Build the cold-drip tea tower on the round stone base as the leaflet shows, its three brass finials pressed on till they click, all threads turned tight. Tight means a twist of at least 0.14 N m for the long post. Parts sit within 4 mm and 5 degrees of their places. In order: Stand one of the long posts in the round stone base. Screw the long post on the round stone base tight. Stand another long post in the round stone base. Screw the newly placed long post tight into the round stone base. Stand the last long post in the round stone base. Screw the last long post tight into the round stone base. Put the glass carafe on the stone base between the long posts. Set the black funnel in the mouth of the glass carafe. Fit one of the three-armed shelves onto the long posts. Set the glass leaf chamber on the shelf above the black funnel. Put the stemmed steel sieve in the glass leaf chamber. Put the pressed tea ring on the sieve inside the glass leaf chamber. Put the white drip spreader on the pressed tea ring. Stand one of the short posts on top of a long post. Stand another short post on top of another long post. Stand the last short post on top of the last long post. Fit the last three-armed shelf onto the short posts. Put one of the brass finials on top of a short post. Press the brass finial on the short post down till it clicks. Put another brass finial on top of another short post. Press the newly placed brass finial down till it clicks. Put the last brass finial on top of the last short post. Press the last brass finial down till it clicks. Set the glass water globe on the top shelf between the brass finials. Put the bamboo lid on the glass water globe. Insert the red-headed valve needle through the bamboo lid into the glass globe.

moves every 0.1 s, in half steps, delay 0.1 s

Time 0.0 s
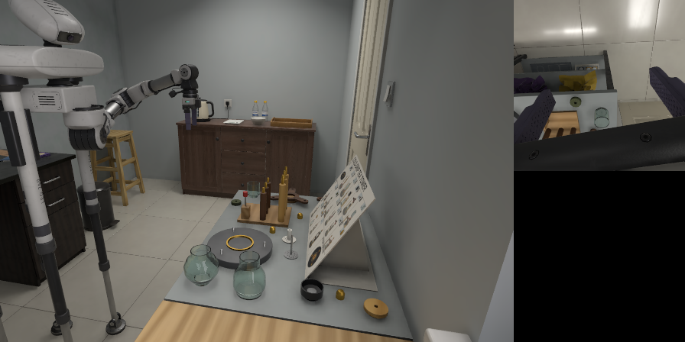C518 R424565587499600500500500600110e343537609

hold
R500494500
R500482500e500482500
R500466500e500464500
R500452500e500454500
R500448500e502454498
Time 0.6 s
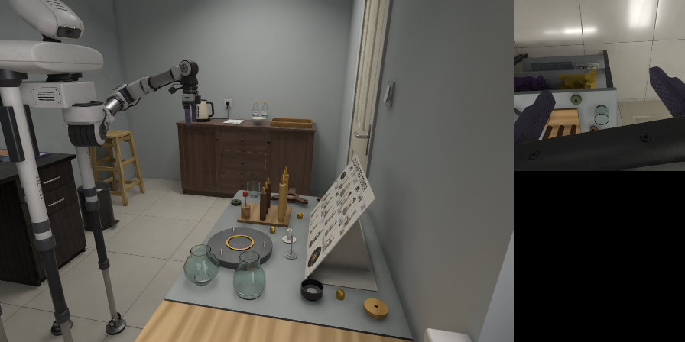C518 R424560587499600500500500600110e343533609

R500454500e502458498
R500464500e500464500
R500464500e500464500
R500466500e500464500
R500470500e500466502
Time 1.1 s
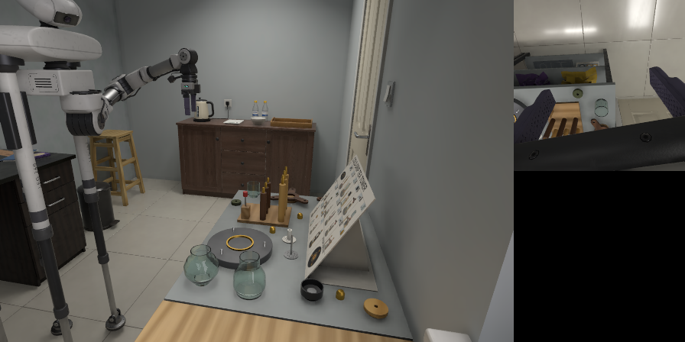C518 R424549587499600500500500600110e343523608

R500484500e498476502
hold
R500500500
hold
hold
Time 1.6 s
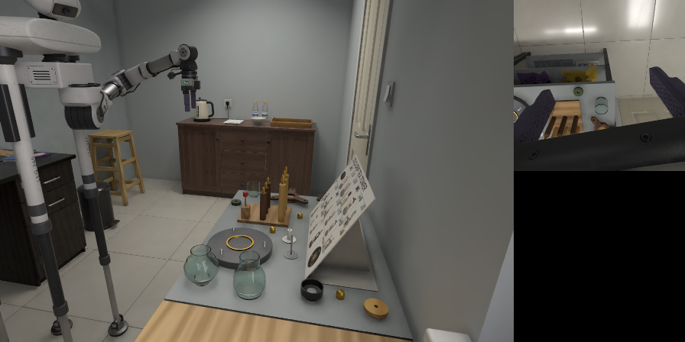C518 R424546587499600500500500600110e343518609

hold
B504498498
B513492493
B526485486
B537478480
B546473476
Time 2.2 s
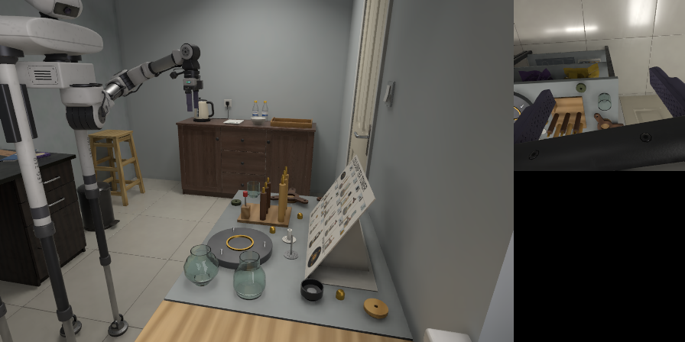C518 R430545582500600500502500600110e349518604

B551469473
B554467471
B553468471
B549471474
B542475477
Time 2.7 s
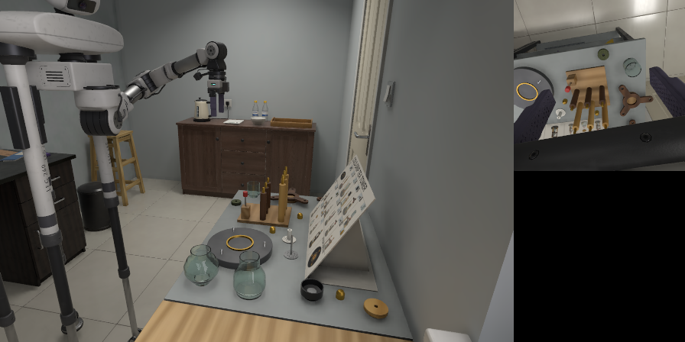C518 R461546549499600500512500599110e383518581

B533480482
B522487488
B510494495
hold
hold
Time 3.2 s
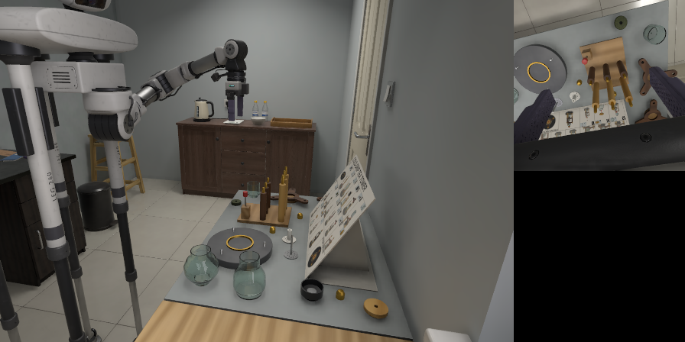C518 R478546529499600500518500598110e402518565

hold
hold
hold
hold
R506504496500492500460e498484496
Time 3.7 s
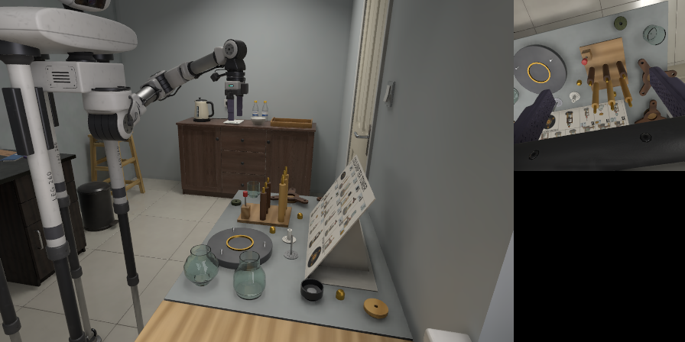C518 R477546530499600500518500598110e401518566

R516510492500482500460e504478492
R524516489500474500460e514484492
R528518485500468500500e522490493
R532522483500462500460e526490491
R532522483500460500460
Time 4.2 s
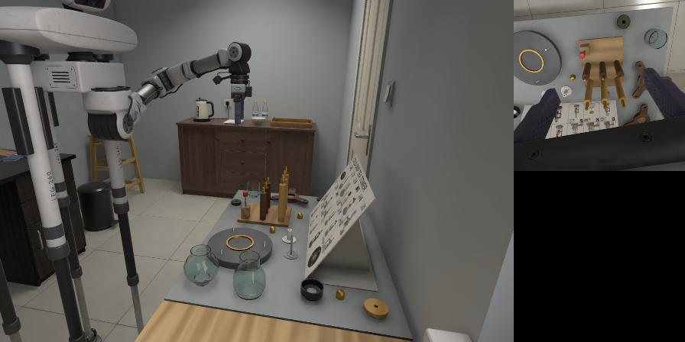C518 R482549528499600500500500600090e404514564

R534522481500462498466
R534522483500462498500
R534522483500462500500
R534522481500462500500
R532522483500462500500
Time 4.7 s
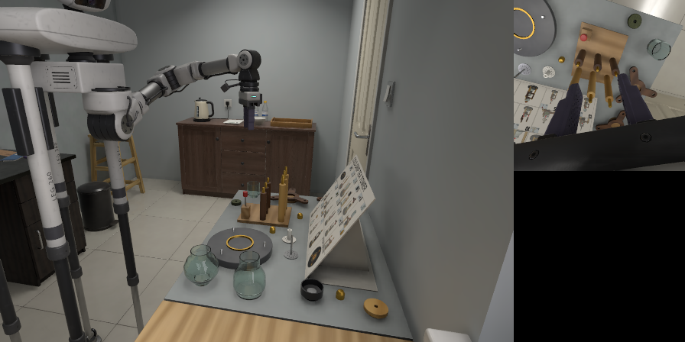C518 R491555523499600500465500594042e412512561

R532522483500462498500
R532520483498460498500
R534522483498460500500
R534522481500462500500
R534522481500462500500
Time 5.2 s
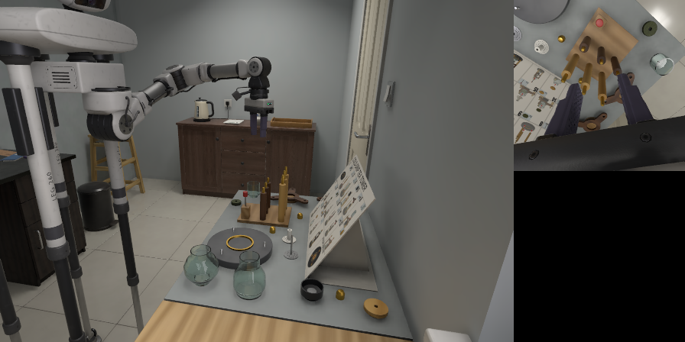C518 R500560519499600499434500575042e420511558

R532522483500462498500
R532522483500462498500e530494483
R532522483500462500500
R532522483500462500500e534510485
R534522483500462500500e534516487
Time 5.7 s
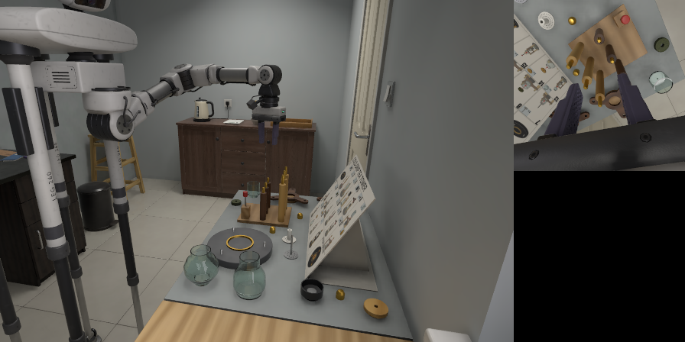C518 R508566514500600500412500548042e428511554

R534522483500460500500
R534524481500460498500
R532526483500462498500
R530528483500466498500
R526532485500468500500
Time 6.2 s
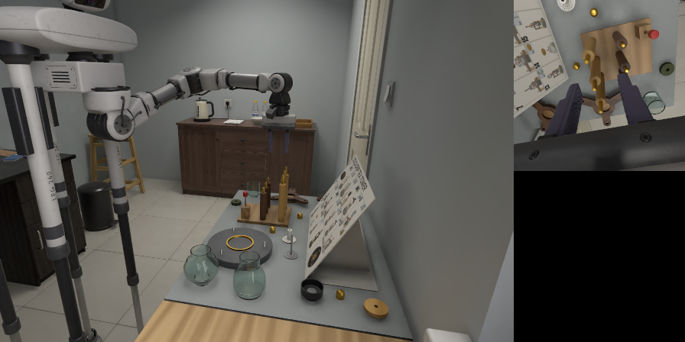C518 R517573509500600500401500514042e437513549

R520534489500476500500
R512532494500486500500
R506520498
hold
hold
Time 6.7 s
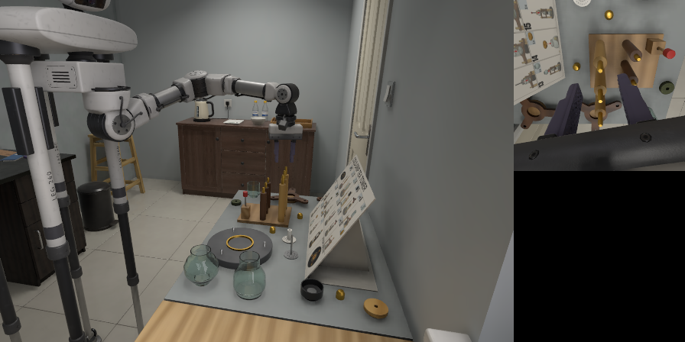C518 R522580507500600500400500495042e442517547

hold
hold
hold
R498500500500498500500
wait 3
R500518502
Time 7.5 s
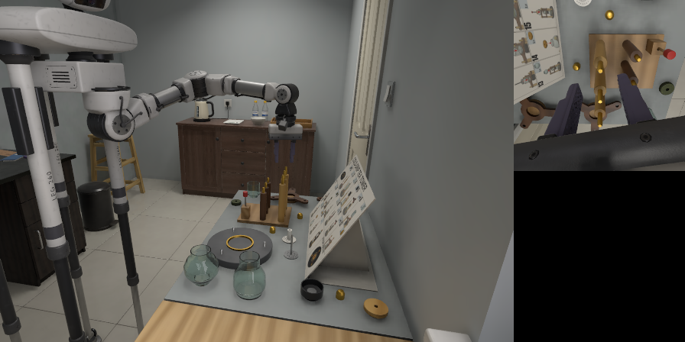C518 R522580507500600500400500495042e442516547

R500538504
R498556504
R498566504
R500570502
R500568500
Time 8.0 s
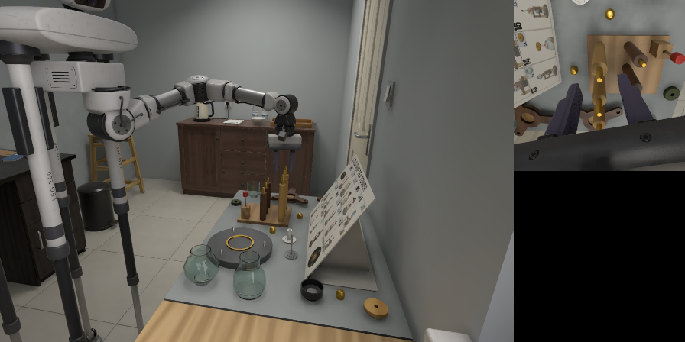C518 R522591508500600500400500495042e442521548

R500566500
R500566500
R500558500
R500546500
R500526500
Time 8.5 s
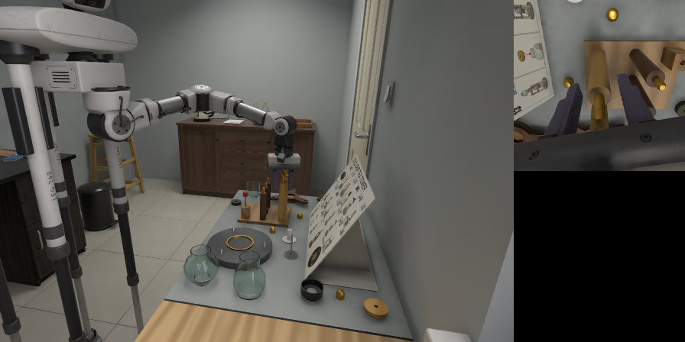C518 R522608508500600500400500495042e444530549

hold
hold
R500498500500500500460
R500500500500500500460
R500500500500500500460
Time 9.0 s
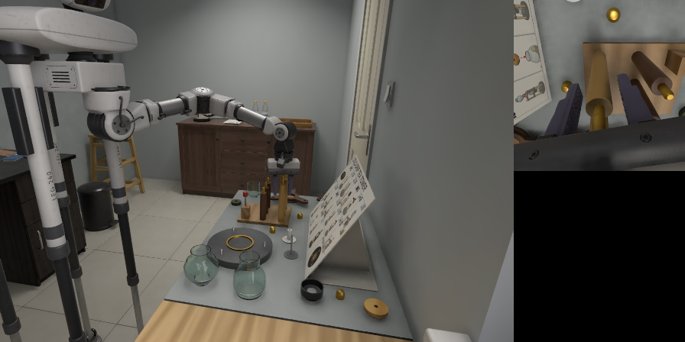C518 R522611508500600500400500495040e445532549

R500500500500500500468
hold
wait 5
R500480500
R500462498500498500500
R496456486500486500500
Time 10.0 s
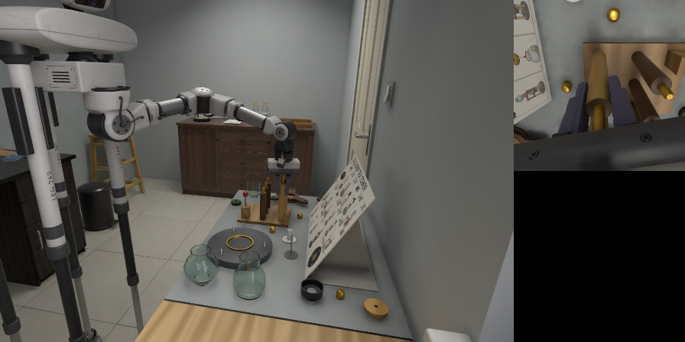C518 R522610508500600500400500495023e445531549

R491462474500472500500
R489468466500464500500
R489476466500462500500
R487482464500462500500
R487488464498464500500
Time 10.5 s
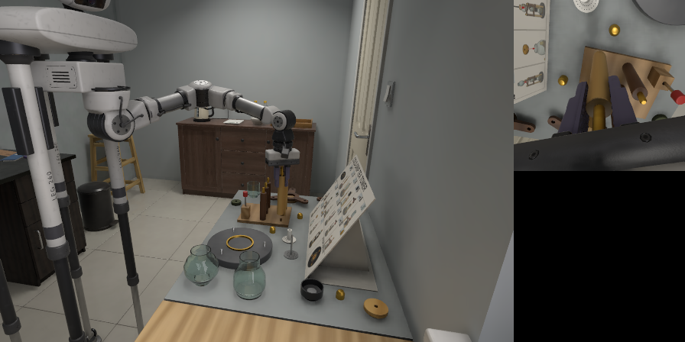C518 R520601501500600500404500471023e445525547

R489490464498464500500
R489490466500462500500
R487490464500462500500
R487492464500462500500
R489492464500464500500
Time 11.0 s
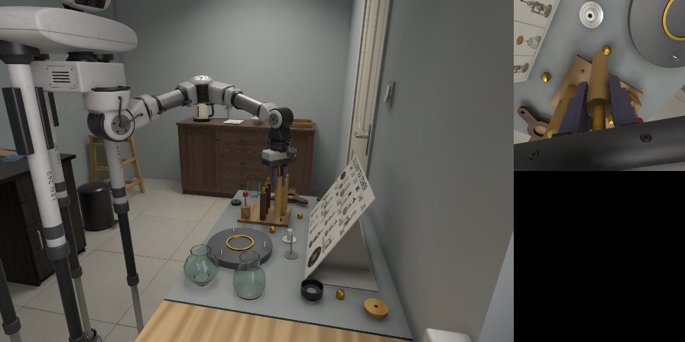C518 R516598492500600500420500440023e446520545

R489490464500464500500
R489490466500462500500
R489490466500462500500
R487490464498464500500
R487490464498464500500
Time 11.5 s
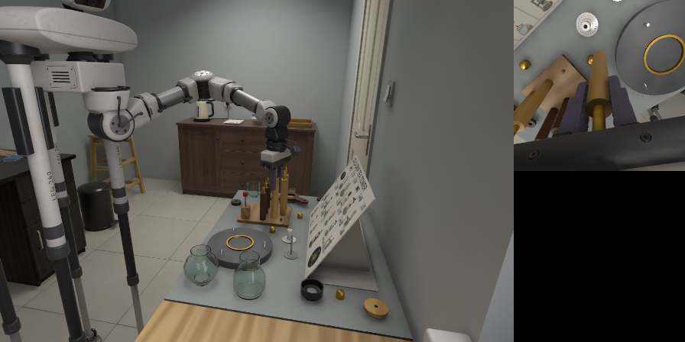C518 R513596483500600500445500417023e448516541

R489490466500462500500e508494488
R489492466500462500500e512510490
R489492464500462500500e512508490
R489490464500462500500
R487490464500464500500
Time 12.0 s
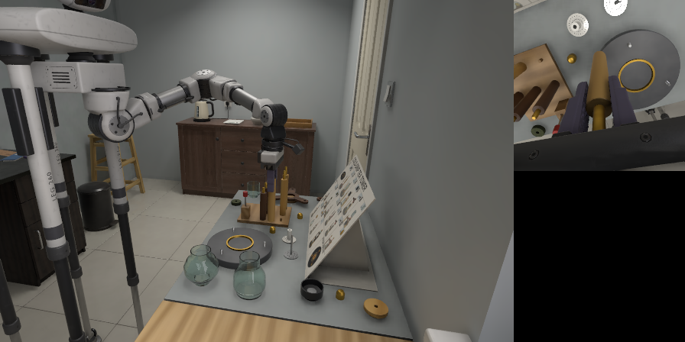C518 R510593473500600500476500403023e451516538

R487492466500464500500e512500486
R489492466500462500500e514516492
R489496466498462500500e514512488
R489500466500466500500e512500484
R489506470500470500500e510496484
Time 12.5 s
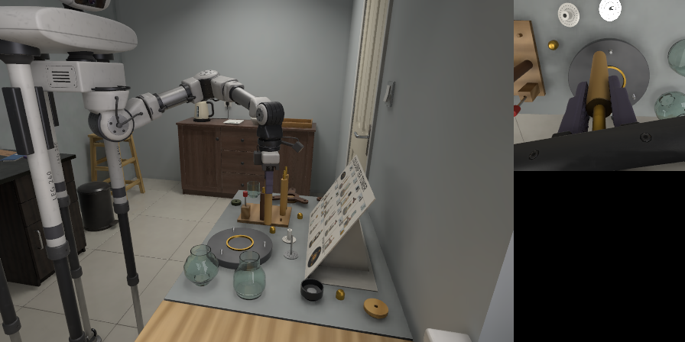C518 R507591464500600500511500401023e454516534

R493514478500478500500
R496520488500486500500
R498514494500492500500
hold
hold
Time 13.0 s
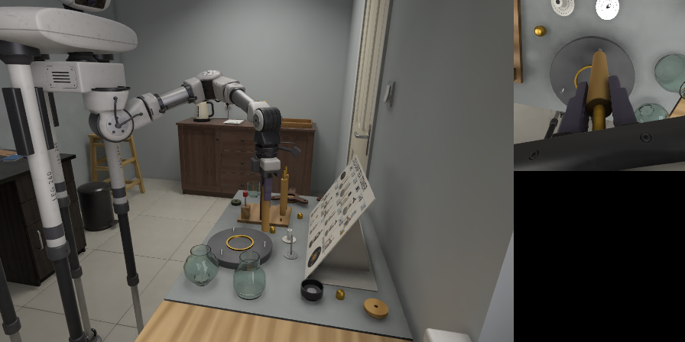C518 R505595459500600501528501404023e456516531

hold
R500516500500500502500
R500534500
R500542500
R500536502
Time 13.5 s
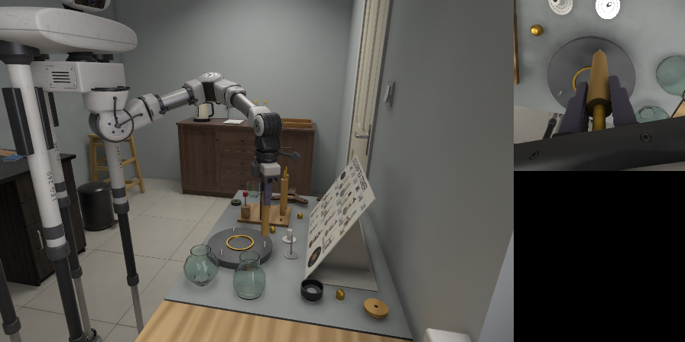C518 R505599459499600501529501404023e457518531

R500522502
hold
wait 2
R500502500
R500506500
R500510500
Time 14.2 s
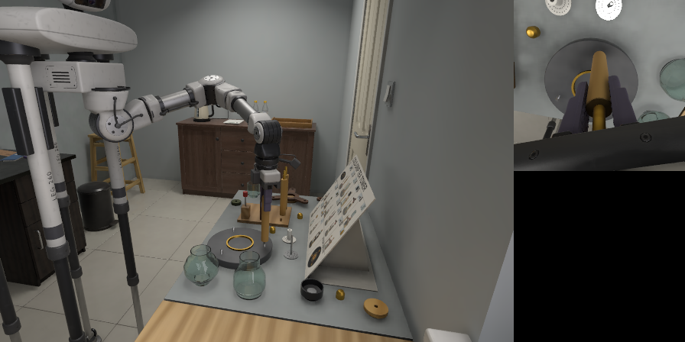C518 R505603459499600501529501404023e458520531

R500512500
R500512500
R500512500
R500510500
R500508498
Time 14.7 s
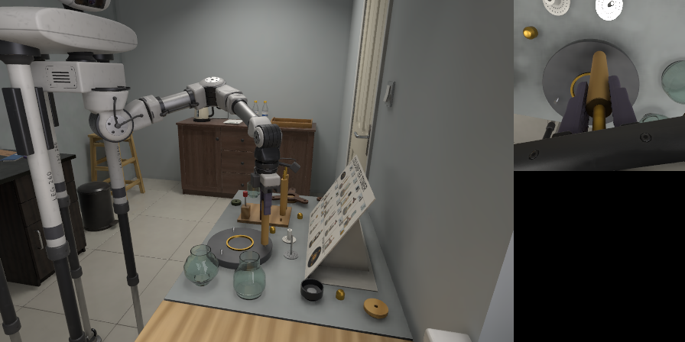C518 R505606459499600501529501404023e459522531

R500506500
R500506500
R500500500
hold
hold
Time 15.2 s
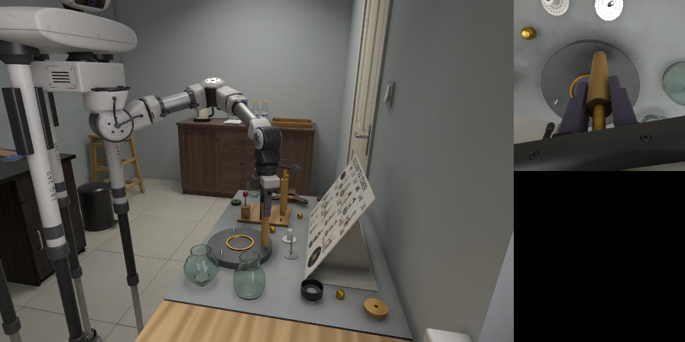C518 R505607459499600500529501404023e459522531

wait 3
R500500500500544500500
R500500500500586500500
R500500500500604500500
R500500500498604500500
R500500500498606500500
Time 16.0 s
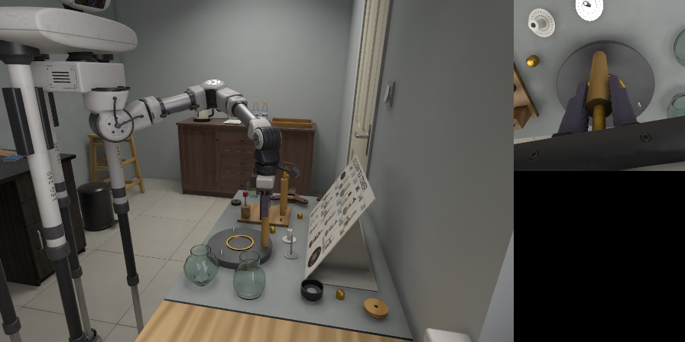C518 R505607459499600500480500402023e459524531

R500500500498606500500
R500500500498606500500
R500500500498606500500
R498500500498606500500
R498500500498606500500
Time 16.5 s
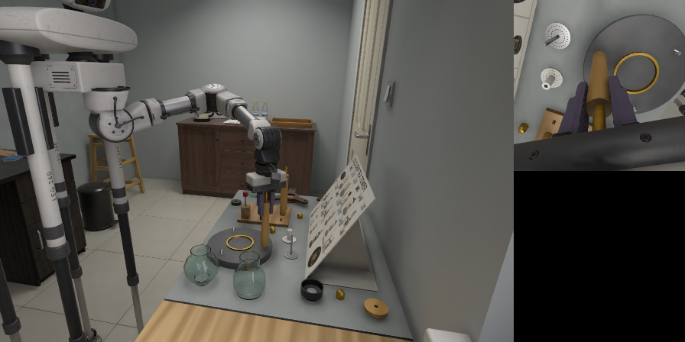C518 R505607459499600500408499461023e459528533

R498500500498606502500
R498500500498606502500
R498500500498606500500
R498500502500606500500
R498500502500606500500
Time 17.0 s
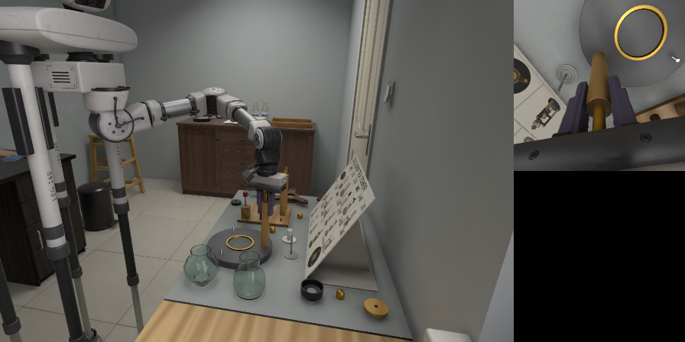C518 R505607459499600499415500553023e459531533

R498500502500606500500
R498500502500606500500
R498500502500606500500e500514502
R498500502500606500500
R498500502500606500510
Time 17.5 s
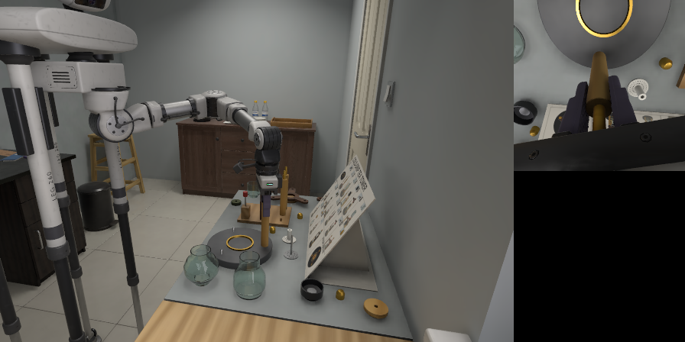C518 R505607459499600500496500600023e459533534

R498500502500606500500
R498500502500600500500
R498500502500564500500
R500500502500524500500
hold
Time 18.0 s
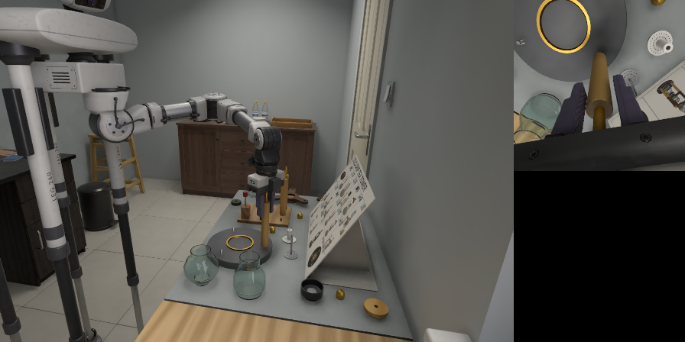C518 R505607459499600500572501569033e459535534

hold
hold
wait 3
R500500498
hold
hold
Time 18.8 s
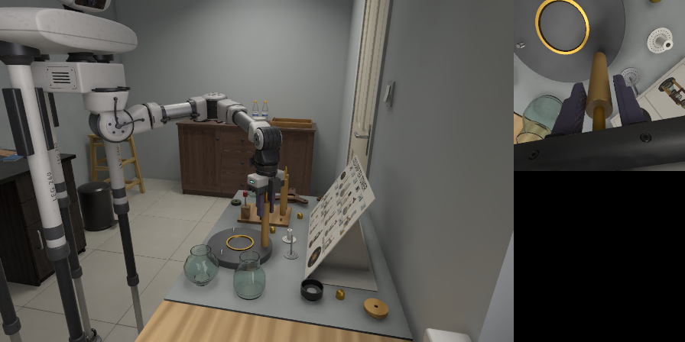C518 R505608459499600500573501568033e459535534

hold
R500500500500456500500
R500500500500410500500
R500500500500390500500
R500500500500388500500
R500500500500388500500
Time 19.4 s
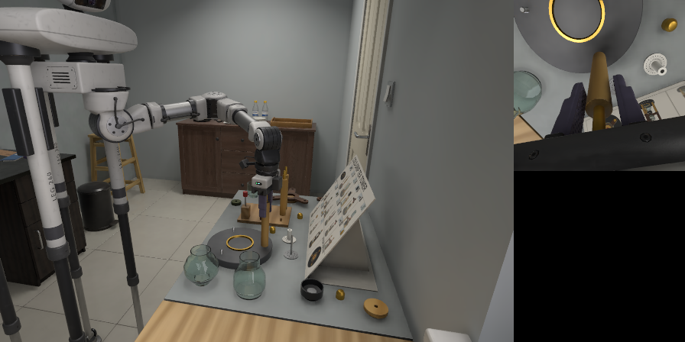C518 R505608459499600500530500595033e459534534

R500500500500388500500
R500500498500388500500
R500500498500388500500e500498500
R500500500500388500500
R500500502500388500500
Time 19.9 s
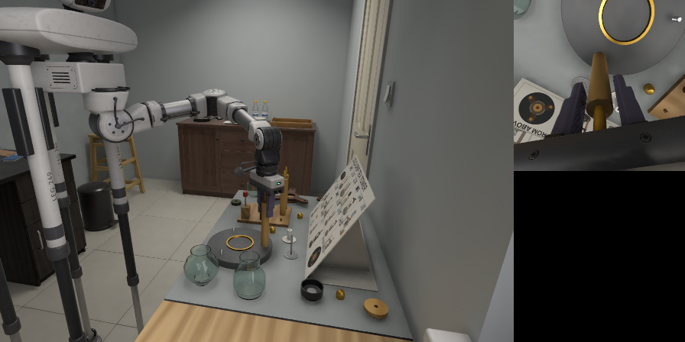C518 R505608459499600500434499575033e459532533

R500500500500388500500
R500500500500388498500
R500500500500388498500
R500500500500388500500
R500500500500388500500
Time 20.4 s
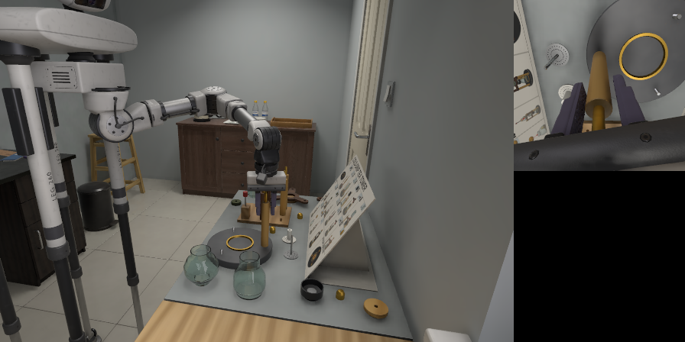C518 R505608459500600500401500483033e459529533

R502500500500388500500
R500500500500388500500
R500500500500388500500
R500500500500388498500
R500500500500388498500
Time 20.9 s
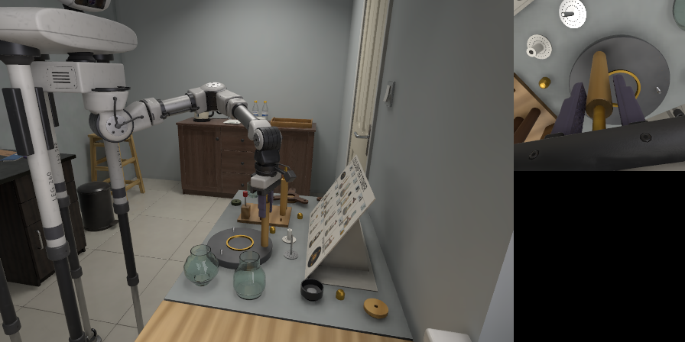C518 R505608459499600500463500407033e459526532

R500500500500388500500
R500498500500388500500
R500498500500388500500
R500500500500388500500
R500500500500388500500
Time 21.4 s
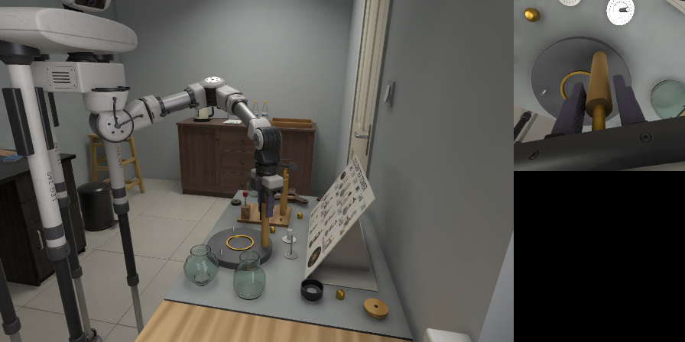C518 R505607459499600501560501420033e459521530

R500500498500388500467e500488494
R500500500500388500500
R500500500500396500500
R500500500500434500500
R500500500500474500500
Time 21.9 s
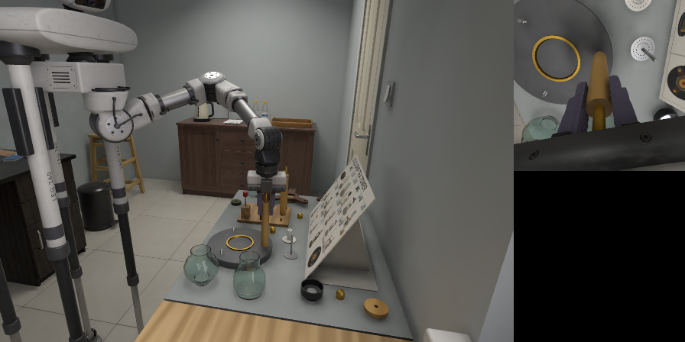C518 R505608459499600501600501507023e459517528

hold
hold
hold
hold
R500500500500546500500
R500500500500590500500
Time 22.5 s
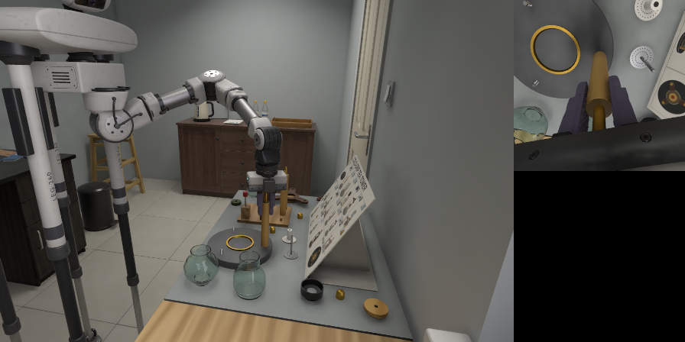C518 R505608459499600501599501516023e459516528

R500500500500610500500
R500500500500612500500
R500500500500612500500
R500500500500612500500
R500500500500612500500
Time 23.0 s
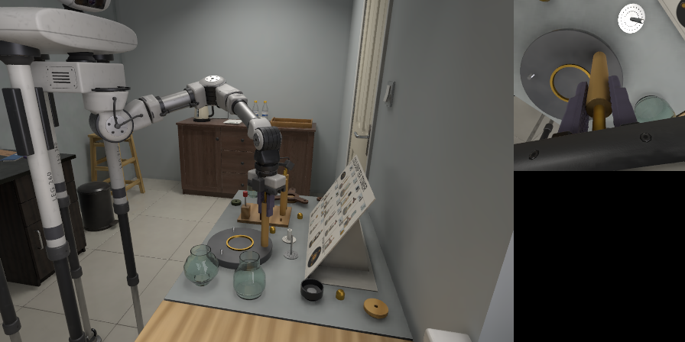C518 R505608459500600501567501426023e459521530

R500500500500612500500
R500500500500610500500
R500500500500610500500
R500500500500612500500
R500500500500612500500
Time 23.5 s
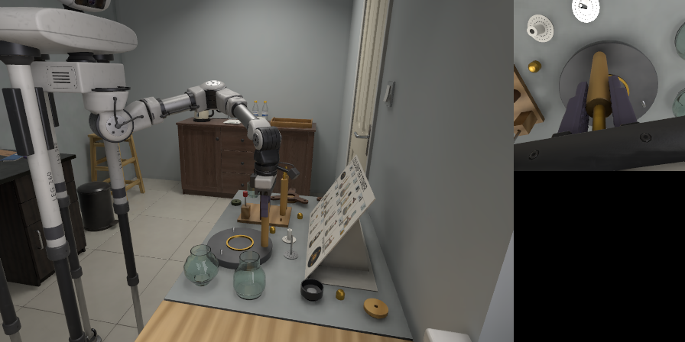C518 R505608459500600500472500404023e459525532

R500500500500612500500e502522504
R500500500500612500500
R500500500500612500500
R500500500500612500500
R500500500500612500500
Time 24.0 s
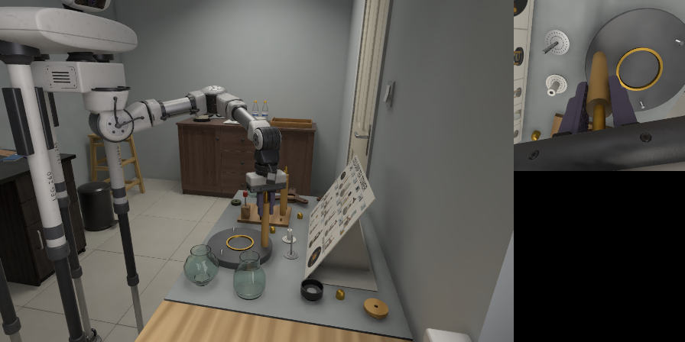C518 R505608459500600499403500474023e459529533

R500500500500610500500
R500500500502610500500
R500500500502612500500
R500500500500612500500
R500500500500612500500
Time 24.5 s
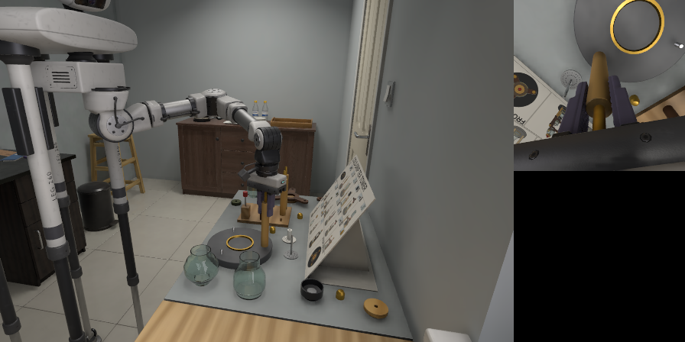C518 R505608459499600500427500568023e459532533

R500500500500612500500
R500500500500612500500
R500500500500612500500
R500500500500612500510
R500500500500612500500
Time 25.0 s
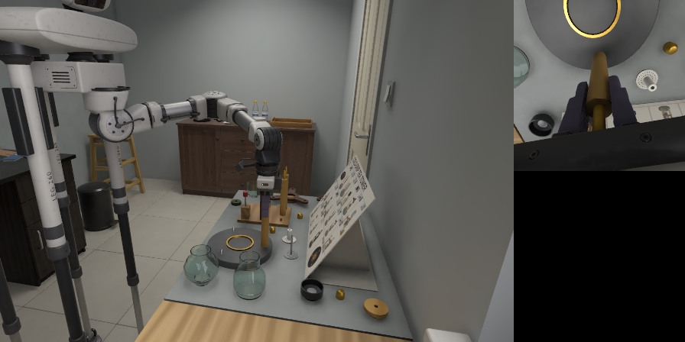C518 R505608459499600500520500598023e459534534

R500500500500604500500
R500500502500566500500
R500500500500526500500
hold
hold
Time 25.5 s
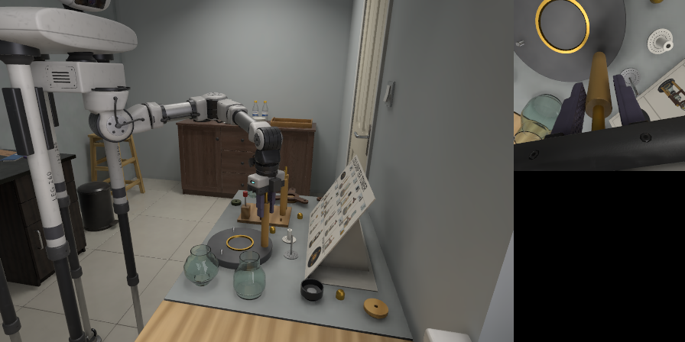C518 R505608459499600500572501569033e459535534

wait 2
R500500502500454500500e500502500
R500500500500408500500
R500500500500390500500
R500500500500390500500
R500500500500388500500
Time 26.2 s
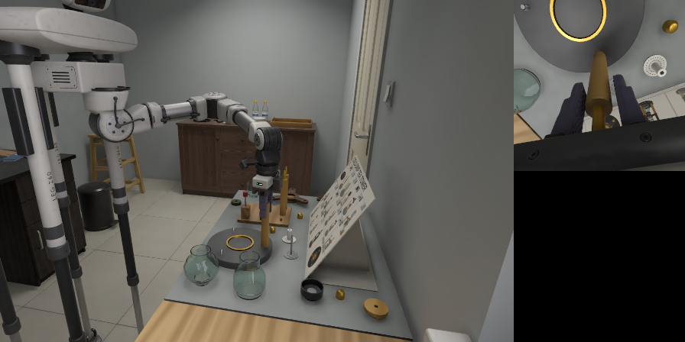C518 R505608459499600500528500596033e459534534

R500500500500388500500
R500500498500388500500
R500500498500388500500
R500500500500388500500
R500500502500388500500
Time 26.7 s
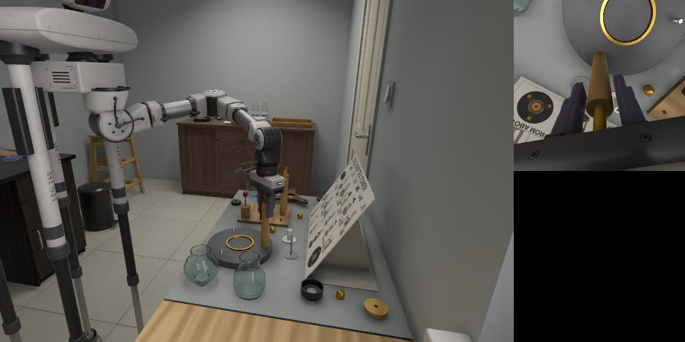C518 R505608459499600500433500574033e459532533

R500500500500388500500e498496502
R500500500500388500500
R500500500500388500500
R500500500500388500500
R500500500500390500500
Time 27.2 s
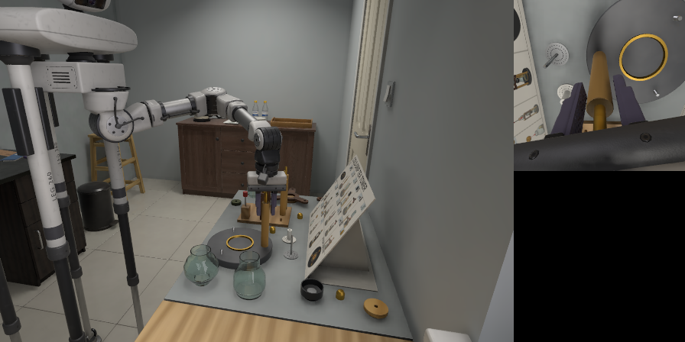C518 R505608459499600500402499481033e459530533

R500500500500390498500
R500500500500388498500
R500500500500388500500
R500500500500388500500
R500500500500388500500
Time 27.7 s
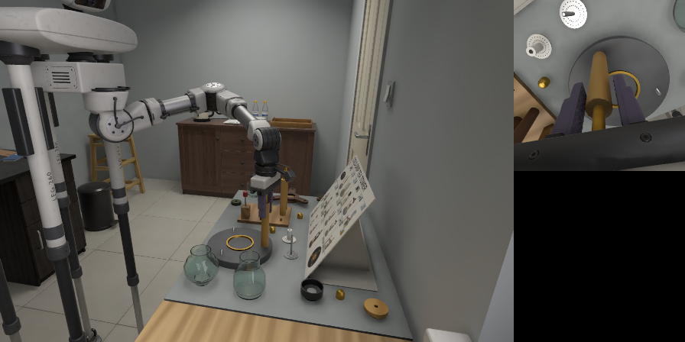C518 R505608459500600500464500407033e459526532

R500500500500388500500
R500500500500388500500
R500500500500388500500
R500500500500388500500
R500498500500388500500e500486494
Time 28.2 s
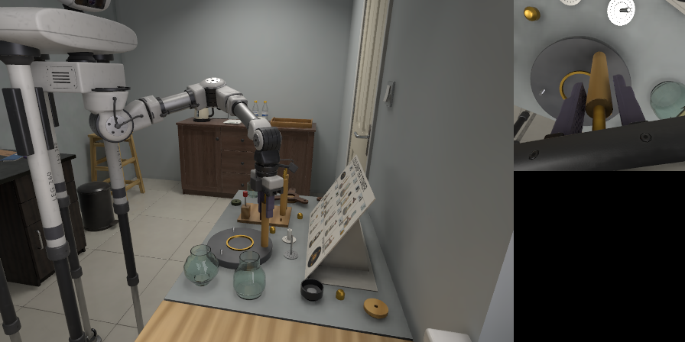C518 R505608459499600501561501421033e459522530

R500498500500390500467
R500500500500390500500
R500500500500396500500
R500500500500432500500
R500500498500474500500
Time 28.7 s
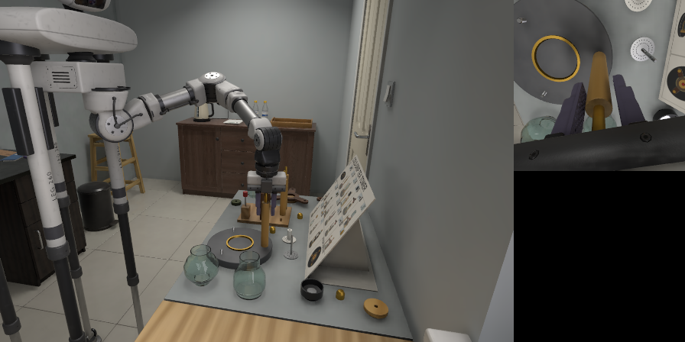C518 R505608459499600501600501508026e459517528

hold
hold
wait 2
R500500500500546500500
R500500500500592500500
R500500500500612500500
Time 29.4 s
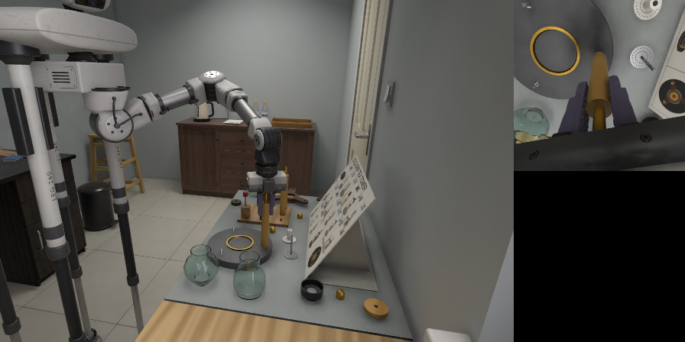C518 R505608459499600501600501508023e459517528

R500500500500612500500
R500500500500610500500
R500500500500612500500e500522510
R500500500500612500500
R500500500500612500500
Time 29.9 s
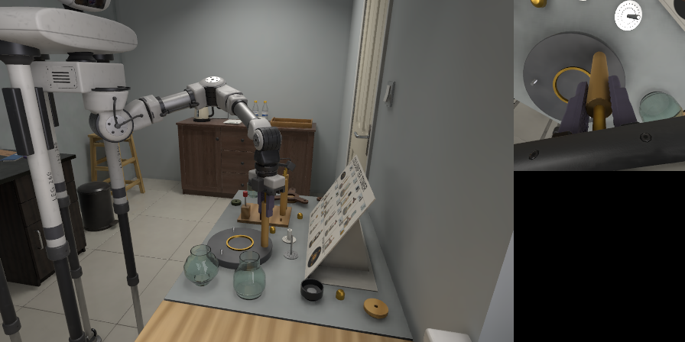C518 R505608459500600501559501420023e459522530

R500500500500612500500
R500500500500612500500
R500500500500612500500
R500500500500612500500
R500500500500612500500
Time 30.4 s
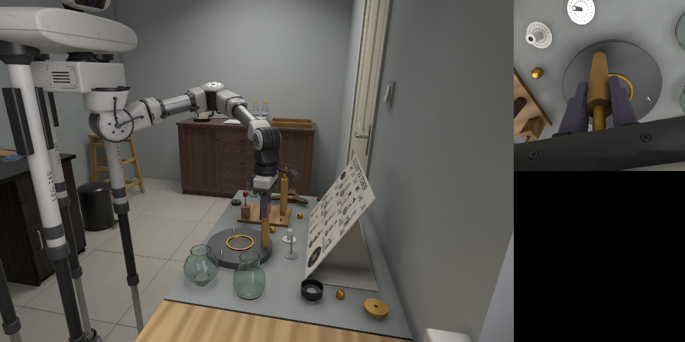C518 R505608459500600500462500407023e459526532

R500500500500612500500
R500500500500612500500
R500500502500612500500
R500500502500612500500
R500500500500612500500
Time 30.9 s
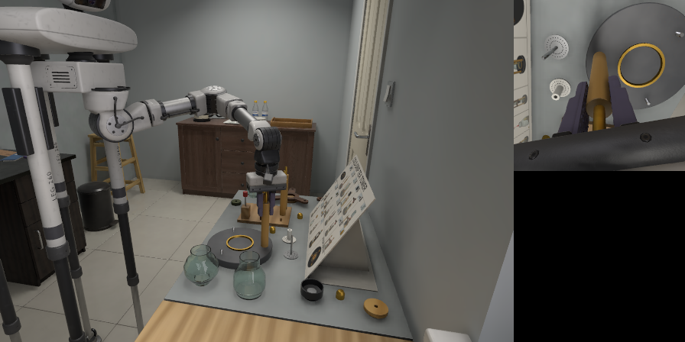C518 R505608459500600499401499484023e459530533

R500500500500612500500e500518504
R500500500500612500500
R500500502500612500500
R500500502500612500500
R500500502500612500500
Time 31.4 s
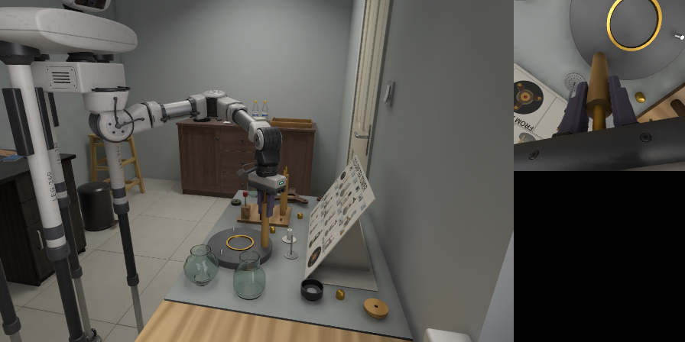C518 R505608459499600499435500576023e459533534

R500500502500610500500
R500500500500612500500
R500502500500612500510
R500500502500612500500
R500500502500604500500
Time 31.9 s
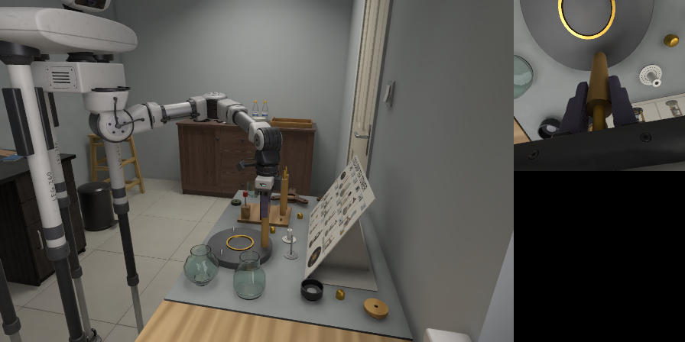C518 R505608459499600500530500595023e459535534

R500500502500566500500
R500502498500526500500
hold
R500500500
hold
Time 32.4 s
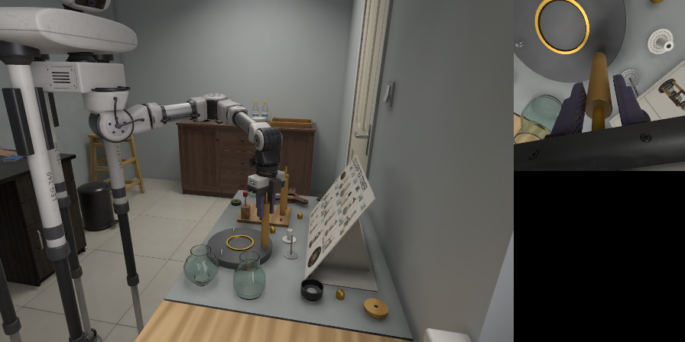C518 R505608459499600500572501569033e459536534

hold
hold
R500500498500454500500
R500500498500410500500
R500500500500390500500
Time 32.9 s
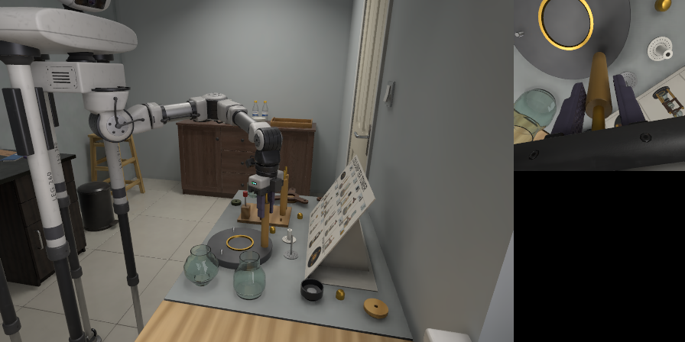C518 R505608459499600500555501583033e459535534

R500500500500388500500
R500500500500388500500
R498500500500388500500e500500500
R500500500500388500500
R500500500500388500500
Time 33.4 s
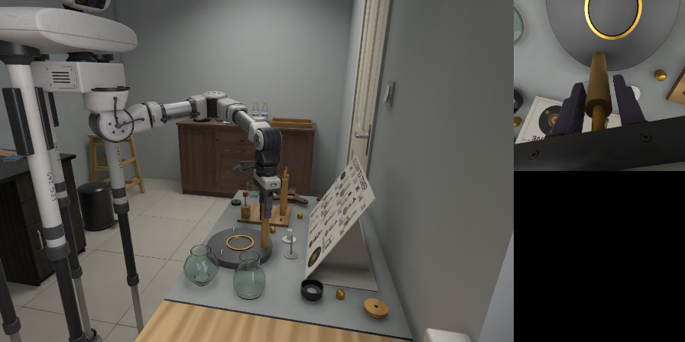C518 R505608459499600500458500591033e459534534

R500500500500388500500
R500500498500388500500
R500500500500388500500
R500500500500388500500
R500500502500390498500
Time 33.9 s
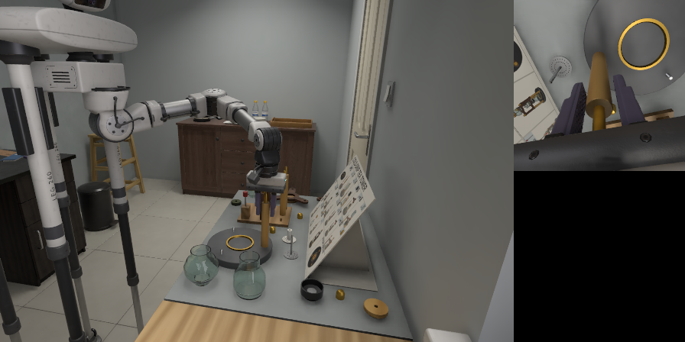C518 R505608459499600500401499512033e459532533

R500500500500390498500
R500500500500388500500
R500500500500388500500
R502500500500388500500
R500500500500388500500
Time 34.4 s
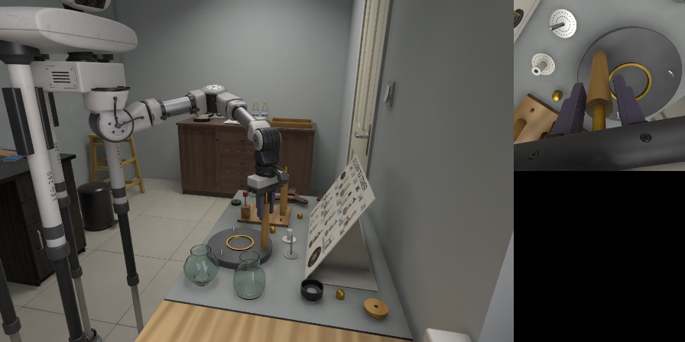C518 R505608459500600500437500422033e459528533

R500500500500388500500
R500498500500388500500
R500498500500388500500
R500500500500388500500
R500500500500388498500
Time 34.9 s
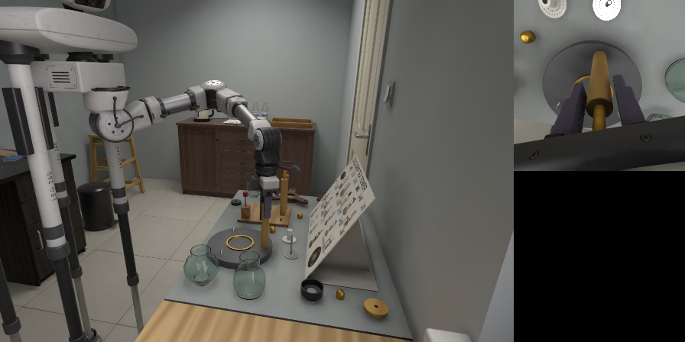C518 R505608459499600500534501406033e459525531

R500500500500388498500
R500500500500390500500
R500500500500390500467
R500500498500388500500
R498500500500394500500e500490494
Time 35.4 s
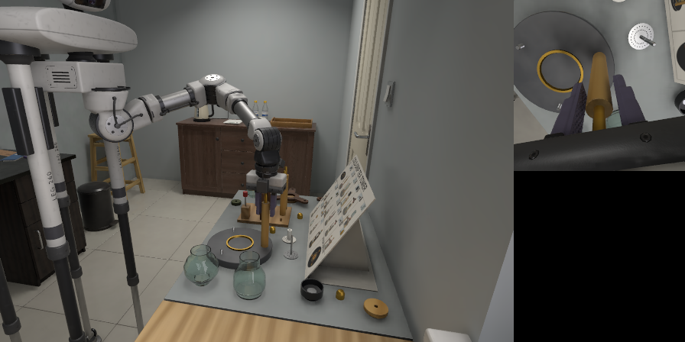C518 R505608459500600501598501479033e459520529

R500500500500434500500
R500500500500476500500
hold
hold
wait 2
R500500500500544500500
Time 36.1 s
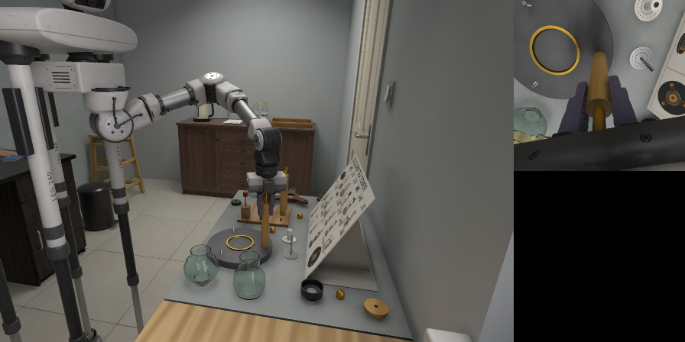C518 R505608459499600501598501519023e459518528

R500500500500590500500
R500500500500610502500
R500500500500612502500
R500500500500612500500
R500500500500612500500
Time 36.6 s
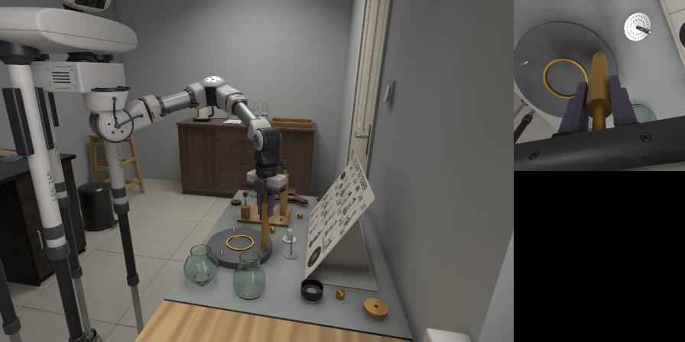C518 R505608459500600501581501441023e459521530

R500500500500612502500
R500500500500612502500
R500500500500612500500
R500500500500612500500
R500500500500612500500
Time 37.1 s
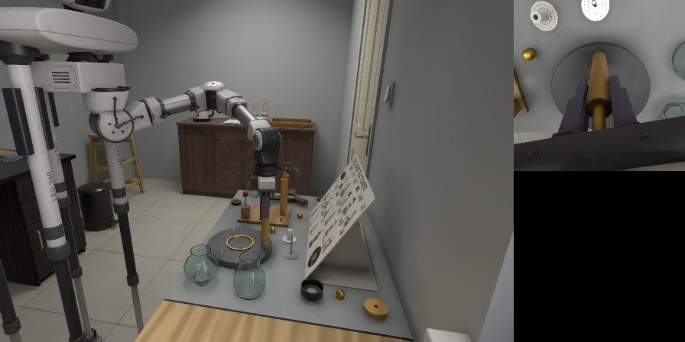C518 R505608459500600500492500400023e459525532

R500500500500612500500
R500500500502612500500
R500500502502612500500
R500500502500612500500e500516504
R500500502502612500500
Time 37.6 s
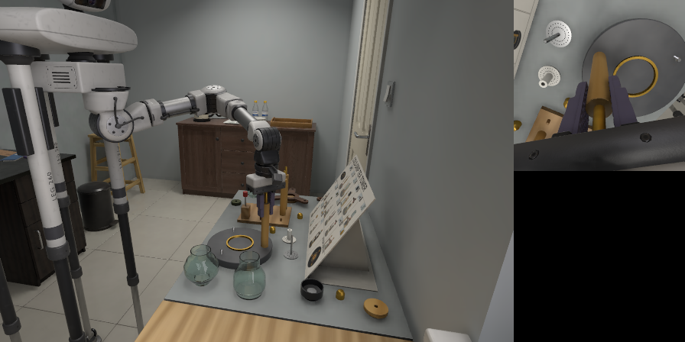C518 R505608459500600499411500455023e459529533

R500500500502612500500
R500500500502612500500
R500500500502612500500
R500500502500612500500
R500500502500612500500
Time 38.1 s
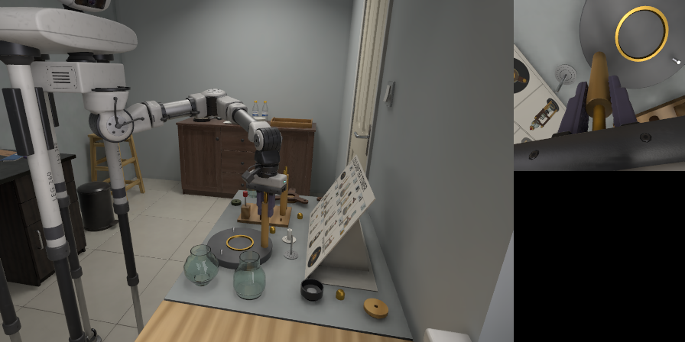C518 R505608459499600499415500552023e459532534

R500500502502612500500
R500500502500612500500
R500500500500612500500
R500500500500612500500
R500500502500612500510
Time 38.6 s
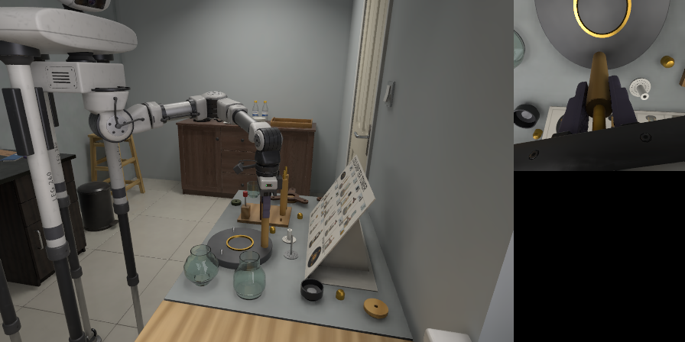C518 R505608459498600500500500600023e459534534

R500500502500612500500
R500500502500604500500
R500500500500566500500
R498500500500526500500
hold
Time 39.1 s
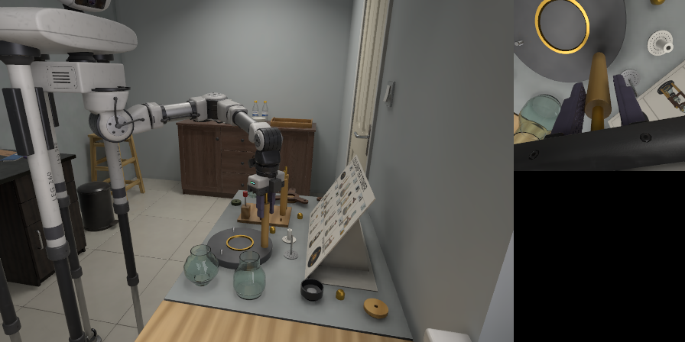C518 R505608459499600500572501569033e459535534

R500500500
hold
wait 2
R500500500500454500500e498506504
R500500500500410500500
R500500500500390500500
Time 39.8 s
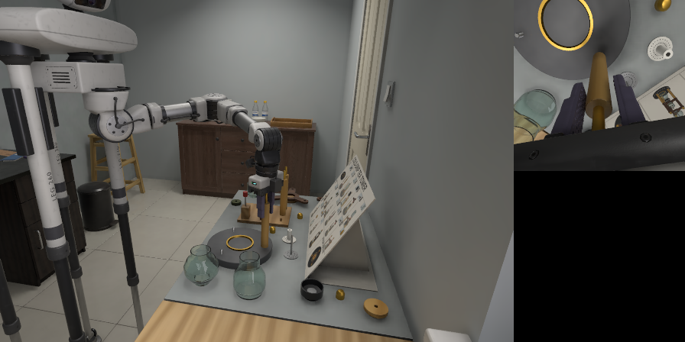C518 R505608459499600500556501583033e459536534

R500500498500388500500
R500500500500388500500
R500500500500388500500
R500500500500388500500
R500500498500388500500
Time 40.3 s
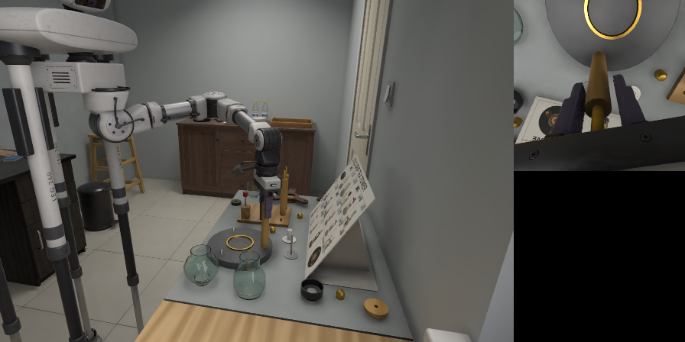C518 R505608459499600500459500591033e459534534

R500500500500388500500
R500500500500388500500
R500500500500388500500
R500500500500388500500
R500500500500388500500
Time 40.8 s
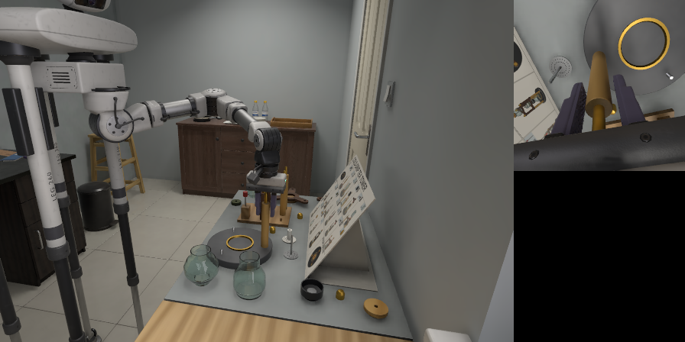C518 R505608459499600500401499513033e459531533

R500500500500388500500
R500500500500388500500
R500500500500388498500e500492498
R500500500500388498500
R500500500500388500500
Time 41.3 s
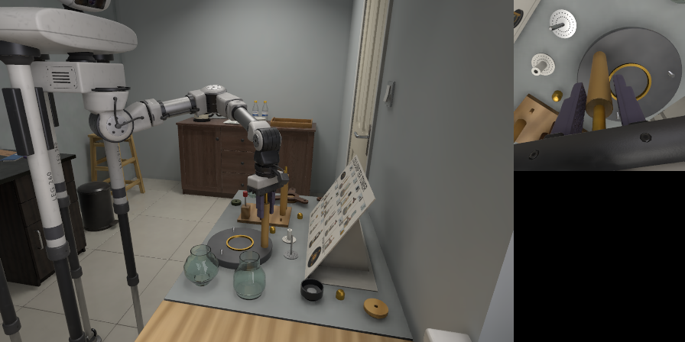C518 R505608459500600500437500422033e459529533

R500500500500388500500
R500500500500388500500
R500500500500390500500
R500500500500388500500
R500500500500388500500
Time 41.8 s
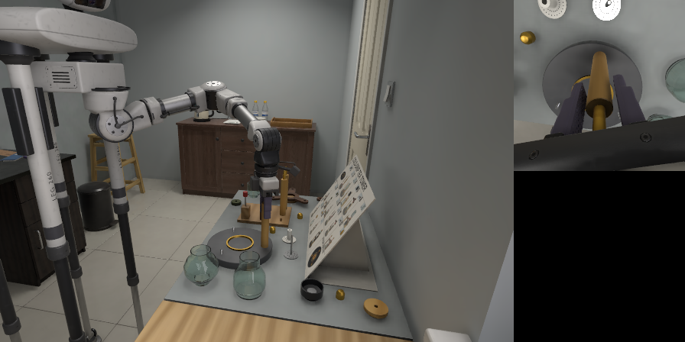C518 R505609459500600501533501406033e459525531

R500498500500388500500
R500498500500388500500
R500500500500388500467
R500500500500388500500
R500500500500396500500e500488494
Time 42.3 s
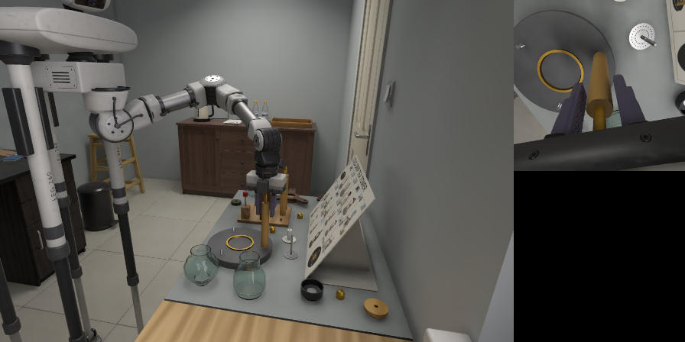C518 R505608459499600501598501480033e459521529

R500500500500434500500
hold
R500500500500496500500
hold
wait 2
R500500500500546500500
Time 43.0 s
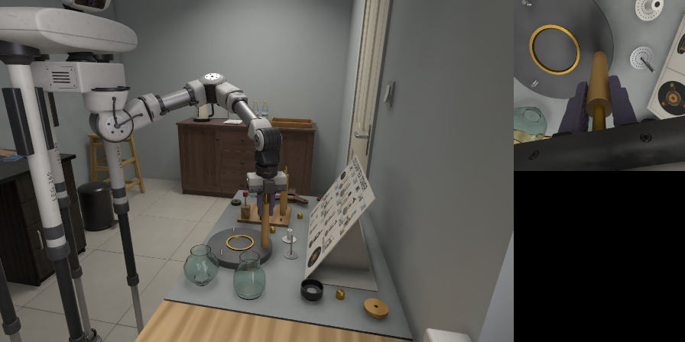C518 R505608459499600500598501519023e459519529

R500500500500592500500
R500500500500612500500
R500500500500612500500
R500500500500612500500
R500500502500612500500
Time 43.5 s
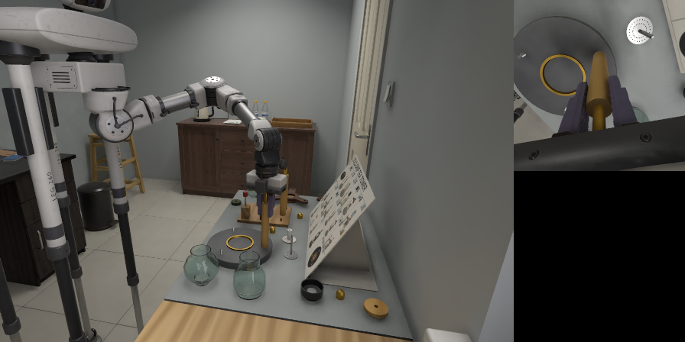C518 R505608459499600501586501449023e459522530

R500500500500612500500
R500500500500614500500
R500500500500614500500
R500500500500612500500
R500500500500612500500e500518506
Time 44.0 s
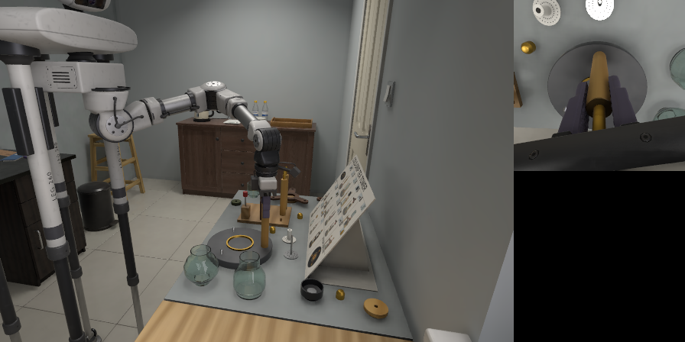C518 R505608459500600500500500400023e459526532

R500500500500612500500
R500500500500614500500
R500500500500614500500
R500500500500612500500
R500500500500612500500
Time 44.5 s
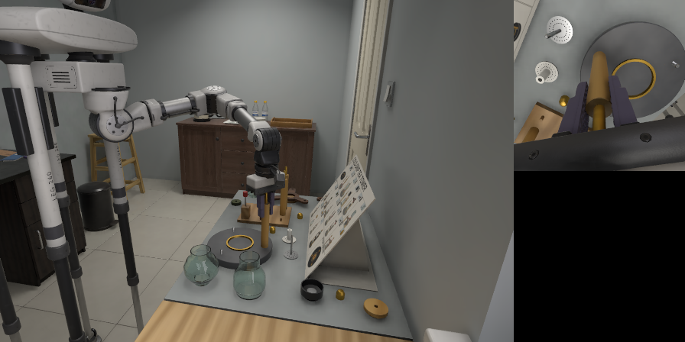C518 R505608459500600500415500448023e459530533

R500500500500614500500
R500500500500610500500
R500500500500594500500
R500500500500578500500
R500500500500572500500
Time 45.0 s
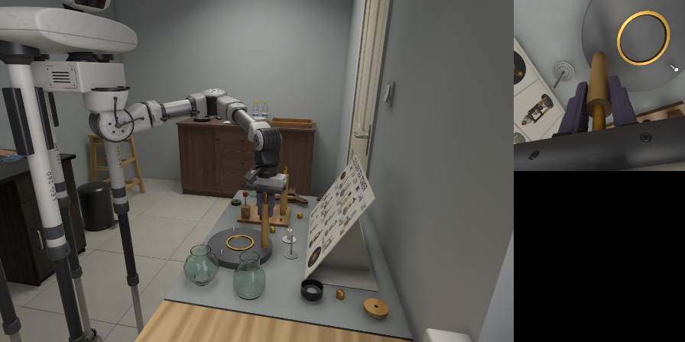C518 R505608459499600499409500541023e459532534

R500500500500570500500
R500500500500568500500
R500500500500568500500e500512502
R498500502500568500500
R498500502500570500500
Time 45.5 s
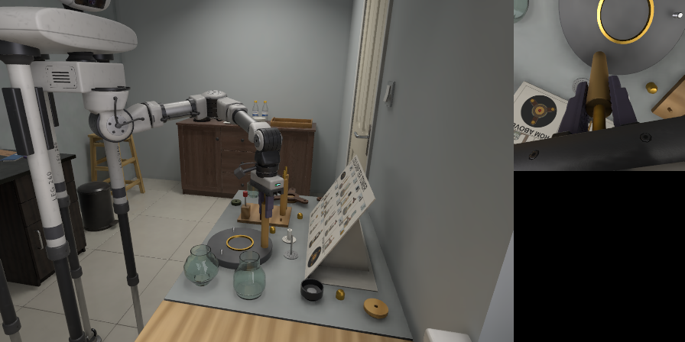C518 R505609459499600500452500587023e459534534

R500500500500570500500
R500500500500568500500
R500500502500568500500
R500500502500568500500
R498500502500568500500
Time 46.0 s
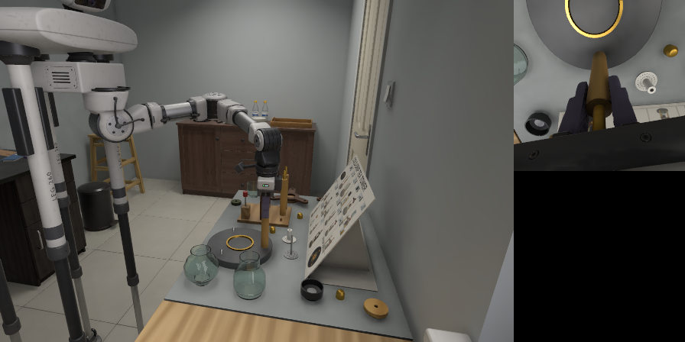C518 R505609459499600500512500599023e459535534

R498500502500570500500
R500500502500570500500
R500500502500564500500
R500500500500478500500
hold
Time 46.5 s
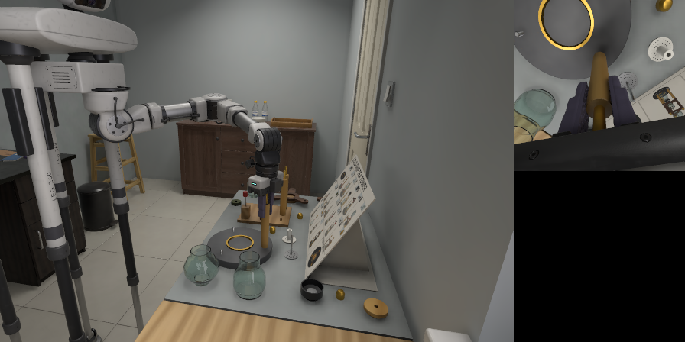C518 R505609459499600500567501574023e459536534

hold
hold
hold
R500500500500516500500
R500500500500530500500
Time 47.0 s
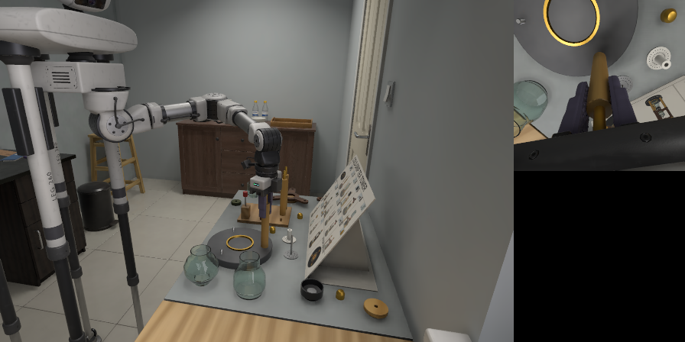C518 R505609459499600500552501586023e459535534

R500500500500526500500
hold
hold
R500500500500502500515
hold
hold
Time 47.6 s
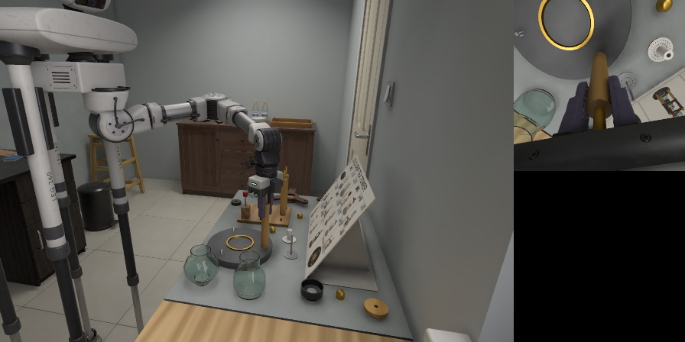C518 R505609459499600500563501578023e459535534

hold
hold
hold
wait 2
R500478500
R500454500500498500505
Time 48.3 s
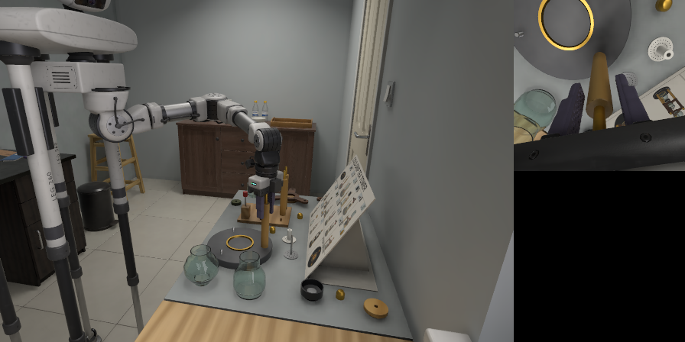C518 R505609459499600500563501577038e459535534

R500438500
R500434500
R502432506500494500500
R504436516500488500500
R507450528500480500500
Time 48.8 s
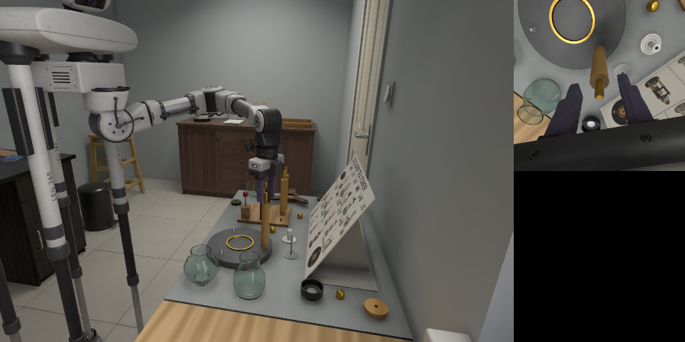C518 R505594459499600500561500579043e458528534

R511466536500472502500
R513482544500466500500
R515490548500462500500
R515496550500460500500
R515498550500460500500
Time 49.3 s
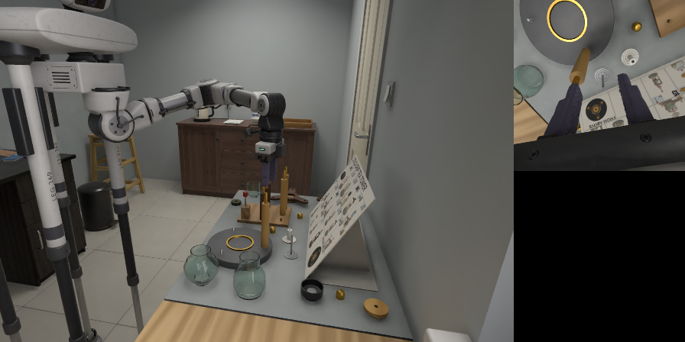C518 R508585469499600500539500592043e452523539

R515500550500462500500
R515500550500462500500
R513500550500462500500
R513498550502462500500
R515498550502460500500
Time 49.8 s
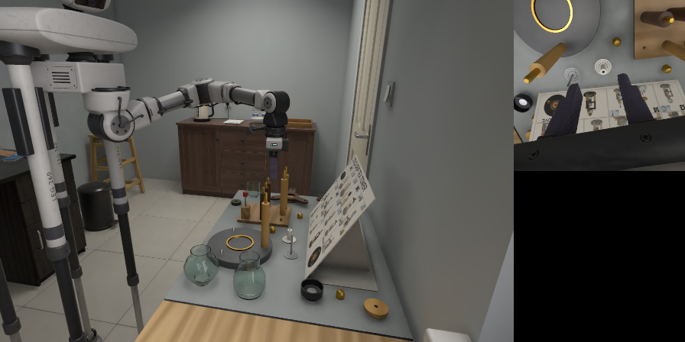C518 R512585482499600500504501600043e447522544

R515498550500460500500
R515500550500462500500
R515500550500462500500
R515498550500460500500
R513498550500460500500
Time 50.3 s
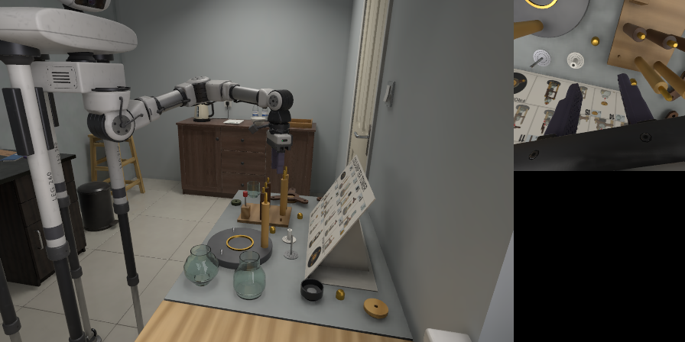C518 R516584496499600500469500595043e443521547

R513500550502462500500
R515500550502462500500
R515498552500460498500
R515498550500460498500
R515498550500462500500
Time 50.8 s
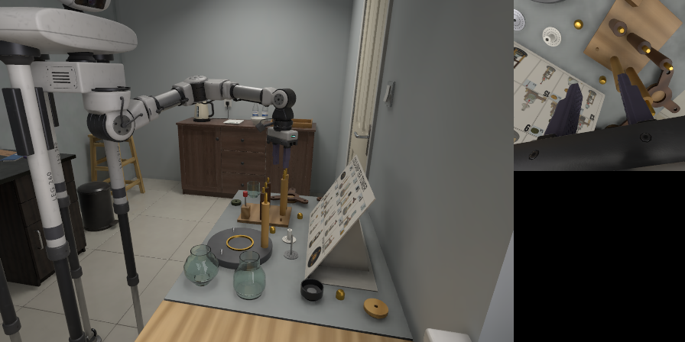C518 R519584509499600500437500577043e440521550

R515498550500462500500
R513500550500462500500
R513500550502462500500
R515500550502460500500
R515502548500462500500
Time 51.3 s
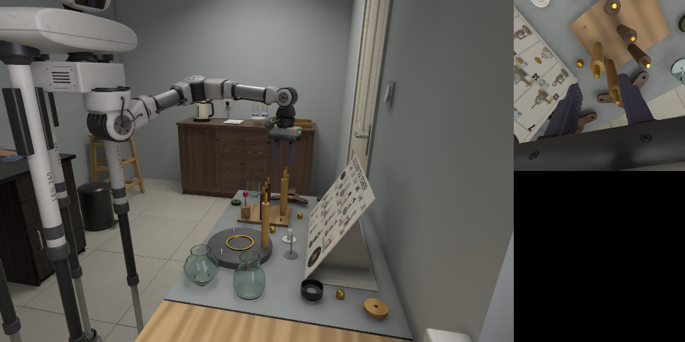C518 R523584523499600500414499551043e439521551

R513506546500464500500
R511512542500468500500
R509520530500478498500
R506526518500486498500
R502518508
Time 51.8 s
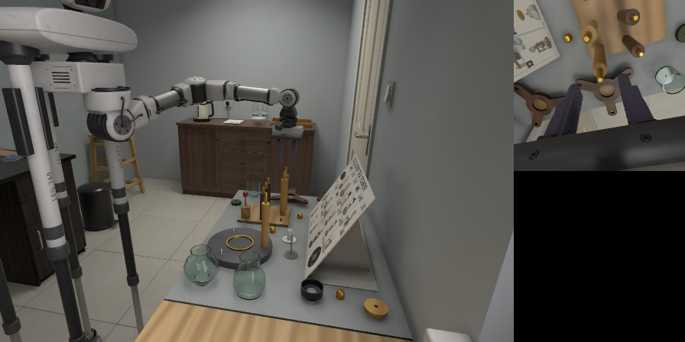C518 R526586534499600500403500523043e439522551

R500506502502498500500
hold
R500498498500500500500
R502502500
R500516500
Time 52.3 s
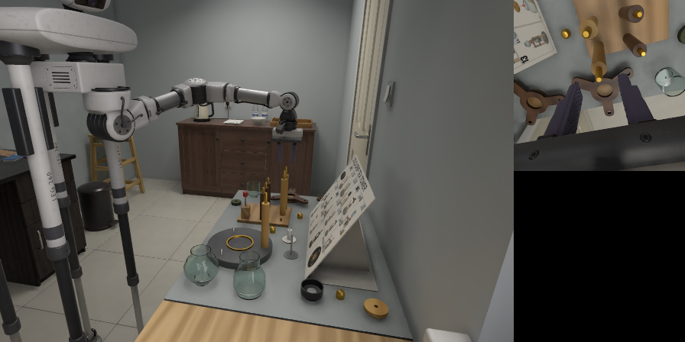C518 R527588535500600500402500520043e439523551

R500534500
R500552500
R500562500
R500566500
R500564500
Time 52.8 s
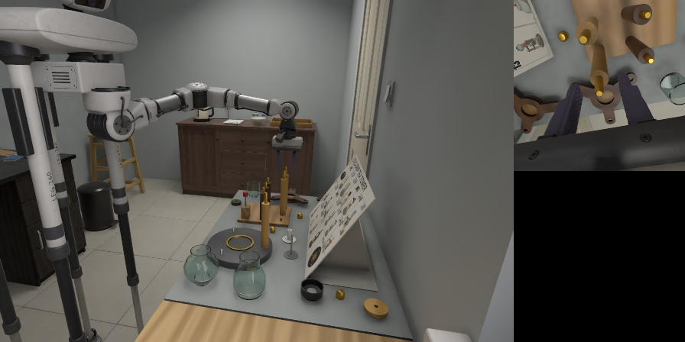C518 R527598535500600500402500520043e440528552

R500556500
R500546500
R500526500
hold
hold
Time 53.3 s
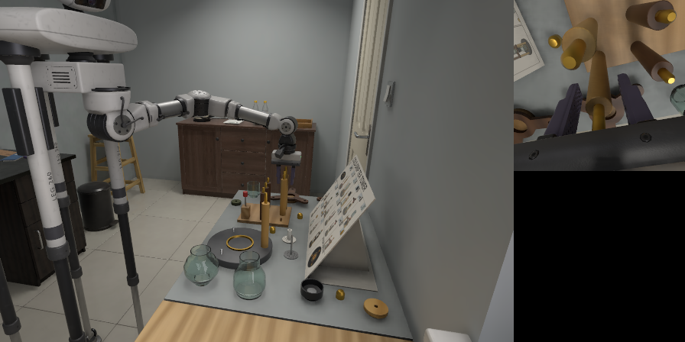C518 R527611535499600500402500520043e441535552

R500500500500500500460
R500500500500500500460
R500500500500500500460
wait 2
R500500500500500500470
hold
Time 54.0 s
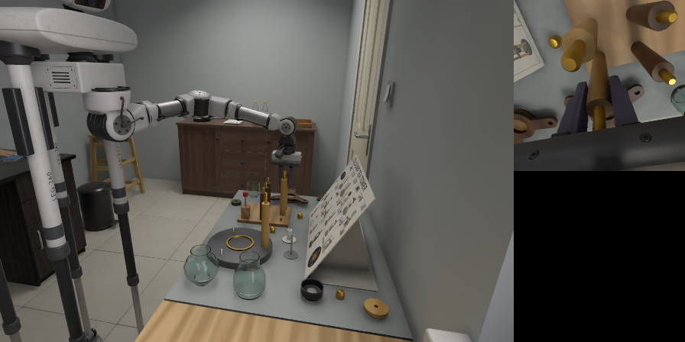C518 R527611535500600500402500520023e441535552

hold
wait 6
R500478500
R500454500500498500500
R492426498500490500500
R480410494500482500500
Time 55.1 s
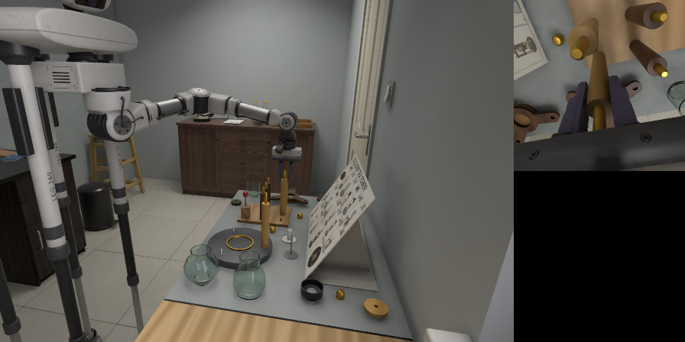C518 R526605535500600500402500518023e440532552

R472400489500476500500
R466400487500474500500
R464410485500472500500
R466424485500472502500e472444497
R468448485498472502500e476460499
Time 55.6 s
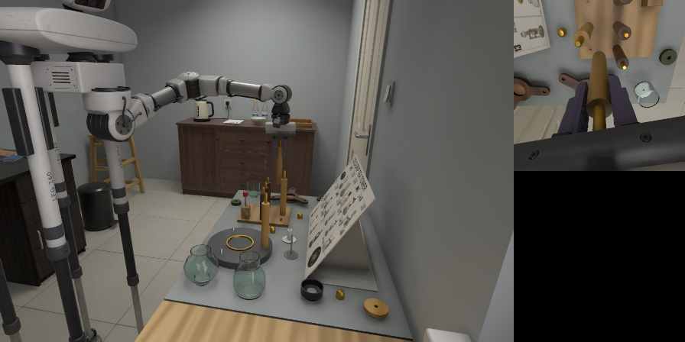C518 R518581531500600501400500495023e433518554

R470470485498472500500e476484507
R466486481500468500500e476504515
R463492477500466500500e476502513
R461496475500464500500e476504513
R461498475500462500500e478510515
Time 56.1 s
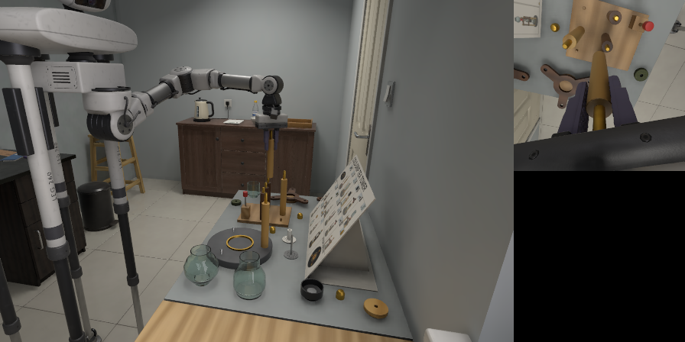C518 R509574526500600500406500467023e426513556

R463500473500462500500e480504511
R463504471500462500500e480496507
R463506469500462500500e484504508
R465506467498462500500e486514512
R467508467498462500500e490510508
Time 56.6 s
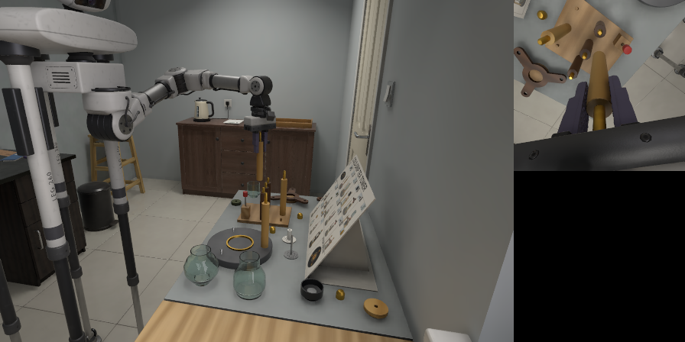C518 R499575519500600501423501437023e420514559

R469510467500462500500
R469512463500464500500
R471514461498464500500
R471516461498462502500e500506502
R473516461500462502500e508520504
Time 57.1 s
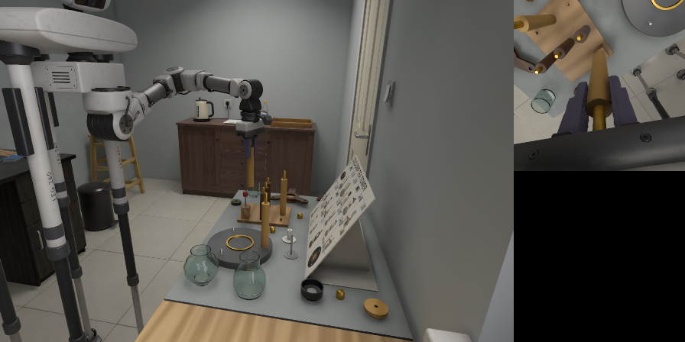C518 R491578509500600500448500414023e417513560

R475516459500462500500e510514500
R477516457500462500500e510500496
R479516457500462500500
R479516457500462500500
R481518456498464500500
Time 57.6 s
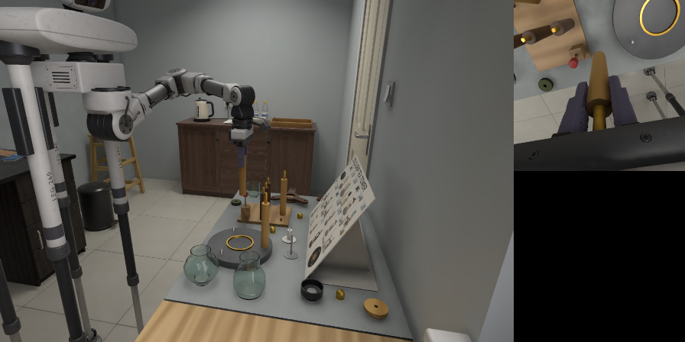C518 R485582498499600501481501402023e420515559

R483518454498464500500e522508493
R485518454500462500500e528524497
R485520456500462500500e530520493
R487524458500466500500
R491528462500470500500
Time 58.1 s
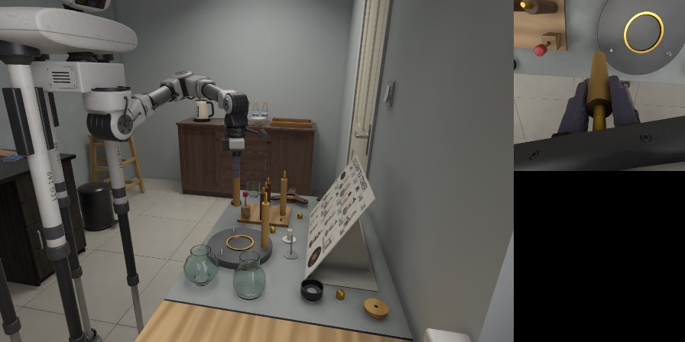C518 R480588487499600500515500401023e426517557

R495532474500478500500
R496530484500486500500
R498520492
hold
hold
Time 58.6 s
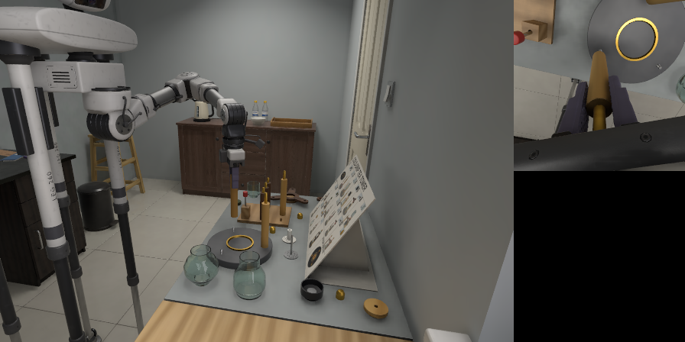C518 R479594481499600501529501404023e432518554

hold
R498516500498500500500
R496534500
R498542500
R498536500
R500522498
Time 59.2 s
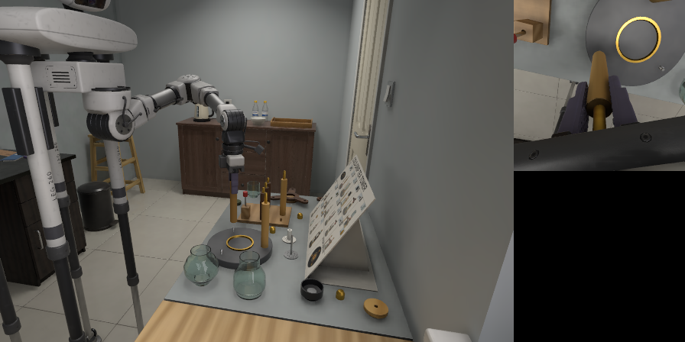C518 R479600481499600500529500404023e432521555

hold
R500500500
hold
hold
R500504500
R500508500
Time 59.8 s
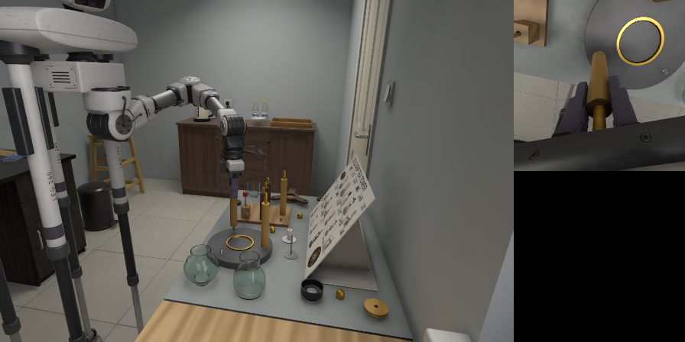C518 R479603481499600500529500404023e433522555

R500512500
R500512500
R500512500
R500510500
R500510500
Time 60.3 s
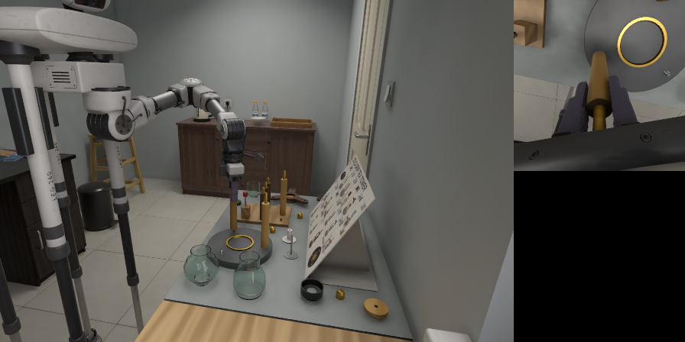C518 R479606481499600500529500404023e434523555

R500508500
R500508500
R500500500
hold
hold
hold
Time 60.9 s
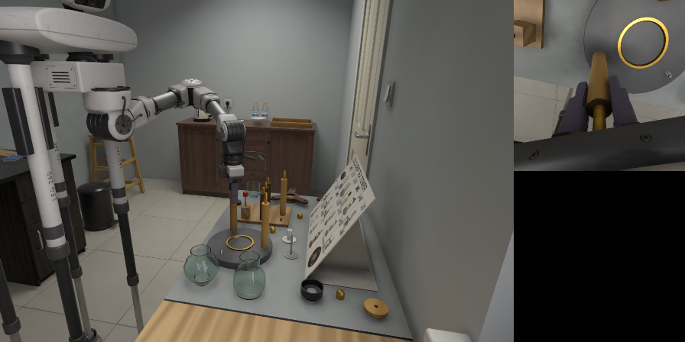C518 R479607481499600500529500404023e434524555

hold
hold
R500500500500542500500
R500500500500586498500
R500500500500604498500
R500500500500606498500
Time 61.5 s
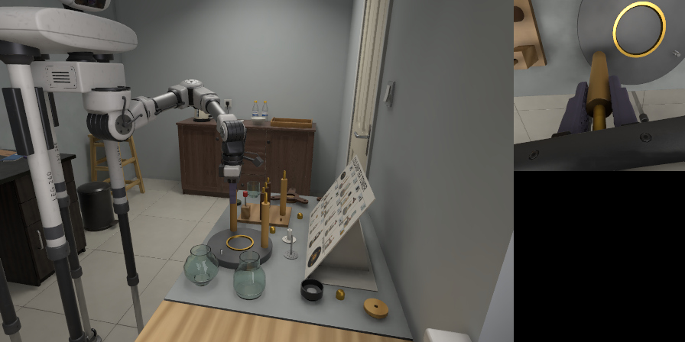C518 R479607481499600500490500401023e434525555

R500500500500606498500
R500500500500606498500
R500500500500606498500e498514504
R500500500500608498500
R500500500500608498500
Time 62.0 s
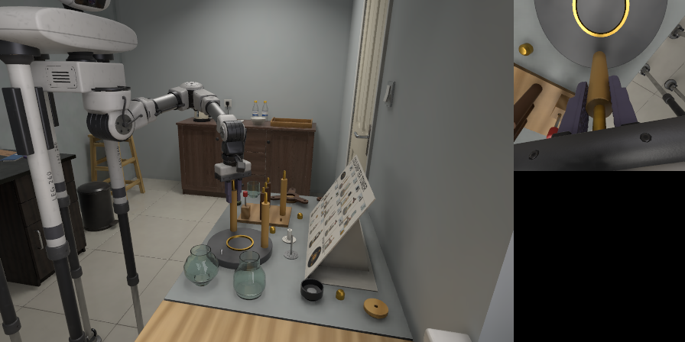C518 R479607481499600500412499452023e434527556

R500500500500606498500
R500500500500606498500
R500500500500606498500e498512502
R500500500500606498500
R500500502500606498500
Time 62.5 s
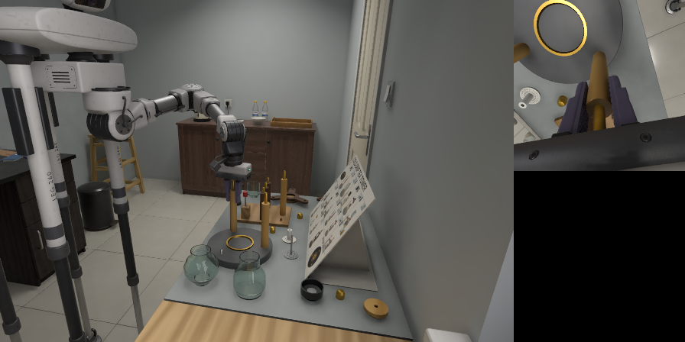C518 R479607481499600500411499545023e434529556

R500500500500606498500
R500500500500606498500
R500500500500608498500
R500500500500608498500
R500500500500606498500e500510500
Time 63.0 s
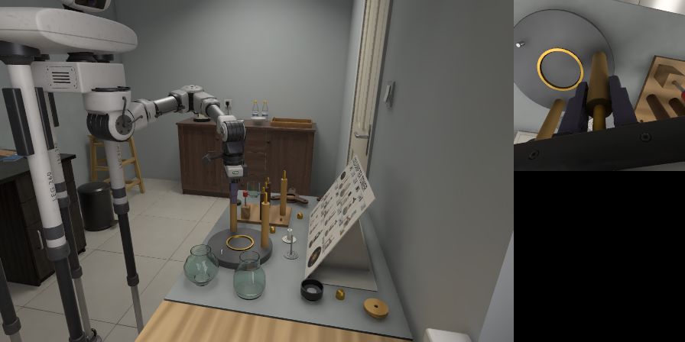C518 R479607481499600500487500599023e434530556

R500500502500606500510
R500500502500608500500
R500500500500600500500
R500500500500564500500
hold
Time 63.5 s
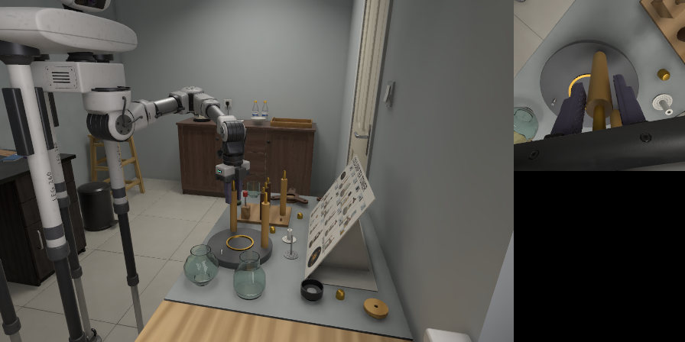C518 R479607481499600500571501570033e434531556

hold
hold
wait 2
R500500500500454500500
R500500500500410500500
R500500500500390500500
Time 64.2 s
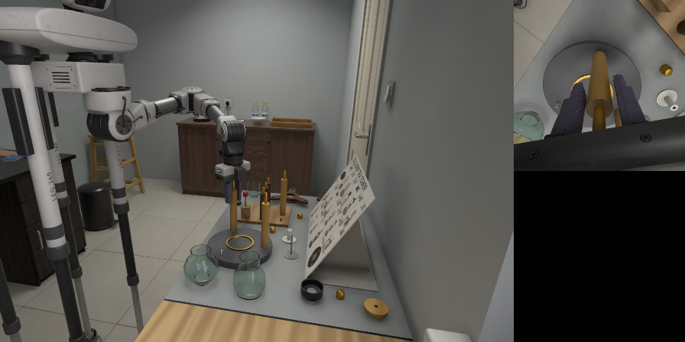C518 R479607481499600500566501575033e434531556

R500500500500388500500e500502500
R500500500500388500500
R500500500500388500500
R500500500500388500500
R500500500500388500500
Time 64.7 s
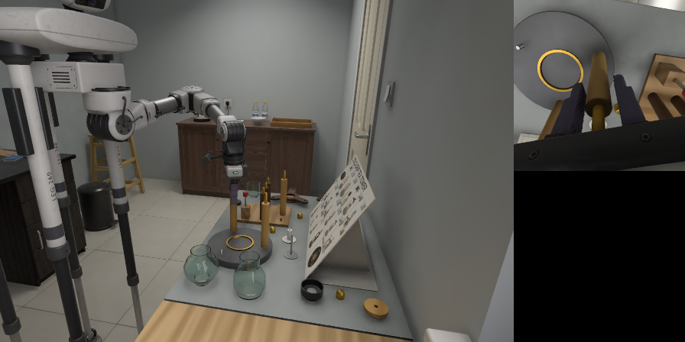C518 R479607481499600500471500596033e434530556

R500500500500388500500
R500500500500388500500
R500500500500388500500
R500500500500388498500
R500500500500388498500e498500502
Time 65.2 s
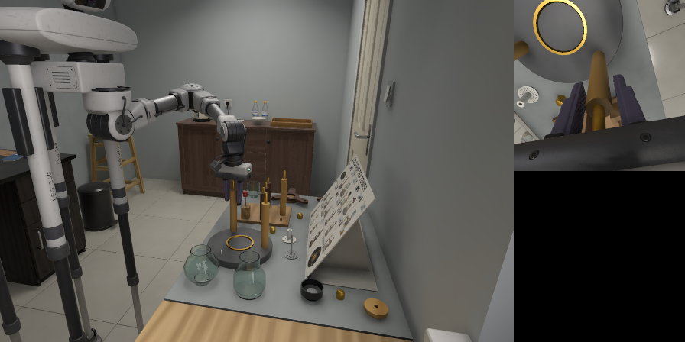C518 R479607481499600500403499525033e434528556

R500500500498388500500
R500500500498388500500
R500500500500386500500
R500500498500388500500
R500500498500388500500
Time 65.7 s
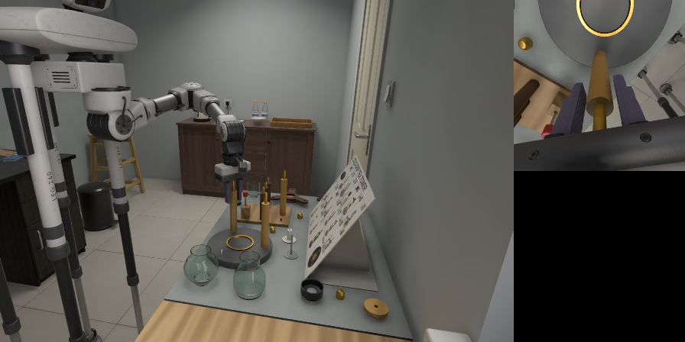C518 R479607481499600500429499430033e434527556

R500500500500388500500
R500500502500388500500
R500500500500388500500
R500500500500388500500
R500500500500388500500
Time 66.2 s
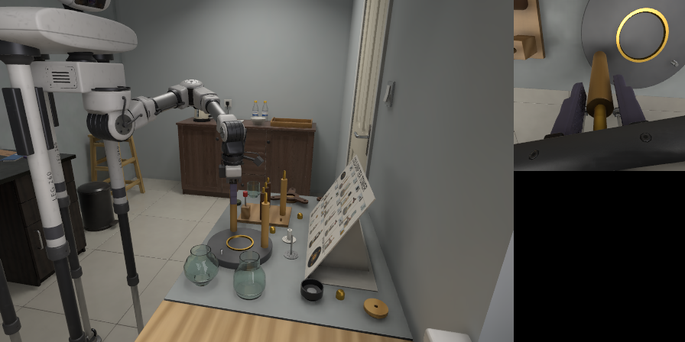C518 R479607481499600500522500403033e434524555

R500500500500388500500
R500500500500388500500e502494496
R500500500500388500467
R500500500500388500500
R500500500500394500500
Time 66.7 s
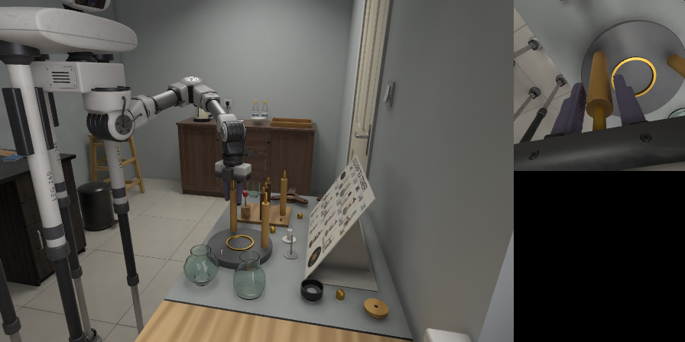C518 R479608481499600500595501468033e434522554

R500500500500432500500
hold
R500500500500496500500
hold
hold
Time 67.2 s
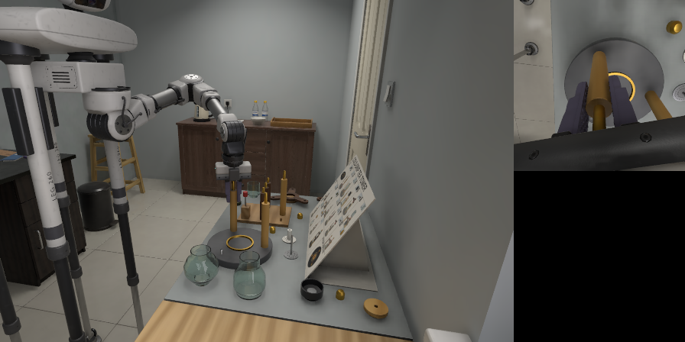C518 R479607481499600500598501518023e434520553

hold
R500500500500546500500
R500500500500592500500
R500500500500612500500e498518508
R500500500500612500500
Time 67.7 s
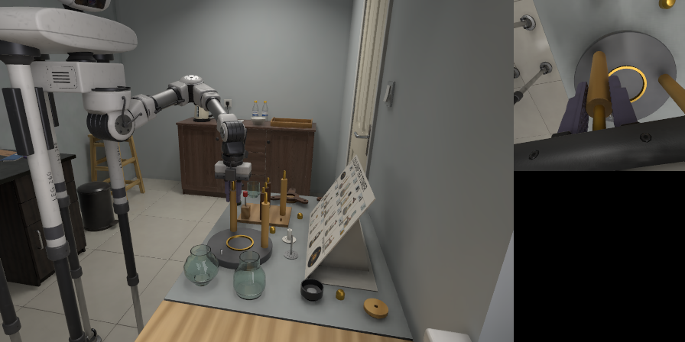C518 R479607481499600500597501476023e434521554

R500500500500612500500
R500500500500612500500
R500500500500612500500
R500500500500612500500
R500500500500612500500
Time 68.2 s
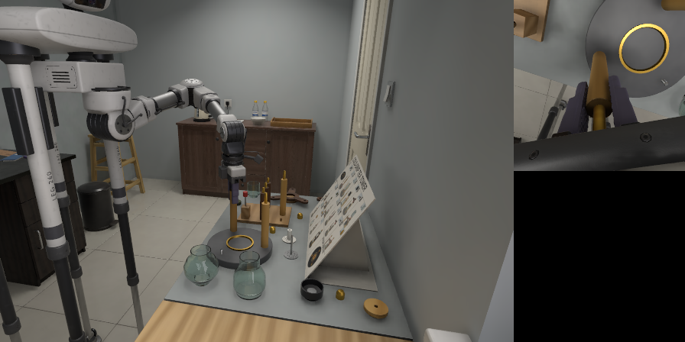C518 R479608481499600500531500405023e434524555

R500500500500612500500
R500500500500612500500e500514502
R500500500500612500500
R500500500500614500500
R500500500500614500500
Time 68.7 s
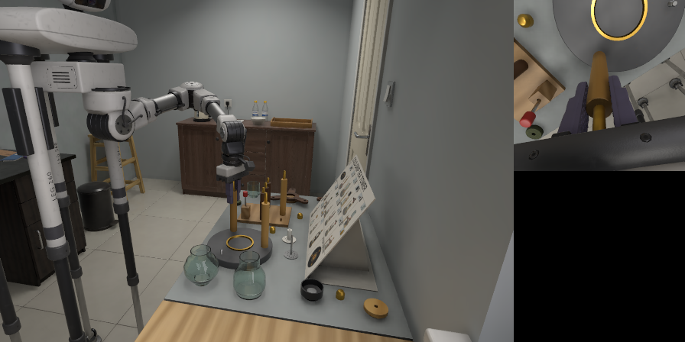C518 R479608481499600500435499424023e434527555

R500500500500612500500
R500500500500612500500
R500500500500612500500
R500500500500612500500e500512502
R500500500500612500500
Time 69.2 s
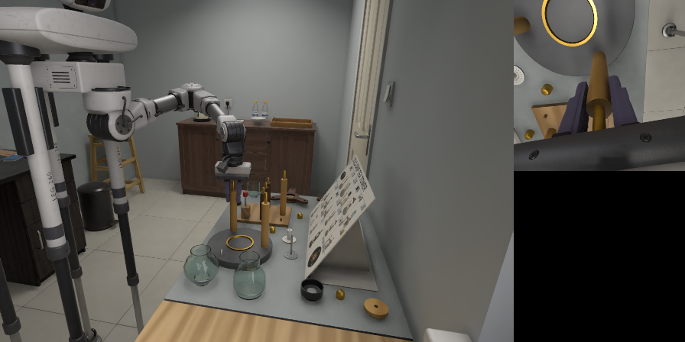C518 R479608481499600500401499516023e434528556

R500500500500612500500
R500500500500612500500
R500500500500614500500
R500500500500614500500
R500500500500612500500
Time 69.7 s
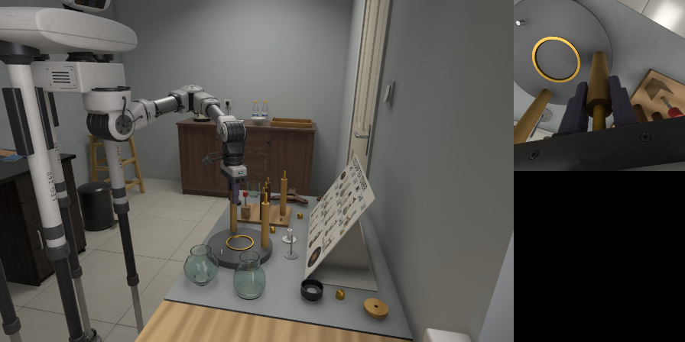C518 R479608481499600500463500593023e434530556

R500500500500612500500
R500500500500612500510
R500500500500612500500e500510502
R500500502500606500500
R500500502500568500500
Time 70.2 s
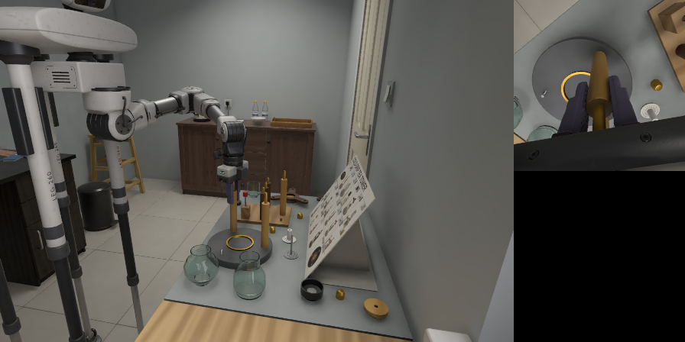C518 R479608481499600500560501580023e434531556

hold
hold
hold
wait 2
R500500500500456500500
R500500500500410500500
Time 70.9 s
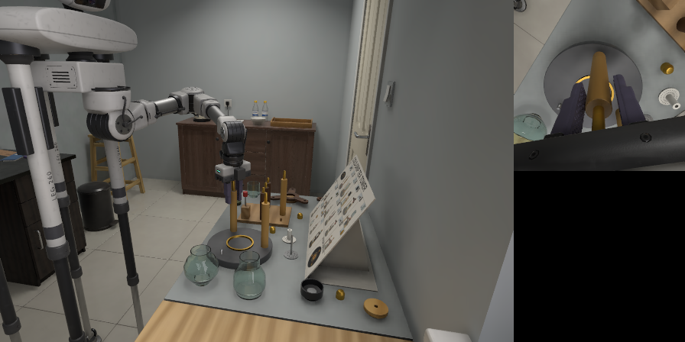C518 R479608481499600500574501567033e434532557

R500500500500388500500
R498500500500388500500
R500500498500388500500
R500500498500388500500
R500500500500388500500e500502500
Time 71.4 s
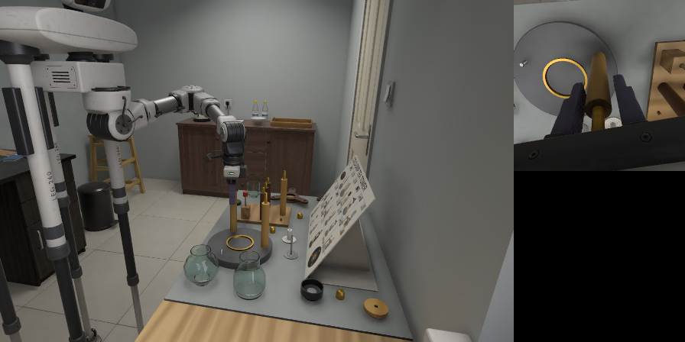C518 R479608481499600500491500600033e434530556

R500500500500388500500
R500500500500388500500
R500500500500388500500
R500500500500388498500
R500500500500388498500
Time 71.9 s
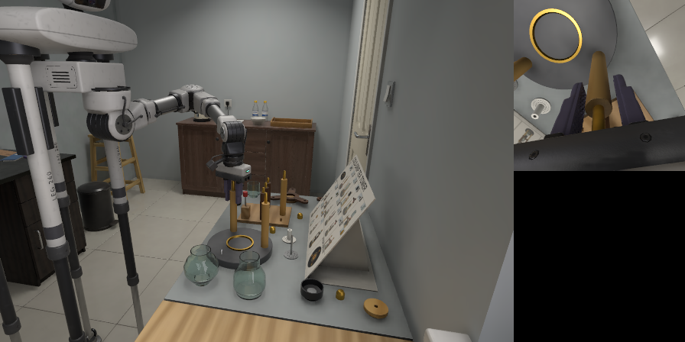C518 R479608481499600500410499544033e434529556

R500500500500386500500
R500500500498386500500
R500500500498388500500
R500500500500388500500
R500500500500388500500
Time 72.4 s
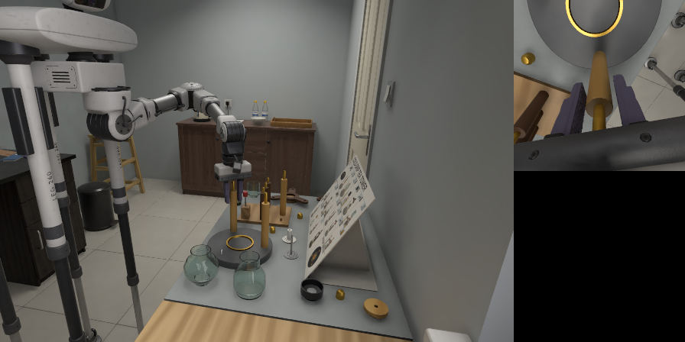C518 R479608481499600500416499446033e434527556

R500500500500388500500e500498500
R500500500500388500500
R500500500500388500500
R500500500500388500500
R500500500500388500500
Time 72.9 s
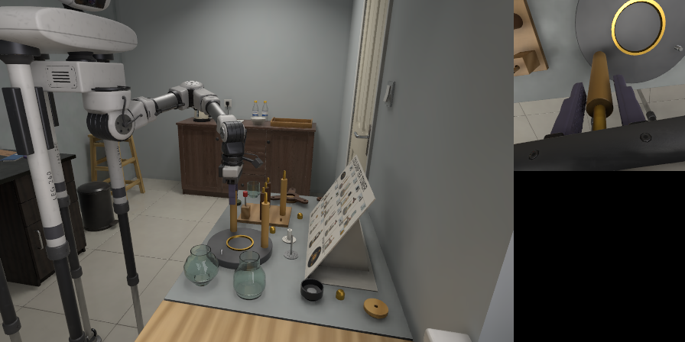C518 R479608481499600500502500400033e434526555

R500500500500388500500
R500500500500388500500
R500498500500388500500
R500498500500388500467
R500500500500388500500
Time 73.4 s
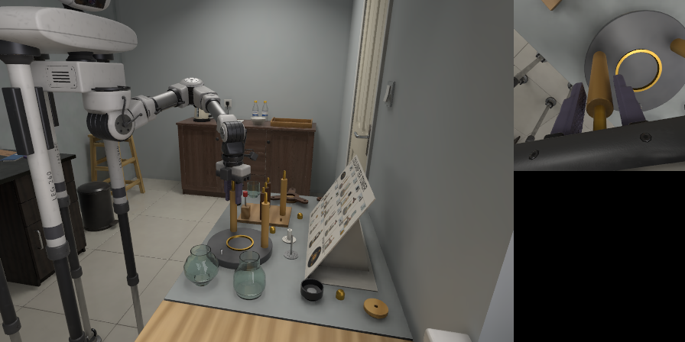C518 R479608481499600500586501450033e434523554

R500500500500394500500
R500500500500432500500e500500500
R500500500500474500500
hold
hold
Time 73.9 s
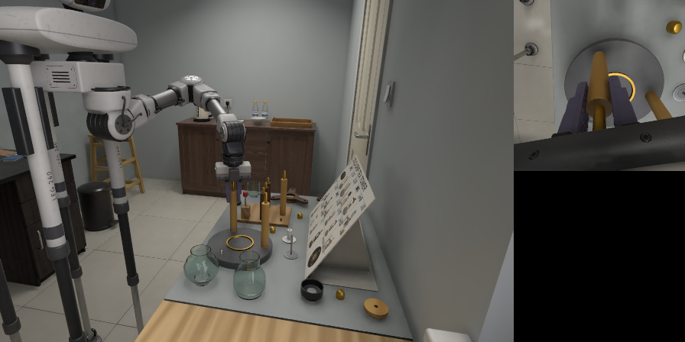C518 R479608481499600500598501518023e434521554

hold
hold
R500502500500546500500
R500502500500592500500
R500502500500612500500
R500502500500612500500
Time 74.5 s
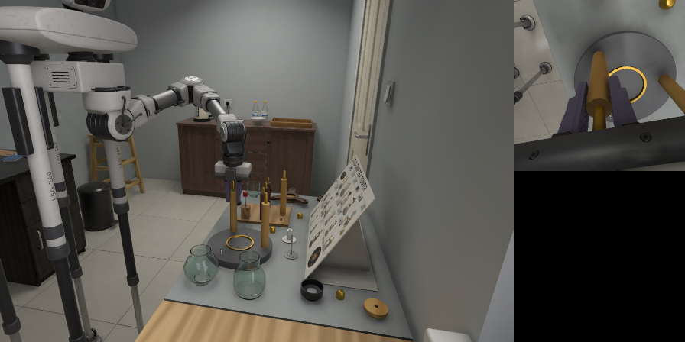C518 R479608481499600500597501477023e434522554

R500502500500612500500
R500502500500614500500
R500502500500614500500e498516506
R498502500500612500500
R498502500500612500500
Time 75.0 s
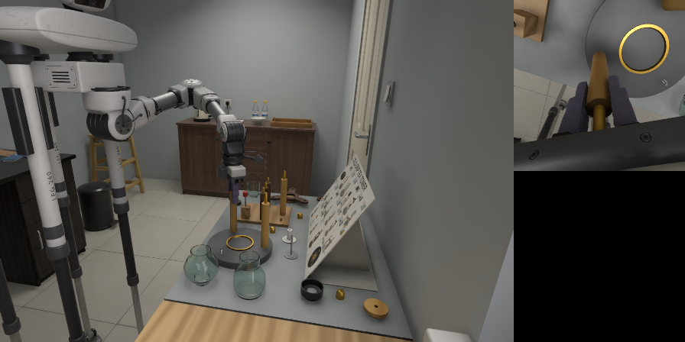C518 R479608481499600500531500405023e434524555

R498502500500614500500
R500502500500614500500
R500502500500614500500
R498502502500612500500e496512506
R498502502500612500500
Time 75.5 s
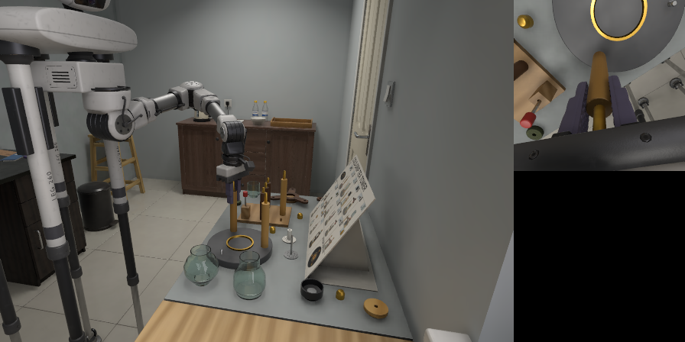C518 R479608481499600500434499425023e434526555

R500502502500612500500
R500502500500612500500
R500502500500612500500
R500502502500614500500
R500502502500614500500e498512504
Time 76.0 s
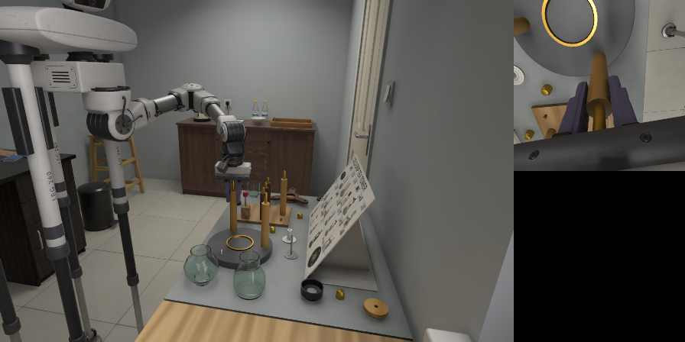C518 R479608481499600499401499516023e434528556

R500502502500612500500
R500502502500612500500
R500502502500612500500
R500502502500612500500
R500502500500612500500
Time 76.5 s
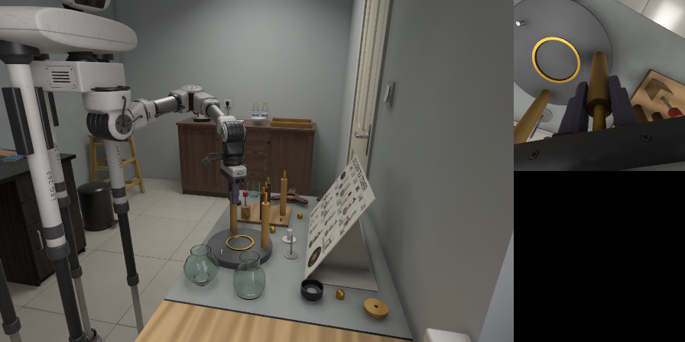C518 R479608481499600500463500593023e434530556

R500502500500612500500
R500502500500614500510e498508504
R500502500500614500500
R500502500500604500500
R500502500500566500500
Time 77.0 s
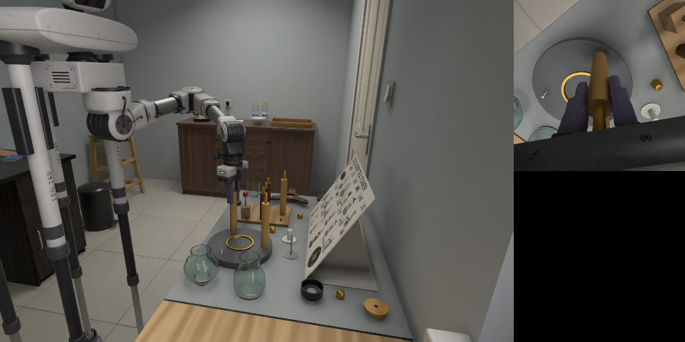C518 R479608481499600500560501580031e434531556

R500500500500526500500
hold
hold
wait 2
R500500500500454500500
R500500500500408500500
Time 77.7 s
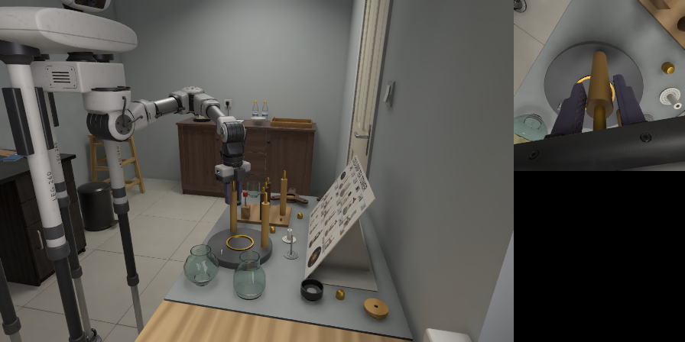C518 R479608481499600500575501566033e434531556

R500500500500390500500
R500500500500388500500e500502500
R500500500500388500500
R500500500500388500500
R500500500500388500500
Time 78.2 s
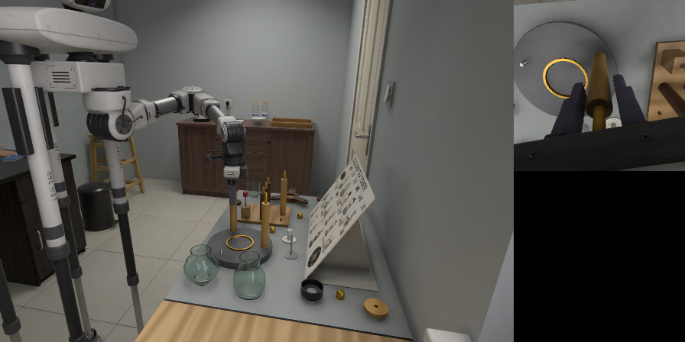C518 R479608481499600500491500600033e434531556

R500500500500388498500
R500500500500388498500
R500500500500388500500
R500500500498386500500
R500500500498386500500
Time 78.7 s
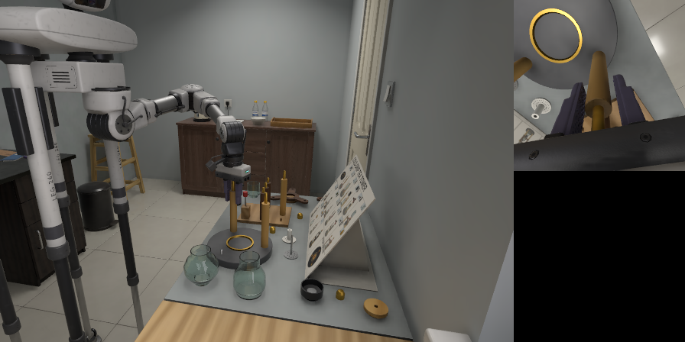C518 R478608481499600500411499545033e434529556

R500500500500388500500e500500500
R500500500500388500500
R500500500500388500500
R500500500500388500500
R500500498500388500500
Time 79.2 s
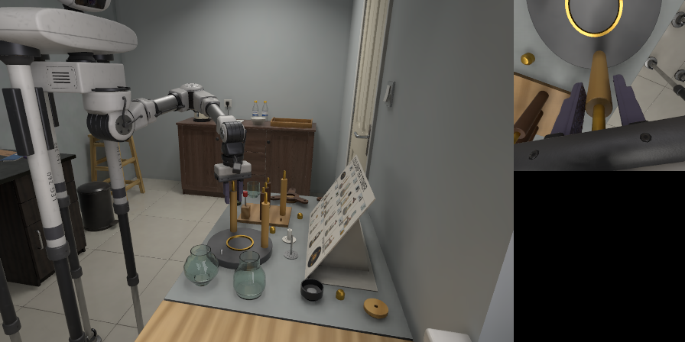C518 R479608481499600500416499446033e434528556

R500500500500388500500
R500500500500388500500
R500500500500388500500
R500500500500388500500
R500500500500388500500e500496500
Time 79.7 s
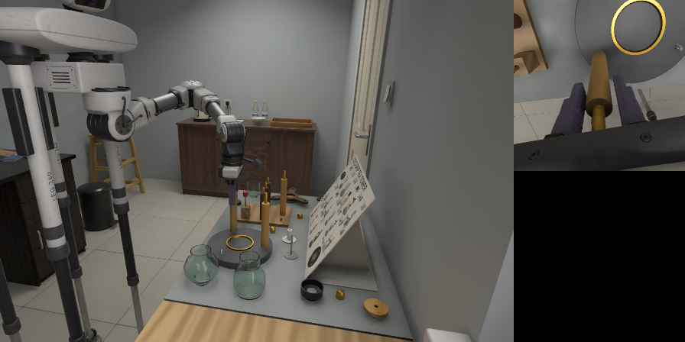C518 R479608481499600500502500400033e434525555

R500500500500388500500
R500500500500388498500
R500500500500386498500
R500500500500386500467
R500500500500388500500
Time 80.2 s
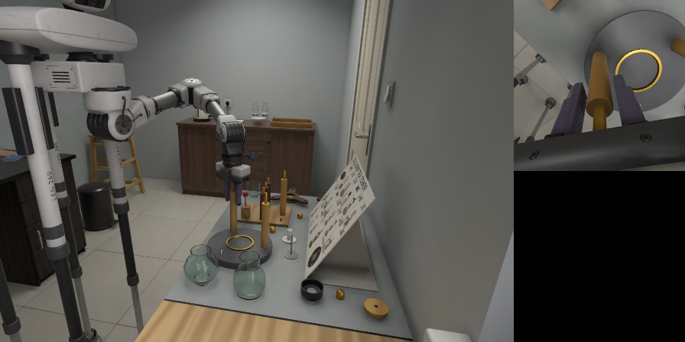C518 R478608481500600500586500450033e434523555

R500500500500396500500
R500500500498434500500
R500500500500474500500
hold
hold
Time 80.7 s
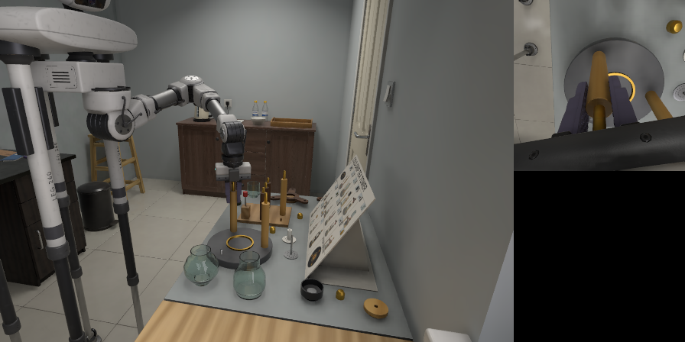C518 R479608481499600500598501518023e435521554

hold
hold
R500500500500546500500e498512506
R500500500500592500500
R500500500500612500500
R500500500500612500500
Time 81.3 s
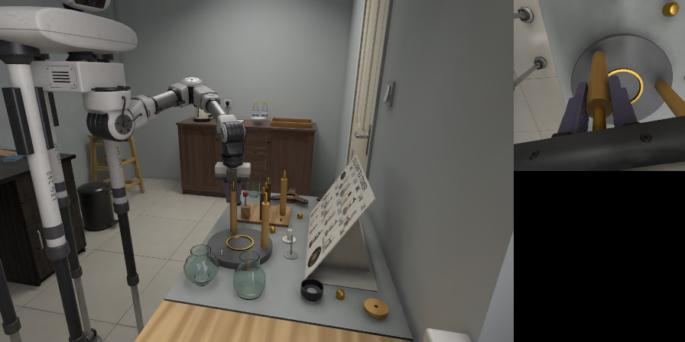C518 R479608481499600500599501486023e434523554

R500500500500612500500
R500500502500612500500
R500500502500612500500e498514504
R500500500500612500500
R500500500500612500500
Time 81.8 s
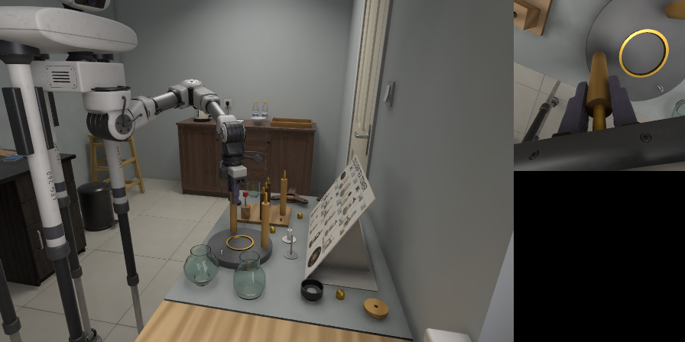C518 R479608481499600500540500408023e434525555

R500500500500612500500
R500500500500614500500
R500500500500614500500
R500500500500612500500e500510502
R500500500500612500500
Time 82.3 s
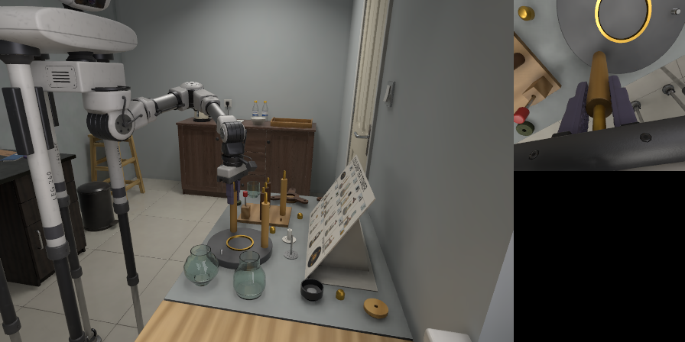C518 R479608481499600499442499418023e434527556

R500500500500612500500
R500500500500612500500
R500500500500612500500
R500500500500614498500
R500500500500614498500e498510502
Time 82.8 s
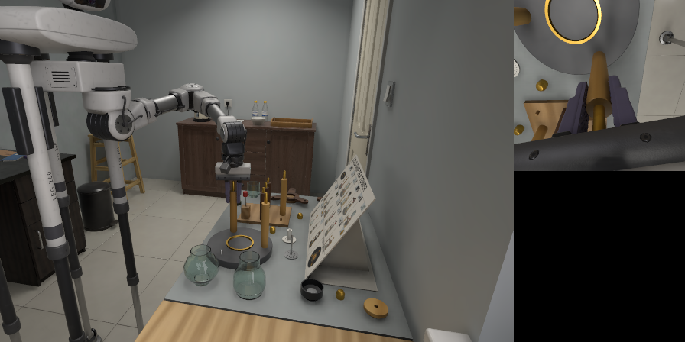C518 R479608481499600499400499507023e434529556

R500500500500612500500
R500500500500612500500
R500500500500612500500
R500500500500612500500
R500500500500612500500
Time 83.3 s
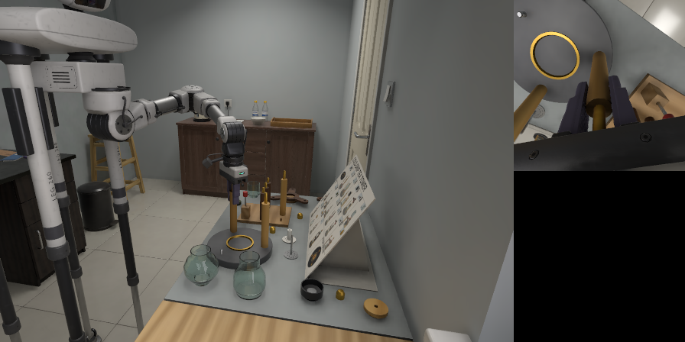C518 R479608481499600500454500589023e434530556

R500500500500614500500
R500500500500614500510e500510502
R500500500500612500500
R500500502500604500500
R500500502500568500500
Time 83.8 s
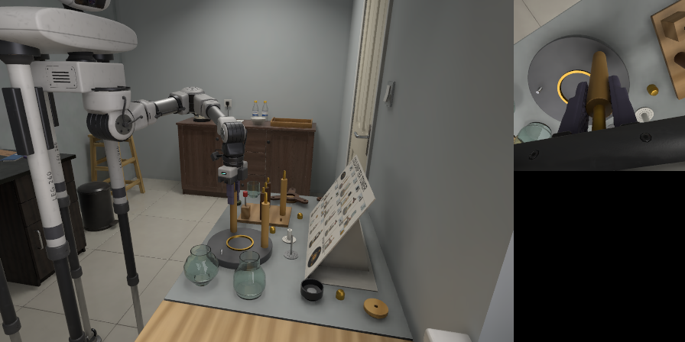C518 R479608481499600500552501585023e434532556

hold
hold
hold
hold
hold
R498500500500456500500
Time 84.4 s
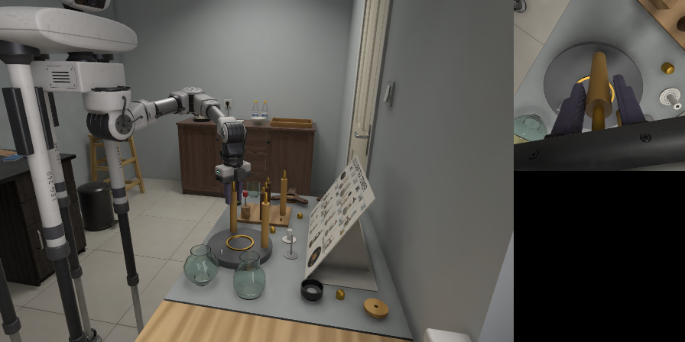C518 R479608481499600500575501566033e434532556

R500500500500410500500
R500500500500388500500
R500500498500388500500
R500500498500388500500
R500500500500388500500e498502502
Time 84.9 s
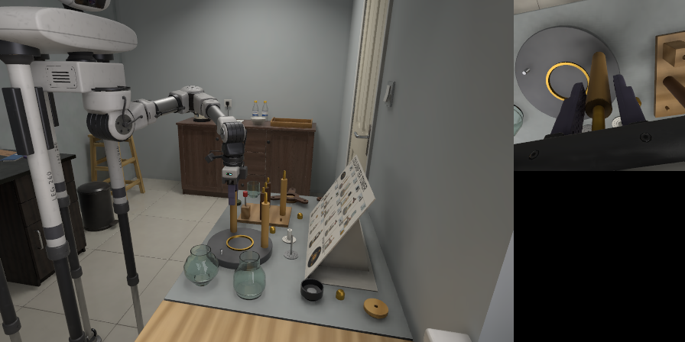C518 R479608481499600500502500600033e434530556

R500500500500386498500
R500500500500388498500
R500500500500388500500
R500500500498388500500
R500500500498388500500
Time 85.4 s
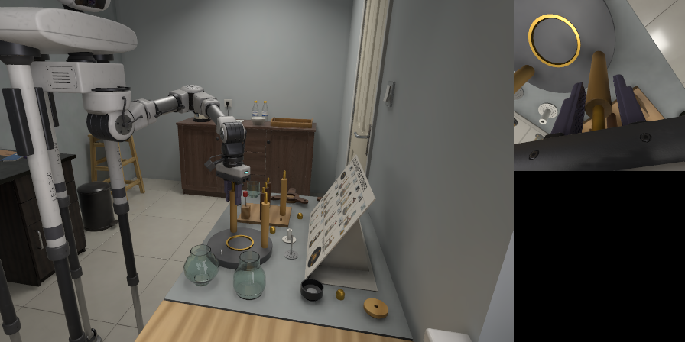C518 R479608481499600500416499554033e434530556

R500500500500388500500
R500500500500386500500
R500500500500386500500
R500500500500388500500e500502502
R500500500500388500500
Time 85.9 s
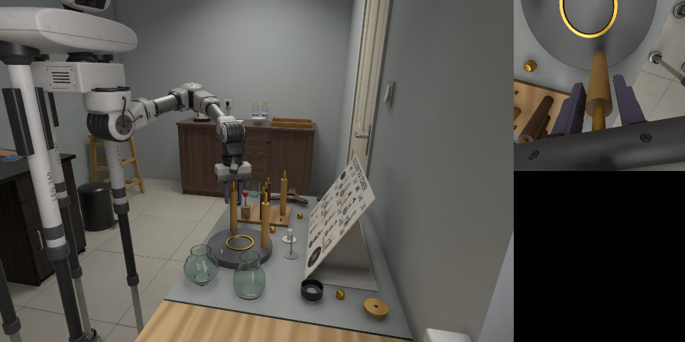C518 R479608481499600500411499455033e434528556

R500500500500388500500
R500500500500388500500
R500500500500388500500
R500500500500388500500
R500500500500388500500
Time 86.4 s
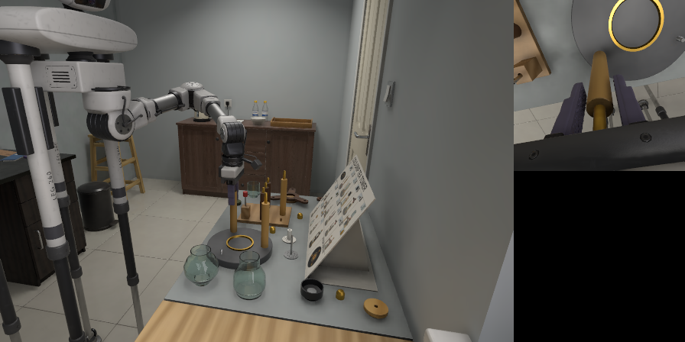C518 R479608481499600500491500400033e434527555

R500500500500388500500
R500500500500386500500
R500500500500386498500
R500500500500388498500
R500500500500388500467
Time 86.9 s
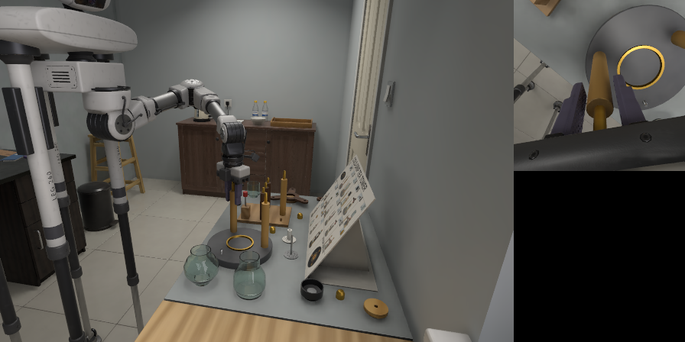C518 R479608481499600500581500441033e434525555

R500500500500388500500
R500500500500396500500
R500500500500434500500
R500500500500474500500
hold
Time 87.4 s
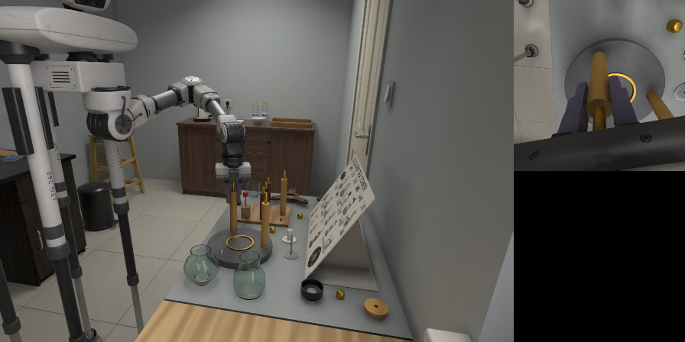C518 R479608481499600500598501517023e435522554

hold
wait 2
R500500500500544500500e498512504
R500500500500588500500
R500500500500608500500
R500500500500610500500
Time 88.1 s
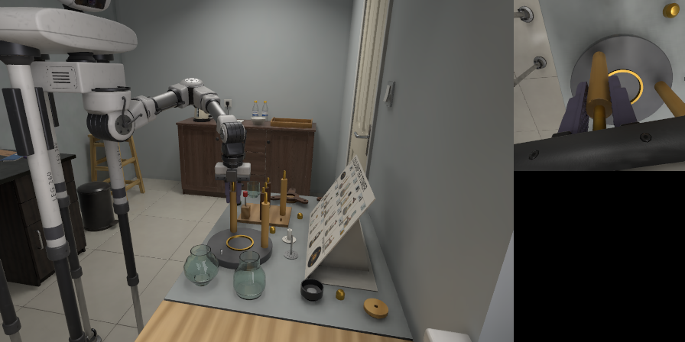C518 R479608481499600500599501488023e434524554

R500500500500610500500
R500500500500610500500
R500500500500610500500
R498500500500610500500
R498500500500610500500e500512502
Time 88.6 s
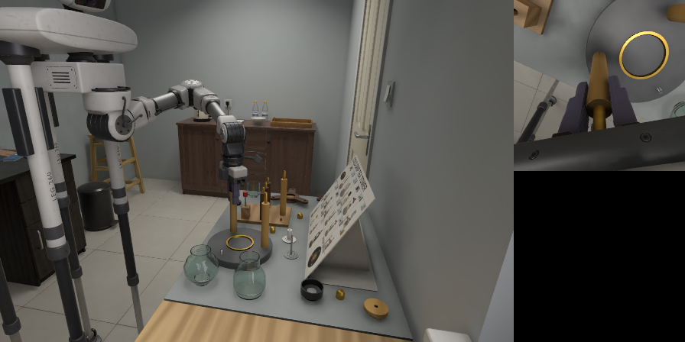C518 R479608481499600500543500410023e434525555

R500500500502610500500
R500500500500610500500
R500500502500610500500
R498500500500610500500
R498500502500608500500e500510500
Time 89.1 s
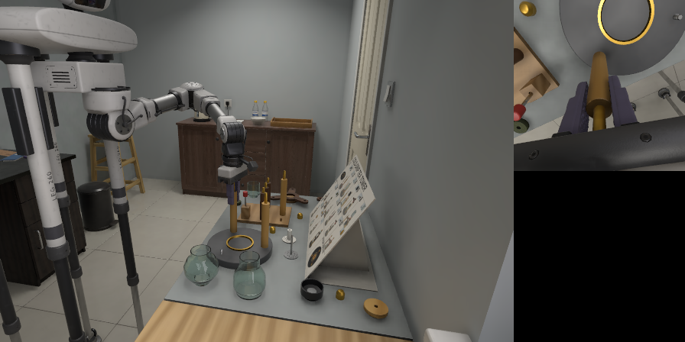C518 R479608481499600500447499415023e434527556

R500500502502610500500
R500500502502610500500
R500500502500610500500
R500500502500606500500
R500500502500594500500
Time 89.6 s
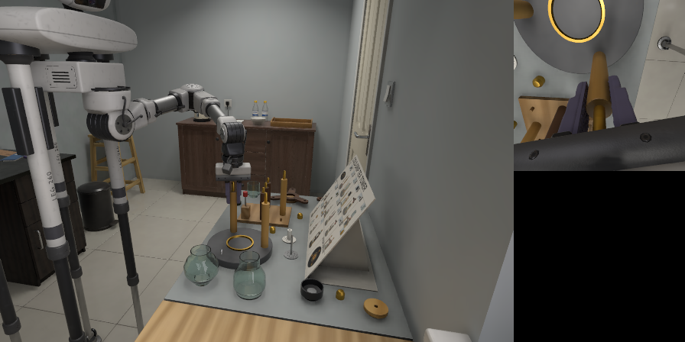C518 R479608481499600499400499499023e434529556

R500500502500582500500e500508500
R500500502500576500500
R500500502500574500500
R500500502500572500500
R500500502500572500500
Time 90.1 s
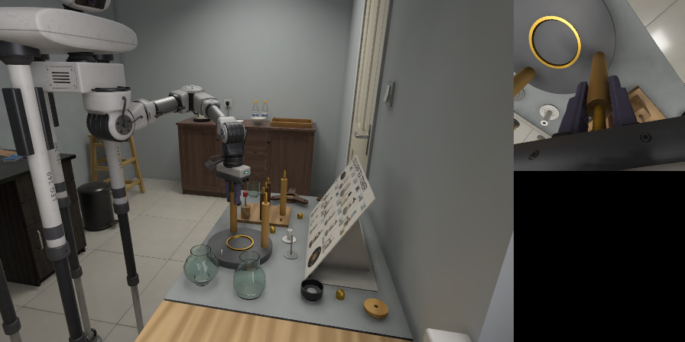C518 R479609481499600499427500568023e434530556

R500500502500574500500
R500500500500574500500
R500500500500572500500
R500500500500574500500
R500500502500574500500
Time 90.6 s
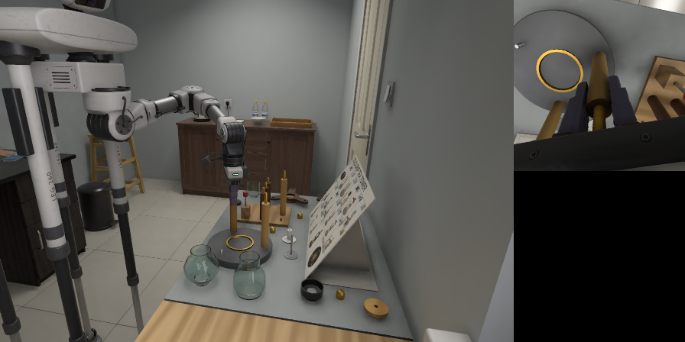C518 R479609481499600500484500599023e434530556

R500500500500478500500
hold
hold
hold
hold
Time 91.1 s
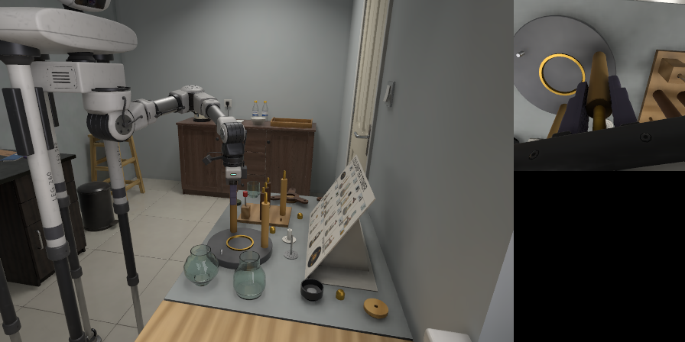C518 R479609481499600500489500599023e434530556

R500500500500516500500
R500500500500532500500
R500500500500526500500
R500500500500512500500
hold
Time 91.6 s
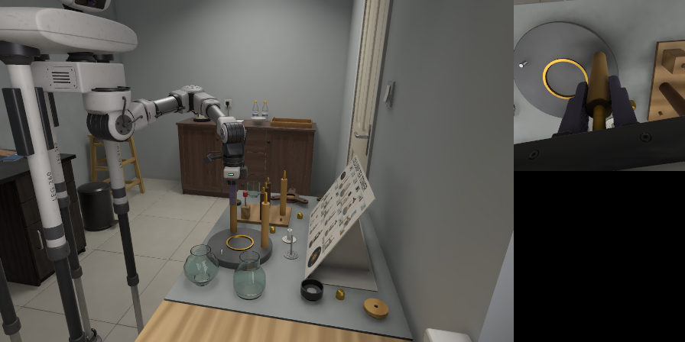C518 R479609481499600500503500600023e434530556

hold
R500500500500502500515
hold
hold
hold
hold
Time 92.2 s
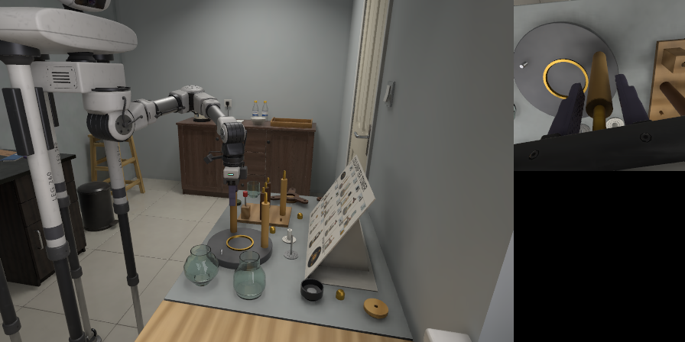C518 R479609481499600500503500600038e434530556

hold
R500478500
R500456500500498500504
R498442500
R500438500
R504434504500496500500
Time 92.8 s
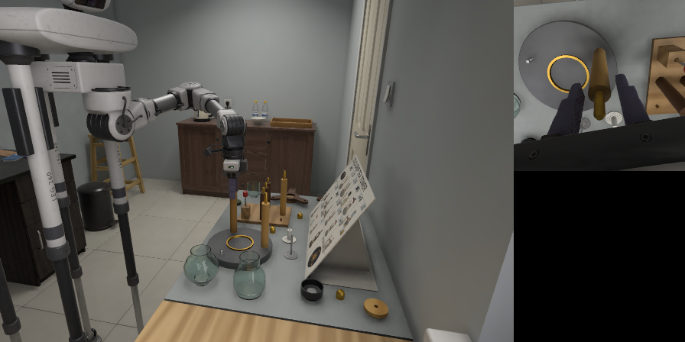C518 R478601481499600500503500600038e433526556

R510434510500490500500
R518448516500482500500
R527464523500474502500
R533480529500468502500
R537490533500464500500
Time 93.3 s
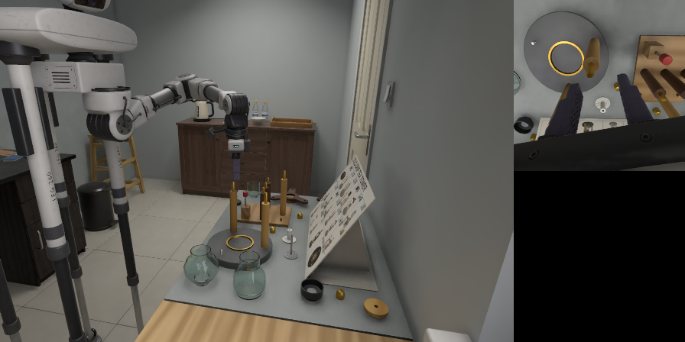C518 R482586484499600500491500600042e430519556

R537496535500462500500
R539498535500462500500
R539498535500462500500
R539498533500462498500
R537498533502462498500
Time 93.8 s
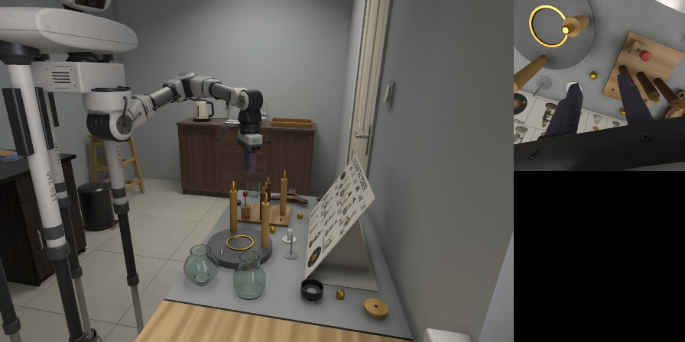C518 R492585493498600499458500591042e429518556

R537498535502462500500
R539498535500462500500
R539500533500462500500
R539500533500464498500
R539498533500464498500
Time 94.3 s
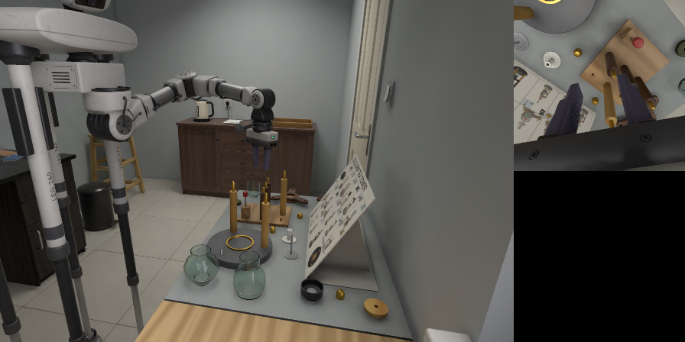C518 R502584502499600500429499570042e431517555

R537498535500462500500
R537498535502462500500
R539498533502462500500
R539498533500462500500
R537500535500462500500
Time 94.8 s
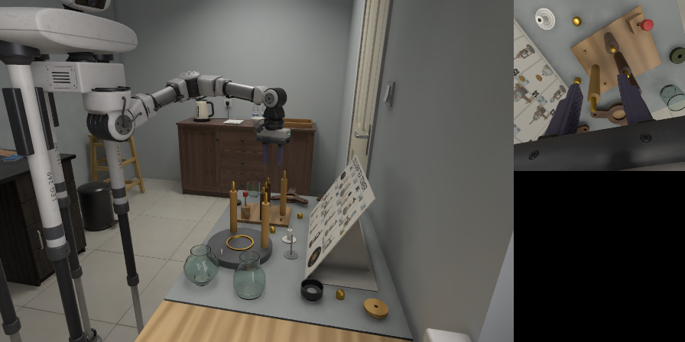C518 R513584511499600500409499542042e434517552

R537502533500464498500
R535506531500466498500
R531512527500470500500
R522520519502478500500
R514524512502486500500
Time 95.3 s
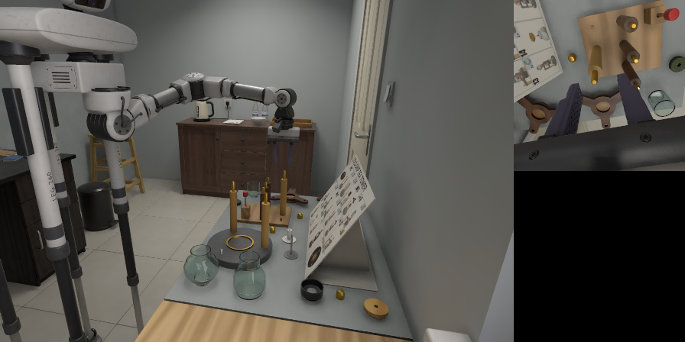C518 R522585520499600499401499511042e439519550

R506518506
hold
hold
hold
R500516500
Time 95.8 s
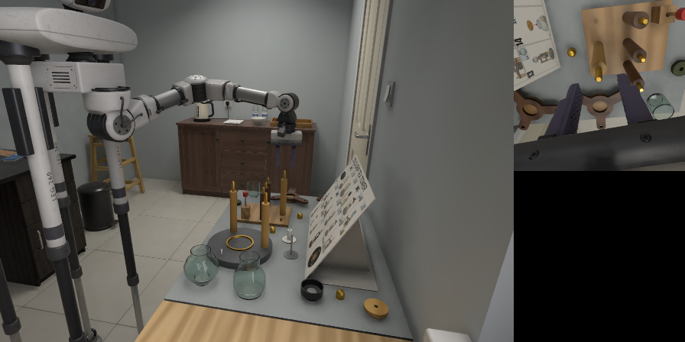C518 R524589521499600500400499505042e440521550

R502536500500500498500
R500554500
R500562500
R500564500
R500564500
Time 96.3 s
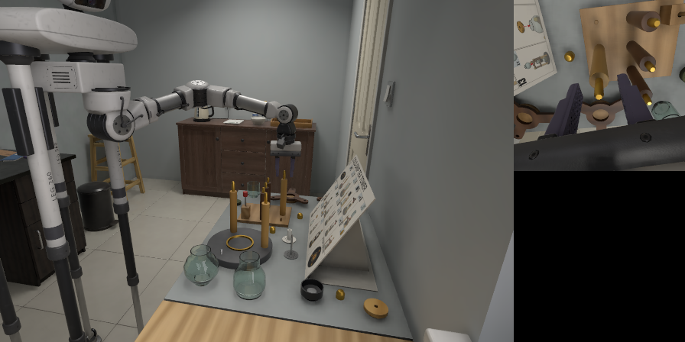C518 R524600521500600500400500505042e441525550

R500556500
R500546500
R500526500
R500510500
hold
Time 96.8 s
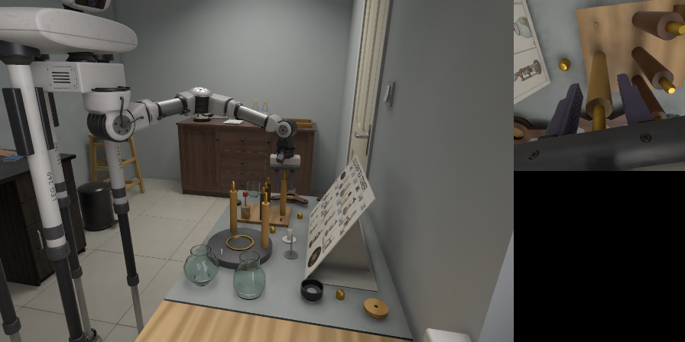C518 R524612521500600500400500505042e442532551

R500500500500500500460
R500500500500500500460
R500500500500500500460
hold
R500500500500500500471
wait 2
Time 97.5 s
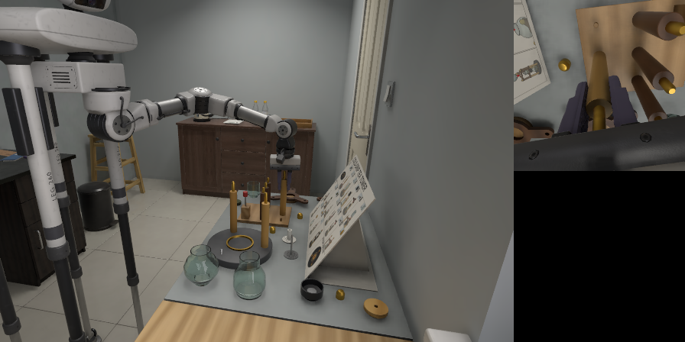C518 R524612521500600500400500505023e442532551

hold
R500478500
R498456496500496500500
R495448474500486500500
R489456450500476500500
R484470432500468500500
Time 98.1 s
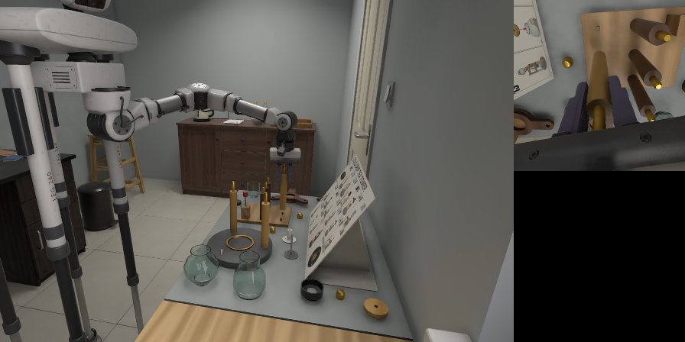C518 R523603518500600500400500498023e442528550

R480480425500464500500
R476486421498462500500
R472488421498462500500
R468488423498462502500
R466488425500462500500
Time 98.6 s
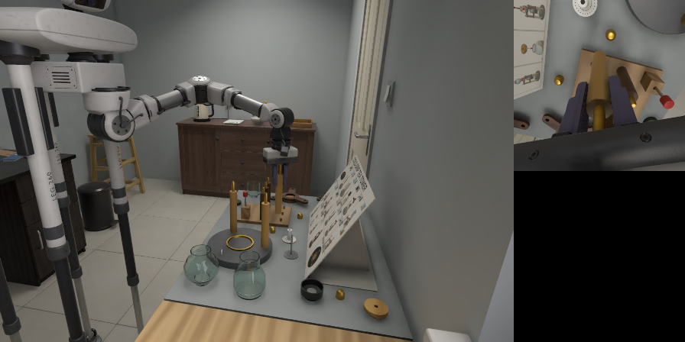C518 R517599498500600500406500466023e444521547

R464488425500460500500
R460488427500460500500
R458488431498462500500
R456490433498462500500e508496490
R452488435500462502500e510500490
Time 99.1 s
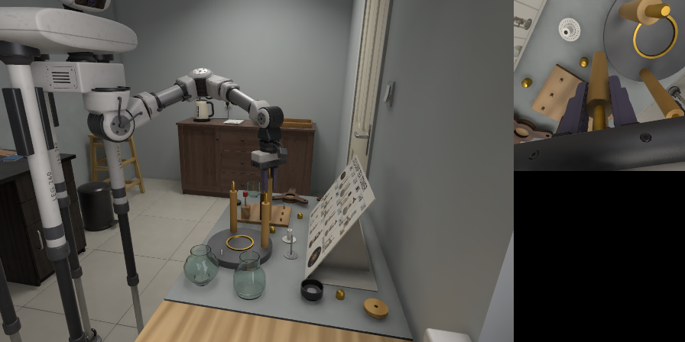C518 R507596479500600500424500435023e446515542

R448488435500462502500e512508492
R446488439500460500500e512512492
R443490441500460500500e512502488
R443488443500462500500e512494486
R439488444498462500500e514508488
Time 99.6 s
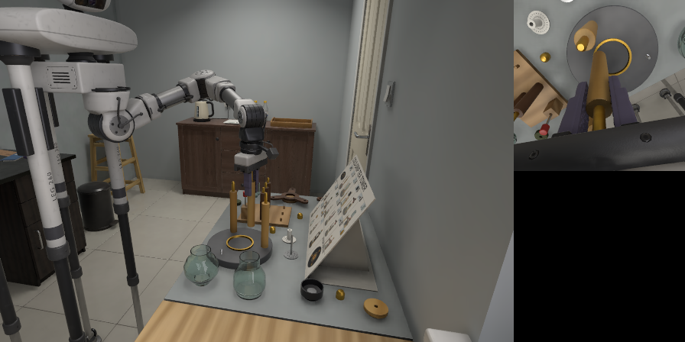C518 R493593463500600500451500413023e449516539

R437490448498460500500e512506488
R437492450500462502500e512490480
R441494457500466502500e513482476
R449502465500470500500e514504484
R465514475498478500500e516530494
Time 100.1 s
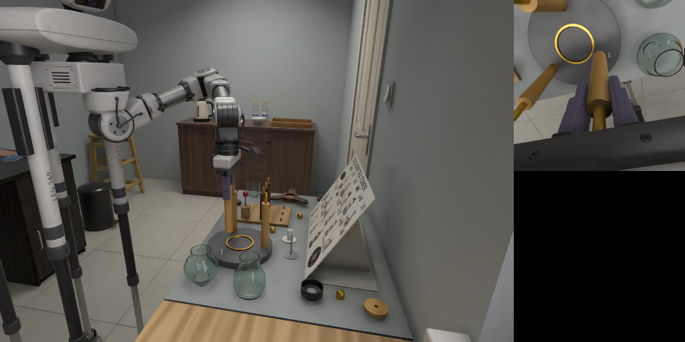C518 R477591450499600500483500401023e453514535

R478524485498486500500e514534498
R490518494
hold
hold
R500500500
R500504500
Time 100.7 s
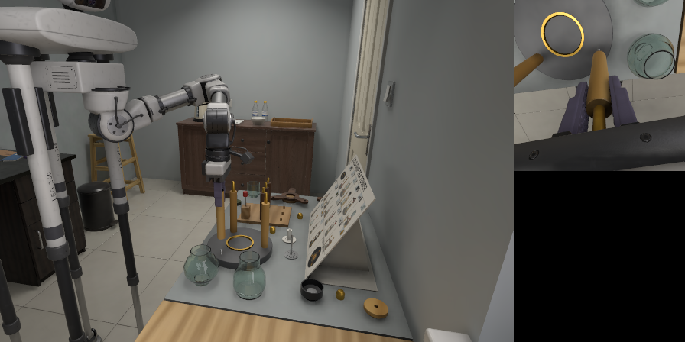C518 R472594447500600500491500400023e455519534

R500518502502500502500
R500534502
R500540502502500502500
R500536502
R500522500
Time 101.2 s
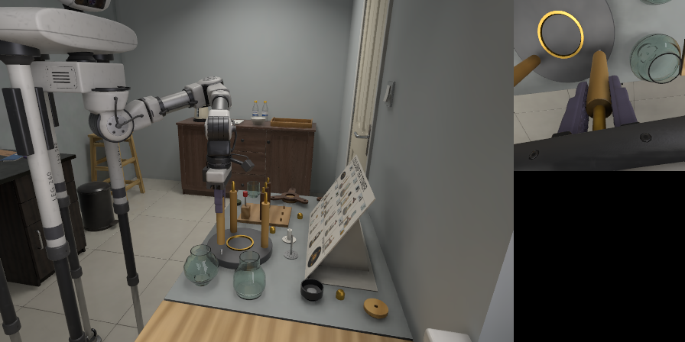C518 R472600447498600501491501400023e457522533

hold
hold
hold
R500502500
R500508500
R500512500
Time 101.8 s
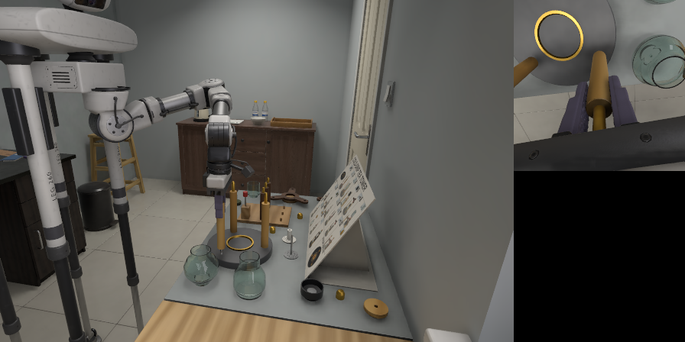C518 R472603448498600501491501400023e458523533

R500512500
R500510500
R500512500
R500510500
R500508500
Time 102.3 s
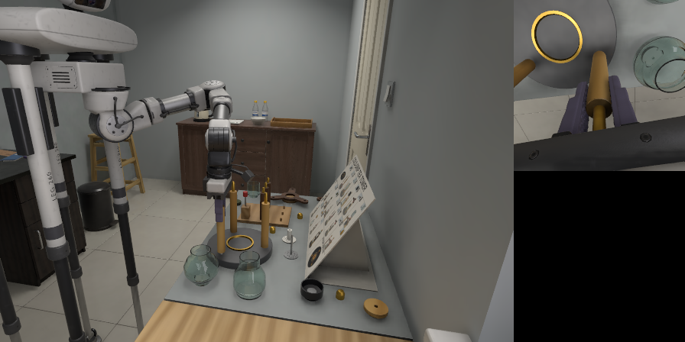C518 R472607447498600501491501400023e458525532

R500508500
R500508500
R500500500
hold
hold
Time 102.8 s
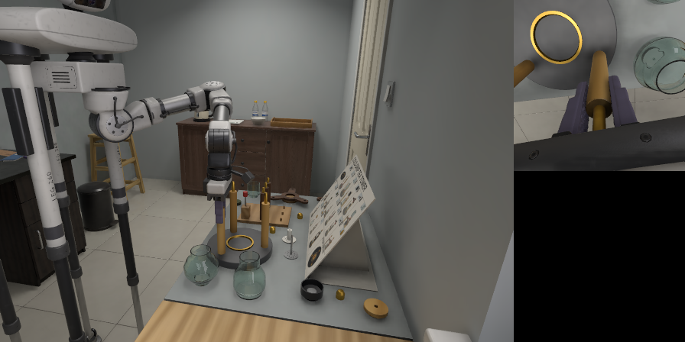C518 R472607448498600501491501400023e458525532

hold
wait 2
R500500500500544500500
R500500500500586500500
R500500500500604500500
R500500500500606500500
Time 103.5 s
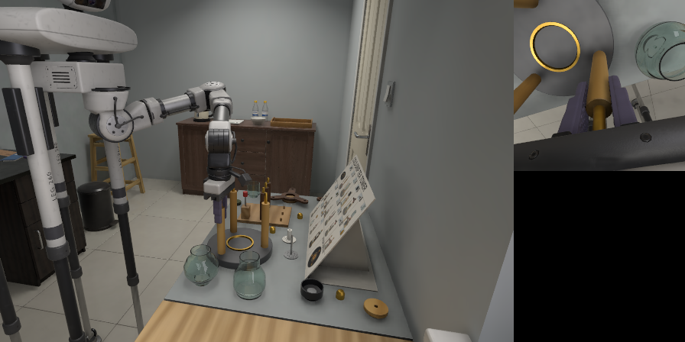C518 R472607448499600501462500408023e459526532

R500500500500606502500
R500500500500606502500
R500500500500606502500
R500500500500606502500
R500500500500606502500e500516508
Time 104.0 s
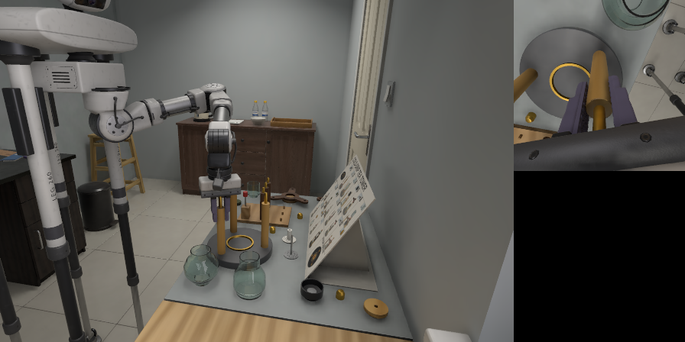C518 R472607448499600501402499479023e459527533

R500500500500606502500
R500500500500606502500
R500500500500608502500
R500500500500608504500
R500500502500606504500
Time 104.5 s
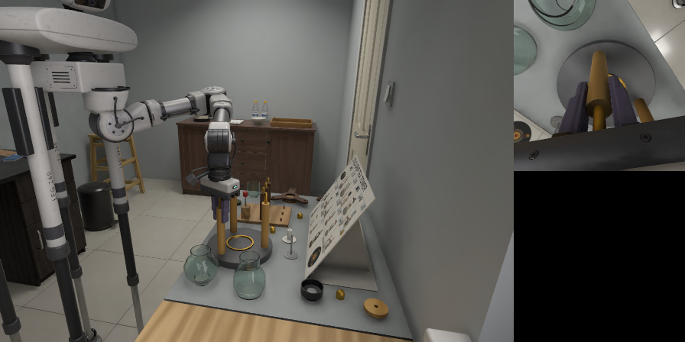C518 R473607448499600501427499569023e459530533

R500500502500606502500
R500500500500606502500
R500500500500606502500
R500500500500606502500
R500500502500606502500
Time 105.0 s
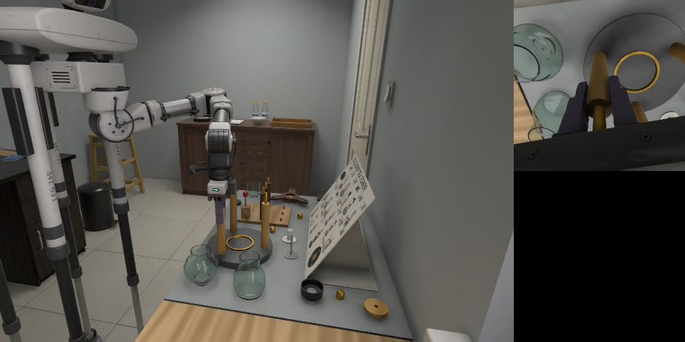C518 R472607448499600500515500599023e459531534

R500500502500608500510
R500500502500608500500
R500500500500600500500e500510502
R500500500500564500500
hold
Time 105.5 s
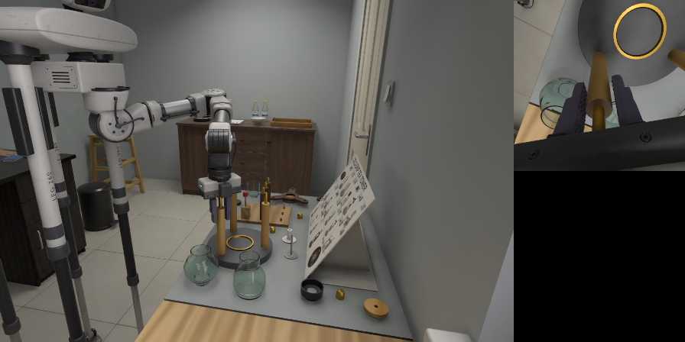C518 R473608448499600500590501544033e458532534

hold
hold
hold
hold
R500500500500454500500
R500500500500410500500
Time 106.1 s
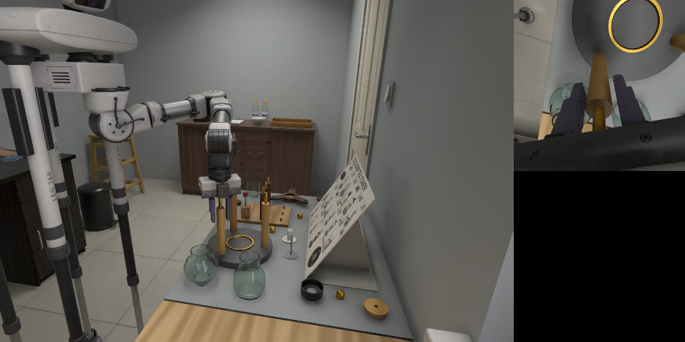C518 R473608448499600500593501538033e458533534

R500500500500390500500
R500500500500388500500
R500500500500388500500
R500500500500388500500
R500500500500388500500
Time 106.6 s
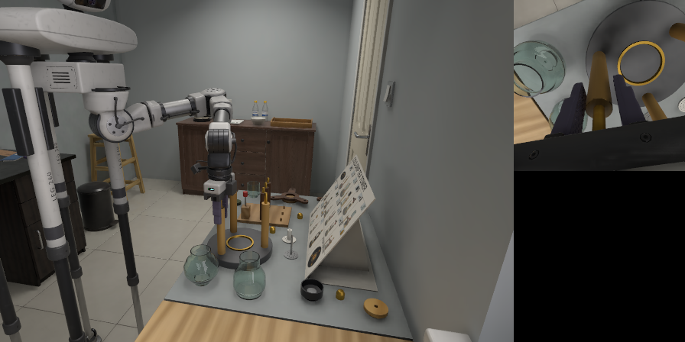C518 R473608448499600500519500598033e458531534

R500500500500388500500e500498500
R498500500500388500500
R500500500500388500500
R500500500500388500500
R500500500500388500500
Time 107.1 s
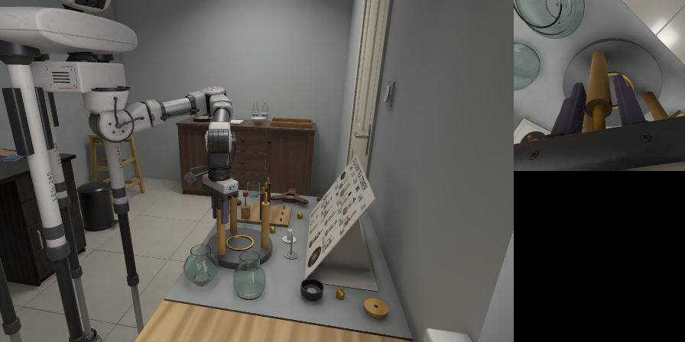C518 R473607448499600500426499567033e458530534

R500500500500388500500e500500500
R500500500500388498500
R500500500500386498500
R500500500500388500500
R500500500498388500500
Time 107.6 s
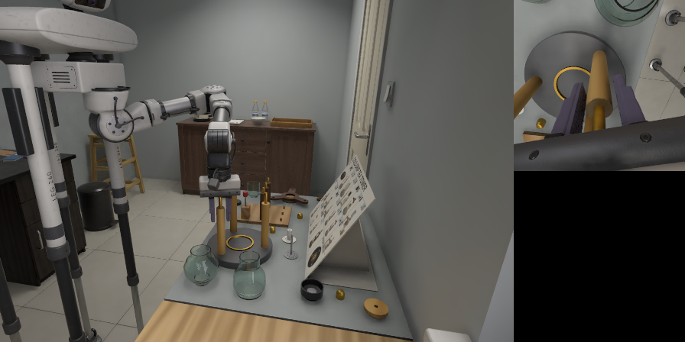C518 R472608448499600501404500471033e458529533

R500500500498388500500
R500500500500388500500
R500500500500388500500
R500500500500388500500
R500500500500388500500
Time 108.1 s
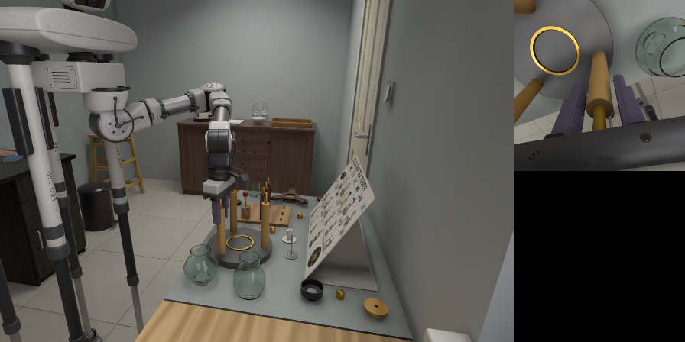C518 R472608448499600500474500403033e458527533

R500500500500388500500
R500500500500388500500e500496498
R500500500500388500500
R500500500500388500467
R500500500500388500500
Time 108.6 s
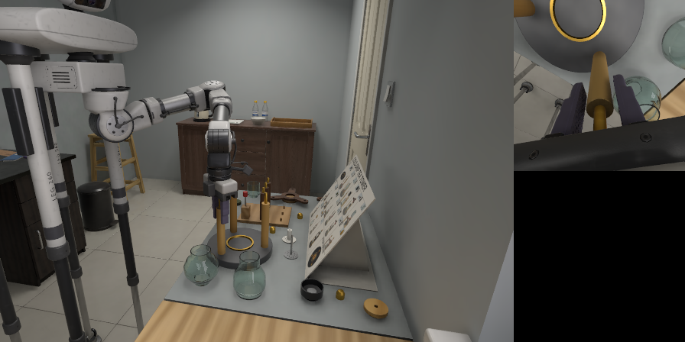C518 R473608448499600500569501428033e458525533

R500500500500394500500
R500500500500432500500
R500500500500474500500
hold
hold
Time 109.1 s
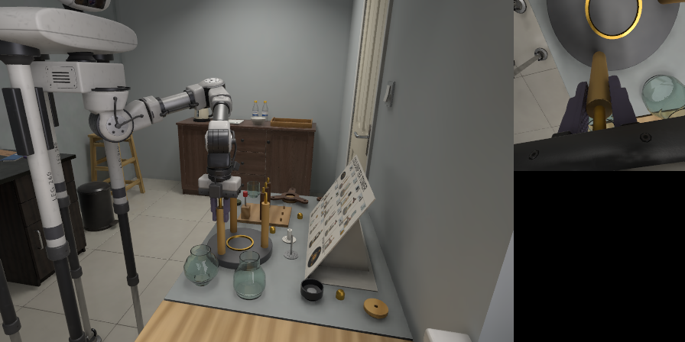C518 R472608448499600500598501481023e458523532

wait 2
R500500500500546500500
R500500500500592500500
R500500500500610500500e500512506
R500500500500612500500
R500500500500612500500
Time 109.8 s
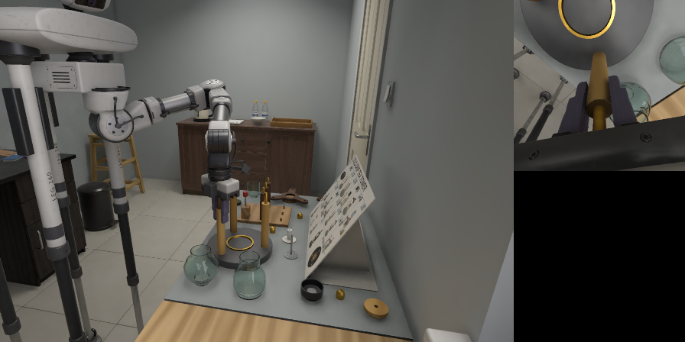C518 R473608448499600500568501427023e458524532

R500500500500612500500
R498500500500612500500
R498500500500612500500e500514504
R500500500500612500500
R500500502500614500500
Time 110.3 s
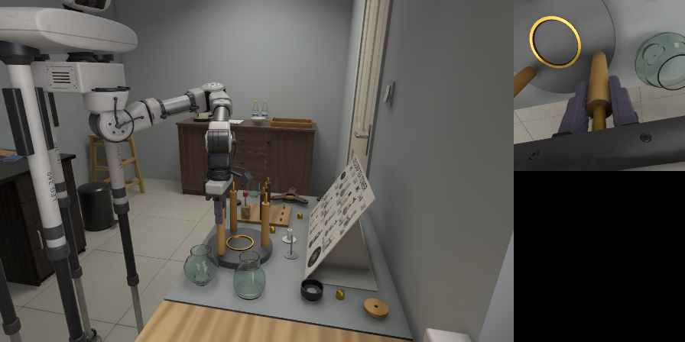C518 R473608447499600500473500404023e458526533

R500500502500614500500
R500500502500612500500
R500500502500612500500
R500500502500612500500
R500500502500612500500
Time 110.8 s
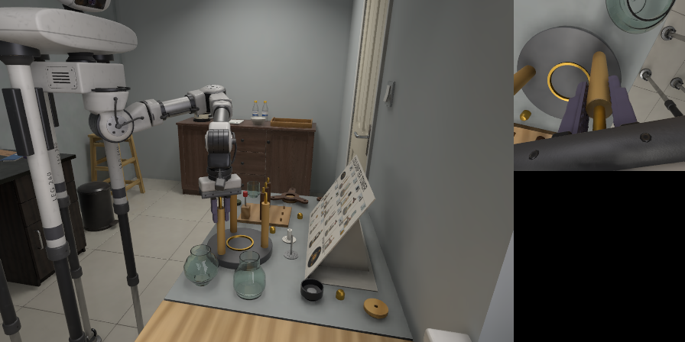C518 R472608447499600500404499473023e458528534

R500500502500612500500
R500500502500612500500
R500500502500612500500e500510502
R500500502500612500500
R500500502500612500500
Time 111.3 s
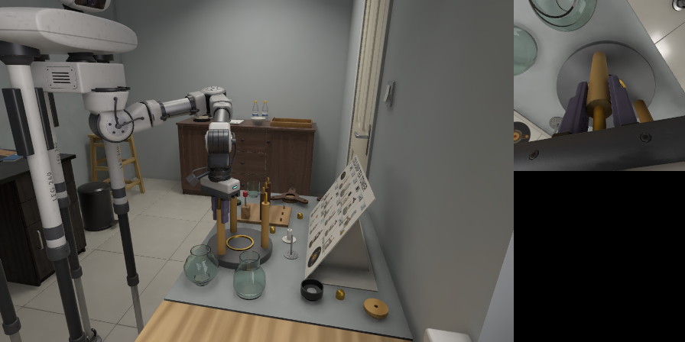C518 R472608447499600500427499568023e458530534

R500500502500612500500
R500500502500612500500
R500500502500614500500
R500500502500614500500
R500500500500612500500e500510504
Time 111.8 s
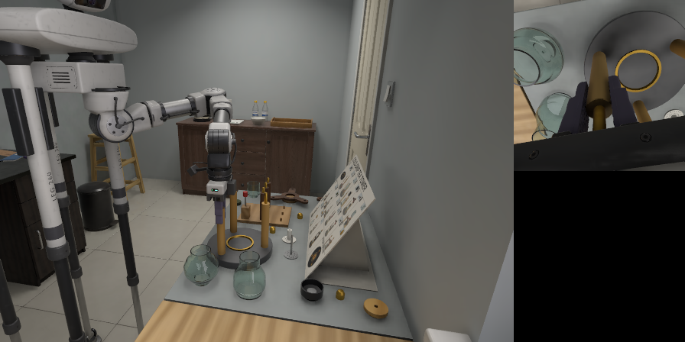C518 R472608448499600500521500598023e458531534

R500500500500612500510
R500500500500612500500
R500500500500604500500
R500500500500566500500
R500500500500526500500
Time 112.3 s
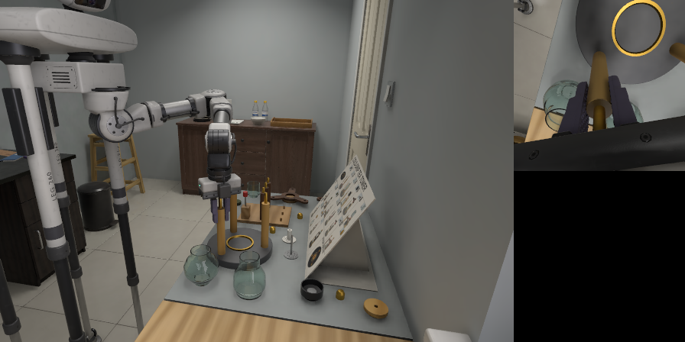C518 R472608448499600500592501539028e458532534

hold
hold
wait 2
R500500500500454500500
R500500500500410500500
R500500500500390500500
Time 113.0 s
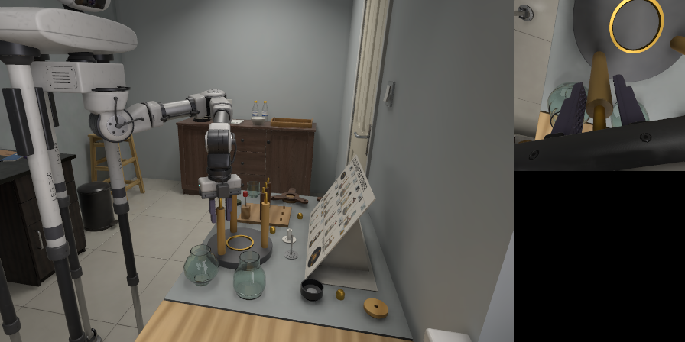C518 R472608448499600500589501545033e458532534

R500500500500388500500
R500500500500388500500e500502502
R500500500500388500500
R500500500500388500500
R500500500500388500500
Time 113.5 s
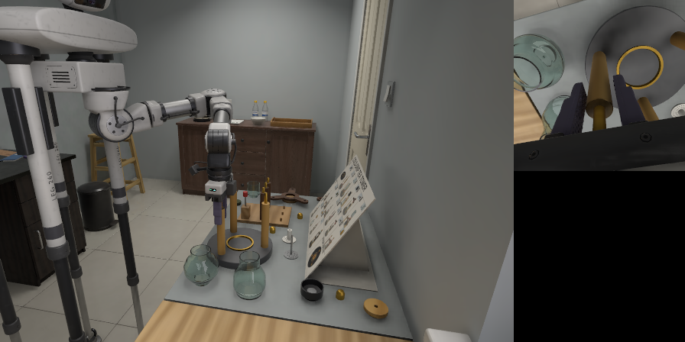C518 R472608448499600500509500600033e458532534

R500500500500386500500
R500500500500386500500
R500500500500388500500
R500500500500388500500
R500500500500388500500
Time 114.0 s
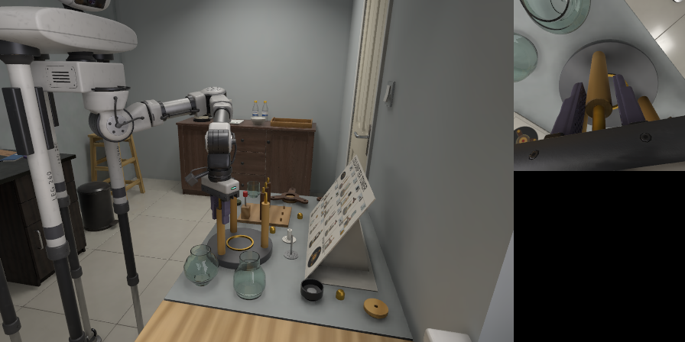C518 R472608448499600501419499559033e459530534

R500500500500388498500
R500500500500388498500
R500498500498388500500
R500498500498388500500
R500500500500388500500e500500500
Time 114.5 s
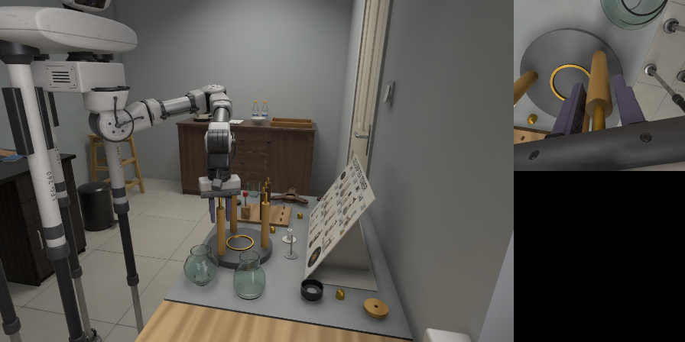C518 R472608448499600500408499462033e458528533

R500502500500388500500
R500500500500388500500
R500500500500388500500
R498500498500388500500
R500500500500388500500
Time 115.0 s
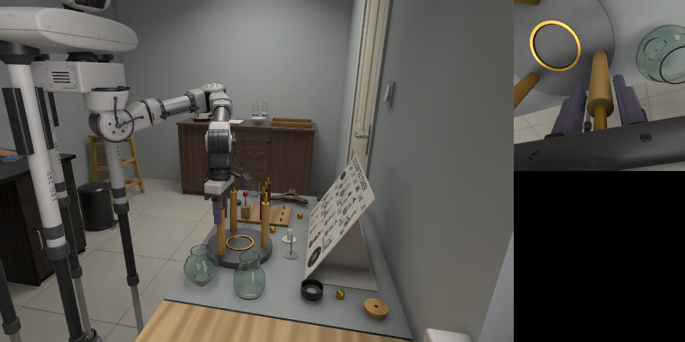C518 R472608448499600500484500401033e458527533

R500500500500388500500
R500500500500388500500
R500500500500388500467
R500500500500386500500
R500500500500394500500e500496498
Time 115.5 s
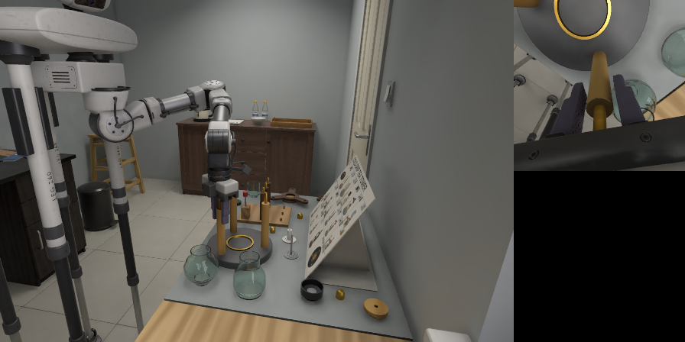C518 R472608448499600500576501435033e458524532

R500500500500434500500
R500500502500474500500
hold
hold
hold
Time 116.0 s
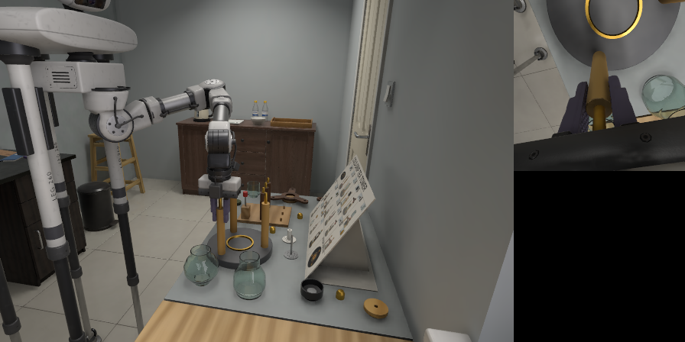C518 R472608448499600500598501481023e458524532

hold
R500500500500546500500
R500500500500592500500
R500500500500612500500
R500500502500612500500
R500500502500612500500
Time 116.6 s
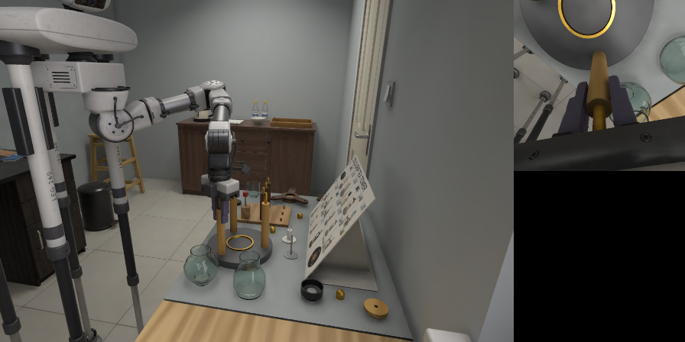C518 R472608448499600500568501427023e458525532

R500500500500612500500e500510504
R500500500500612500500
R500500500500614500500
R500500500500614500500
R500500500500612500500
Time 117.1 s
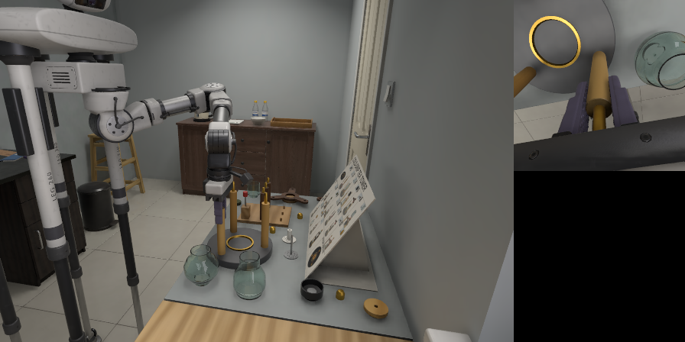C518 R472608448499600500473500404023e458527533

R500500500500612500500e500512506
R500500500500612500500
R500500500500612500500
R500500500500612500500
R500500500500612500500
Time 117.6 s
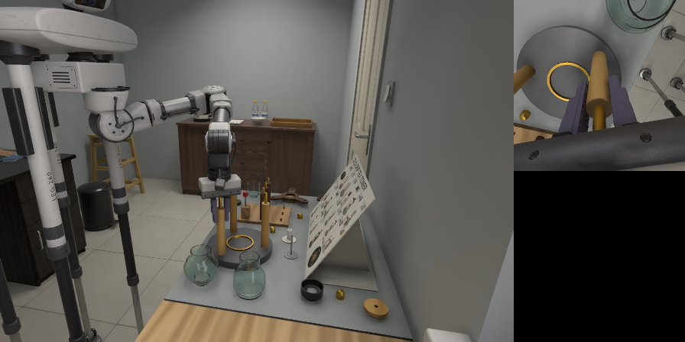C518 R472608448499600500404499473023e458529534

R500500500500614500500
R500500500500614500500
R500500500500612500500
R500500500500612500500e500510502
R500500500500612500500
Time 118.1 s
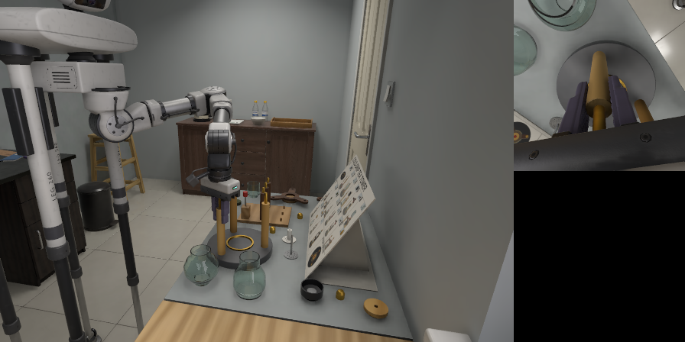C518 R472608448499600500427499568023e458530534

R500500500500612500500
R500500500500612500500
R500500500500612500500
R500500500500614500500
R500500500500614500500
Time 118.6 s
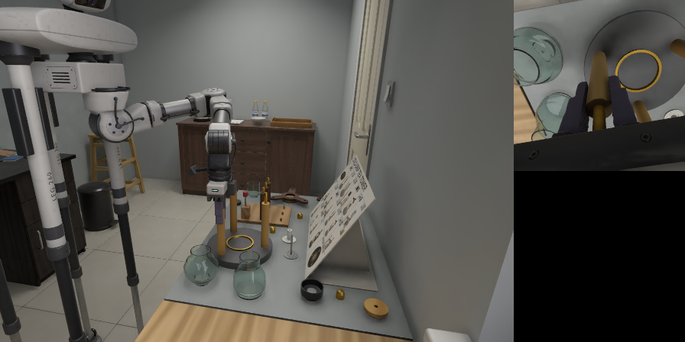C518 R473608447499600500520500598023e458531534

R500500500500612500510
R500500500500612500500e500508502
R500500500500604500500
R500500502500566500500
R500500502500526500500
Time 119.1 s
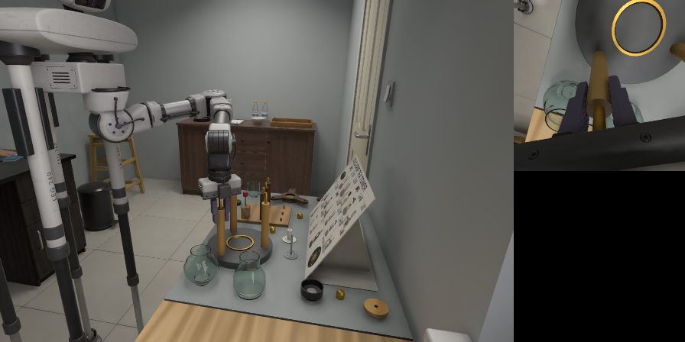C518 R473608447499600500592501539028e458532534

hold
hold
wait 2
R500500500500454500500
R500500500500408500500
R500500500500390500500
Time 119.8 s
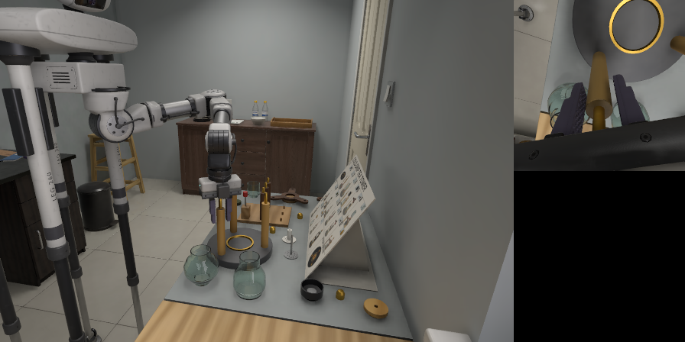C518 R473608448499600500589501545033e458532534

R500500500500388500500
R500500500500388500500e502504496
R500500498500388500500
R500500498500388500500
R500500500500388500500
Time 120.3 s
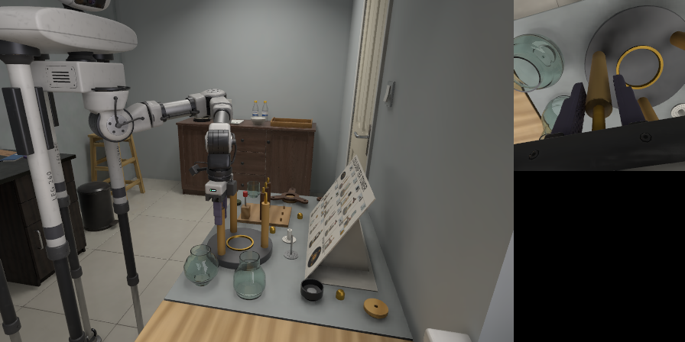C518 R473608448499600500509500600033e459532534

R500500500500388500500
R500500500500386500500
R500500500500386500500
R500500500500388500500
R500500500498388500500
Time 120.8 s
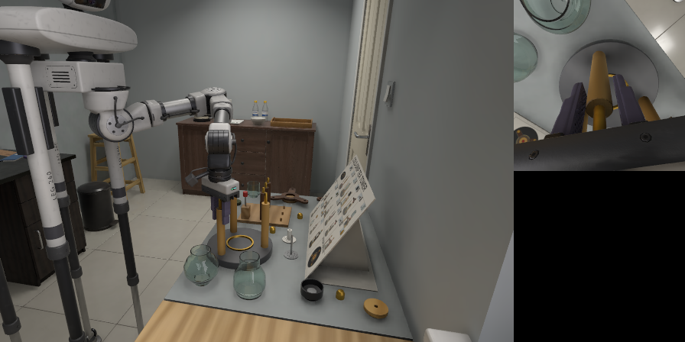C518 R473608448499600501419499559033e459530534

R500500500498388498500
R500500500500388500500
R500500500500388500500
R500500500500388500500
R500498500500388500500
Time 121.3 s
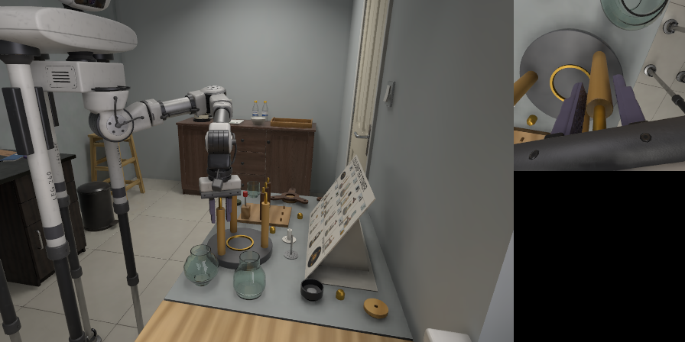C518 R473608448499600500408499462033e458529534

R500498500500388500500
R500500500500388500500
R498502500500388500500
R500500500500386500500e500500500
R500500500500386500500
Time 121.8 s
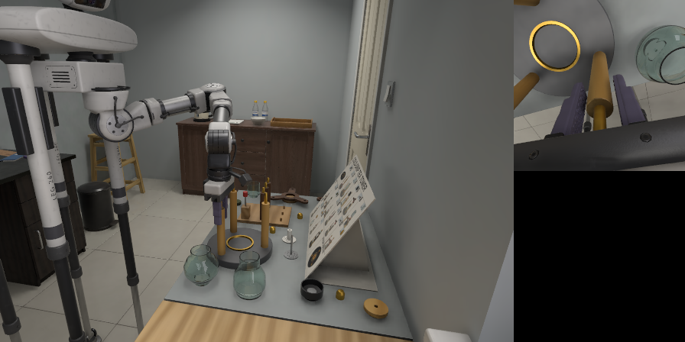C518 R472608448499600500484500401033e458527533

R500500500500388500500
R500500500500388500500
R500500500500388500467
R500500500500388500500
R500500500500396500500
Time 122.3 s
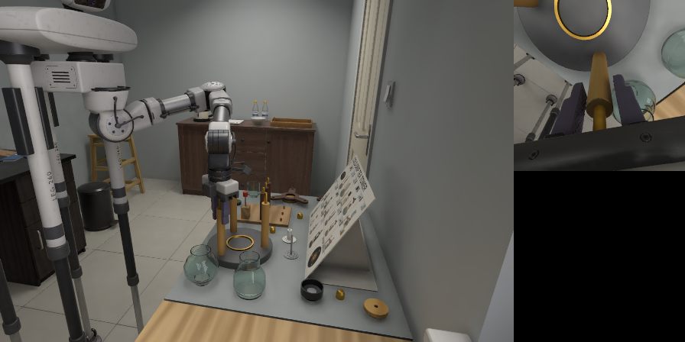C518 R472608448499600500577501436033e458525533

R500500500500432500500
hold
hold
hold
hold
hold
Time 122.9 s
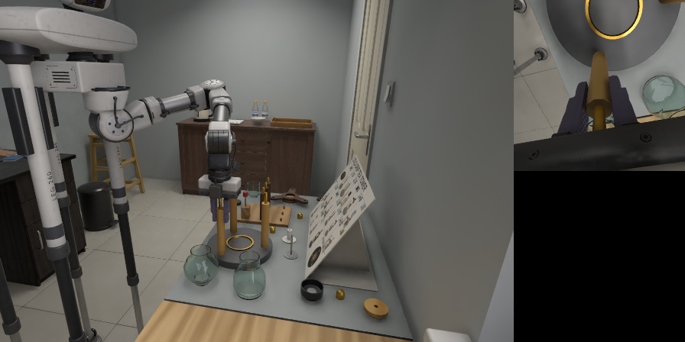C518 R472608448499600500598501481023e458524532

R500500500500546500500
R500500500500590500500
R500500500500610500500
R500500500500612500500e500514504
R500500500500612500500
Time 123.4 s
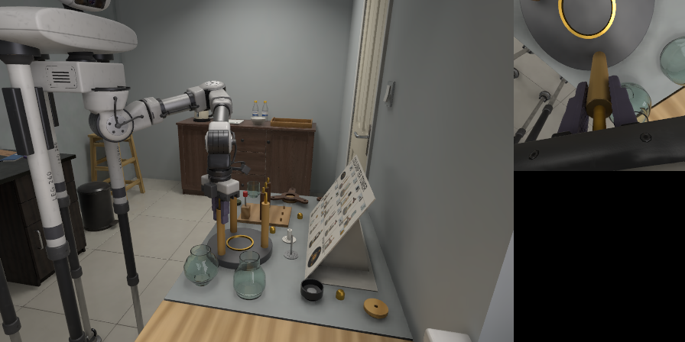C518 R472608448499600500568501427023e458525532

R500500500500612500500
R500500500500612500500
R500500500500614500500
R500500500500614500500
R500500500500612500500
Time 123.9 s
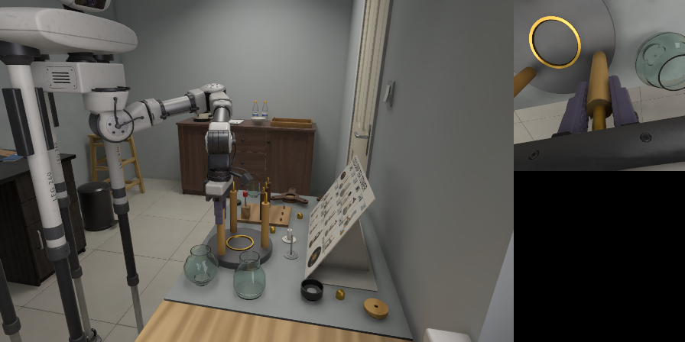C518 R473608448499600500473500404023e458527533

R500500500500612500500
R500500500500612500500
R500500500500612500500e500510504
R500500500500612500500
R500500500500612500500
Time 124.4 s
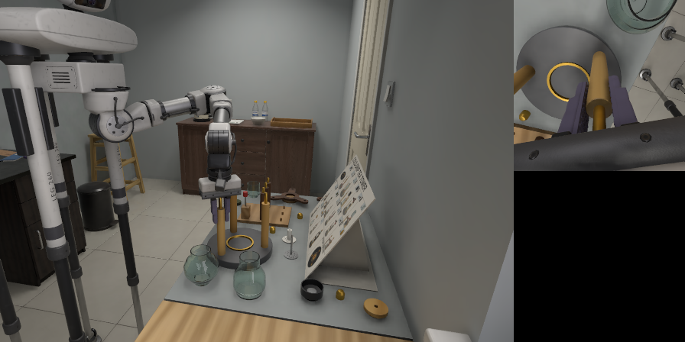C518 R472608447499600500404499473023e458529533

R500500500500612500500
R500500502500614500500
R500500502500614500500
R500500500500612500500
R500500500500612500500e502512498
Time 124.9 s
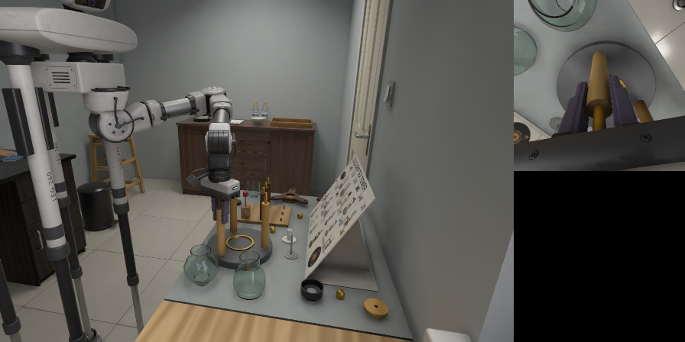C518 R472608447499600500427499568023e458530534

R500500500500612500500
R500500500500612500500
R500500500500612500500
R500500500500612500500
R500500500500614500500
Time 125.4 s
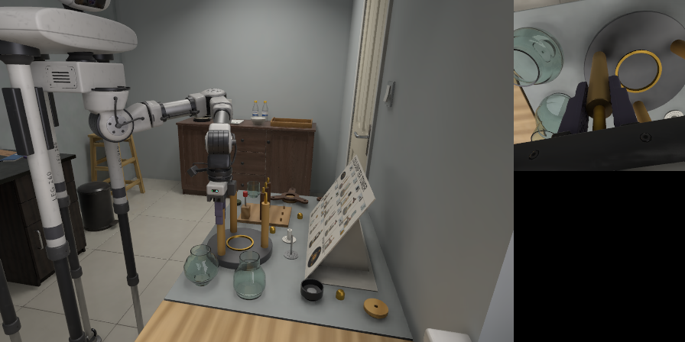C518 R472608447499600500520500598023e459532534

R500500500500614500510
R500500500500612500500
R500500500500604500500
R500500500500568500500
hold
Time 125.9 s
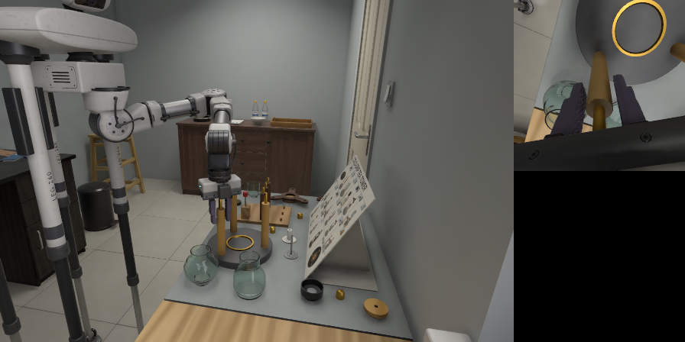C518 R472608447499600500592501539033e459532534

hold
hold
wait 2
R500500500500454500500e500504500
R500500500500410500500
R500500500500390500500
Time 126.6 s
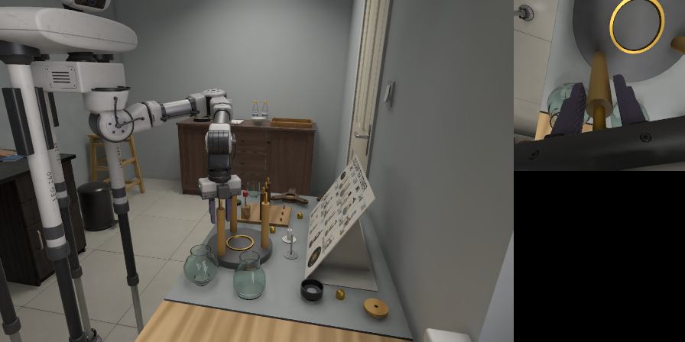C518 R472608447499600500589501545033e459532534

R500500500500388500500
R500500500500388500500
R500500500500388500500
R500500500500388500500e500500500
R500500500500388500500
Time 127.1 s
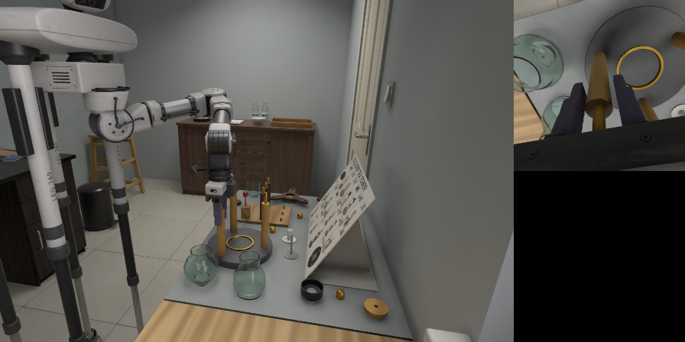C518 R472608448499600500509500600033e459531534

R500500500500388500500
R500500500500388500500
R500500500500386500500
R500500500500386498500e500502502
R500500500500388498500
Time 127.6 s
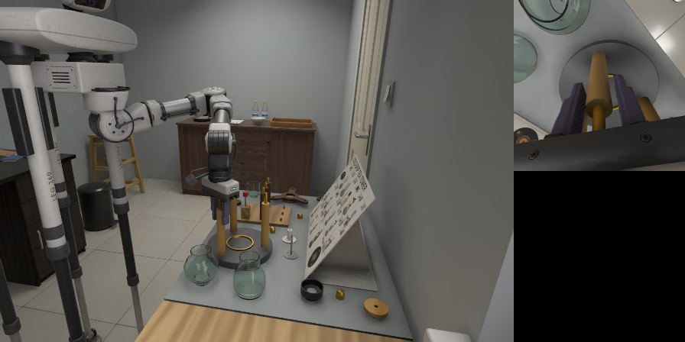C518 R472608448499600500419499559033e459530534

R500500500498388500500
R500500500498388500500
R500500500500388500500
R500500500500388500500
R500500500500388500500
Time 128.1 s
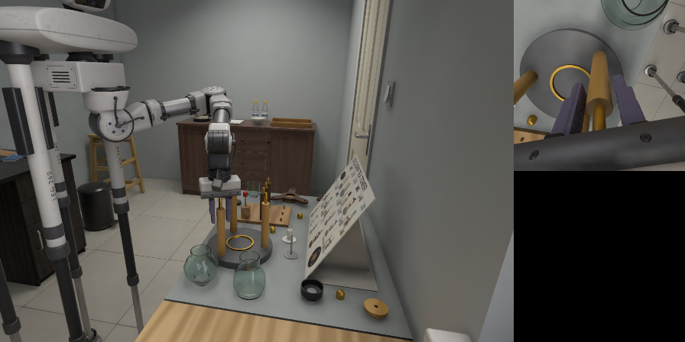C518 R472608448499600500408499462033e458530534

R500500500500388500500
R500500500500388500500
R500500500500388500500
R500500500500388500500
R500500500500388500500
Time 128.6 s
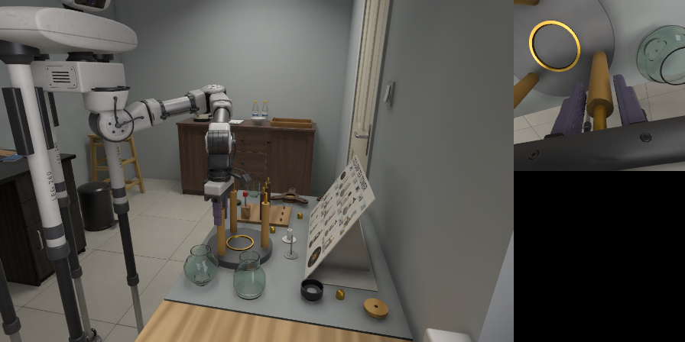C518 R472608448499600500484500401033e458528533

R500500500500388500500
R500500500500388500500
R500500500500388500467
R500500500500388500500
R500500500500394500500
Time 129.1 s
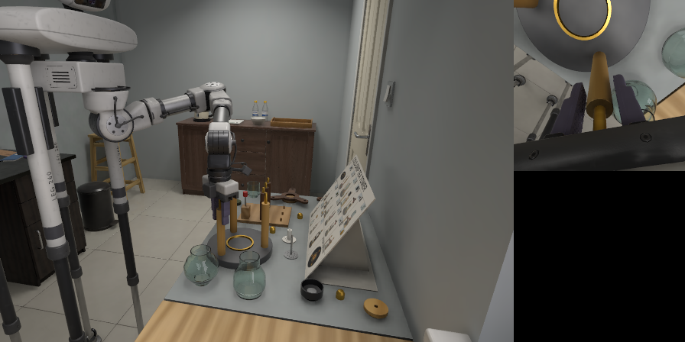C518 R472608448499600500576501435033e458526533

R500500500500432500500
hold
hold
R500500500500500500500
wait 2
R500500500500544500500
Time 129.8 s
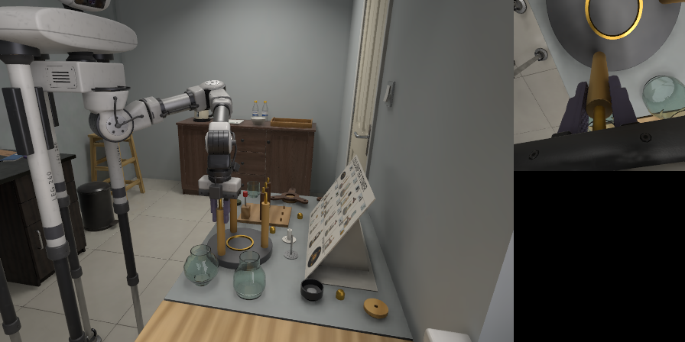C518 R472608448499600500598501480023e458524532

R500500500500590500500e500512504
R500500500500608500500
R500500500500610500500
R500500500500610500500
R500500500500610500500
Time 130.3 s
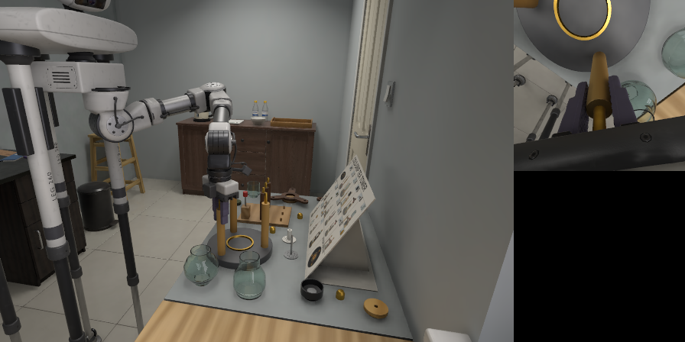C518 R473608448499600500561501421023e458526533

R500500500500610500500
R498500500500610500500
R498500500500610500500e500512504
R500500500500610500500
R500500500500610500500
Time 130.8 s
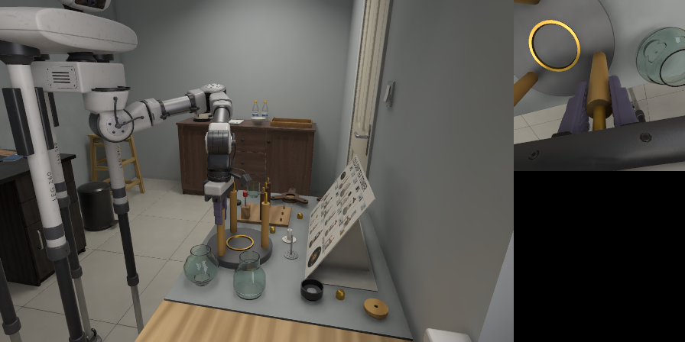C518 R473608447499600500467500406023e458528533

R500500500500610500500
R500500500500610500500
R500500502500610500500
R500500502500610500500
R500500500500610500500e500510502
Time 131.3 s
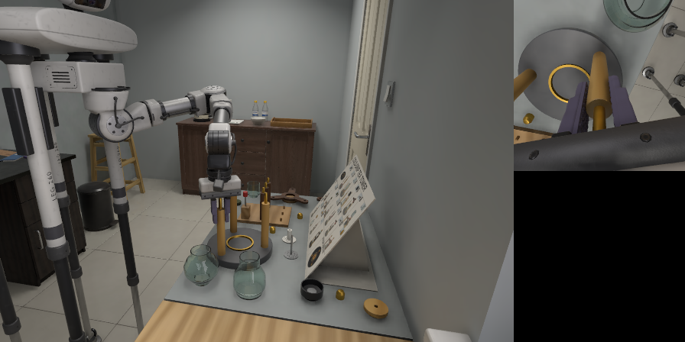C518 R472609447499600500403499477023e458529534

R500500500500610500500
R500500502500606500500
R500500502500594500500
R500500500500582500500
R500500500500574500500
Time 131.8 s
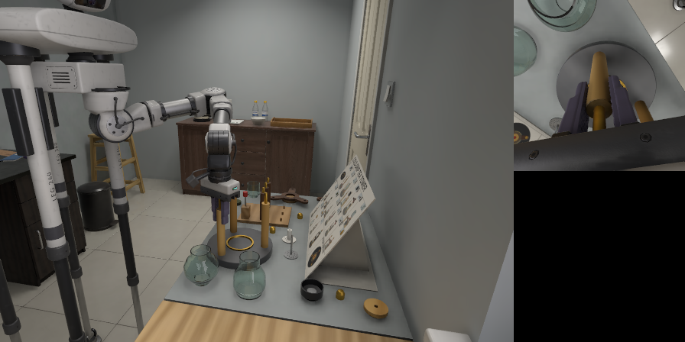C518 R472609447499600500425499566023e458531534

R500500500500572500500
R500500500500574500500
R500500500500574500500
R500500500500572500500
R500500500500572500500
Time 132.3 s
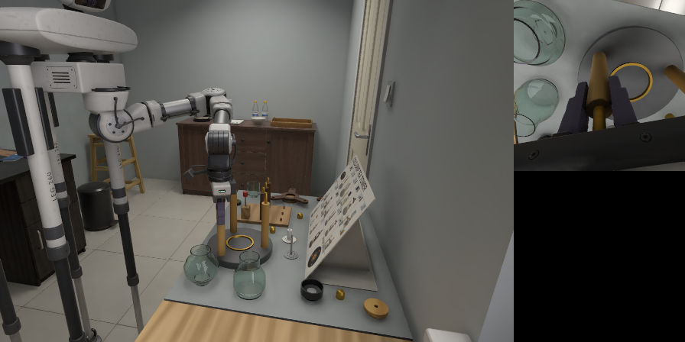C518 R472609447499600500483500599023e458531534

R500500500500572500500e500510504
R500500500500574500500
R500500500500574500500
R500500500500572500500
R500500500500572500500
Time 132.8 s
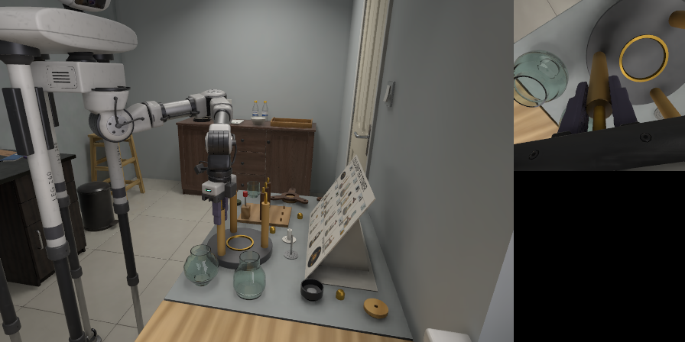C518 R472609448499600500548500588023e459532534

R500500500500570500500
R500500500500472500500
hold
R500500500500472500500
hold
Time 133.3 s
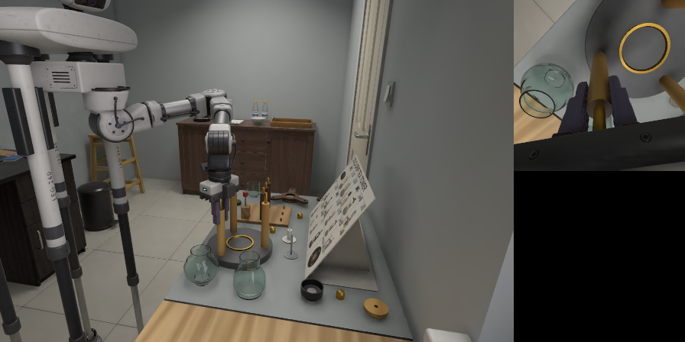C518 R472609448499600500560500580023e459532534

hold
R500500500500518500500
R500500500500532500500
R500500500500526500500
hold
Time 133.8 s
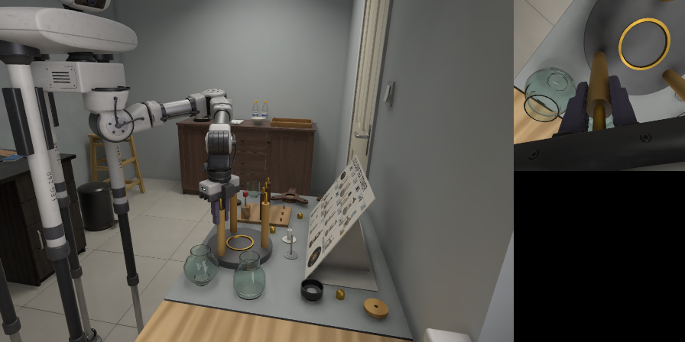C518 R472609448499600500570501572023e459532534

hold
R500500500500502500515
hold
hold
hold
hold
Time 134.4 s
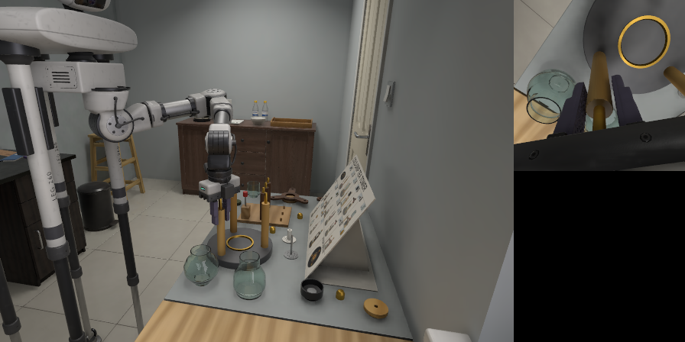C518 R472609448499600500571501570036e459532534

hold
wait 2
R500480500
R500458500500500500532
R500444500
R498438500
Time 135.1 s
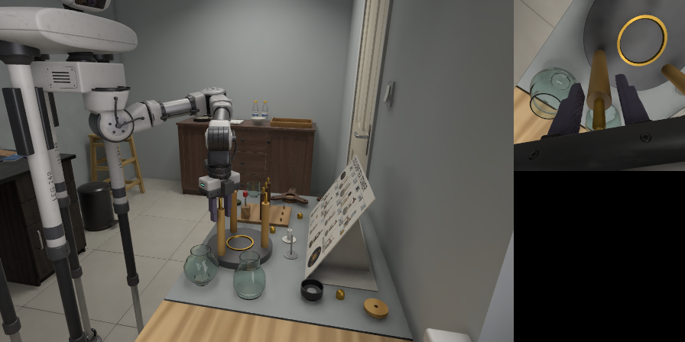C518 R473604448499600500572500570038e458530534

R500430498
R504428494
R510442484500498500500
R517466474500496500500
R527494463500492500500
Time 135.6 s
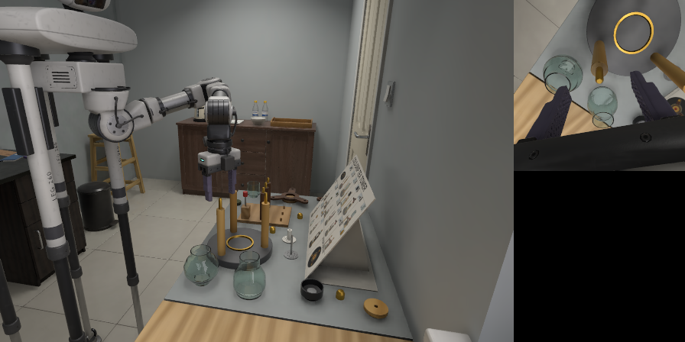C518 R473587446499600500571500570070e456521533

R535516449500490500500
R542538435500488500500
R548552429500488500500
R550558425500488500500
R550560425500488498500
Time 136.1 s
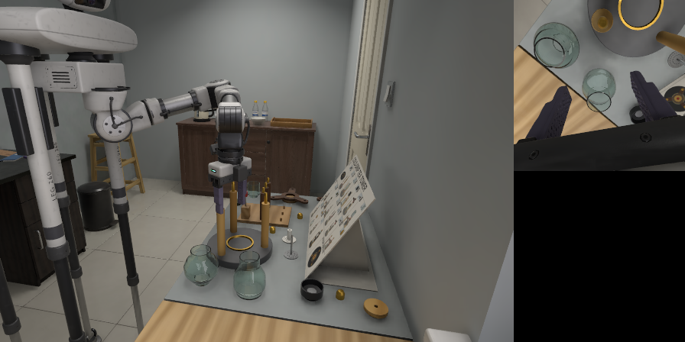C518 R483593432499600501565500576070e466524519

R546560431500488498500
R541560441498488498500
R529554461
R514546480500496500500
R506526492
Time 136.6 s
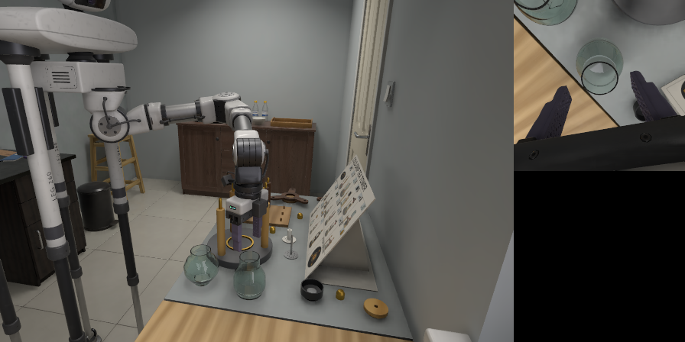C518 R494608416499600501557500582070e474533501

hold
hold
hold
hold
R502516500
R502534502
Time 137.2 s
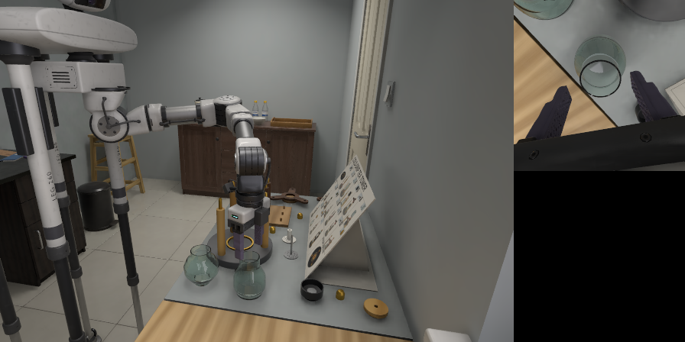C518 R495611415499600501556500583070e475535500

R502544502
R502542500
R500526498
hold
hold
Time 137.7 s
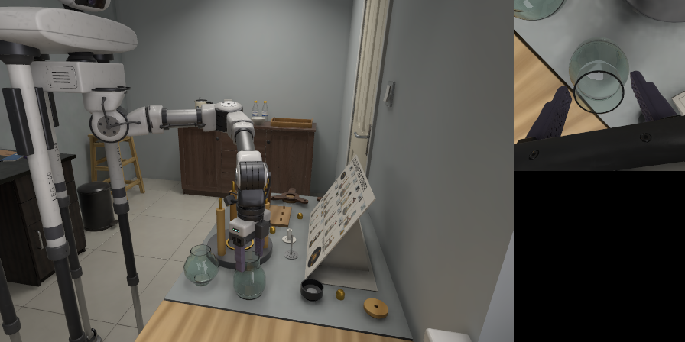C518 R495620415499600501556500583070e475540499

R500500502498500498493
hold
R500500500500500500500
R500498498500500500493
R500500500500500500493
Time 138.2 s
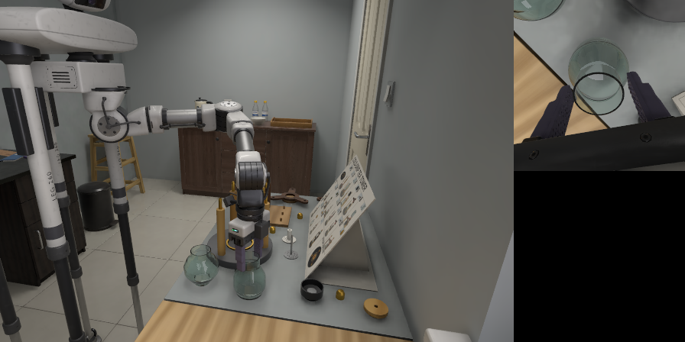C518 R495620415500600500556500583063e475540500

R500500500500500500493
R500500500500500500493
R500500500500500500493
hold
hold
R500478500
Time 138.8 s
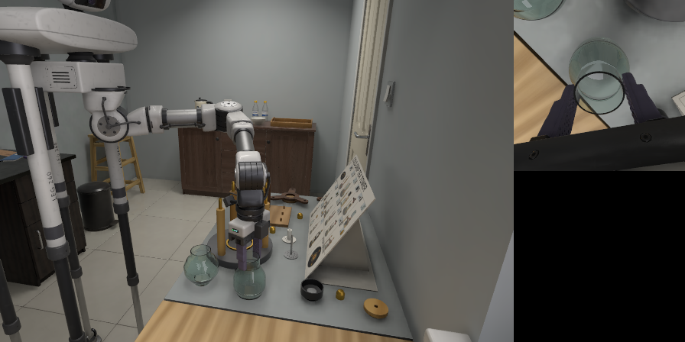C518 R495620415500600500556500583052e475540499

R498454504
R495430522500498500500
R493416540500494500500
R491408550500494500500
R489408554500494502500
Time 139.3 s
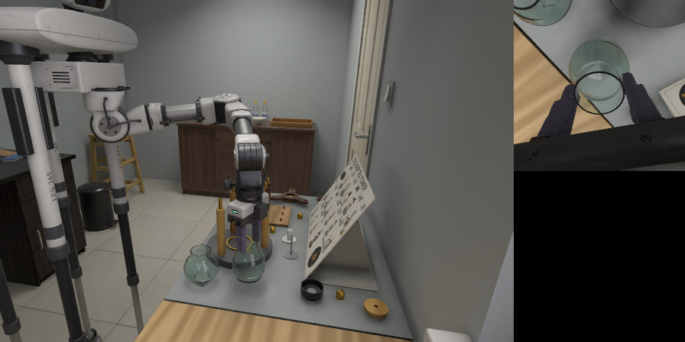C518 R494607419500600500555500584052e473532505

R489408554500494502500
R491408554500494500500
R489406554502494500500
R489408554502492500500
R489410556500492500500
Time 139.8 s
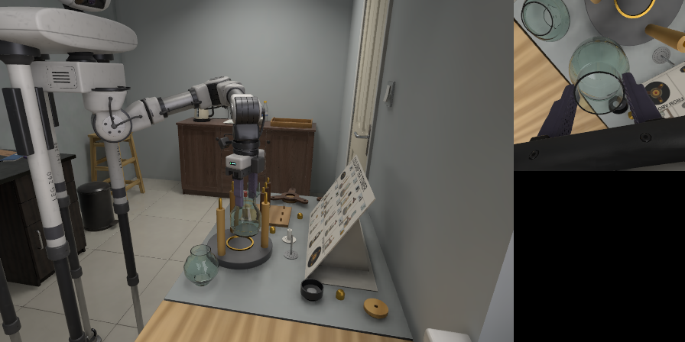C518 R491583433500600500550500587052e465519519

R489416558500492502500
R488436564500492502500
R488460566500492500500
R488488570500492500500
R486510568502492500500
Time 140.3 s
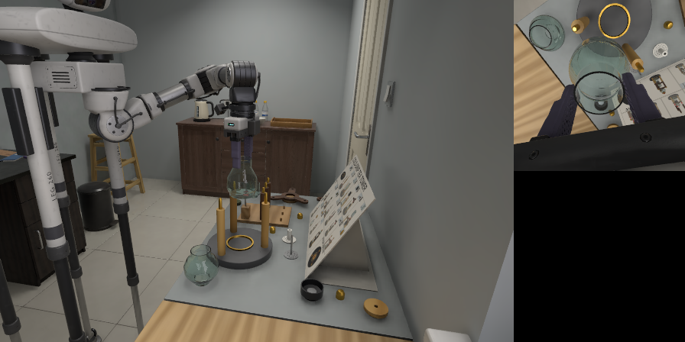C518 R488565449500600500543500590052e454511532

R489538556502494500500
R493558540500496500500
R497580524
R500596512500498500500
R500604504
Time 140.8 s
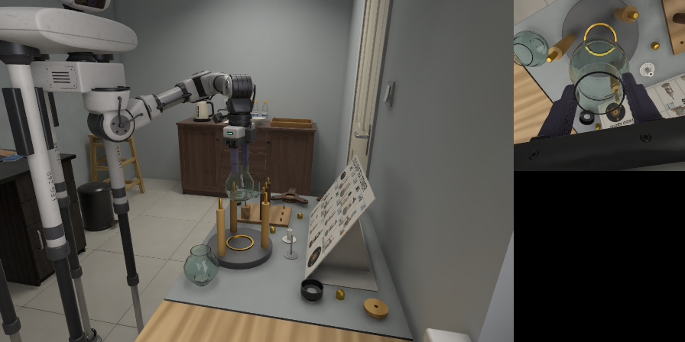C518 R486576462500600500539500592052e447518543

R500604502
R500600500
R498592500
R500572500
R500550500
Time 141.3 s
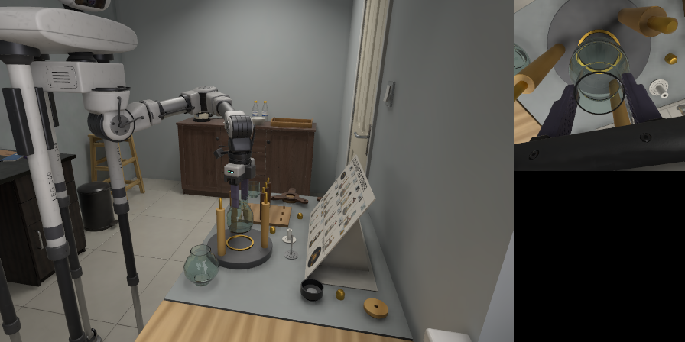C518 R486603463499600500539500592052e450530544

R500526500
hold
hold
hold
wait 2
R500502500
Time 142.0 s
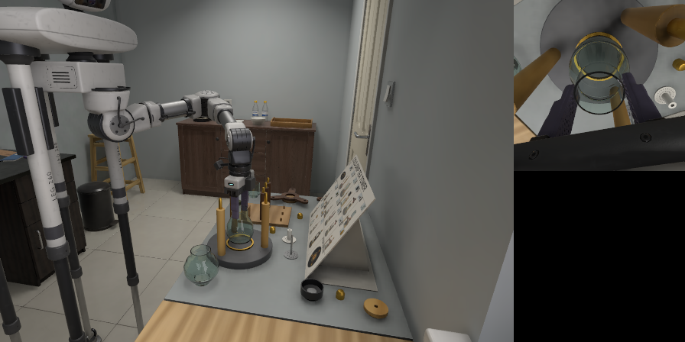C518 R486610463500600500539500592052e451534543

R500508500
R500512500
R500512500
R500510500
R500510500
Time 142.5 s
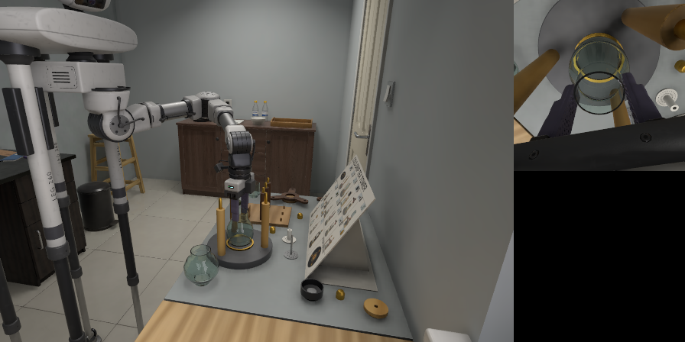C518 R486612463500600500539500592052e451535543

R500508500
R500508500
R500506500
R500506500
hold
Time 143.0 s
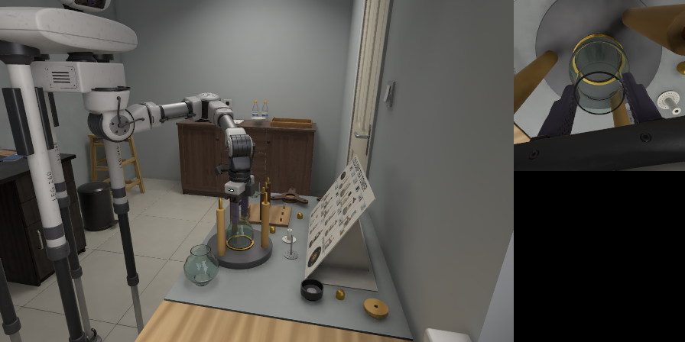C518 R486614463500600500539500592052e451536543

R500500500
hold
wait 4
R500500500500500500512
hold
hold
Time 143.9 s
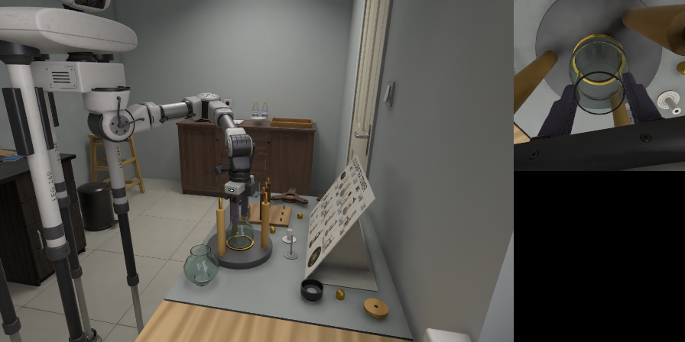C518 R486614463500600500539500592052e451536543

hold
hold
hold
R500478500500500500512
R500452500
R500426498
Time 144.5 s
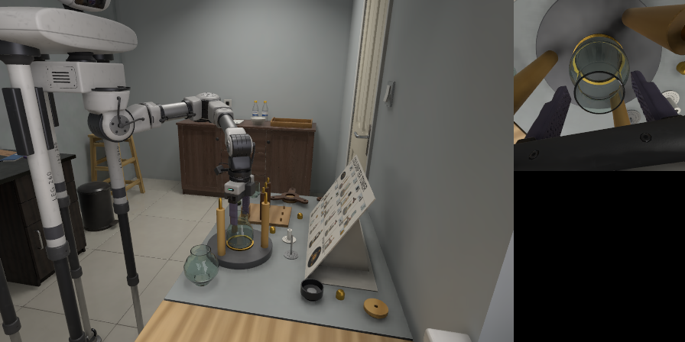C518 R486613463500600500539500592076e451535543

R504412494500496500500
R516412482500490502500
R531424467500482502500
R547440449500472500500
R560456437500466500500
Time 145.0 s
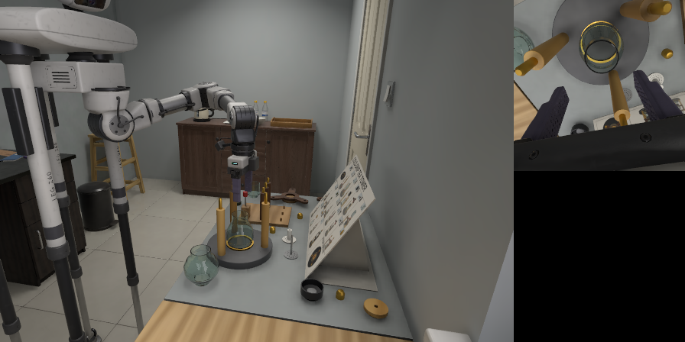C518 R489592459499600500532500595076e452525540

R566476432500462500500
R568496430500460500500
R568520430500460500500
R566544432500462500500
R564564434500464498500
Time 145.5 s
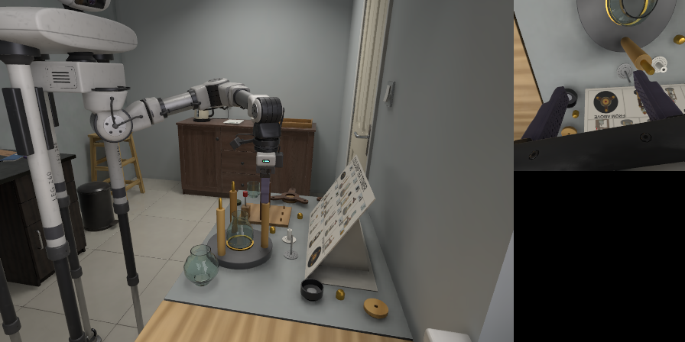C518 R506587441499600500498500600076e465523520

R562576438500466498500
R558580439500466498500
R557582441500466498500
R557584441500468498500
R557584443500468498500
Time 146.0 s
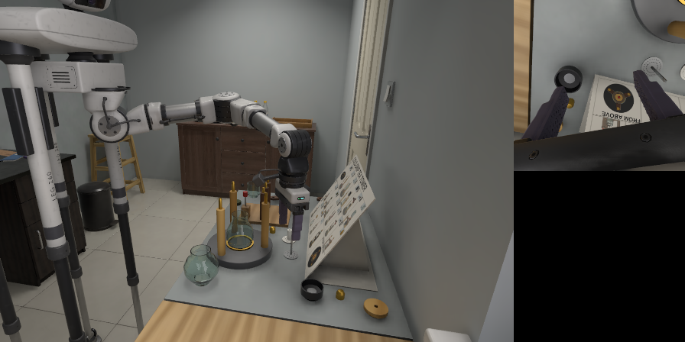C518 R522605425499600501467499594076e475534499

R553584445500470498500
R547582453500474498500
R531570469500482498500
R516554484500490498500
R508530494
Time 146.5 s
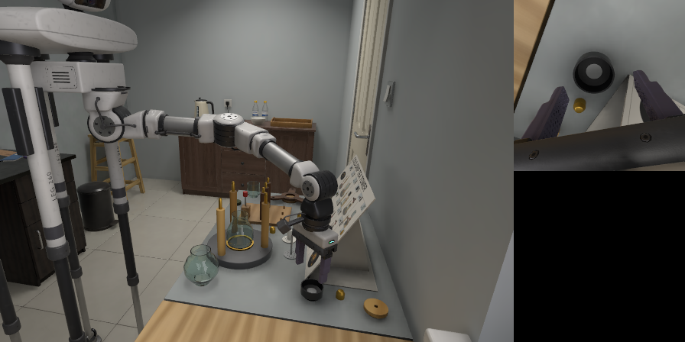C518 R535626412499600501445499583076e477548477

hold
hold
hold
R500516502
R500530500
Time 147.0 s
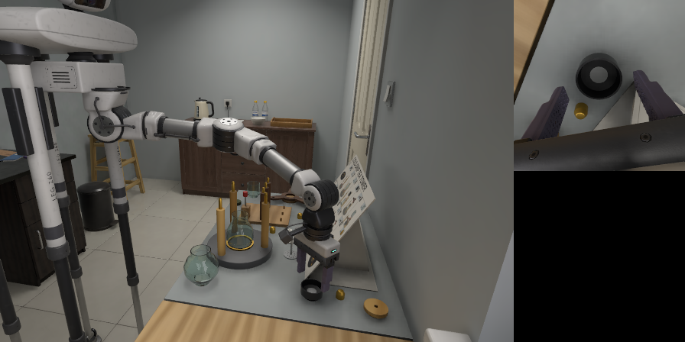C518 R536629411500600501443499583076e477550475

R500538500
R500536500
R500524502
hold
hold
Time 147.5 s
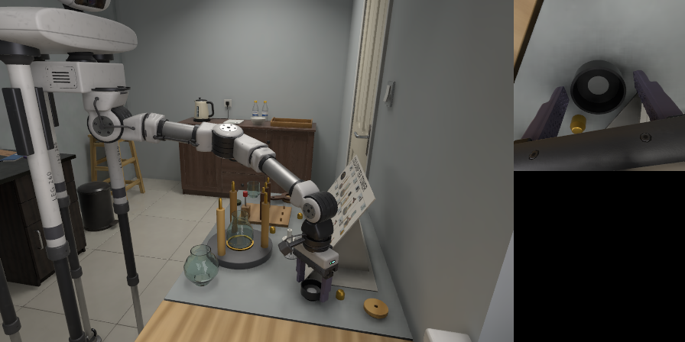C518 R536637411500600501443499582076e476554474

R500500500500500500460
R500500500500498500460
R500500498500500500460
R500500498500500500460
R500500500500500500460
R500500500500500500490
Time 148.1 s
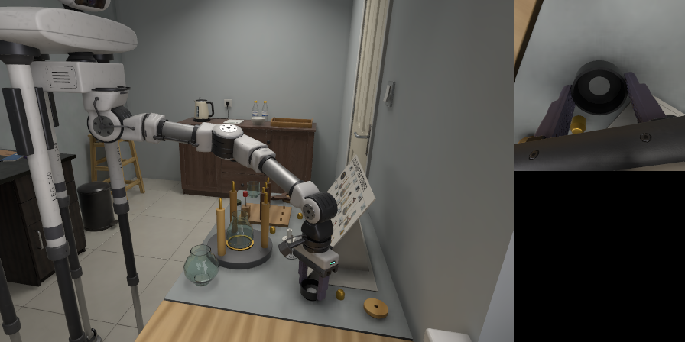C518 R536637411500600501443499582057e476554473

R500500500500500500490
R500500500500500500490
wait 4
R500476500
R498450500
R488428504
R472424511
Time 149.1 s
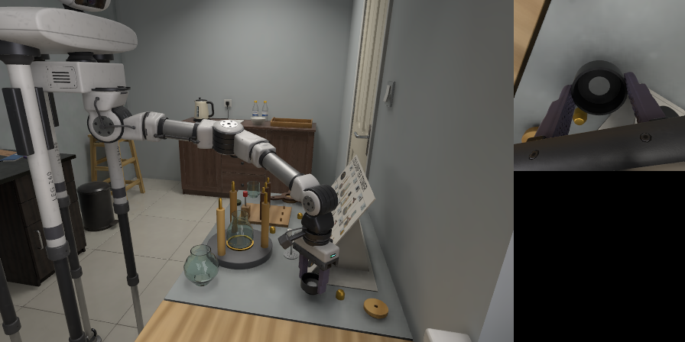C518 R535631411500600501443500582056e477551475

R450432519
R431446528
R421456538
R417462546498500502500
R417464554
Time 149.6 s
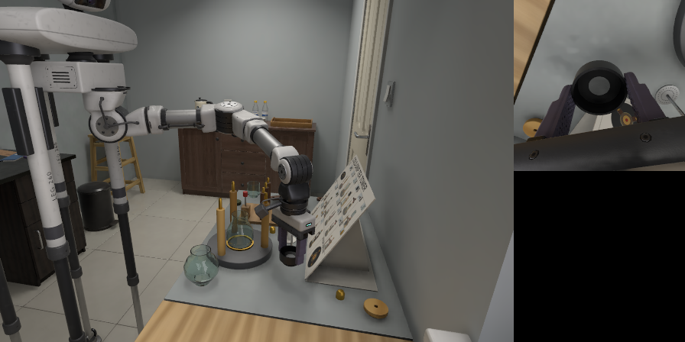C518 R519615418500600501443500582056e476539492

R420464560
R426462564
R430462570
R438464576
R444466581
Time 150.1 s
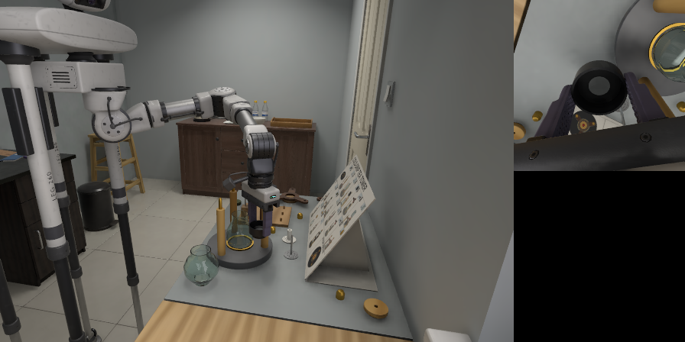C518 R499606435500600500443500582056e469529515

R450470585
R456472589
R464482585
R472494577
R483510554
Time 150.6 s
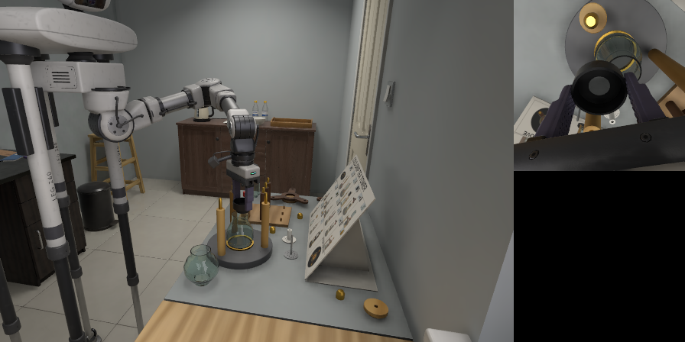C518 R487599457499600500443500582056e455522536

R491522530502500500500
R498518512
hold
hold
R500500500
hold
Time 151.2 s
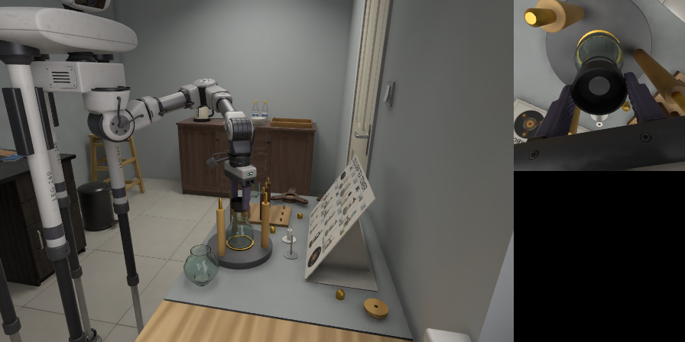C518 R486602463499600500443499582056e450523542

R500504500
R500508502
R500512502
R500512500
R500512498
R500512500
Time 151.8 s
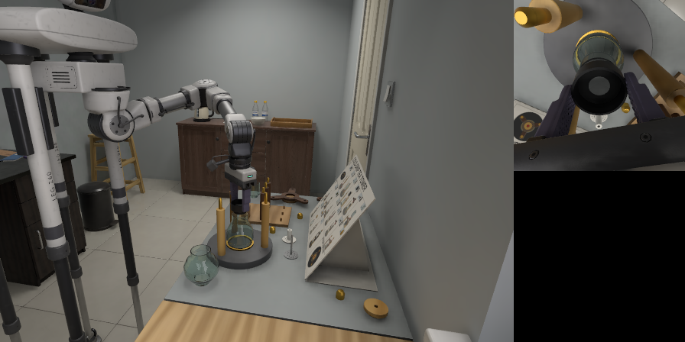C518 R485604463499600500443499582056e450524542

R500512500
R500512500
R500512500
R500510500
R500508500
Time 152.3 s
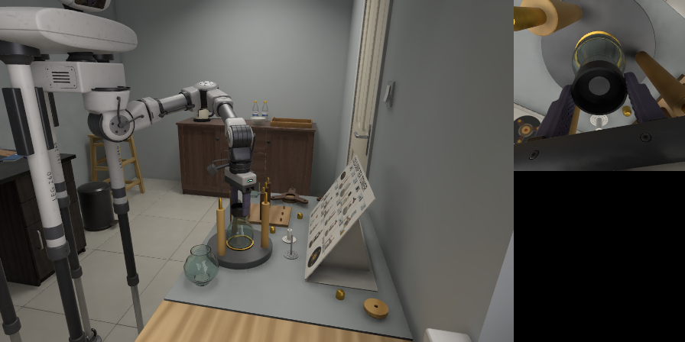C518 R486608463499600500443499582056e451526542

R500506500
R500500500
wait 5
R500500500500500500514
hold
hold
hold
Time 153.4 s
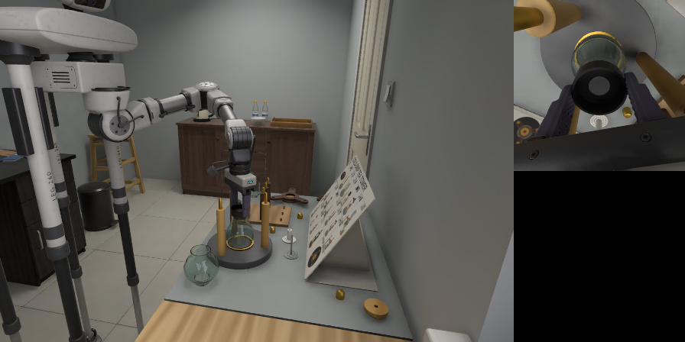C518 R486608463499600500443499582056e451526542

hold
hold
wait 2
R500478500500500500476
R500452500
R506426504500494500500
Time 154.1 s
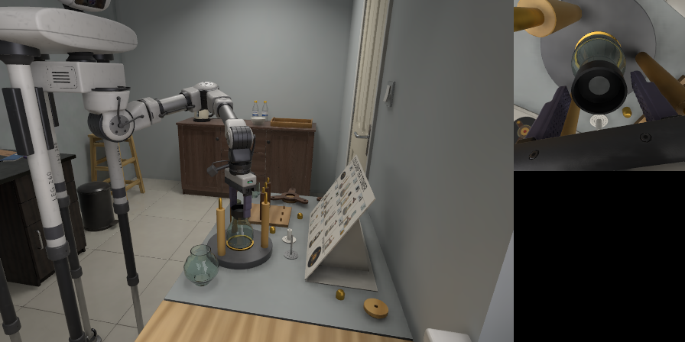C518 R486607463499600500443499582070e451526542

R514416510500486500500
R524422517500480500500
R528440519500476500500
R535462523500470500500
R541480529500464500500
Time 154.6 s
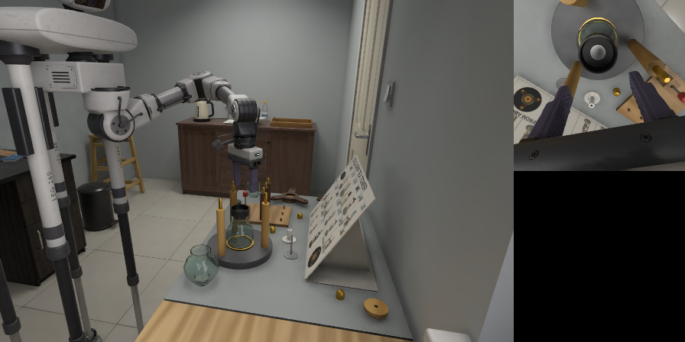C518 R490588466499600500433499574060e446516543

R543496533500462500500
R543506535500462500500
R541512535500462500500
R539516535500460500500
R539520537500460500500
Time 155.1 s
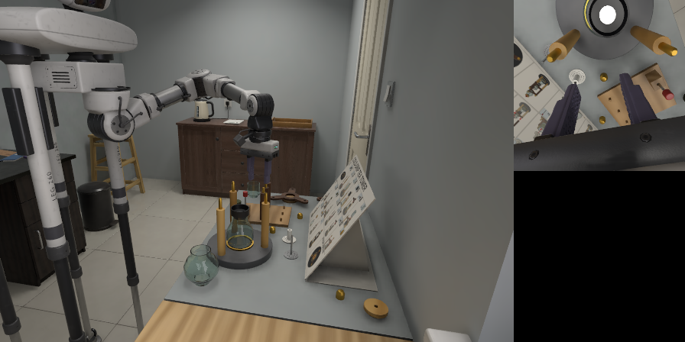C518 R501587474499600500412499547046e446515543

R539522539500462500500
R537522541500462498500
R535522541500462498500
R533522543500460500500
R533522543500460500500
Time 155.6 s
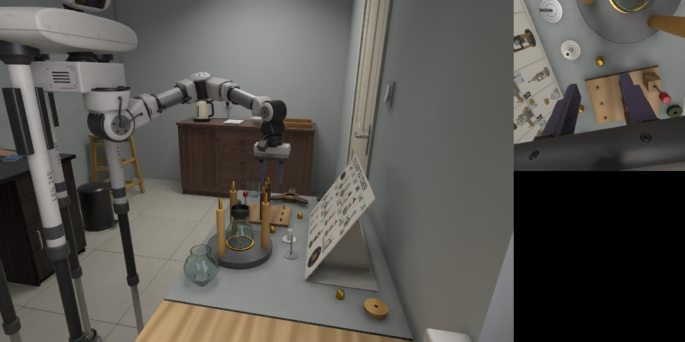C518 R511592485499600500401499513046e446518544

R531522545500462500500
R529522545502462500500
R527522547502462498500
R525522547500462498500
R523522551500462500500
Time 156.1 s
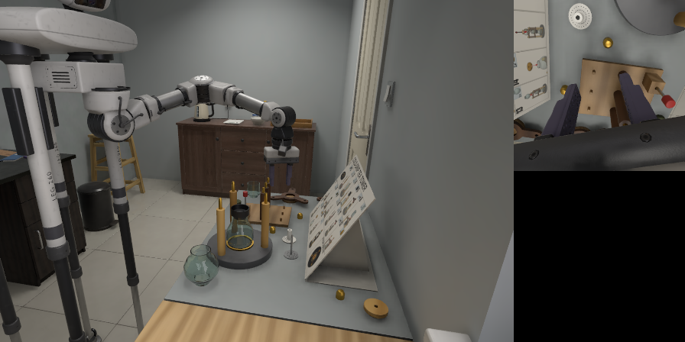C518 R519598496499600500403499477046e446521545

R521522551500460500500
R519522550500460500500
R517522552500462500500
R515522552500462498500
R513522554502462498500
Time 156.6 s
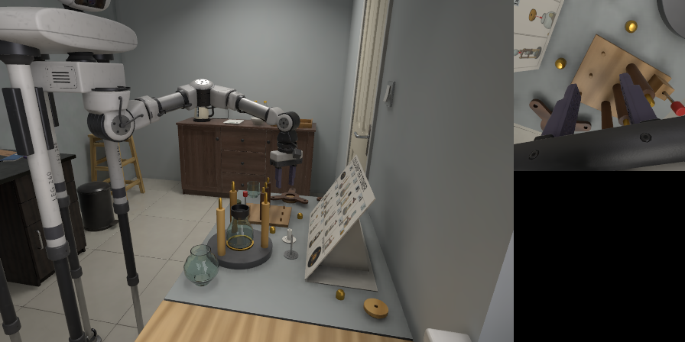C518 R524604510499600500417499444046e446525546

R511522554502462500500
R509522552500462500500
R505524552500460500500
R503522554500460500500
R503522556500462500500
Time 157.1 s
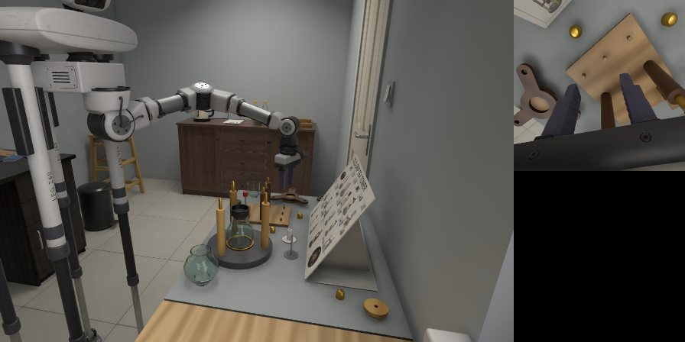C518 R527610524499600500442499419046e444528548

R501522556500462500500
R499522554500462498500
R497522554502462498500
R495522554502460500500
R493522554500460500500
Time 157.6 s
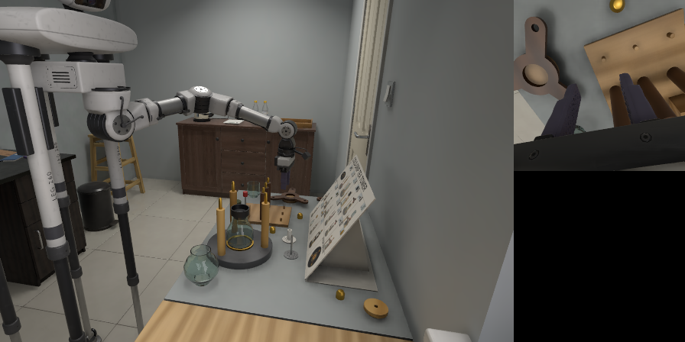C518 R527616538500600500474500404046e442531551

R491522554500462500500
R489522554500462500500
R489524552500462500500
R489526550500462500500
R489528544500468500500
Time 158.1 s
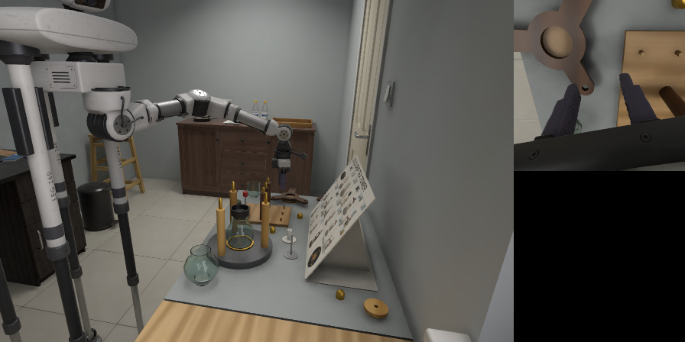C518 R524622552499600500509500400046e439535553

R491530534500476500500
R494536520502486500500
R498538512502492500500
R500528504
hold
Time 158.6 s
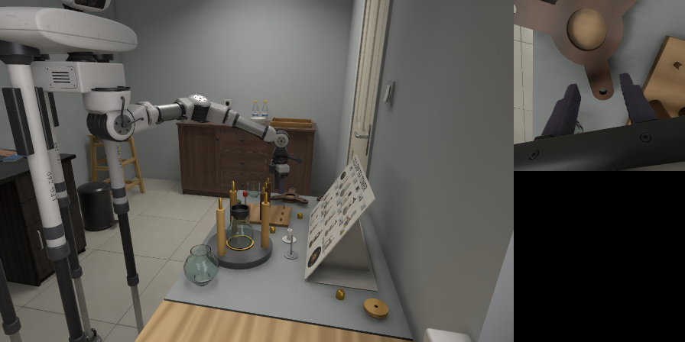C518 R522630560499600500529500404046e439540554

hold
hold
R500514500
R500528500
R500536498
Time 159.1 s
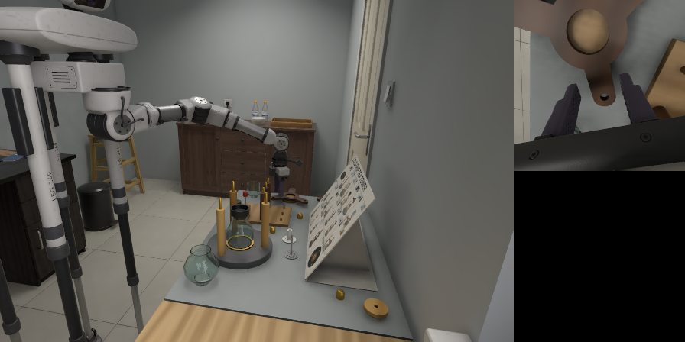C518 R522634560499600500529500404046e439542554

R500532500
R500520500
hold
hold
R500500500500498500460
R500500500500498500460
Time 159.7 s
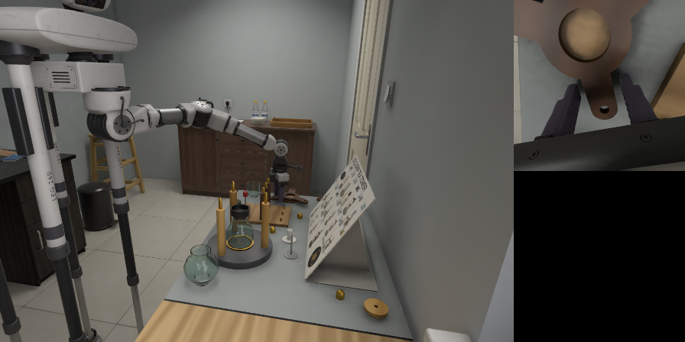C518 R522639560499600500529500404046e440545553

R500500500500500500460
R500500500500500500460
R500500500500500500470
hold
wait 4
R500476500
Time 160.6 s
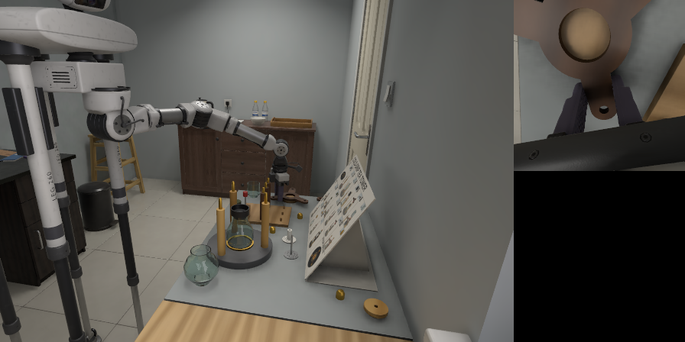C518 R522639560499600500530500404029e440545553

R498450498
R494422486500498500500
R489406474498496500500
R487396466500496500500
R485396464500494500500
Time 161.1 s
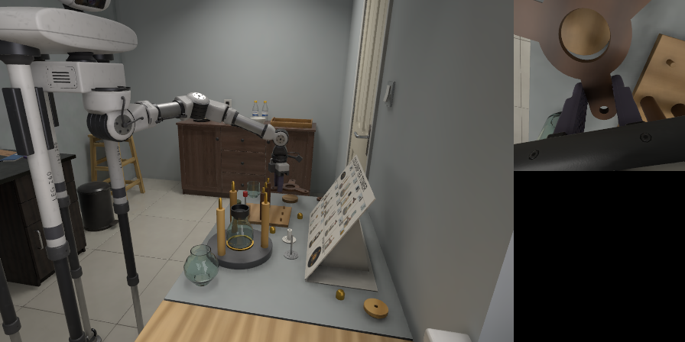C518 R521625557499600500531500405029e437536555

R481404454500492500500
R475416445498492500500
R470436427498490502500
R464454413498486502500
R460466403500486500500e482470500
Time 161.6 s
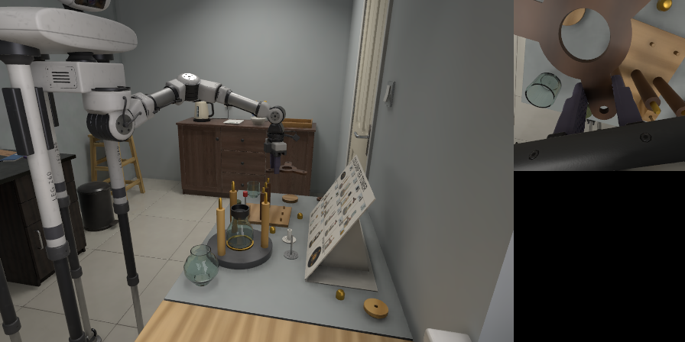C518 R515602544500600500538500407029e430518555

R458472401500486500500e482492508
R456474401500484500500e486506510
R458474401498484500500e494514508
R458474401498486500500e502504500
R458474401500486500500e510504496
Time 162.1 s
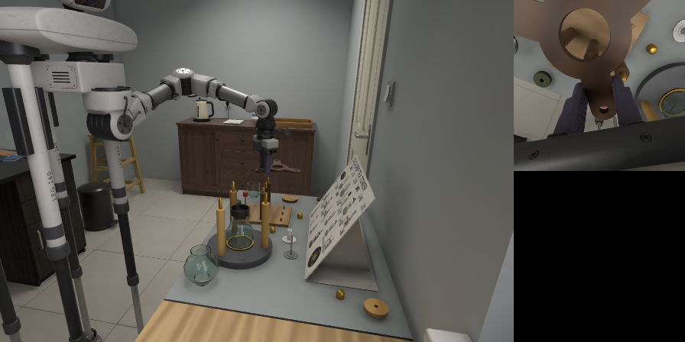C518 R504594518500600500550500413029e426515557

R459472399500484500500e516508494
R459474399498484500500
R459478399498486502500
R457480397500486502500e539504479
R457484397500484500500e545514477
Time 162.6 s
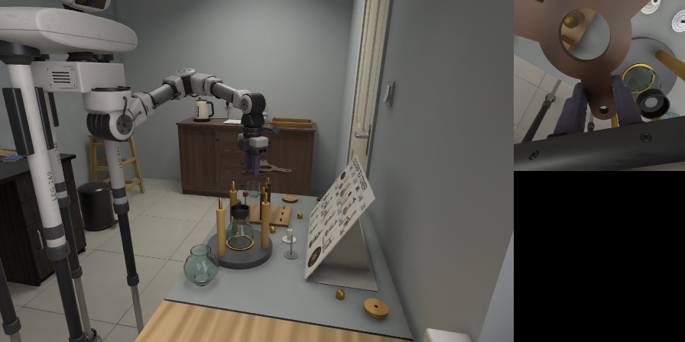C518 R493587492499600500561500421029e430514554

R457488397498484500500e545496467
R457490397498486500500e549486457
R457492399500486500500e557510459
R460496407500486500500e557516457
R468504421498488500500
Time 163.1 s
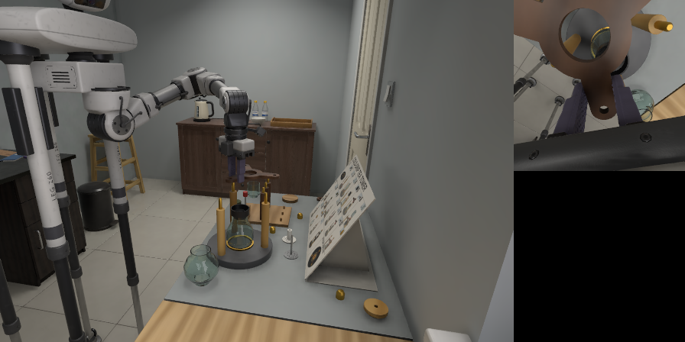C518 R481584465500600500572501430029e443515545

R477516445498492500500
R487524470500496500500
R494518488
hold
hold
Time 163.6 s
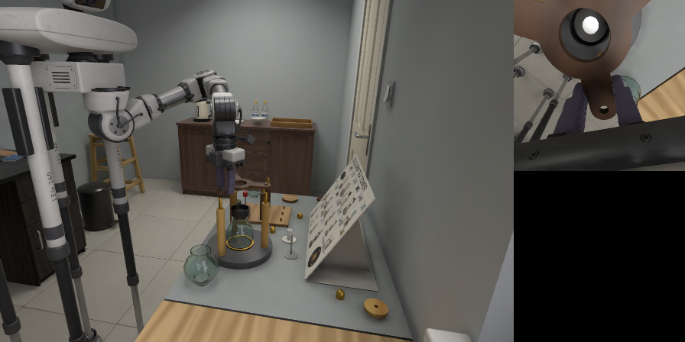C518 R476587452499600500576501435029e452516537

hold
R502502500
R502506502500498502500
R502510502
R500512500
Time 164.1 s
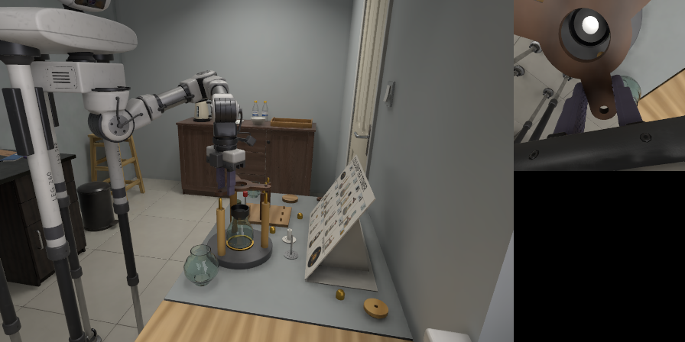C518 R476588452499600500576501436029e452516537

R500512500
R500510500
R500510500
R500512500
R500512500
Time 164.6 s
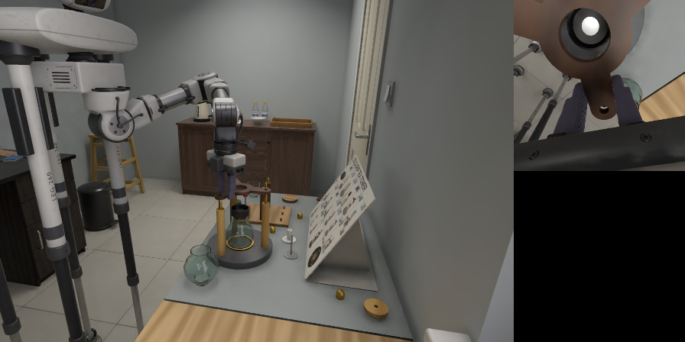C518 R476591452499600500576501436029e452517537

R500512500
R500512500
R500512500
R500510500
R500510500
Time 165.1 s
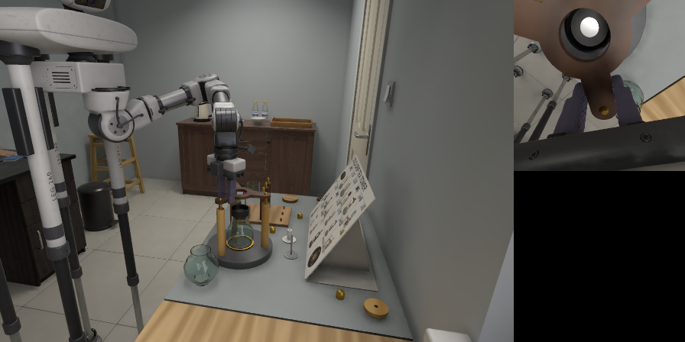C518 R476595452499600500576501436029e453519537

R500512500
R500512500
R500512500
R500510500
R500510500
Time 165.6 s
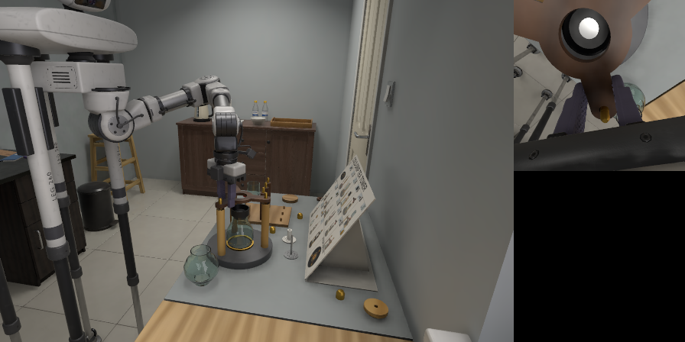C518 R476598452499600500576501436029e454520537

R500510500
R500508500
R500508500
R500508500
R500500500
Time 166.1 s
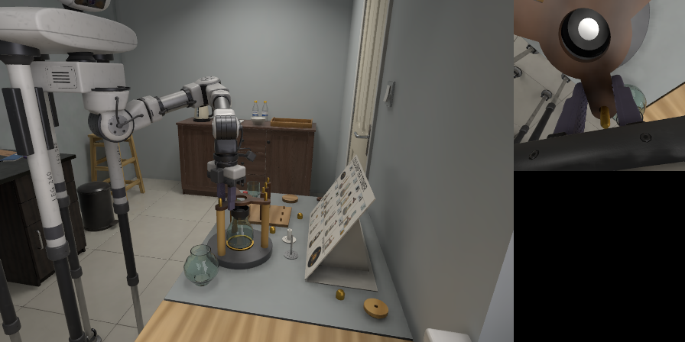C518 R476599452499600500576501436029e454521537

hold
hold
hold
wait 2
R500500500500500500513
hold
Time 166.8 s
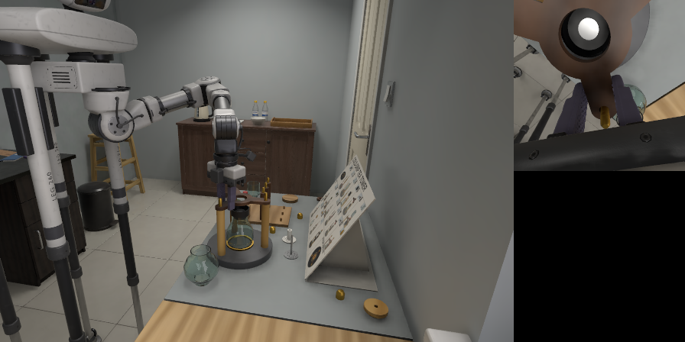C518 R476599452498600500576501436029e454521537

hold
hold
hold
hold
R500478500498500500534
R500456502
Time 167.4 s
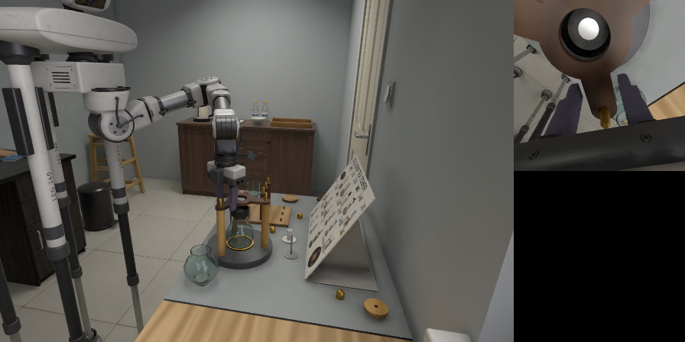C518 R476599452498600500576501436049e454521537

R502442514
R505444530
R509458552
R510476574502502500500
R514490592
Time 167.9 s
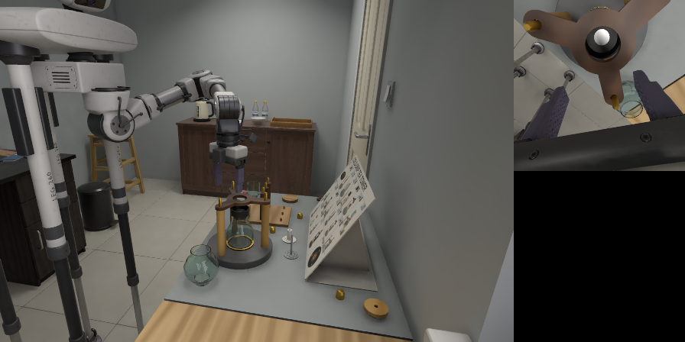C518 R478586460499600499576500435076e447516542

R515498602
R515502606e427520558
R515504608500502500500
R515512608
R515522606
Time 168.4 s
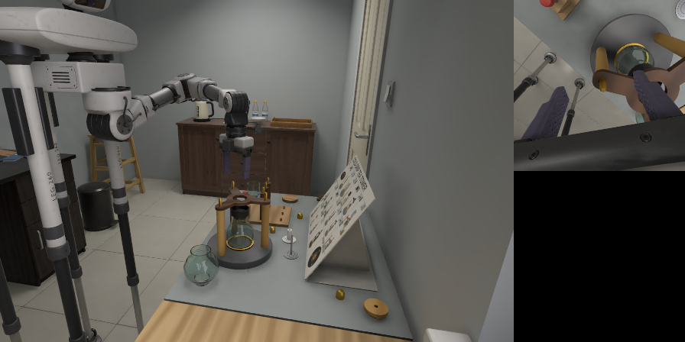C518 R481586487499600499575500434076e429519556

R515530604
R515534602502502500500
R515536600
R515538600
R513538602
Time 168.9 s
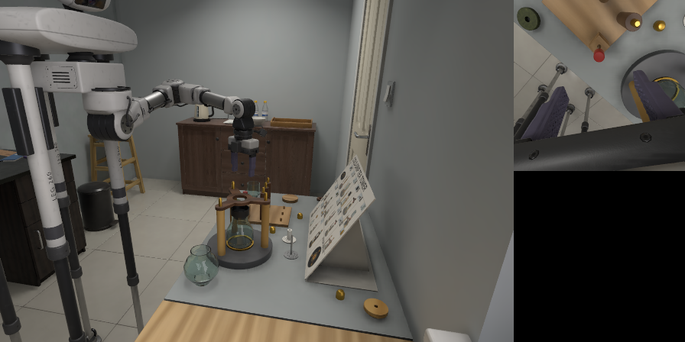C518 R485594514499600499575501433076e414525564

R513536602
R513536600502502498500
R515536600e478532509
R515536600500502500500
R513538600
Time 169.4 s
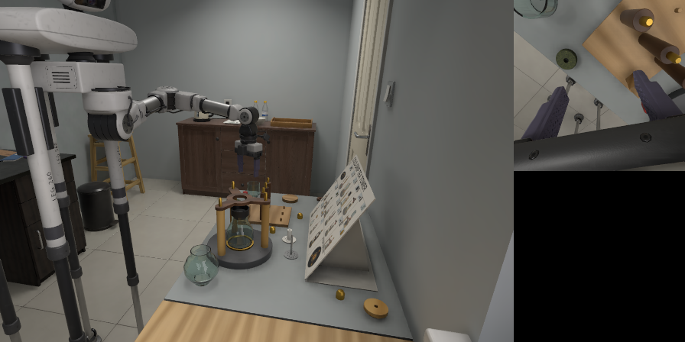C518 R489604541499600500574500433076e406532568

R513538600
R514536598
R514540592
R512542582502502500500
R509544556
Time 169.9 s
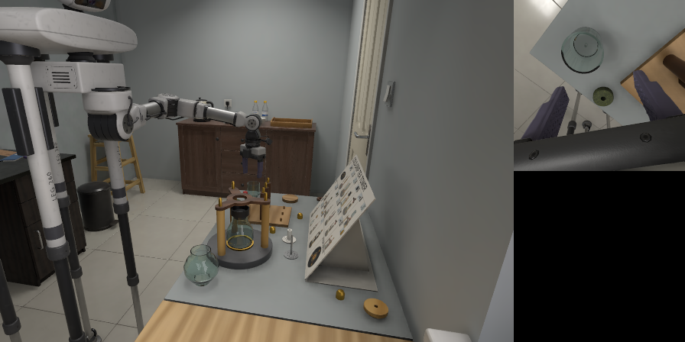C518 R493614567499600499573500432076e405539568

R505538530
R504522512
hold
R500500500
hold
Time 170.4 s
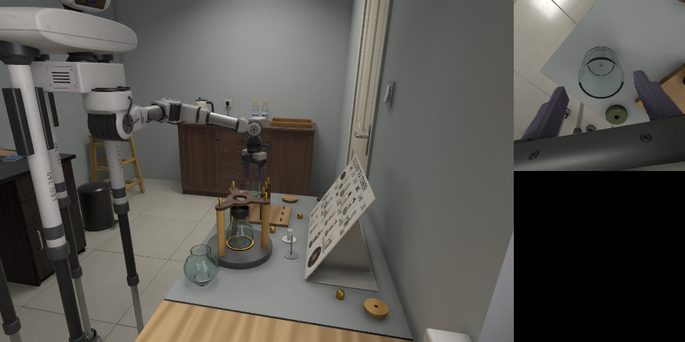C518 R494621573499600500573501431076e407543568

R500502500
R502516498
R502534498500500498500
R502544498
R500544498
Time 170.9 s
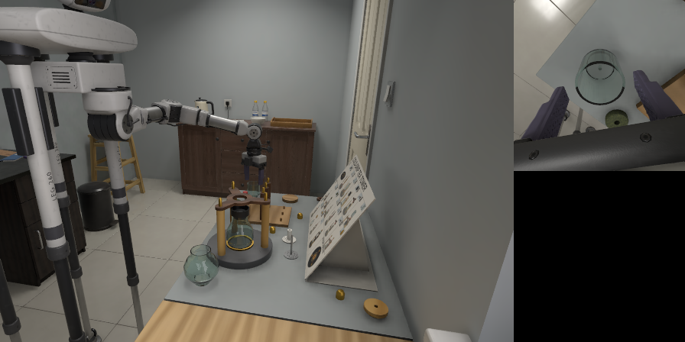C518 R494625572500600500573500431076e407545568

R500528498
hold
hold
R500500500500500500495
hold
hold
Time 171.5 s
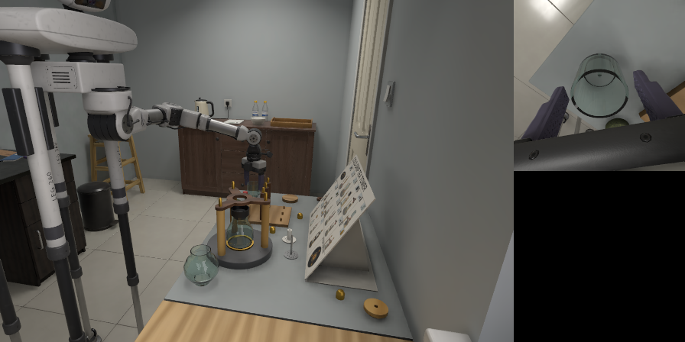C518 R494630572500600500573500432076e408548568

hold
R500500500500500500495
hold
R500500500500500500495
hold
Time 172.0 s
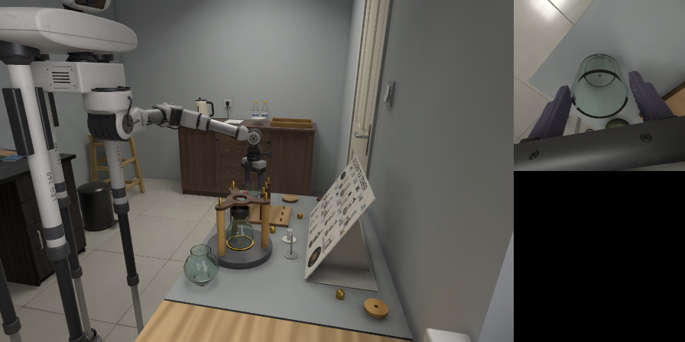C518 R494630572500600500573500432061e408548568

R500500500500500500495
hold
R500500500500500500495
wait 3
R498478492
R499456480
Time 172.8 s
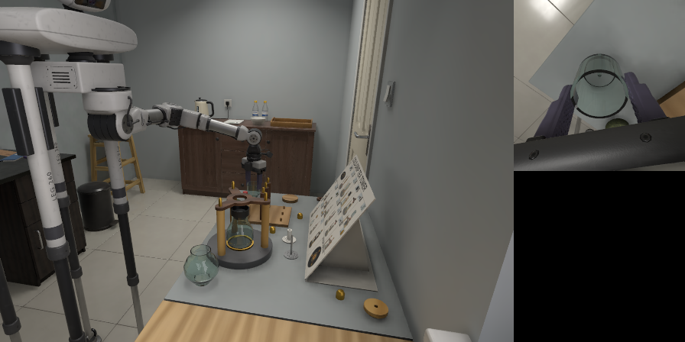C518 R494630572500600500573500432057e408548568

R497440458
R496436436498502500500
R494436420
R494438412e502466498
R492438408500502502500e502472498
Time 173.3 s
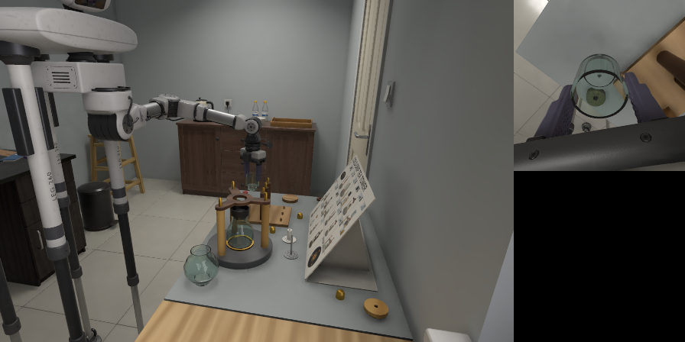C518 R493614557500600500572500431057e406540568

R492438406e506466496
R494440408500502500500e516462492
R494442408e520464491
R492442408498502500500e520470491
R492442406
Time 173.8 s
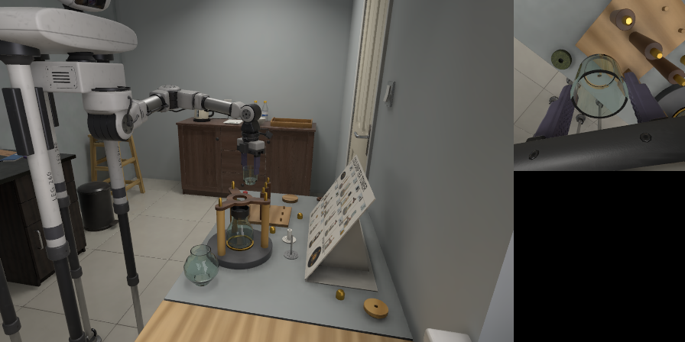C518 R491599533500600500571500430057e408530567

R492444406500502500500
R492444406
R492446406500502502500
R494446404498502502500
R494448402498504500500
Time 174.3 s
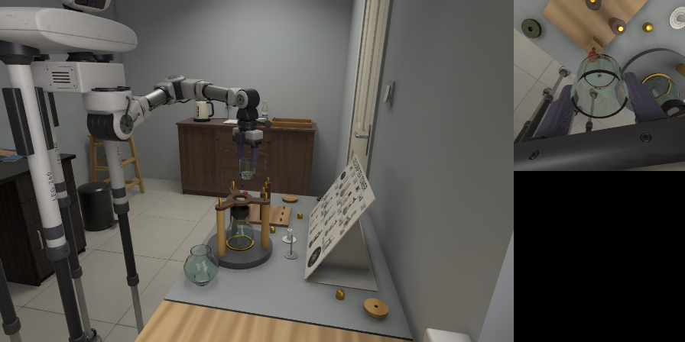C518 R489584508499600500570501429057e417521562

R492452402
R491464398
R491476394500502500500
R493490394
R493500396498502500500e567494452
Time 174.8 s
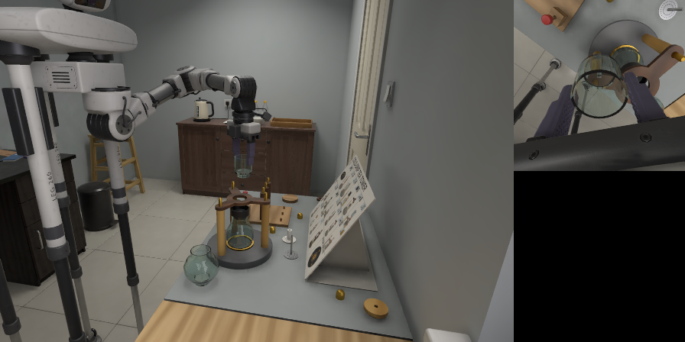C518 R487574481499600501569501427057e430513553

R492514412
R494522432498502500500
R497530458
R499534478
R500524494500500500500
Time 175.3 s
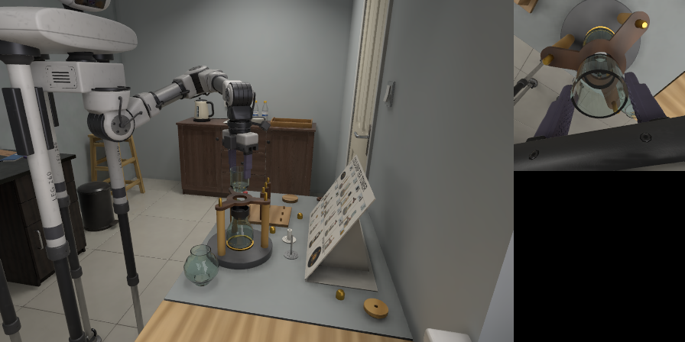C518 R485579463499600500568500427057e444512543

R500508498
hold
hold
R500500502
R500504502
R500508500
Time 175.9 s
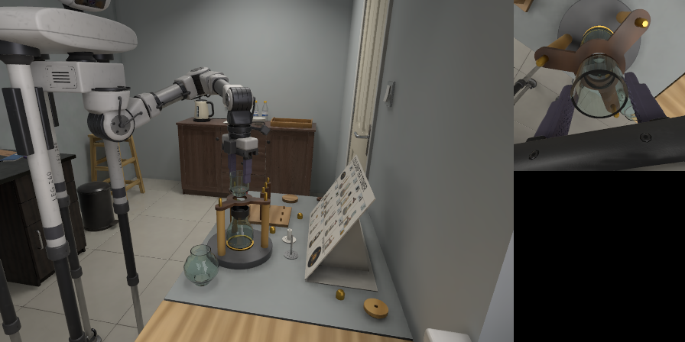C518 R485582463499600500568500427057e445513542

R500512500
R500512500
R500510500
R500510500
R500512500
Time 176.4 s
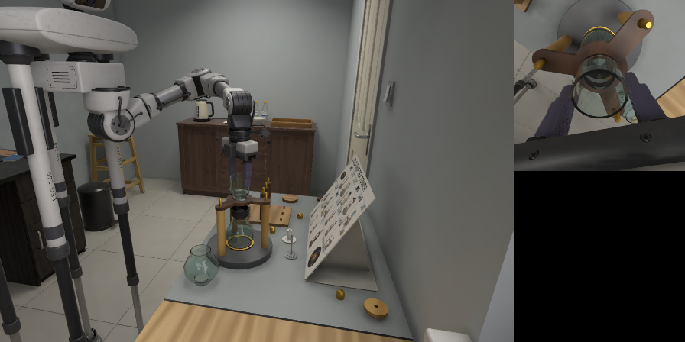C518 R485584463499600500568500427057e446514542

R500512500
R500512500
R500510500
R500508500
R500508500
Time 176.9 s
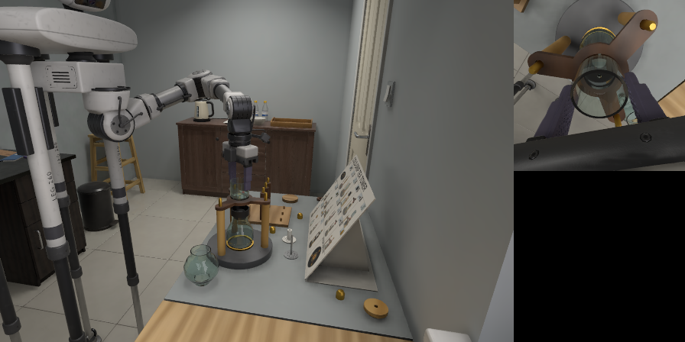C518 R485588463499600500568500427057e446516542

R500508500
R500500500
hold
hold
hold
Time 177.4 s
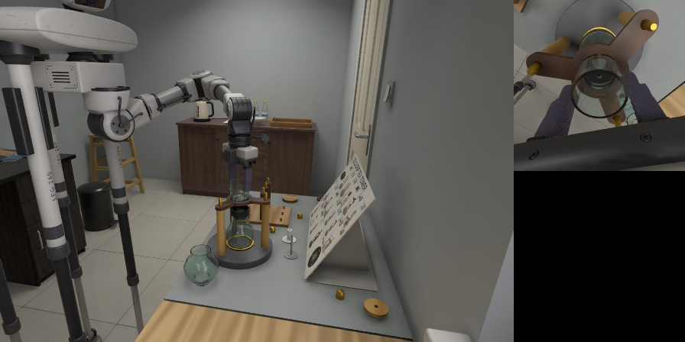C518 R485588463499600500568500427057e447516542

hold
hold
R500500500500500500513
hold
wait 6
R500478500500500500495
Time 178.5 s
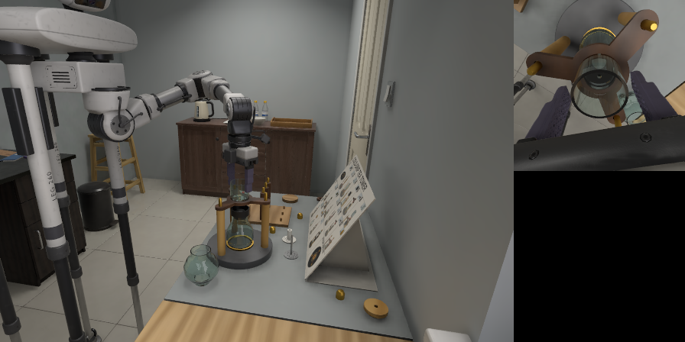C518 R485588463499600500568500427070e447516542

R502458500500502500500
R514454498500512500500
R530462495500522500500
R542476493502530500500
R548490491502534500495
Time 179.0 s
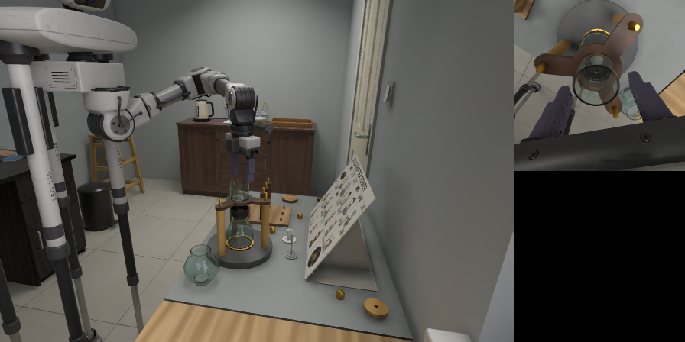C518 R488580462499600500562500421065e447513541

R550502491500538500500
R552508491500538500495
R552514493500538500500
R552518491500538500495
R552526491500538498500
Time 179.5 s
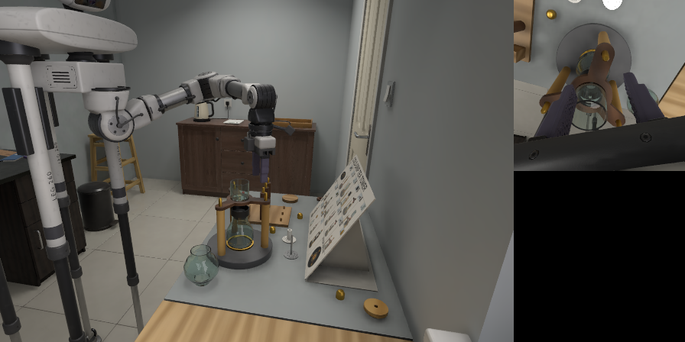C518 R502580460499600500532501405055e454518535

R550536491500538498495
R552552491500538500500
R552570491500538500495
R550586491500538500500
R546596493500536498495
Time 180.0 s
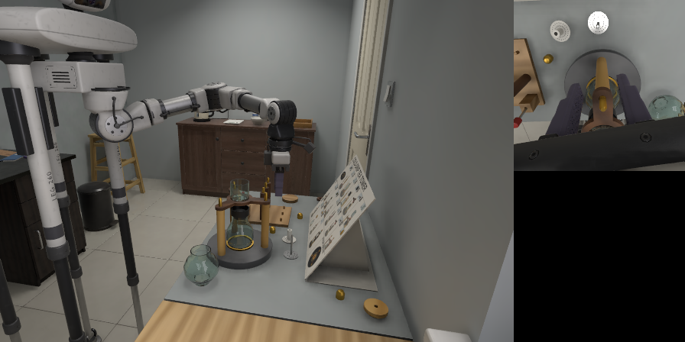C518 R516592458499600500497500400040e462527528

R542598493500532498500
R536594495500526498495
R524576497500518498500
R514554498500508498495
R506526498
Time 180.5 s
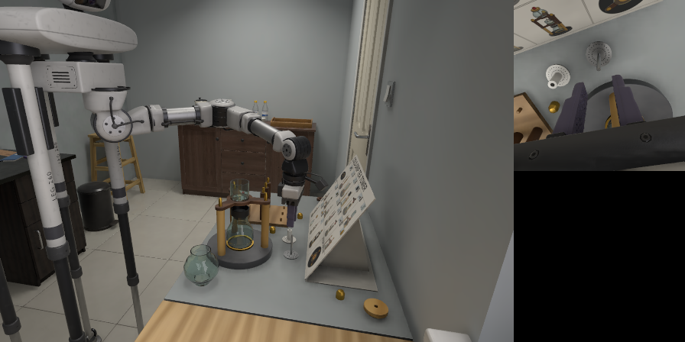C518 R526615456499600501471500404030e467541521

R500508498498500500500
hold
R500500502500500500500
R500504502
R500518500
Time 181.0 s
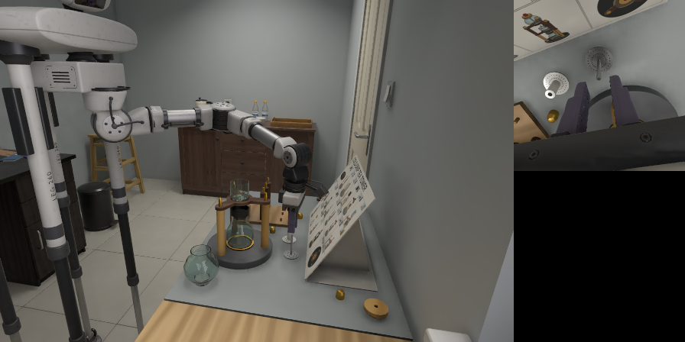C518 R526619456499600500470500405025e468543521

R500534500
R500544500
R502544500e502530494
R500528498
R500510500
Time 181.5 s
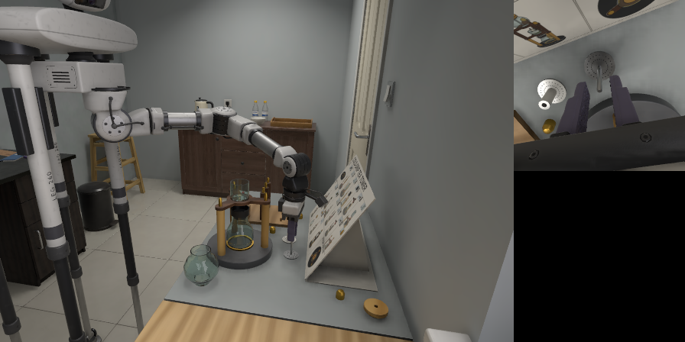C518 R527627456499600500470500405025e468547520

hold
R500500500500500500475
hold
hold
hold
hold
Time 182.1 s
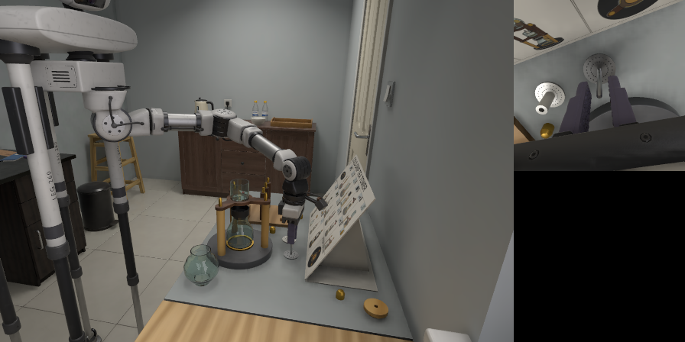C518 R527628456499600500470500405014e468548520

hold
hold
hold
R500476500
R498450500
R494422502
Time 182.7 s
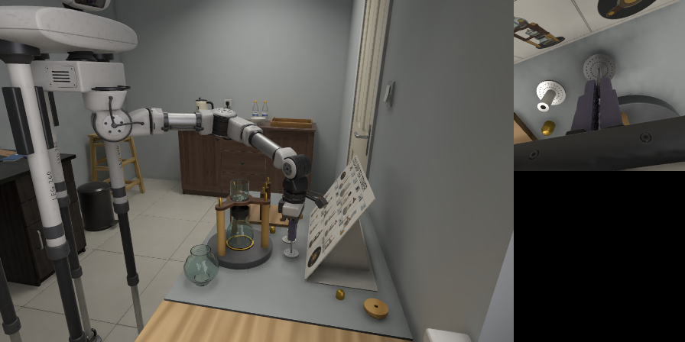C518 R527625456500600500470500405005e468548520

R490406502
R486396504
R482392504
R480392503
R478392503
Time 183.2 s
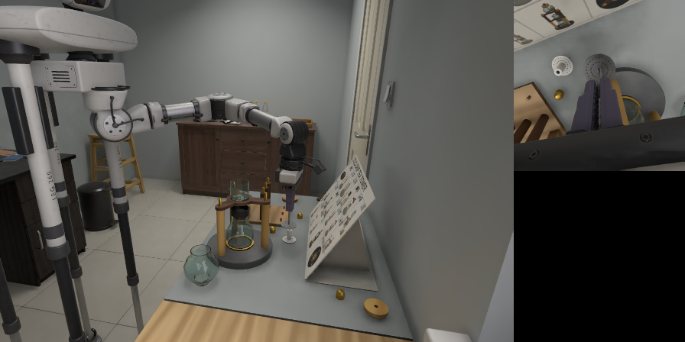C518 R523600457500600500470500405005e466534524

R478396503
R478402503
R476420503
R468436505
R446448509
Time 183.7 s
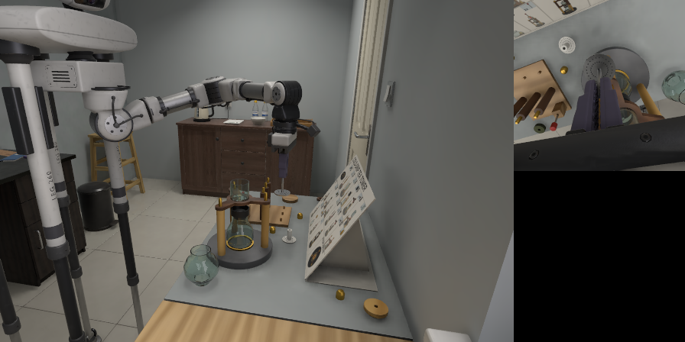C518 R517575458500600501470500405005e461521527

R424452514498498500500
R408458518e453480549
R402466518
R410480514
R424494512
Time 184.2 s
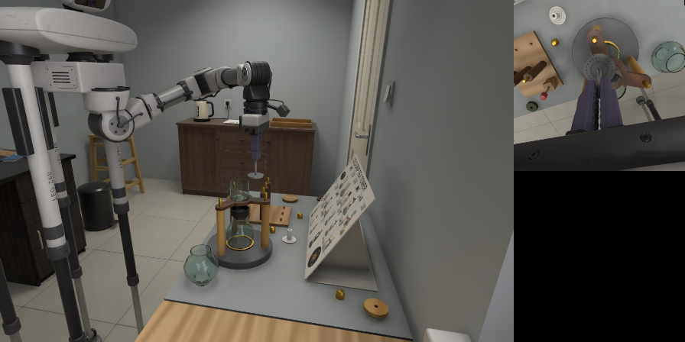C518 R495564462500600500471500404005e450514537

R448512509500498502500
R472524505
R490518502
R498506500
hold
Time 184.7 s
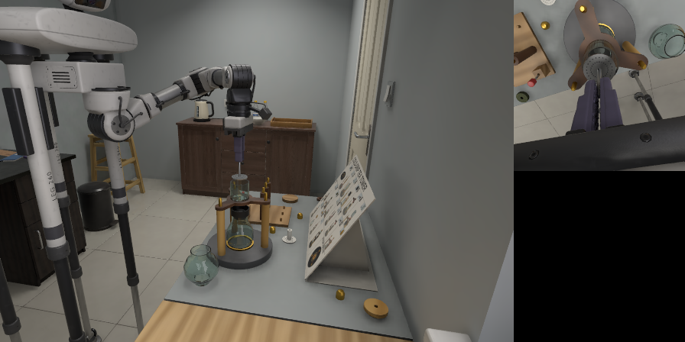C518 R485567463499600500472500404005e445514543

hold
R500504498
R500506498
R500510498
R500510500
R500512500
R500512500
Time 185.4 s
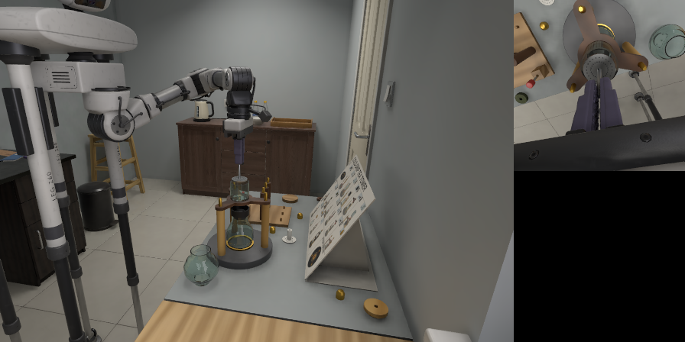C518 R485569463499600500472500404005e445514543

R500512498
R500510500
R500510500
R500512500
R500512500
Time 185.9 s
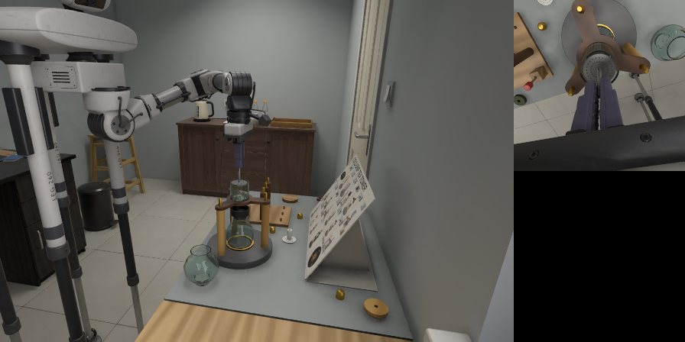C518 R485572463499600500472499404005e446516543

R500512500
R500512500
R500512500
R500510500
R500510500
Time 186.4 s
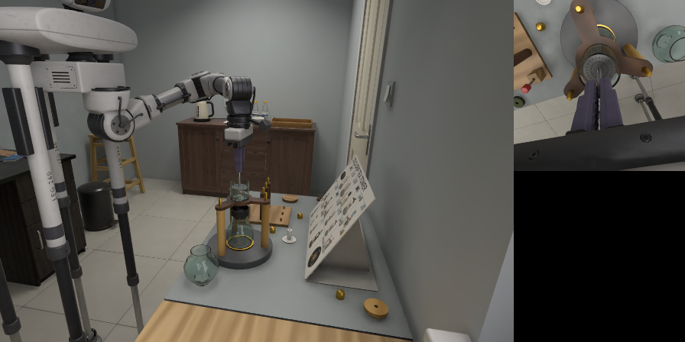C518 R485575463499600500472500404005e446517543

R500512500
R500512500
R500512500
R500510500
R500510500
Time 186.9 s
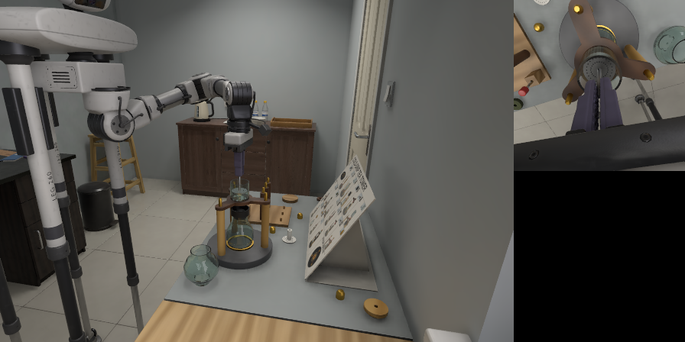C518 R485578463499600500472499404005e446518543

R500512500
R500512500
R502512500
R502510500
R500508500
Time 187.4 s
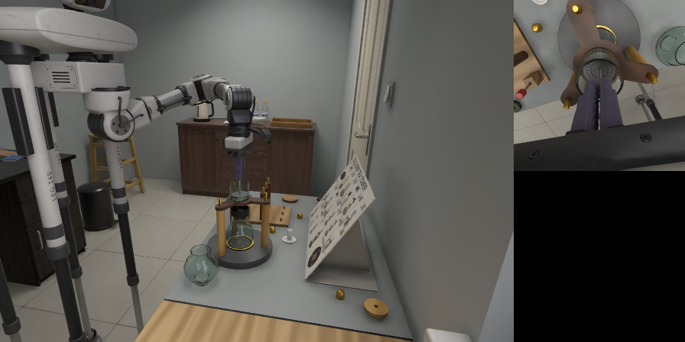C518 R485581463499600500472500404005e447520544

R500506500
R500500500
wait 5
R500500500500500500513
hold
hold
hold
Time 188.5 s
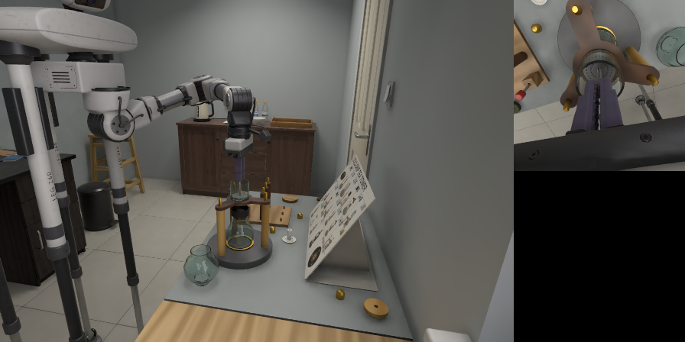C518 R485582463499600500472499404005e447520544

hold
hold
hold
hold
R500478500
R498458504500500500540
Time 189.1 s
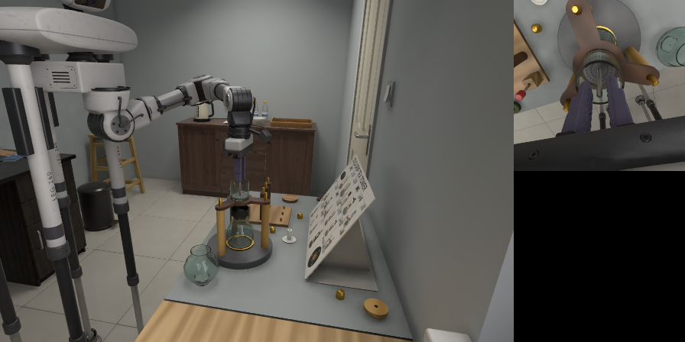C518 R485582463499600500472499404018e447520544

R498450518500500500540
R495458538500500500540
R494478562500500500540
R490502578500500500538
R490526590
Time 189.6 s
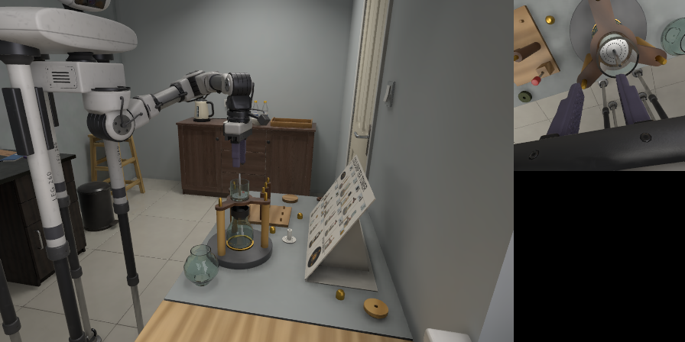C518 R484572472500600500472499404046e440516548

R490544594
R492556596
R492564592
R490566590
R490566588502500500500
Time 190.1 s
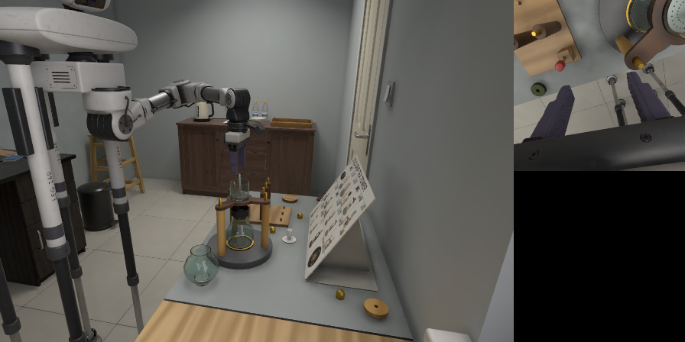C518 R482586496500600499472499404062e422525561

R490568588
R492570586
R492568588
R490568588e446542515
R490568588
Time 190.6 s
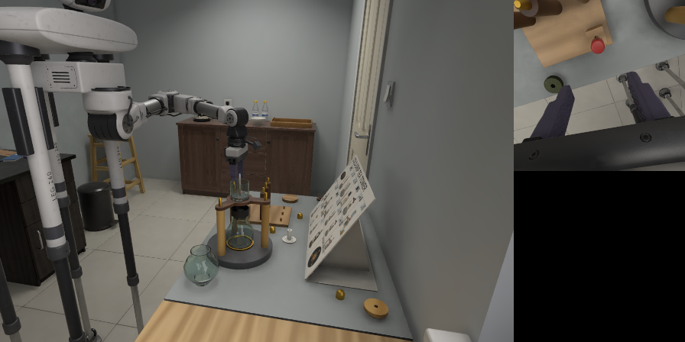C518 R479604519500600499472499404062e406535568

R490570586
R490568586502500500500
R490568586
R492568580
R492568570
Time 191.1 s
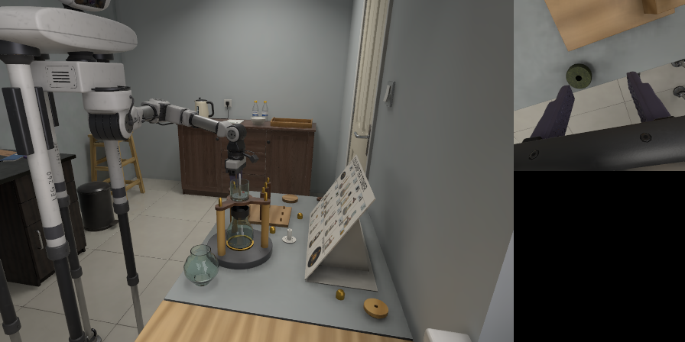C518 R477622542499600500471499404062e395544570

R495560548
R497546526
R500526510
R500508502
hold
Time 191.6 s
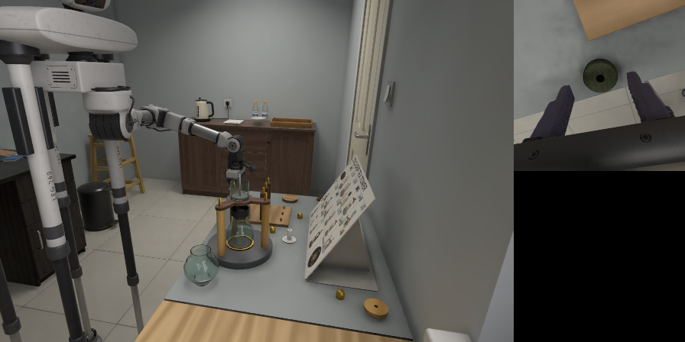C518 R476634551500600500471500404062e392551570

hold
R500512498
R500526498
R500532498
R500528500
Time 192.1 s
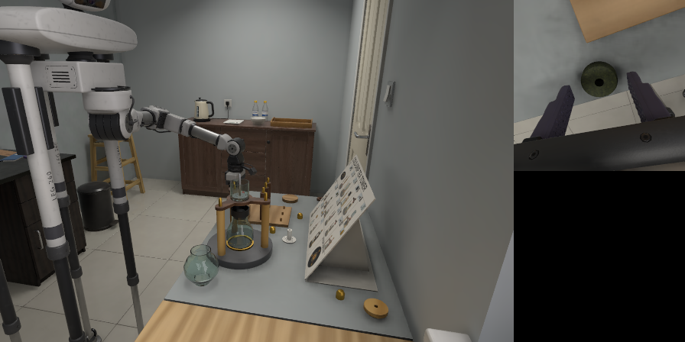C518 R476637550500600500472500404062e392552570

R500518500
hold
hold
R500500500500500500496
hold
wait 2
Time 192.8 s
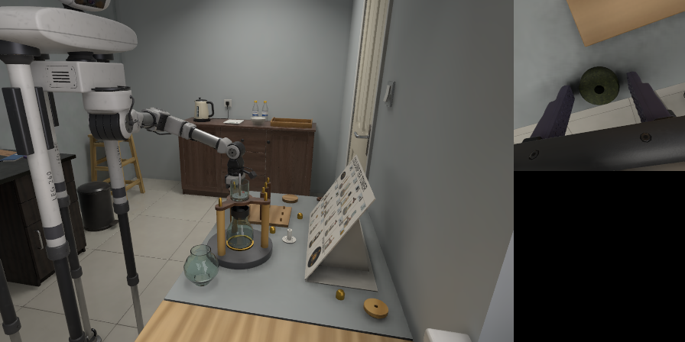C518 R476640550500600500471500404062e393554570

R500500500500500500496
hold
R500500500500500500496
hold
R500500500500500500496
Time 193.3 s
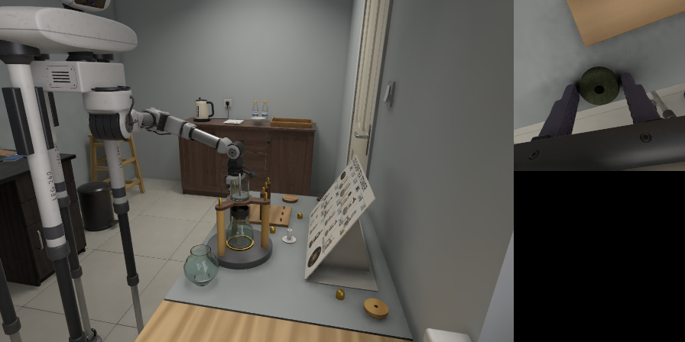C518 R476640550500600500471500404050e393554570

hold
R500500500500500500496
hold
R500500500500500500496
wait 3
R498478492e492494502
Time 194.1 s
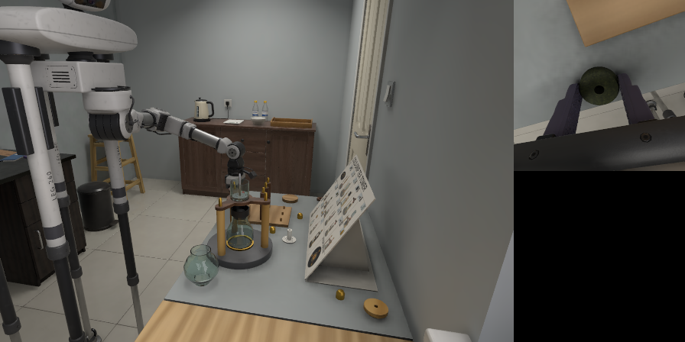C518 R476640550500600500471500404043e393554570

R494454484e492486502
R489434464e490468504
R485426444e492464504
R484426426e502464502
R484428420
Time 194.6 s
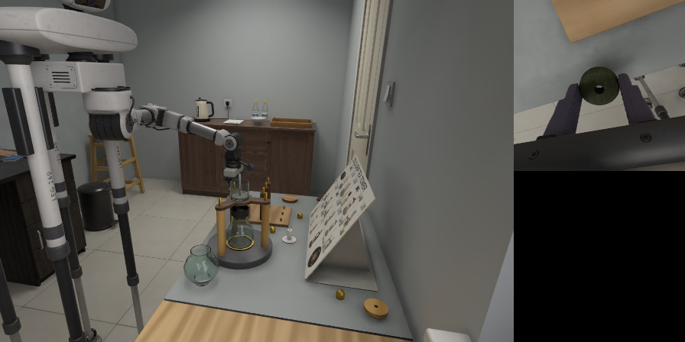C518 R474628543500600500471500404043e391549570

R486428418
R490428416498502500500
R492428416
R496428416
R500428416
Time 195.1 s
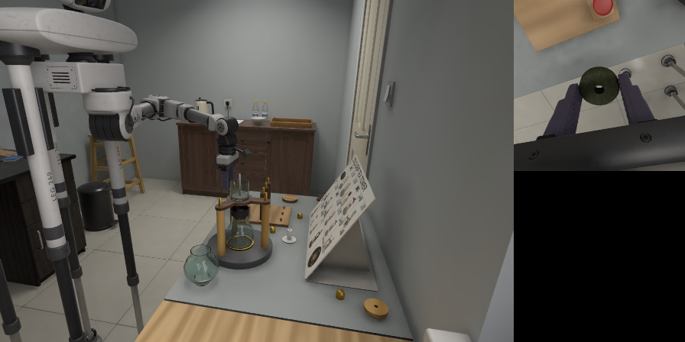C518 R470609521500600500471500404043e396539570

R504428416
R508428416
R512428416
R516430414
R520434412
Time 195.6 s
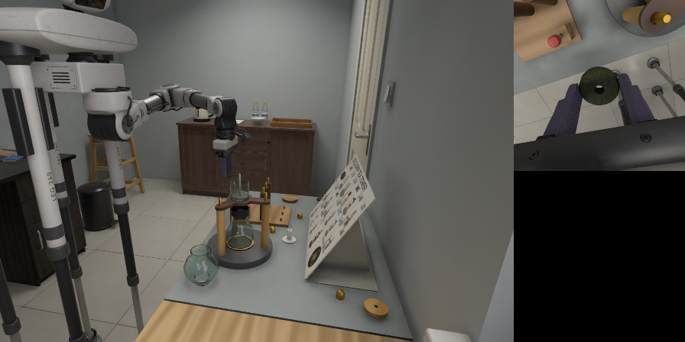C518 R471590500500600500471500404043e411528566

R524436413
R528440411498502500500
R534446411e583470446
R536452415e580474440
R534468425
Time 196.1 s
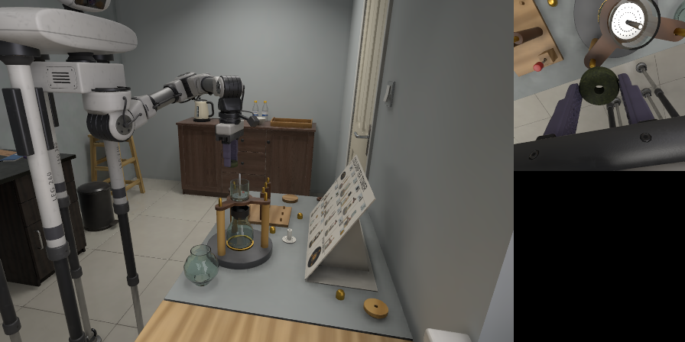C518 R478573477499600500470500405043e433518554

R529486441
R521508463
R512522480500500500500
R506518492
hold
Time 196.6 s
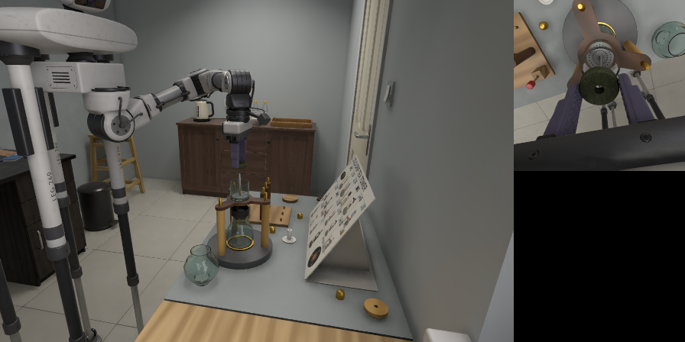C518 R485571463499600500470500405043e445515543

hold
hold
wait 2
R500504500
R500508498500500502500
R500512498
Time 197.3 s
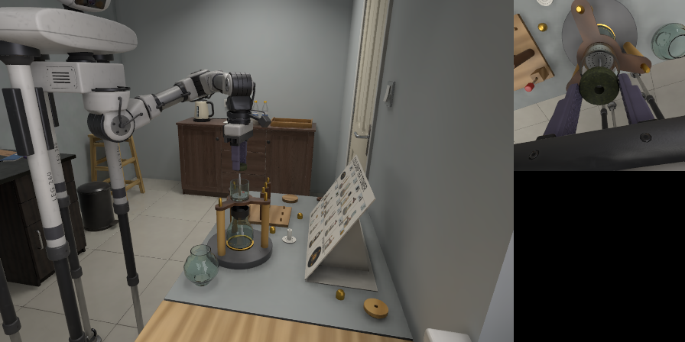C518 R485572463499600500470500405043e446515543

R500512500
R500512500
R500512500
R500512500
R500512500
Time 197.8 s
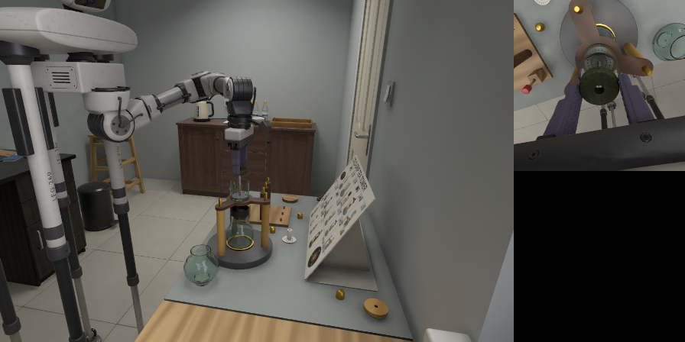C518 R485575463498600500470500405043e446517543

R500512500
R500512500
R500510500
R500510500
R500512500
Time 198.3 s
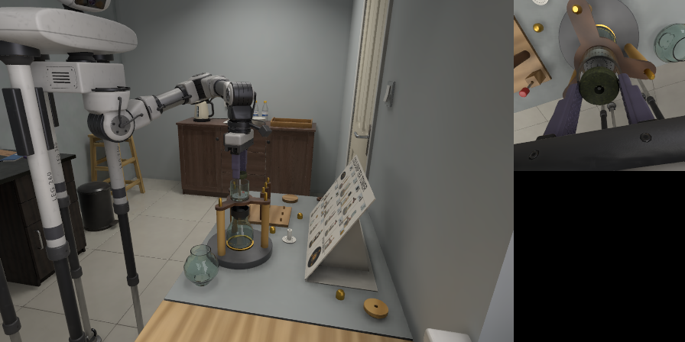C518 R485578463498600500470499405043e447518543

R500512500
R500512500
R500512500
R500512500
hold
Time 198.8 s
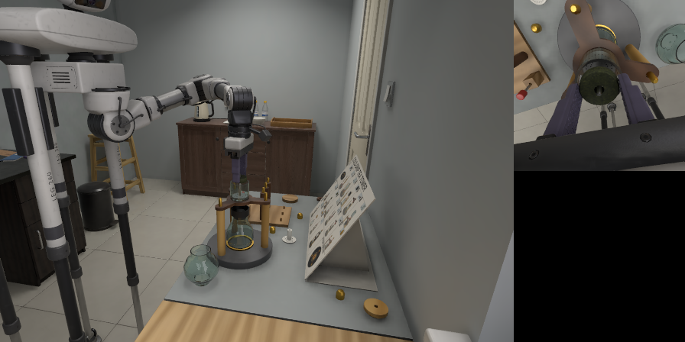C518 R485582463498600500470500405043e447520543

hold
R500500500
hold
R500500500500500500511
hold
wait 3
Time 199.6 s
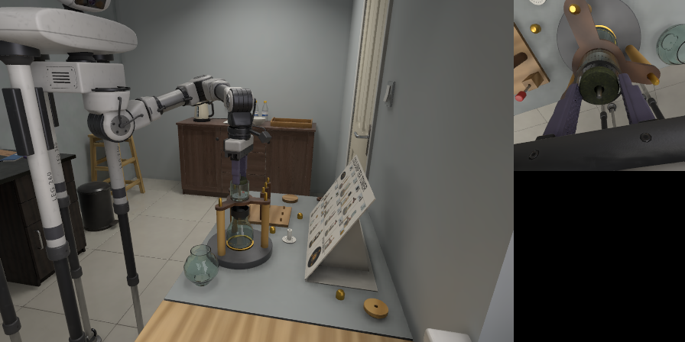C518 R485582463498600500470500405052e447520543

hold
hold
hold
hold
R502478500500500500496
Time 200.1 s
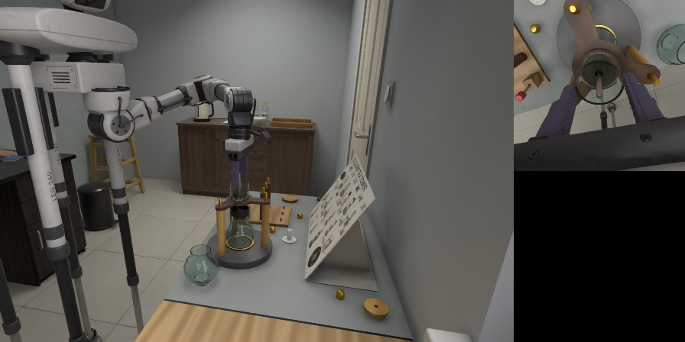C518 R485582463498600500470500405054e447520543

R508456502500502500500
R520448508500506500500
R532460515500512500496
R552484519500518500500
R567510526500524500496
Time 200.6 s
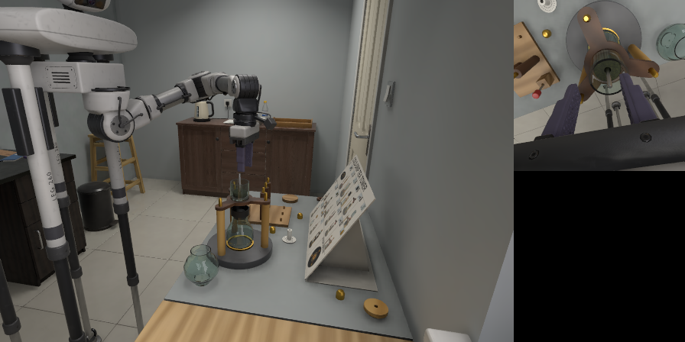C518 R491573465499600500464499407046e446517543

R579536530500528500500
R581556532500528498496
R577574530502526498500
R569586526502524498496
R557596521500520498500
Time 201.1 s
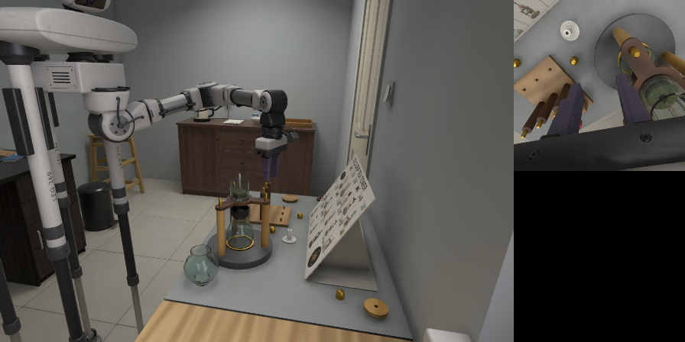C518 R511586472499600500443499418034e452526540

R548602519500516498500
R544604517500516498500
R542604515500514498500
R538602513500512498500
R532596513500512498500
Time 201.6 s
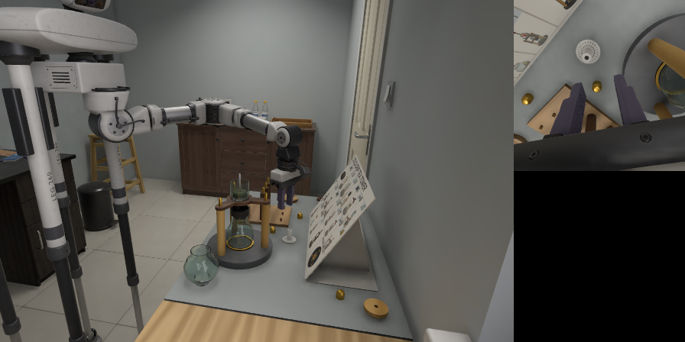C518 R523612477499600500432499427034e457540537

R520578508500508500500
R510556504500504500500e504534492
R504528500e502520496
Re498512500
R500500500
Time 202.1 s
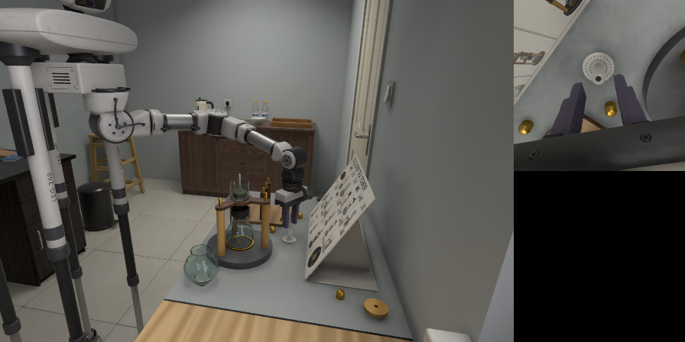C518 R527627479499600500428499431034e459550534

hold
R500504500
R502510500
R502522500
R500530498
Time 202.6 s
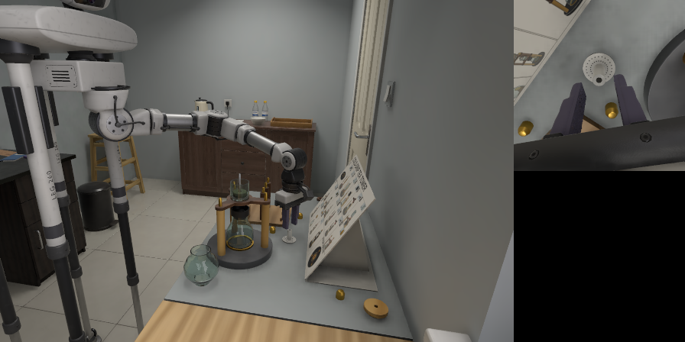C518 R527629479499600500428499431034e459551534

R500532500
R500520500
hold
hold
R500500500500500500466
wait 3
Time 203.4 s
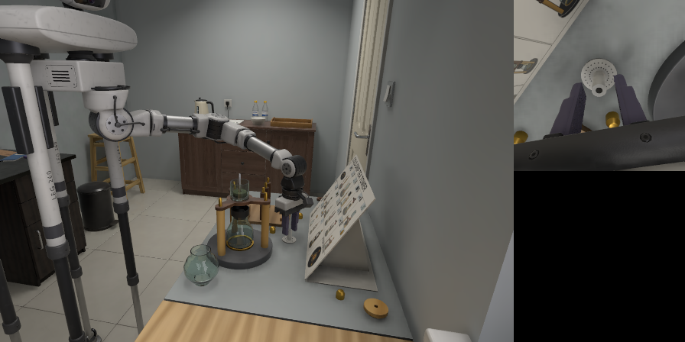C518 R527634479499600500428499431034e459554533

hold
hold
hold
hold
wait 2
R500478500
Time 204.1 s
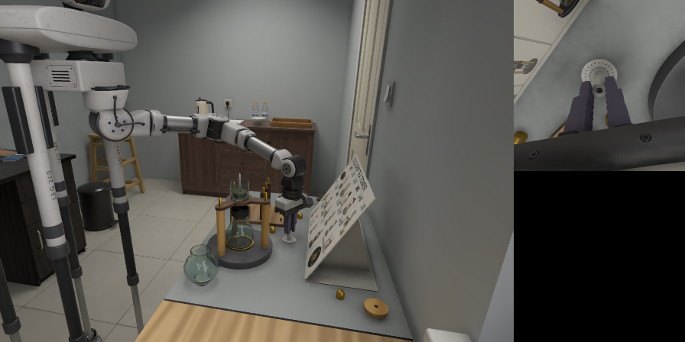C518 R527634479499600500428499431015e459554533

R498454500
R488428496
R474414489
R466404485
R464402487
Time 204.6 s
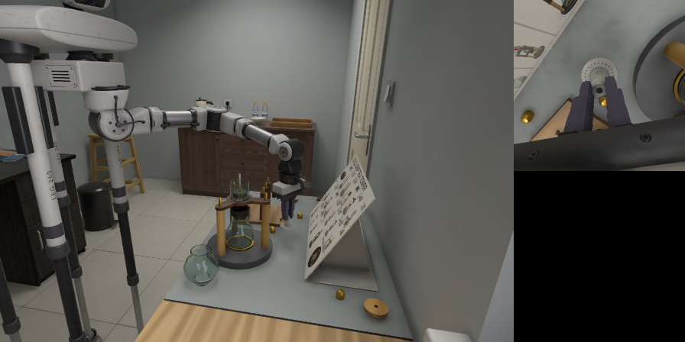C518 R523618477500600500428500431015e458546536

R464402487
R464402487
R464402485
R464402485
R460404485
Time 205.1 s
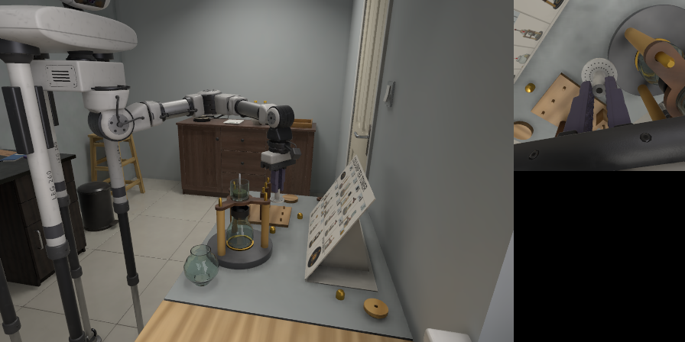C518 R514592474500600500428500431015e454532539

R456406483500498500500
R447412479
R439420476
R431432474498500502500
R427444472
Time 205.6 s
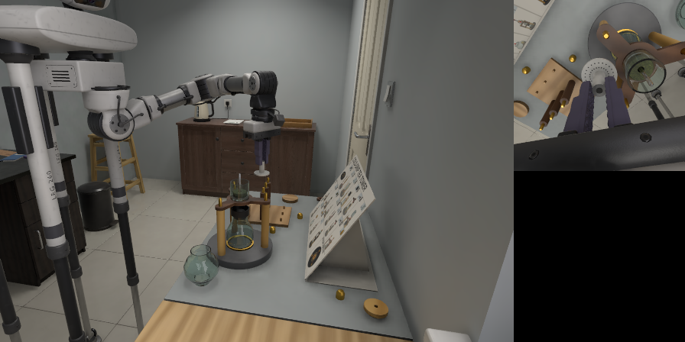C518 R500569468500600500428500430015e449519541

R433466474
R445488479
R464510485
R482522492
R494518496500498500500
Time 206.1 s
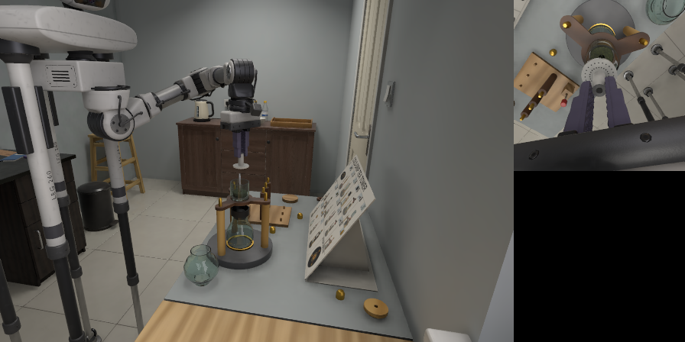C518 R486564463499600500429499430015e446514542

hold
R500500500500500500500
hold
R500502500
R500504500
R498508500
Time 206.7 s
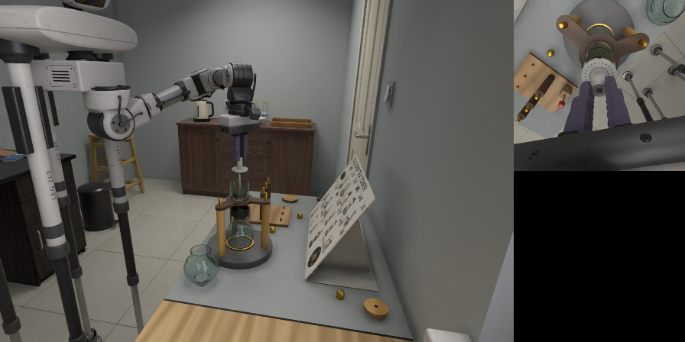C518 R486566463499600500429499430015e446515543

R498510500
R500512500
R500512498
R500512498
R500512500
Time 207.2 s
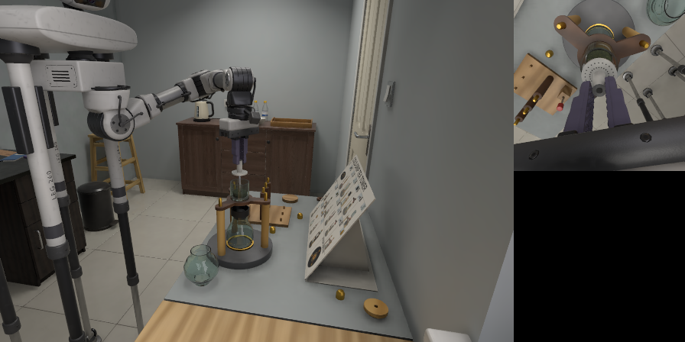C518 R485569463499600500429499430015e446516543

R500512502
R500512500
R500512500
R500512500
R500510500
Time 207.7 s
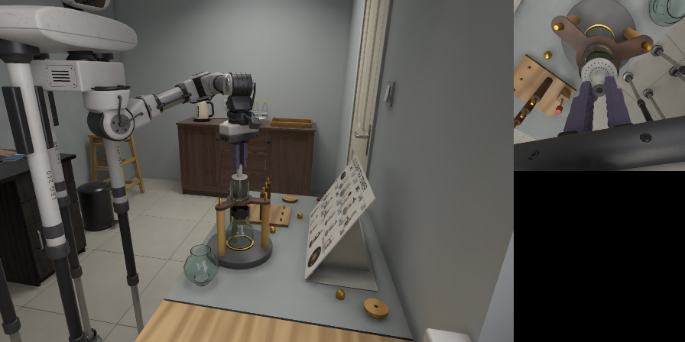C518 R485572463499600500429499430015e447517543

R500510500
R500512500
R500512500
R500512500
R500512500
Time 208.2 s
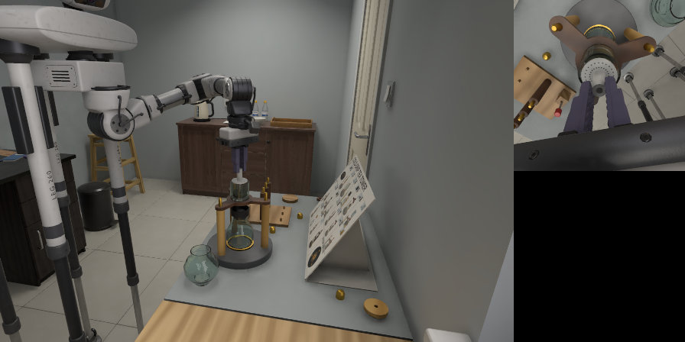C518 R485575463499600500429499430015e447519543

R500512500
R500512500
R500512500
R500510500
R500510500e502512500
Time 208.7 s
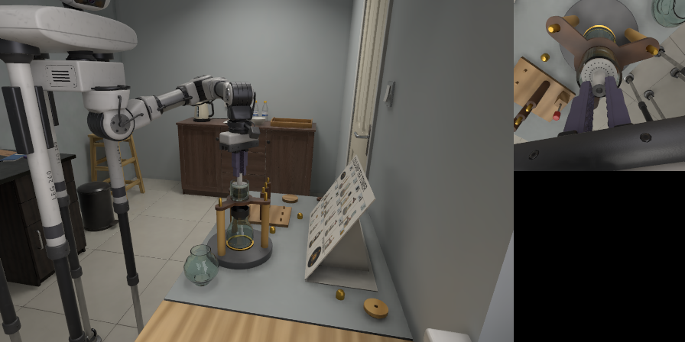C518 R485579463499600500429499430015e447520544

R500512500
R500512500
R500510500
R500512500
R500512500
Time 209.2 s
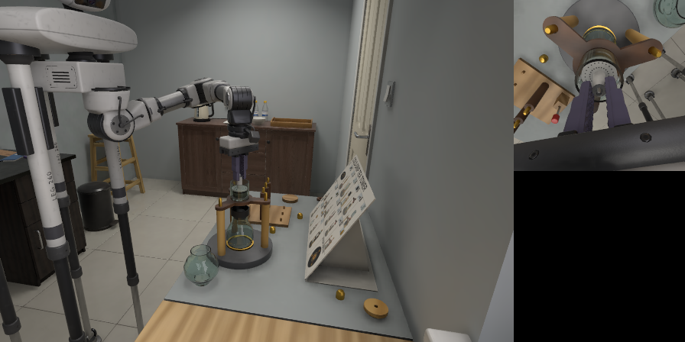C518 R485581463499600500429499430015e448522544

R500510500
R500506500
R500506500
hold
R500500500
hold
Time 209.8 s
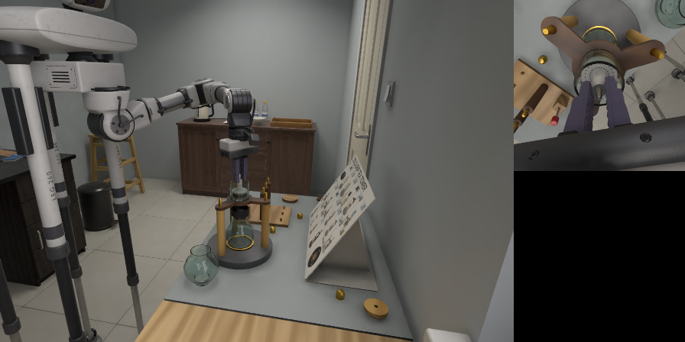C518 R485583463499600500429499430015e448523544

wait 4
R500500500500500500510
R500500500500500500509
hold
hold
hold
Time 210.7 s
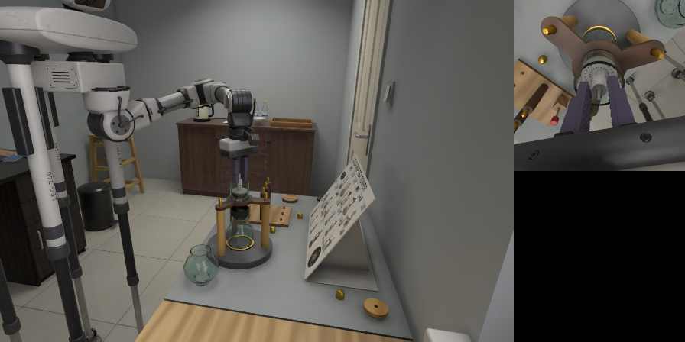C518 R485583463499600500429499430025e448523544

hold
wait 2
R500478500
R502458502500500500518
R506448514
R509454528500502500500
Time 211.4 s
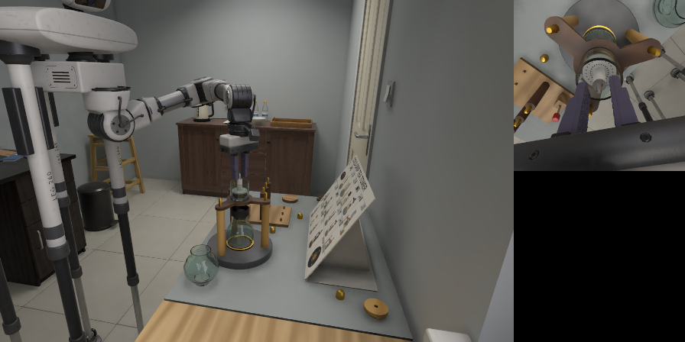C518 R486579463499600500429499430024e447521544

R517472546500504500500
R524496561500506500500
R530522577500508500500
R534542587500508500500
R536554591502508500500
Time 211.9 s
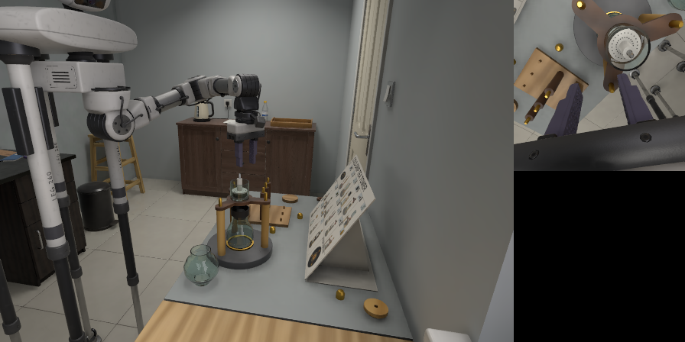C518 R491574476499600500426499433042e440521550

R536558591502508500500
R534560589500508500500
R534560587500506500500
R532562583502506500500
R528560573502506498500
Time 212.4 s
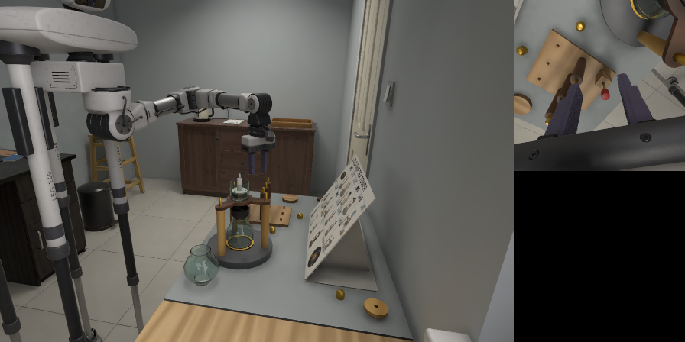C518 R500589499499600499421499438042e432531558

R519554550
R511544526500502498500
R504526510500502500500
hold
hold
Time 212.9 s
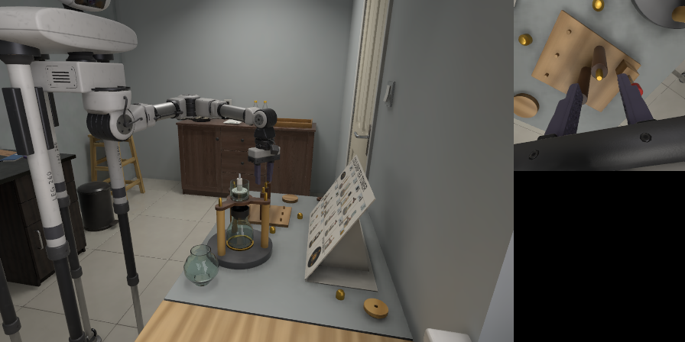C518 R504602511499600500419499441042e429538560

hold
R500514498
R502530498
R500546498
R500552500
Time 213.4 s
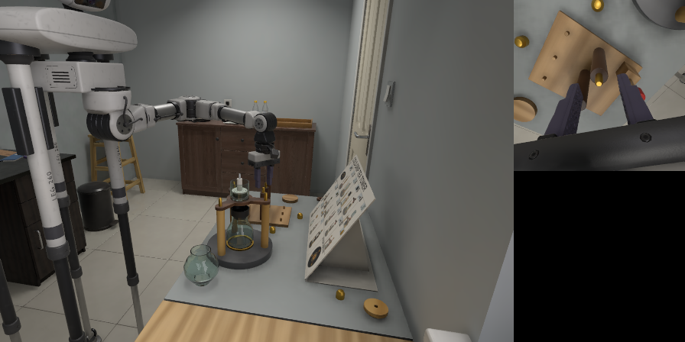C518 R504606511499600500419499441042e430540560

R500558500
R502556500e502538498
R500550500e502530498
R500538500e502520498
R500522502e502512498
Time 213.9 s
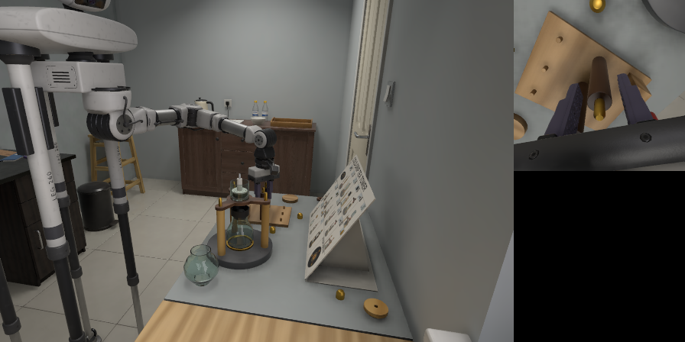C518 R504620511499600500419499441042e431547559

hold
hold
R498500500500500500460
R500500500500500500460
R500500500500500500460
hold
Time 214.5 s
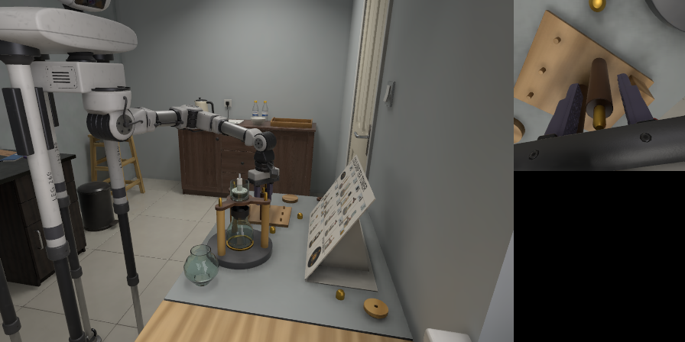C518 R504622511499600500419499441042e431549559

R500498500500500500463
hold
R500500500
hold
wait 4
R500478500
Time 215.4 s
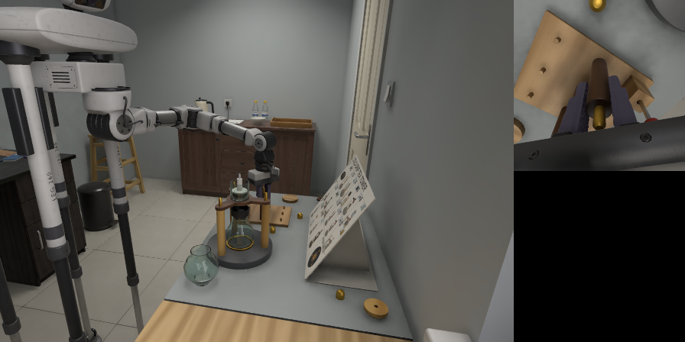C518 R504622511499600500419499441022e431549559

R500454496
R501432480
R501422460
R502418440
R502420428
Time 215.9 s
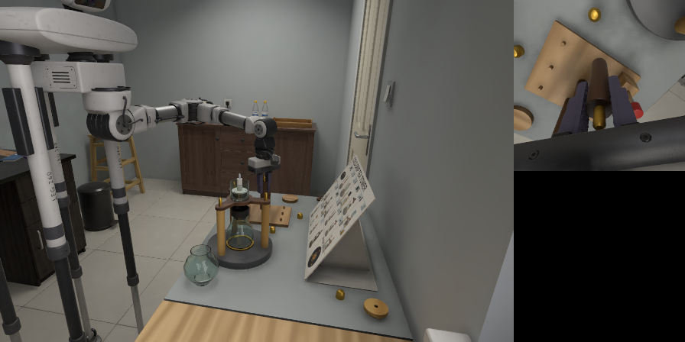C518 R504607505499600500419499441022e432542558

R502422424
R500422424500502500500
R500422424
R502422424
R502422424
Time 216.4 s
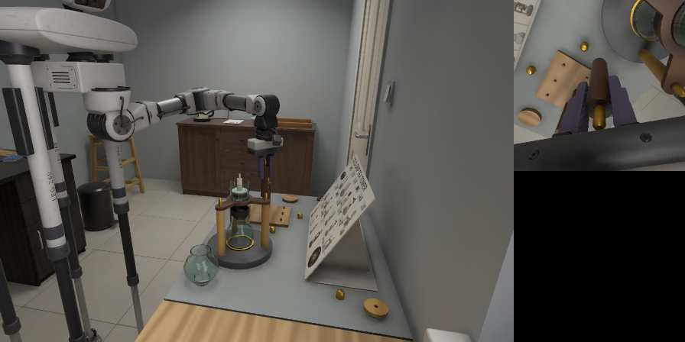C518 R505586485500600500419500442022e442531551

R502424424
R502428424
R502436426
R502458434498502500500
R499480446e529496465
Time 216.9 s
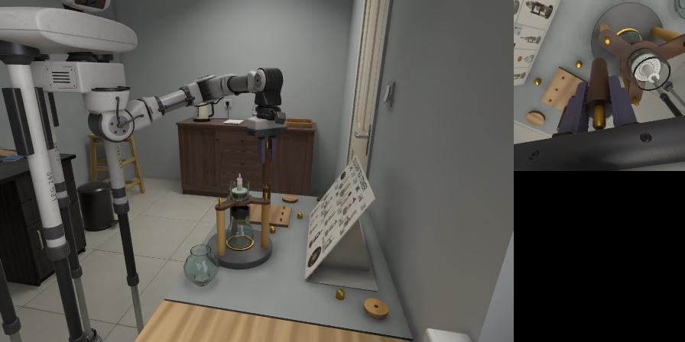C518 R505567466499600500419500442022e452520538

R501506464
R501522480500500500500
R500520494
hold
hold
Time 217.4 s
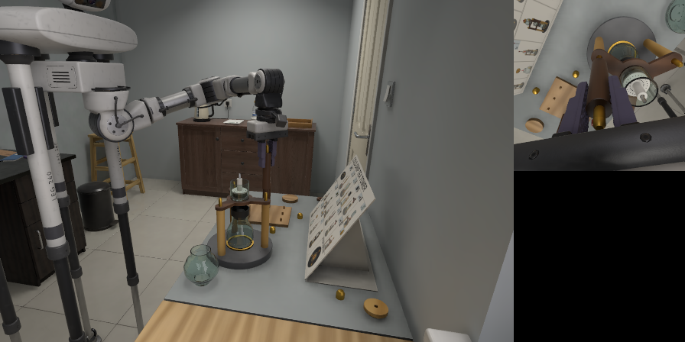C518 R505569459499600500418499442022e457521533

hold
R500500500
R500504500
R500508500
R500512500
R500512500
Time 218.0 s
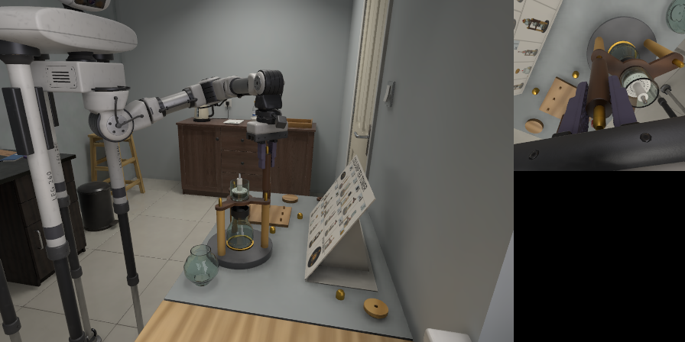C518 R505570459499600500418499442022e457521533

R500512500
R500512500
R500512500
R500512500
R500512500
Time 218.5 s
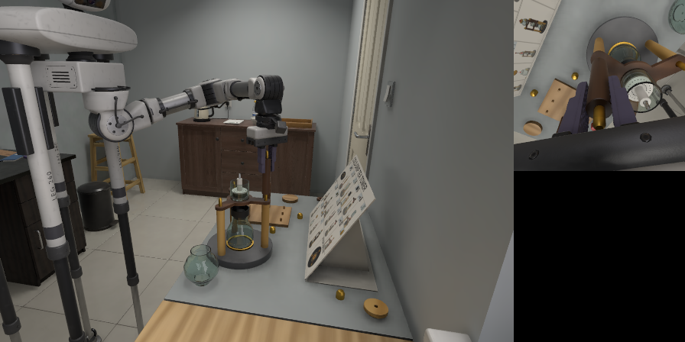C518 R505574459499600500418499442022e457523534

R500512500
R500510500
R500510500
R500512500
R500512500
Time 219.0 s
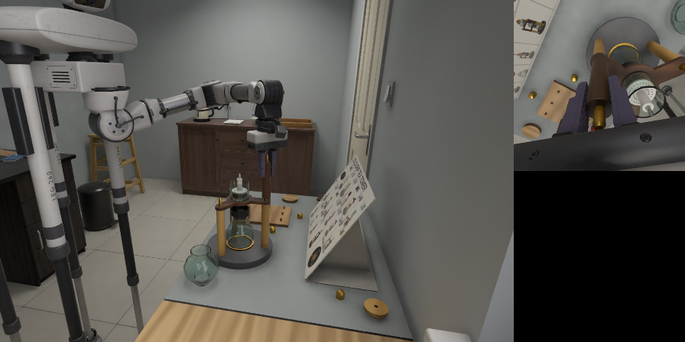C518 R505577459499600500418499442022e457524534

R500510500
R500508500
R500508500
R500506500
hold
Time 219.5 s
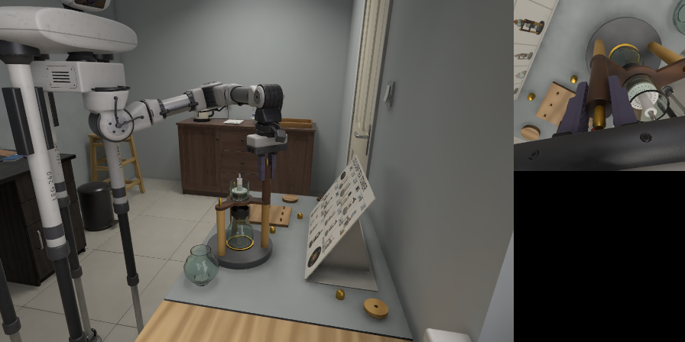C518 R505579459499600500418500442022e457525534

hold
R500504500500500500516
hold
hold
hold
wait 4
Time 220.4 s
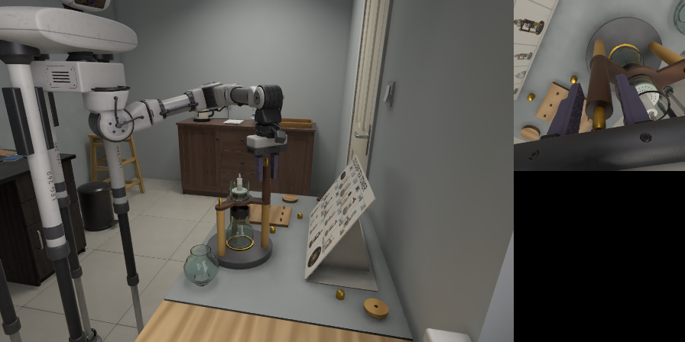C518 R505580459499600500418500442038e457526534

R500478500
R500456500500500500504
R500440500
R500438502
R500434508
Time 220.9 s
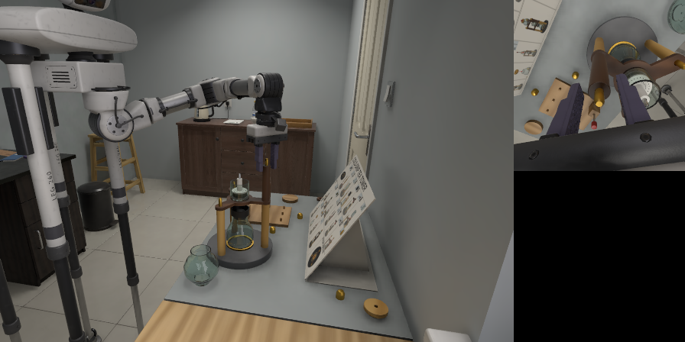C518 R505570459500600500418500442043e457522534

R500438518
R501456534
R503482548
R502512568
R502534582
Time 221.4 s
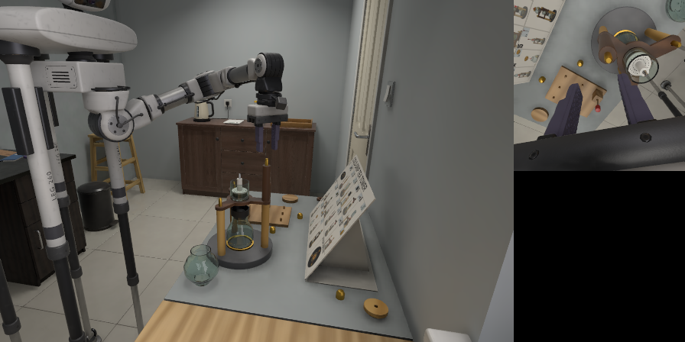C518 R506560467500600500418500442042e453516536

R502550590
R502560592
R504564592
R502564592
R502562590
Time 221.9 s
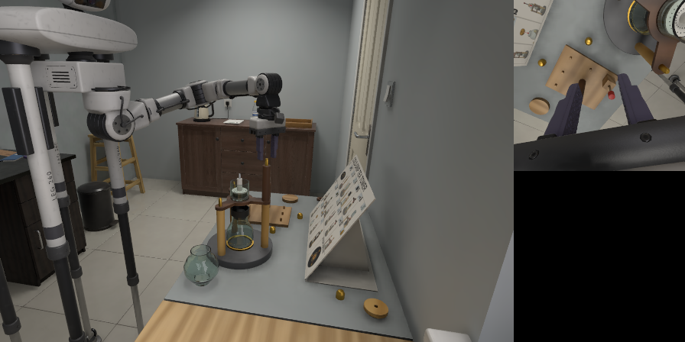C518 R506574491499600500418499442042e442525550

R502562592
R502562592
R502564590
R502564584
R502564574
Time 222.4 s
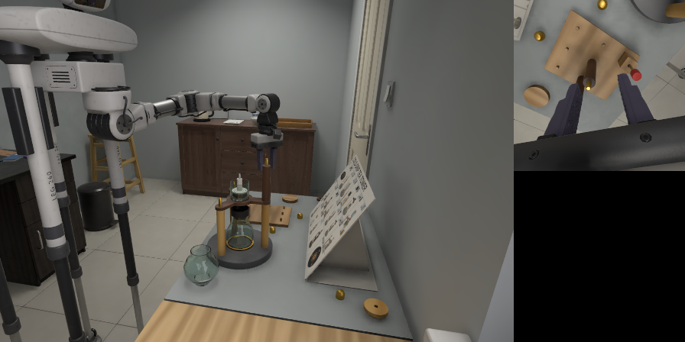C518 R507591515499600499418499443042e430534559

R501556552e480532511
R501544528e494528508
R500524510
R500508504
hold
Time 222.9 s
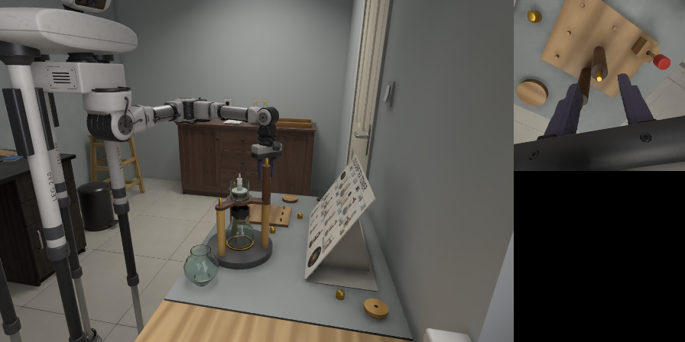C518 R507602524500600500418499443042e426542562

hold
R500514498
R502530498
R502544498
R502552500
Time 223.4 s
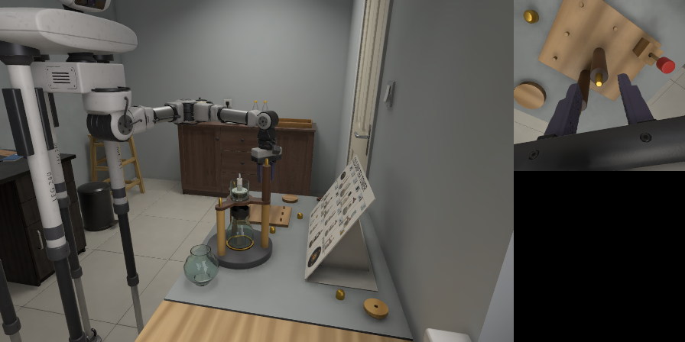C518 R507606524500600500418499443042e426543562

R498558500
R500556500
R500550500
R500538500502500500500
R500522500
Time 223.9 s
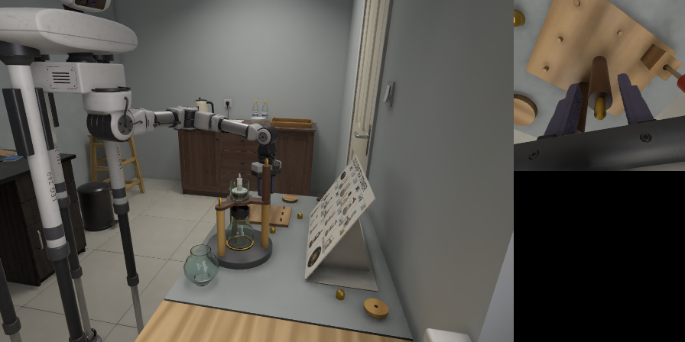C518 R507620524499600500418499442042e426550561

hold
hold
R500500500500500500460
R500500500500500500460
R500500500500500500460
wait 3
R500500500500500500463
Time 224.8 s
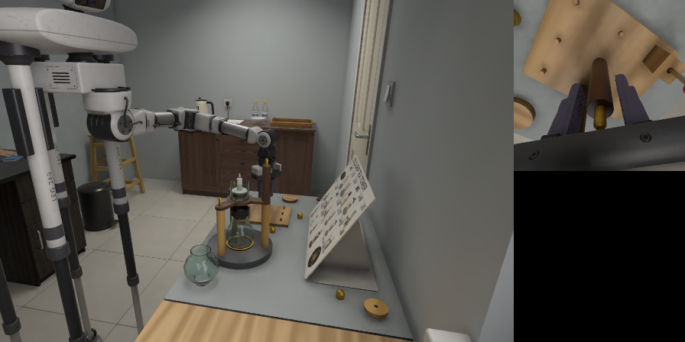C518 R507622524499600500418500442030e427551561

hold
hold
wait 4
R500478500
R498454496
R490430486
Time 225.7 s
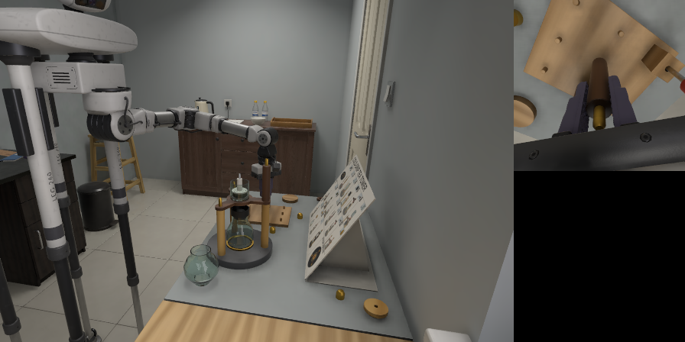C518 R507619524499600500418500442023e427550561

R481418472e494468504
R473412457
R467412449
R463414445
R461416441
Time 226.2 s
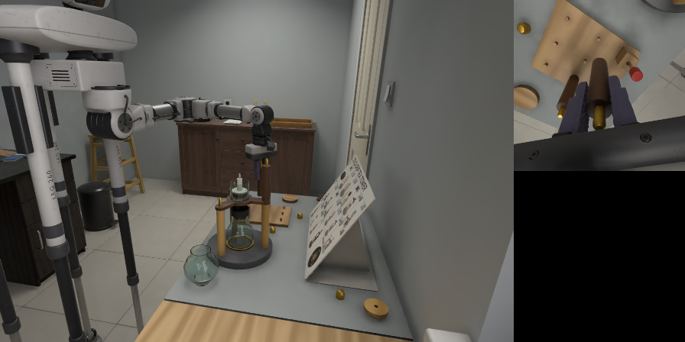C518 R501597514500600501418500442022e425541562

R458422437
R456426433498500500500
R456428431
R456430431
R456434431
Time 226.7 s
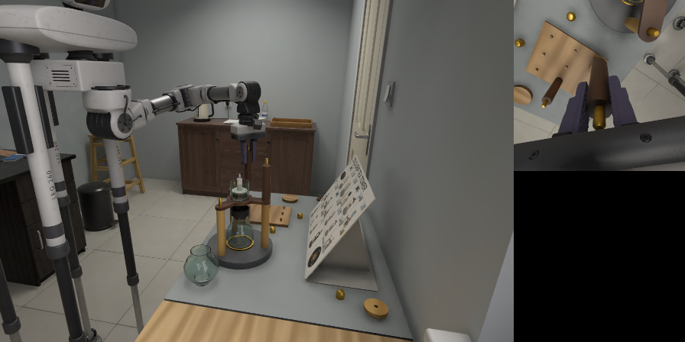C518 R489577497500600500418500442022e426529560

R456442433
R461460441
R471480453
R483504470
R490520484
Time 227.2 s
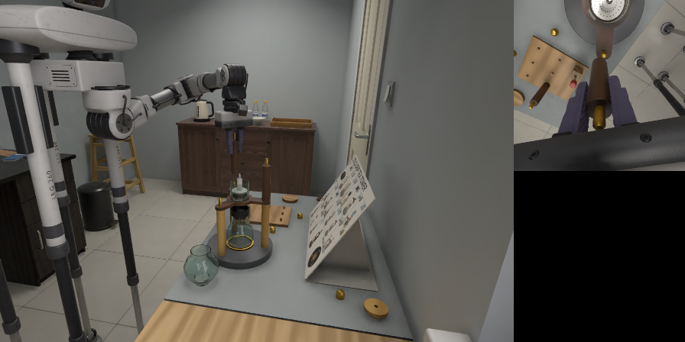C518 R480566483500600501418500442022e430520556

R496520494
hold
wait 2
R500502500
R500506500
R500510500
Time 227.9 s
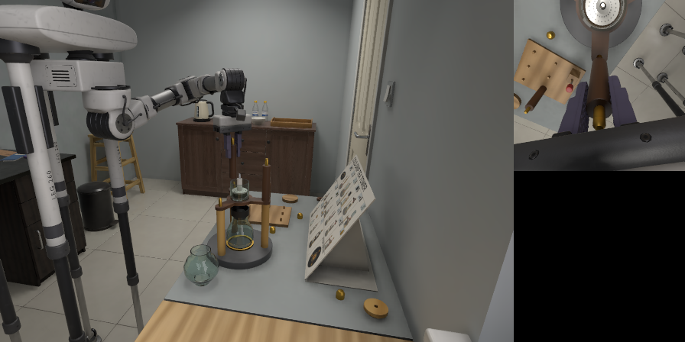C518 R479569481499600500418500442022e431522556

R500512500
R500512500
R500510500
R500510500
R500512500
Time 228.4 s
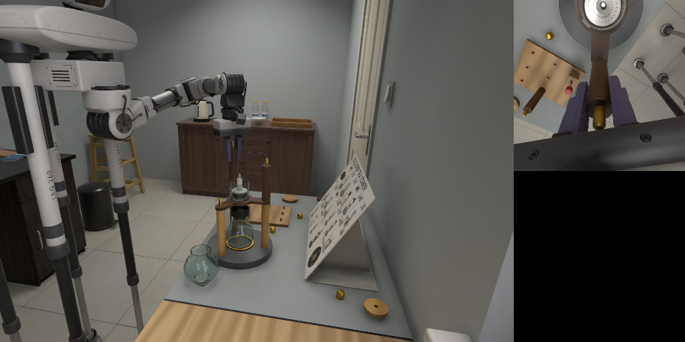C518 R479572481499600500418500442022e431523556

R500512500
R500512500
R500512500
R500512500
R500510500
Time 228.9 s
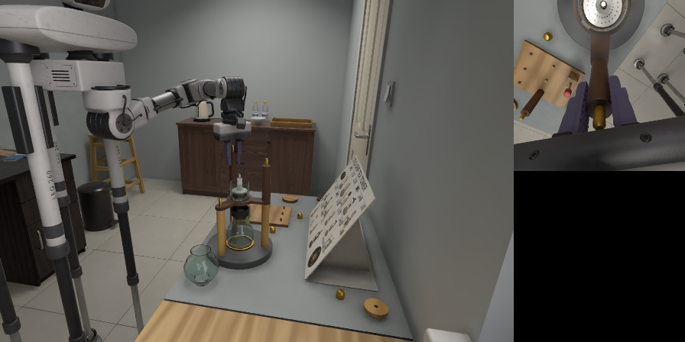C518 R479575481499600500418500442022e431524557

R500510500
R500512500
R500510500
R500508500
R500508500
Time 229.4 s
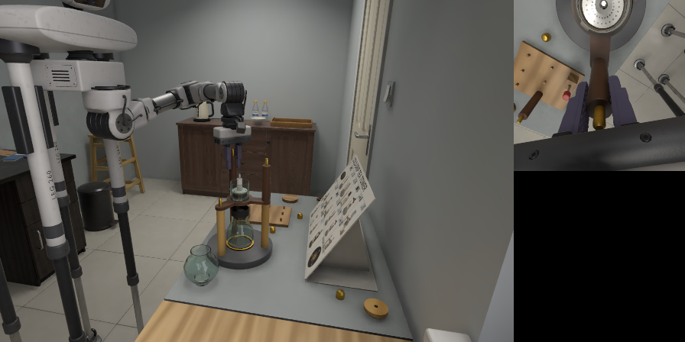C518 R479578481499600500418500442022e432526557

R500506500
R500500500
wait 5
R500500500500500500516
hold
hold
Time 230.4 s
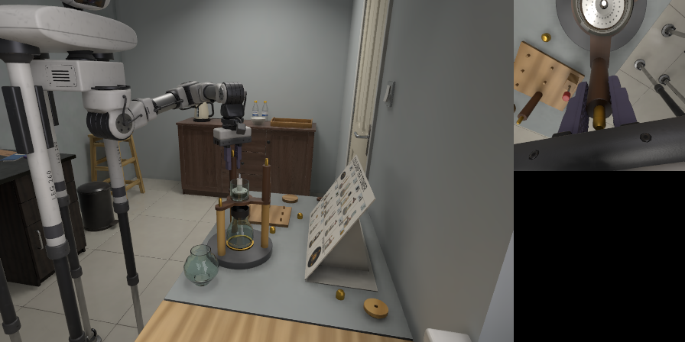C518 R479579481499600500418500442022e432526557

hold
hold
hold
hold
R500480500
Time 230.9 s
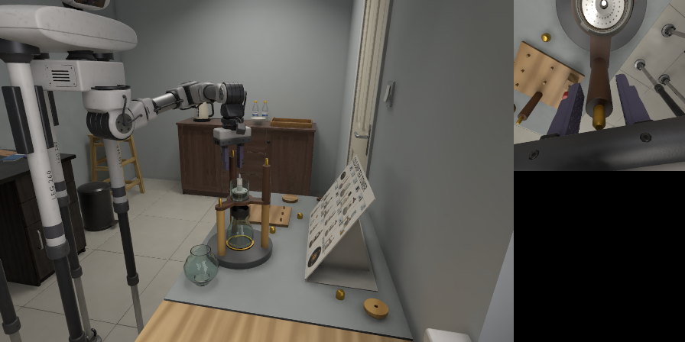C518 R479579481499600500418500442038e431526557

R500458500500500500504
R500444502
R500440502
R504438510
R511442520
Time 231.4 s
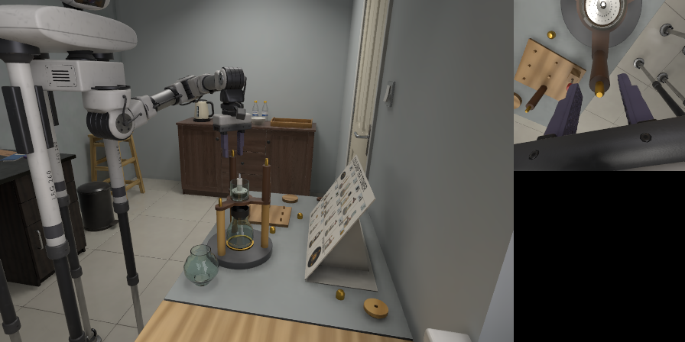C518 R479567482500600500418500442042e431521556

R519460536
R529482551
R536510569e472502515
R542530579e468498515
R542548581e474510515
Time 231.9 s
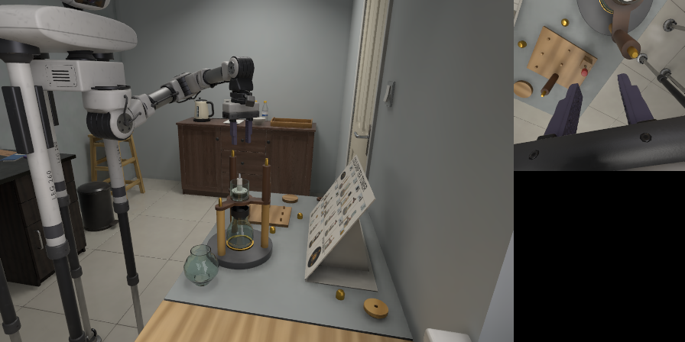C518 R486562495499600500418499442042e426519558

R542558577
R542564575
R542564575
R540564575
R540564575
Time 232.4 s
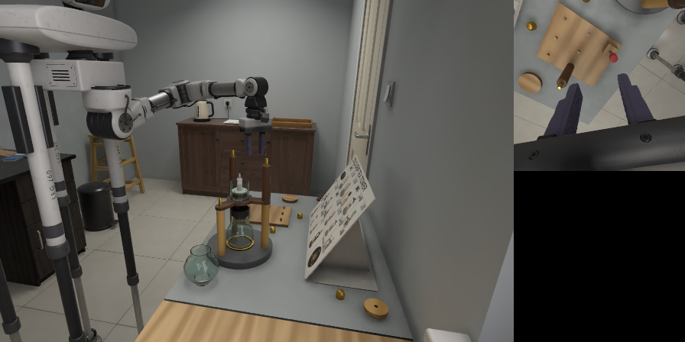C518 R497577515499600500418499442042e422525562

R540564573
R540564573
R536564567
R531564557
R521556539
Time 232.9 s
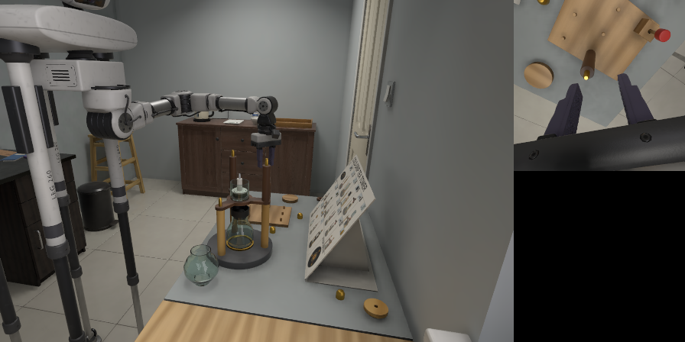C518 R507594534499600500418499442042e422535563

R511544520
R506524508
hold
hold
hold
R500514500
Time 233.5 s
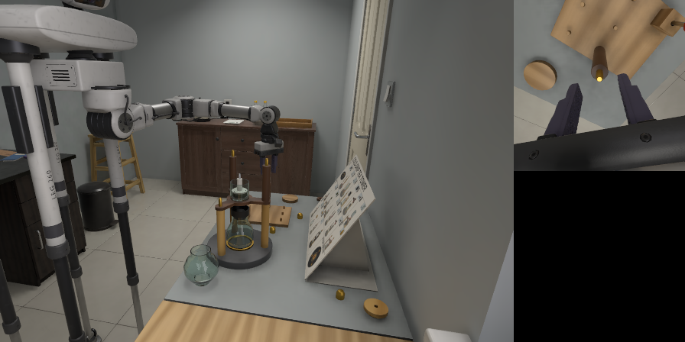C518 R509602538500600500418500442042e423540563

R498530500
R498546500
R500554500
R500558500
R500556498
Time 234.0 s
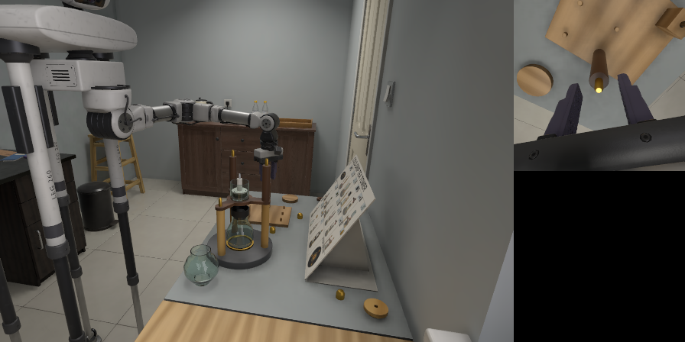C518 R509610538500600500418500442042e424544563

R500548500
R500540500
R502522500
R500508500
hold
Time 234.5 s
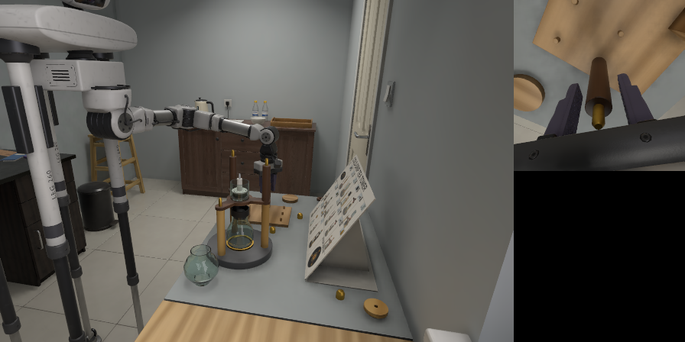C518 R509622538500600500418500442042e424549562

R500500500500500502460
R500500500500500502460
R500500500500500500460
hold
R500498500500500500469
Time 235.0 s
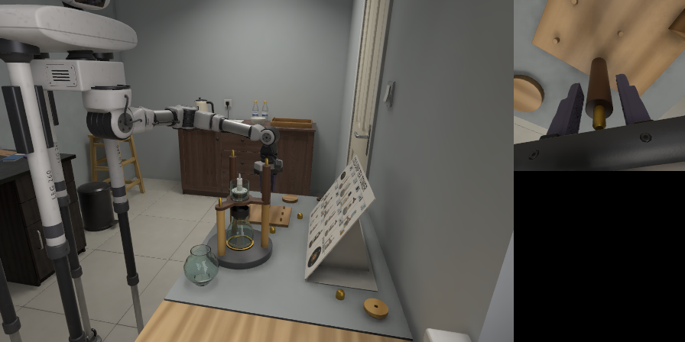C518 R509622538499600500418499442032e424549562

hold
hold
hold
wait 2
R500480500
R500456496
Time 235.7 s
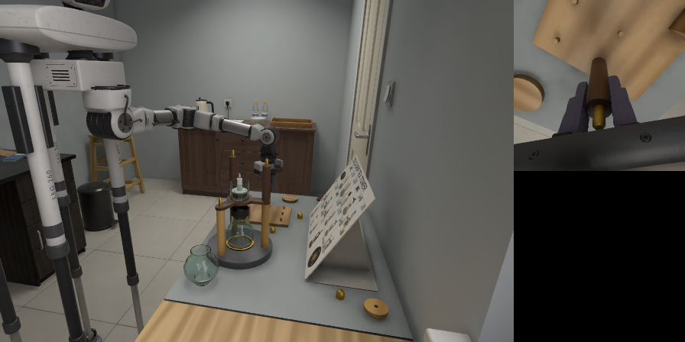C518 R509621538499600500418499442022e425549562

R499434476e504472500
R499424450e510468498
R498424430e516464492
R496426420e518462490
R492430416e524466487
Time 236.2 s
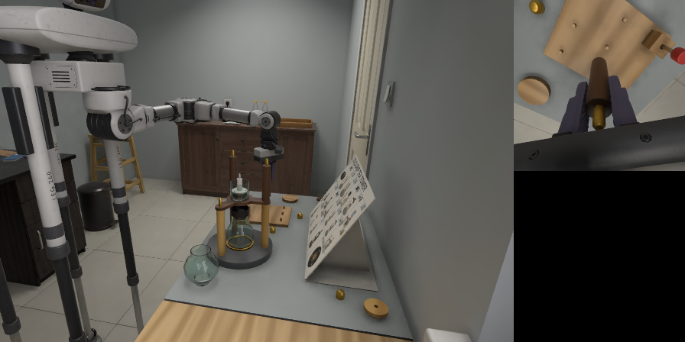C518 R509604527499600500418500442022e426542561

R488432414
R486432416
R482432416
R480430415
R476432415498498500500
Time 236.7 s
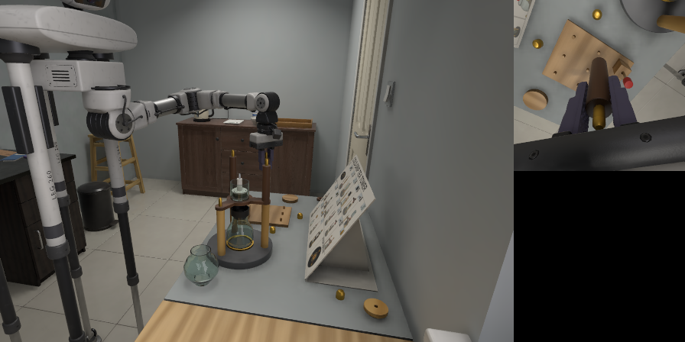C518 R505585504499600500418500442022e433532557

R472432417
R470432419
R468432419
R464432421
R460434423
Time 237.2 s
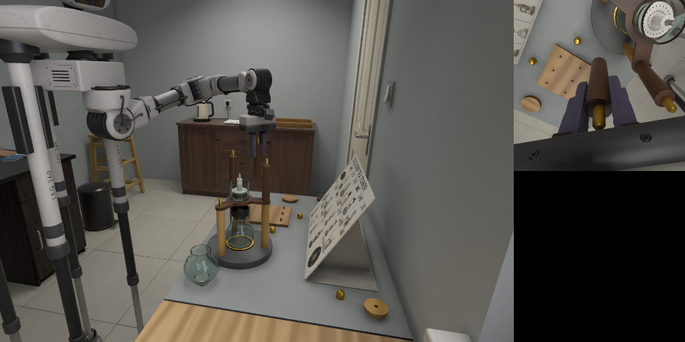C518 R497567483499600500419500442022e439521551

R456438423
R452452421
R448472419
R442498419
R440518422
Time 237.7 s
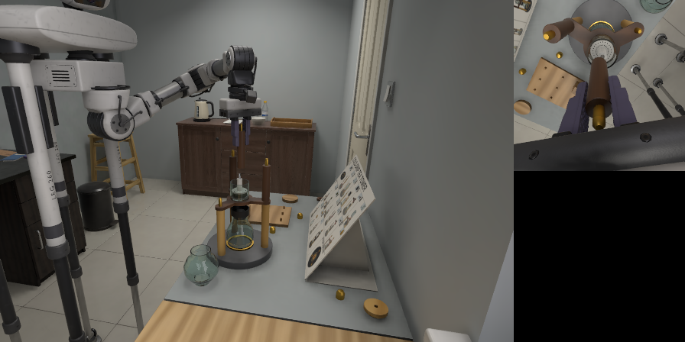C518 R485555462499600500419500441022e445511542

R446542433
R453556445
R469556465
R482546484
R492526494
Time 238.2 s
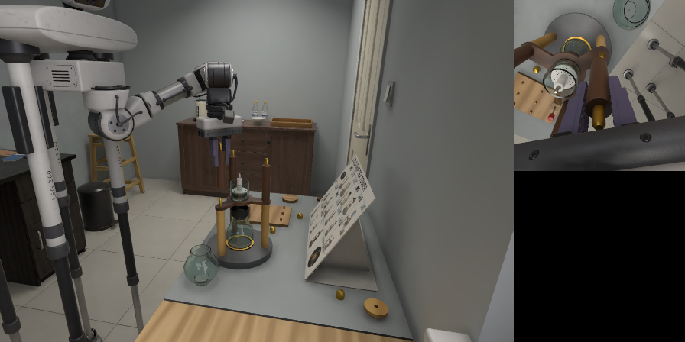C518 R473567448499600500419499441022e451510535

hold
hold
R502500500
hold
R500504502
R498508502
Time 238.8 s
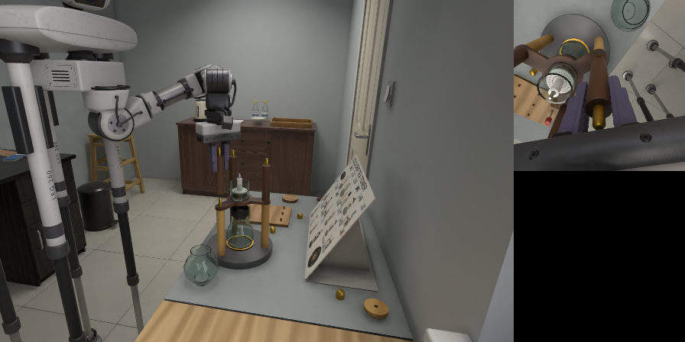C518 R473569447499600500419499441022e452511535

R498510502502500500500
R500512500
R500512500
R500512500
R500512500
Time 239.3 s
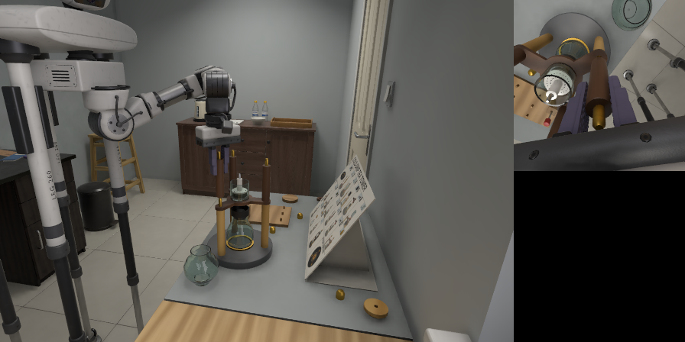C518 R472572448499600501419500441022e452512535

R500512500
R500512500
R500512500
R500510500
R500510500
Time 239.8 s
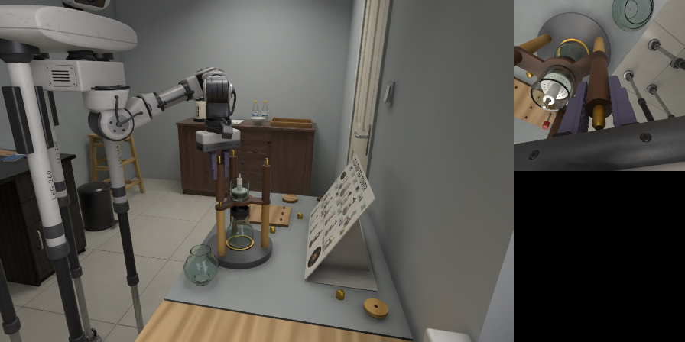C518 R472575448499600501419500441022e453513535

R500512500
R500512500
R500510500
R500508500
R502508500
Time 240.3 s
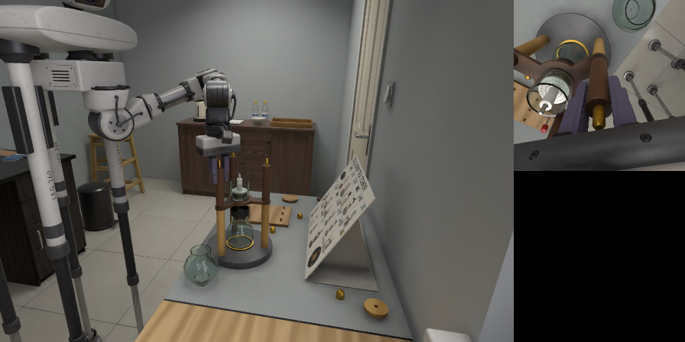C518 R472578448499600501419500441022e453515535

R502508500
R500506500
R500500500
hold
hold
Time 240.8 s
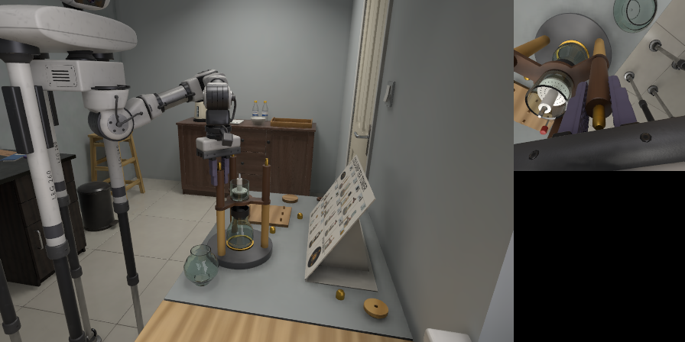C518 R472579448499600501419500441022e454515535

hold
hold
hold
R500500500500500500516
hold
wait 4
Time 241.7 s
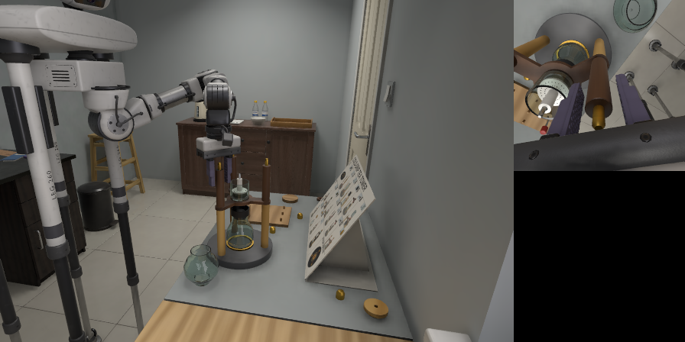C518 R473579448499600501419500441038e454515535

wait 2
R500478500
R498452500
R498428502
R500420500
R500430500
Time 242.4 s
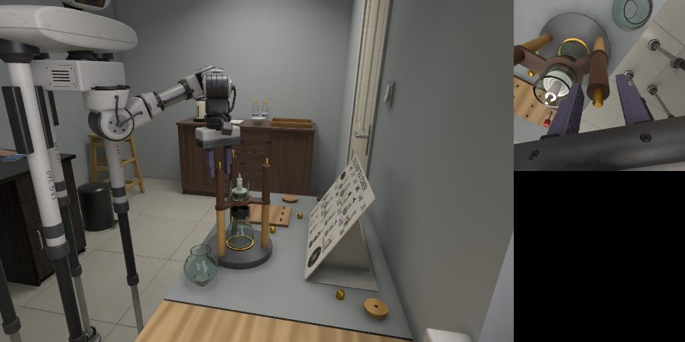C518 R472571448499600501419500441038e452511535

R500448500
R500472500
hold
hold
hold
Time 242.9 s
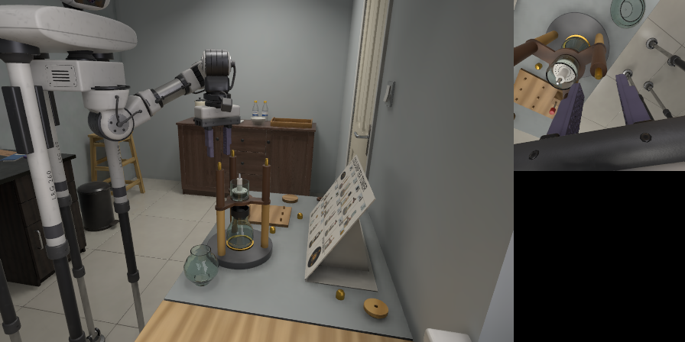C518 R472559448499600501419500441038e450507534

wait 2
B505504500
B513511500
B523520499
B532528499
B539533499
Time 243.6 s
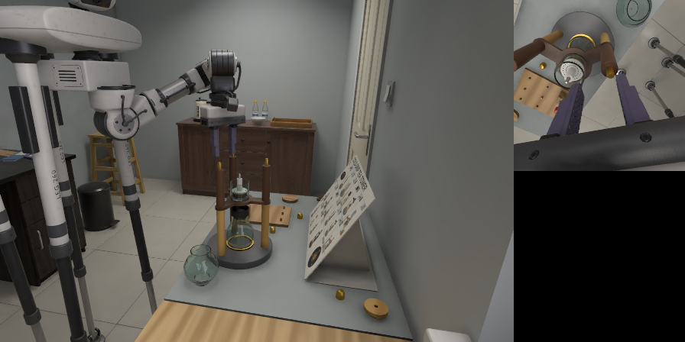C518 R478559451499600501419500441038e456507537

B543537500
B545539499
B546539499
B544537499
B539534500
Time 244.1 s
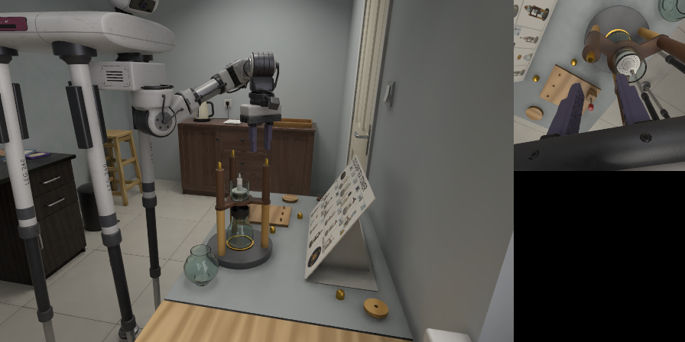C518 R503559465499600501419500442038e482507551

B533529499
B525522499
B516513500
B507505500
hold
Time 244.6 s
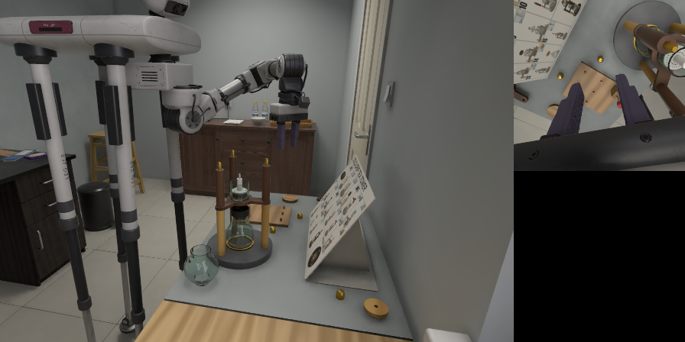C518 R522559476499600501419499442038e500507562

hold
hold
hold
hold
hold
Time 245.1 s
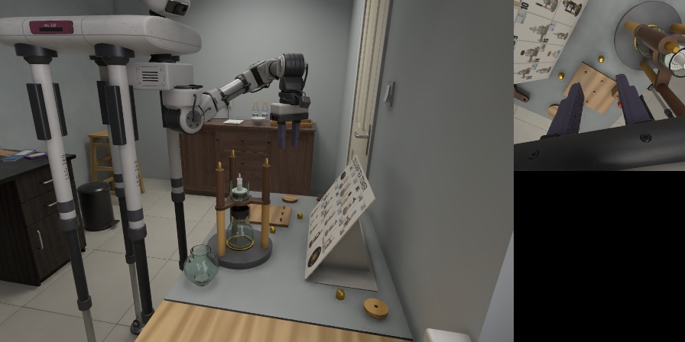C518 R522559475499600501419500442038e500507562

R508512518500506500508
R517526540500514500500
R528540563500524500500
R536546577500530500500
R542552585500532500500
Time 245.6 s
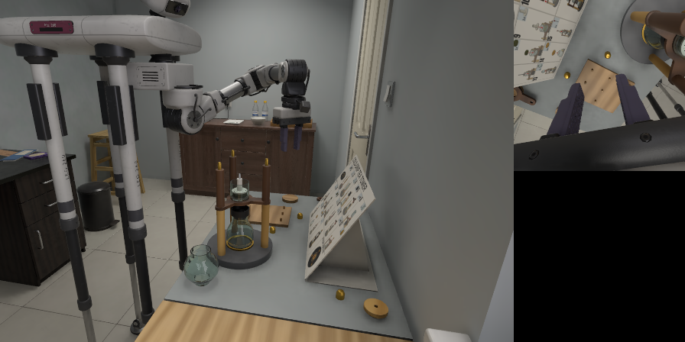C518 R525564483499600501413500450038e498512567

R544554585500532500500
R548556585502532500500
R550556583502534500500
R552556583500534500500
R554556581500534498500
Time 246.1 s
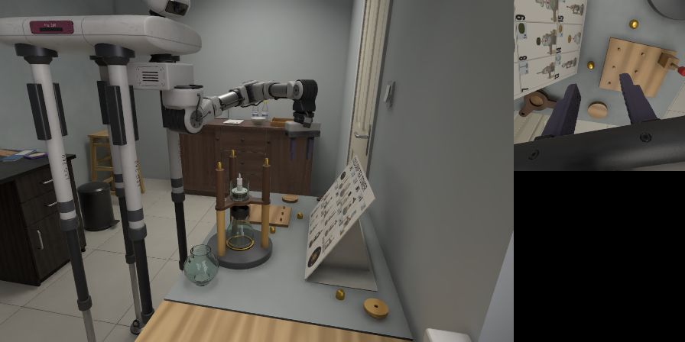C518 R537578505499600501402499478046e490526580

R558554579500534498500
R560554576502534500500
R562556574502534500500
R564556572500534500500
R564554570500534498500
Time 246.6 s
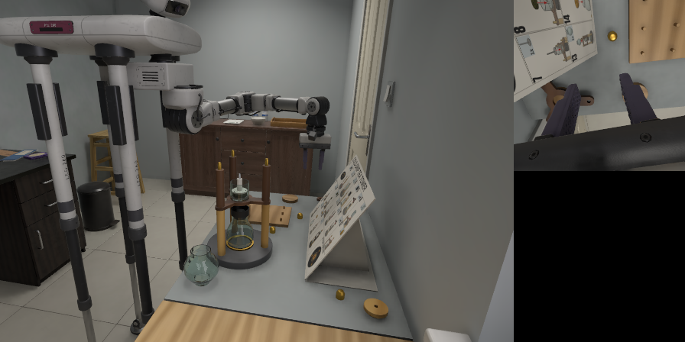C518 R552593525499600501400499509046e486537584

R568554568500534498500
R570556566500534498500
R572556564500534500500
R575554560500534500500
R577554558502534498500
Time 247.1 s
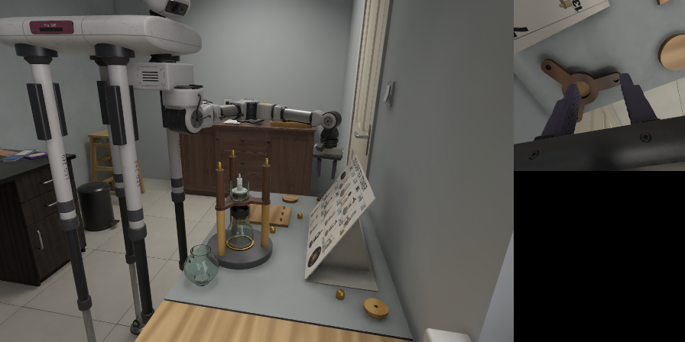C518 R570608544499600500408499539046e490544581

R579554554500532498500
R579556552500532498500
R577558546500532498500
R569558540500528498500
R549552525500520498500
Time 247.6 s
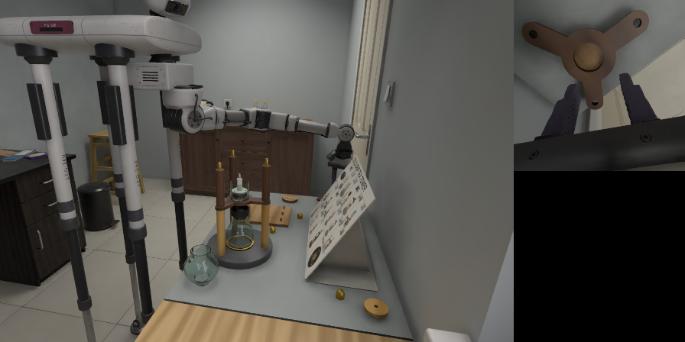C518 R590623558499600500424499565046e502552569

R528542513502510498500
R512524502502504498500
hold
hold
hold
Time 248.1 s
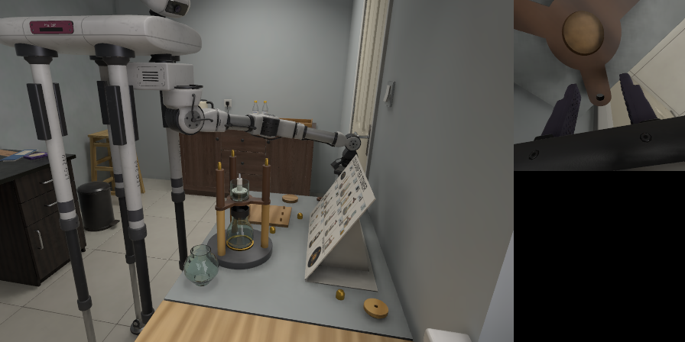C518 R597632562500600500431500572046e509557561

R504512498
R506526496
R506536496
R502534498
R500520498
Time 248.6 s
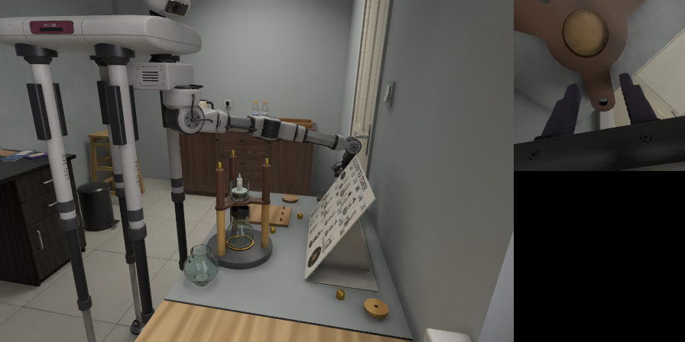C518 R598636562500600500430500572046e510559558

hold
R500500500500500498500
R500500500500500498460
R500500502500500500460
R500500500500500500460
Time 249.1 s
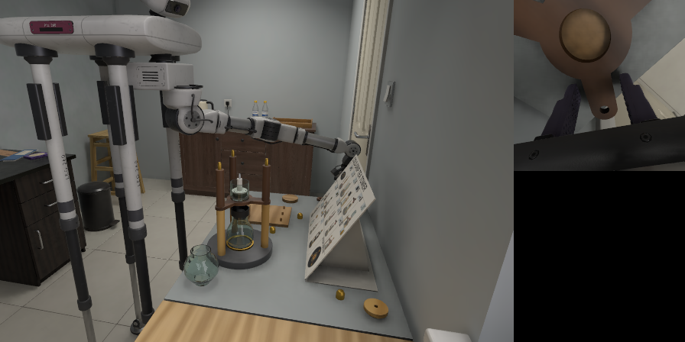C518 R598639562501600500430500572046e510560558

hold
R500500500500500500465
hold
hold
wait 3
R500476500
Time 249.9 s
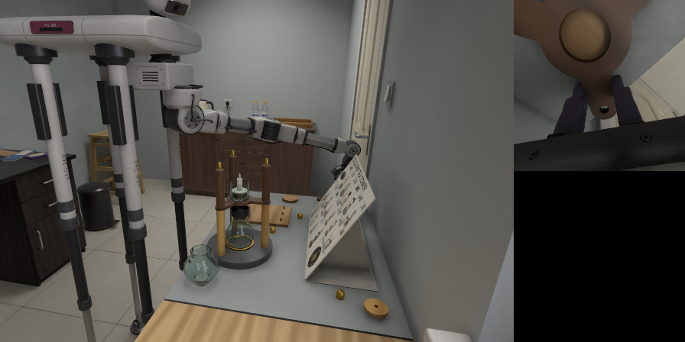C518 R598639562501600500431500572029e510560558

R500448500
R500418500
R498400498
R498388496
R496386496500502500500
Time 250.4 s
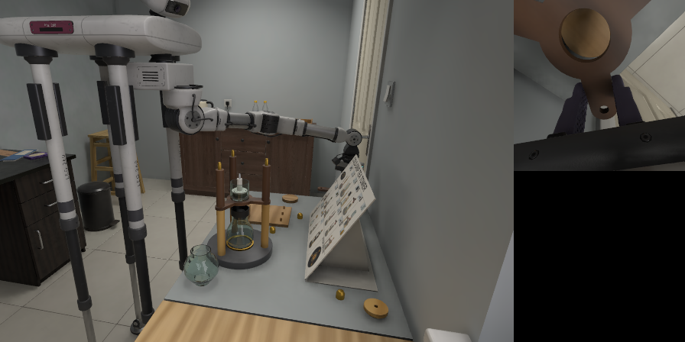C518 R598623561501600500430500572029e508552562

R496386498
R496386496
R498386496
R496386496
R494392494500502502500
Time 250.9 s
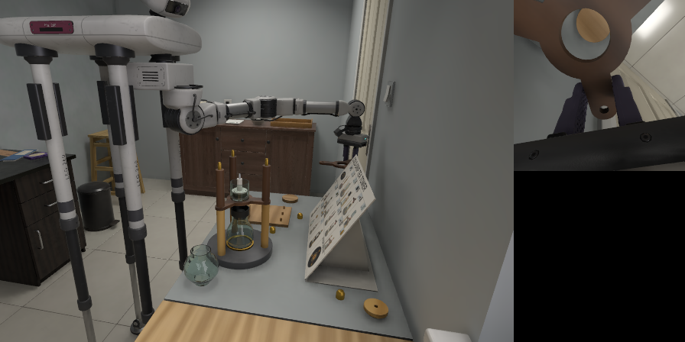C518 R597593561501600501431500572029e507537565

R488404488500504500500
R477426473498508500500e486470512
R461448461500512500500
R443468443500516502500
R430480428500518502500
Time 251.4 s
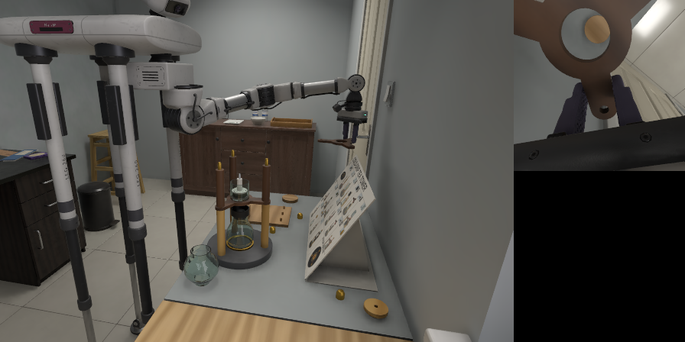C518 R592571555501600501435500576029e504527567

R424486420498520502500
R422488420498522500500
R420488418498522502500
R420488418500522502500
R420488418500522502500
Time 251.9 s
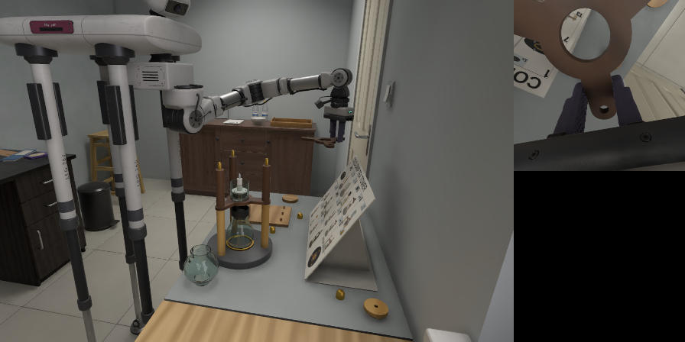C518 R572567535501600501450500587029e494524576

R422488418498522502500
R422488416498522502500
R422488416498522502500
R420488416498522502500
R420488416498522502500
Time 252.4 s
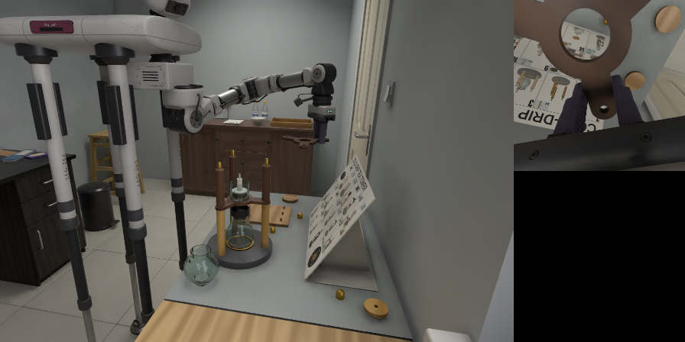C518 R551564513501600501469500595029e491521578

R420488416500524500500
R420490416500524502500
R420488416498522502500
R422488416498522502500
R420488416498522502500
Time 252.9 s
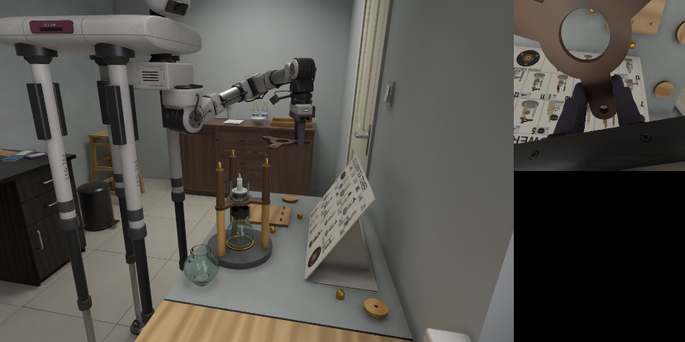C518 R530561492500600501489500599029e495518573

R420488416498522502500
R420488416498522502500
R422488418498522502500
R428494424500520502500
R438502434500518500500
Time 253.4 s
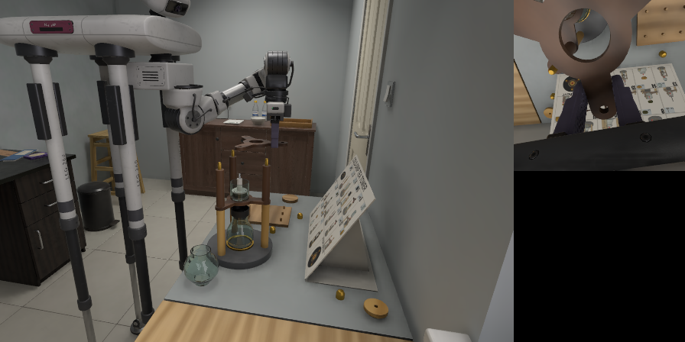C518 R510558471500600500509500600029e505512559

R457516455498512500500e521490459
R477524473498506502500e511496478
R490518490e506504492
hold
hold
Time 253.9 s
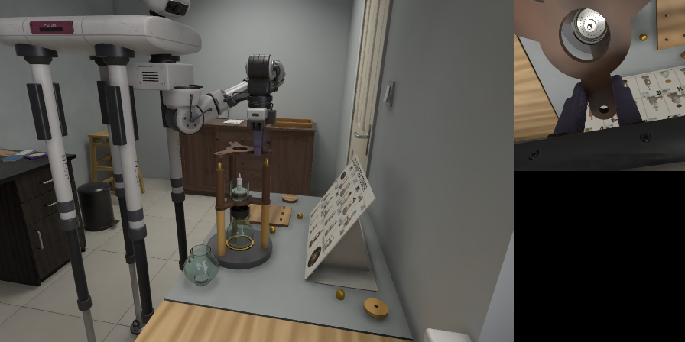C518 R500561460499600500518500598029e510509549

hold
R500502500
R500506500
R500510500502500498500
R500510500
R500510500500500500500
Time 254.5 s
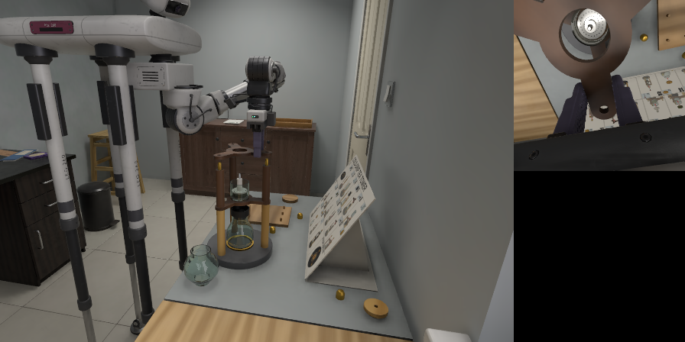C518 R500562460500600500518500598029e510510549

R500512500
R502512500
R500512498
R500512498
R500512500
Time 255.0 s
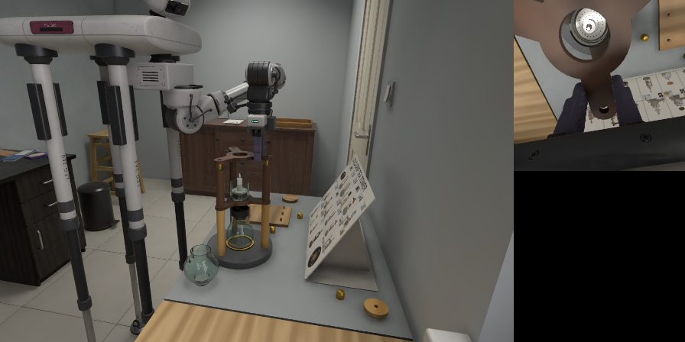C518 R500565460500600500518500598029e511511549

R500512502
R500510500
R500510500
R500508500
R500508500
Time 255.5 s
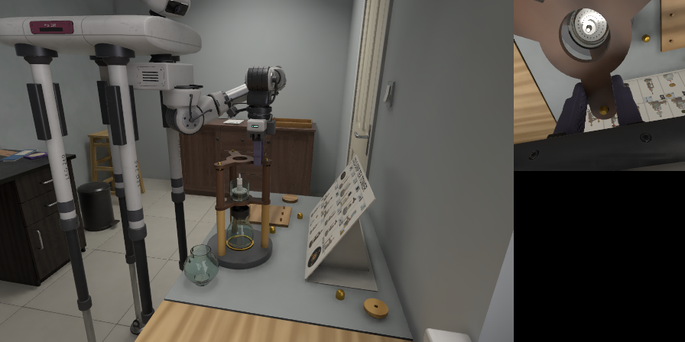C518 R500568460500600500518500598029e511512549

R500508500
R500506500
hold
R500500500
hold
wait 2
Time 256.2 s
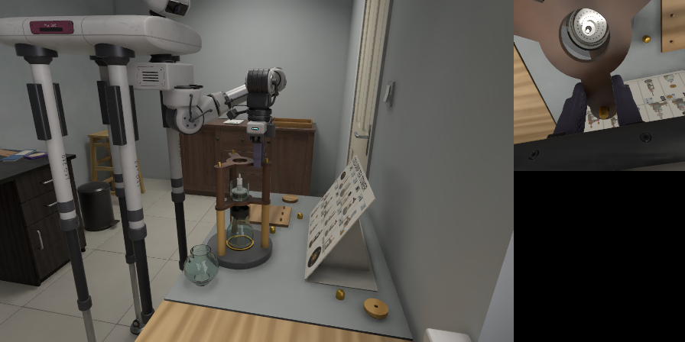C518 R500570460500600500518500598029e512513549

hold
hold
R500500500500500500513
hold
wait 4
R500478500
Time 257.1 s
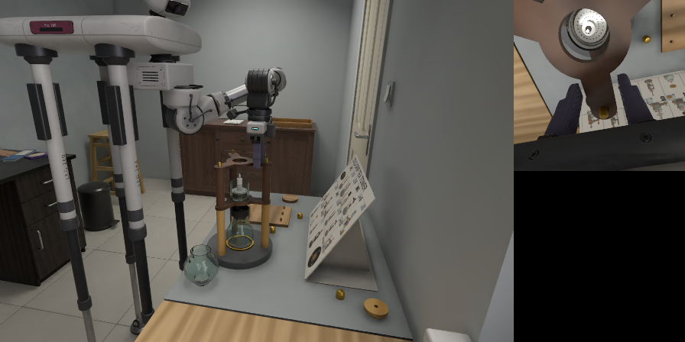C518 R500570460500600500518500598042e512513549

R500458502
R510450516500500500497
R521458533500500500497
R535476549
R542500561
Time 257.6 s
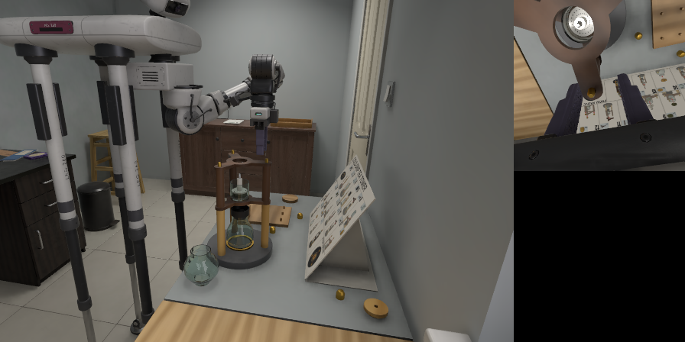C518 R503560465500600500518500598042e509511553

R546530565
R546554567
R544572563
R543578559
R541580559
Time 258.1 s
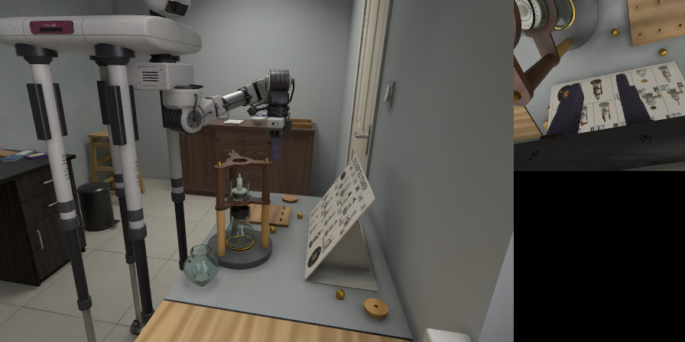C518 R514572481499600500518501598039e501523568

R541582559
R541582557
R541582557
R541580559
R539582559
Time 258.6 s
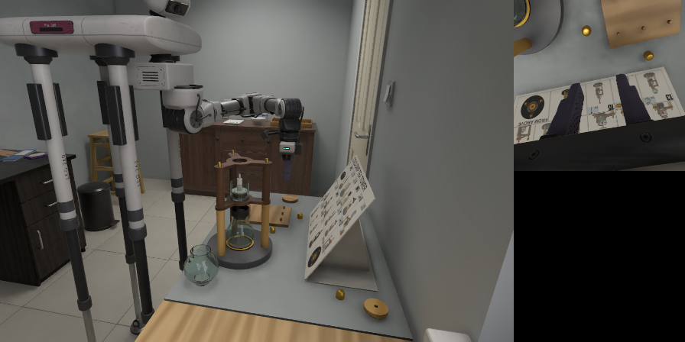C518 R525593497499600499518501598039e492537579

R541582559
R541580557
R541580557
R539580557
R535580553
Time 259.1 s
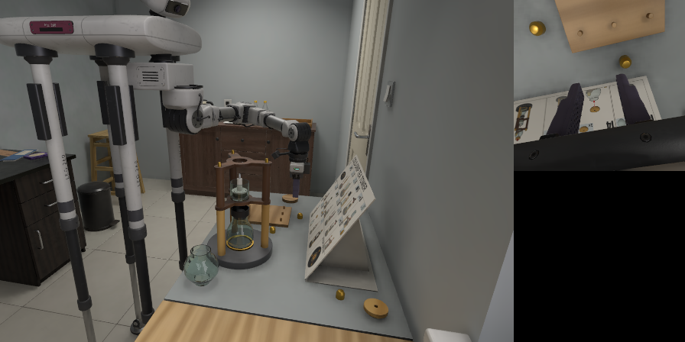C518 R535615512499600499518501598039e485547585

R531576545
R521564531502500500500
R510548516
R504526504
hold
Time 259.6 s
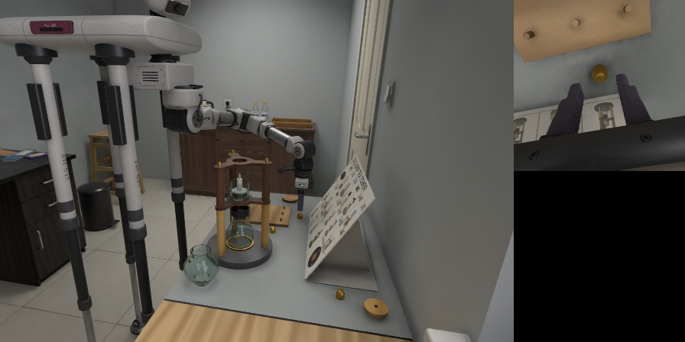C518 R541632520499600500518500598039e482555585

R500500500
hold
R500502500
R500516498
R500532498
R500542498
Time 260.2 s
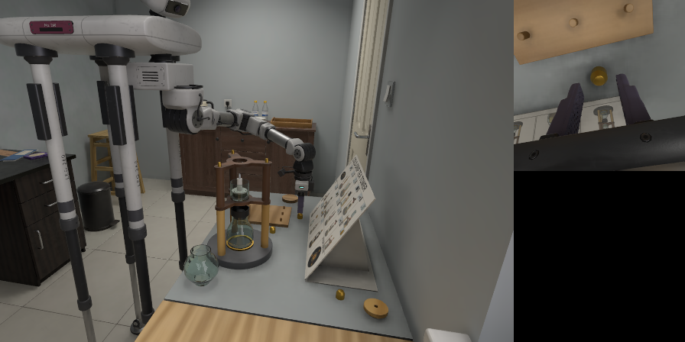C518 R541634520500600500518500598039e482556585

R500540500
R500526500
hold
R500500500
R500500500500500500461
hold
R500500500
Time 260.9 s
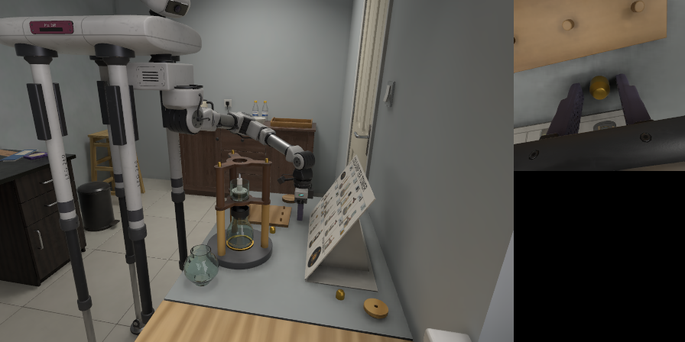C518 R541641520499600500518500598039e483559584

hold
hold
hold
hold
hold
R500478500e496496504
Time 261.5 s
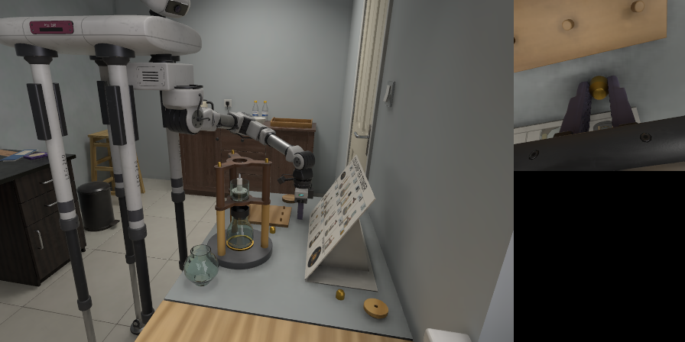C518 R541641520499600500518500598021e483559584

R498454496
R487434478
R475422457500500500500
R467416445
R467414443e522468489
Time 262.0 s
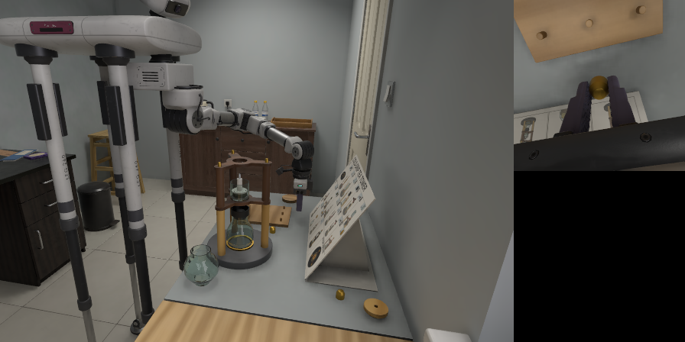C518 R539628515500600500518500598021e484554585

R467416441
R467416443
R465418443
R465416443
R465416441
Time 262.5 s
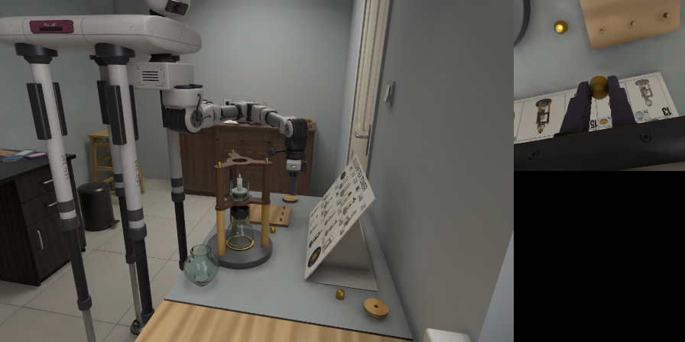C518 R530606501500600500518500598021e490544581

R467416441498502500500
R467416443
R465416443
R465418443
R467418443
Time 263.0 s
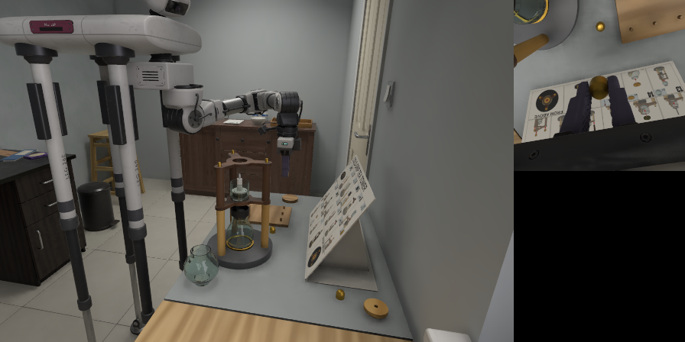C518 R521583486500600500519500598021e499532573

R467416443
R465418441
R464424437
R462434437500502502500
R465456443
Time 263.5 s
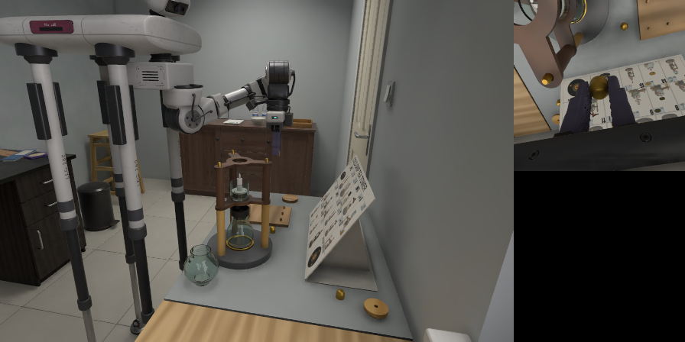C518 R512562470500600500519500598021e508517559

R471480451
R483506468
R490520482
R496516494
R498506498
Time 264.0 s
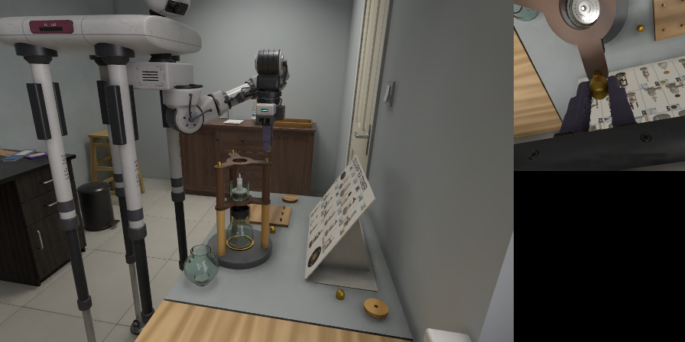C518 R506558459500600500519500598021e512512548

hold
R500500500
hold
R502504500
R502508498
R502510498
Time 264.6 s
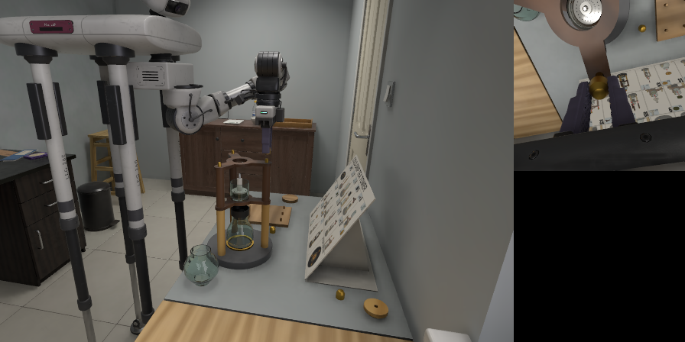C518 R506559459500600500519500598021e512513548

R502512500
R500512502
R500512500
R500512500
R500512500
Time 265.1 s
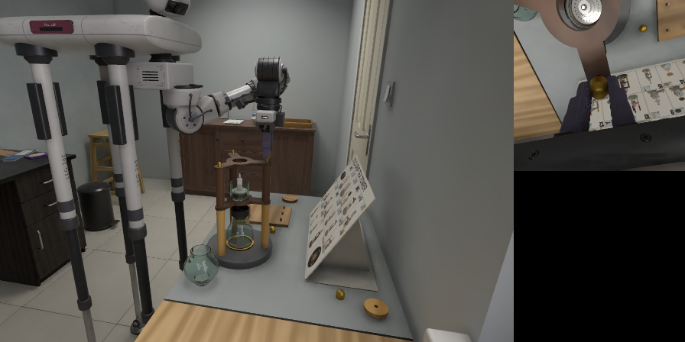C518 R506562459500600500520500598021e513514548

R500510500
R500510500
R500508500
R500508500
R500506500
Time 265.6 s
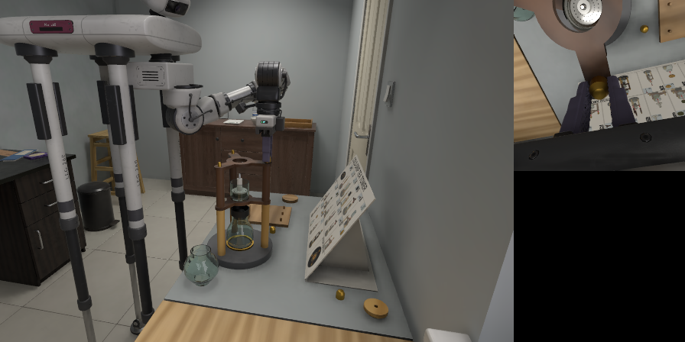C518 R506565459499600500520500598021e513515548

R500500500
hold
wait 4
R500500500500500500510
hold
hold
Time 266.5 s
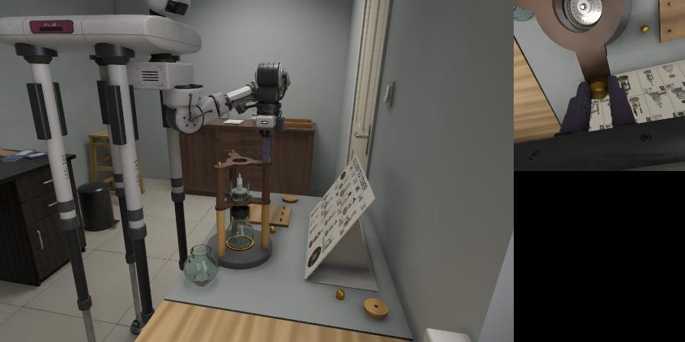C518 R506565459499600500520500598021e513515548

hold
R500498500
R500482500
R500462500
R498466500
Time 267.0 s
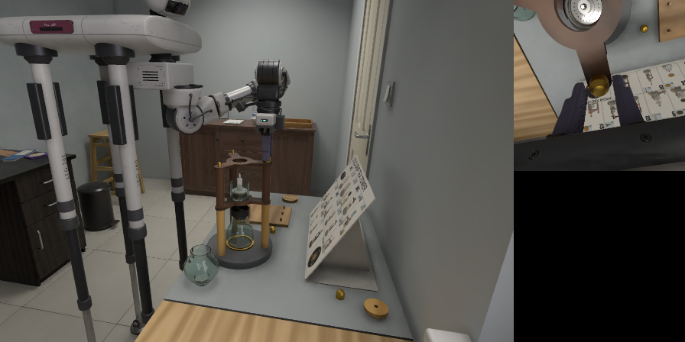C518 R506563459500600500520500598031e513515548

hold
hold
R500500500500500500469
R500500500
hold
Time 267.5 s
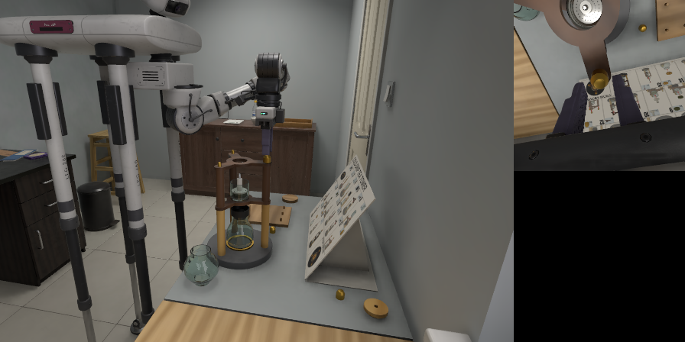C518 R506560459500600500520500598031e513513548

hold
hold
hold
hold
R500504500
R500510500
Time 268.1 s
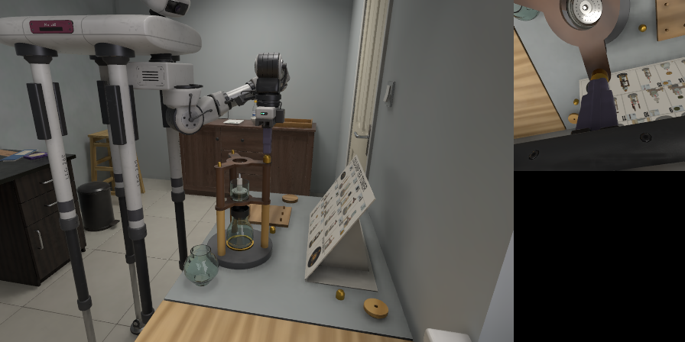C518 R506560459500600500520500598000e513513548

R500514500
R502516500
R502518500
R502522500
R502522500
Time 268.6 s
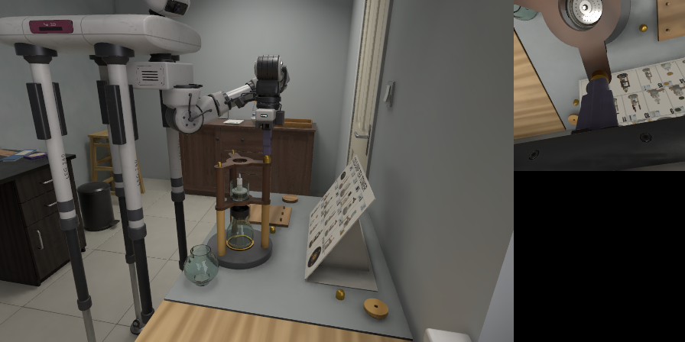C518 R506561459500600500519500598000e513514548

hold
R502514500
R500504500
R500496500
R500488500
R500486500
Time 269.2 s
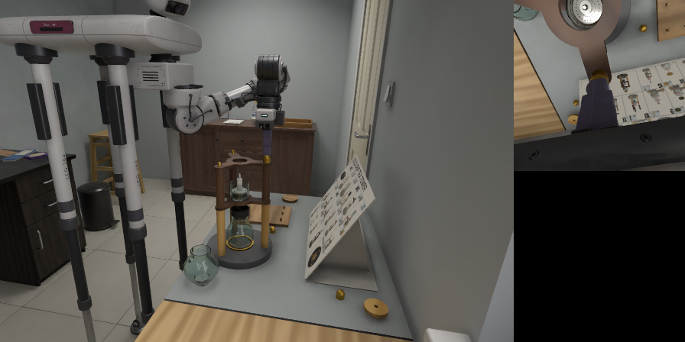C518 R506561459500600500520500598000e513514548

hold
hold
hold
R506490494500494500540
R514484486500486500500
R525486475500478498500
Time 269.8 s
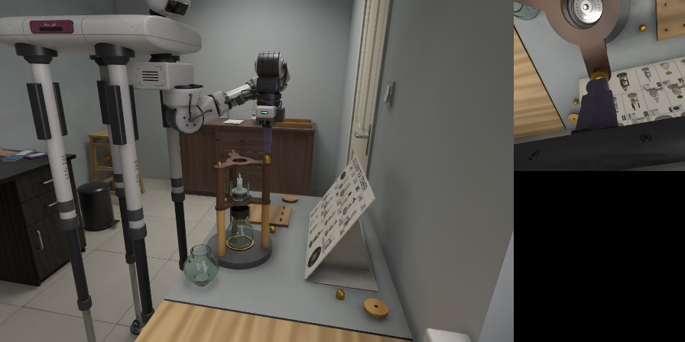C518 R506558459500600500518500598000e513512547

R533492467500470496500
R539500461500464494500
R541508459500462494500
R541516459500462494500e521510457
R543522459500462494500e525522455
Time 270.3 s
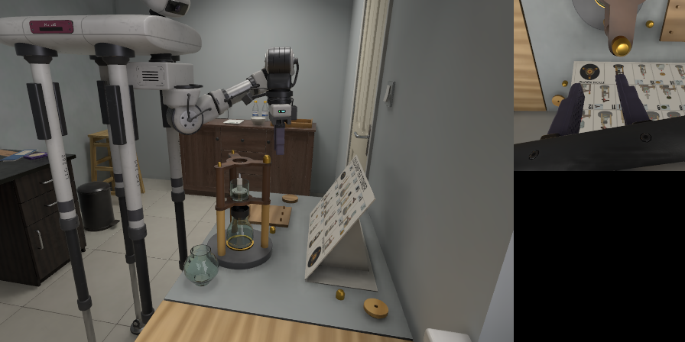C518 R515557450503600501490499600040e514507539

R543530459500462494500
R541534459500462494500
R539534457502462494500
R541534459502462494500
R543536459502462494500
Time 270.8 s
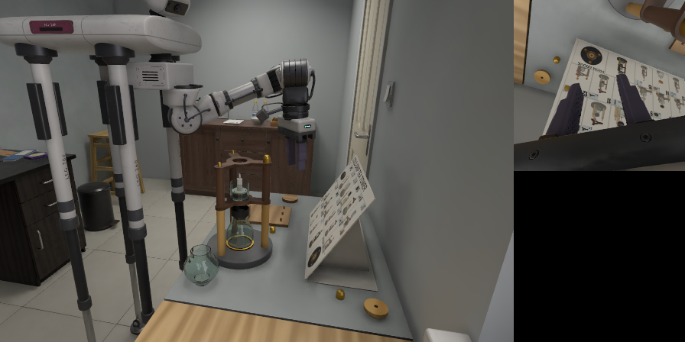C518 R526565439507600504457499590040e519509526

R541536459502460494500
R539536459502462494500
R539536461502462496500
R539536461504462496500
R539536461504462496500
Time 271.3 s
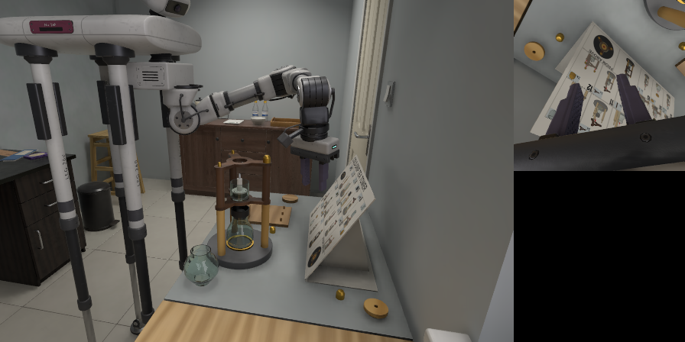C518 R537574428509599510428499569040e522512511

R539536459504462496500
R539534461504462496500
R539536461504462496500
R539540461504462496500
R535546463504466498500
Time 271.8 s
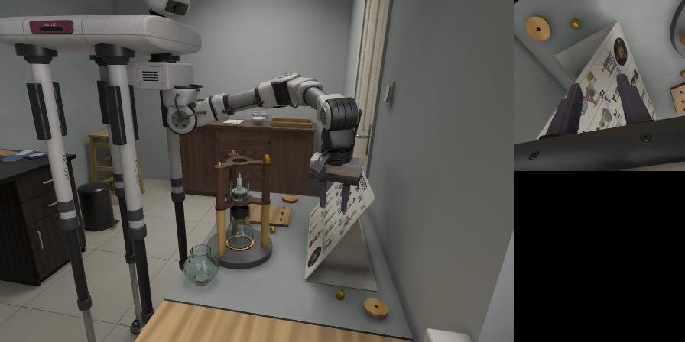C518 R547583418507598518408499540040e523518494

R529556469504470498500
R521578479502480498500
R512596488502488498500
R506608494
R502610498
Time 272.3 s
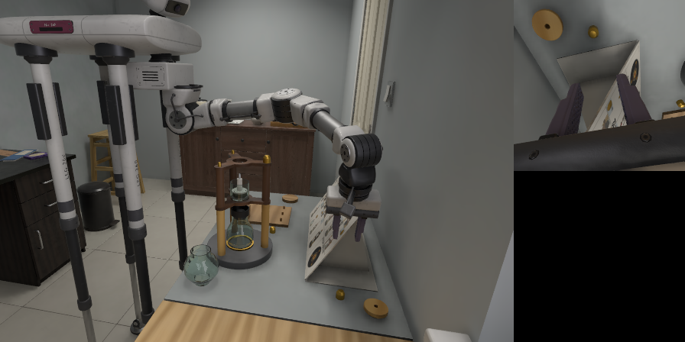C518 R554601411503597522401500517040e522529481

R500608500
R500600500
R500580500
R500556500
R500528500
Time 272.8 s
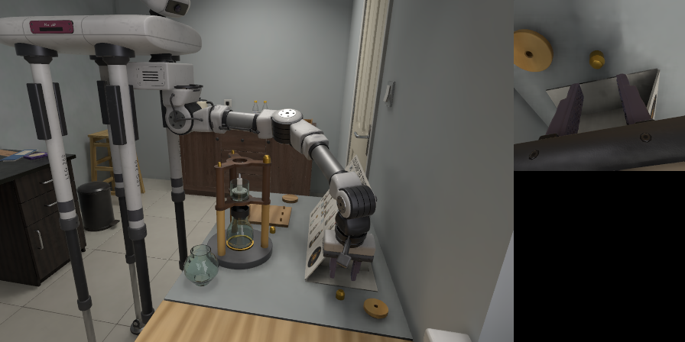C518 R554628411503597522401500517040e522544478

R500510500
hold
hold
R500516500
R502532500
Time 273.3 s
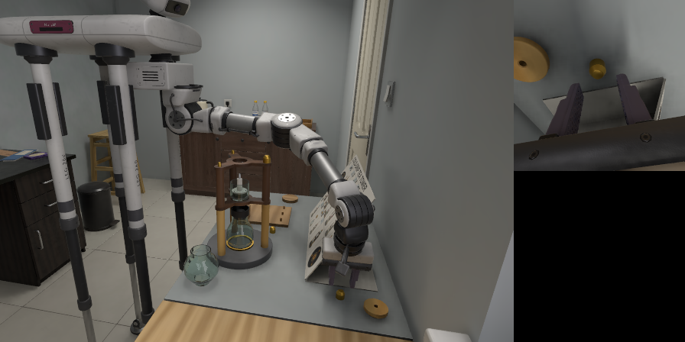C518 R554631411504597522401500517040e521546477

R500542500
R500538500
R500524500
R500508500
hold
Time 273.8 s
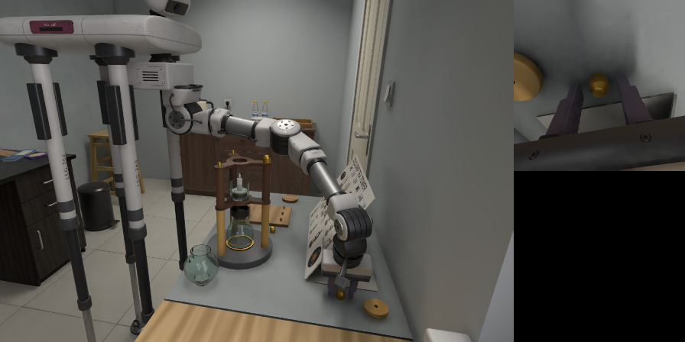C518 R555640411504597522401500517040e520551475

R500500500500500500460
hold
hold
hold
hold
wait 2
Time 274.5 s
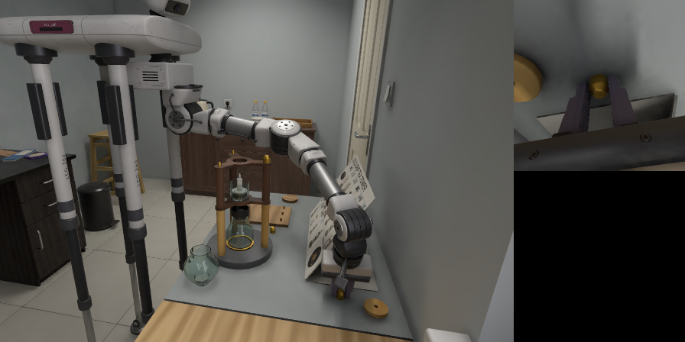C518 R555640411504597522401500517021e520551475

hold
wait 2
R500478500
R500454500
R500438500
R500436500
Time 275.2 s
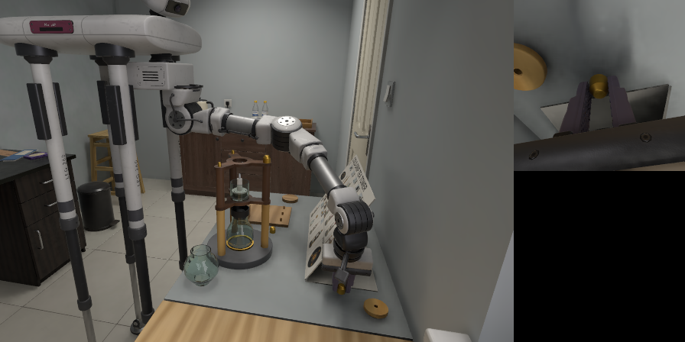C518 R555634411504597522401500517021e521548476

R500434500
R500434500
R500434500
R500434500
R500434500
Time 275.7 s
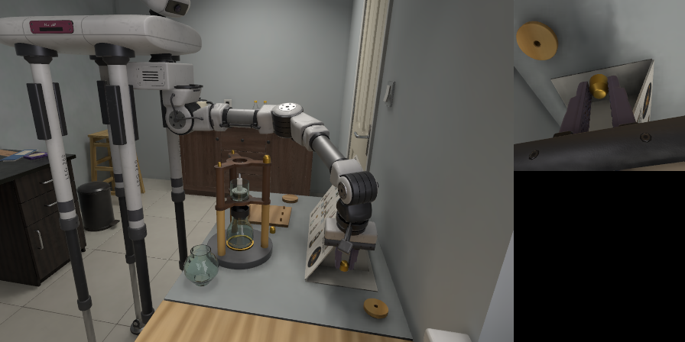C518 R555617411504597522401500517021e522539479

R500434500
R500434500500500500500
R498432502
R490426506
R478422509500498500500
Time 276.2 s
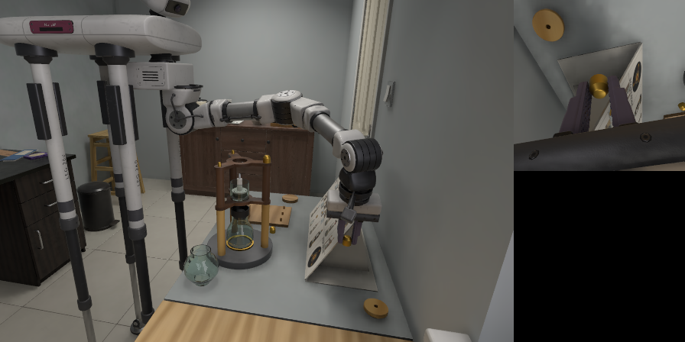C518 R554599411504597522401500517021e522529481

R456430519
R433440530500496500500
R417450538500494500500
R407454542500494502500
R403456544502494502500
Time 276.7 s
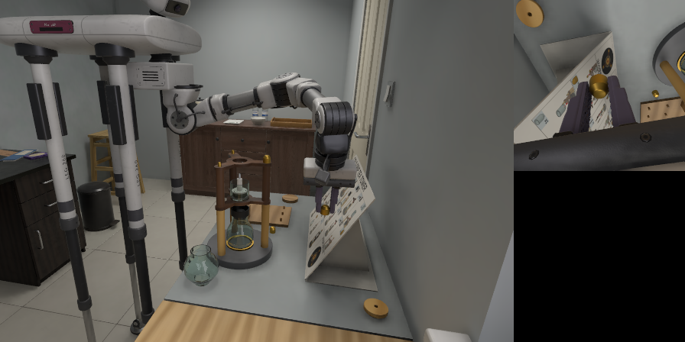C518 R539582418504598522401501514021e522517492

R403456546502492502500
R403458546502492502500e495474546
R403458546500494502500e499488544
R403456544500494502500e495484538
R401456544500494502500
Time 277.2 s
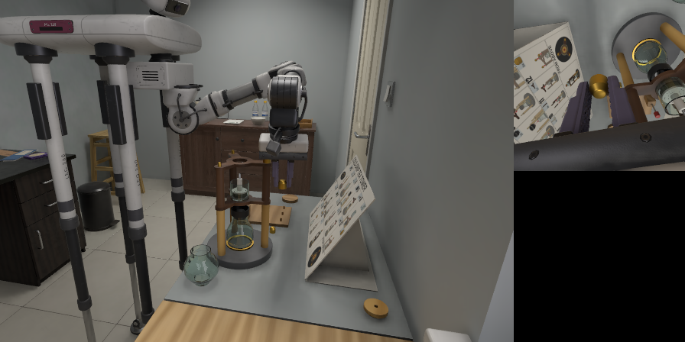C518 R513571430503598522400501508021e520508505

R401456546502492502500e493486526
R401458546502492502500e499500520
R403458544502494502500e496490518
R403458542500494502500e488476514
R413466540500494502500e498498504
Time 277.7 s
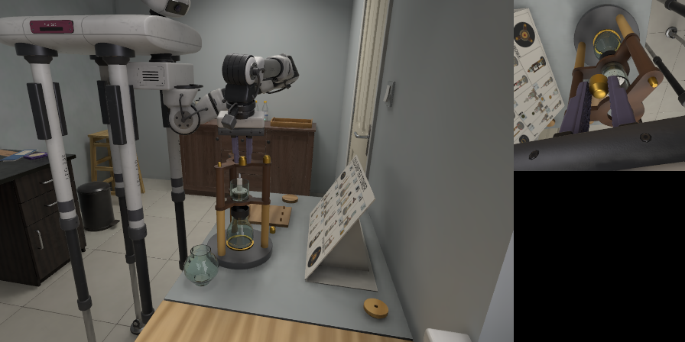C518 R487560442501597523400501503021e519504512

R427480534500494502500e506514496
R449500521
R470514511502498502500
R486514506
hold
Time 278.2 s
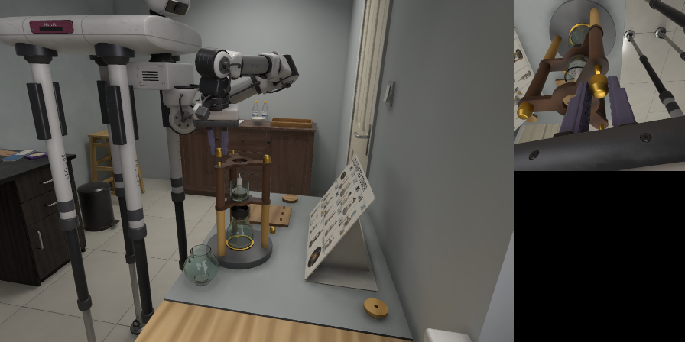C518 R473558448500597524400500499021e518504512

hold
hold
R500500498
R502504498
R504508498
R502512500498500502500
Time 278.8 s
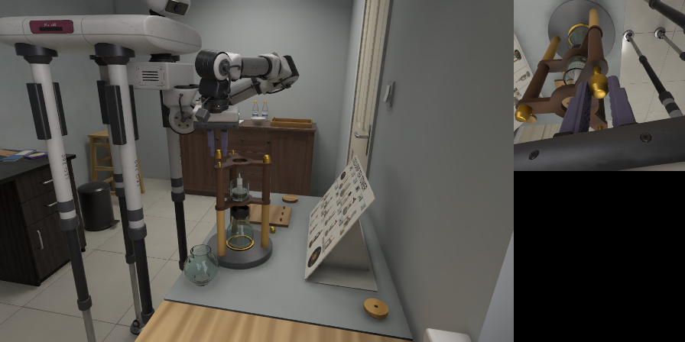C518 R473559448500597523400500499021e519504512

R500512500
R500512500500500500500
R500512500
R500510500
R500510500
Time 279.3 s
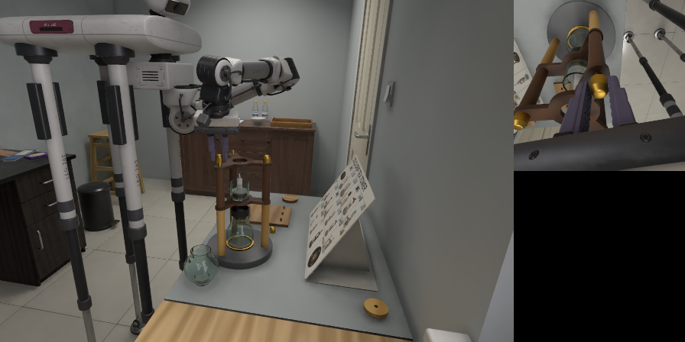C518 R473562448499597523400499499021e519506512

R500510500
R500510498
R500508498
R500508500
hold
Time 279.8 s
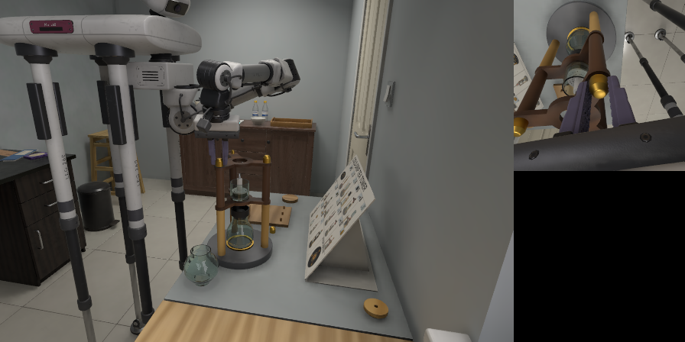C518 R473564448499597523400499499021e520507511

R500500500
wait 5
R500500500500500500510
R500500500500500500509
hold
hold
hold
hold
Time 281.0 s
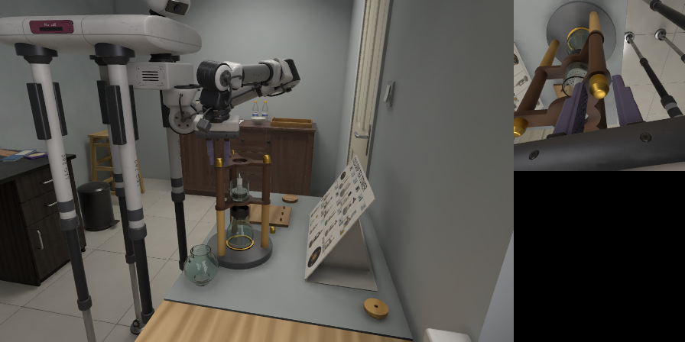C518 R473564448499597523400499499030e520507511

R500498500498500500500
R500490500488500500500
R500482500476500499500
R502478500470500499500
R502478500472500499500
R502486500484500500500
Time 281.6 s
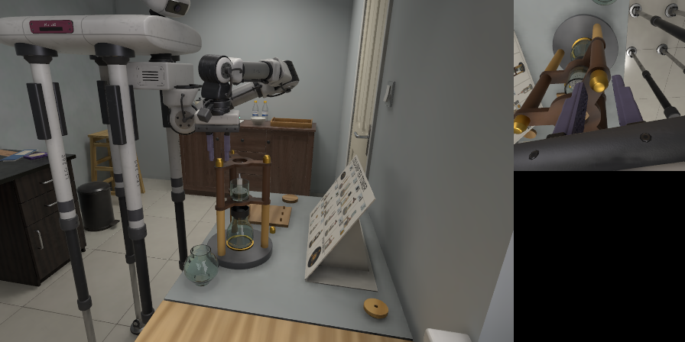C518 R473561448500600509400500499030e520508519

hold
hold
R500500500500498500470
hold
hold
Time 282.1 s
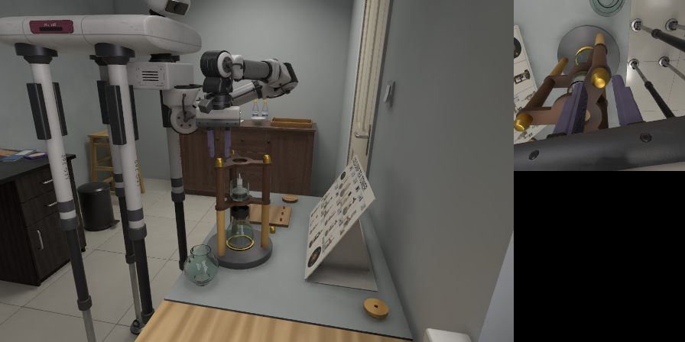C518 R474560448500600502400500499030e520509524

hold
hold
hold
hold
hold
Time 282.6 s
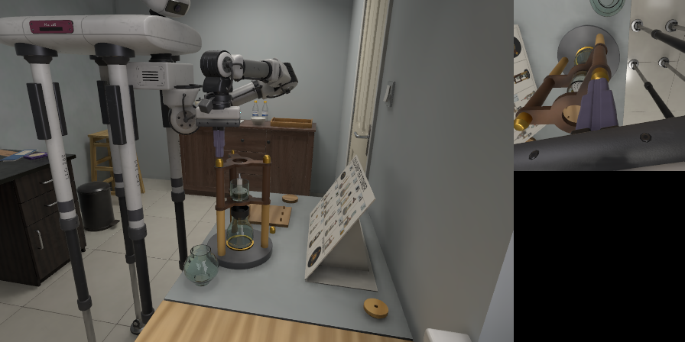C518 R474560448500600501400500499000e520509524

hold
R500506500
R500512500
R500514500
R500514500
R500518500
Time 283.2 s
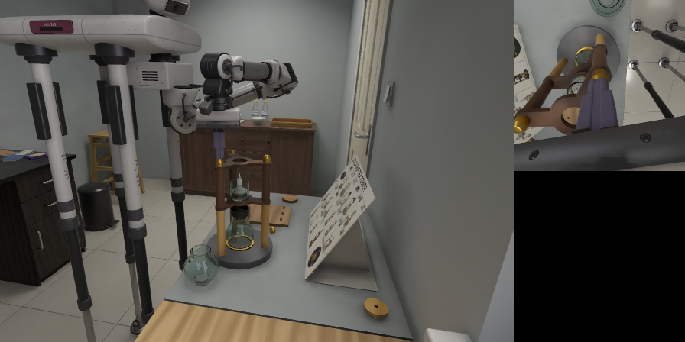C518 R474561448500600501400500499000e520510524

R500522500
R500522500
R500520500
R500512500
R500502500500502502500
R500494500
R500486500
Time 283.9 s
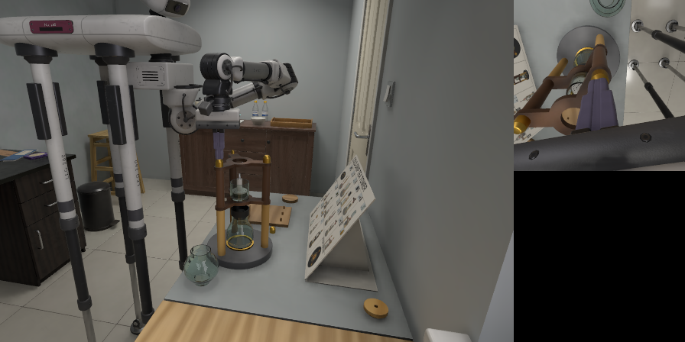C518 R473561448500600501400500499000e520510524

hold
hold
hold
R500490500
R500480500
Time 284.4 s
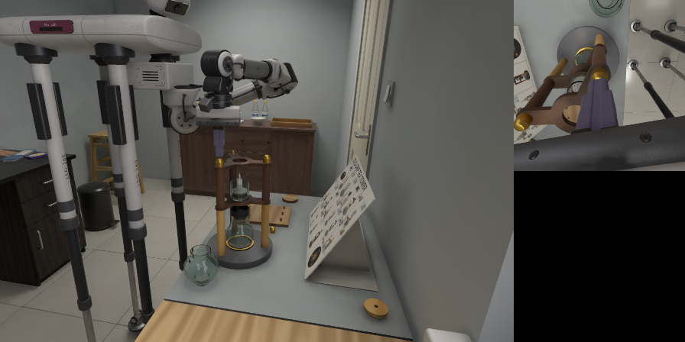C518 R473559448499600501400499499000e520509524

R500484500
hold
hold
hold
B499498500
B496493500
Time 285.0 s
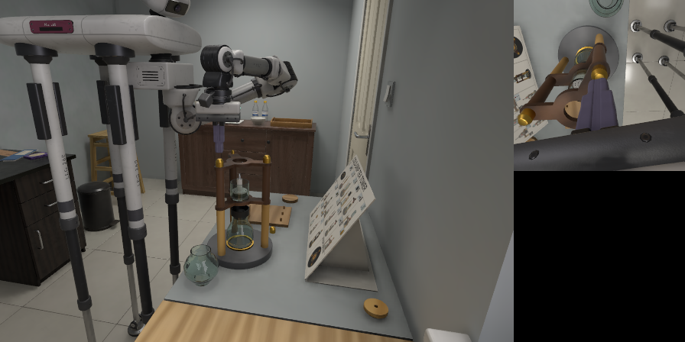C518 R473556448499600501400499499000e519508524

B493488500
B491483500
B489478500
R500500500 B486473500
B484470500
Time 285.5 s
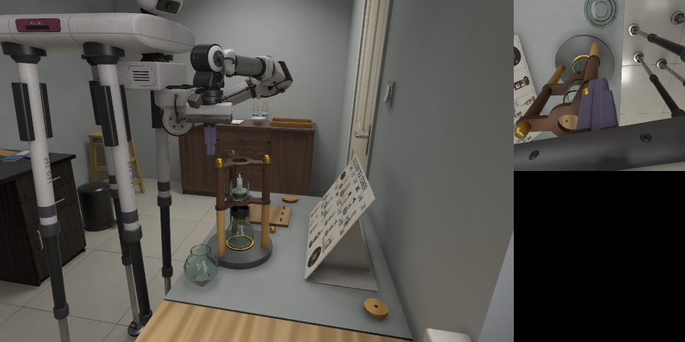C518 R468557440499600501400499499000e514508518

B482467501
B481463501
B479460500
B478458500
B477457500
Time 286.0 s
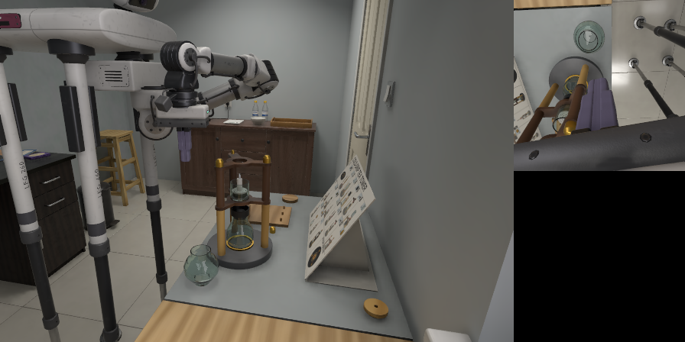C518 R454557424499600501400499499000e501508502

B477456501
B477456500
B477456500
B477457500
B478458501
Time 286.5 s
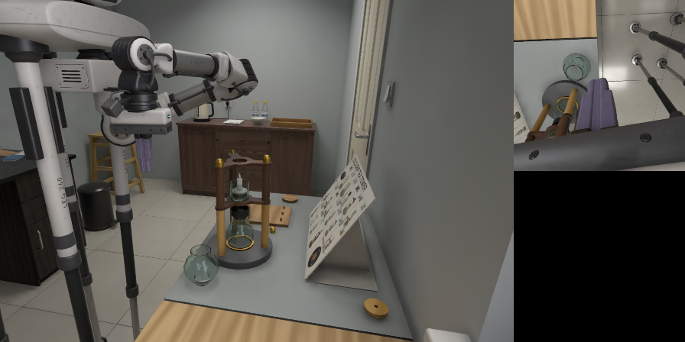C518 R438556403499600501400499499000e485508482

B479460501
B480462500
B481465500
B483469500
B486473500
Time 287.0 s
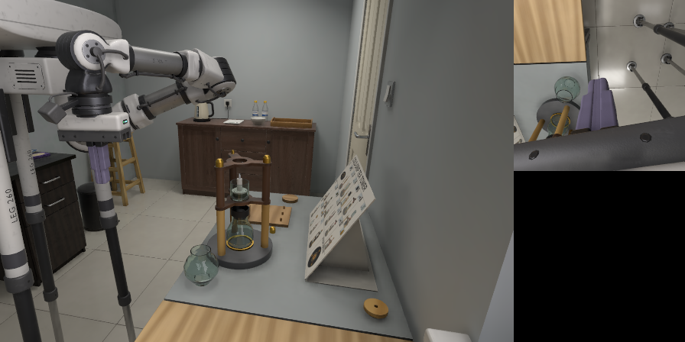C518 R424556385499600501400499499000e470508463

B488477500
B490481500
B493486500
B495491500
hold
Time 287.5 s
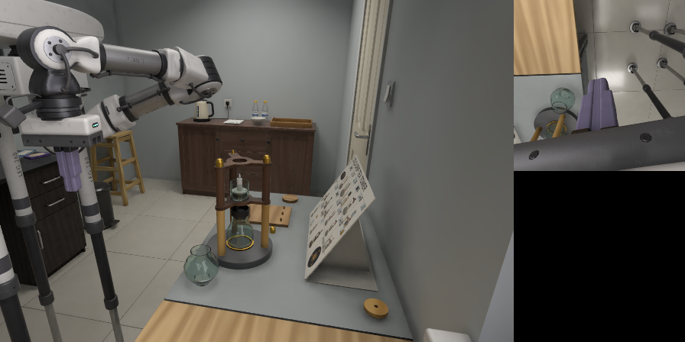C518 R416556376500600501400500499000e462508453

hold
hold
hold
hold
hold
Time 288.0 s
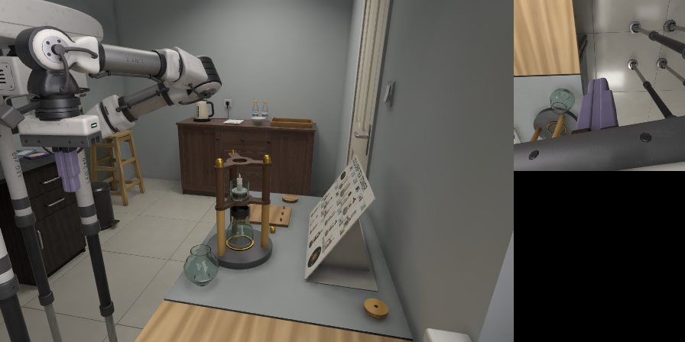C518 R416556376499600501400499499000e462508453

hold
R514500516500492500540
R529500533500482500500
R545500553500474500500
R554500565500468500500
R560500572500462500500
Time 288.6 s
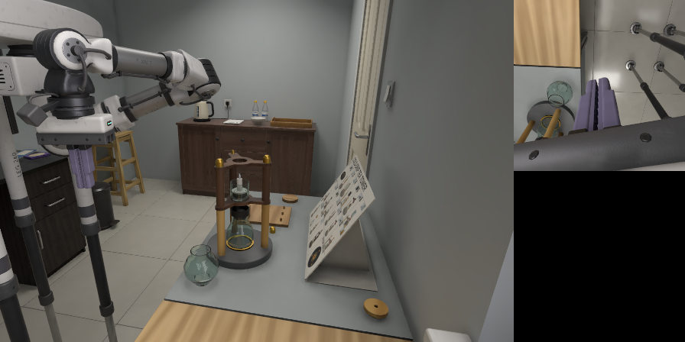C518 R421556382499600501401499488009e460510462

R562500574500460500500
R562500576502462500500
R564500576502462498500
R564500574502462498500e430490586
R562500574500462498500e424486578
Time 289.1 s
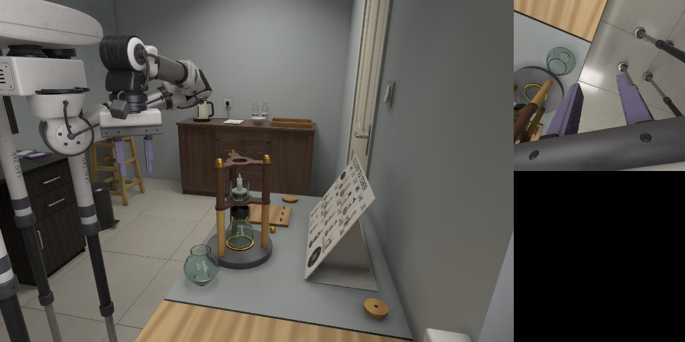C518 R437556401499600500411499455040e449517488

R562498576500462500500
R562498576500462500500
R564500576502460500500
R562500574502460498500e443488539
R562500574502462498500e437470532
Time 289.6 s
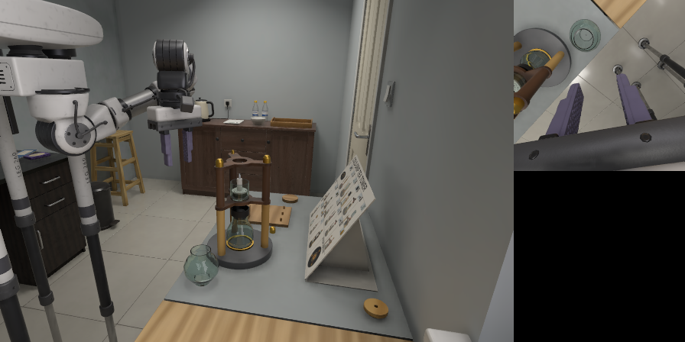C518 R454556421499600500432499426040e432517506

R562500574500462498500e447478525
R562500574500462500500
R562500574500462500500
R562500576500462500500
R562500576502462498500
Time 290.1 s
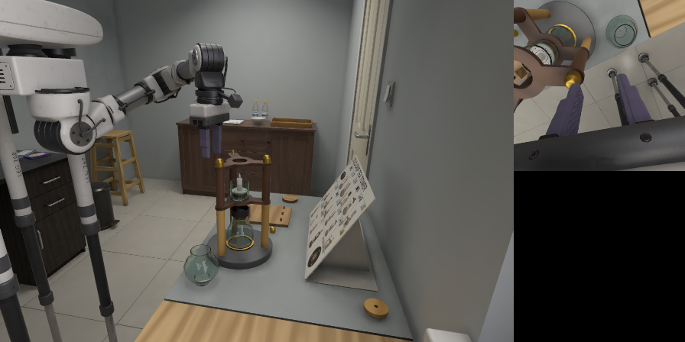C518 R470556440499600500462499407040e420514512

R562502574502462498500
R562508574500462498500
R562512574500462500500
R562516574500460500500
R562522572502462500500
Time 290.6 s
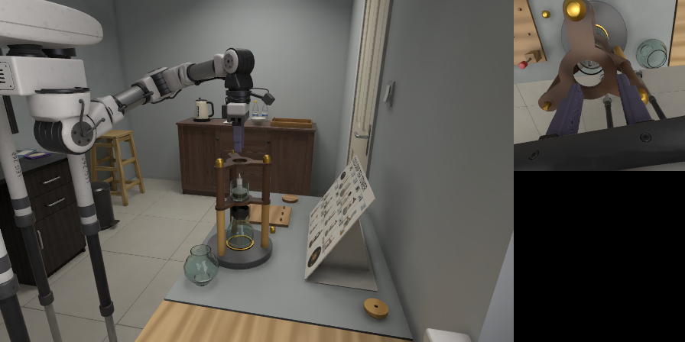C518 R487558460499600500496500400040e417515514

R560532572502462498500
R556550565500466498500
R551570557500470498500
R543588547500474500500
R535600539500478500500
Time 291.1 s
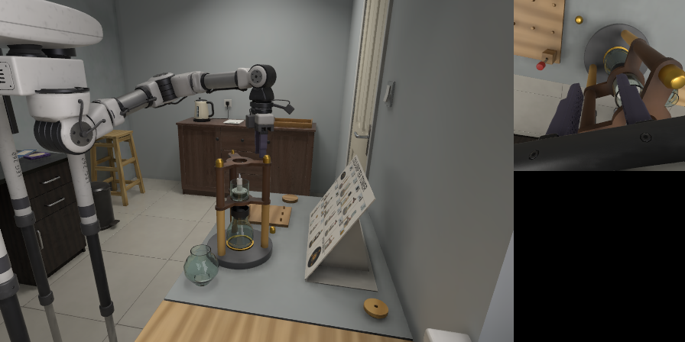C518 R502569478499600500529500404040e420519514

R529606531502484498500
R523608525502488498500
R520610518500490498500
R516610514500490498500e512566500
R514610514500490500500
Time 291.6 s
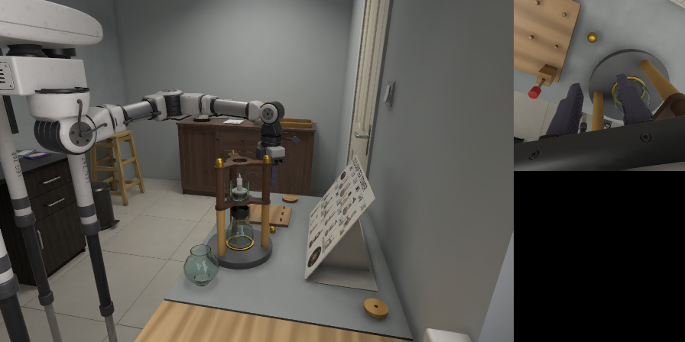C518 R509596487499600500543500410040e424533514

R514610516500492500500
R514606516500492498500
R512600512500494498500
R508580508502496500500
R504556504502498500500
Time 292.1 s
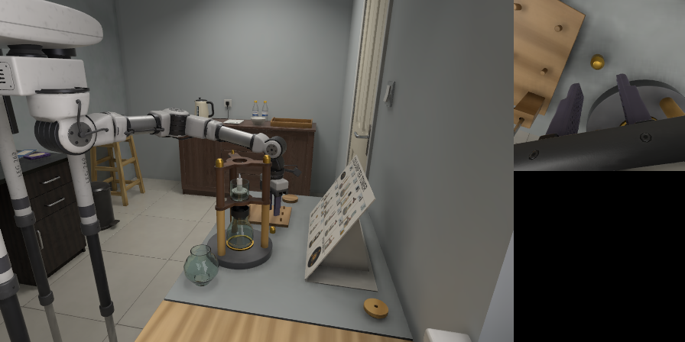C518 R513624491499600499550500413040e428548512

R500528500
R500508500
hold
hold
hold
R500506500498496500500
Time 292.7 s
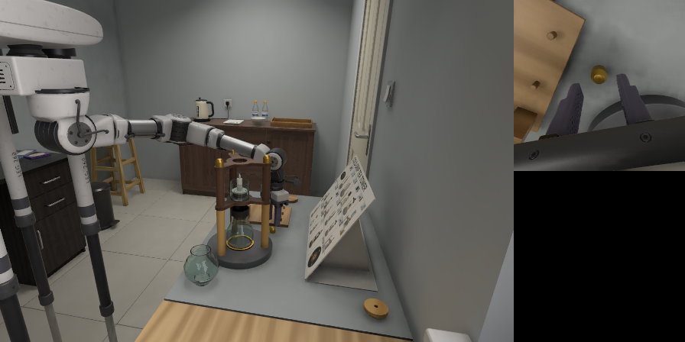C518 R513632491499600500551500414040e429552511

R498514500498492500500
R498524502500492500500
R500530502500494500500
R500534500
R500534498
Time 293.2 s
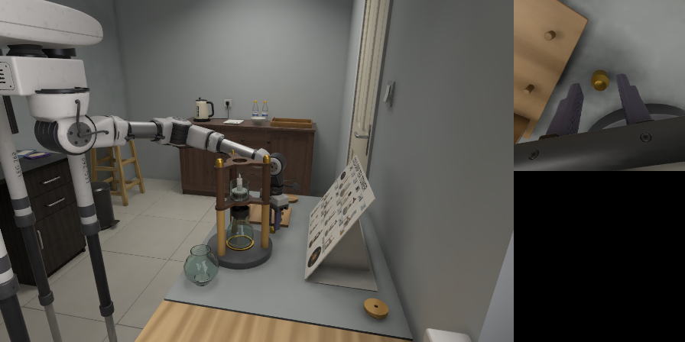C518 R513637492499600499555500417040e429555511

R500522500
R500508500
hold
R500500500500500500460
hold
hold
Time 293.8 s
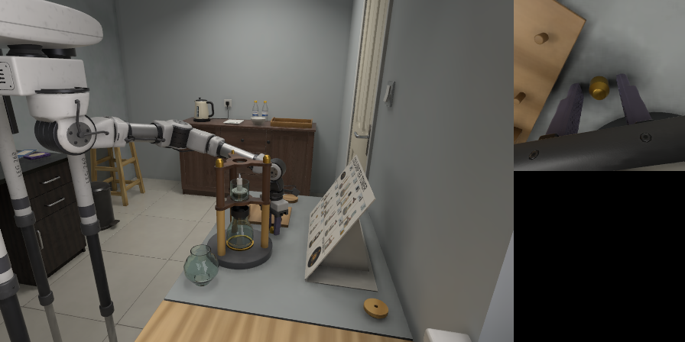C518 R513641492499600499555500417040e429557510

hold
hold
hold
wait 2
R500478500
R498452500
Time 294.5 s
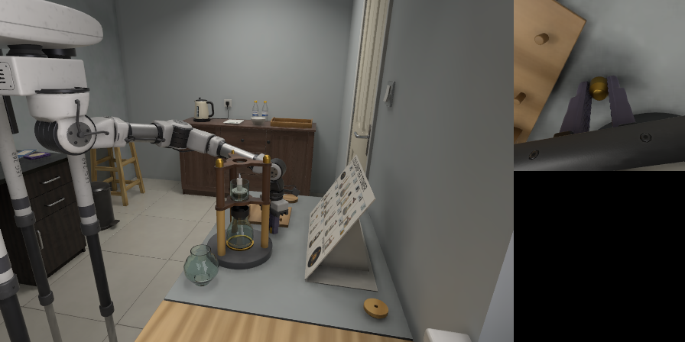C518 R513641492499600499555500417020e429557510

R490424498
R480410494500500500500
R474400493
R472398491
R472396491
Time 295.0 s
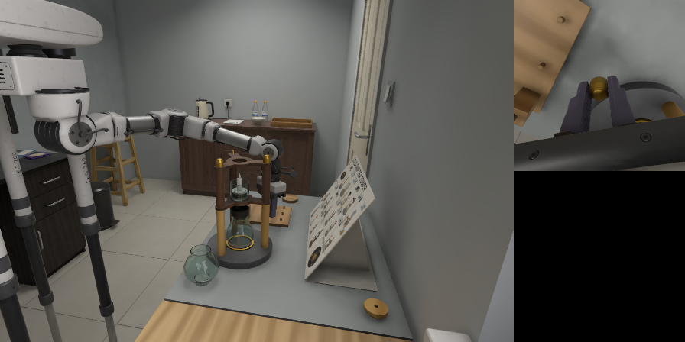C518 R509622491500600500555500417020e425546514

R472396491
R472396491
R472396491e476454507
R470398489
R466400489
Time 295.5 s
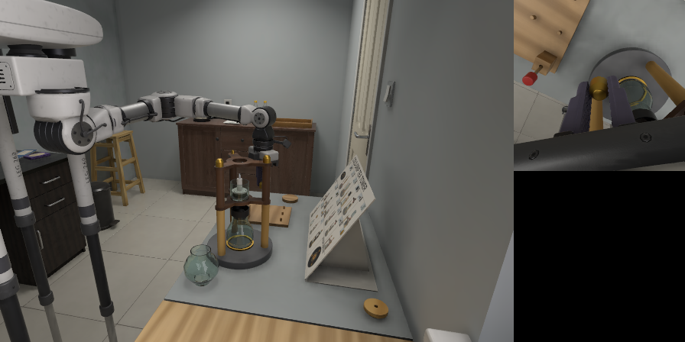C518 R502594488500600500555500417020e418532518

R464400489500502500500
R460402489
R458406487
R458414487
R458430487
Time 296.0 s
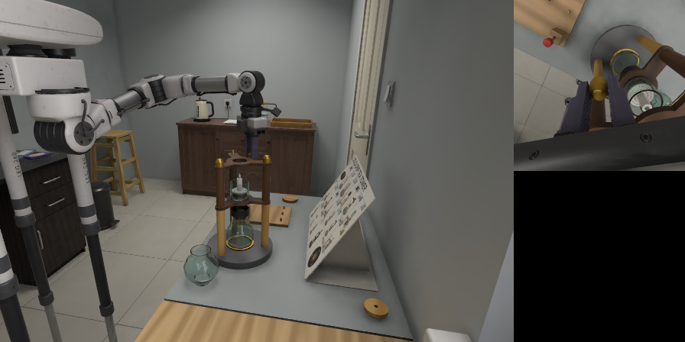C518 R492568485500600500555500416020e409519518

R458448487
R456468487
R458484487
R470506491
R484522496
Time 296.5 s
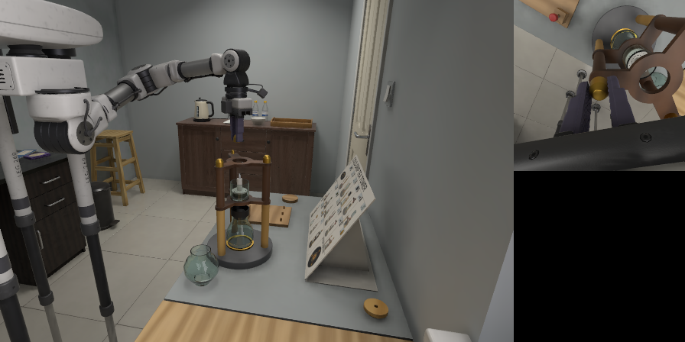C518 R481556482500600500555500416020e401512519

R494520498
R498506500500502500500
R500500500
hold
hold
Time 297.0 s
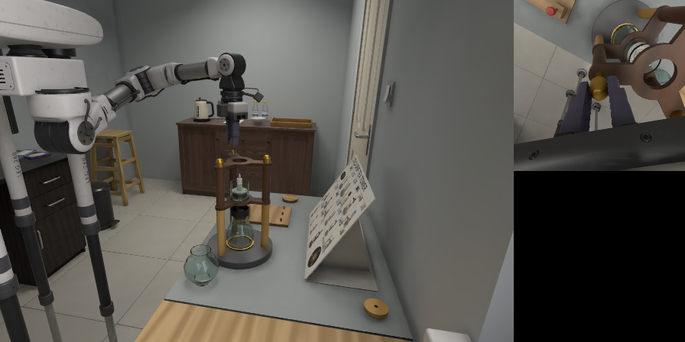C518 R479559481500600500554500416020e399513520

hold
R500502500500500502500
R500506500
R500510500498500502500
R500512498
R500512500
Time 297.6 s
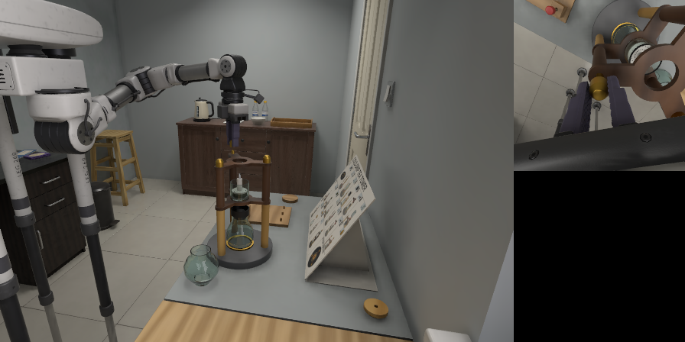C518 R479560481499600499554500416020e400514520

R500510500
R500510500
R500512500
R500512500
R500510500
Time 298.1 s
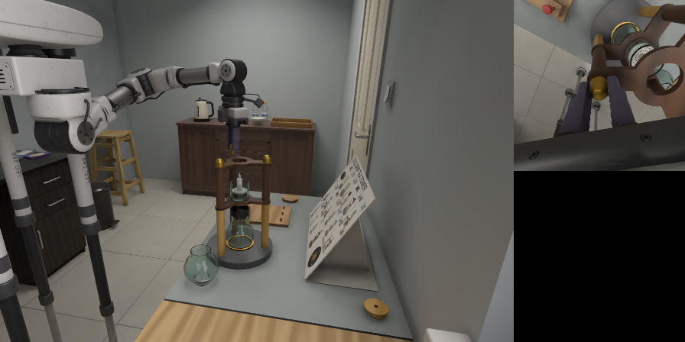C518 R479563481498600499554500416020e400516520

R500508500
R500508500
R500508500
hold
R500500500
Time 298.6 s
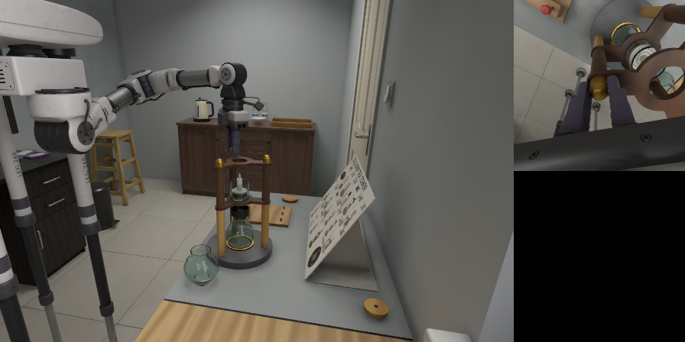C518 R479565481499600499554500416020e400516521

hold
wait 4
R500500500500500500510
hold
hold
hold
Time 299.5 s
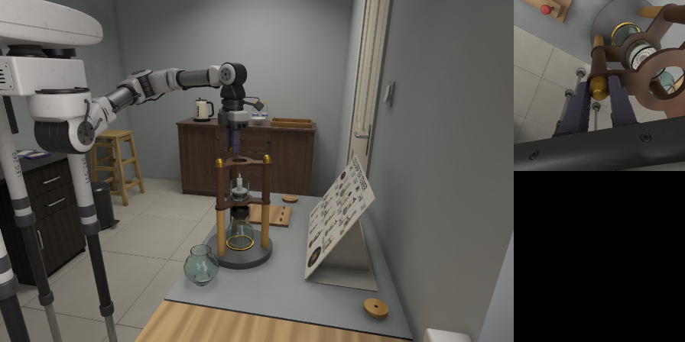C518 R479565481498600499554500416029e400516521

hold
hold
R500488500
R500466500
R500462500502500498470
R500478500
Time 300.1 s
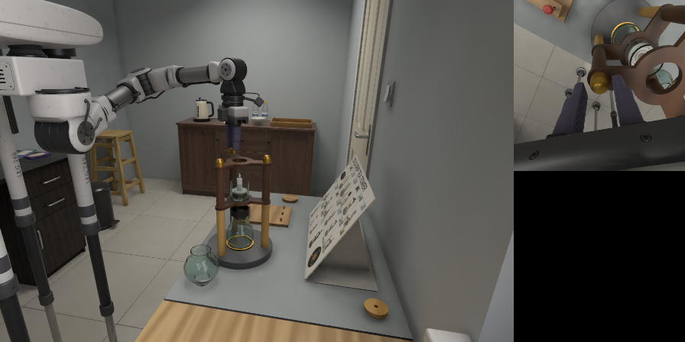C518 R479561481499600499554500416030e400515520

hold
hold
hold
hold
hold
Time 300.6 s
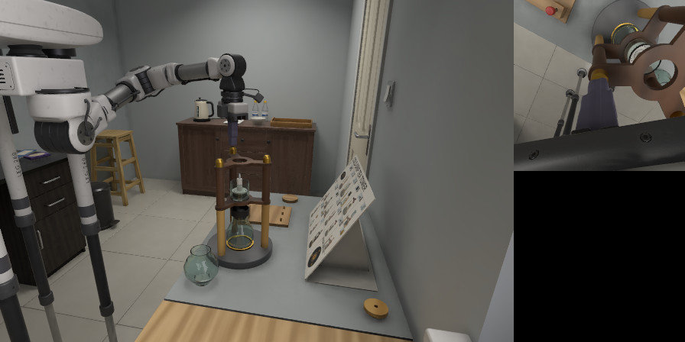C518 R479560481499600500554500416000e399513520

hold
R500504500
R500510500
R500514500
R500514500
R500518500
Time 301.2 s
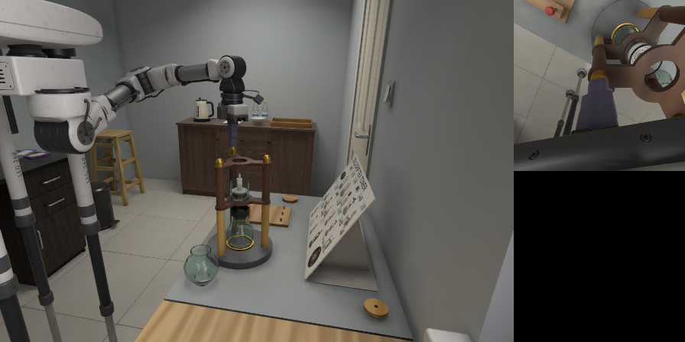C518 R479561481499600500554500416000e399514520

R500522500
R502522500
hold
R502518500
R500508500
R500498500
R500490500
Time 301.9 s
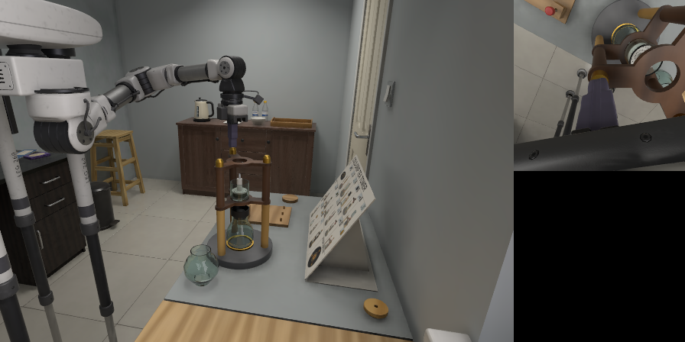C518 R479561481499600500554500416000e399514520

R500486500
hold
hold
hold
R496492484500500500540
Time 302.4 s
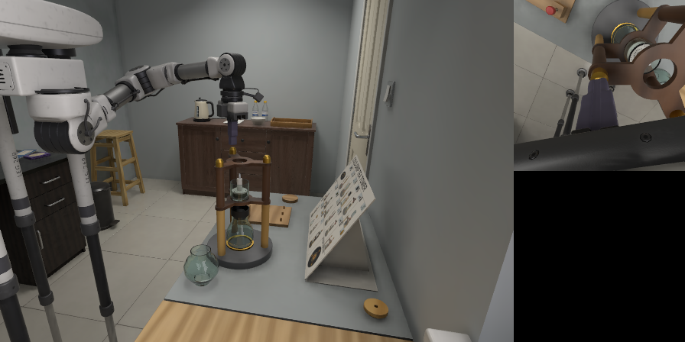C518 R479559481499600500554500416000e399513520

R489484462500500500540
R482486434500500500540
R474492411500500500540
R471498397500500500540
R469500393500500500540
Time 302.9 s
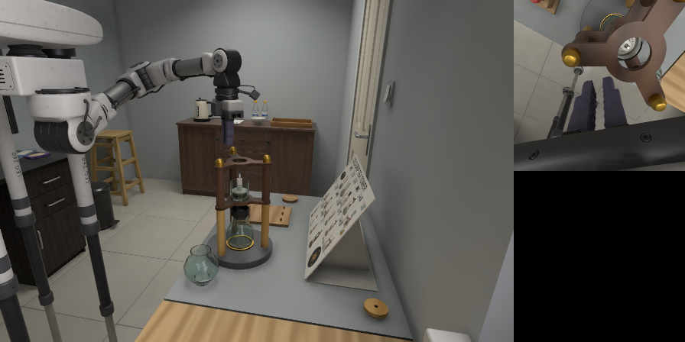C518 R475557468499600500554500416018e402509518

R469502393498500500540e548500483
R471508397e560518486
R476526413e554518485
R482548432e544510483
R485574448e538518489
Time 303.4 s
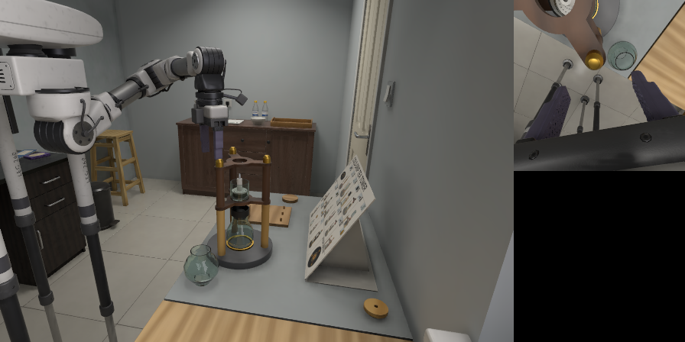C518 R468559442499600500554500416072e414509513

R489592458e536526493
R491604464e538534491
R491608466e540538489
R491608466e544540485
R491606466e546544483
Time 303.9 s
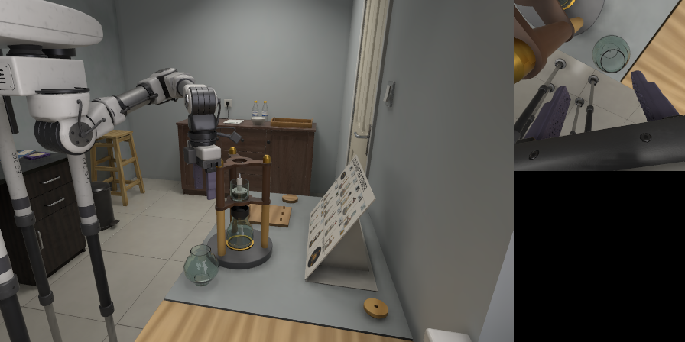C518 R464583430499600500554500416072e424516510

R491604470e544546481
R493598474e540548481
R494578482e530538483
R496556490e518528490
R498528498e508518494
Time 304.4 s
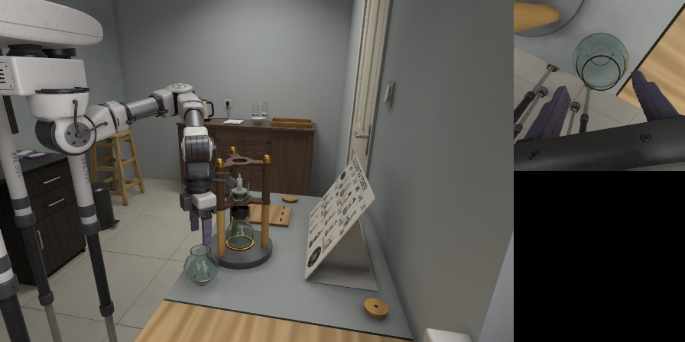C518 R462609423499600500554500416072e435527506

R500508500e502508498
Re500500498
hold
R500502500
R500514500
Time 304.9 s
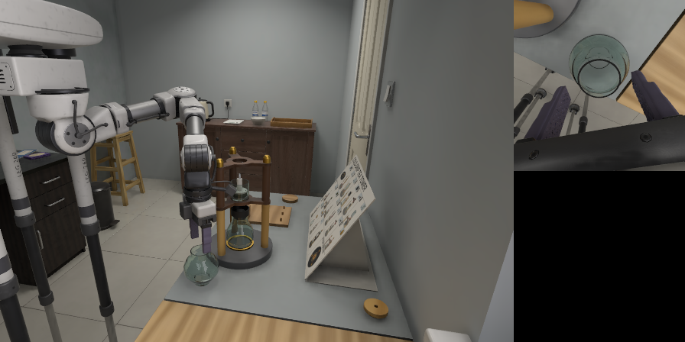C518 R462612423499600499554500416072e436529505

R500526500
R500534500502500500500
R500532500
R500520500
R500508500
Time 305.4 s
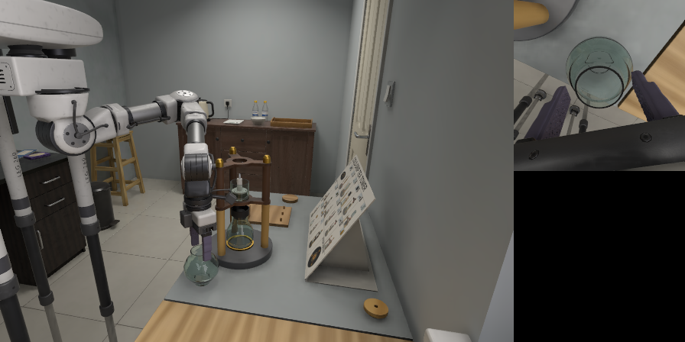C518 R462619423499600500554501416072e438532504

hold
R498500500500500500493
hold
hold
R500500500500500500493
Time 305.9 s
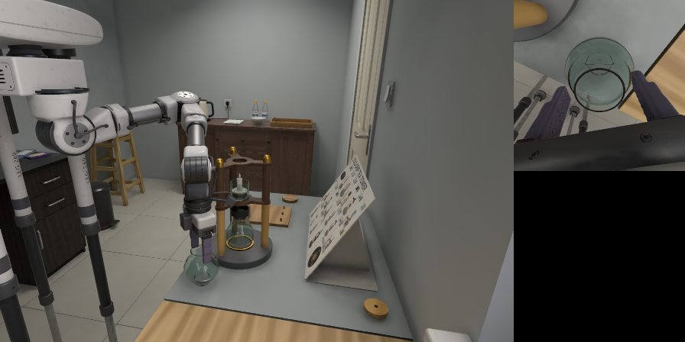C518 R462620423499600500554501416068e438533504

R500500500500500500493
R500500500500500500493
R500500500500500500493
R500500500500500500493
hold
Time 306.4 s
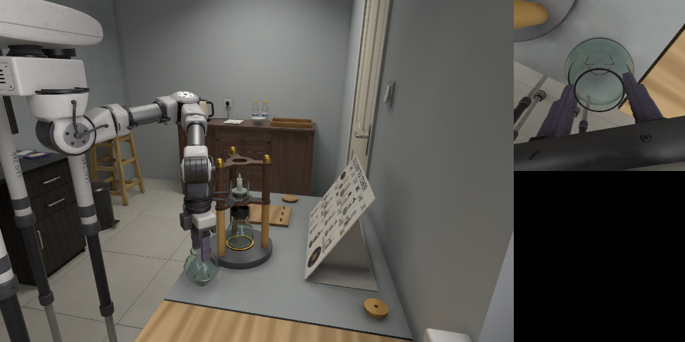C518 R462620423499600500554501416054e438533504

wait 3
R500478500
R500452500
R502424502
R502404504
R504394506e472452513
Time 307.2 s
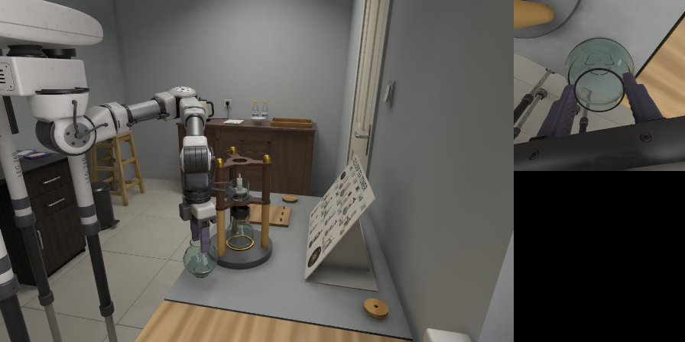C518 R462611423499600500554501416053e436528505

R502392506
R502392506
R502392504
R504390504
R504390504
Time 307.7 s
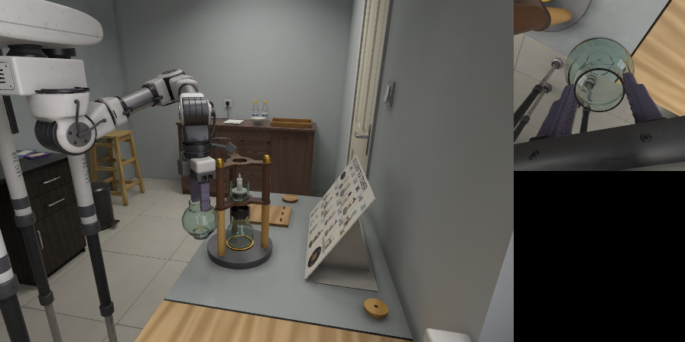C518 R463583424499600500554501416053e429514507

R502392506e488486504
R502394506e500502502
R504394506498500502500e500490494
R504394504e494468488
R502406506500500500500e492464488
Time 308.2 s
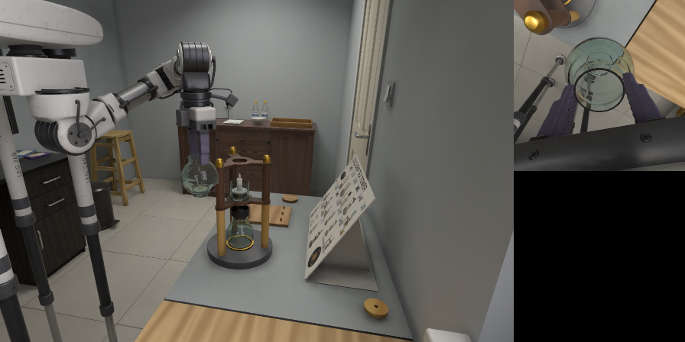C518 R464554426499600500554500416053e426508506

R504422508e492470490
R510444514
R515462526
R529478549
R542486569e474504519
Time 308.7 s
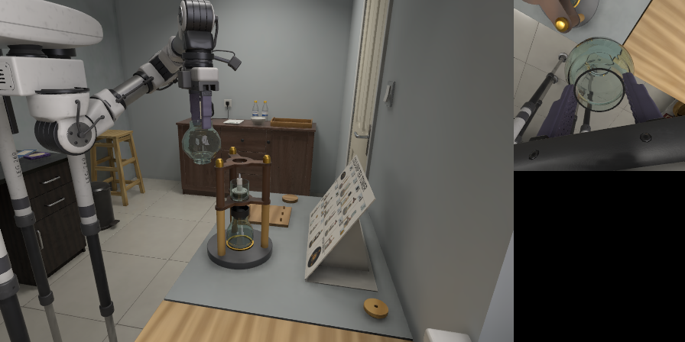C518 R466535429499600500554500416053e424502504

R552492585
R554494591
R554498591
R552502585
R542514569
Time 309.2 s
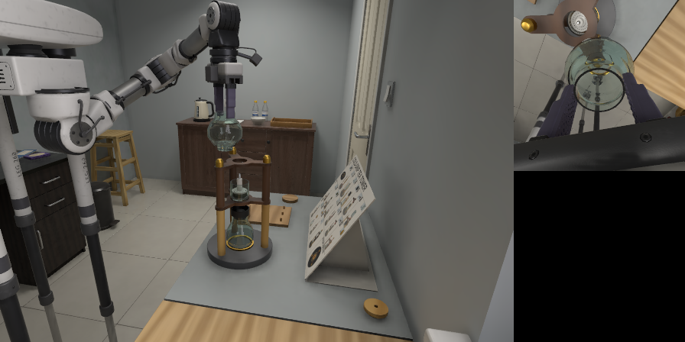C518 R478533450499600499554500416053e419506509

R531528551e492512510
R519538528e490510510
R510538514
R504524504
hold
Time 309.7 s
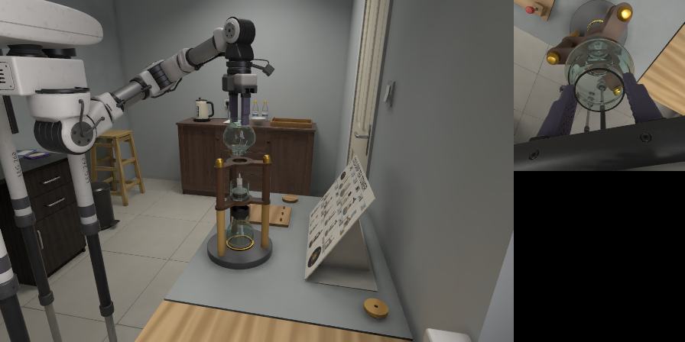C518 R486540462499600499554500416053e417510512

hold
hold
R500502500
R500506500
R498510500502500500500
R498510500
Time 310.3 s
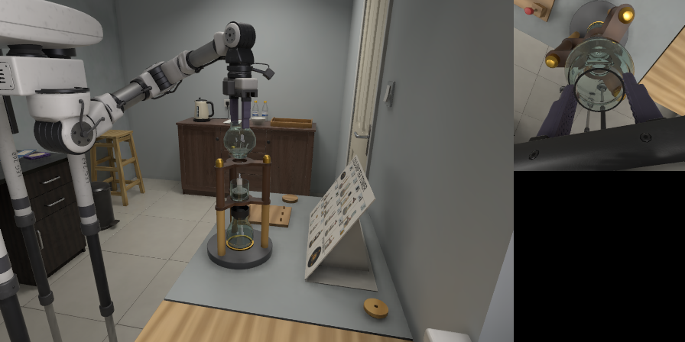C518 R486542462499600500554500416053e417511512

R500510500
R502512500
R500512500
R500510500
R500510500
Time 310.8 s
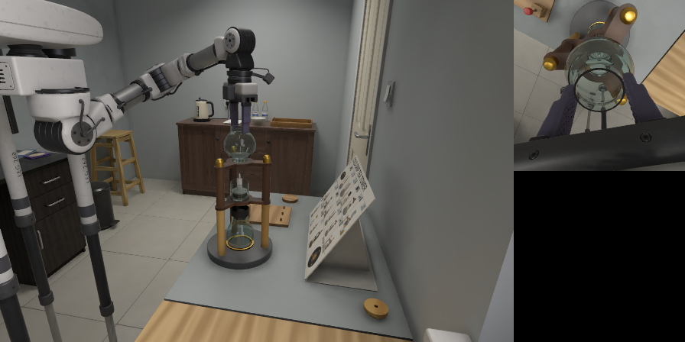C518 R486545462499600500554501416053e417512513

R500510500
R500510500
R500508500
R500506500
R500506500
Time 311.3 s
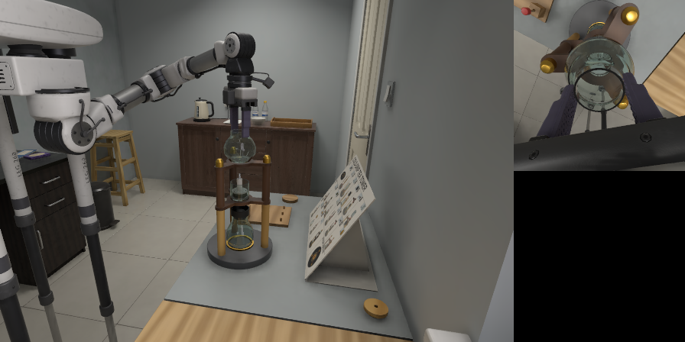C518 R486548462499600500554501416053e417513513

R500506500
R500500500
hold
hold
hold
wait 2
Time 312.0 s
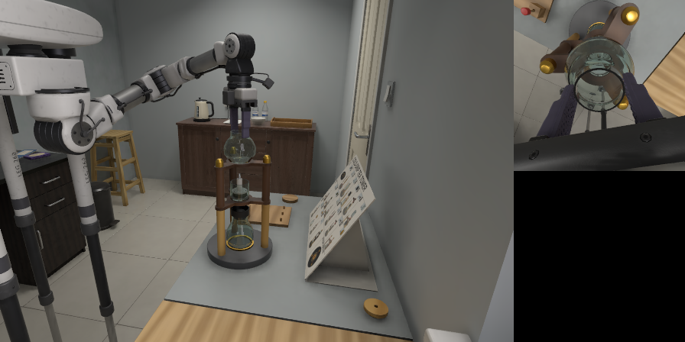C518 R486548462500600500554501416053e417513514

R500500500500500500513
hold
hold
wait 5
R500484500
R500470500
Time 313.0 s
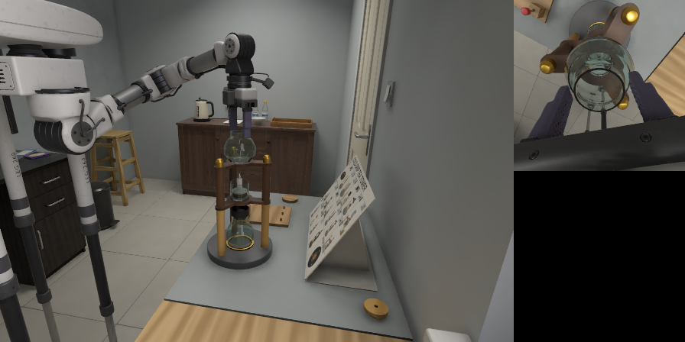C518 R486548462499600500554501416066e417513514

R500464500
R498468500
R500482500
R500494500
hold
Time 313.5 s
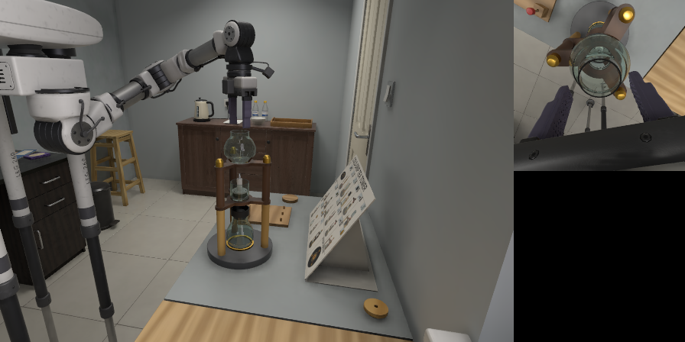C518 R486541462500600500554501416066e417509512

hold
B502498500
B506493500
B512485500
R502500496 B519477500
B525470500
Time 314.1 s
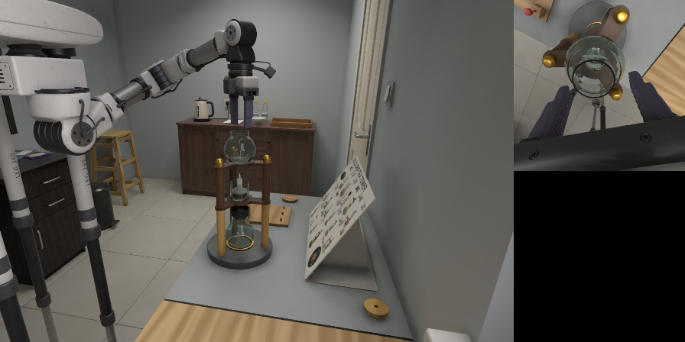C518 R487541460500600500554500416066e418509509

B529465499
B531462499
B532460500
B531461500
B529464500
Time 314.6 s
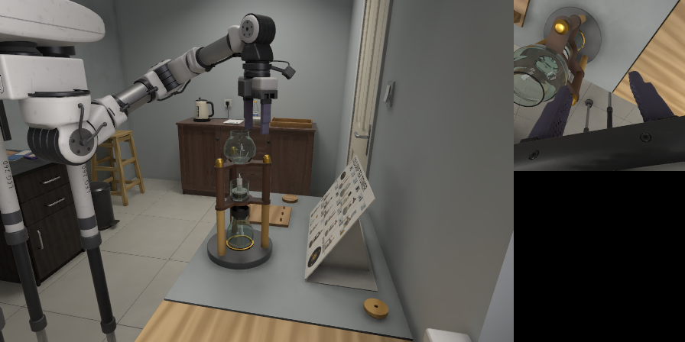C518 R499541438500600500554501416066e430509488

B526469499
B521475500
B515482500
B508490500
hold
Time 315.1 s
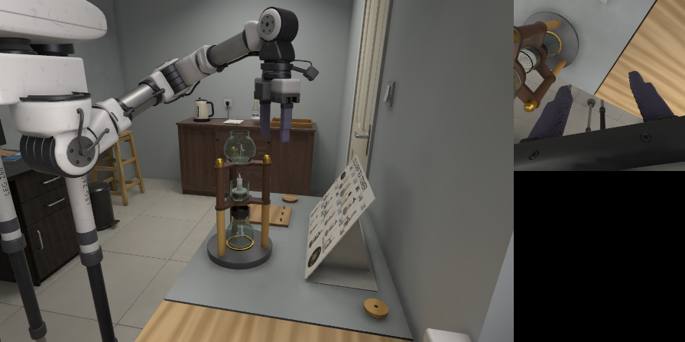C518 R509541420499600501554501416066e440509470

hold
hold
hold
hold
R518510492500494500508
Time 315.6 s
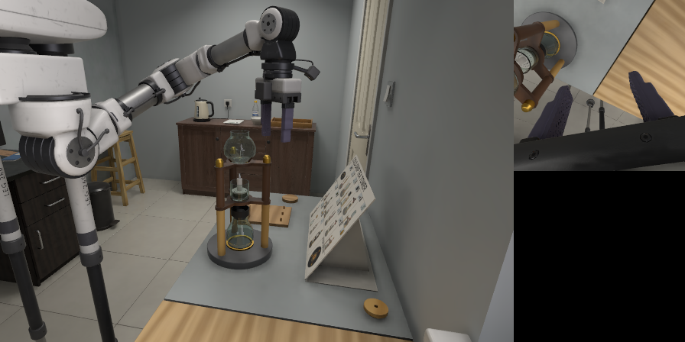C518 R509541420500600500554501416066e440509470

R540522485500486500500
R567534478502478498500
R583542472502472496500
R591548468502470496500
R593550466504468496500
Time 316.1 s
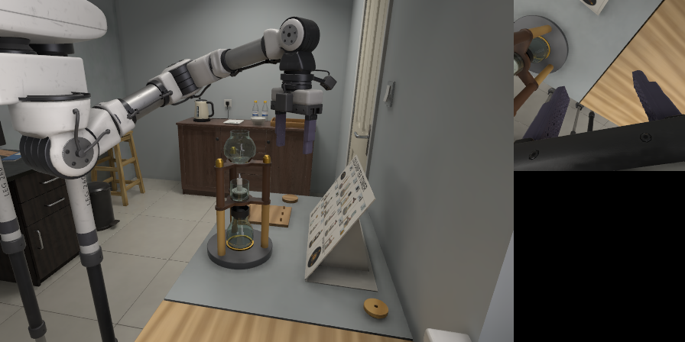C518 R521547415500600501565501424074e449510464

R595550466504468496500
R595550466504468496500
R593552468504468496500
R591556468504470494500
R583566472504472496500
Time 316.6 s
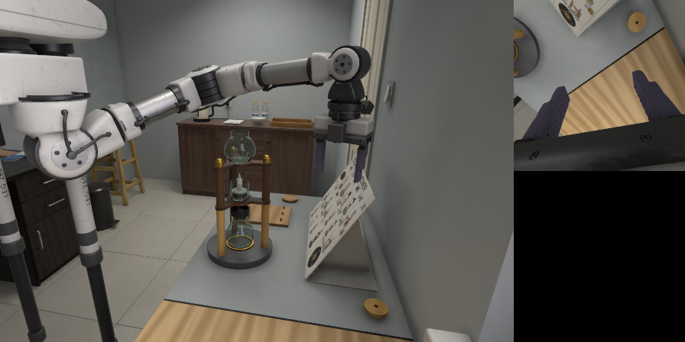C518 R546560407501600505584502446074e468513449

R573578476504476496500
R561588478502480496500
R552596481502482496500
R548600485502482498500
R544602485502484498500
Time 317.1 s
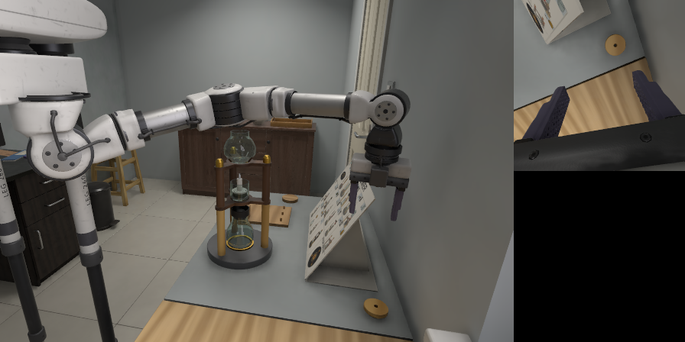C518 R564581400502600508594501465074e481524434

R536606487502488498500
R526608491502492498500
R514610496
R506612498500498500500
R502608500
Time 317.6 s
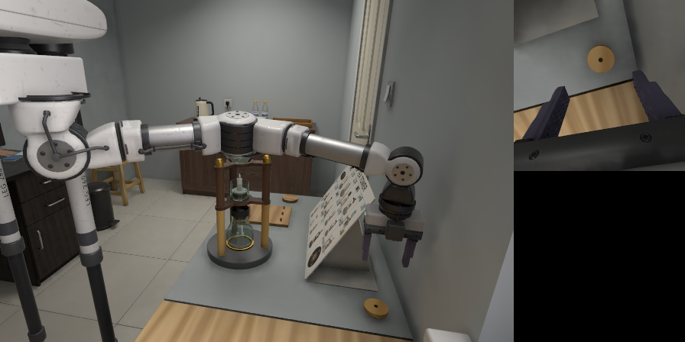C518 R572608398502599510597501474074e488539424

R500600500
R500578500
R500554500
R500528500
hold
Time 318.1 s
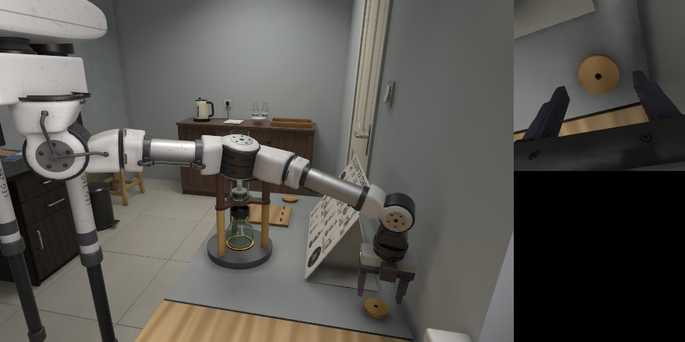C518 R572631398502600510597501475074e488552419

hold
hold
hold
R498514502
R498526504
R498534504
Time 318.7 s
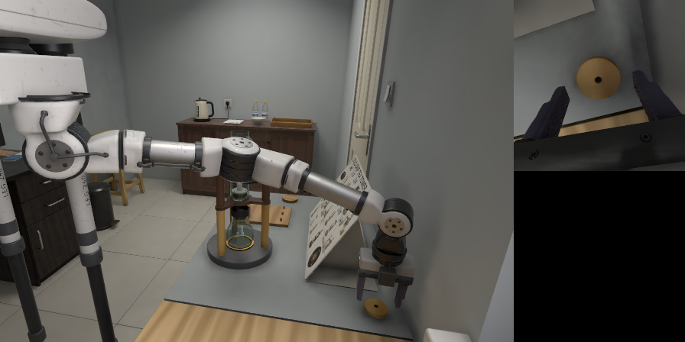C518 R572634398502600510597501475074e488553419

R500532502502500498500
R500522500
R500508500500500500500
hold
R500498500500500500460
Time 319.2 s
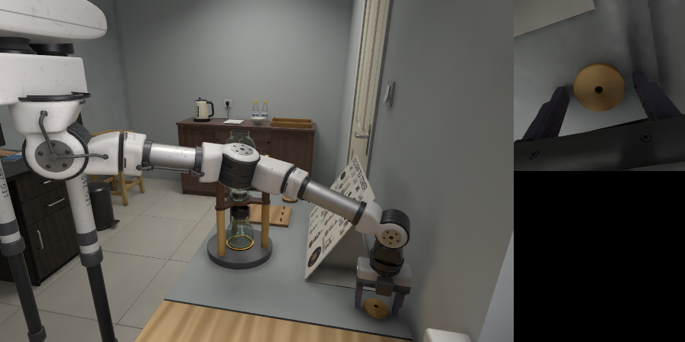C518 R572639398502599510597500475074e488556418

R500500500500500500460
R500500500500500500460
hold
R500500500500500500460
R500500500500500500460
R500500500500500500490
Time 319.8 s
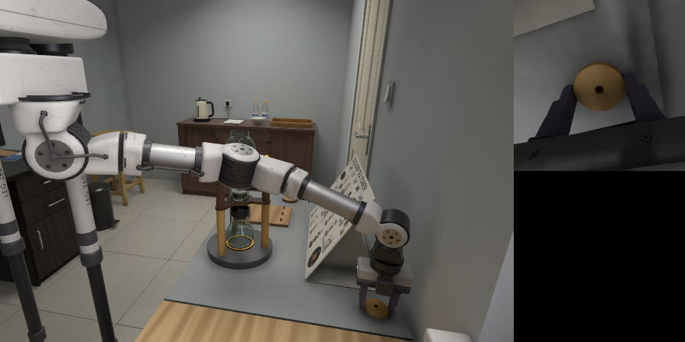C518 R572639398502599510597500475055e488556418

R500500500500500500490
R500500500500500500490
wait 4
R500476500
R500448500
R500418500
R500402500
R500390500
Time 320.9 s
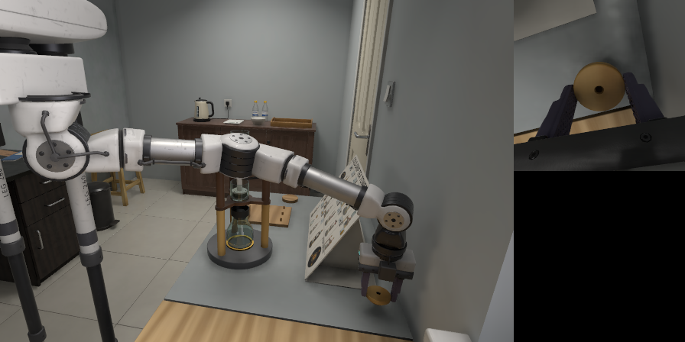C518 R572627398503599510597500475055e488551421

R498388500
R494388504
R490388510
R480392515500498500500e483448532
R469394521
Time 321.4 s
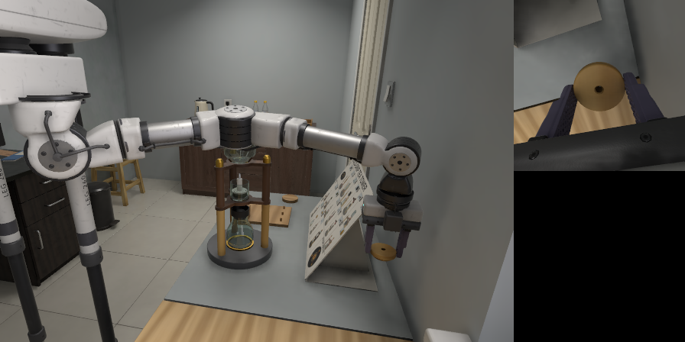C518 R570597399503599510597500475055e486535426

R463398529500498500500
R459400533498496502500
R451406537
R445412541500496502500
R435424548500496500500
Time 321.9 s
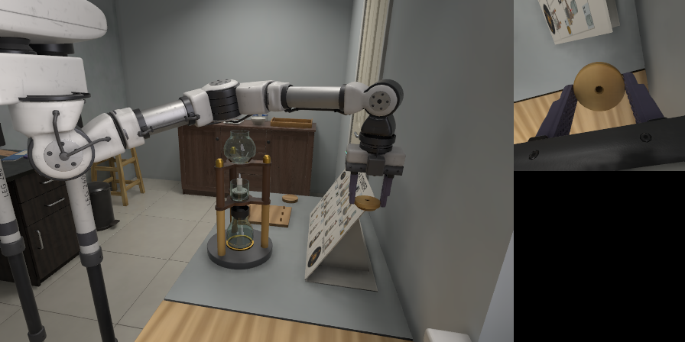C518 R559571408503599510597500477055e478521438

R429436554500494500500
R422446560500494502500
R418454562500494502500
R416458564500494502500
R414460564498494502500
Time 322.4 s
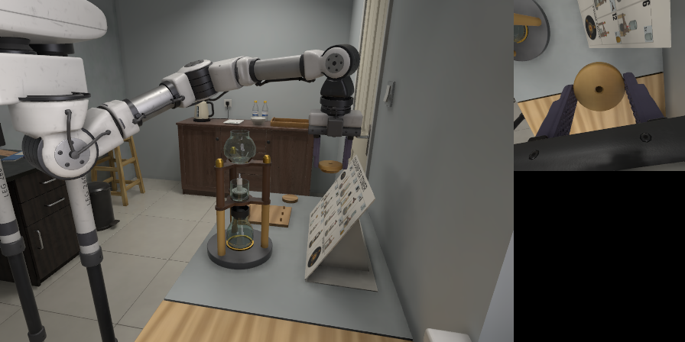C518 R539556422502599511598500482055e461510455

R414460564498494502500
R416460564e415486546
R416458564500496502500e415488540
R416460564500494502500e417500540
R414462566500492502500e415502536
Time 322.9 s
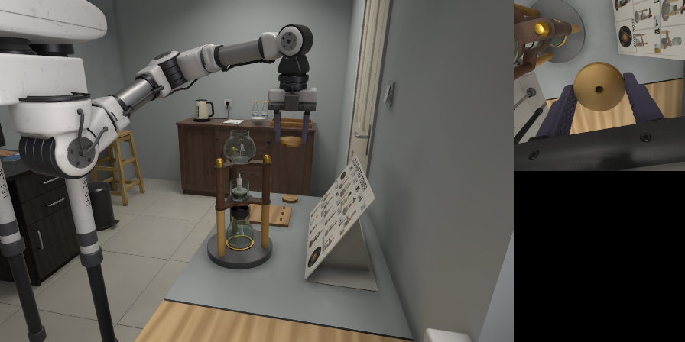C518 R517545439501599510599500487055e438505468

R414464566e413502530
R414466566500494500500
R414472566500494500500
R420484560498494502500
R431496552498494502500
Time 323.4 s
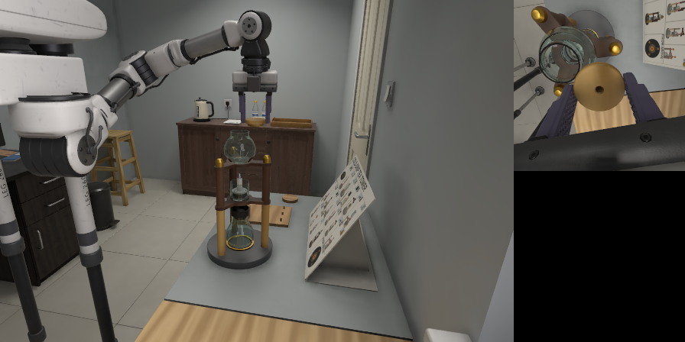C518 R494537455501599510600500492055e415505475

R455512535
R476522519
R490518508
hold
hold
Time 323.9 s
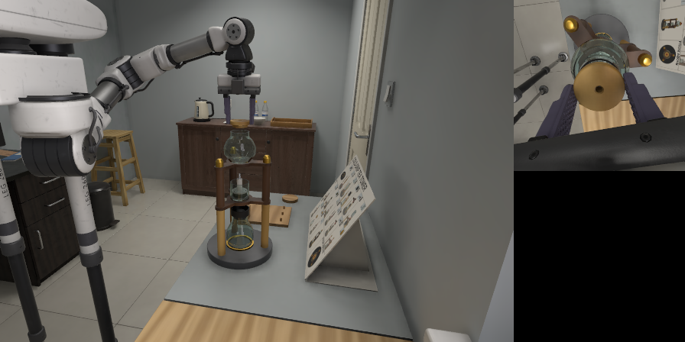C518 R486540462500600510600501494055e403508478

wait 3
R500504502502500500500
R498508502
R498512500
R500512500
R500512500
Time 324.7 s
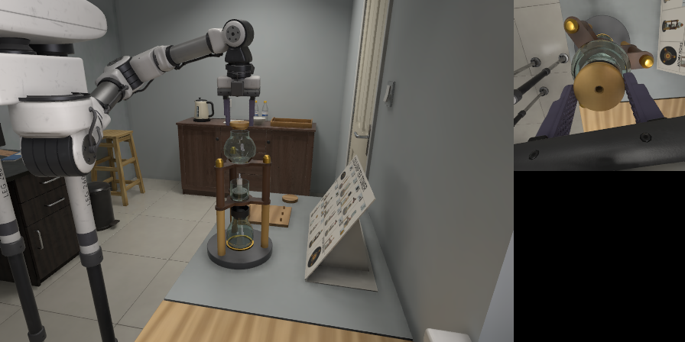C518 R485541462500599511600501494055e402508478

R500512500
R500512500
R500510500
R500508500
R500508500
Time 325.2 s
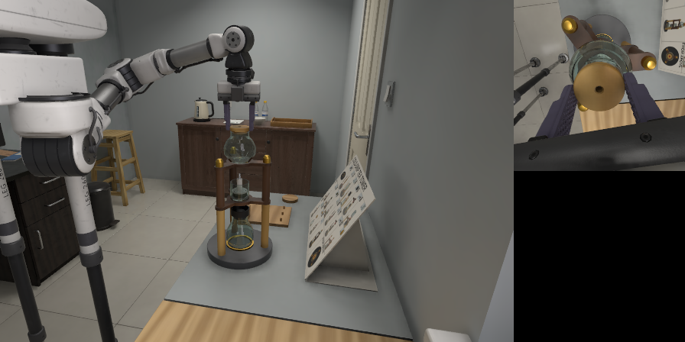C518 R486544462500599510600501494055e402510478

R500508500
R500500500
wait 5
R500500500500500500514
hold
hold
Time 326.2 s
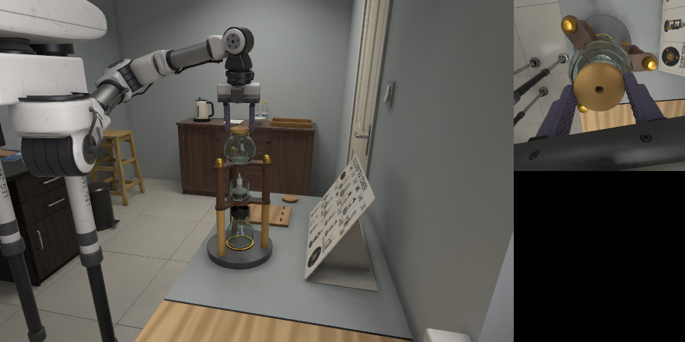C518 R485545462500599511600501494055e402510478

hold
hold
hold
R500484500
R500470500
R500466500
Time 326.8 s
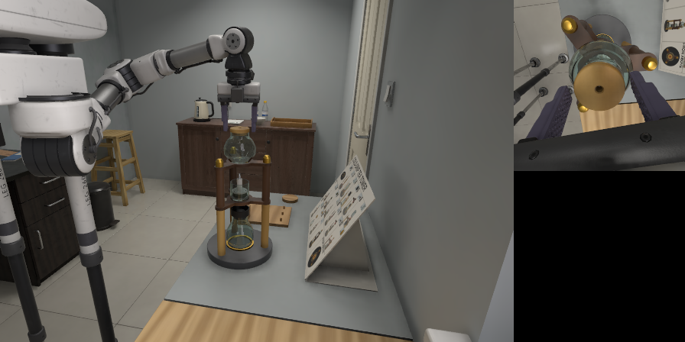C518 R485544462500599510600501494069e402509478

R500472500
R500482500
hold
hold
hold
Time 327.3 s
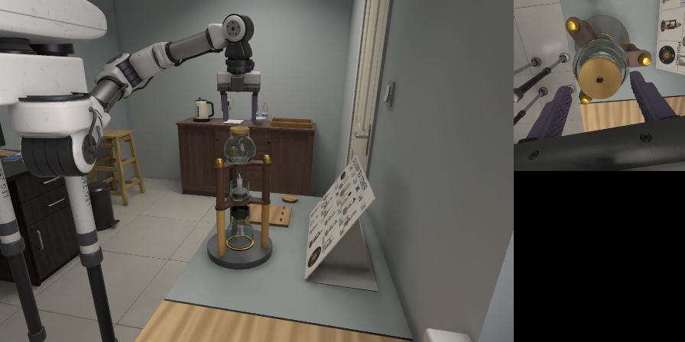C518 R486538462500599511600501494069e403506477

Re502510504
Re510526510
hold
hold
hold
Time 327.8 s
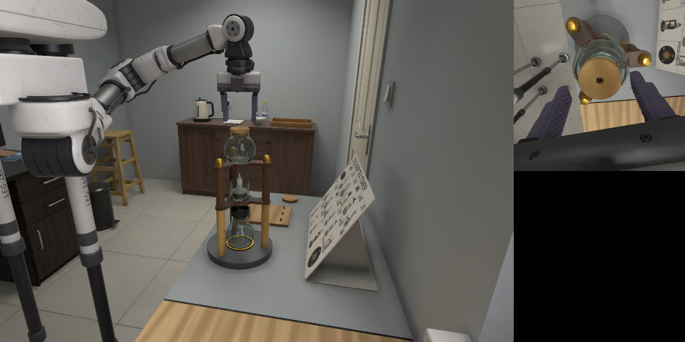C518 R486538462500599510600501494069e404510478

Re502506502
B495502500
B484505500
B470510500
B457514500
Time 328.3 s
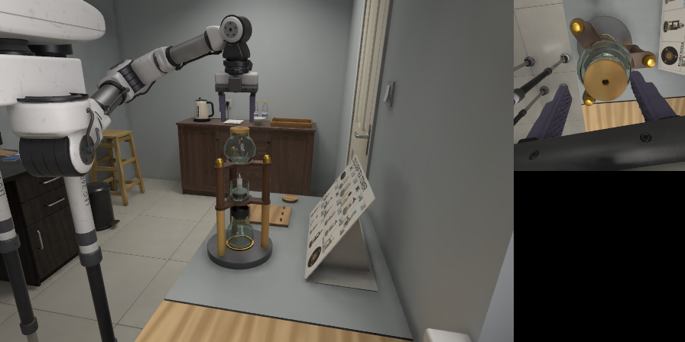C518 R482538464500599511600501494069e402510480

B448517500
B443519500
B442519500
B445518500
R500500500 B452515500
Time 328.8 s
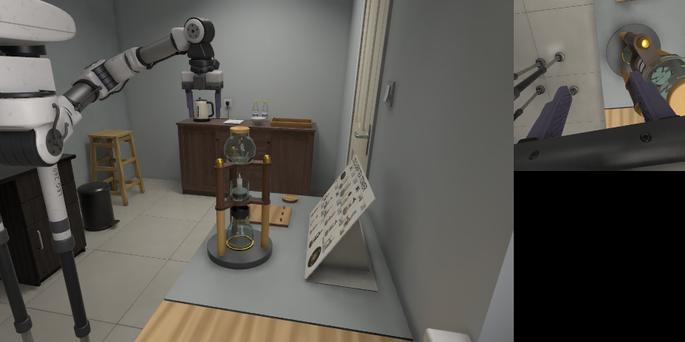C518 R456538479500599511600501494069e378510494

B463512500
B477508500
R504502498500500500500 B491504500
hold
hold
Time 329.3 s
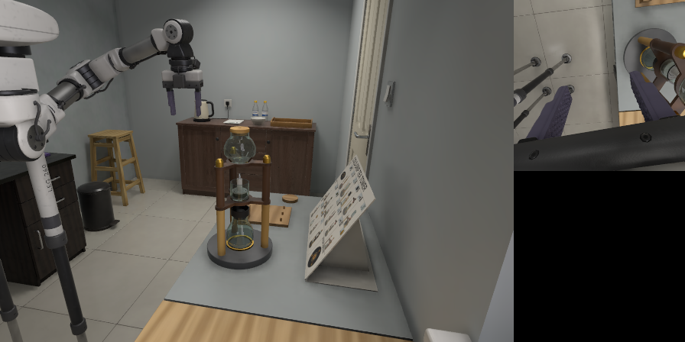C518 R443538486500599510600500494069e362510502

hold
hold
hold
hold
R512516506500500500467e500490496
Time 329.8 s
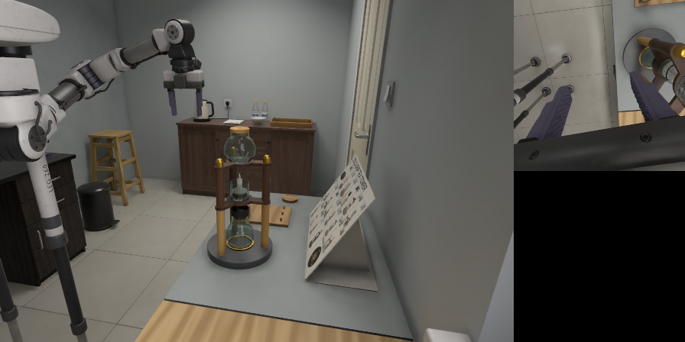C518 R443538486500599510600500494069e362510502

R526536517e504486494
R541556527498500500500e518504500
R551568531
R557578535496500500500
R559580535496500500500
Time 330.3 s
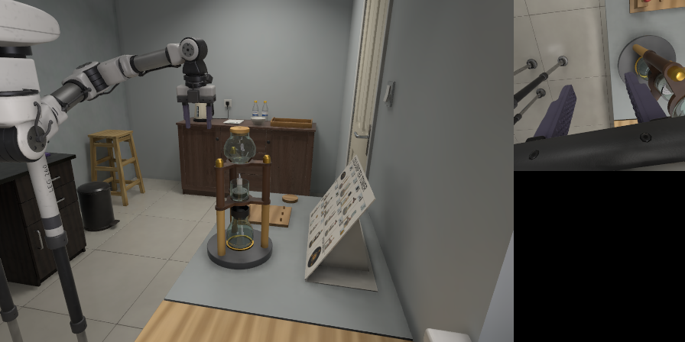C518 R452550492500600509600501494050e366511502

R559582537496500500500
R559582537496500498500
R559584537496500498500
R557584535496500500500
R557584535
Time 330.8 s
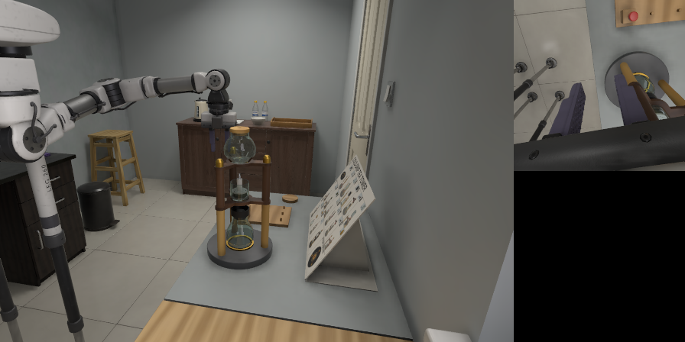C518 R468572501499600504600501494036e378523504

R557584533498500500500
R555586533496500498500
R553588533496500498500
R547586531
R541580525498500500500
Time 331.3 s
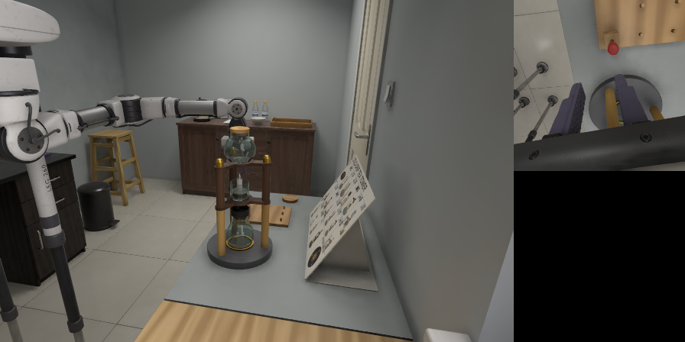C518 R482594510499600501600501494036e392535502

R528566517
R516550508
R506526504
hold
R500500500
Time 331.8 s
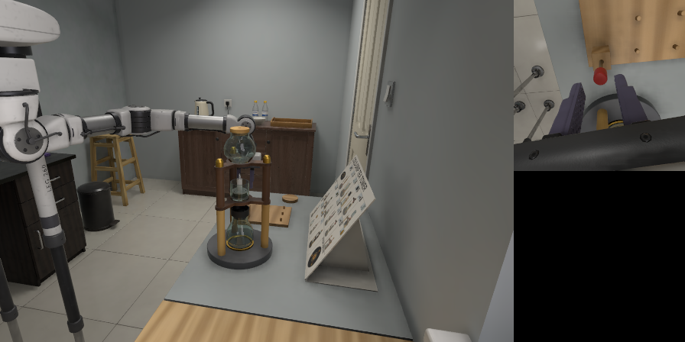C518 R487607514499600500600501494036e399543499

R500500500
R500504500
R500516500
R502530500
R502538500
R500538500
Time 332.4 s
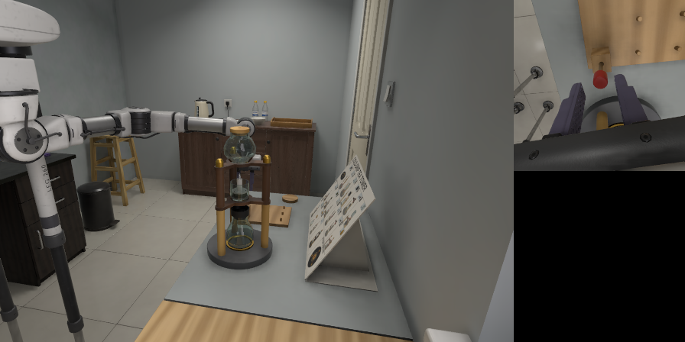C518 R487611513499600500600501494036e399545499

R500524500
R500508500
hold
R500500500500500500465
R500500500
hold
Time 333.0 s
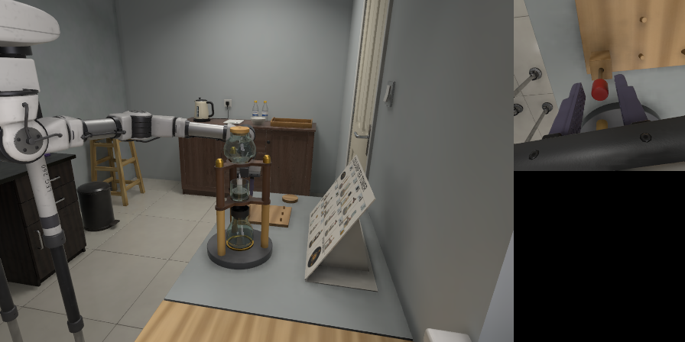C518 R487616514499600500600501494036e400547498

hold
hold
hold
hold
hold
R500480500
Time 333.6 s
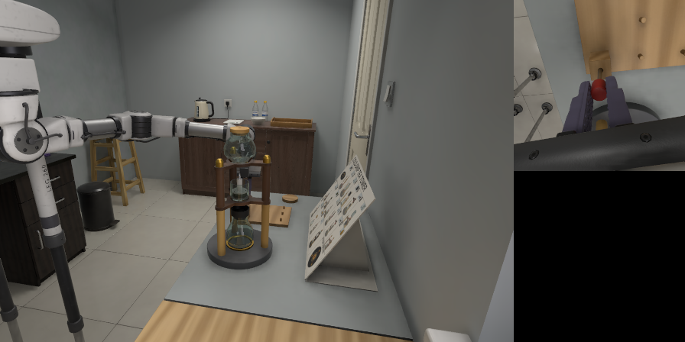C518 R487616513500600500600500494017e400547499

R500458500
R500442500
R498438498
R498428492e496470502
R500420484
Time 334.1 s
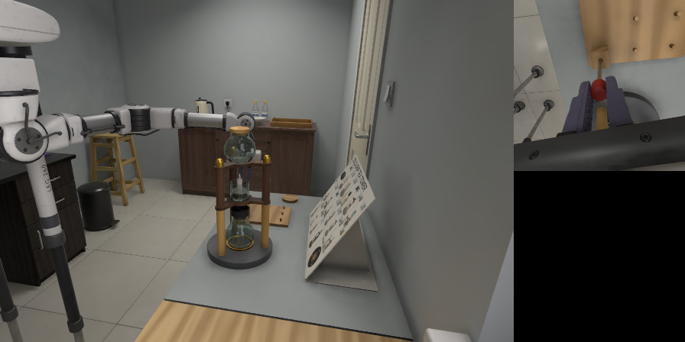C518 R487603513499600500600501494017e399542499

R501410474
R499404464
R497402458
R499402456498500500500
R499402454
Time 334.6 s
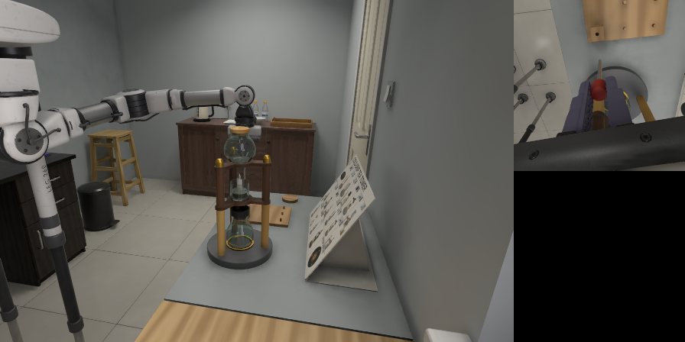C518 R487579505500600500600500494017e398531499

R499402454
R499402454
R499402456
R497404456
R497402454
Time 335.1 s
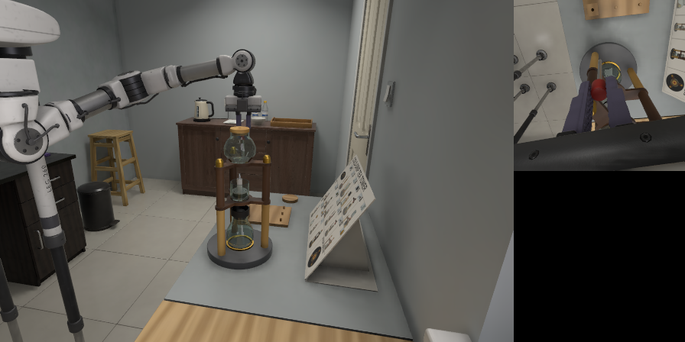C518 R487553493500600500600500494017e400517495

R499404454
R499404452
R499406450500498500500
R497408446
R498416440e521462467
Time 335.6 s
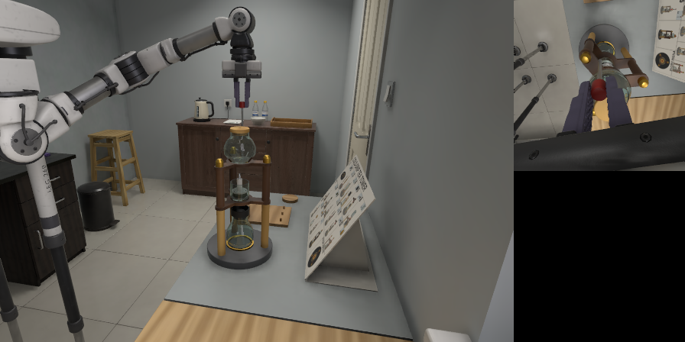C518 R486528480500600500600500495017e403504487

R498428434
R498454436
R497480444
R499504462
R501520480
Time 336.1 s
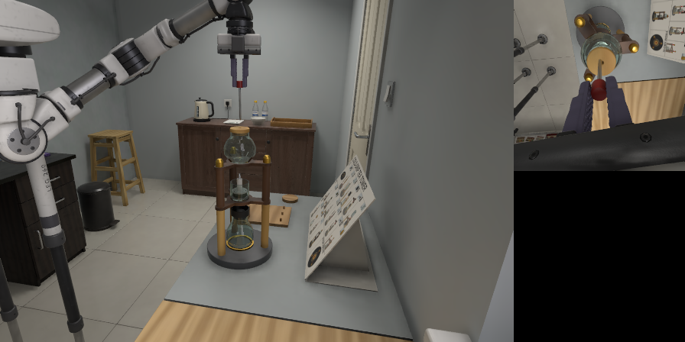C518 R486515464500600500600500495017e407496480

R500518492
hold
hold
hold
R500500502500500502500
R502502502498500504500
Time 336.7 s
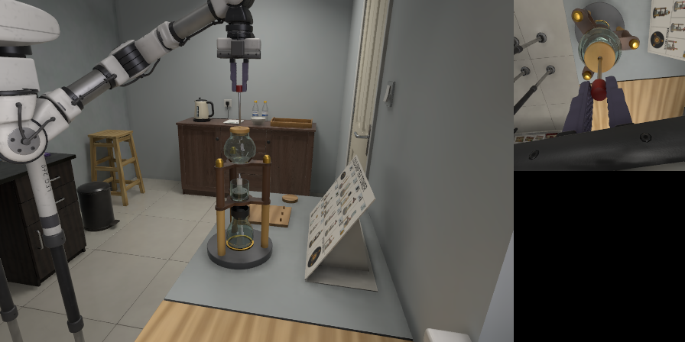C518 R486517463500600500600500495017e407497481

R502504500
R502510500498500502500
R500512500
R500512500
R500510500
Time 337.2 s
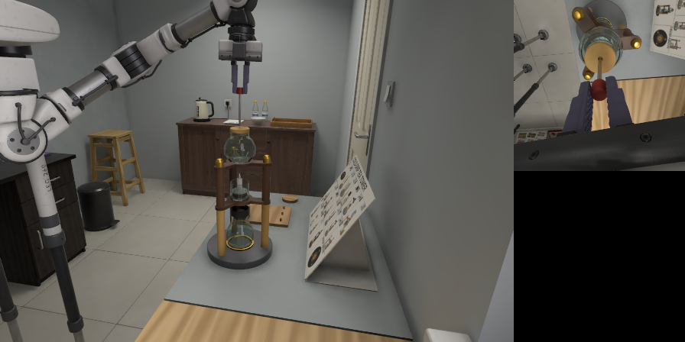C518 R486519463497600498600503495017e408498480

R500512500
hold
R500504502
hold
hold
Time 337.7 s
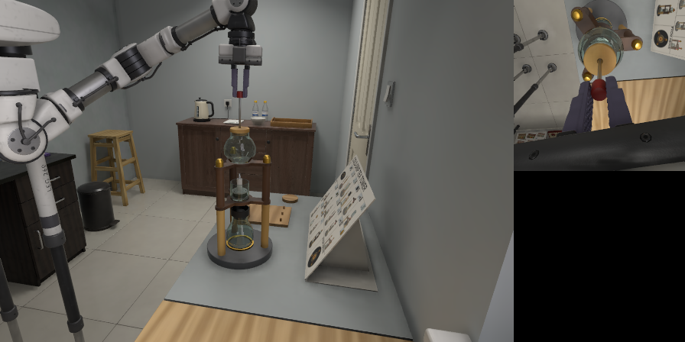C518 R486521463497600498600503495017e407499481

R500502500
R500516500
R500530500
R500538500
R500540500
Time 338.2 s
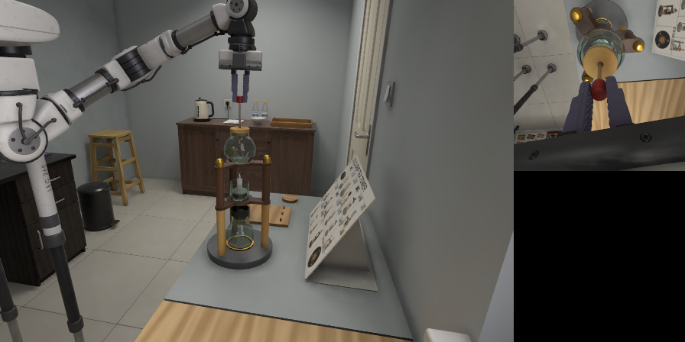C518 R486526463497600498600503495017e407501483

R500540500
R500538500
R500538500
R500540500
R500538500
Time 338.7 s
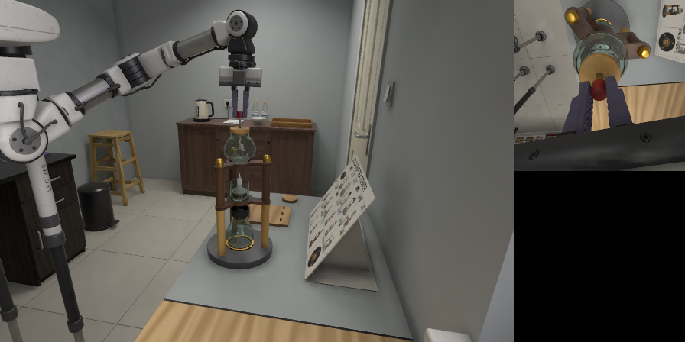C518 R486536463497600498600503495017e406505486

R500534500
R500520500
R500506500
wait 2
R500500500500500500514
hold
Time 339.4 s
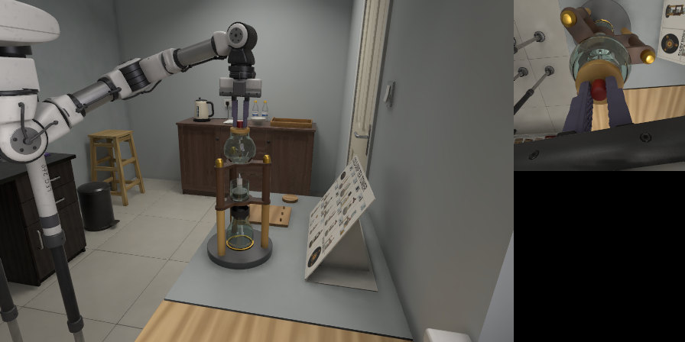C518 R486542463497600498600503495017e405509488

hold
hold
hold
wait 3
R500480498500500500529
R496460500
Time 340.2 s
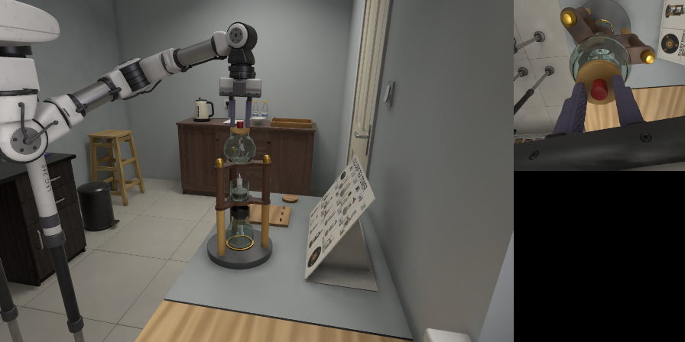C518 R486542463497600498600503495031e405509488

R476452499
R452460501
R428474502502500498500
R410488502e425498536
R400496501
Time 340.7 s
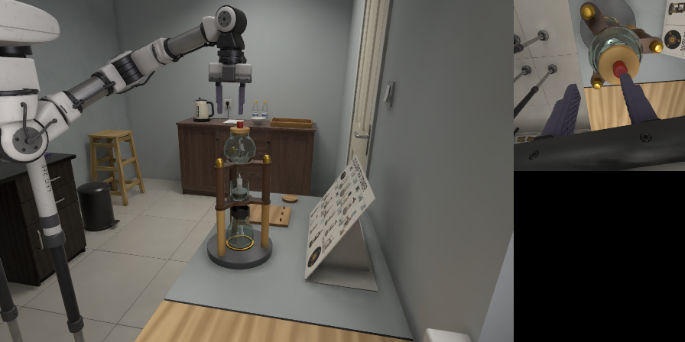C518 R477532463498600499600502495054e398504490

R396500501500500500500
R398500499
R404500500500498500500
R424500500
R446500501500500500500
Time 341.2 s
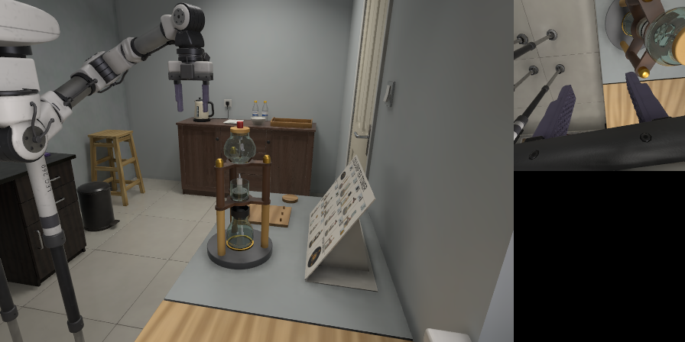C518 R451532463500600500600500496060e375504498

R472500501
hold
hold
hold
hold
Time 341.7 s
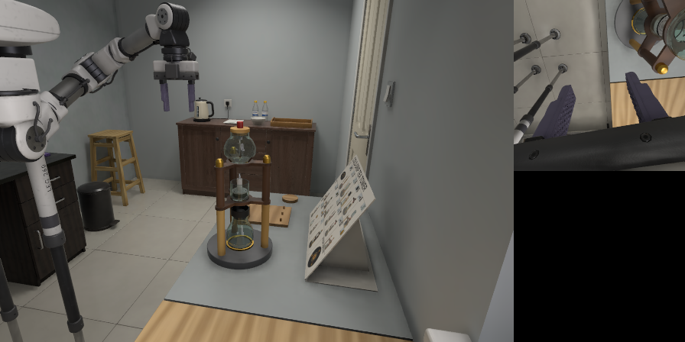C518 R443532463500600500600500496060e368505500

hold
hold
hold
hold
hold
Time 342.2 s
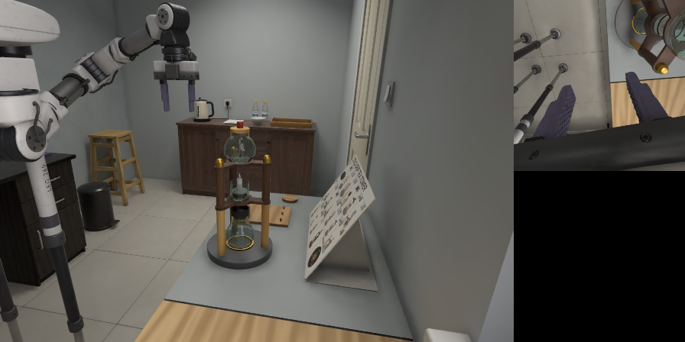C518 R443532463499600500600501496060e368505500

hold
hold
hold
hold
hold
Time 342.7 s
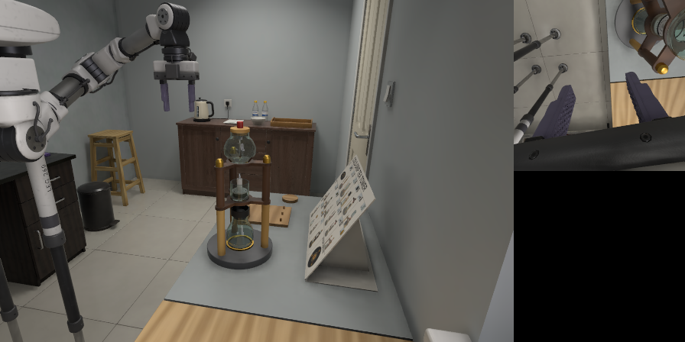C518 R443532463499600500600501496060e368505500

done
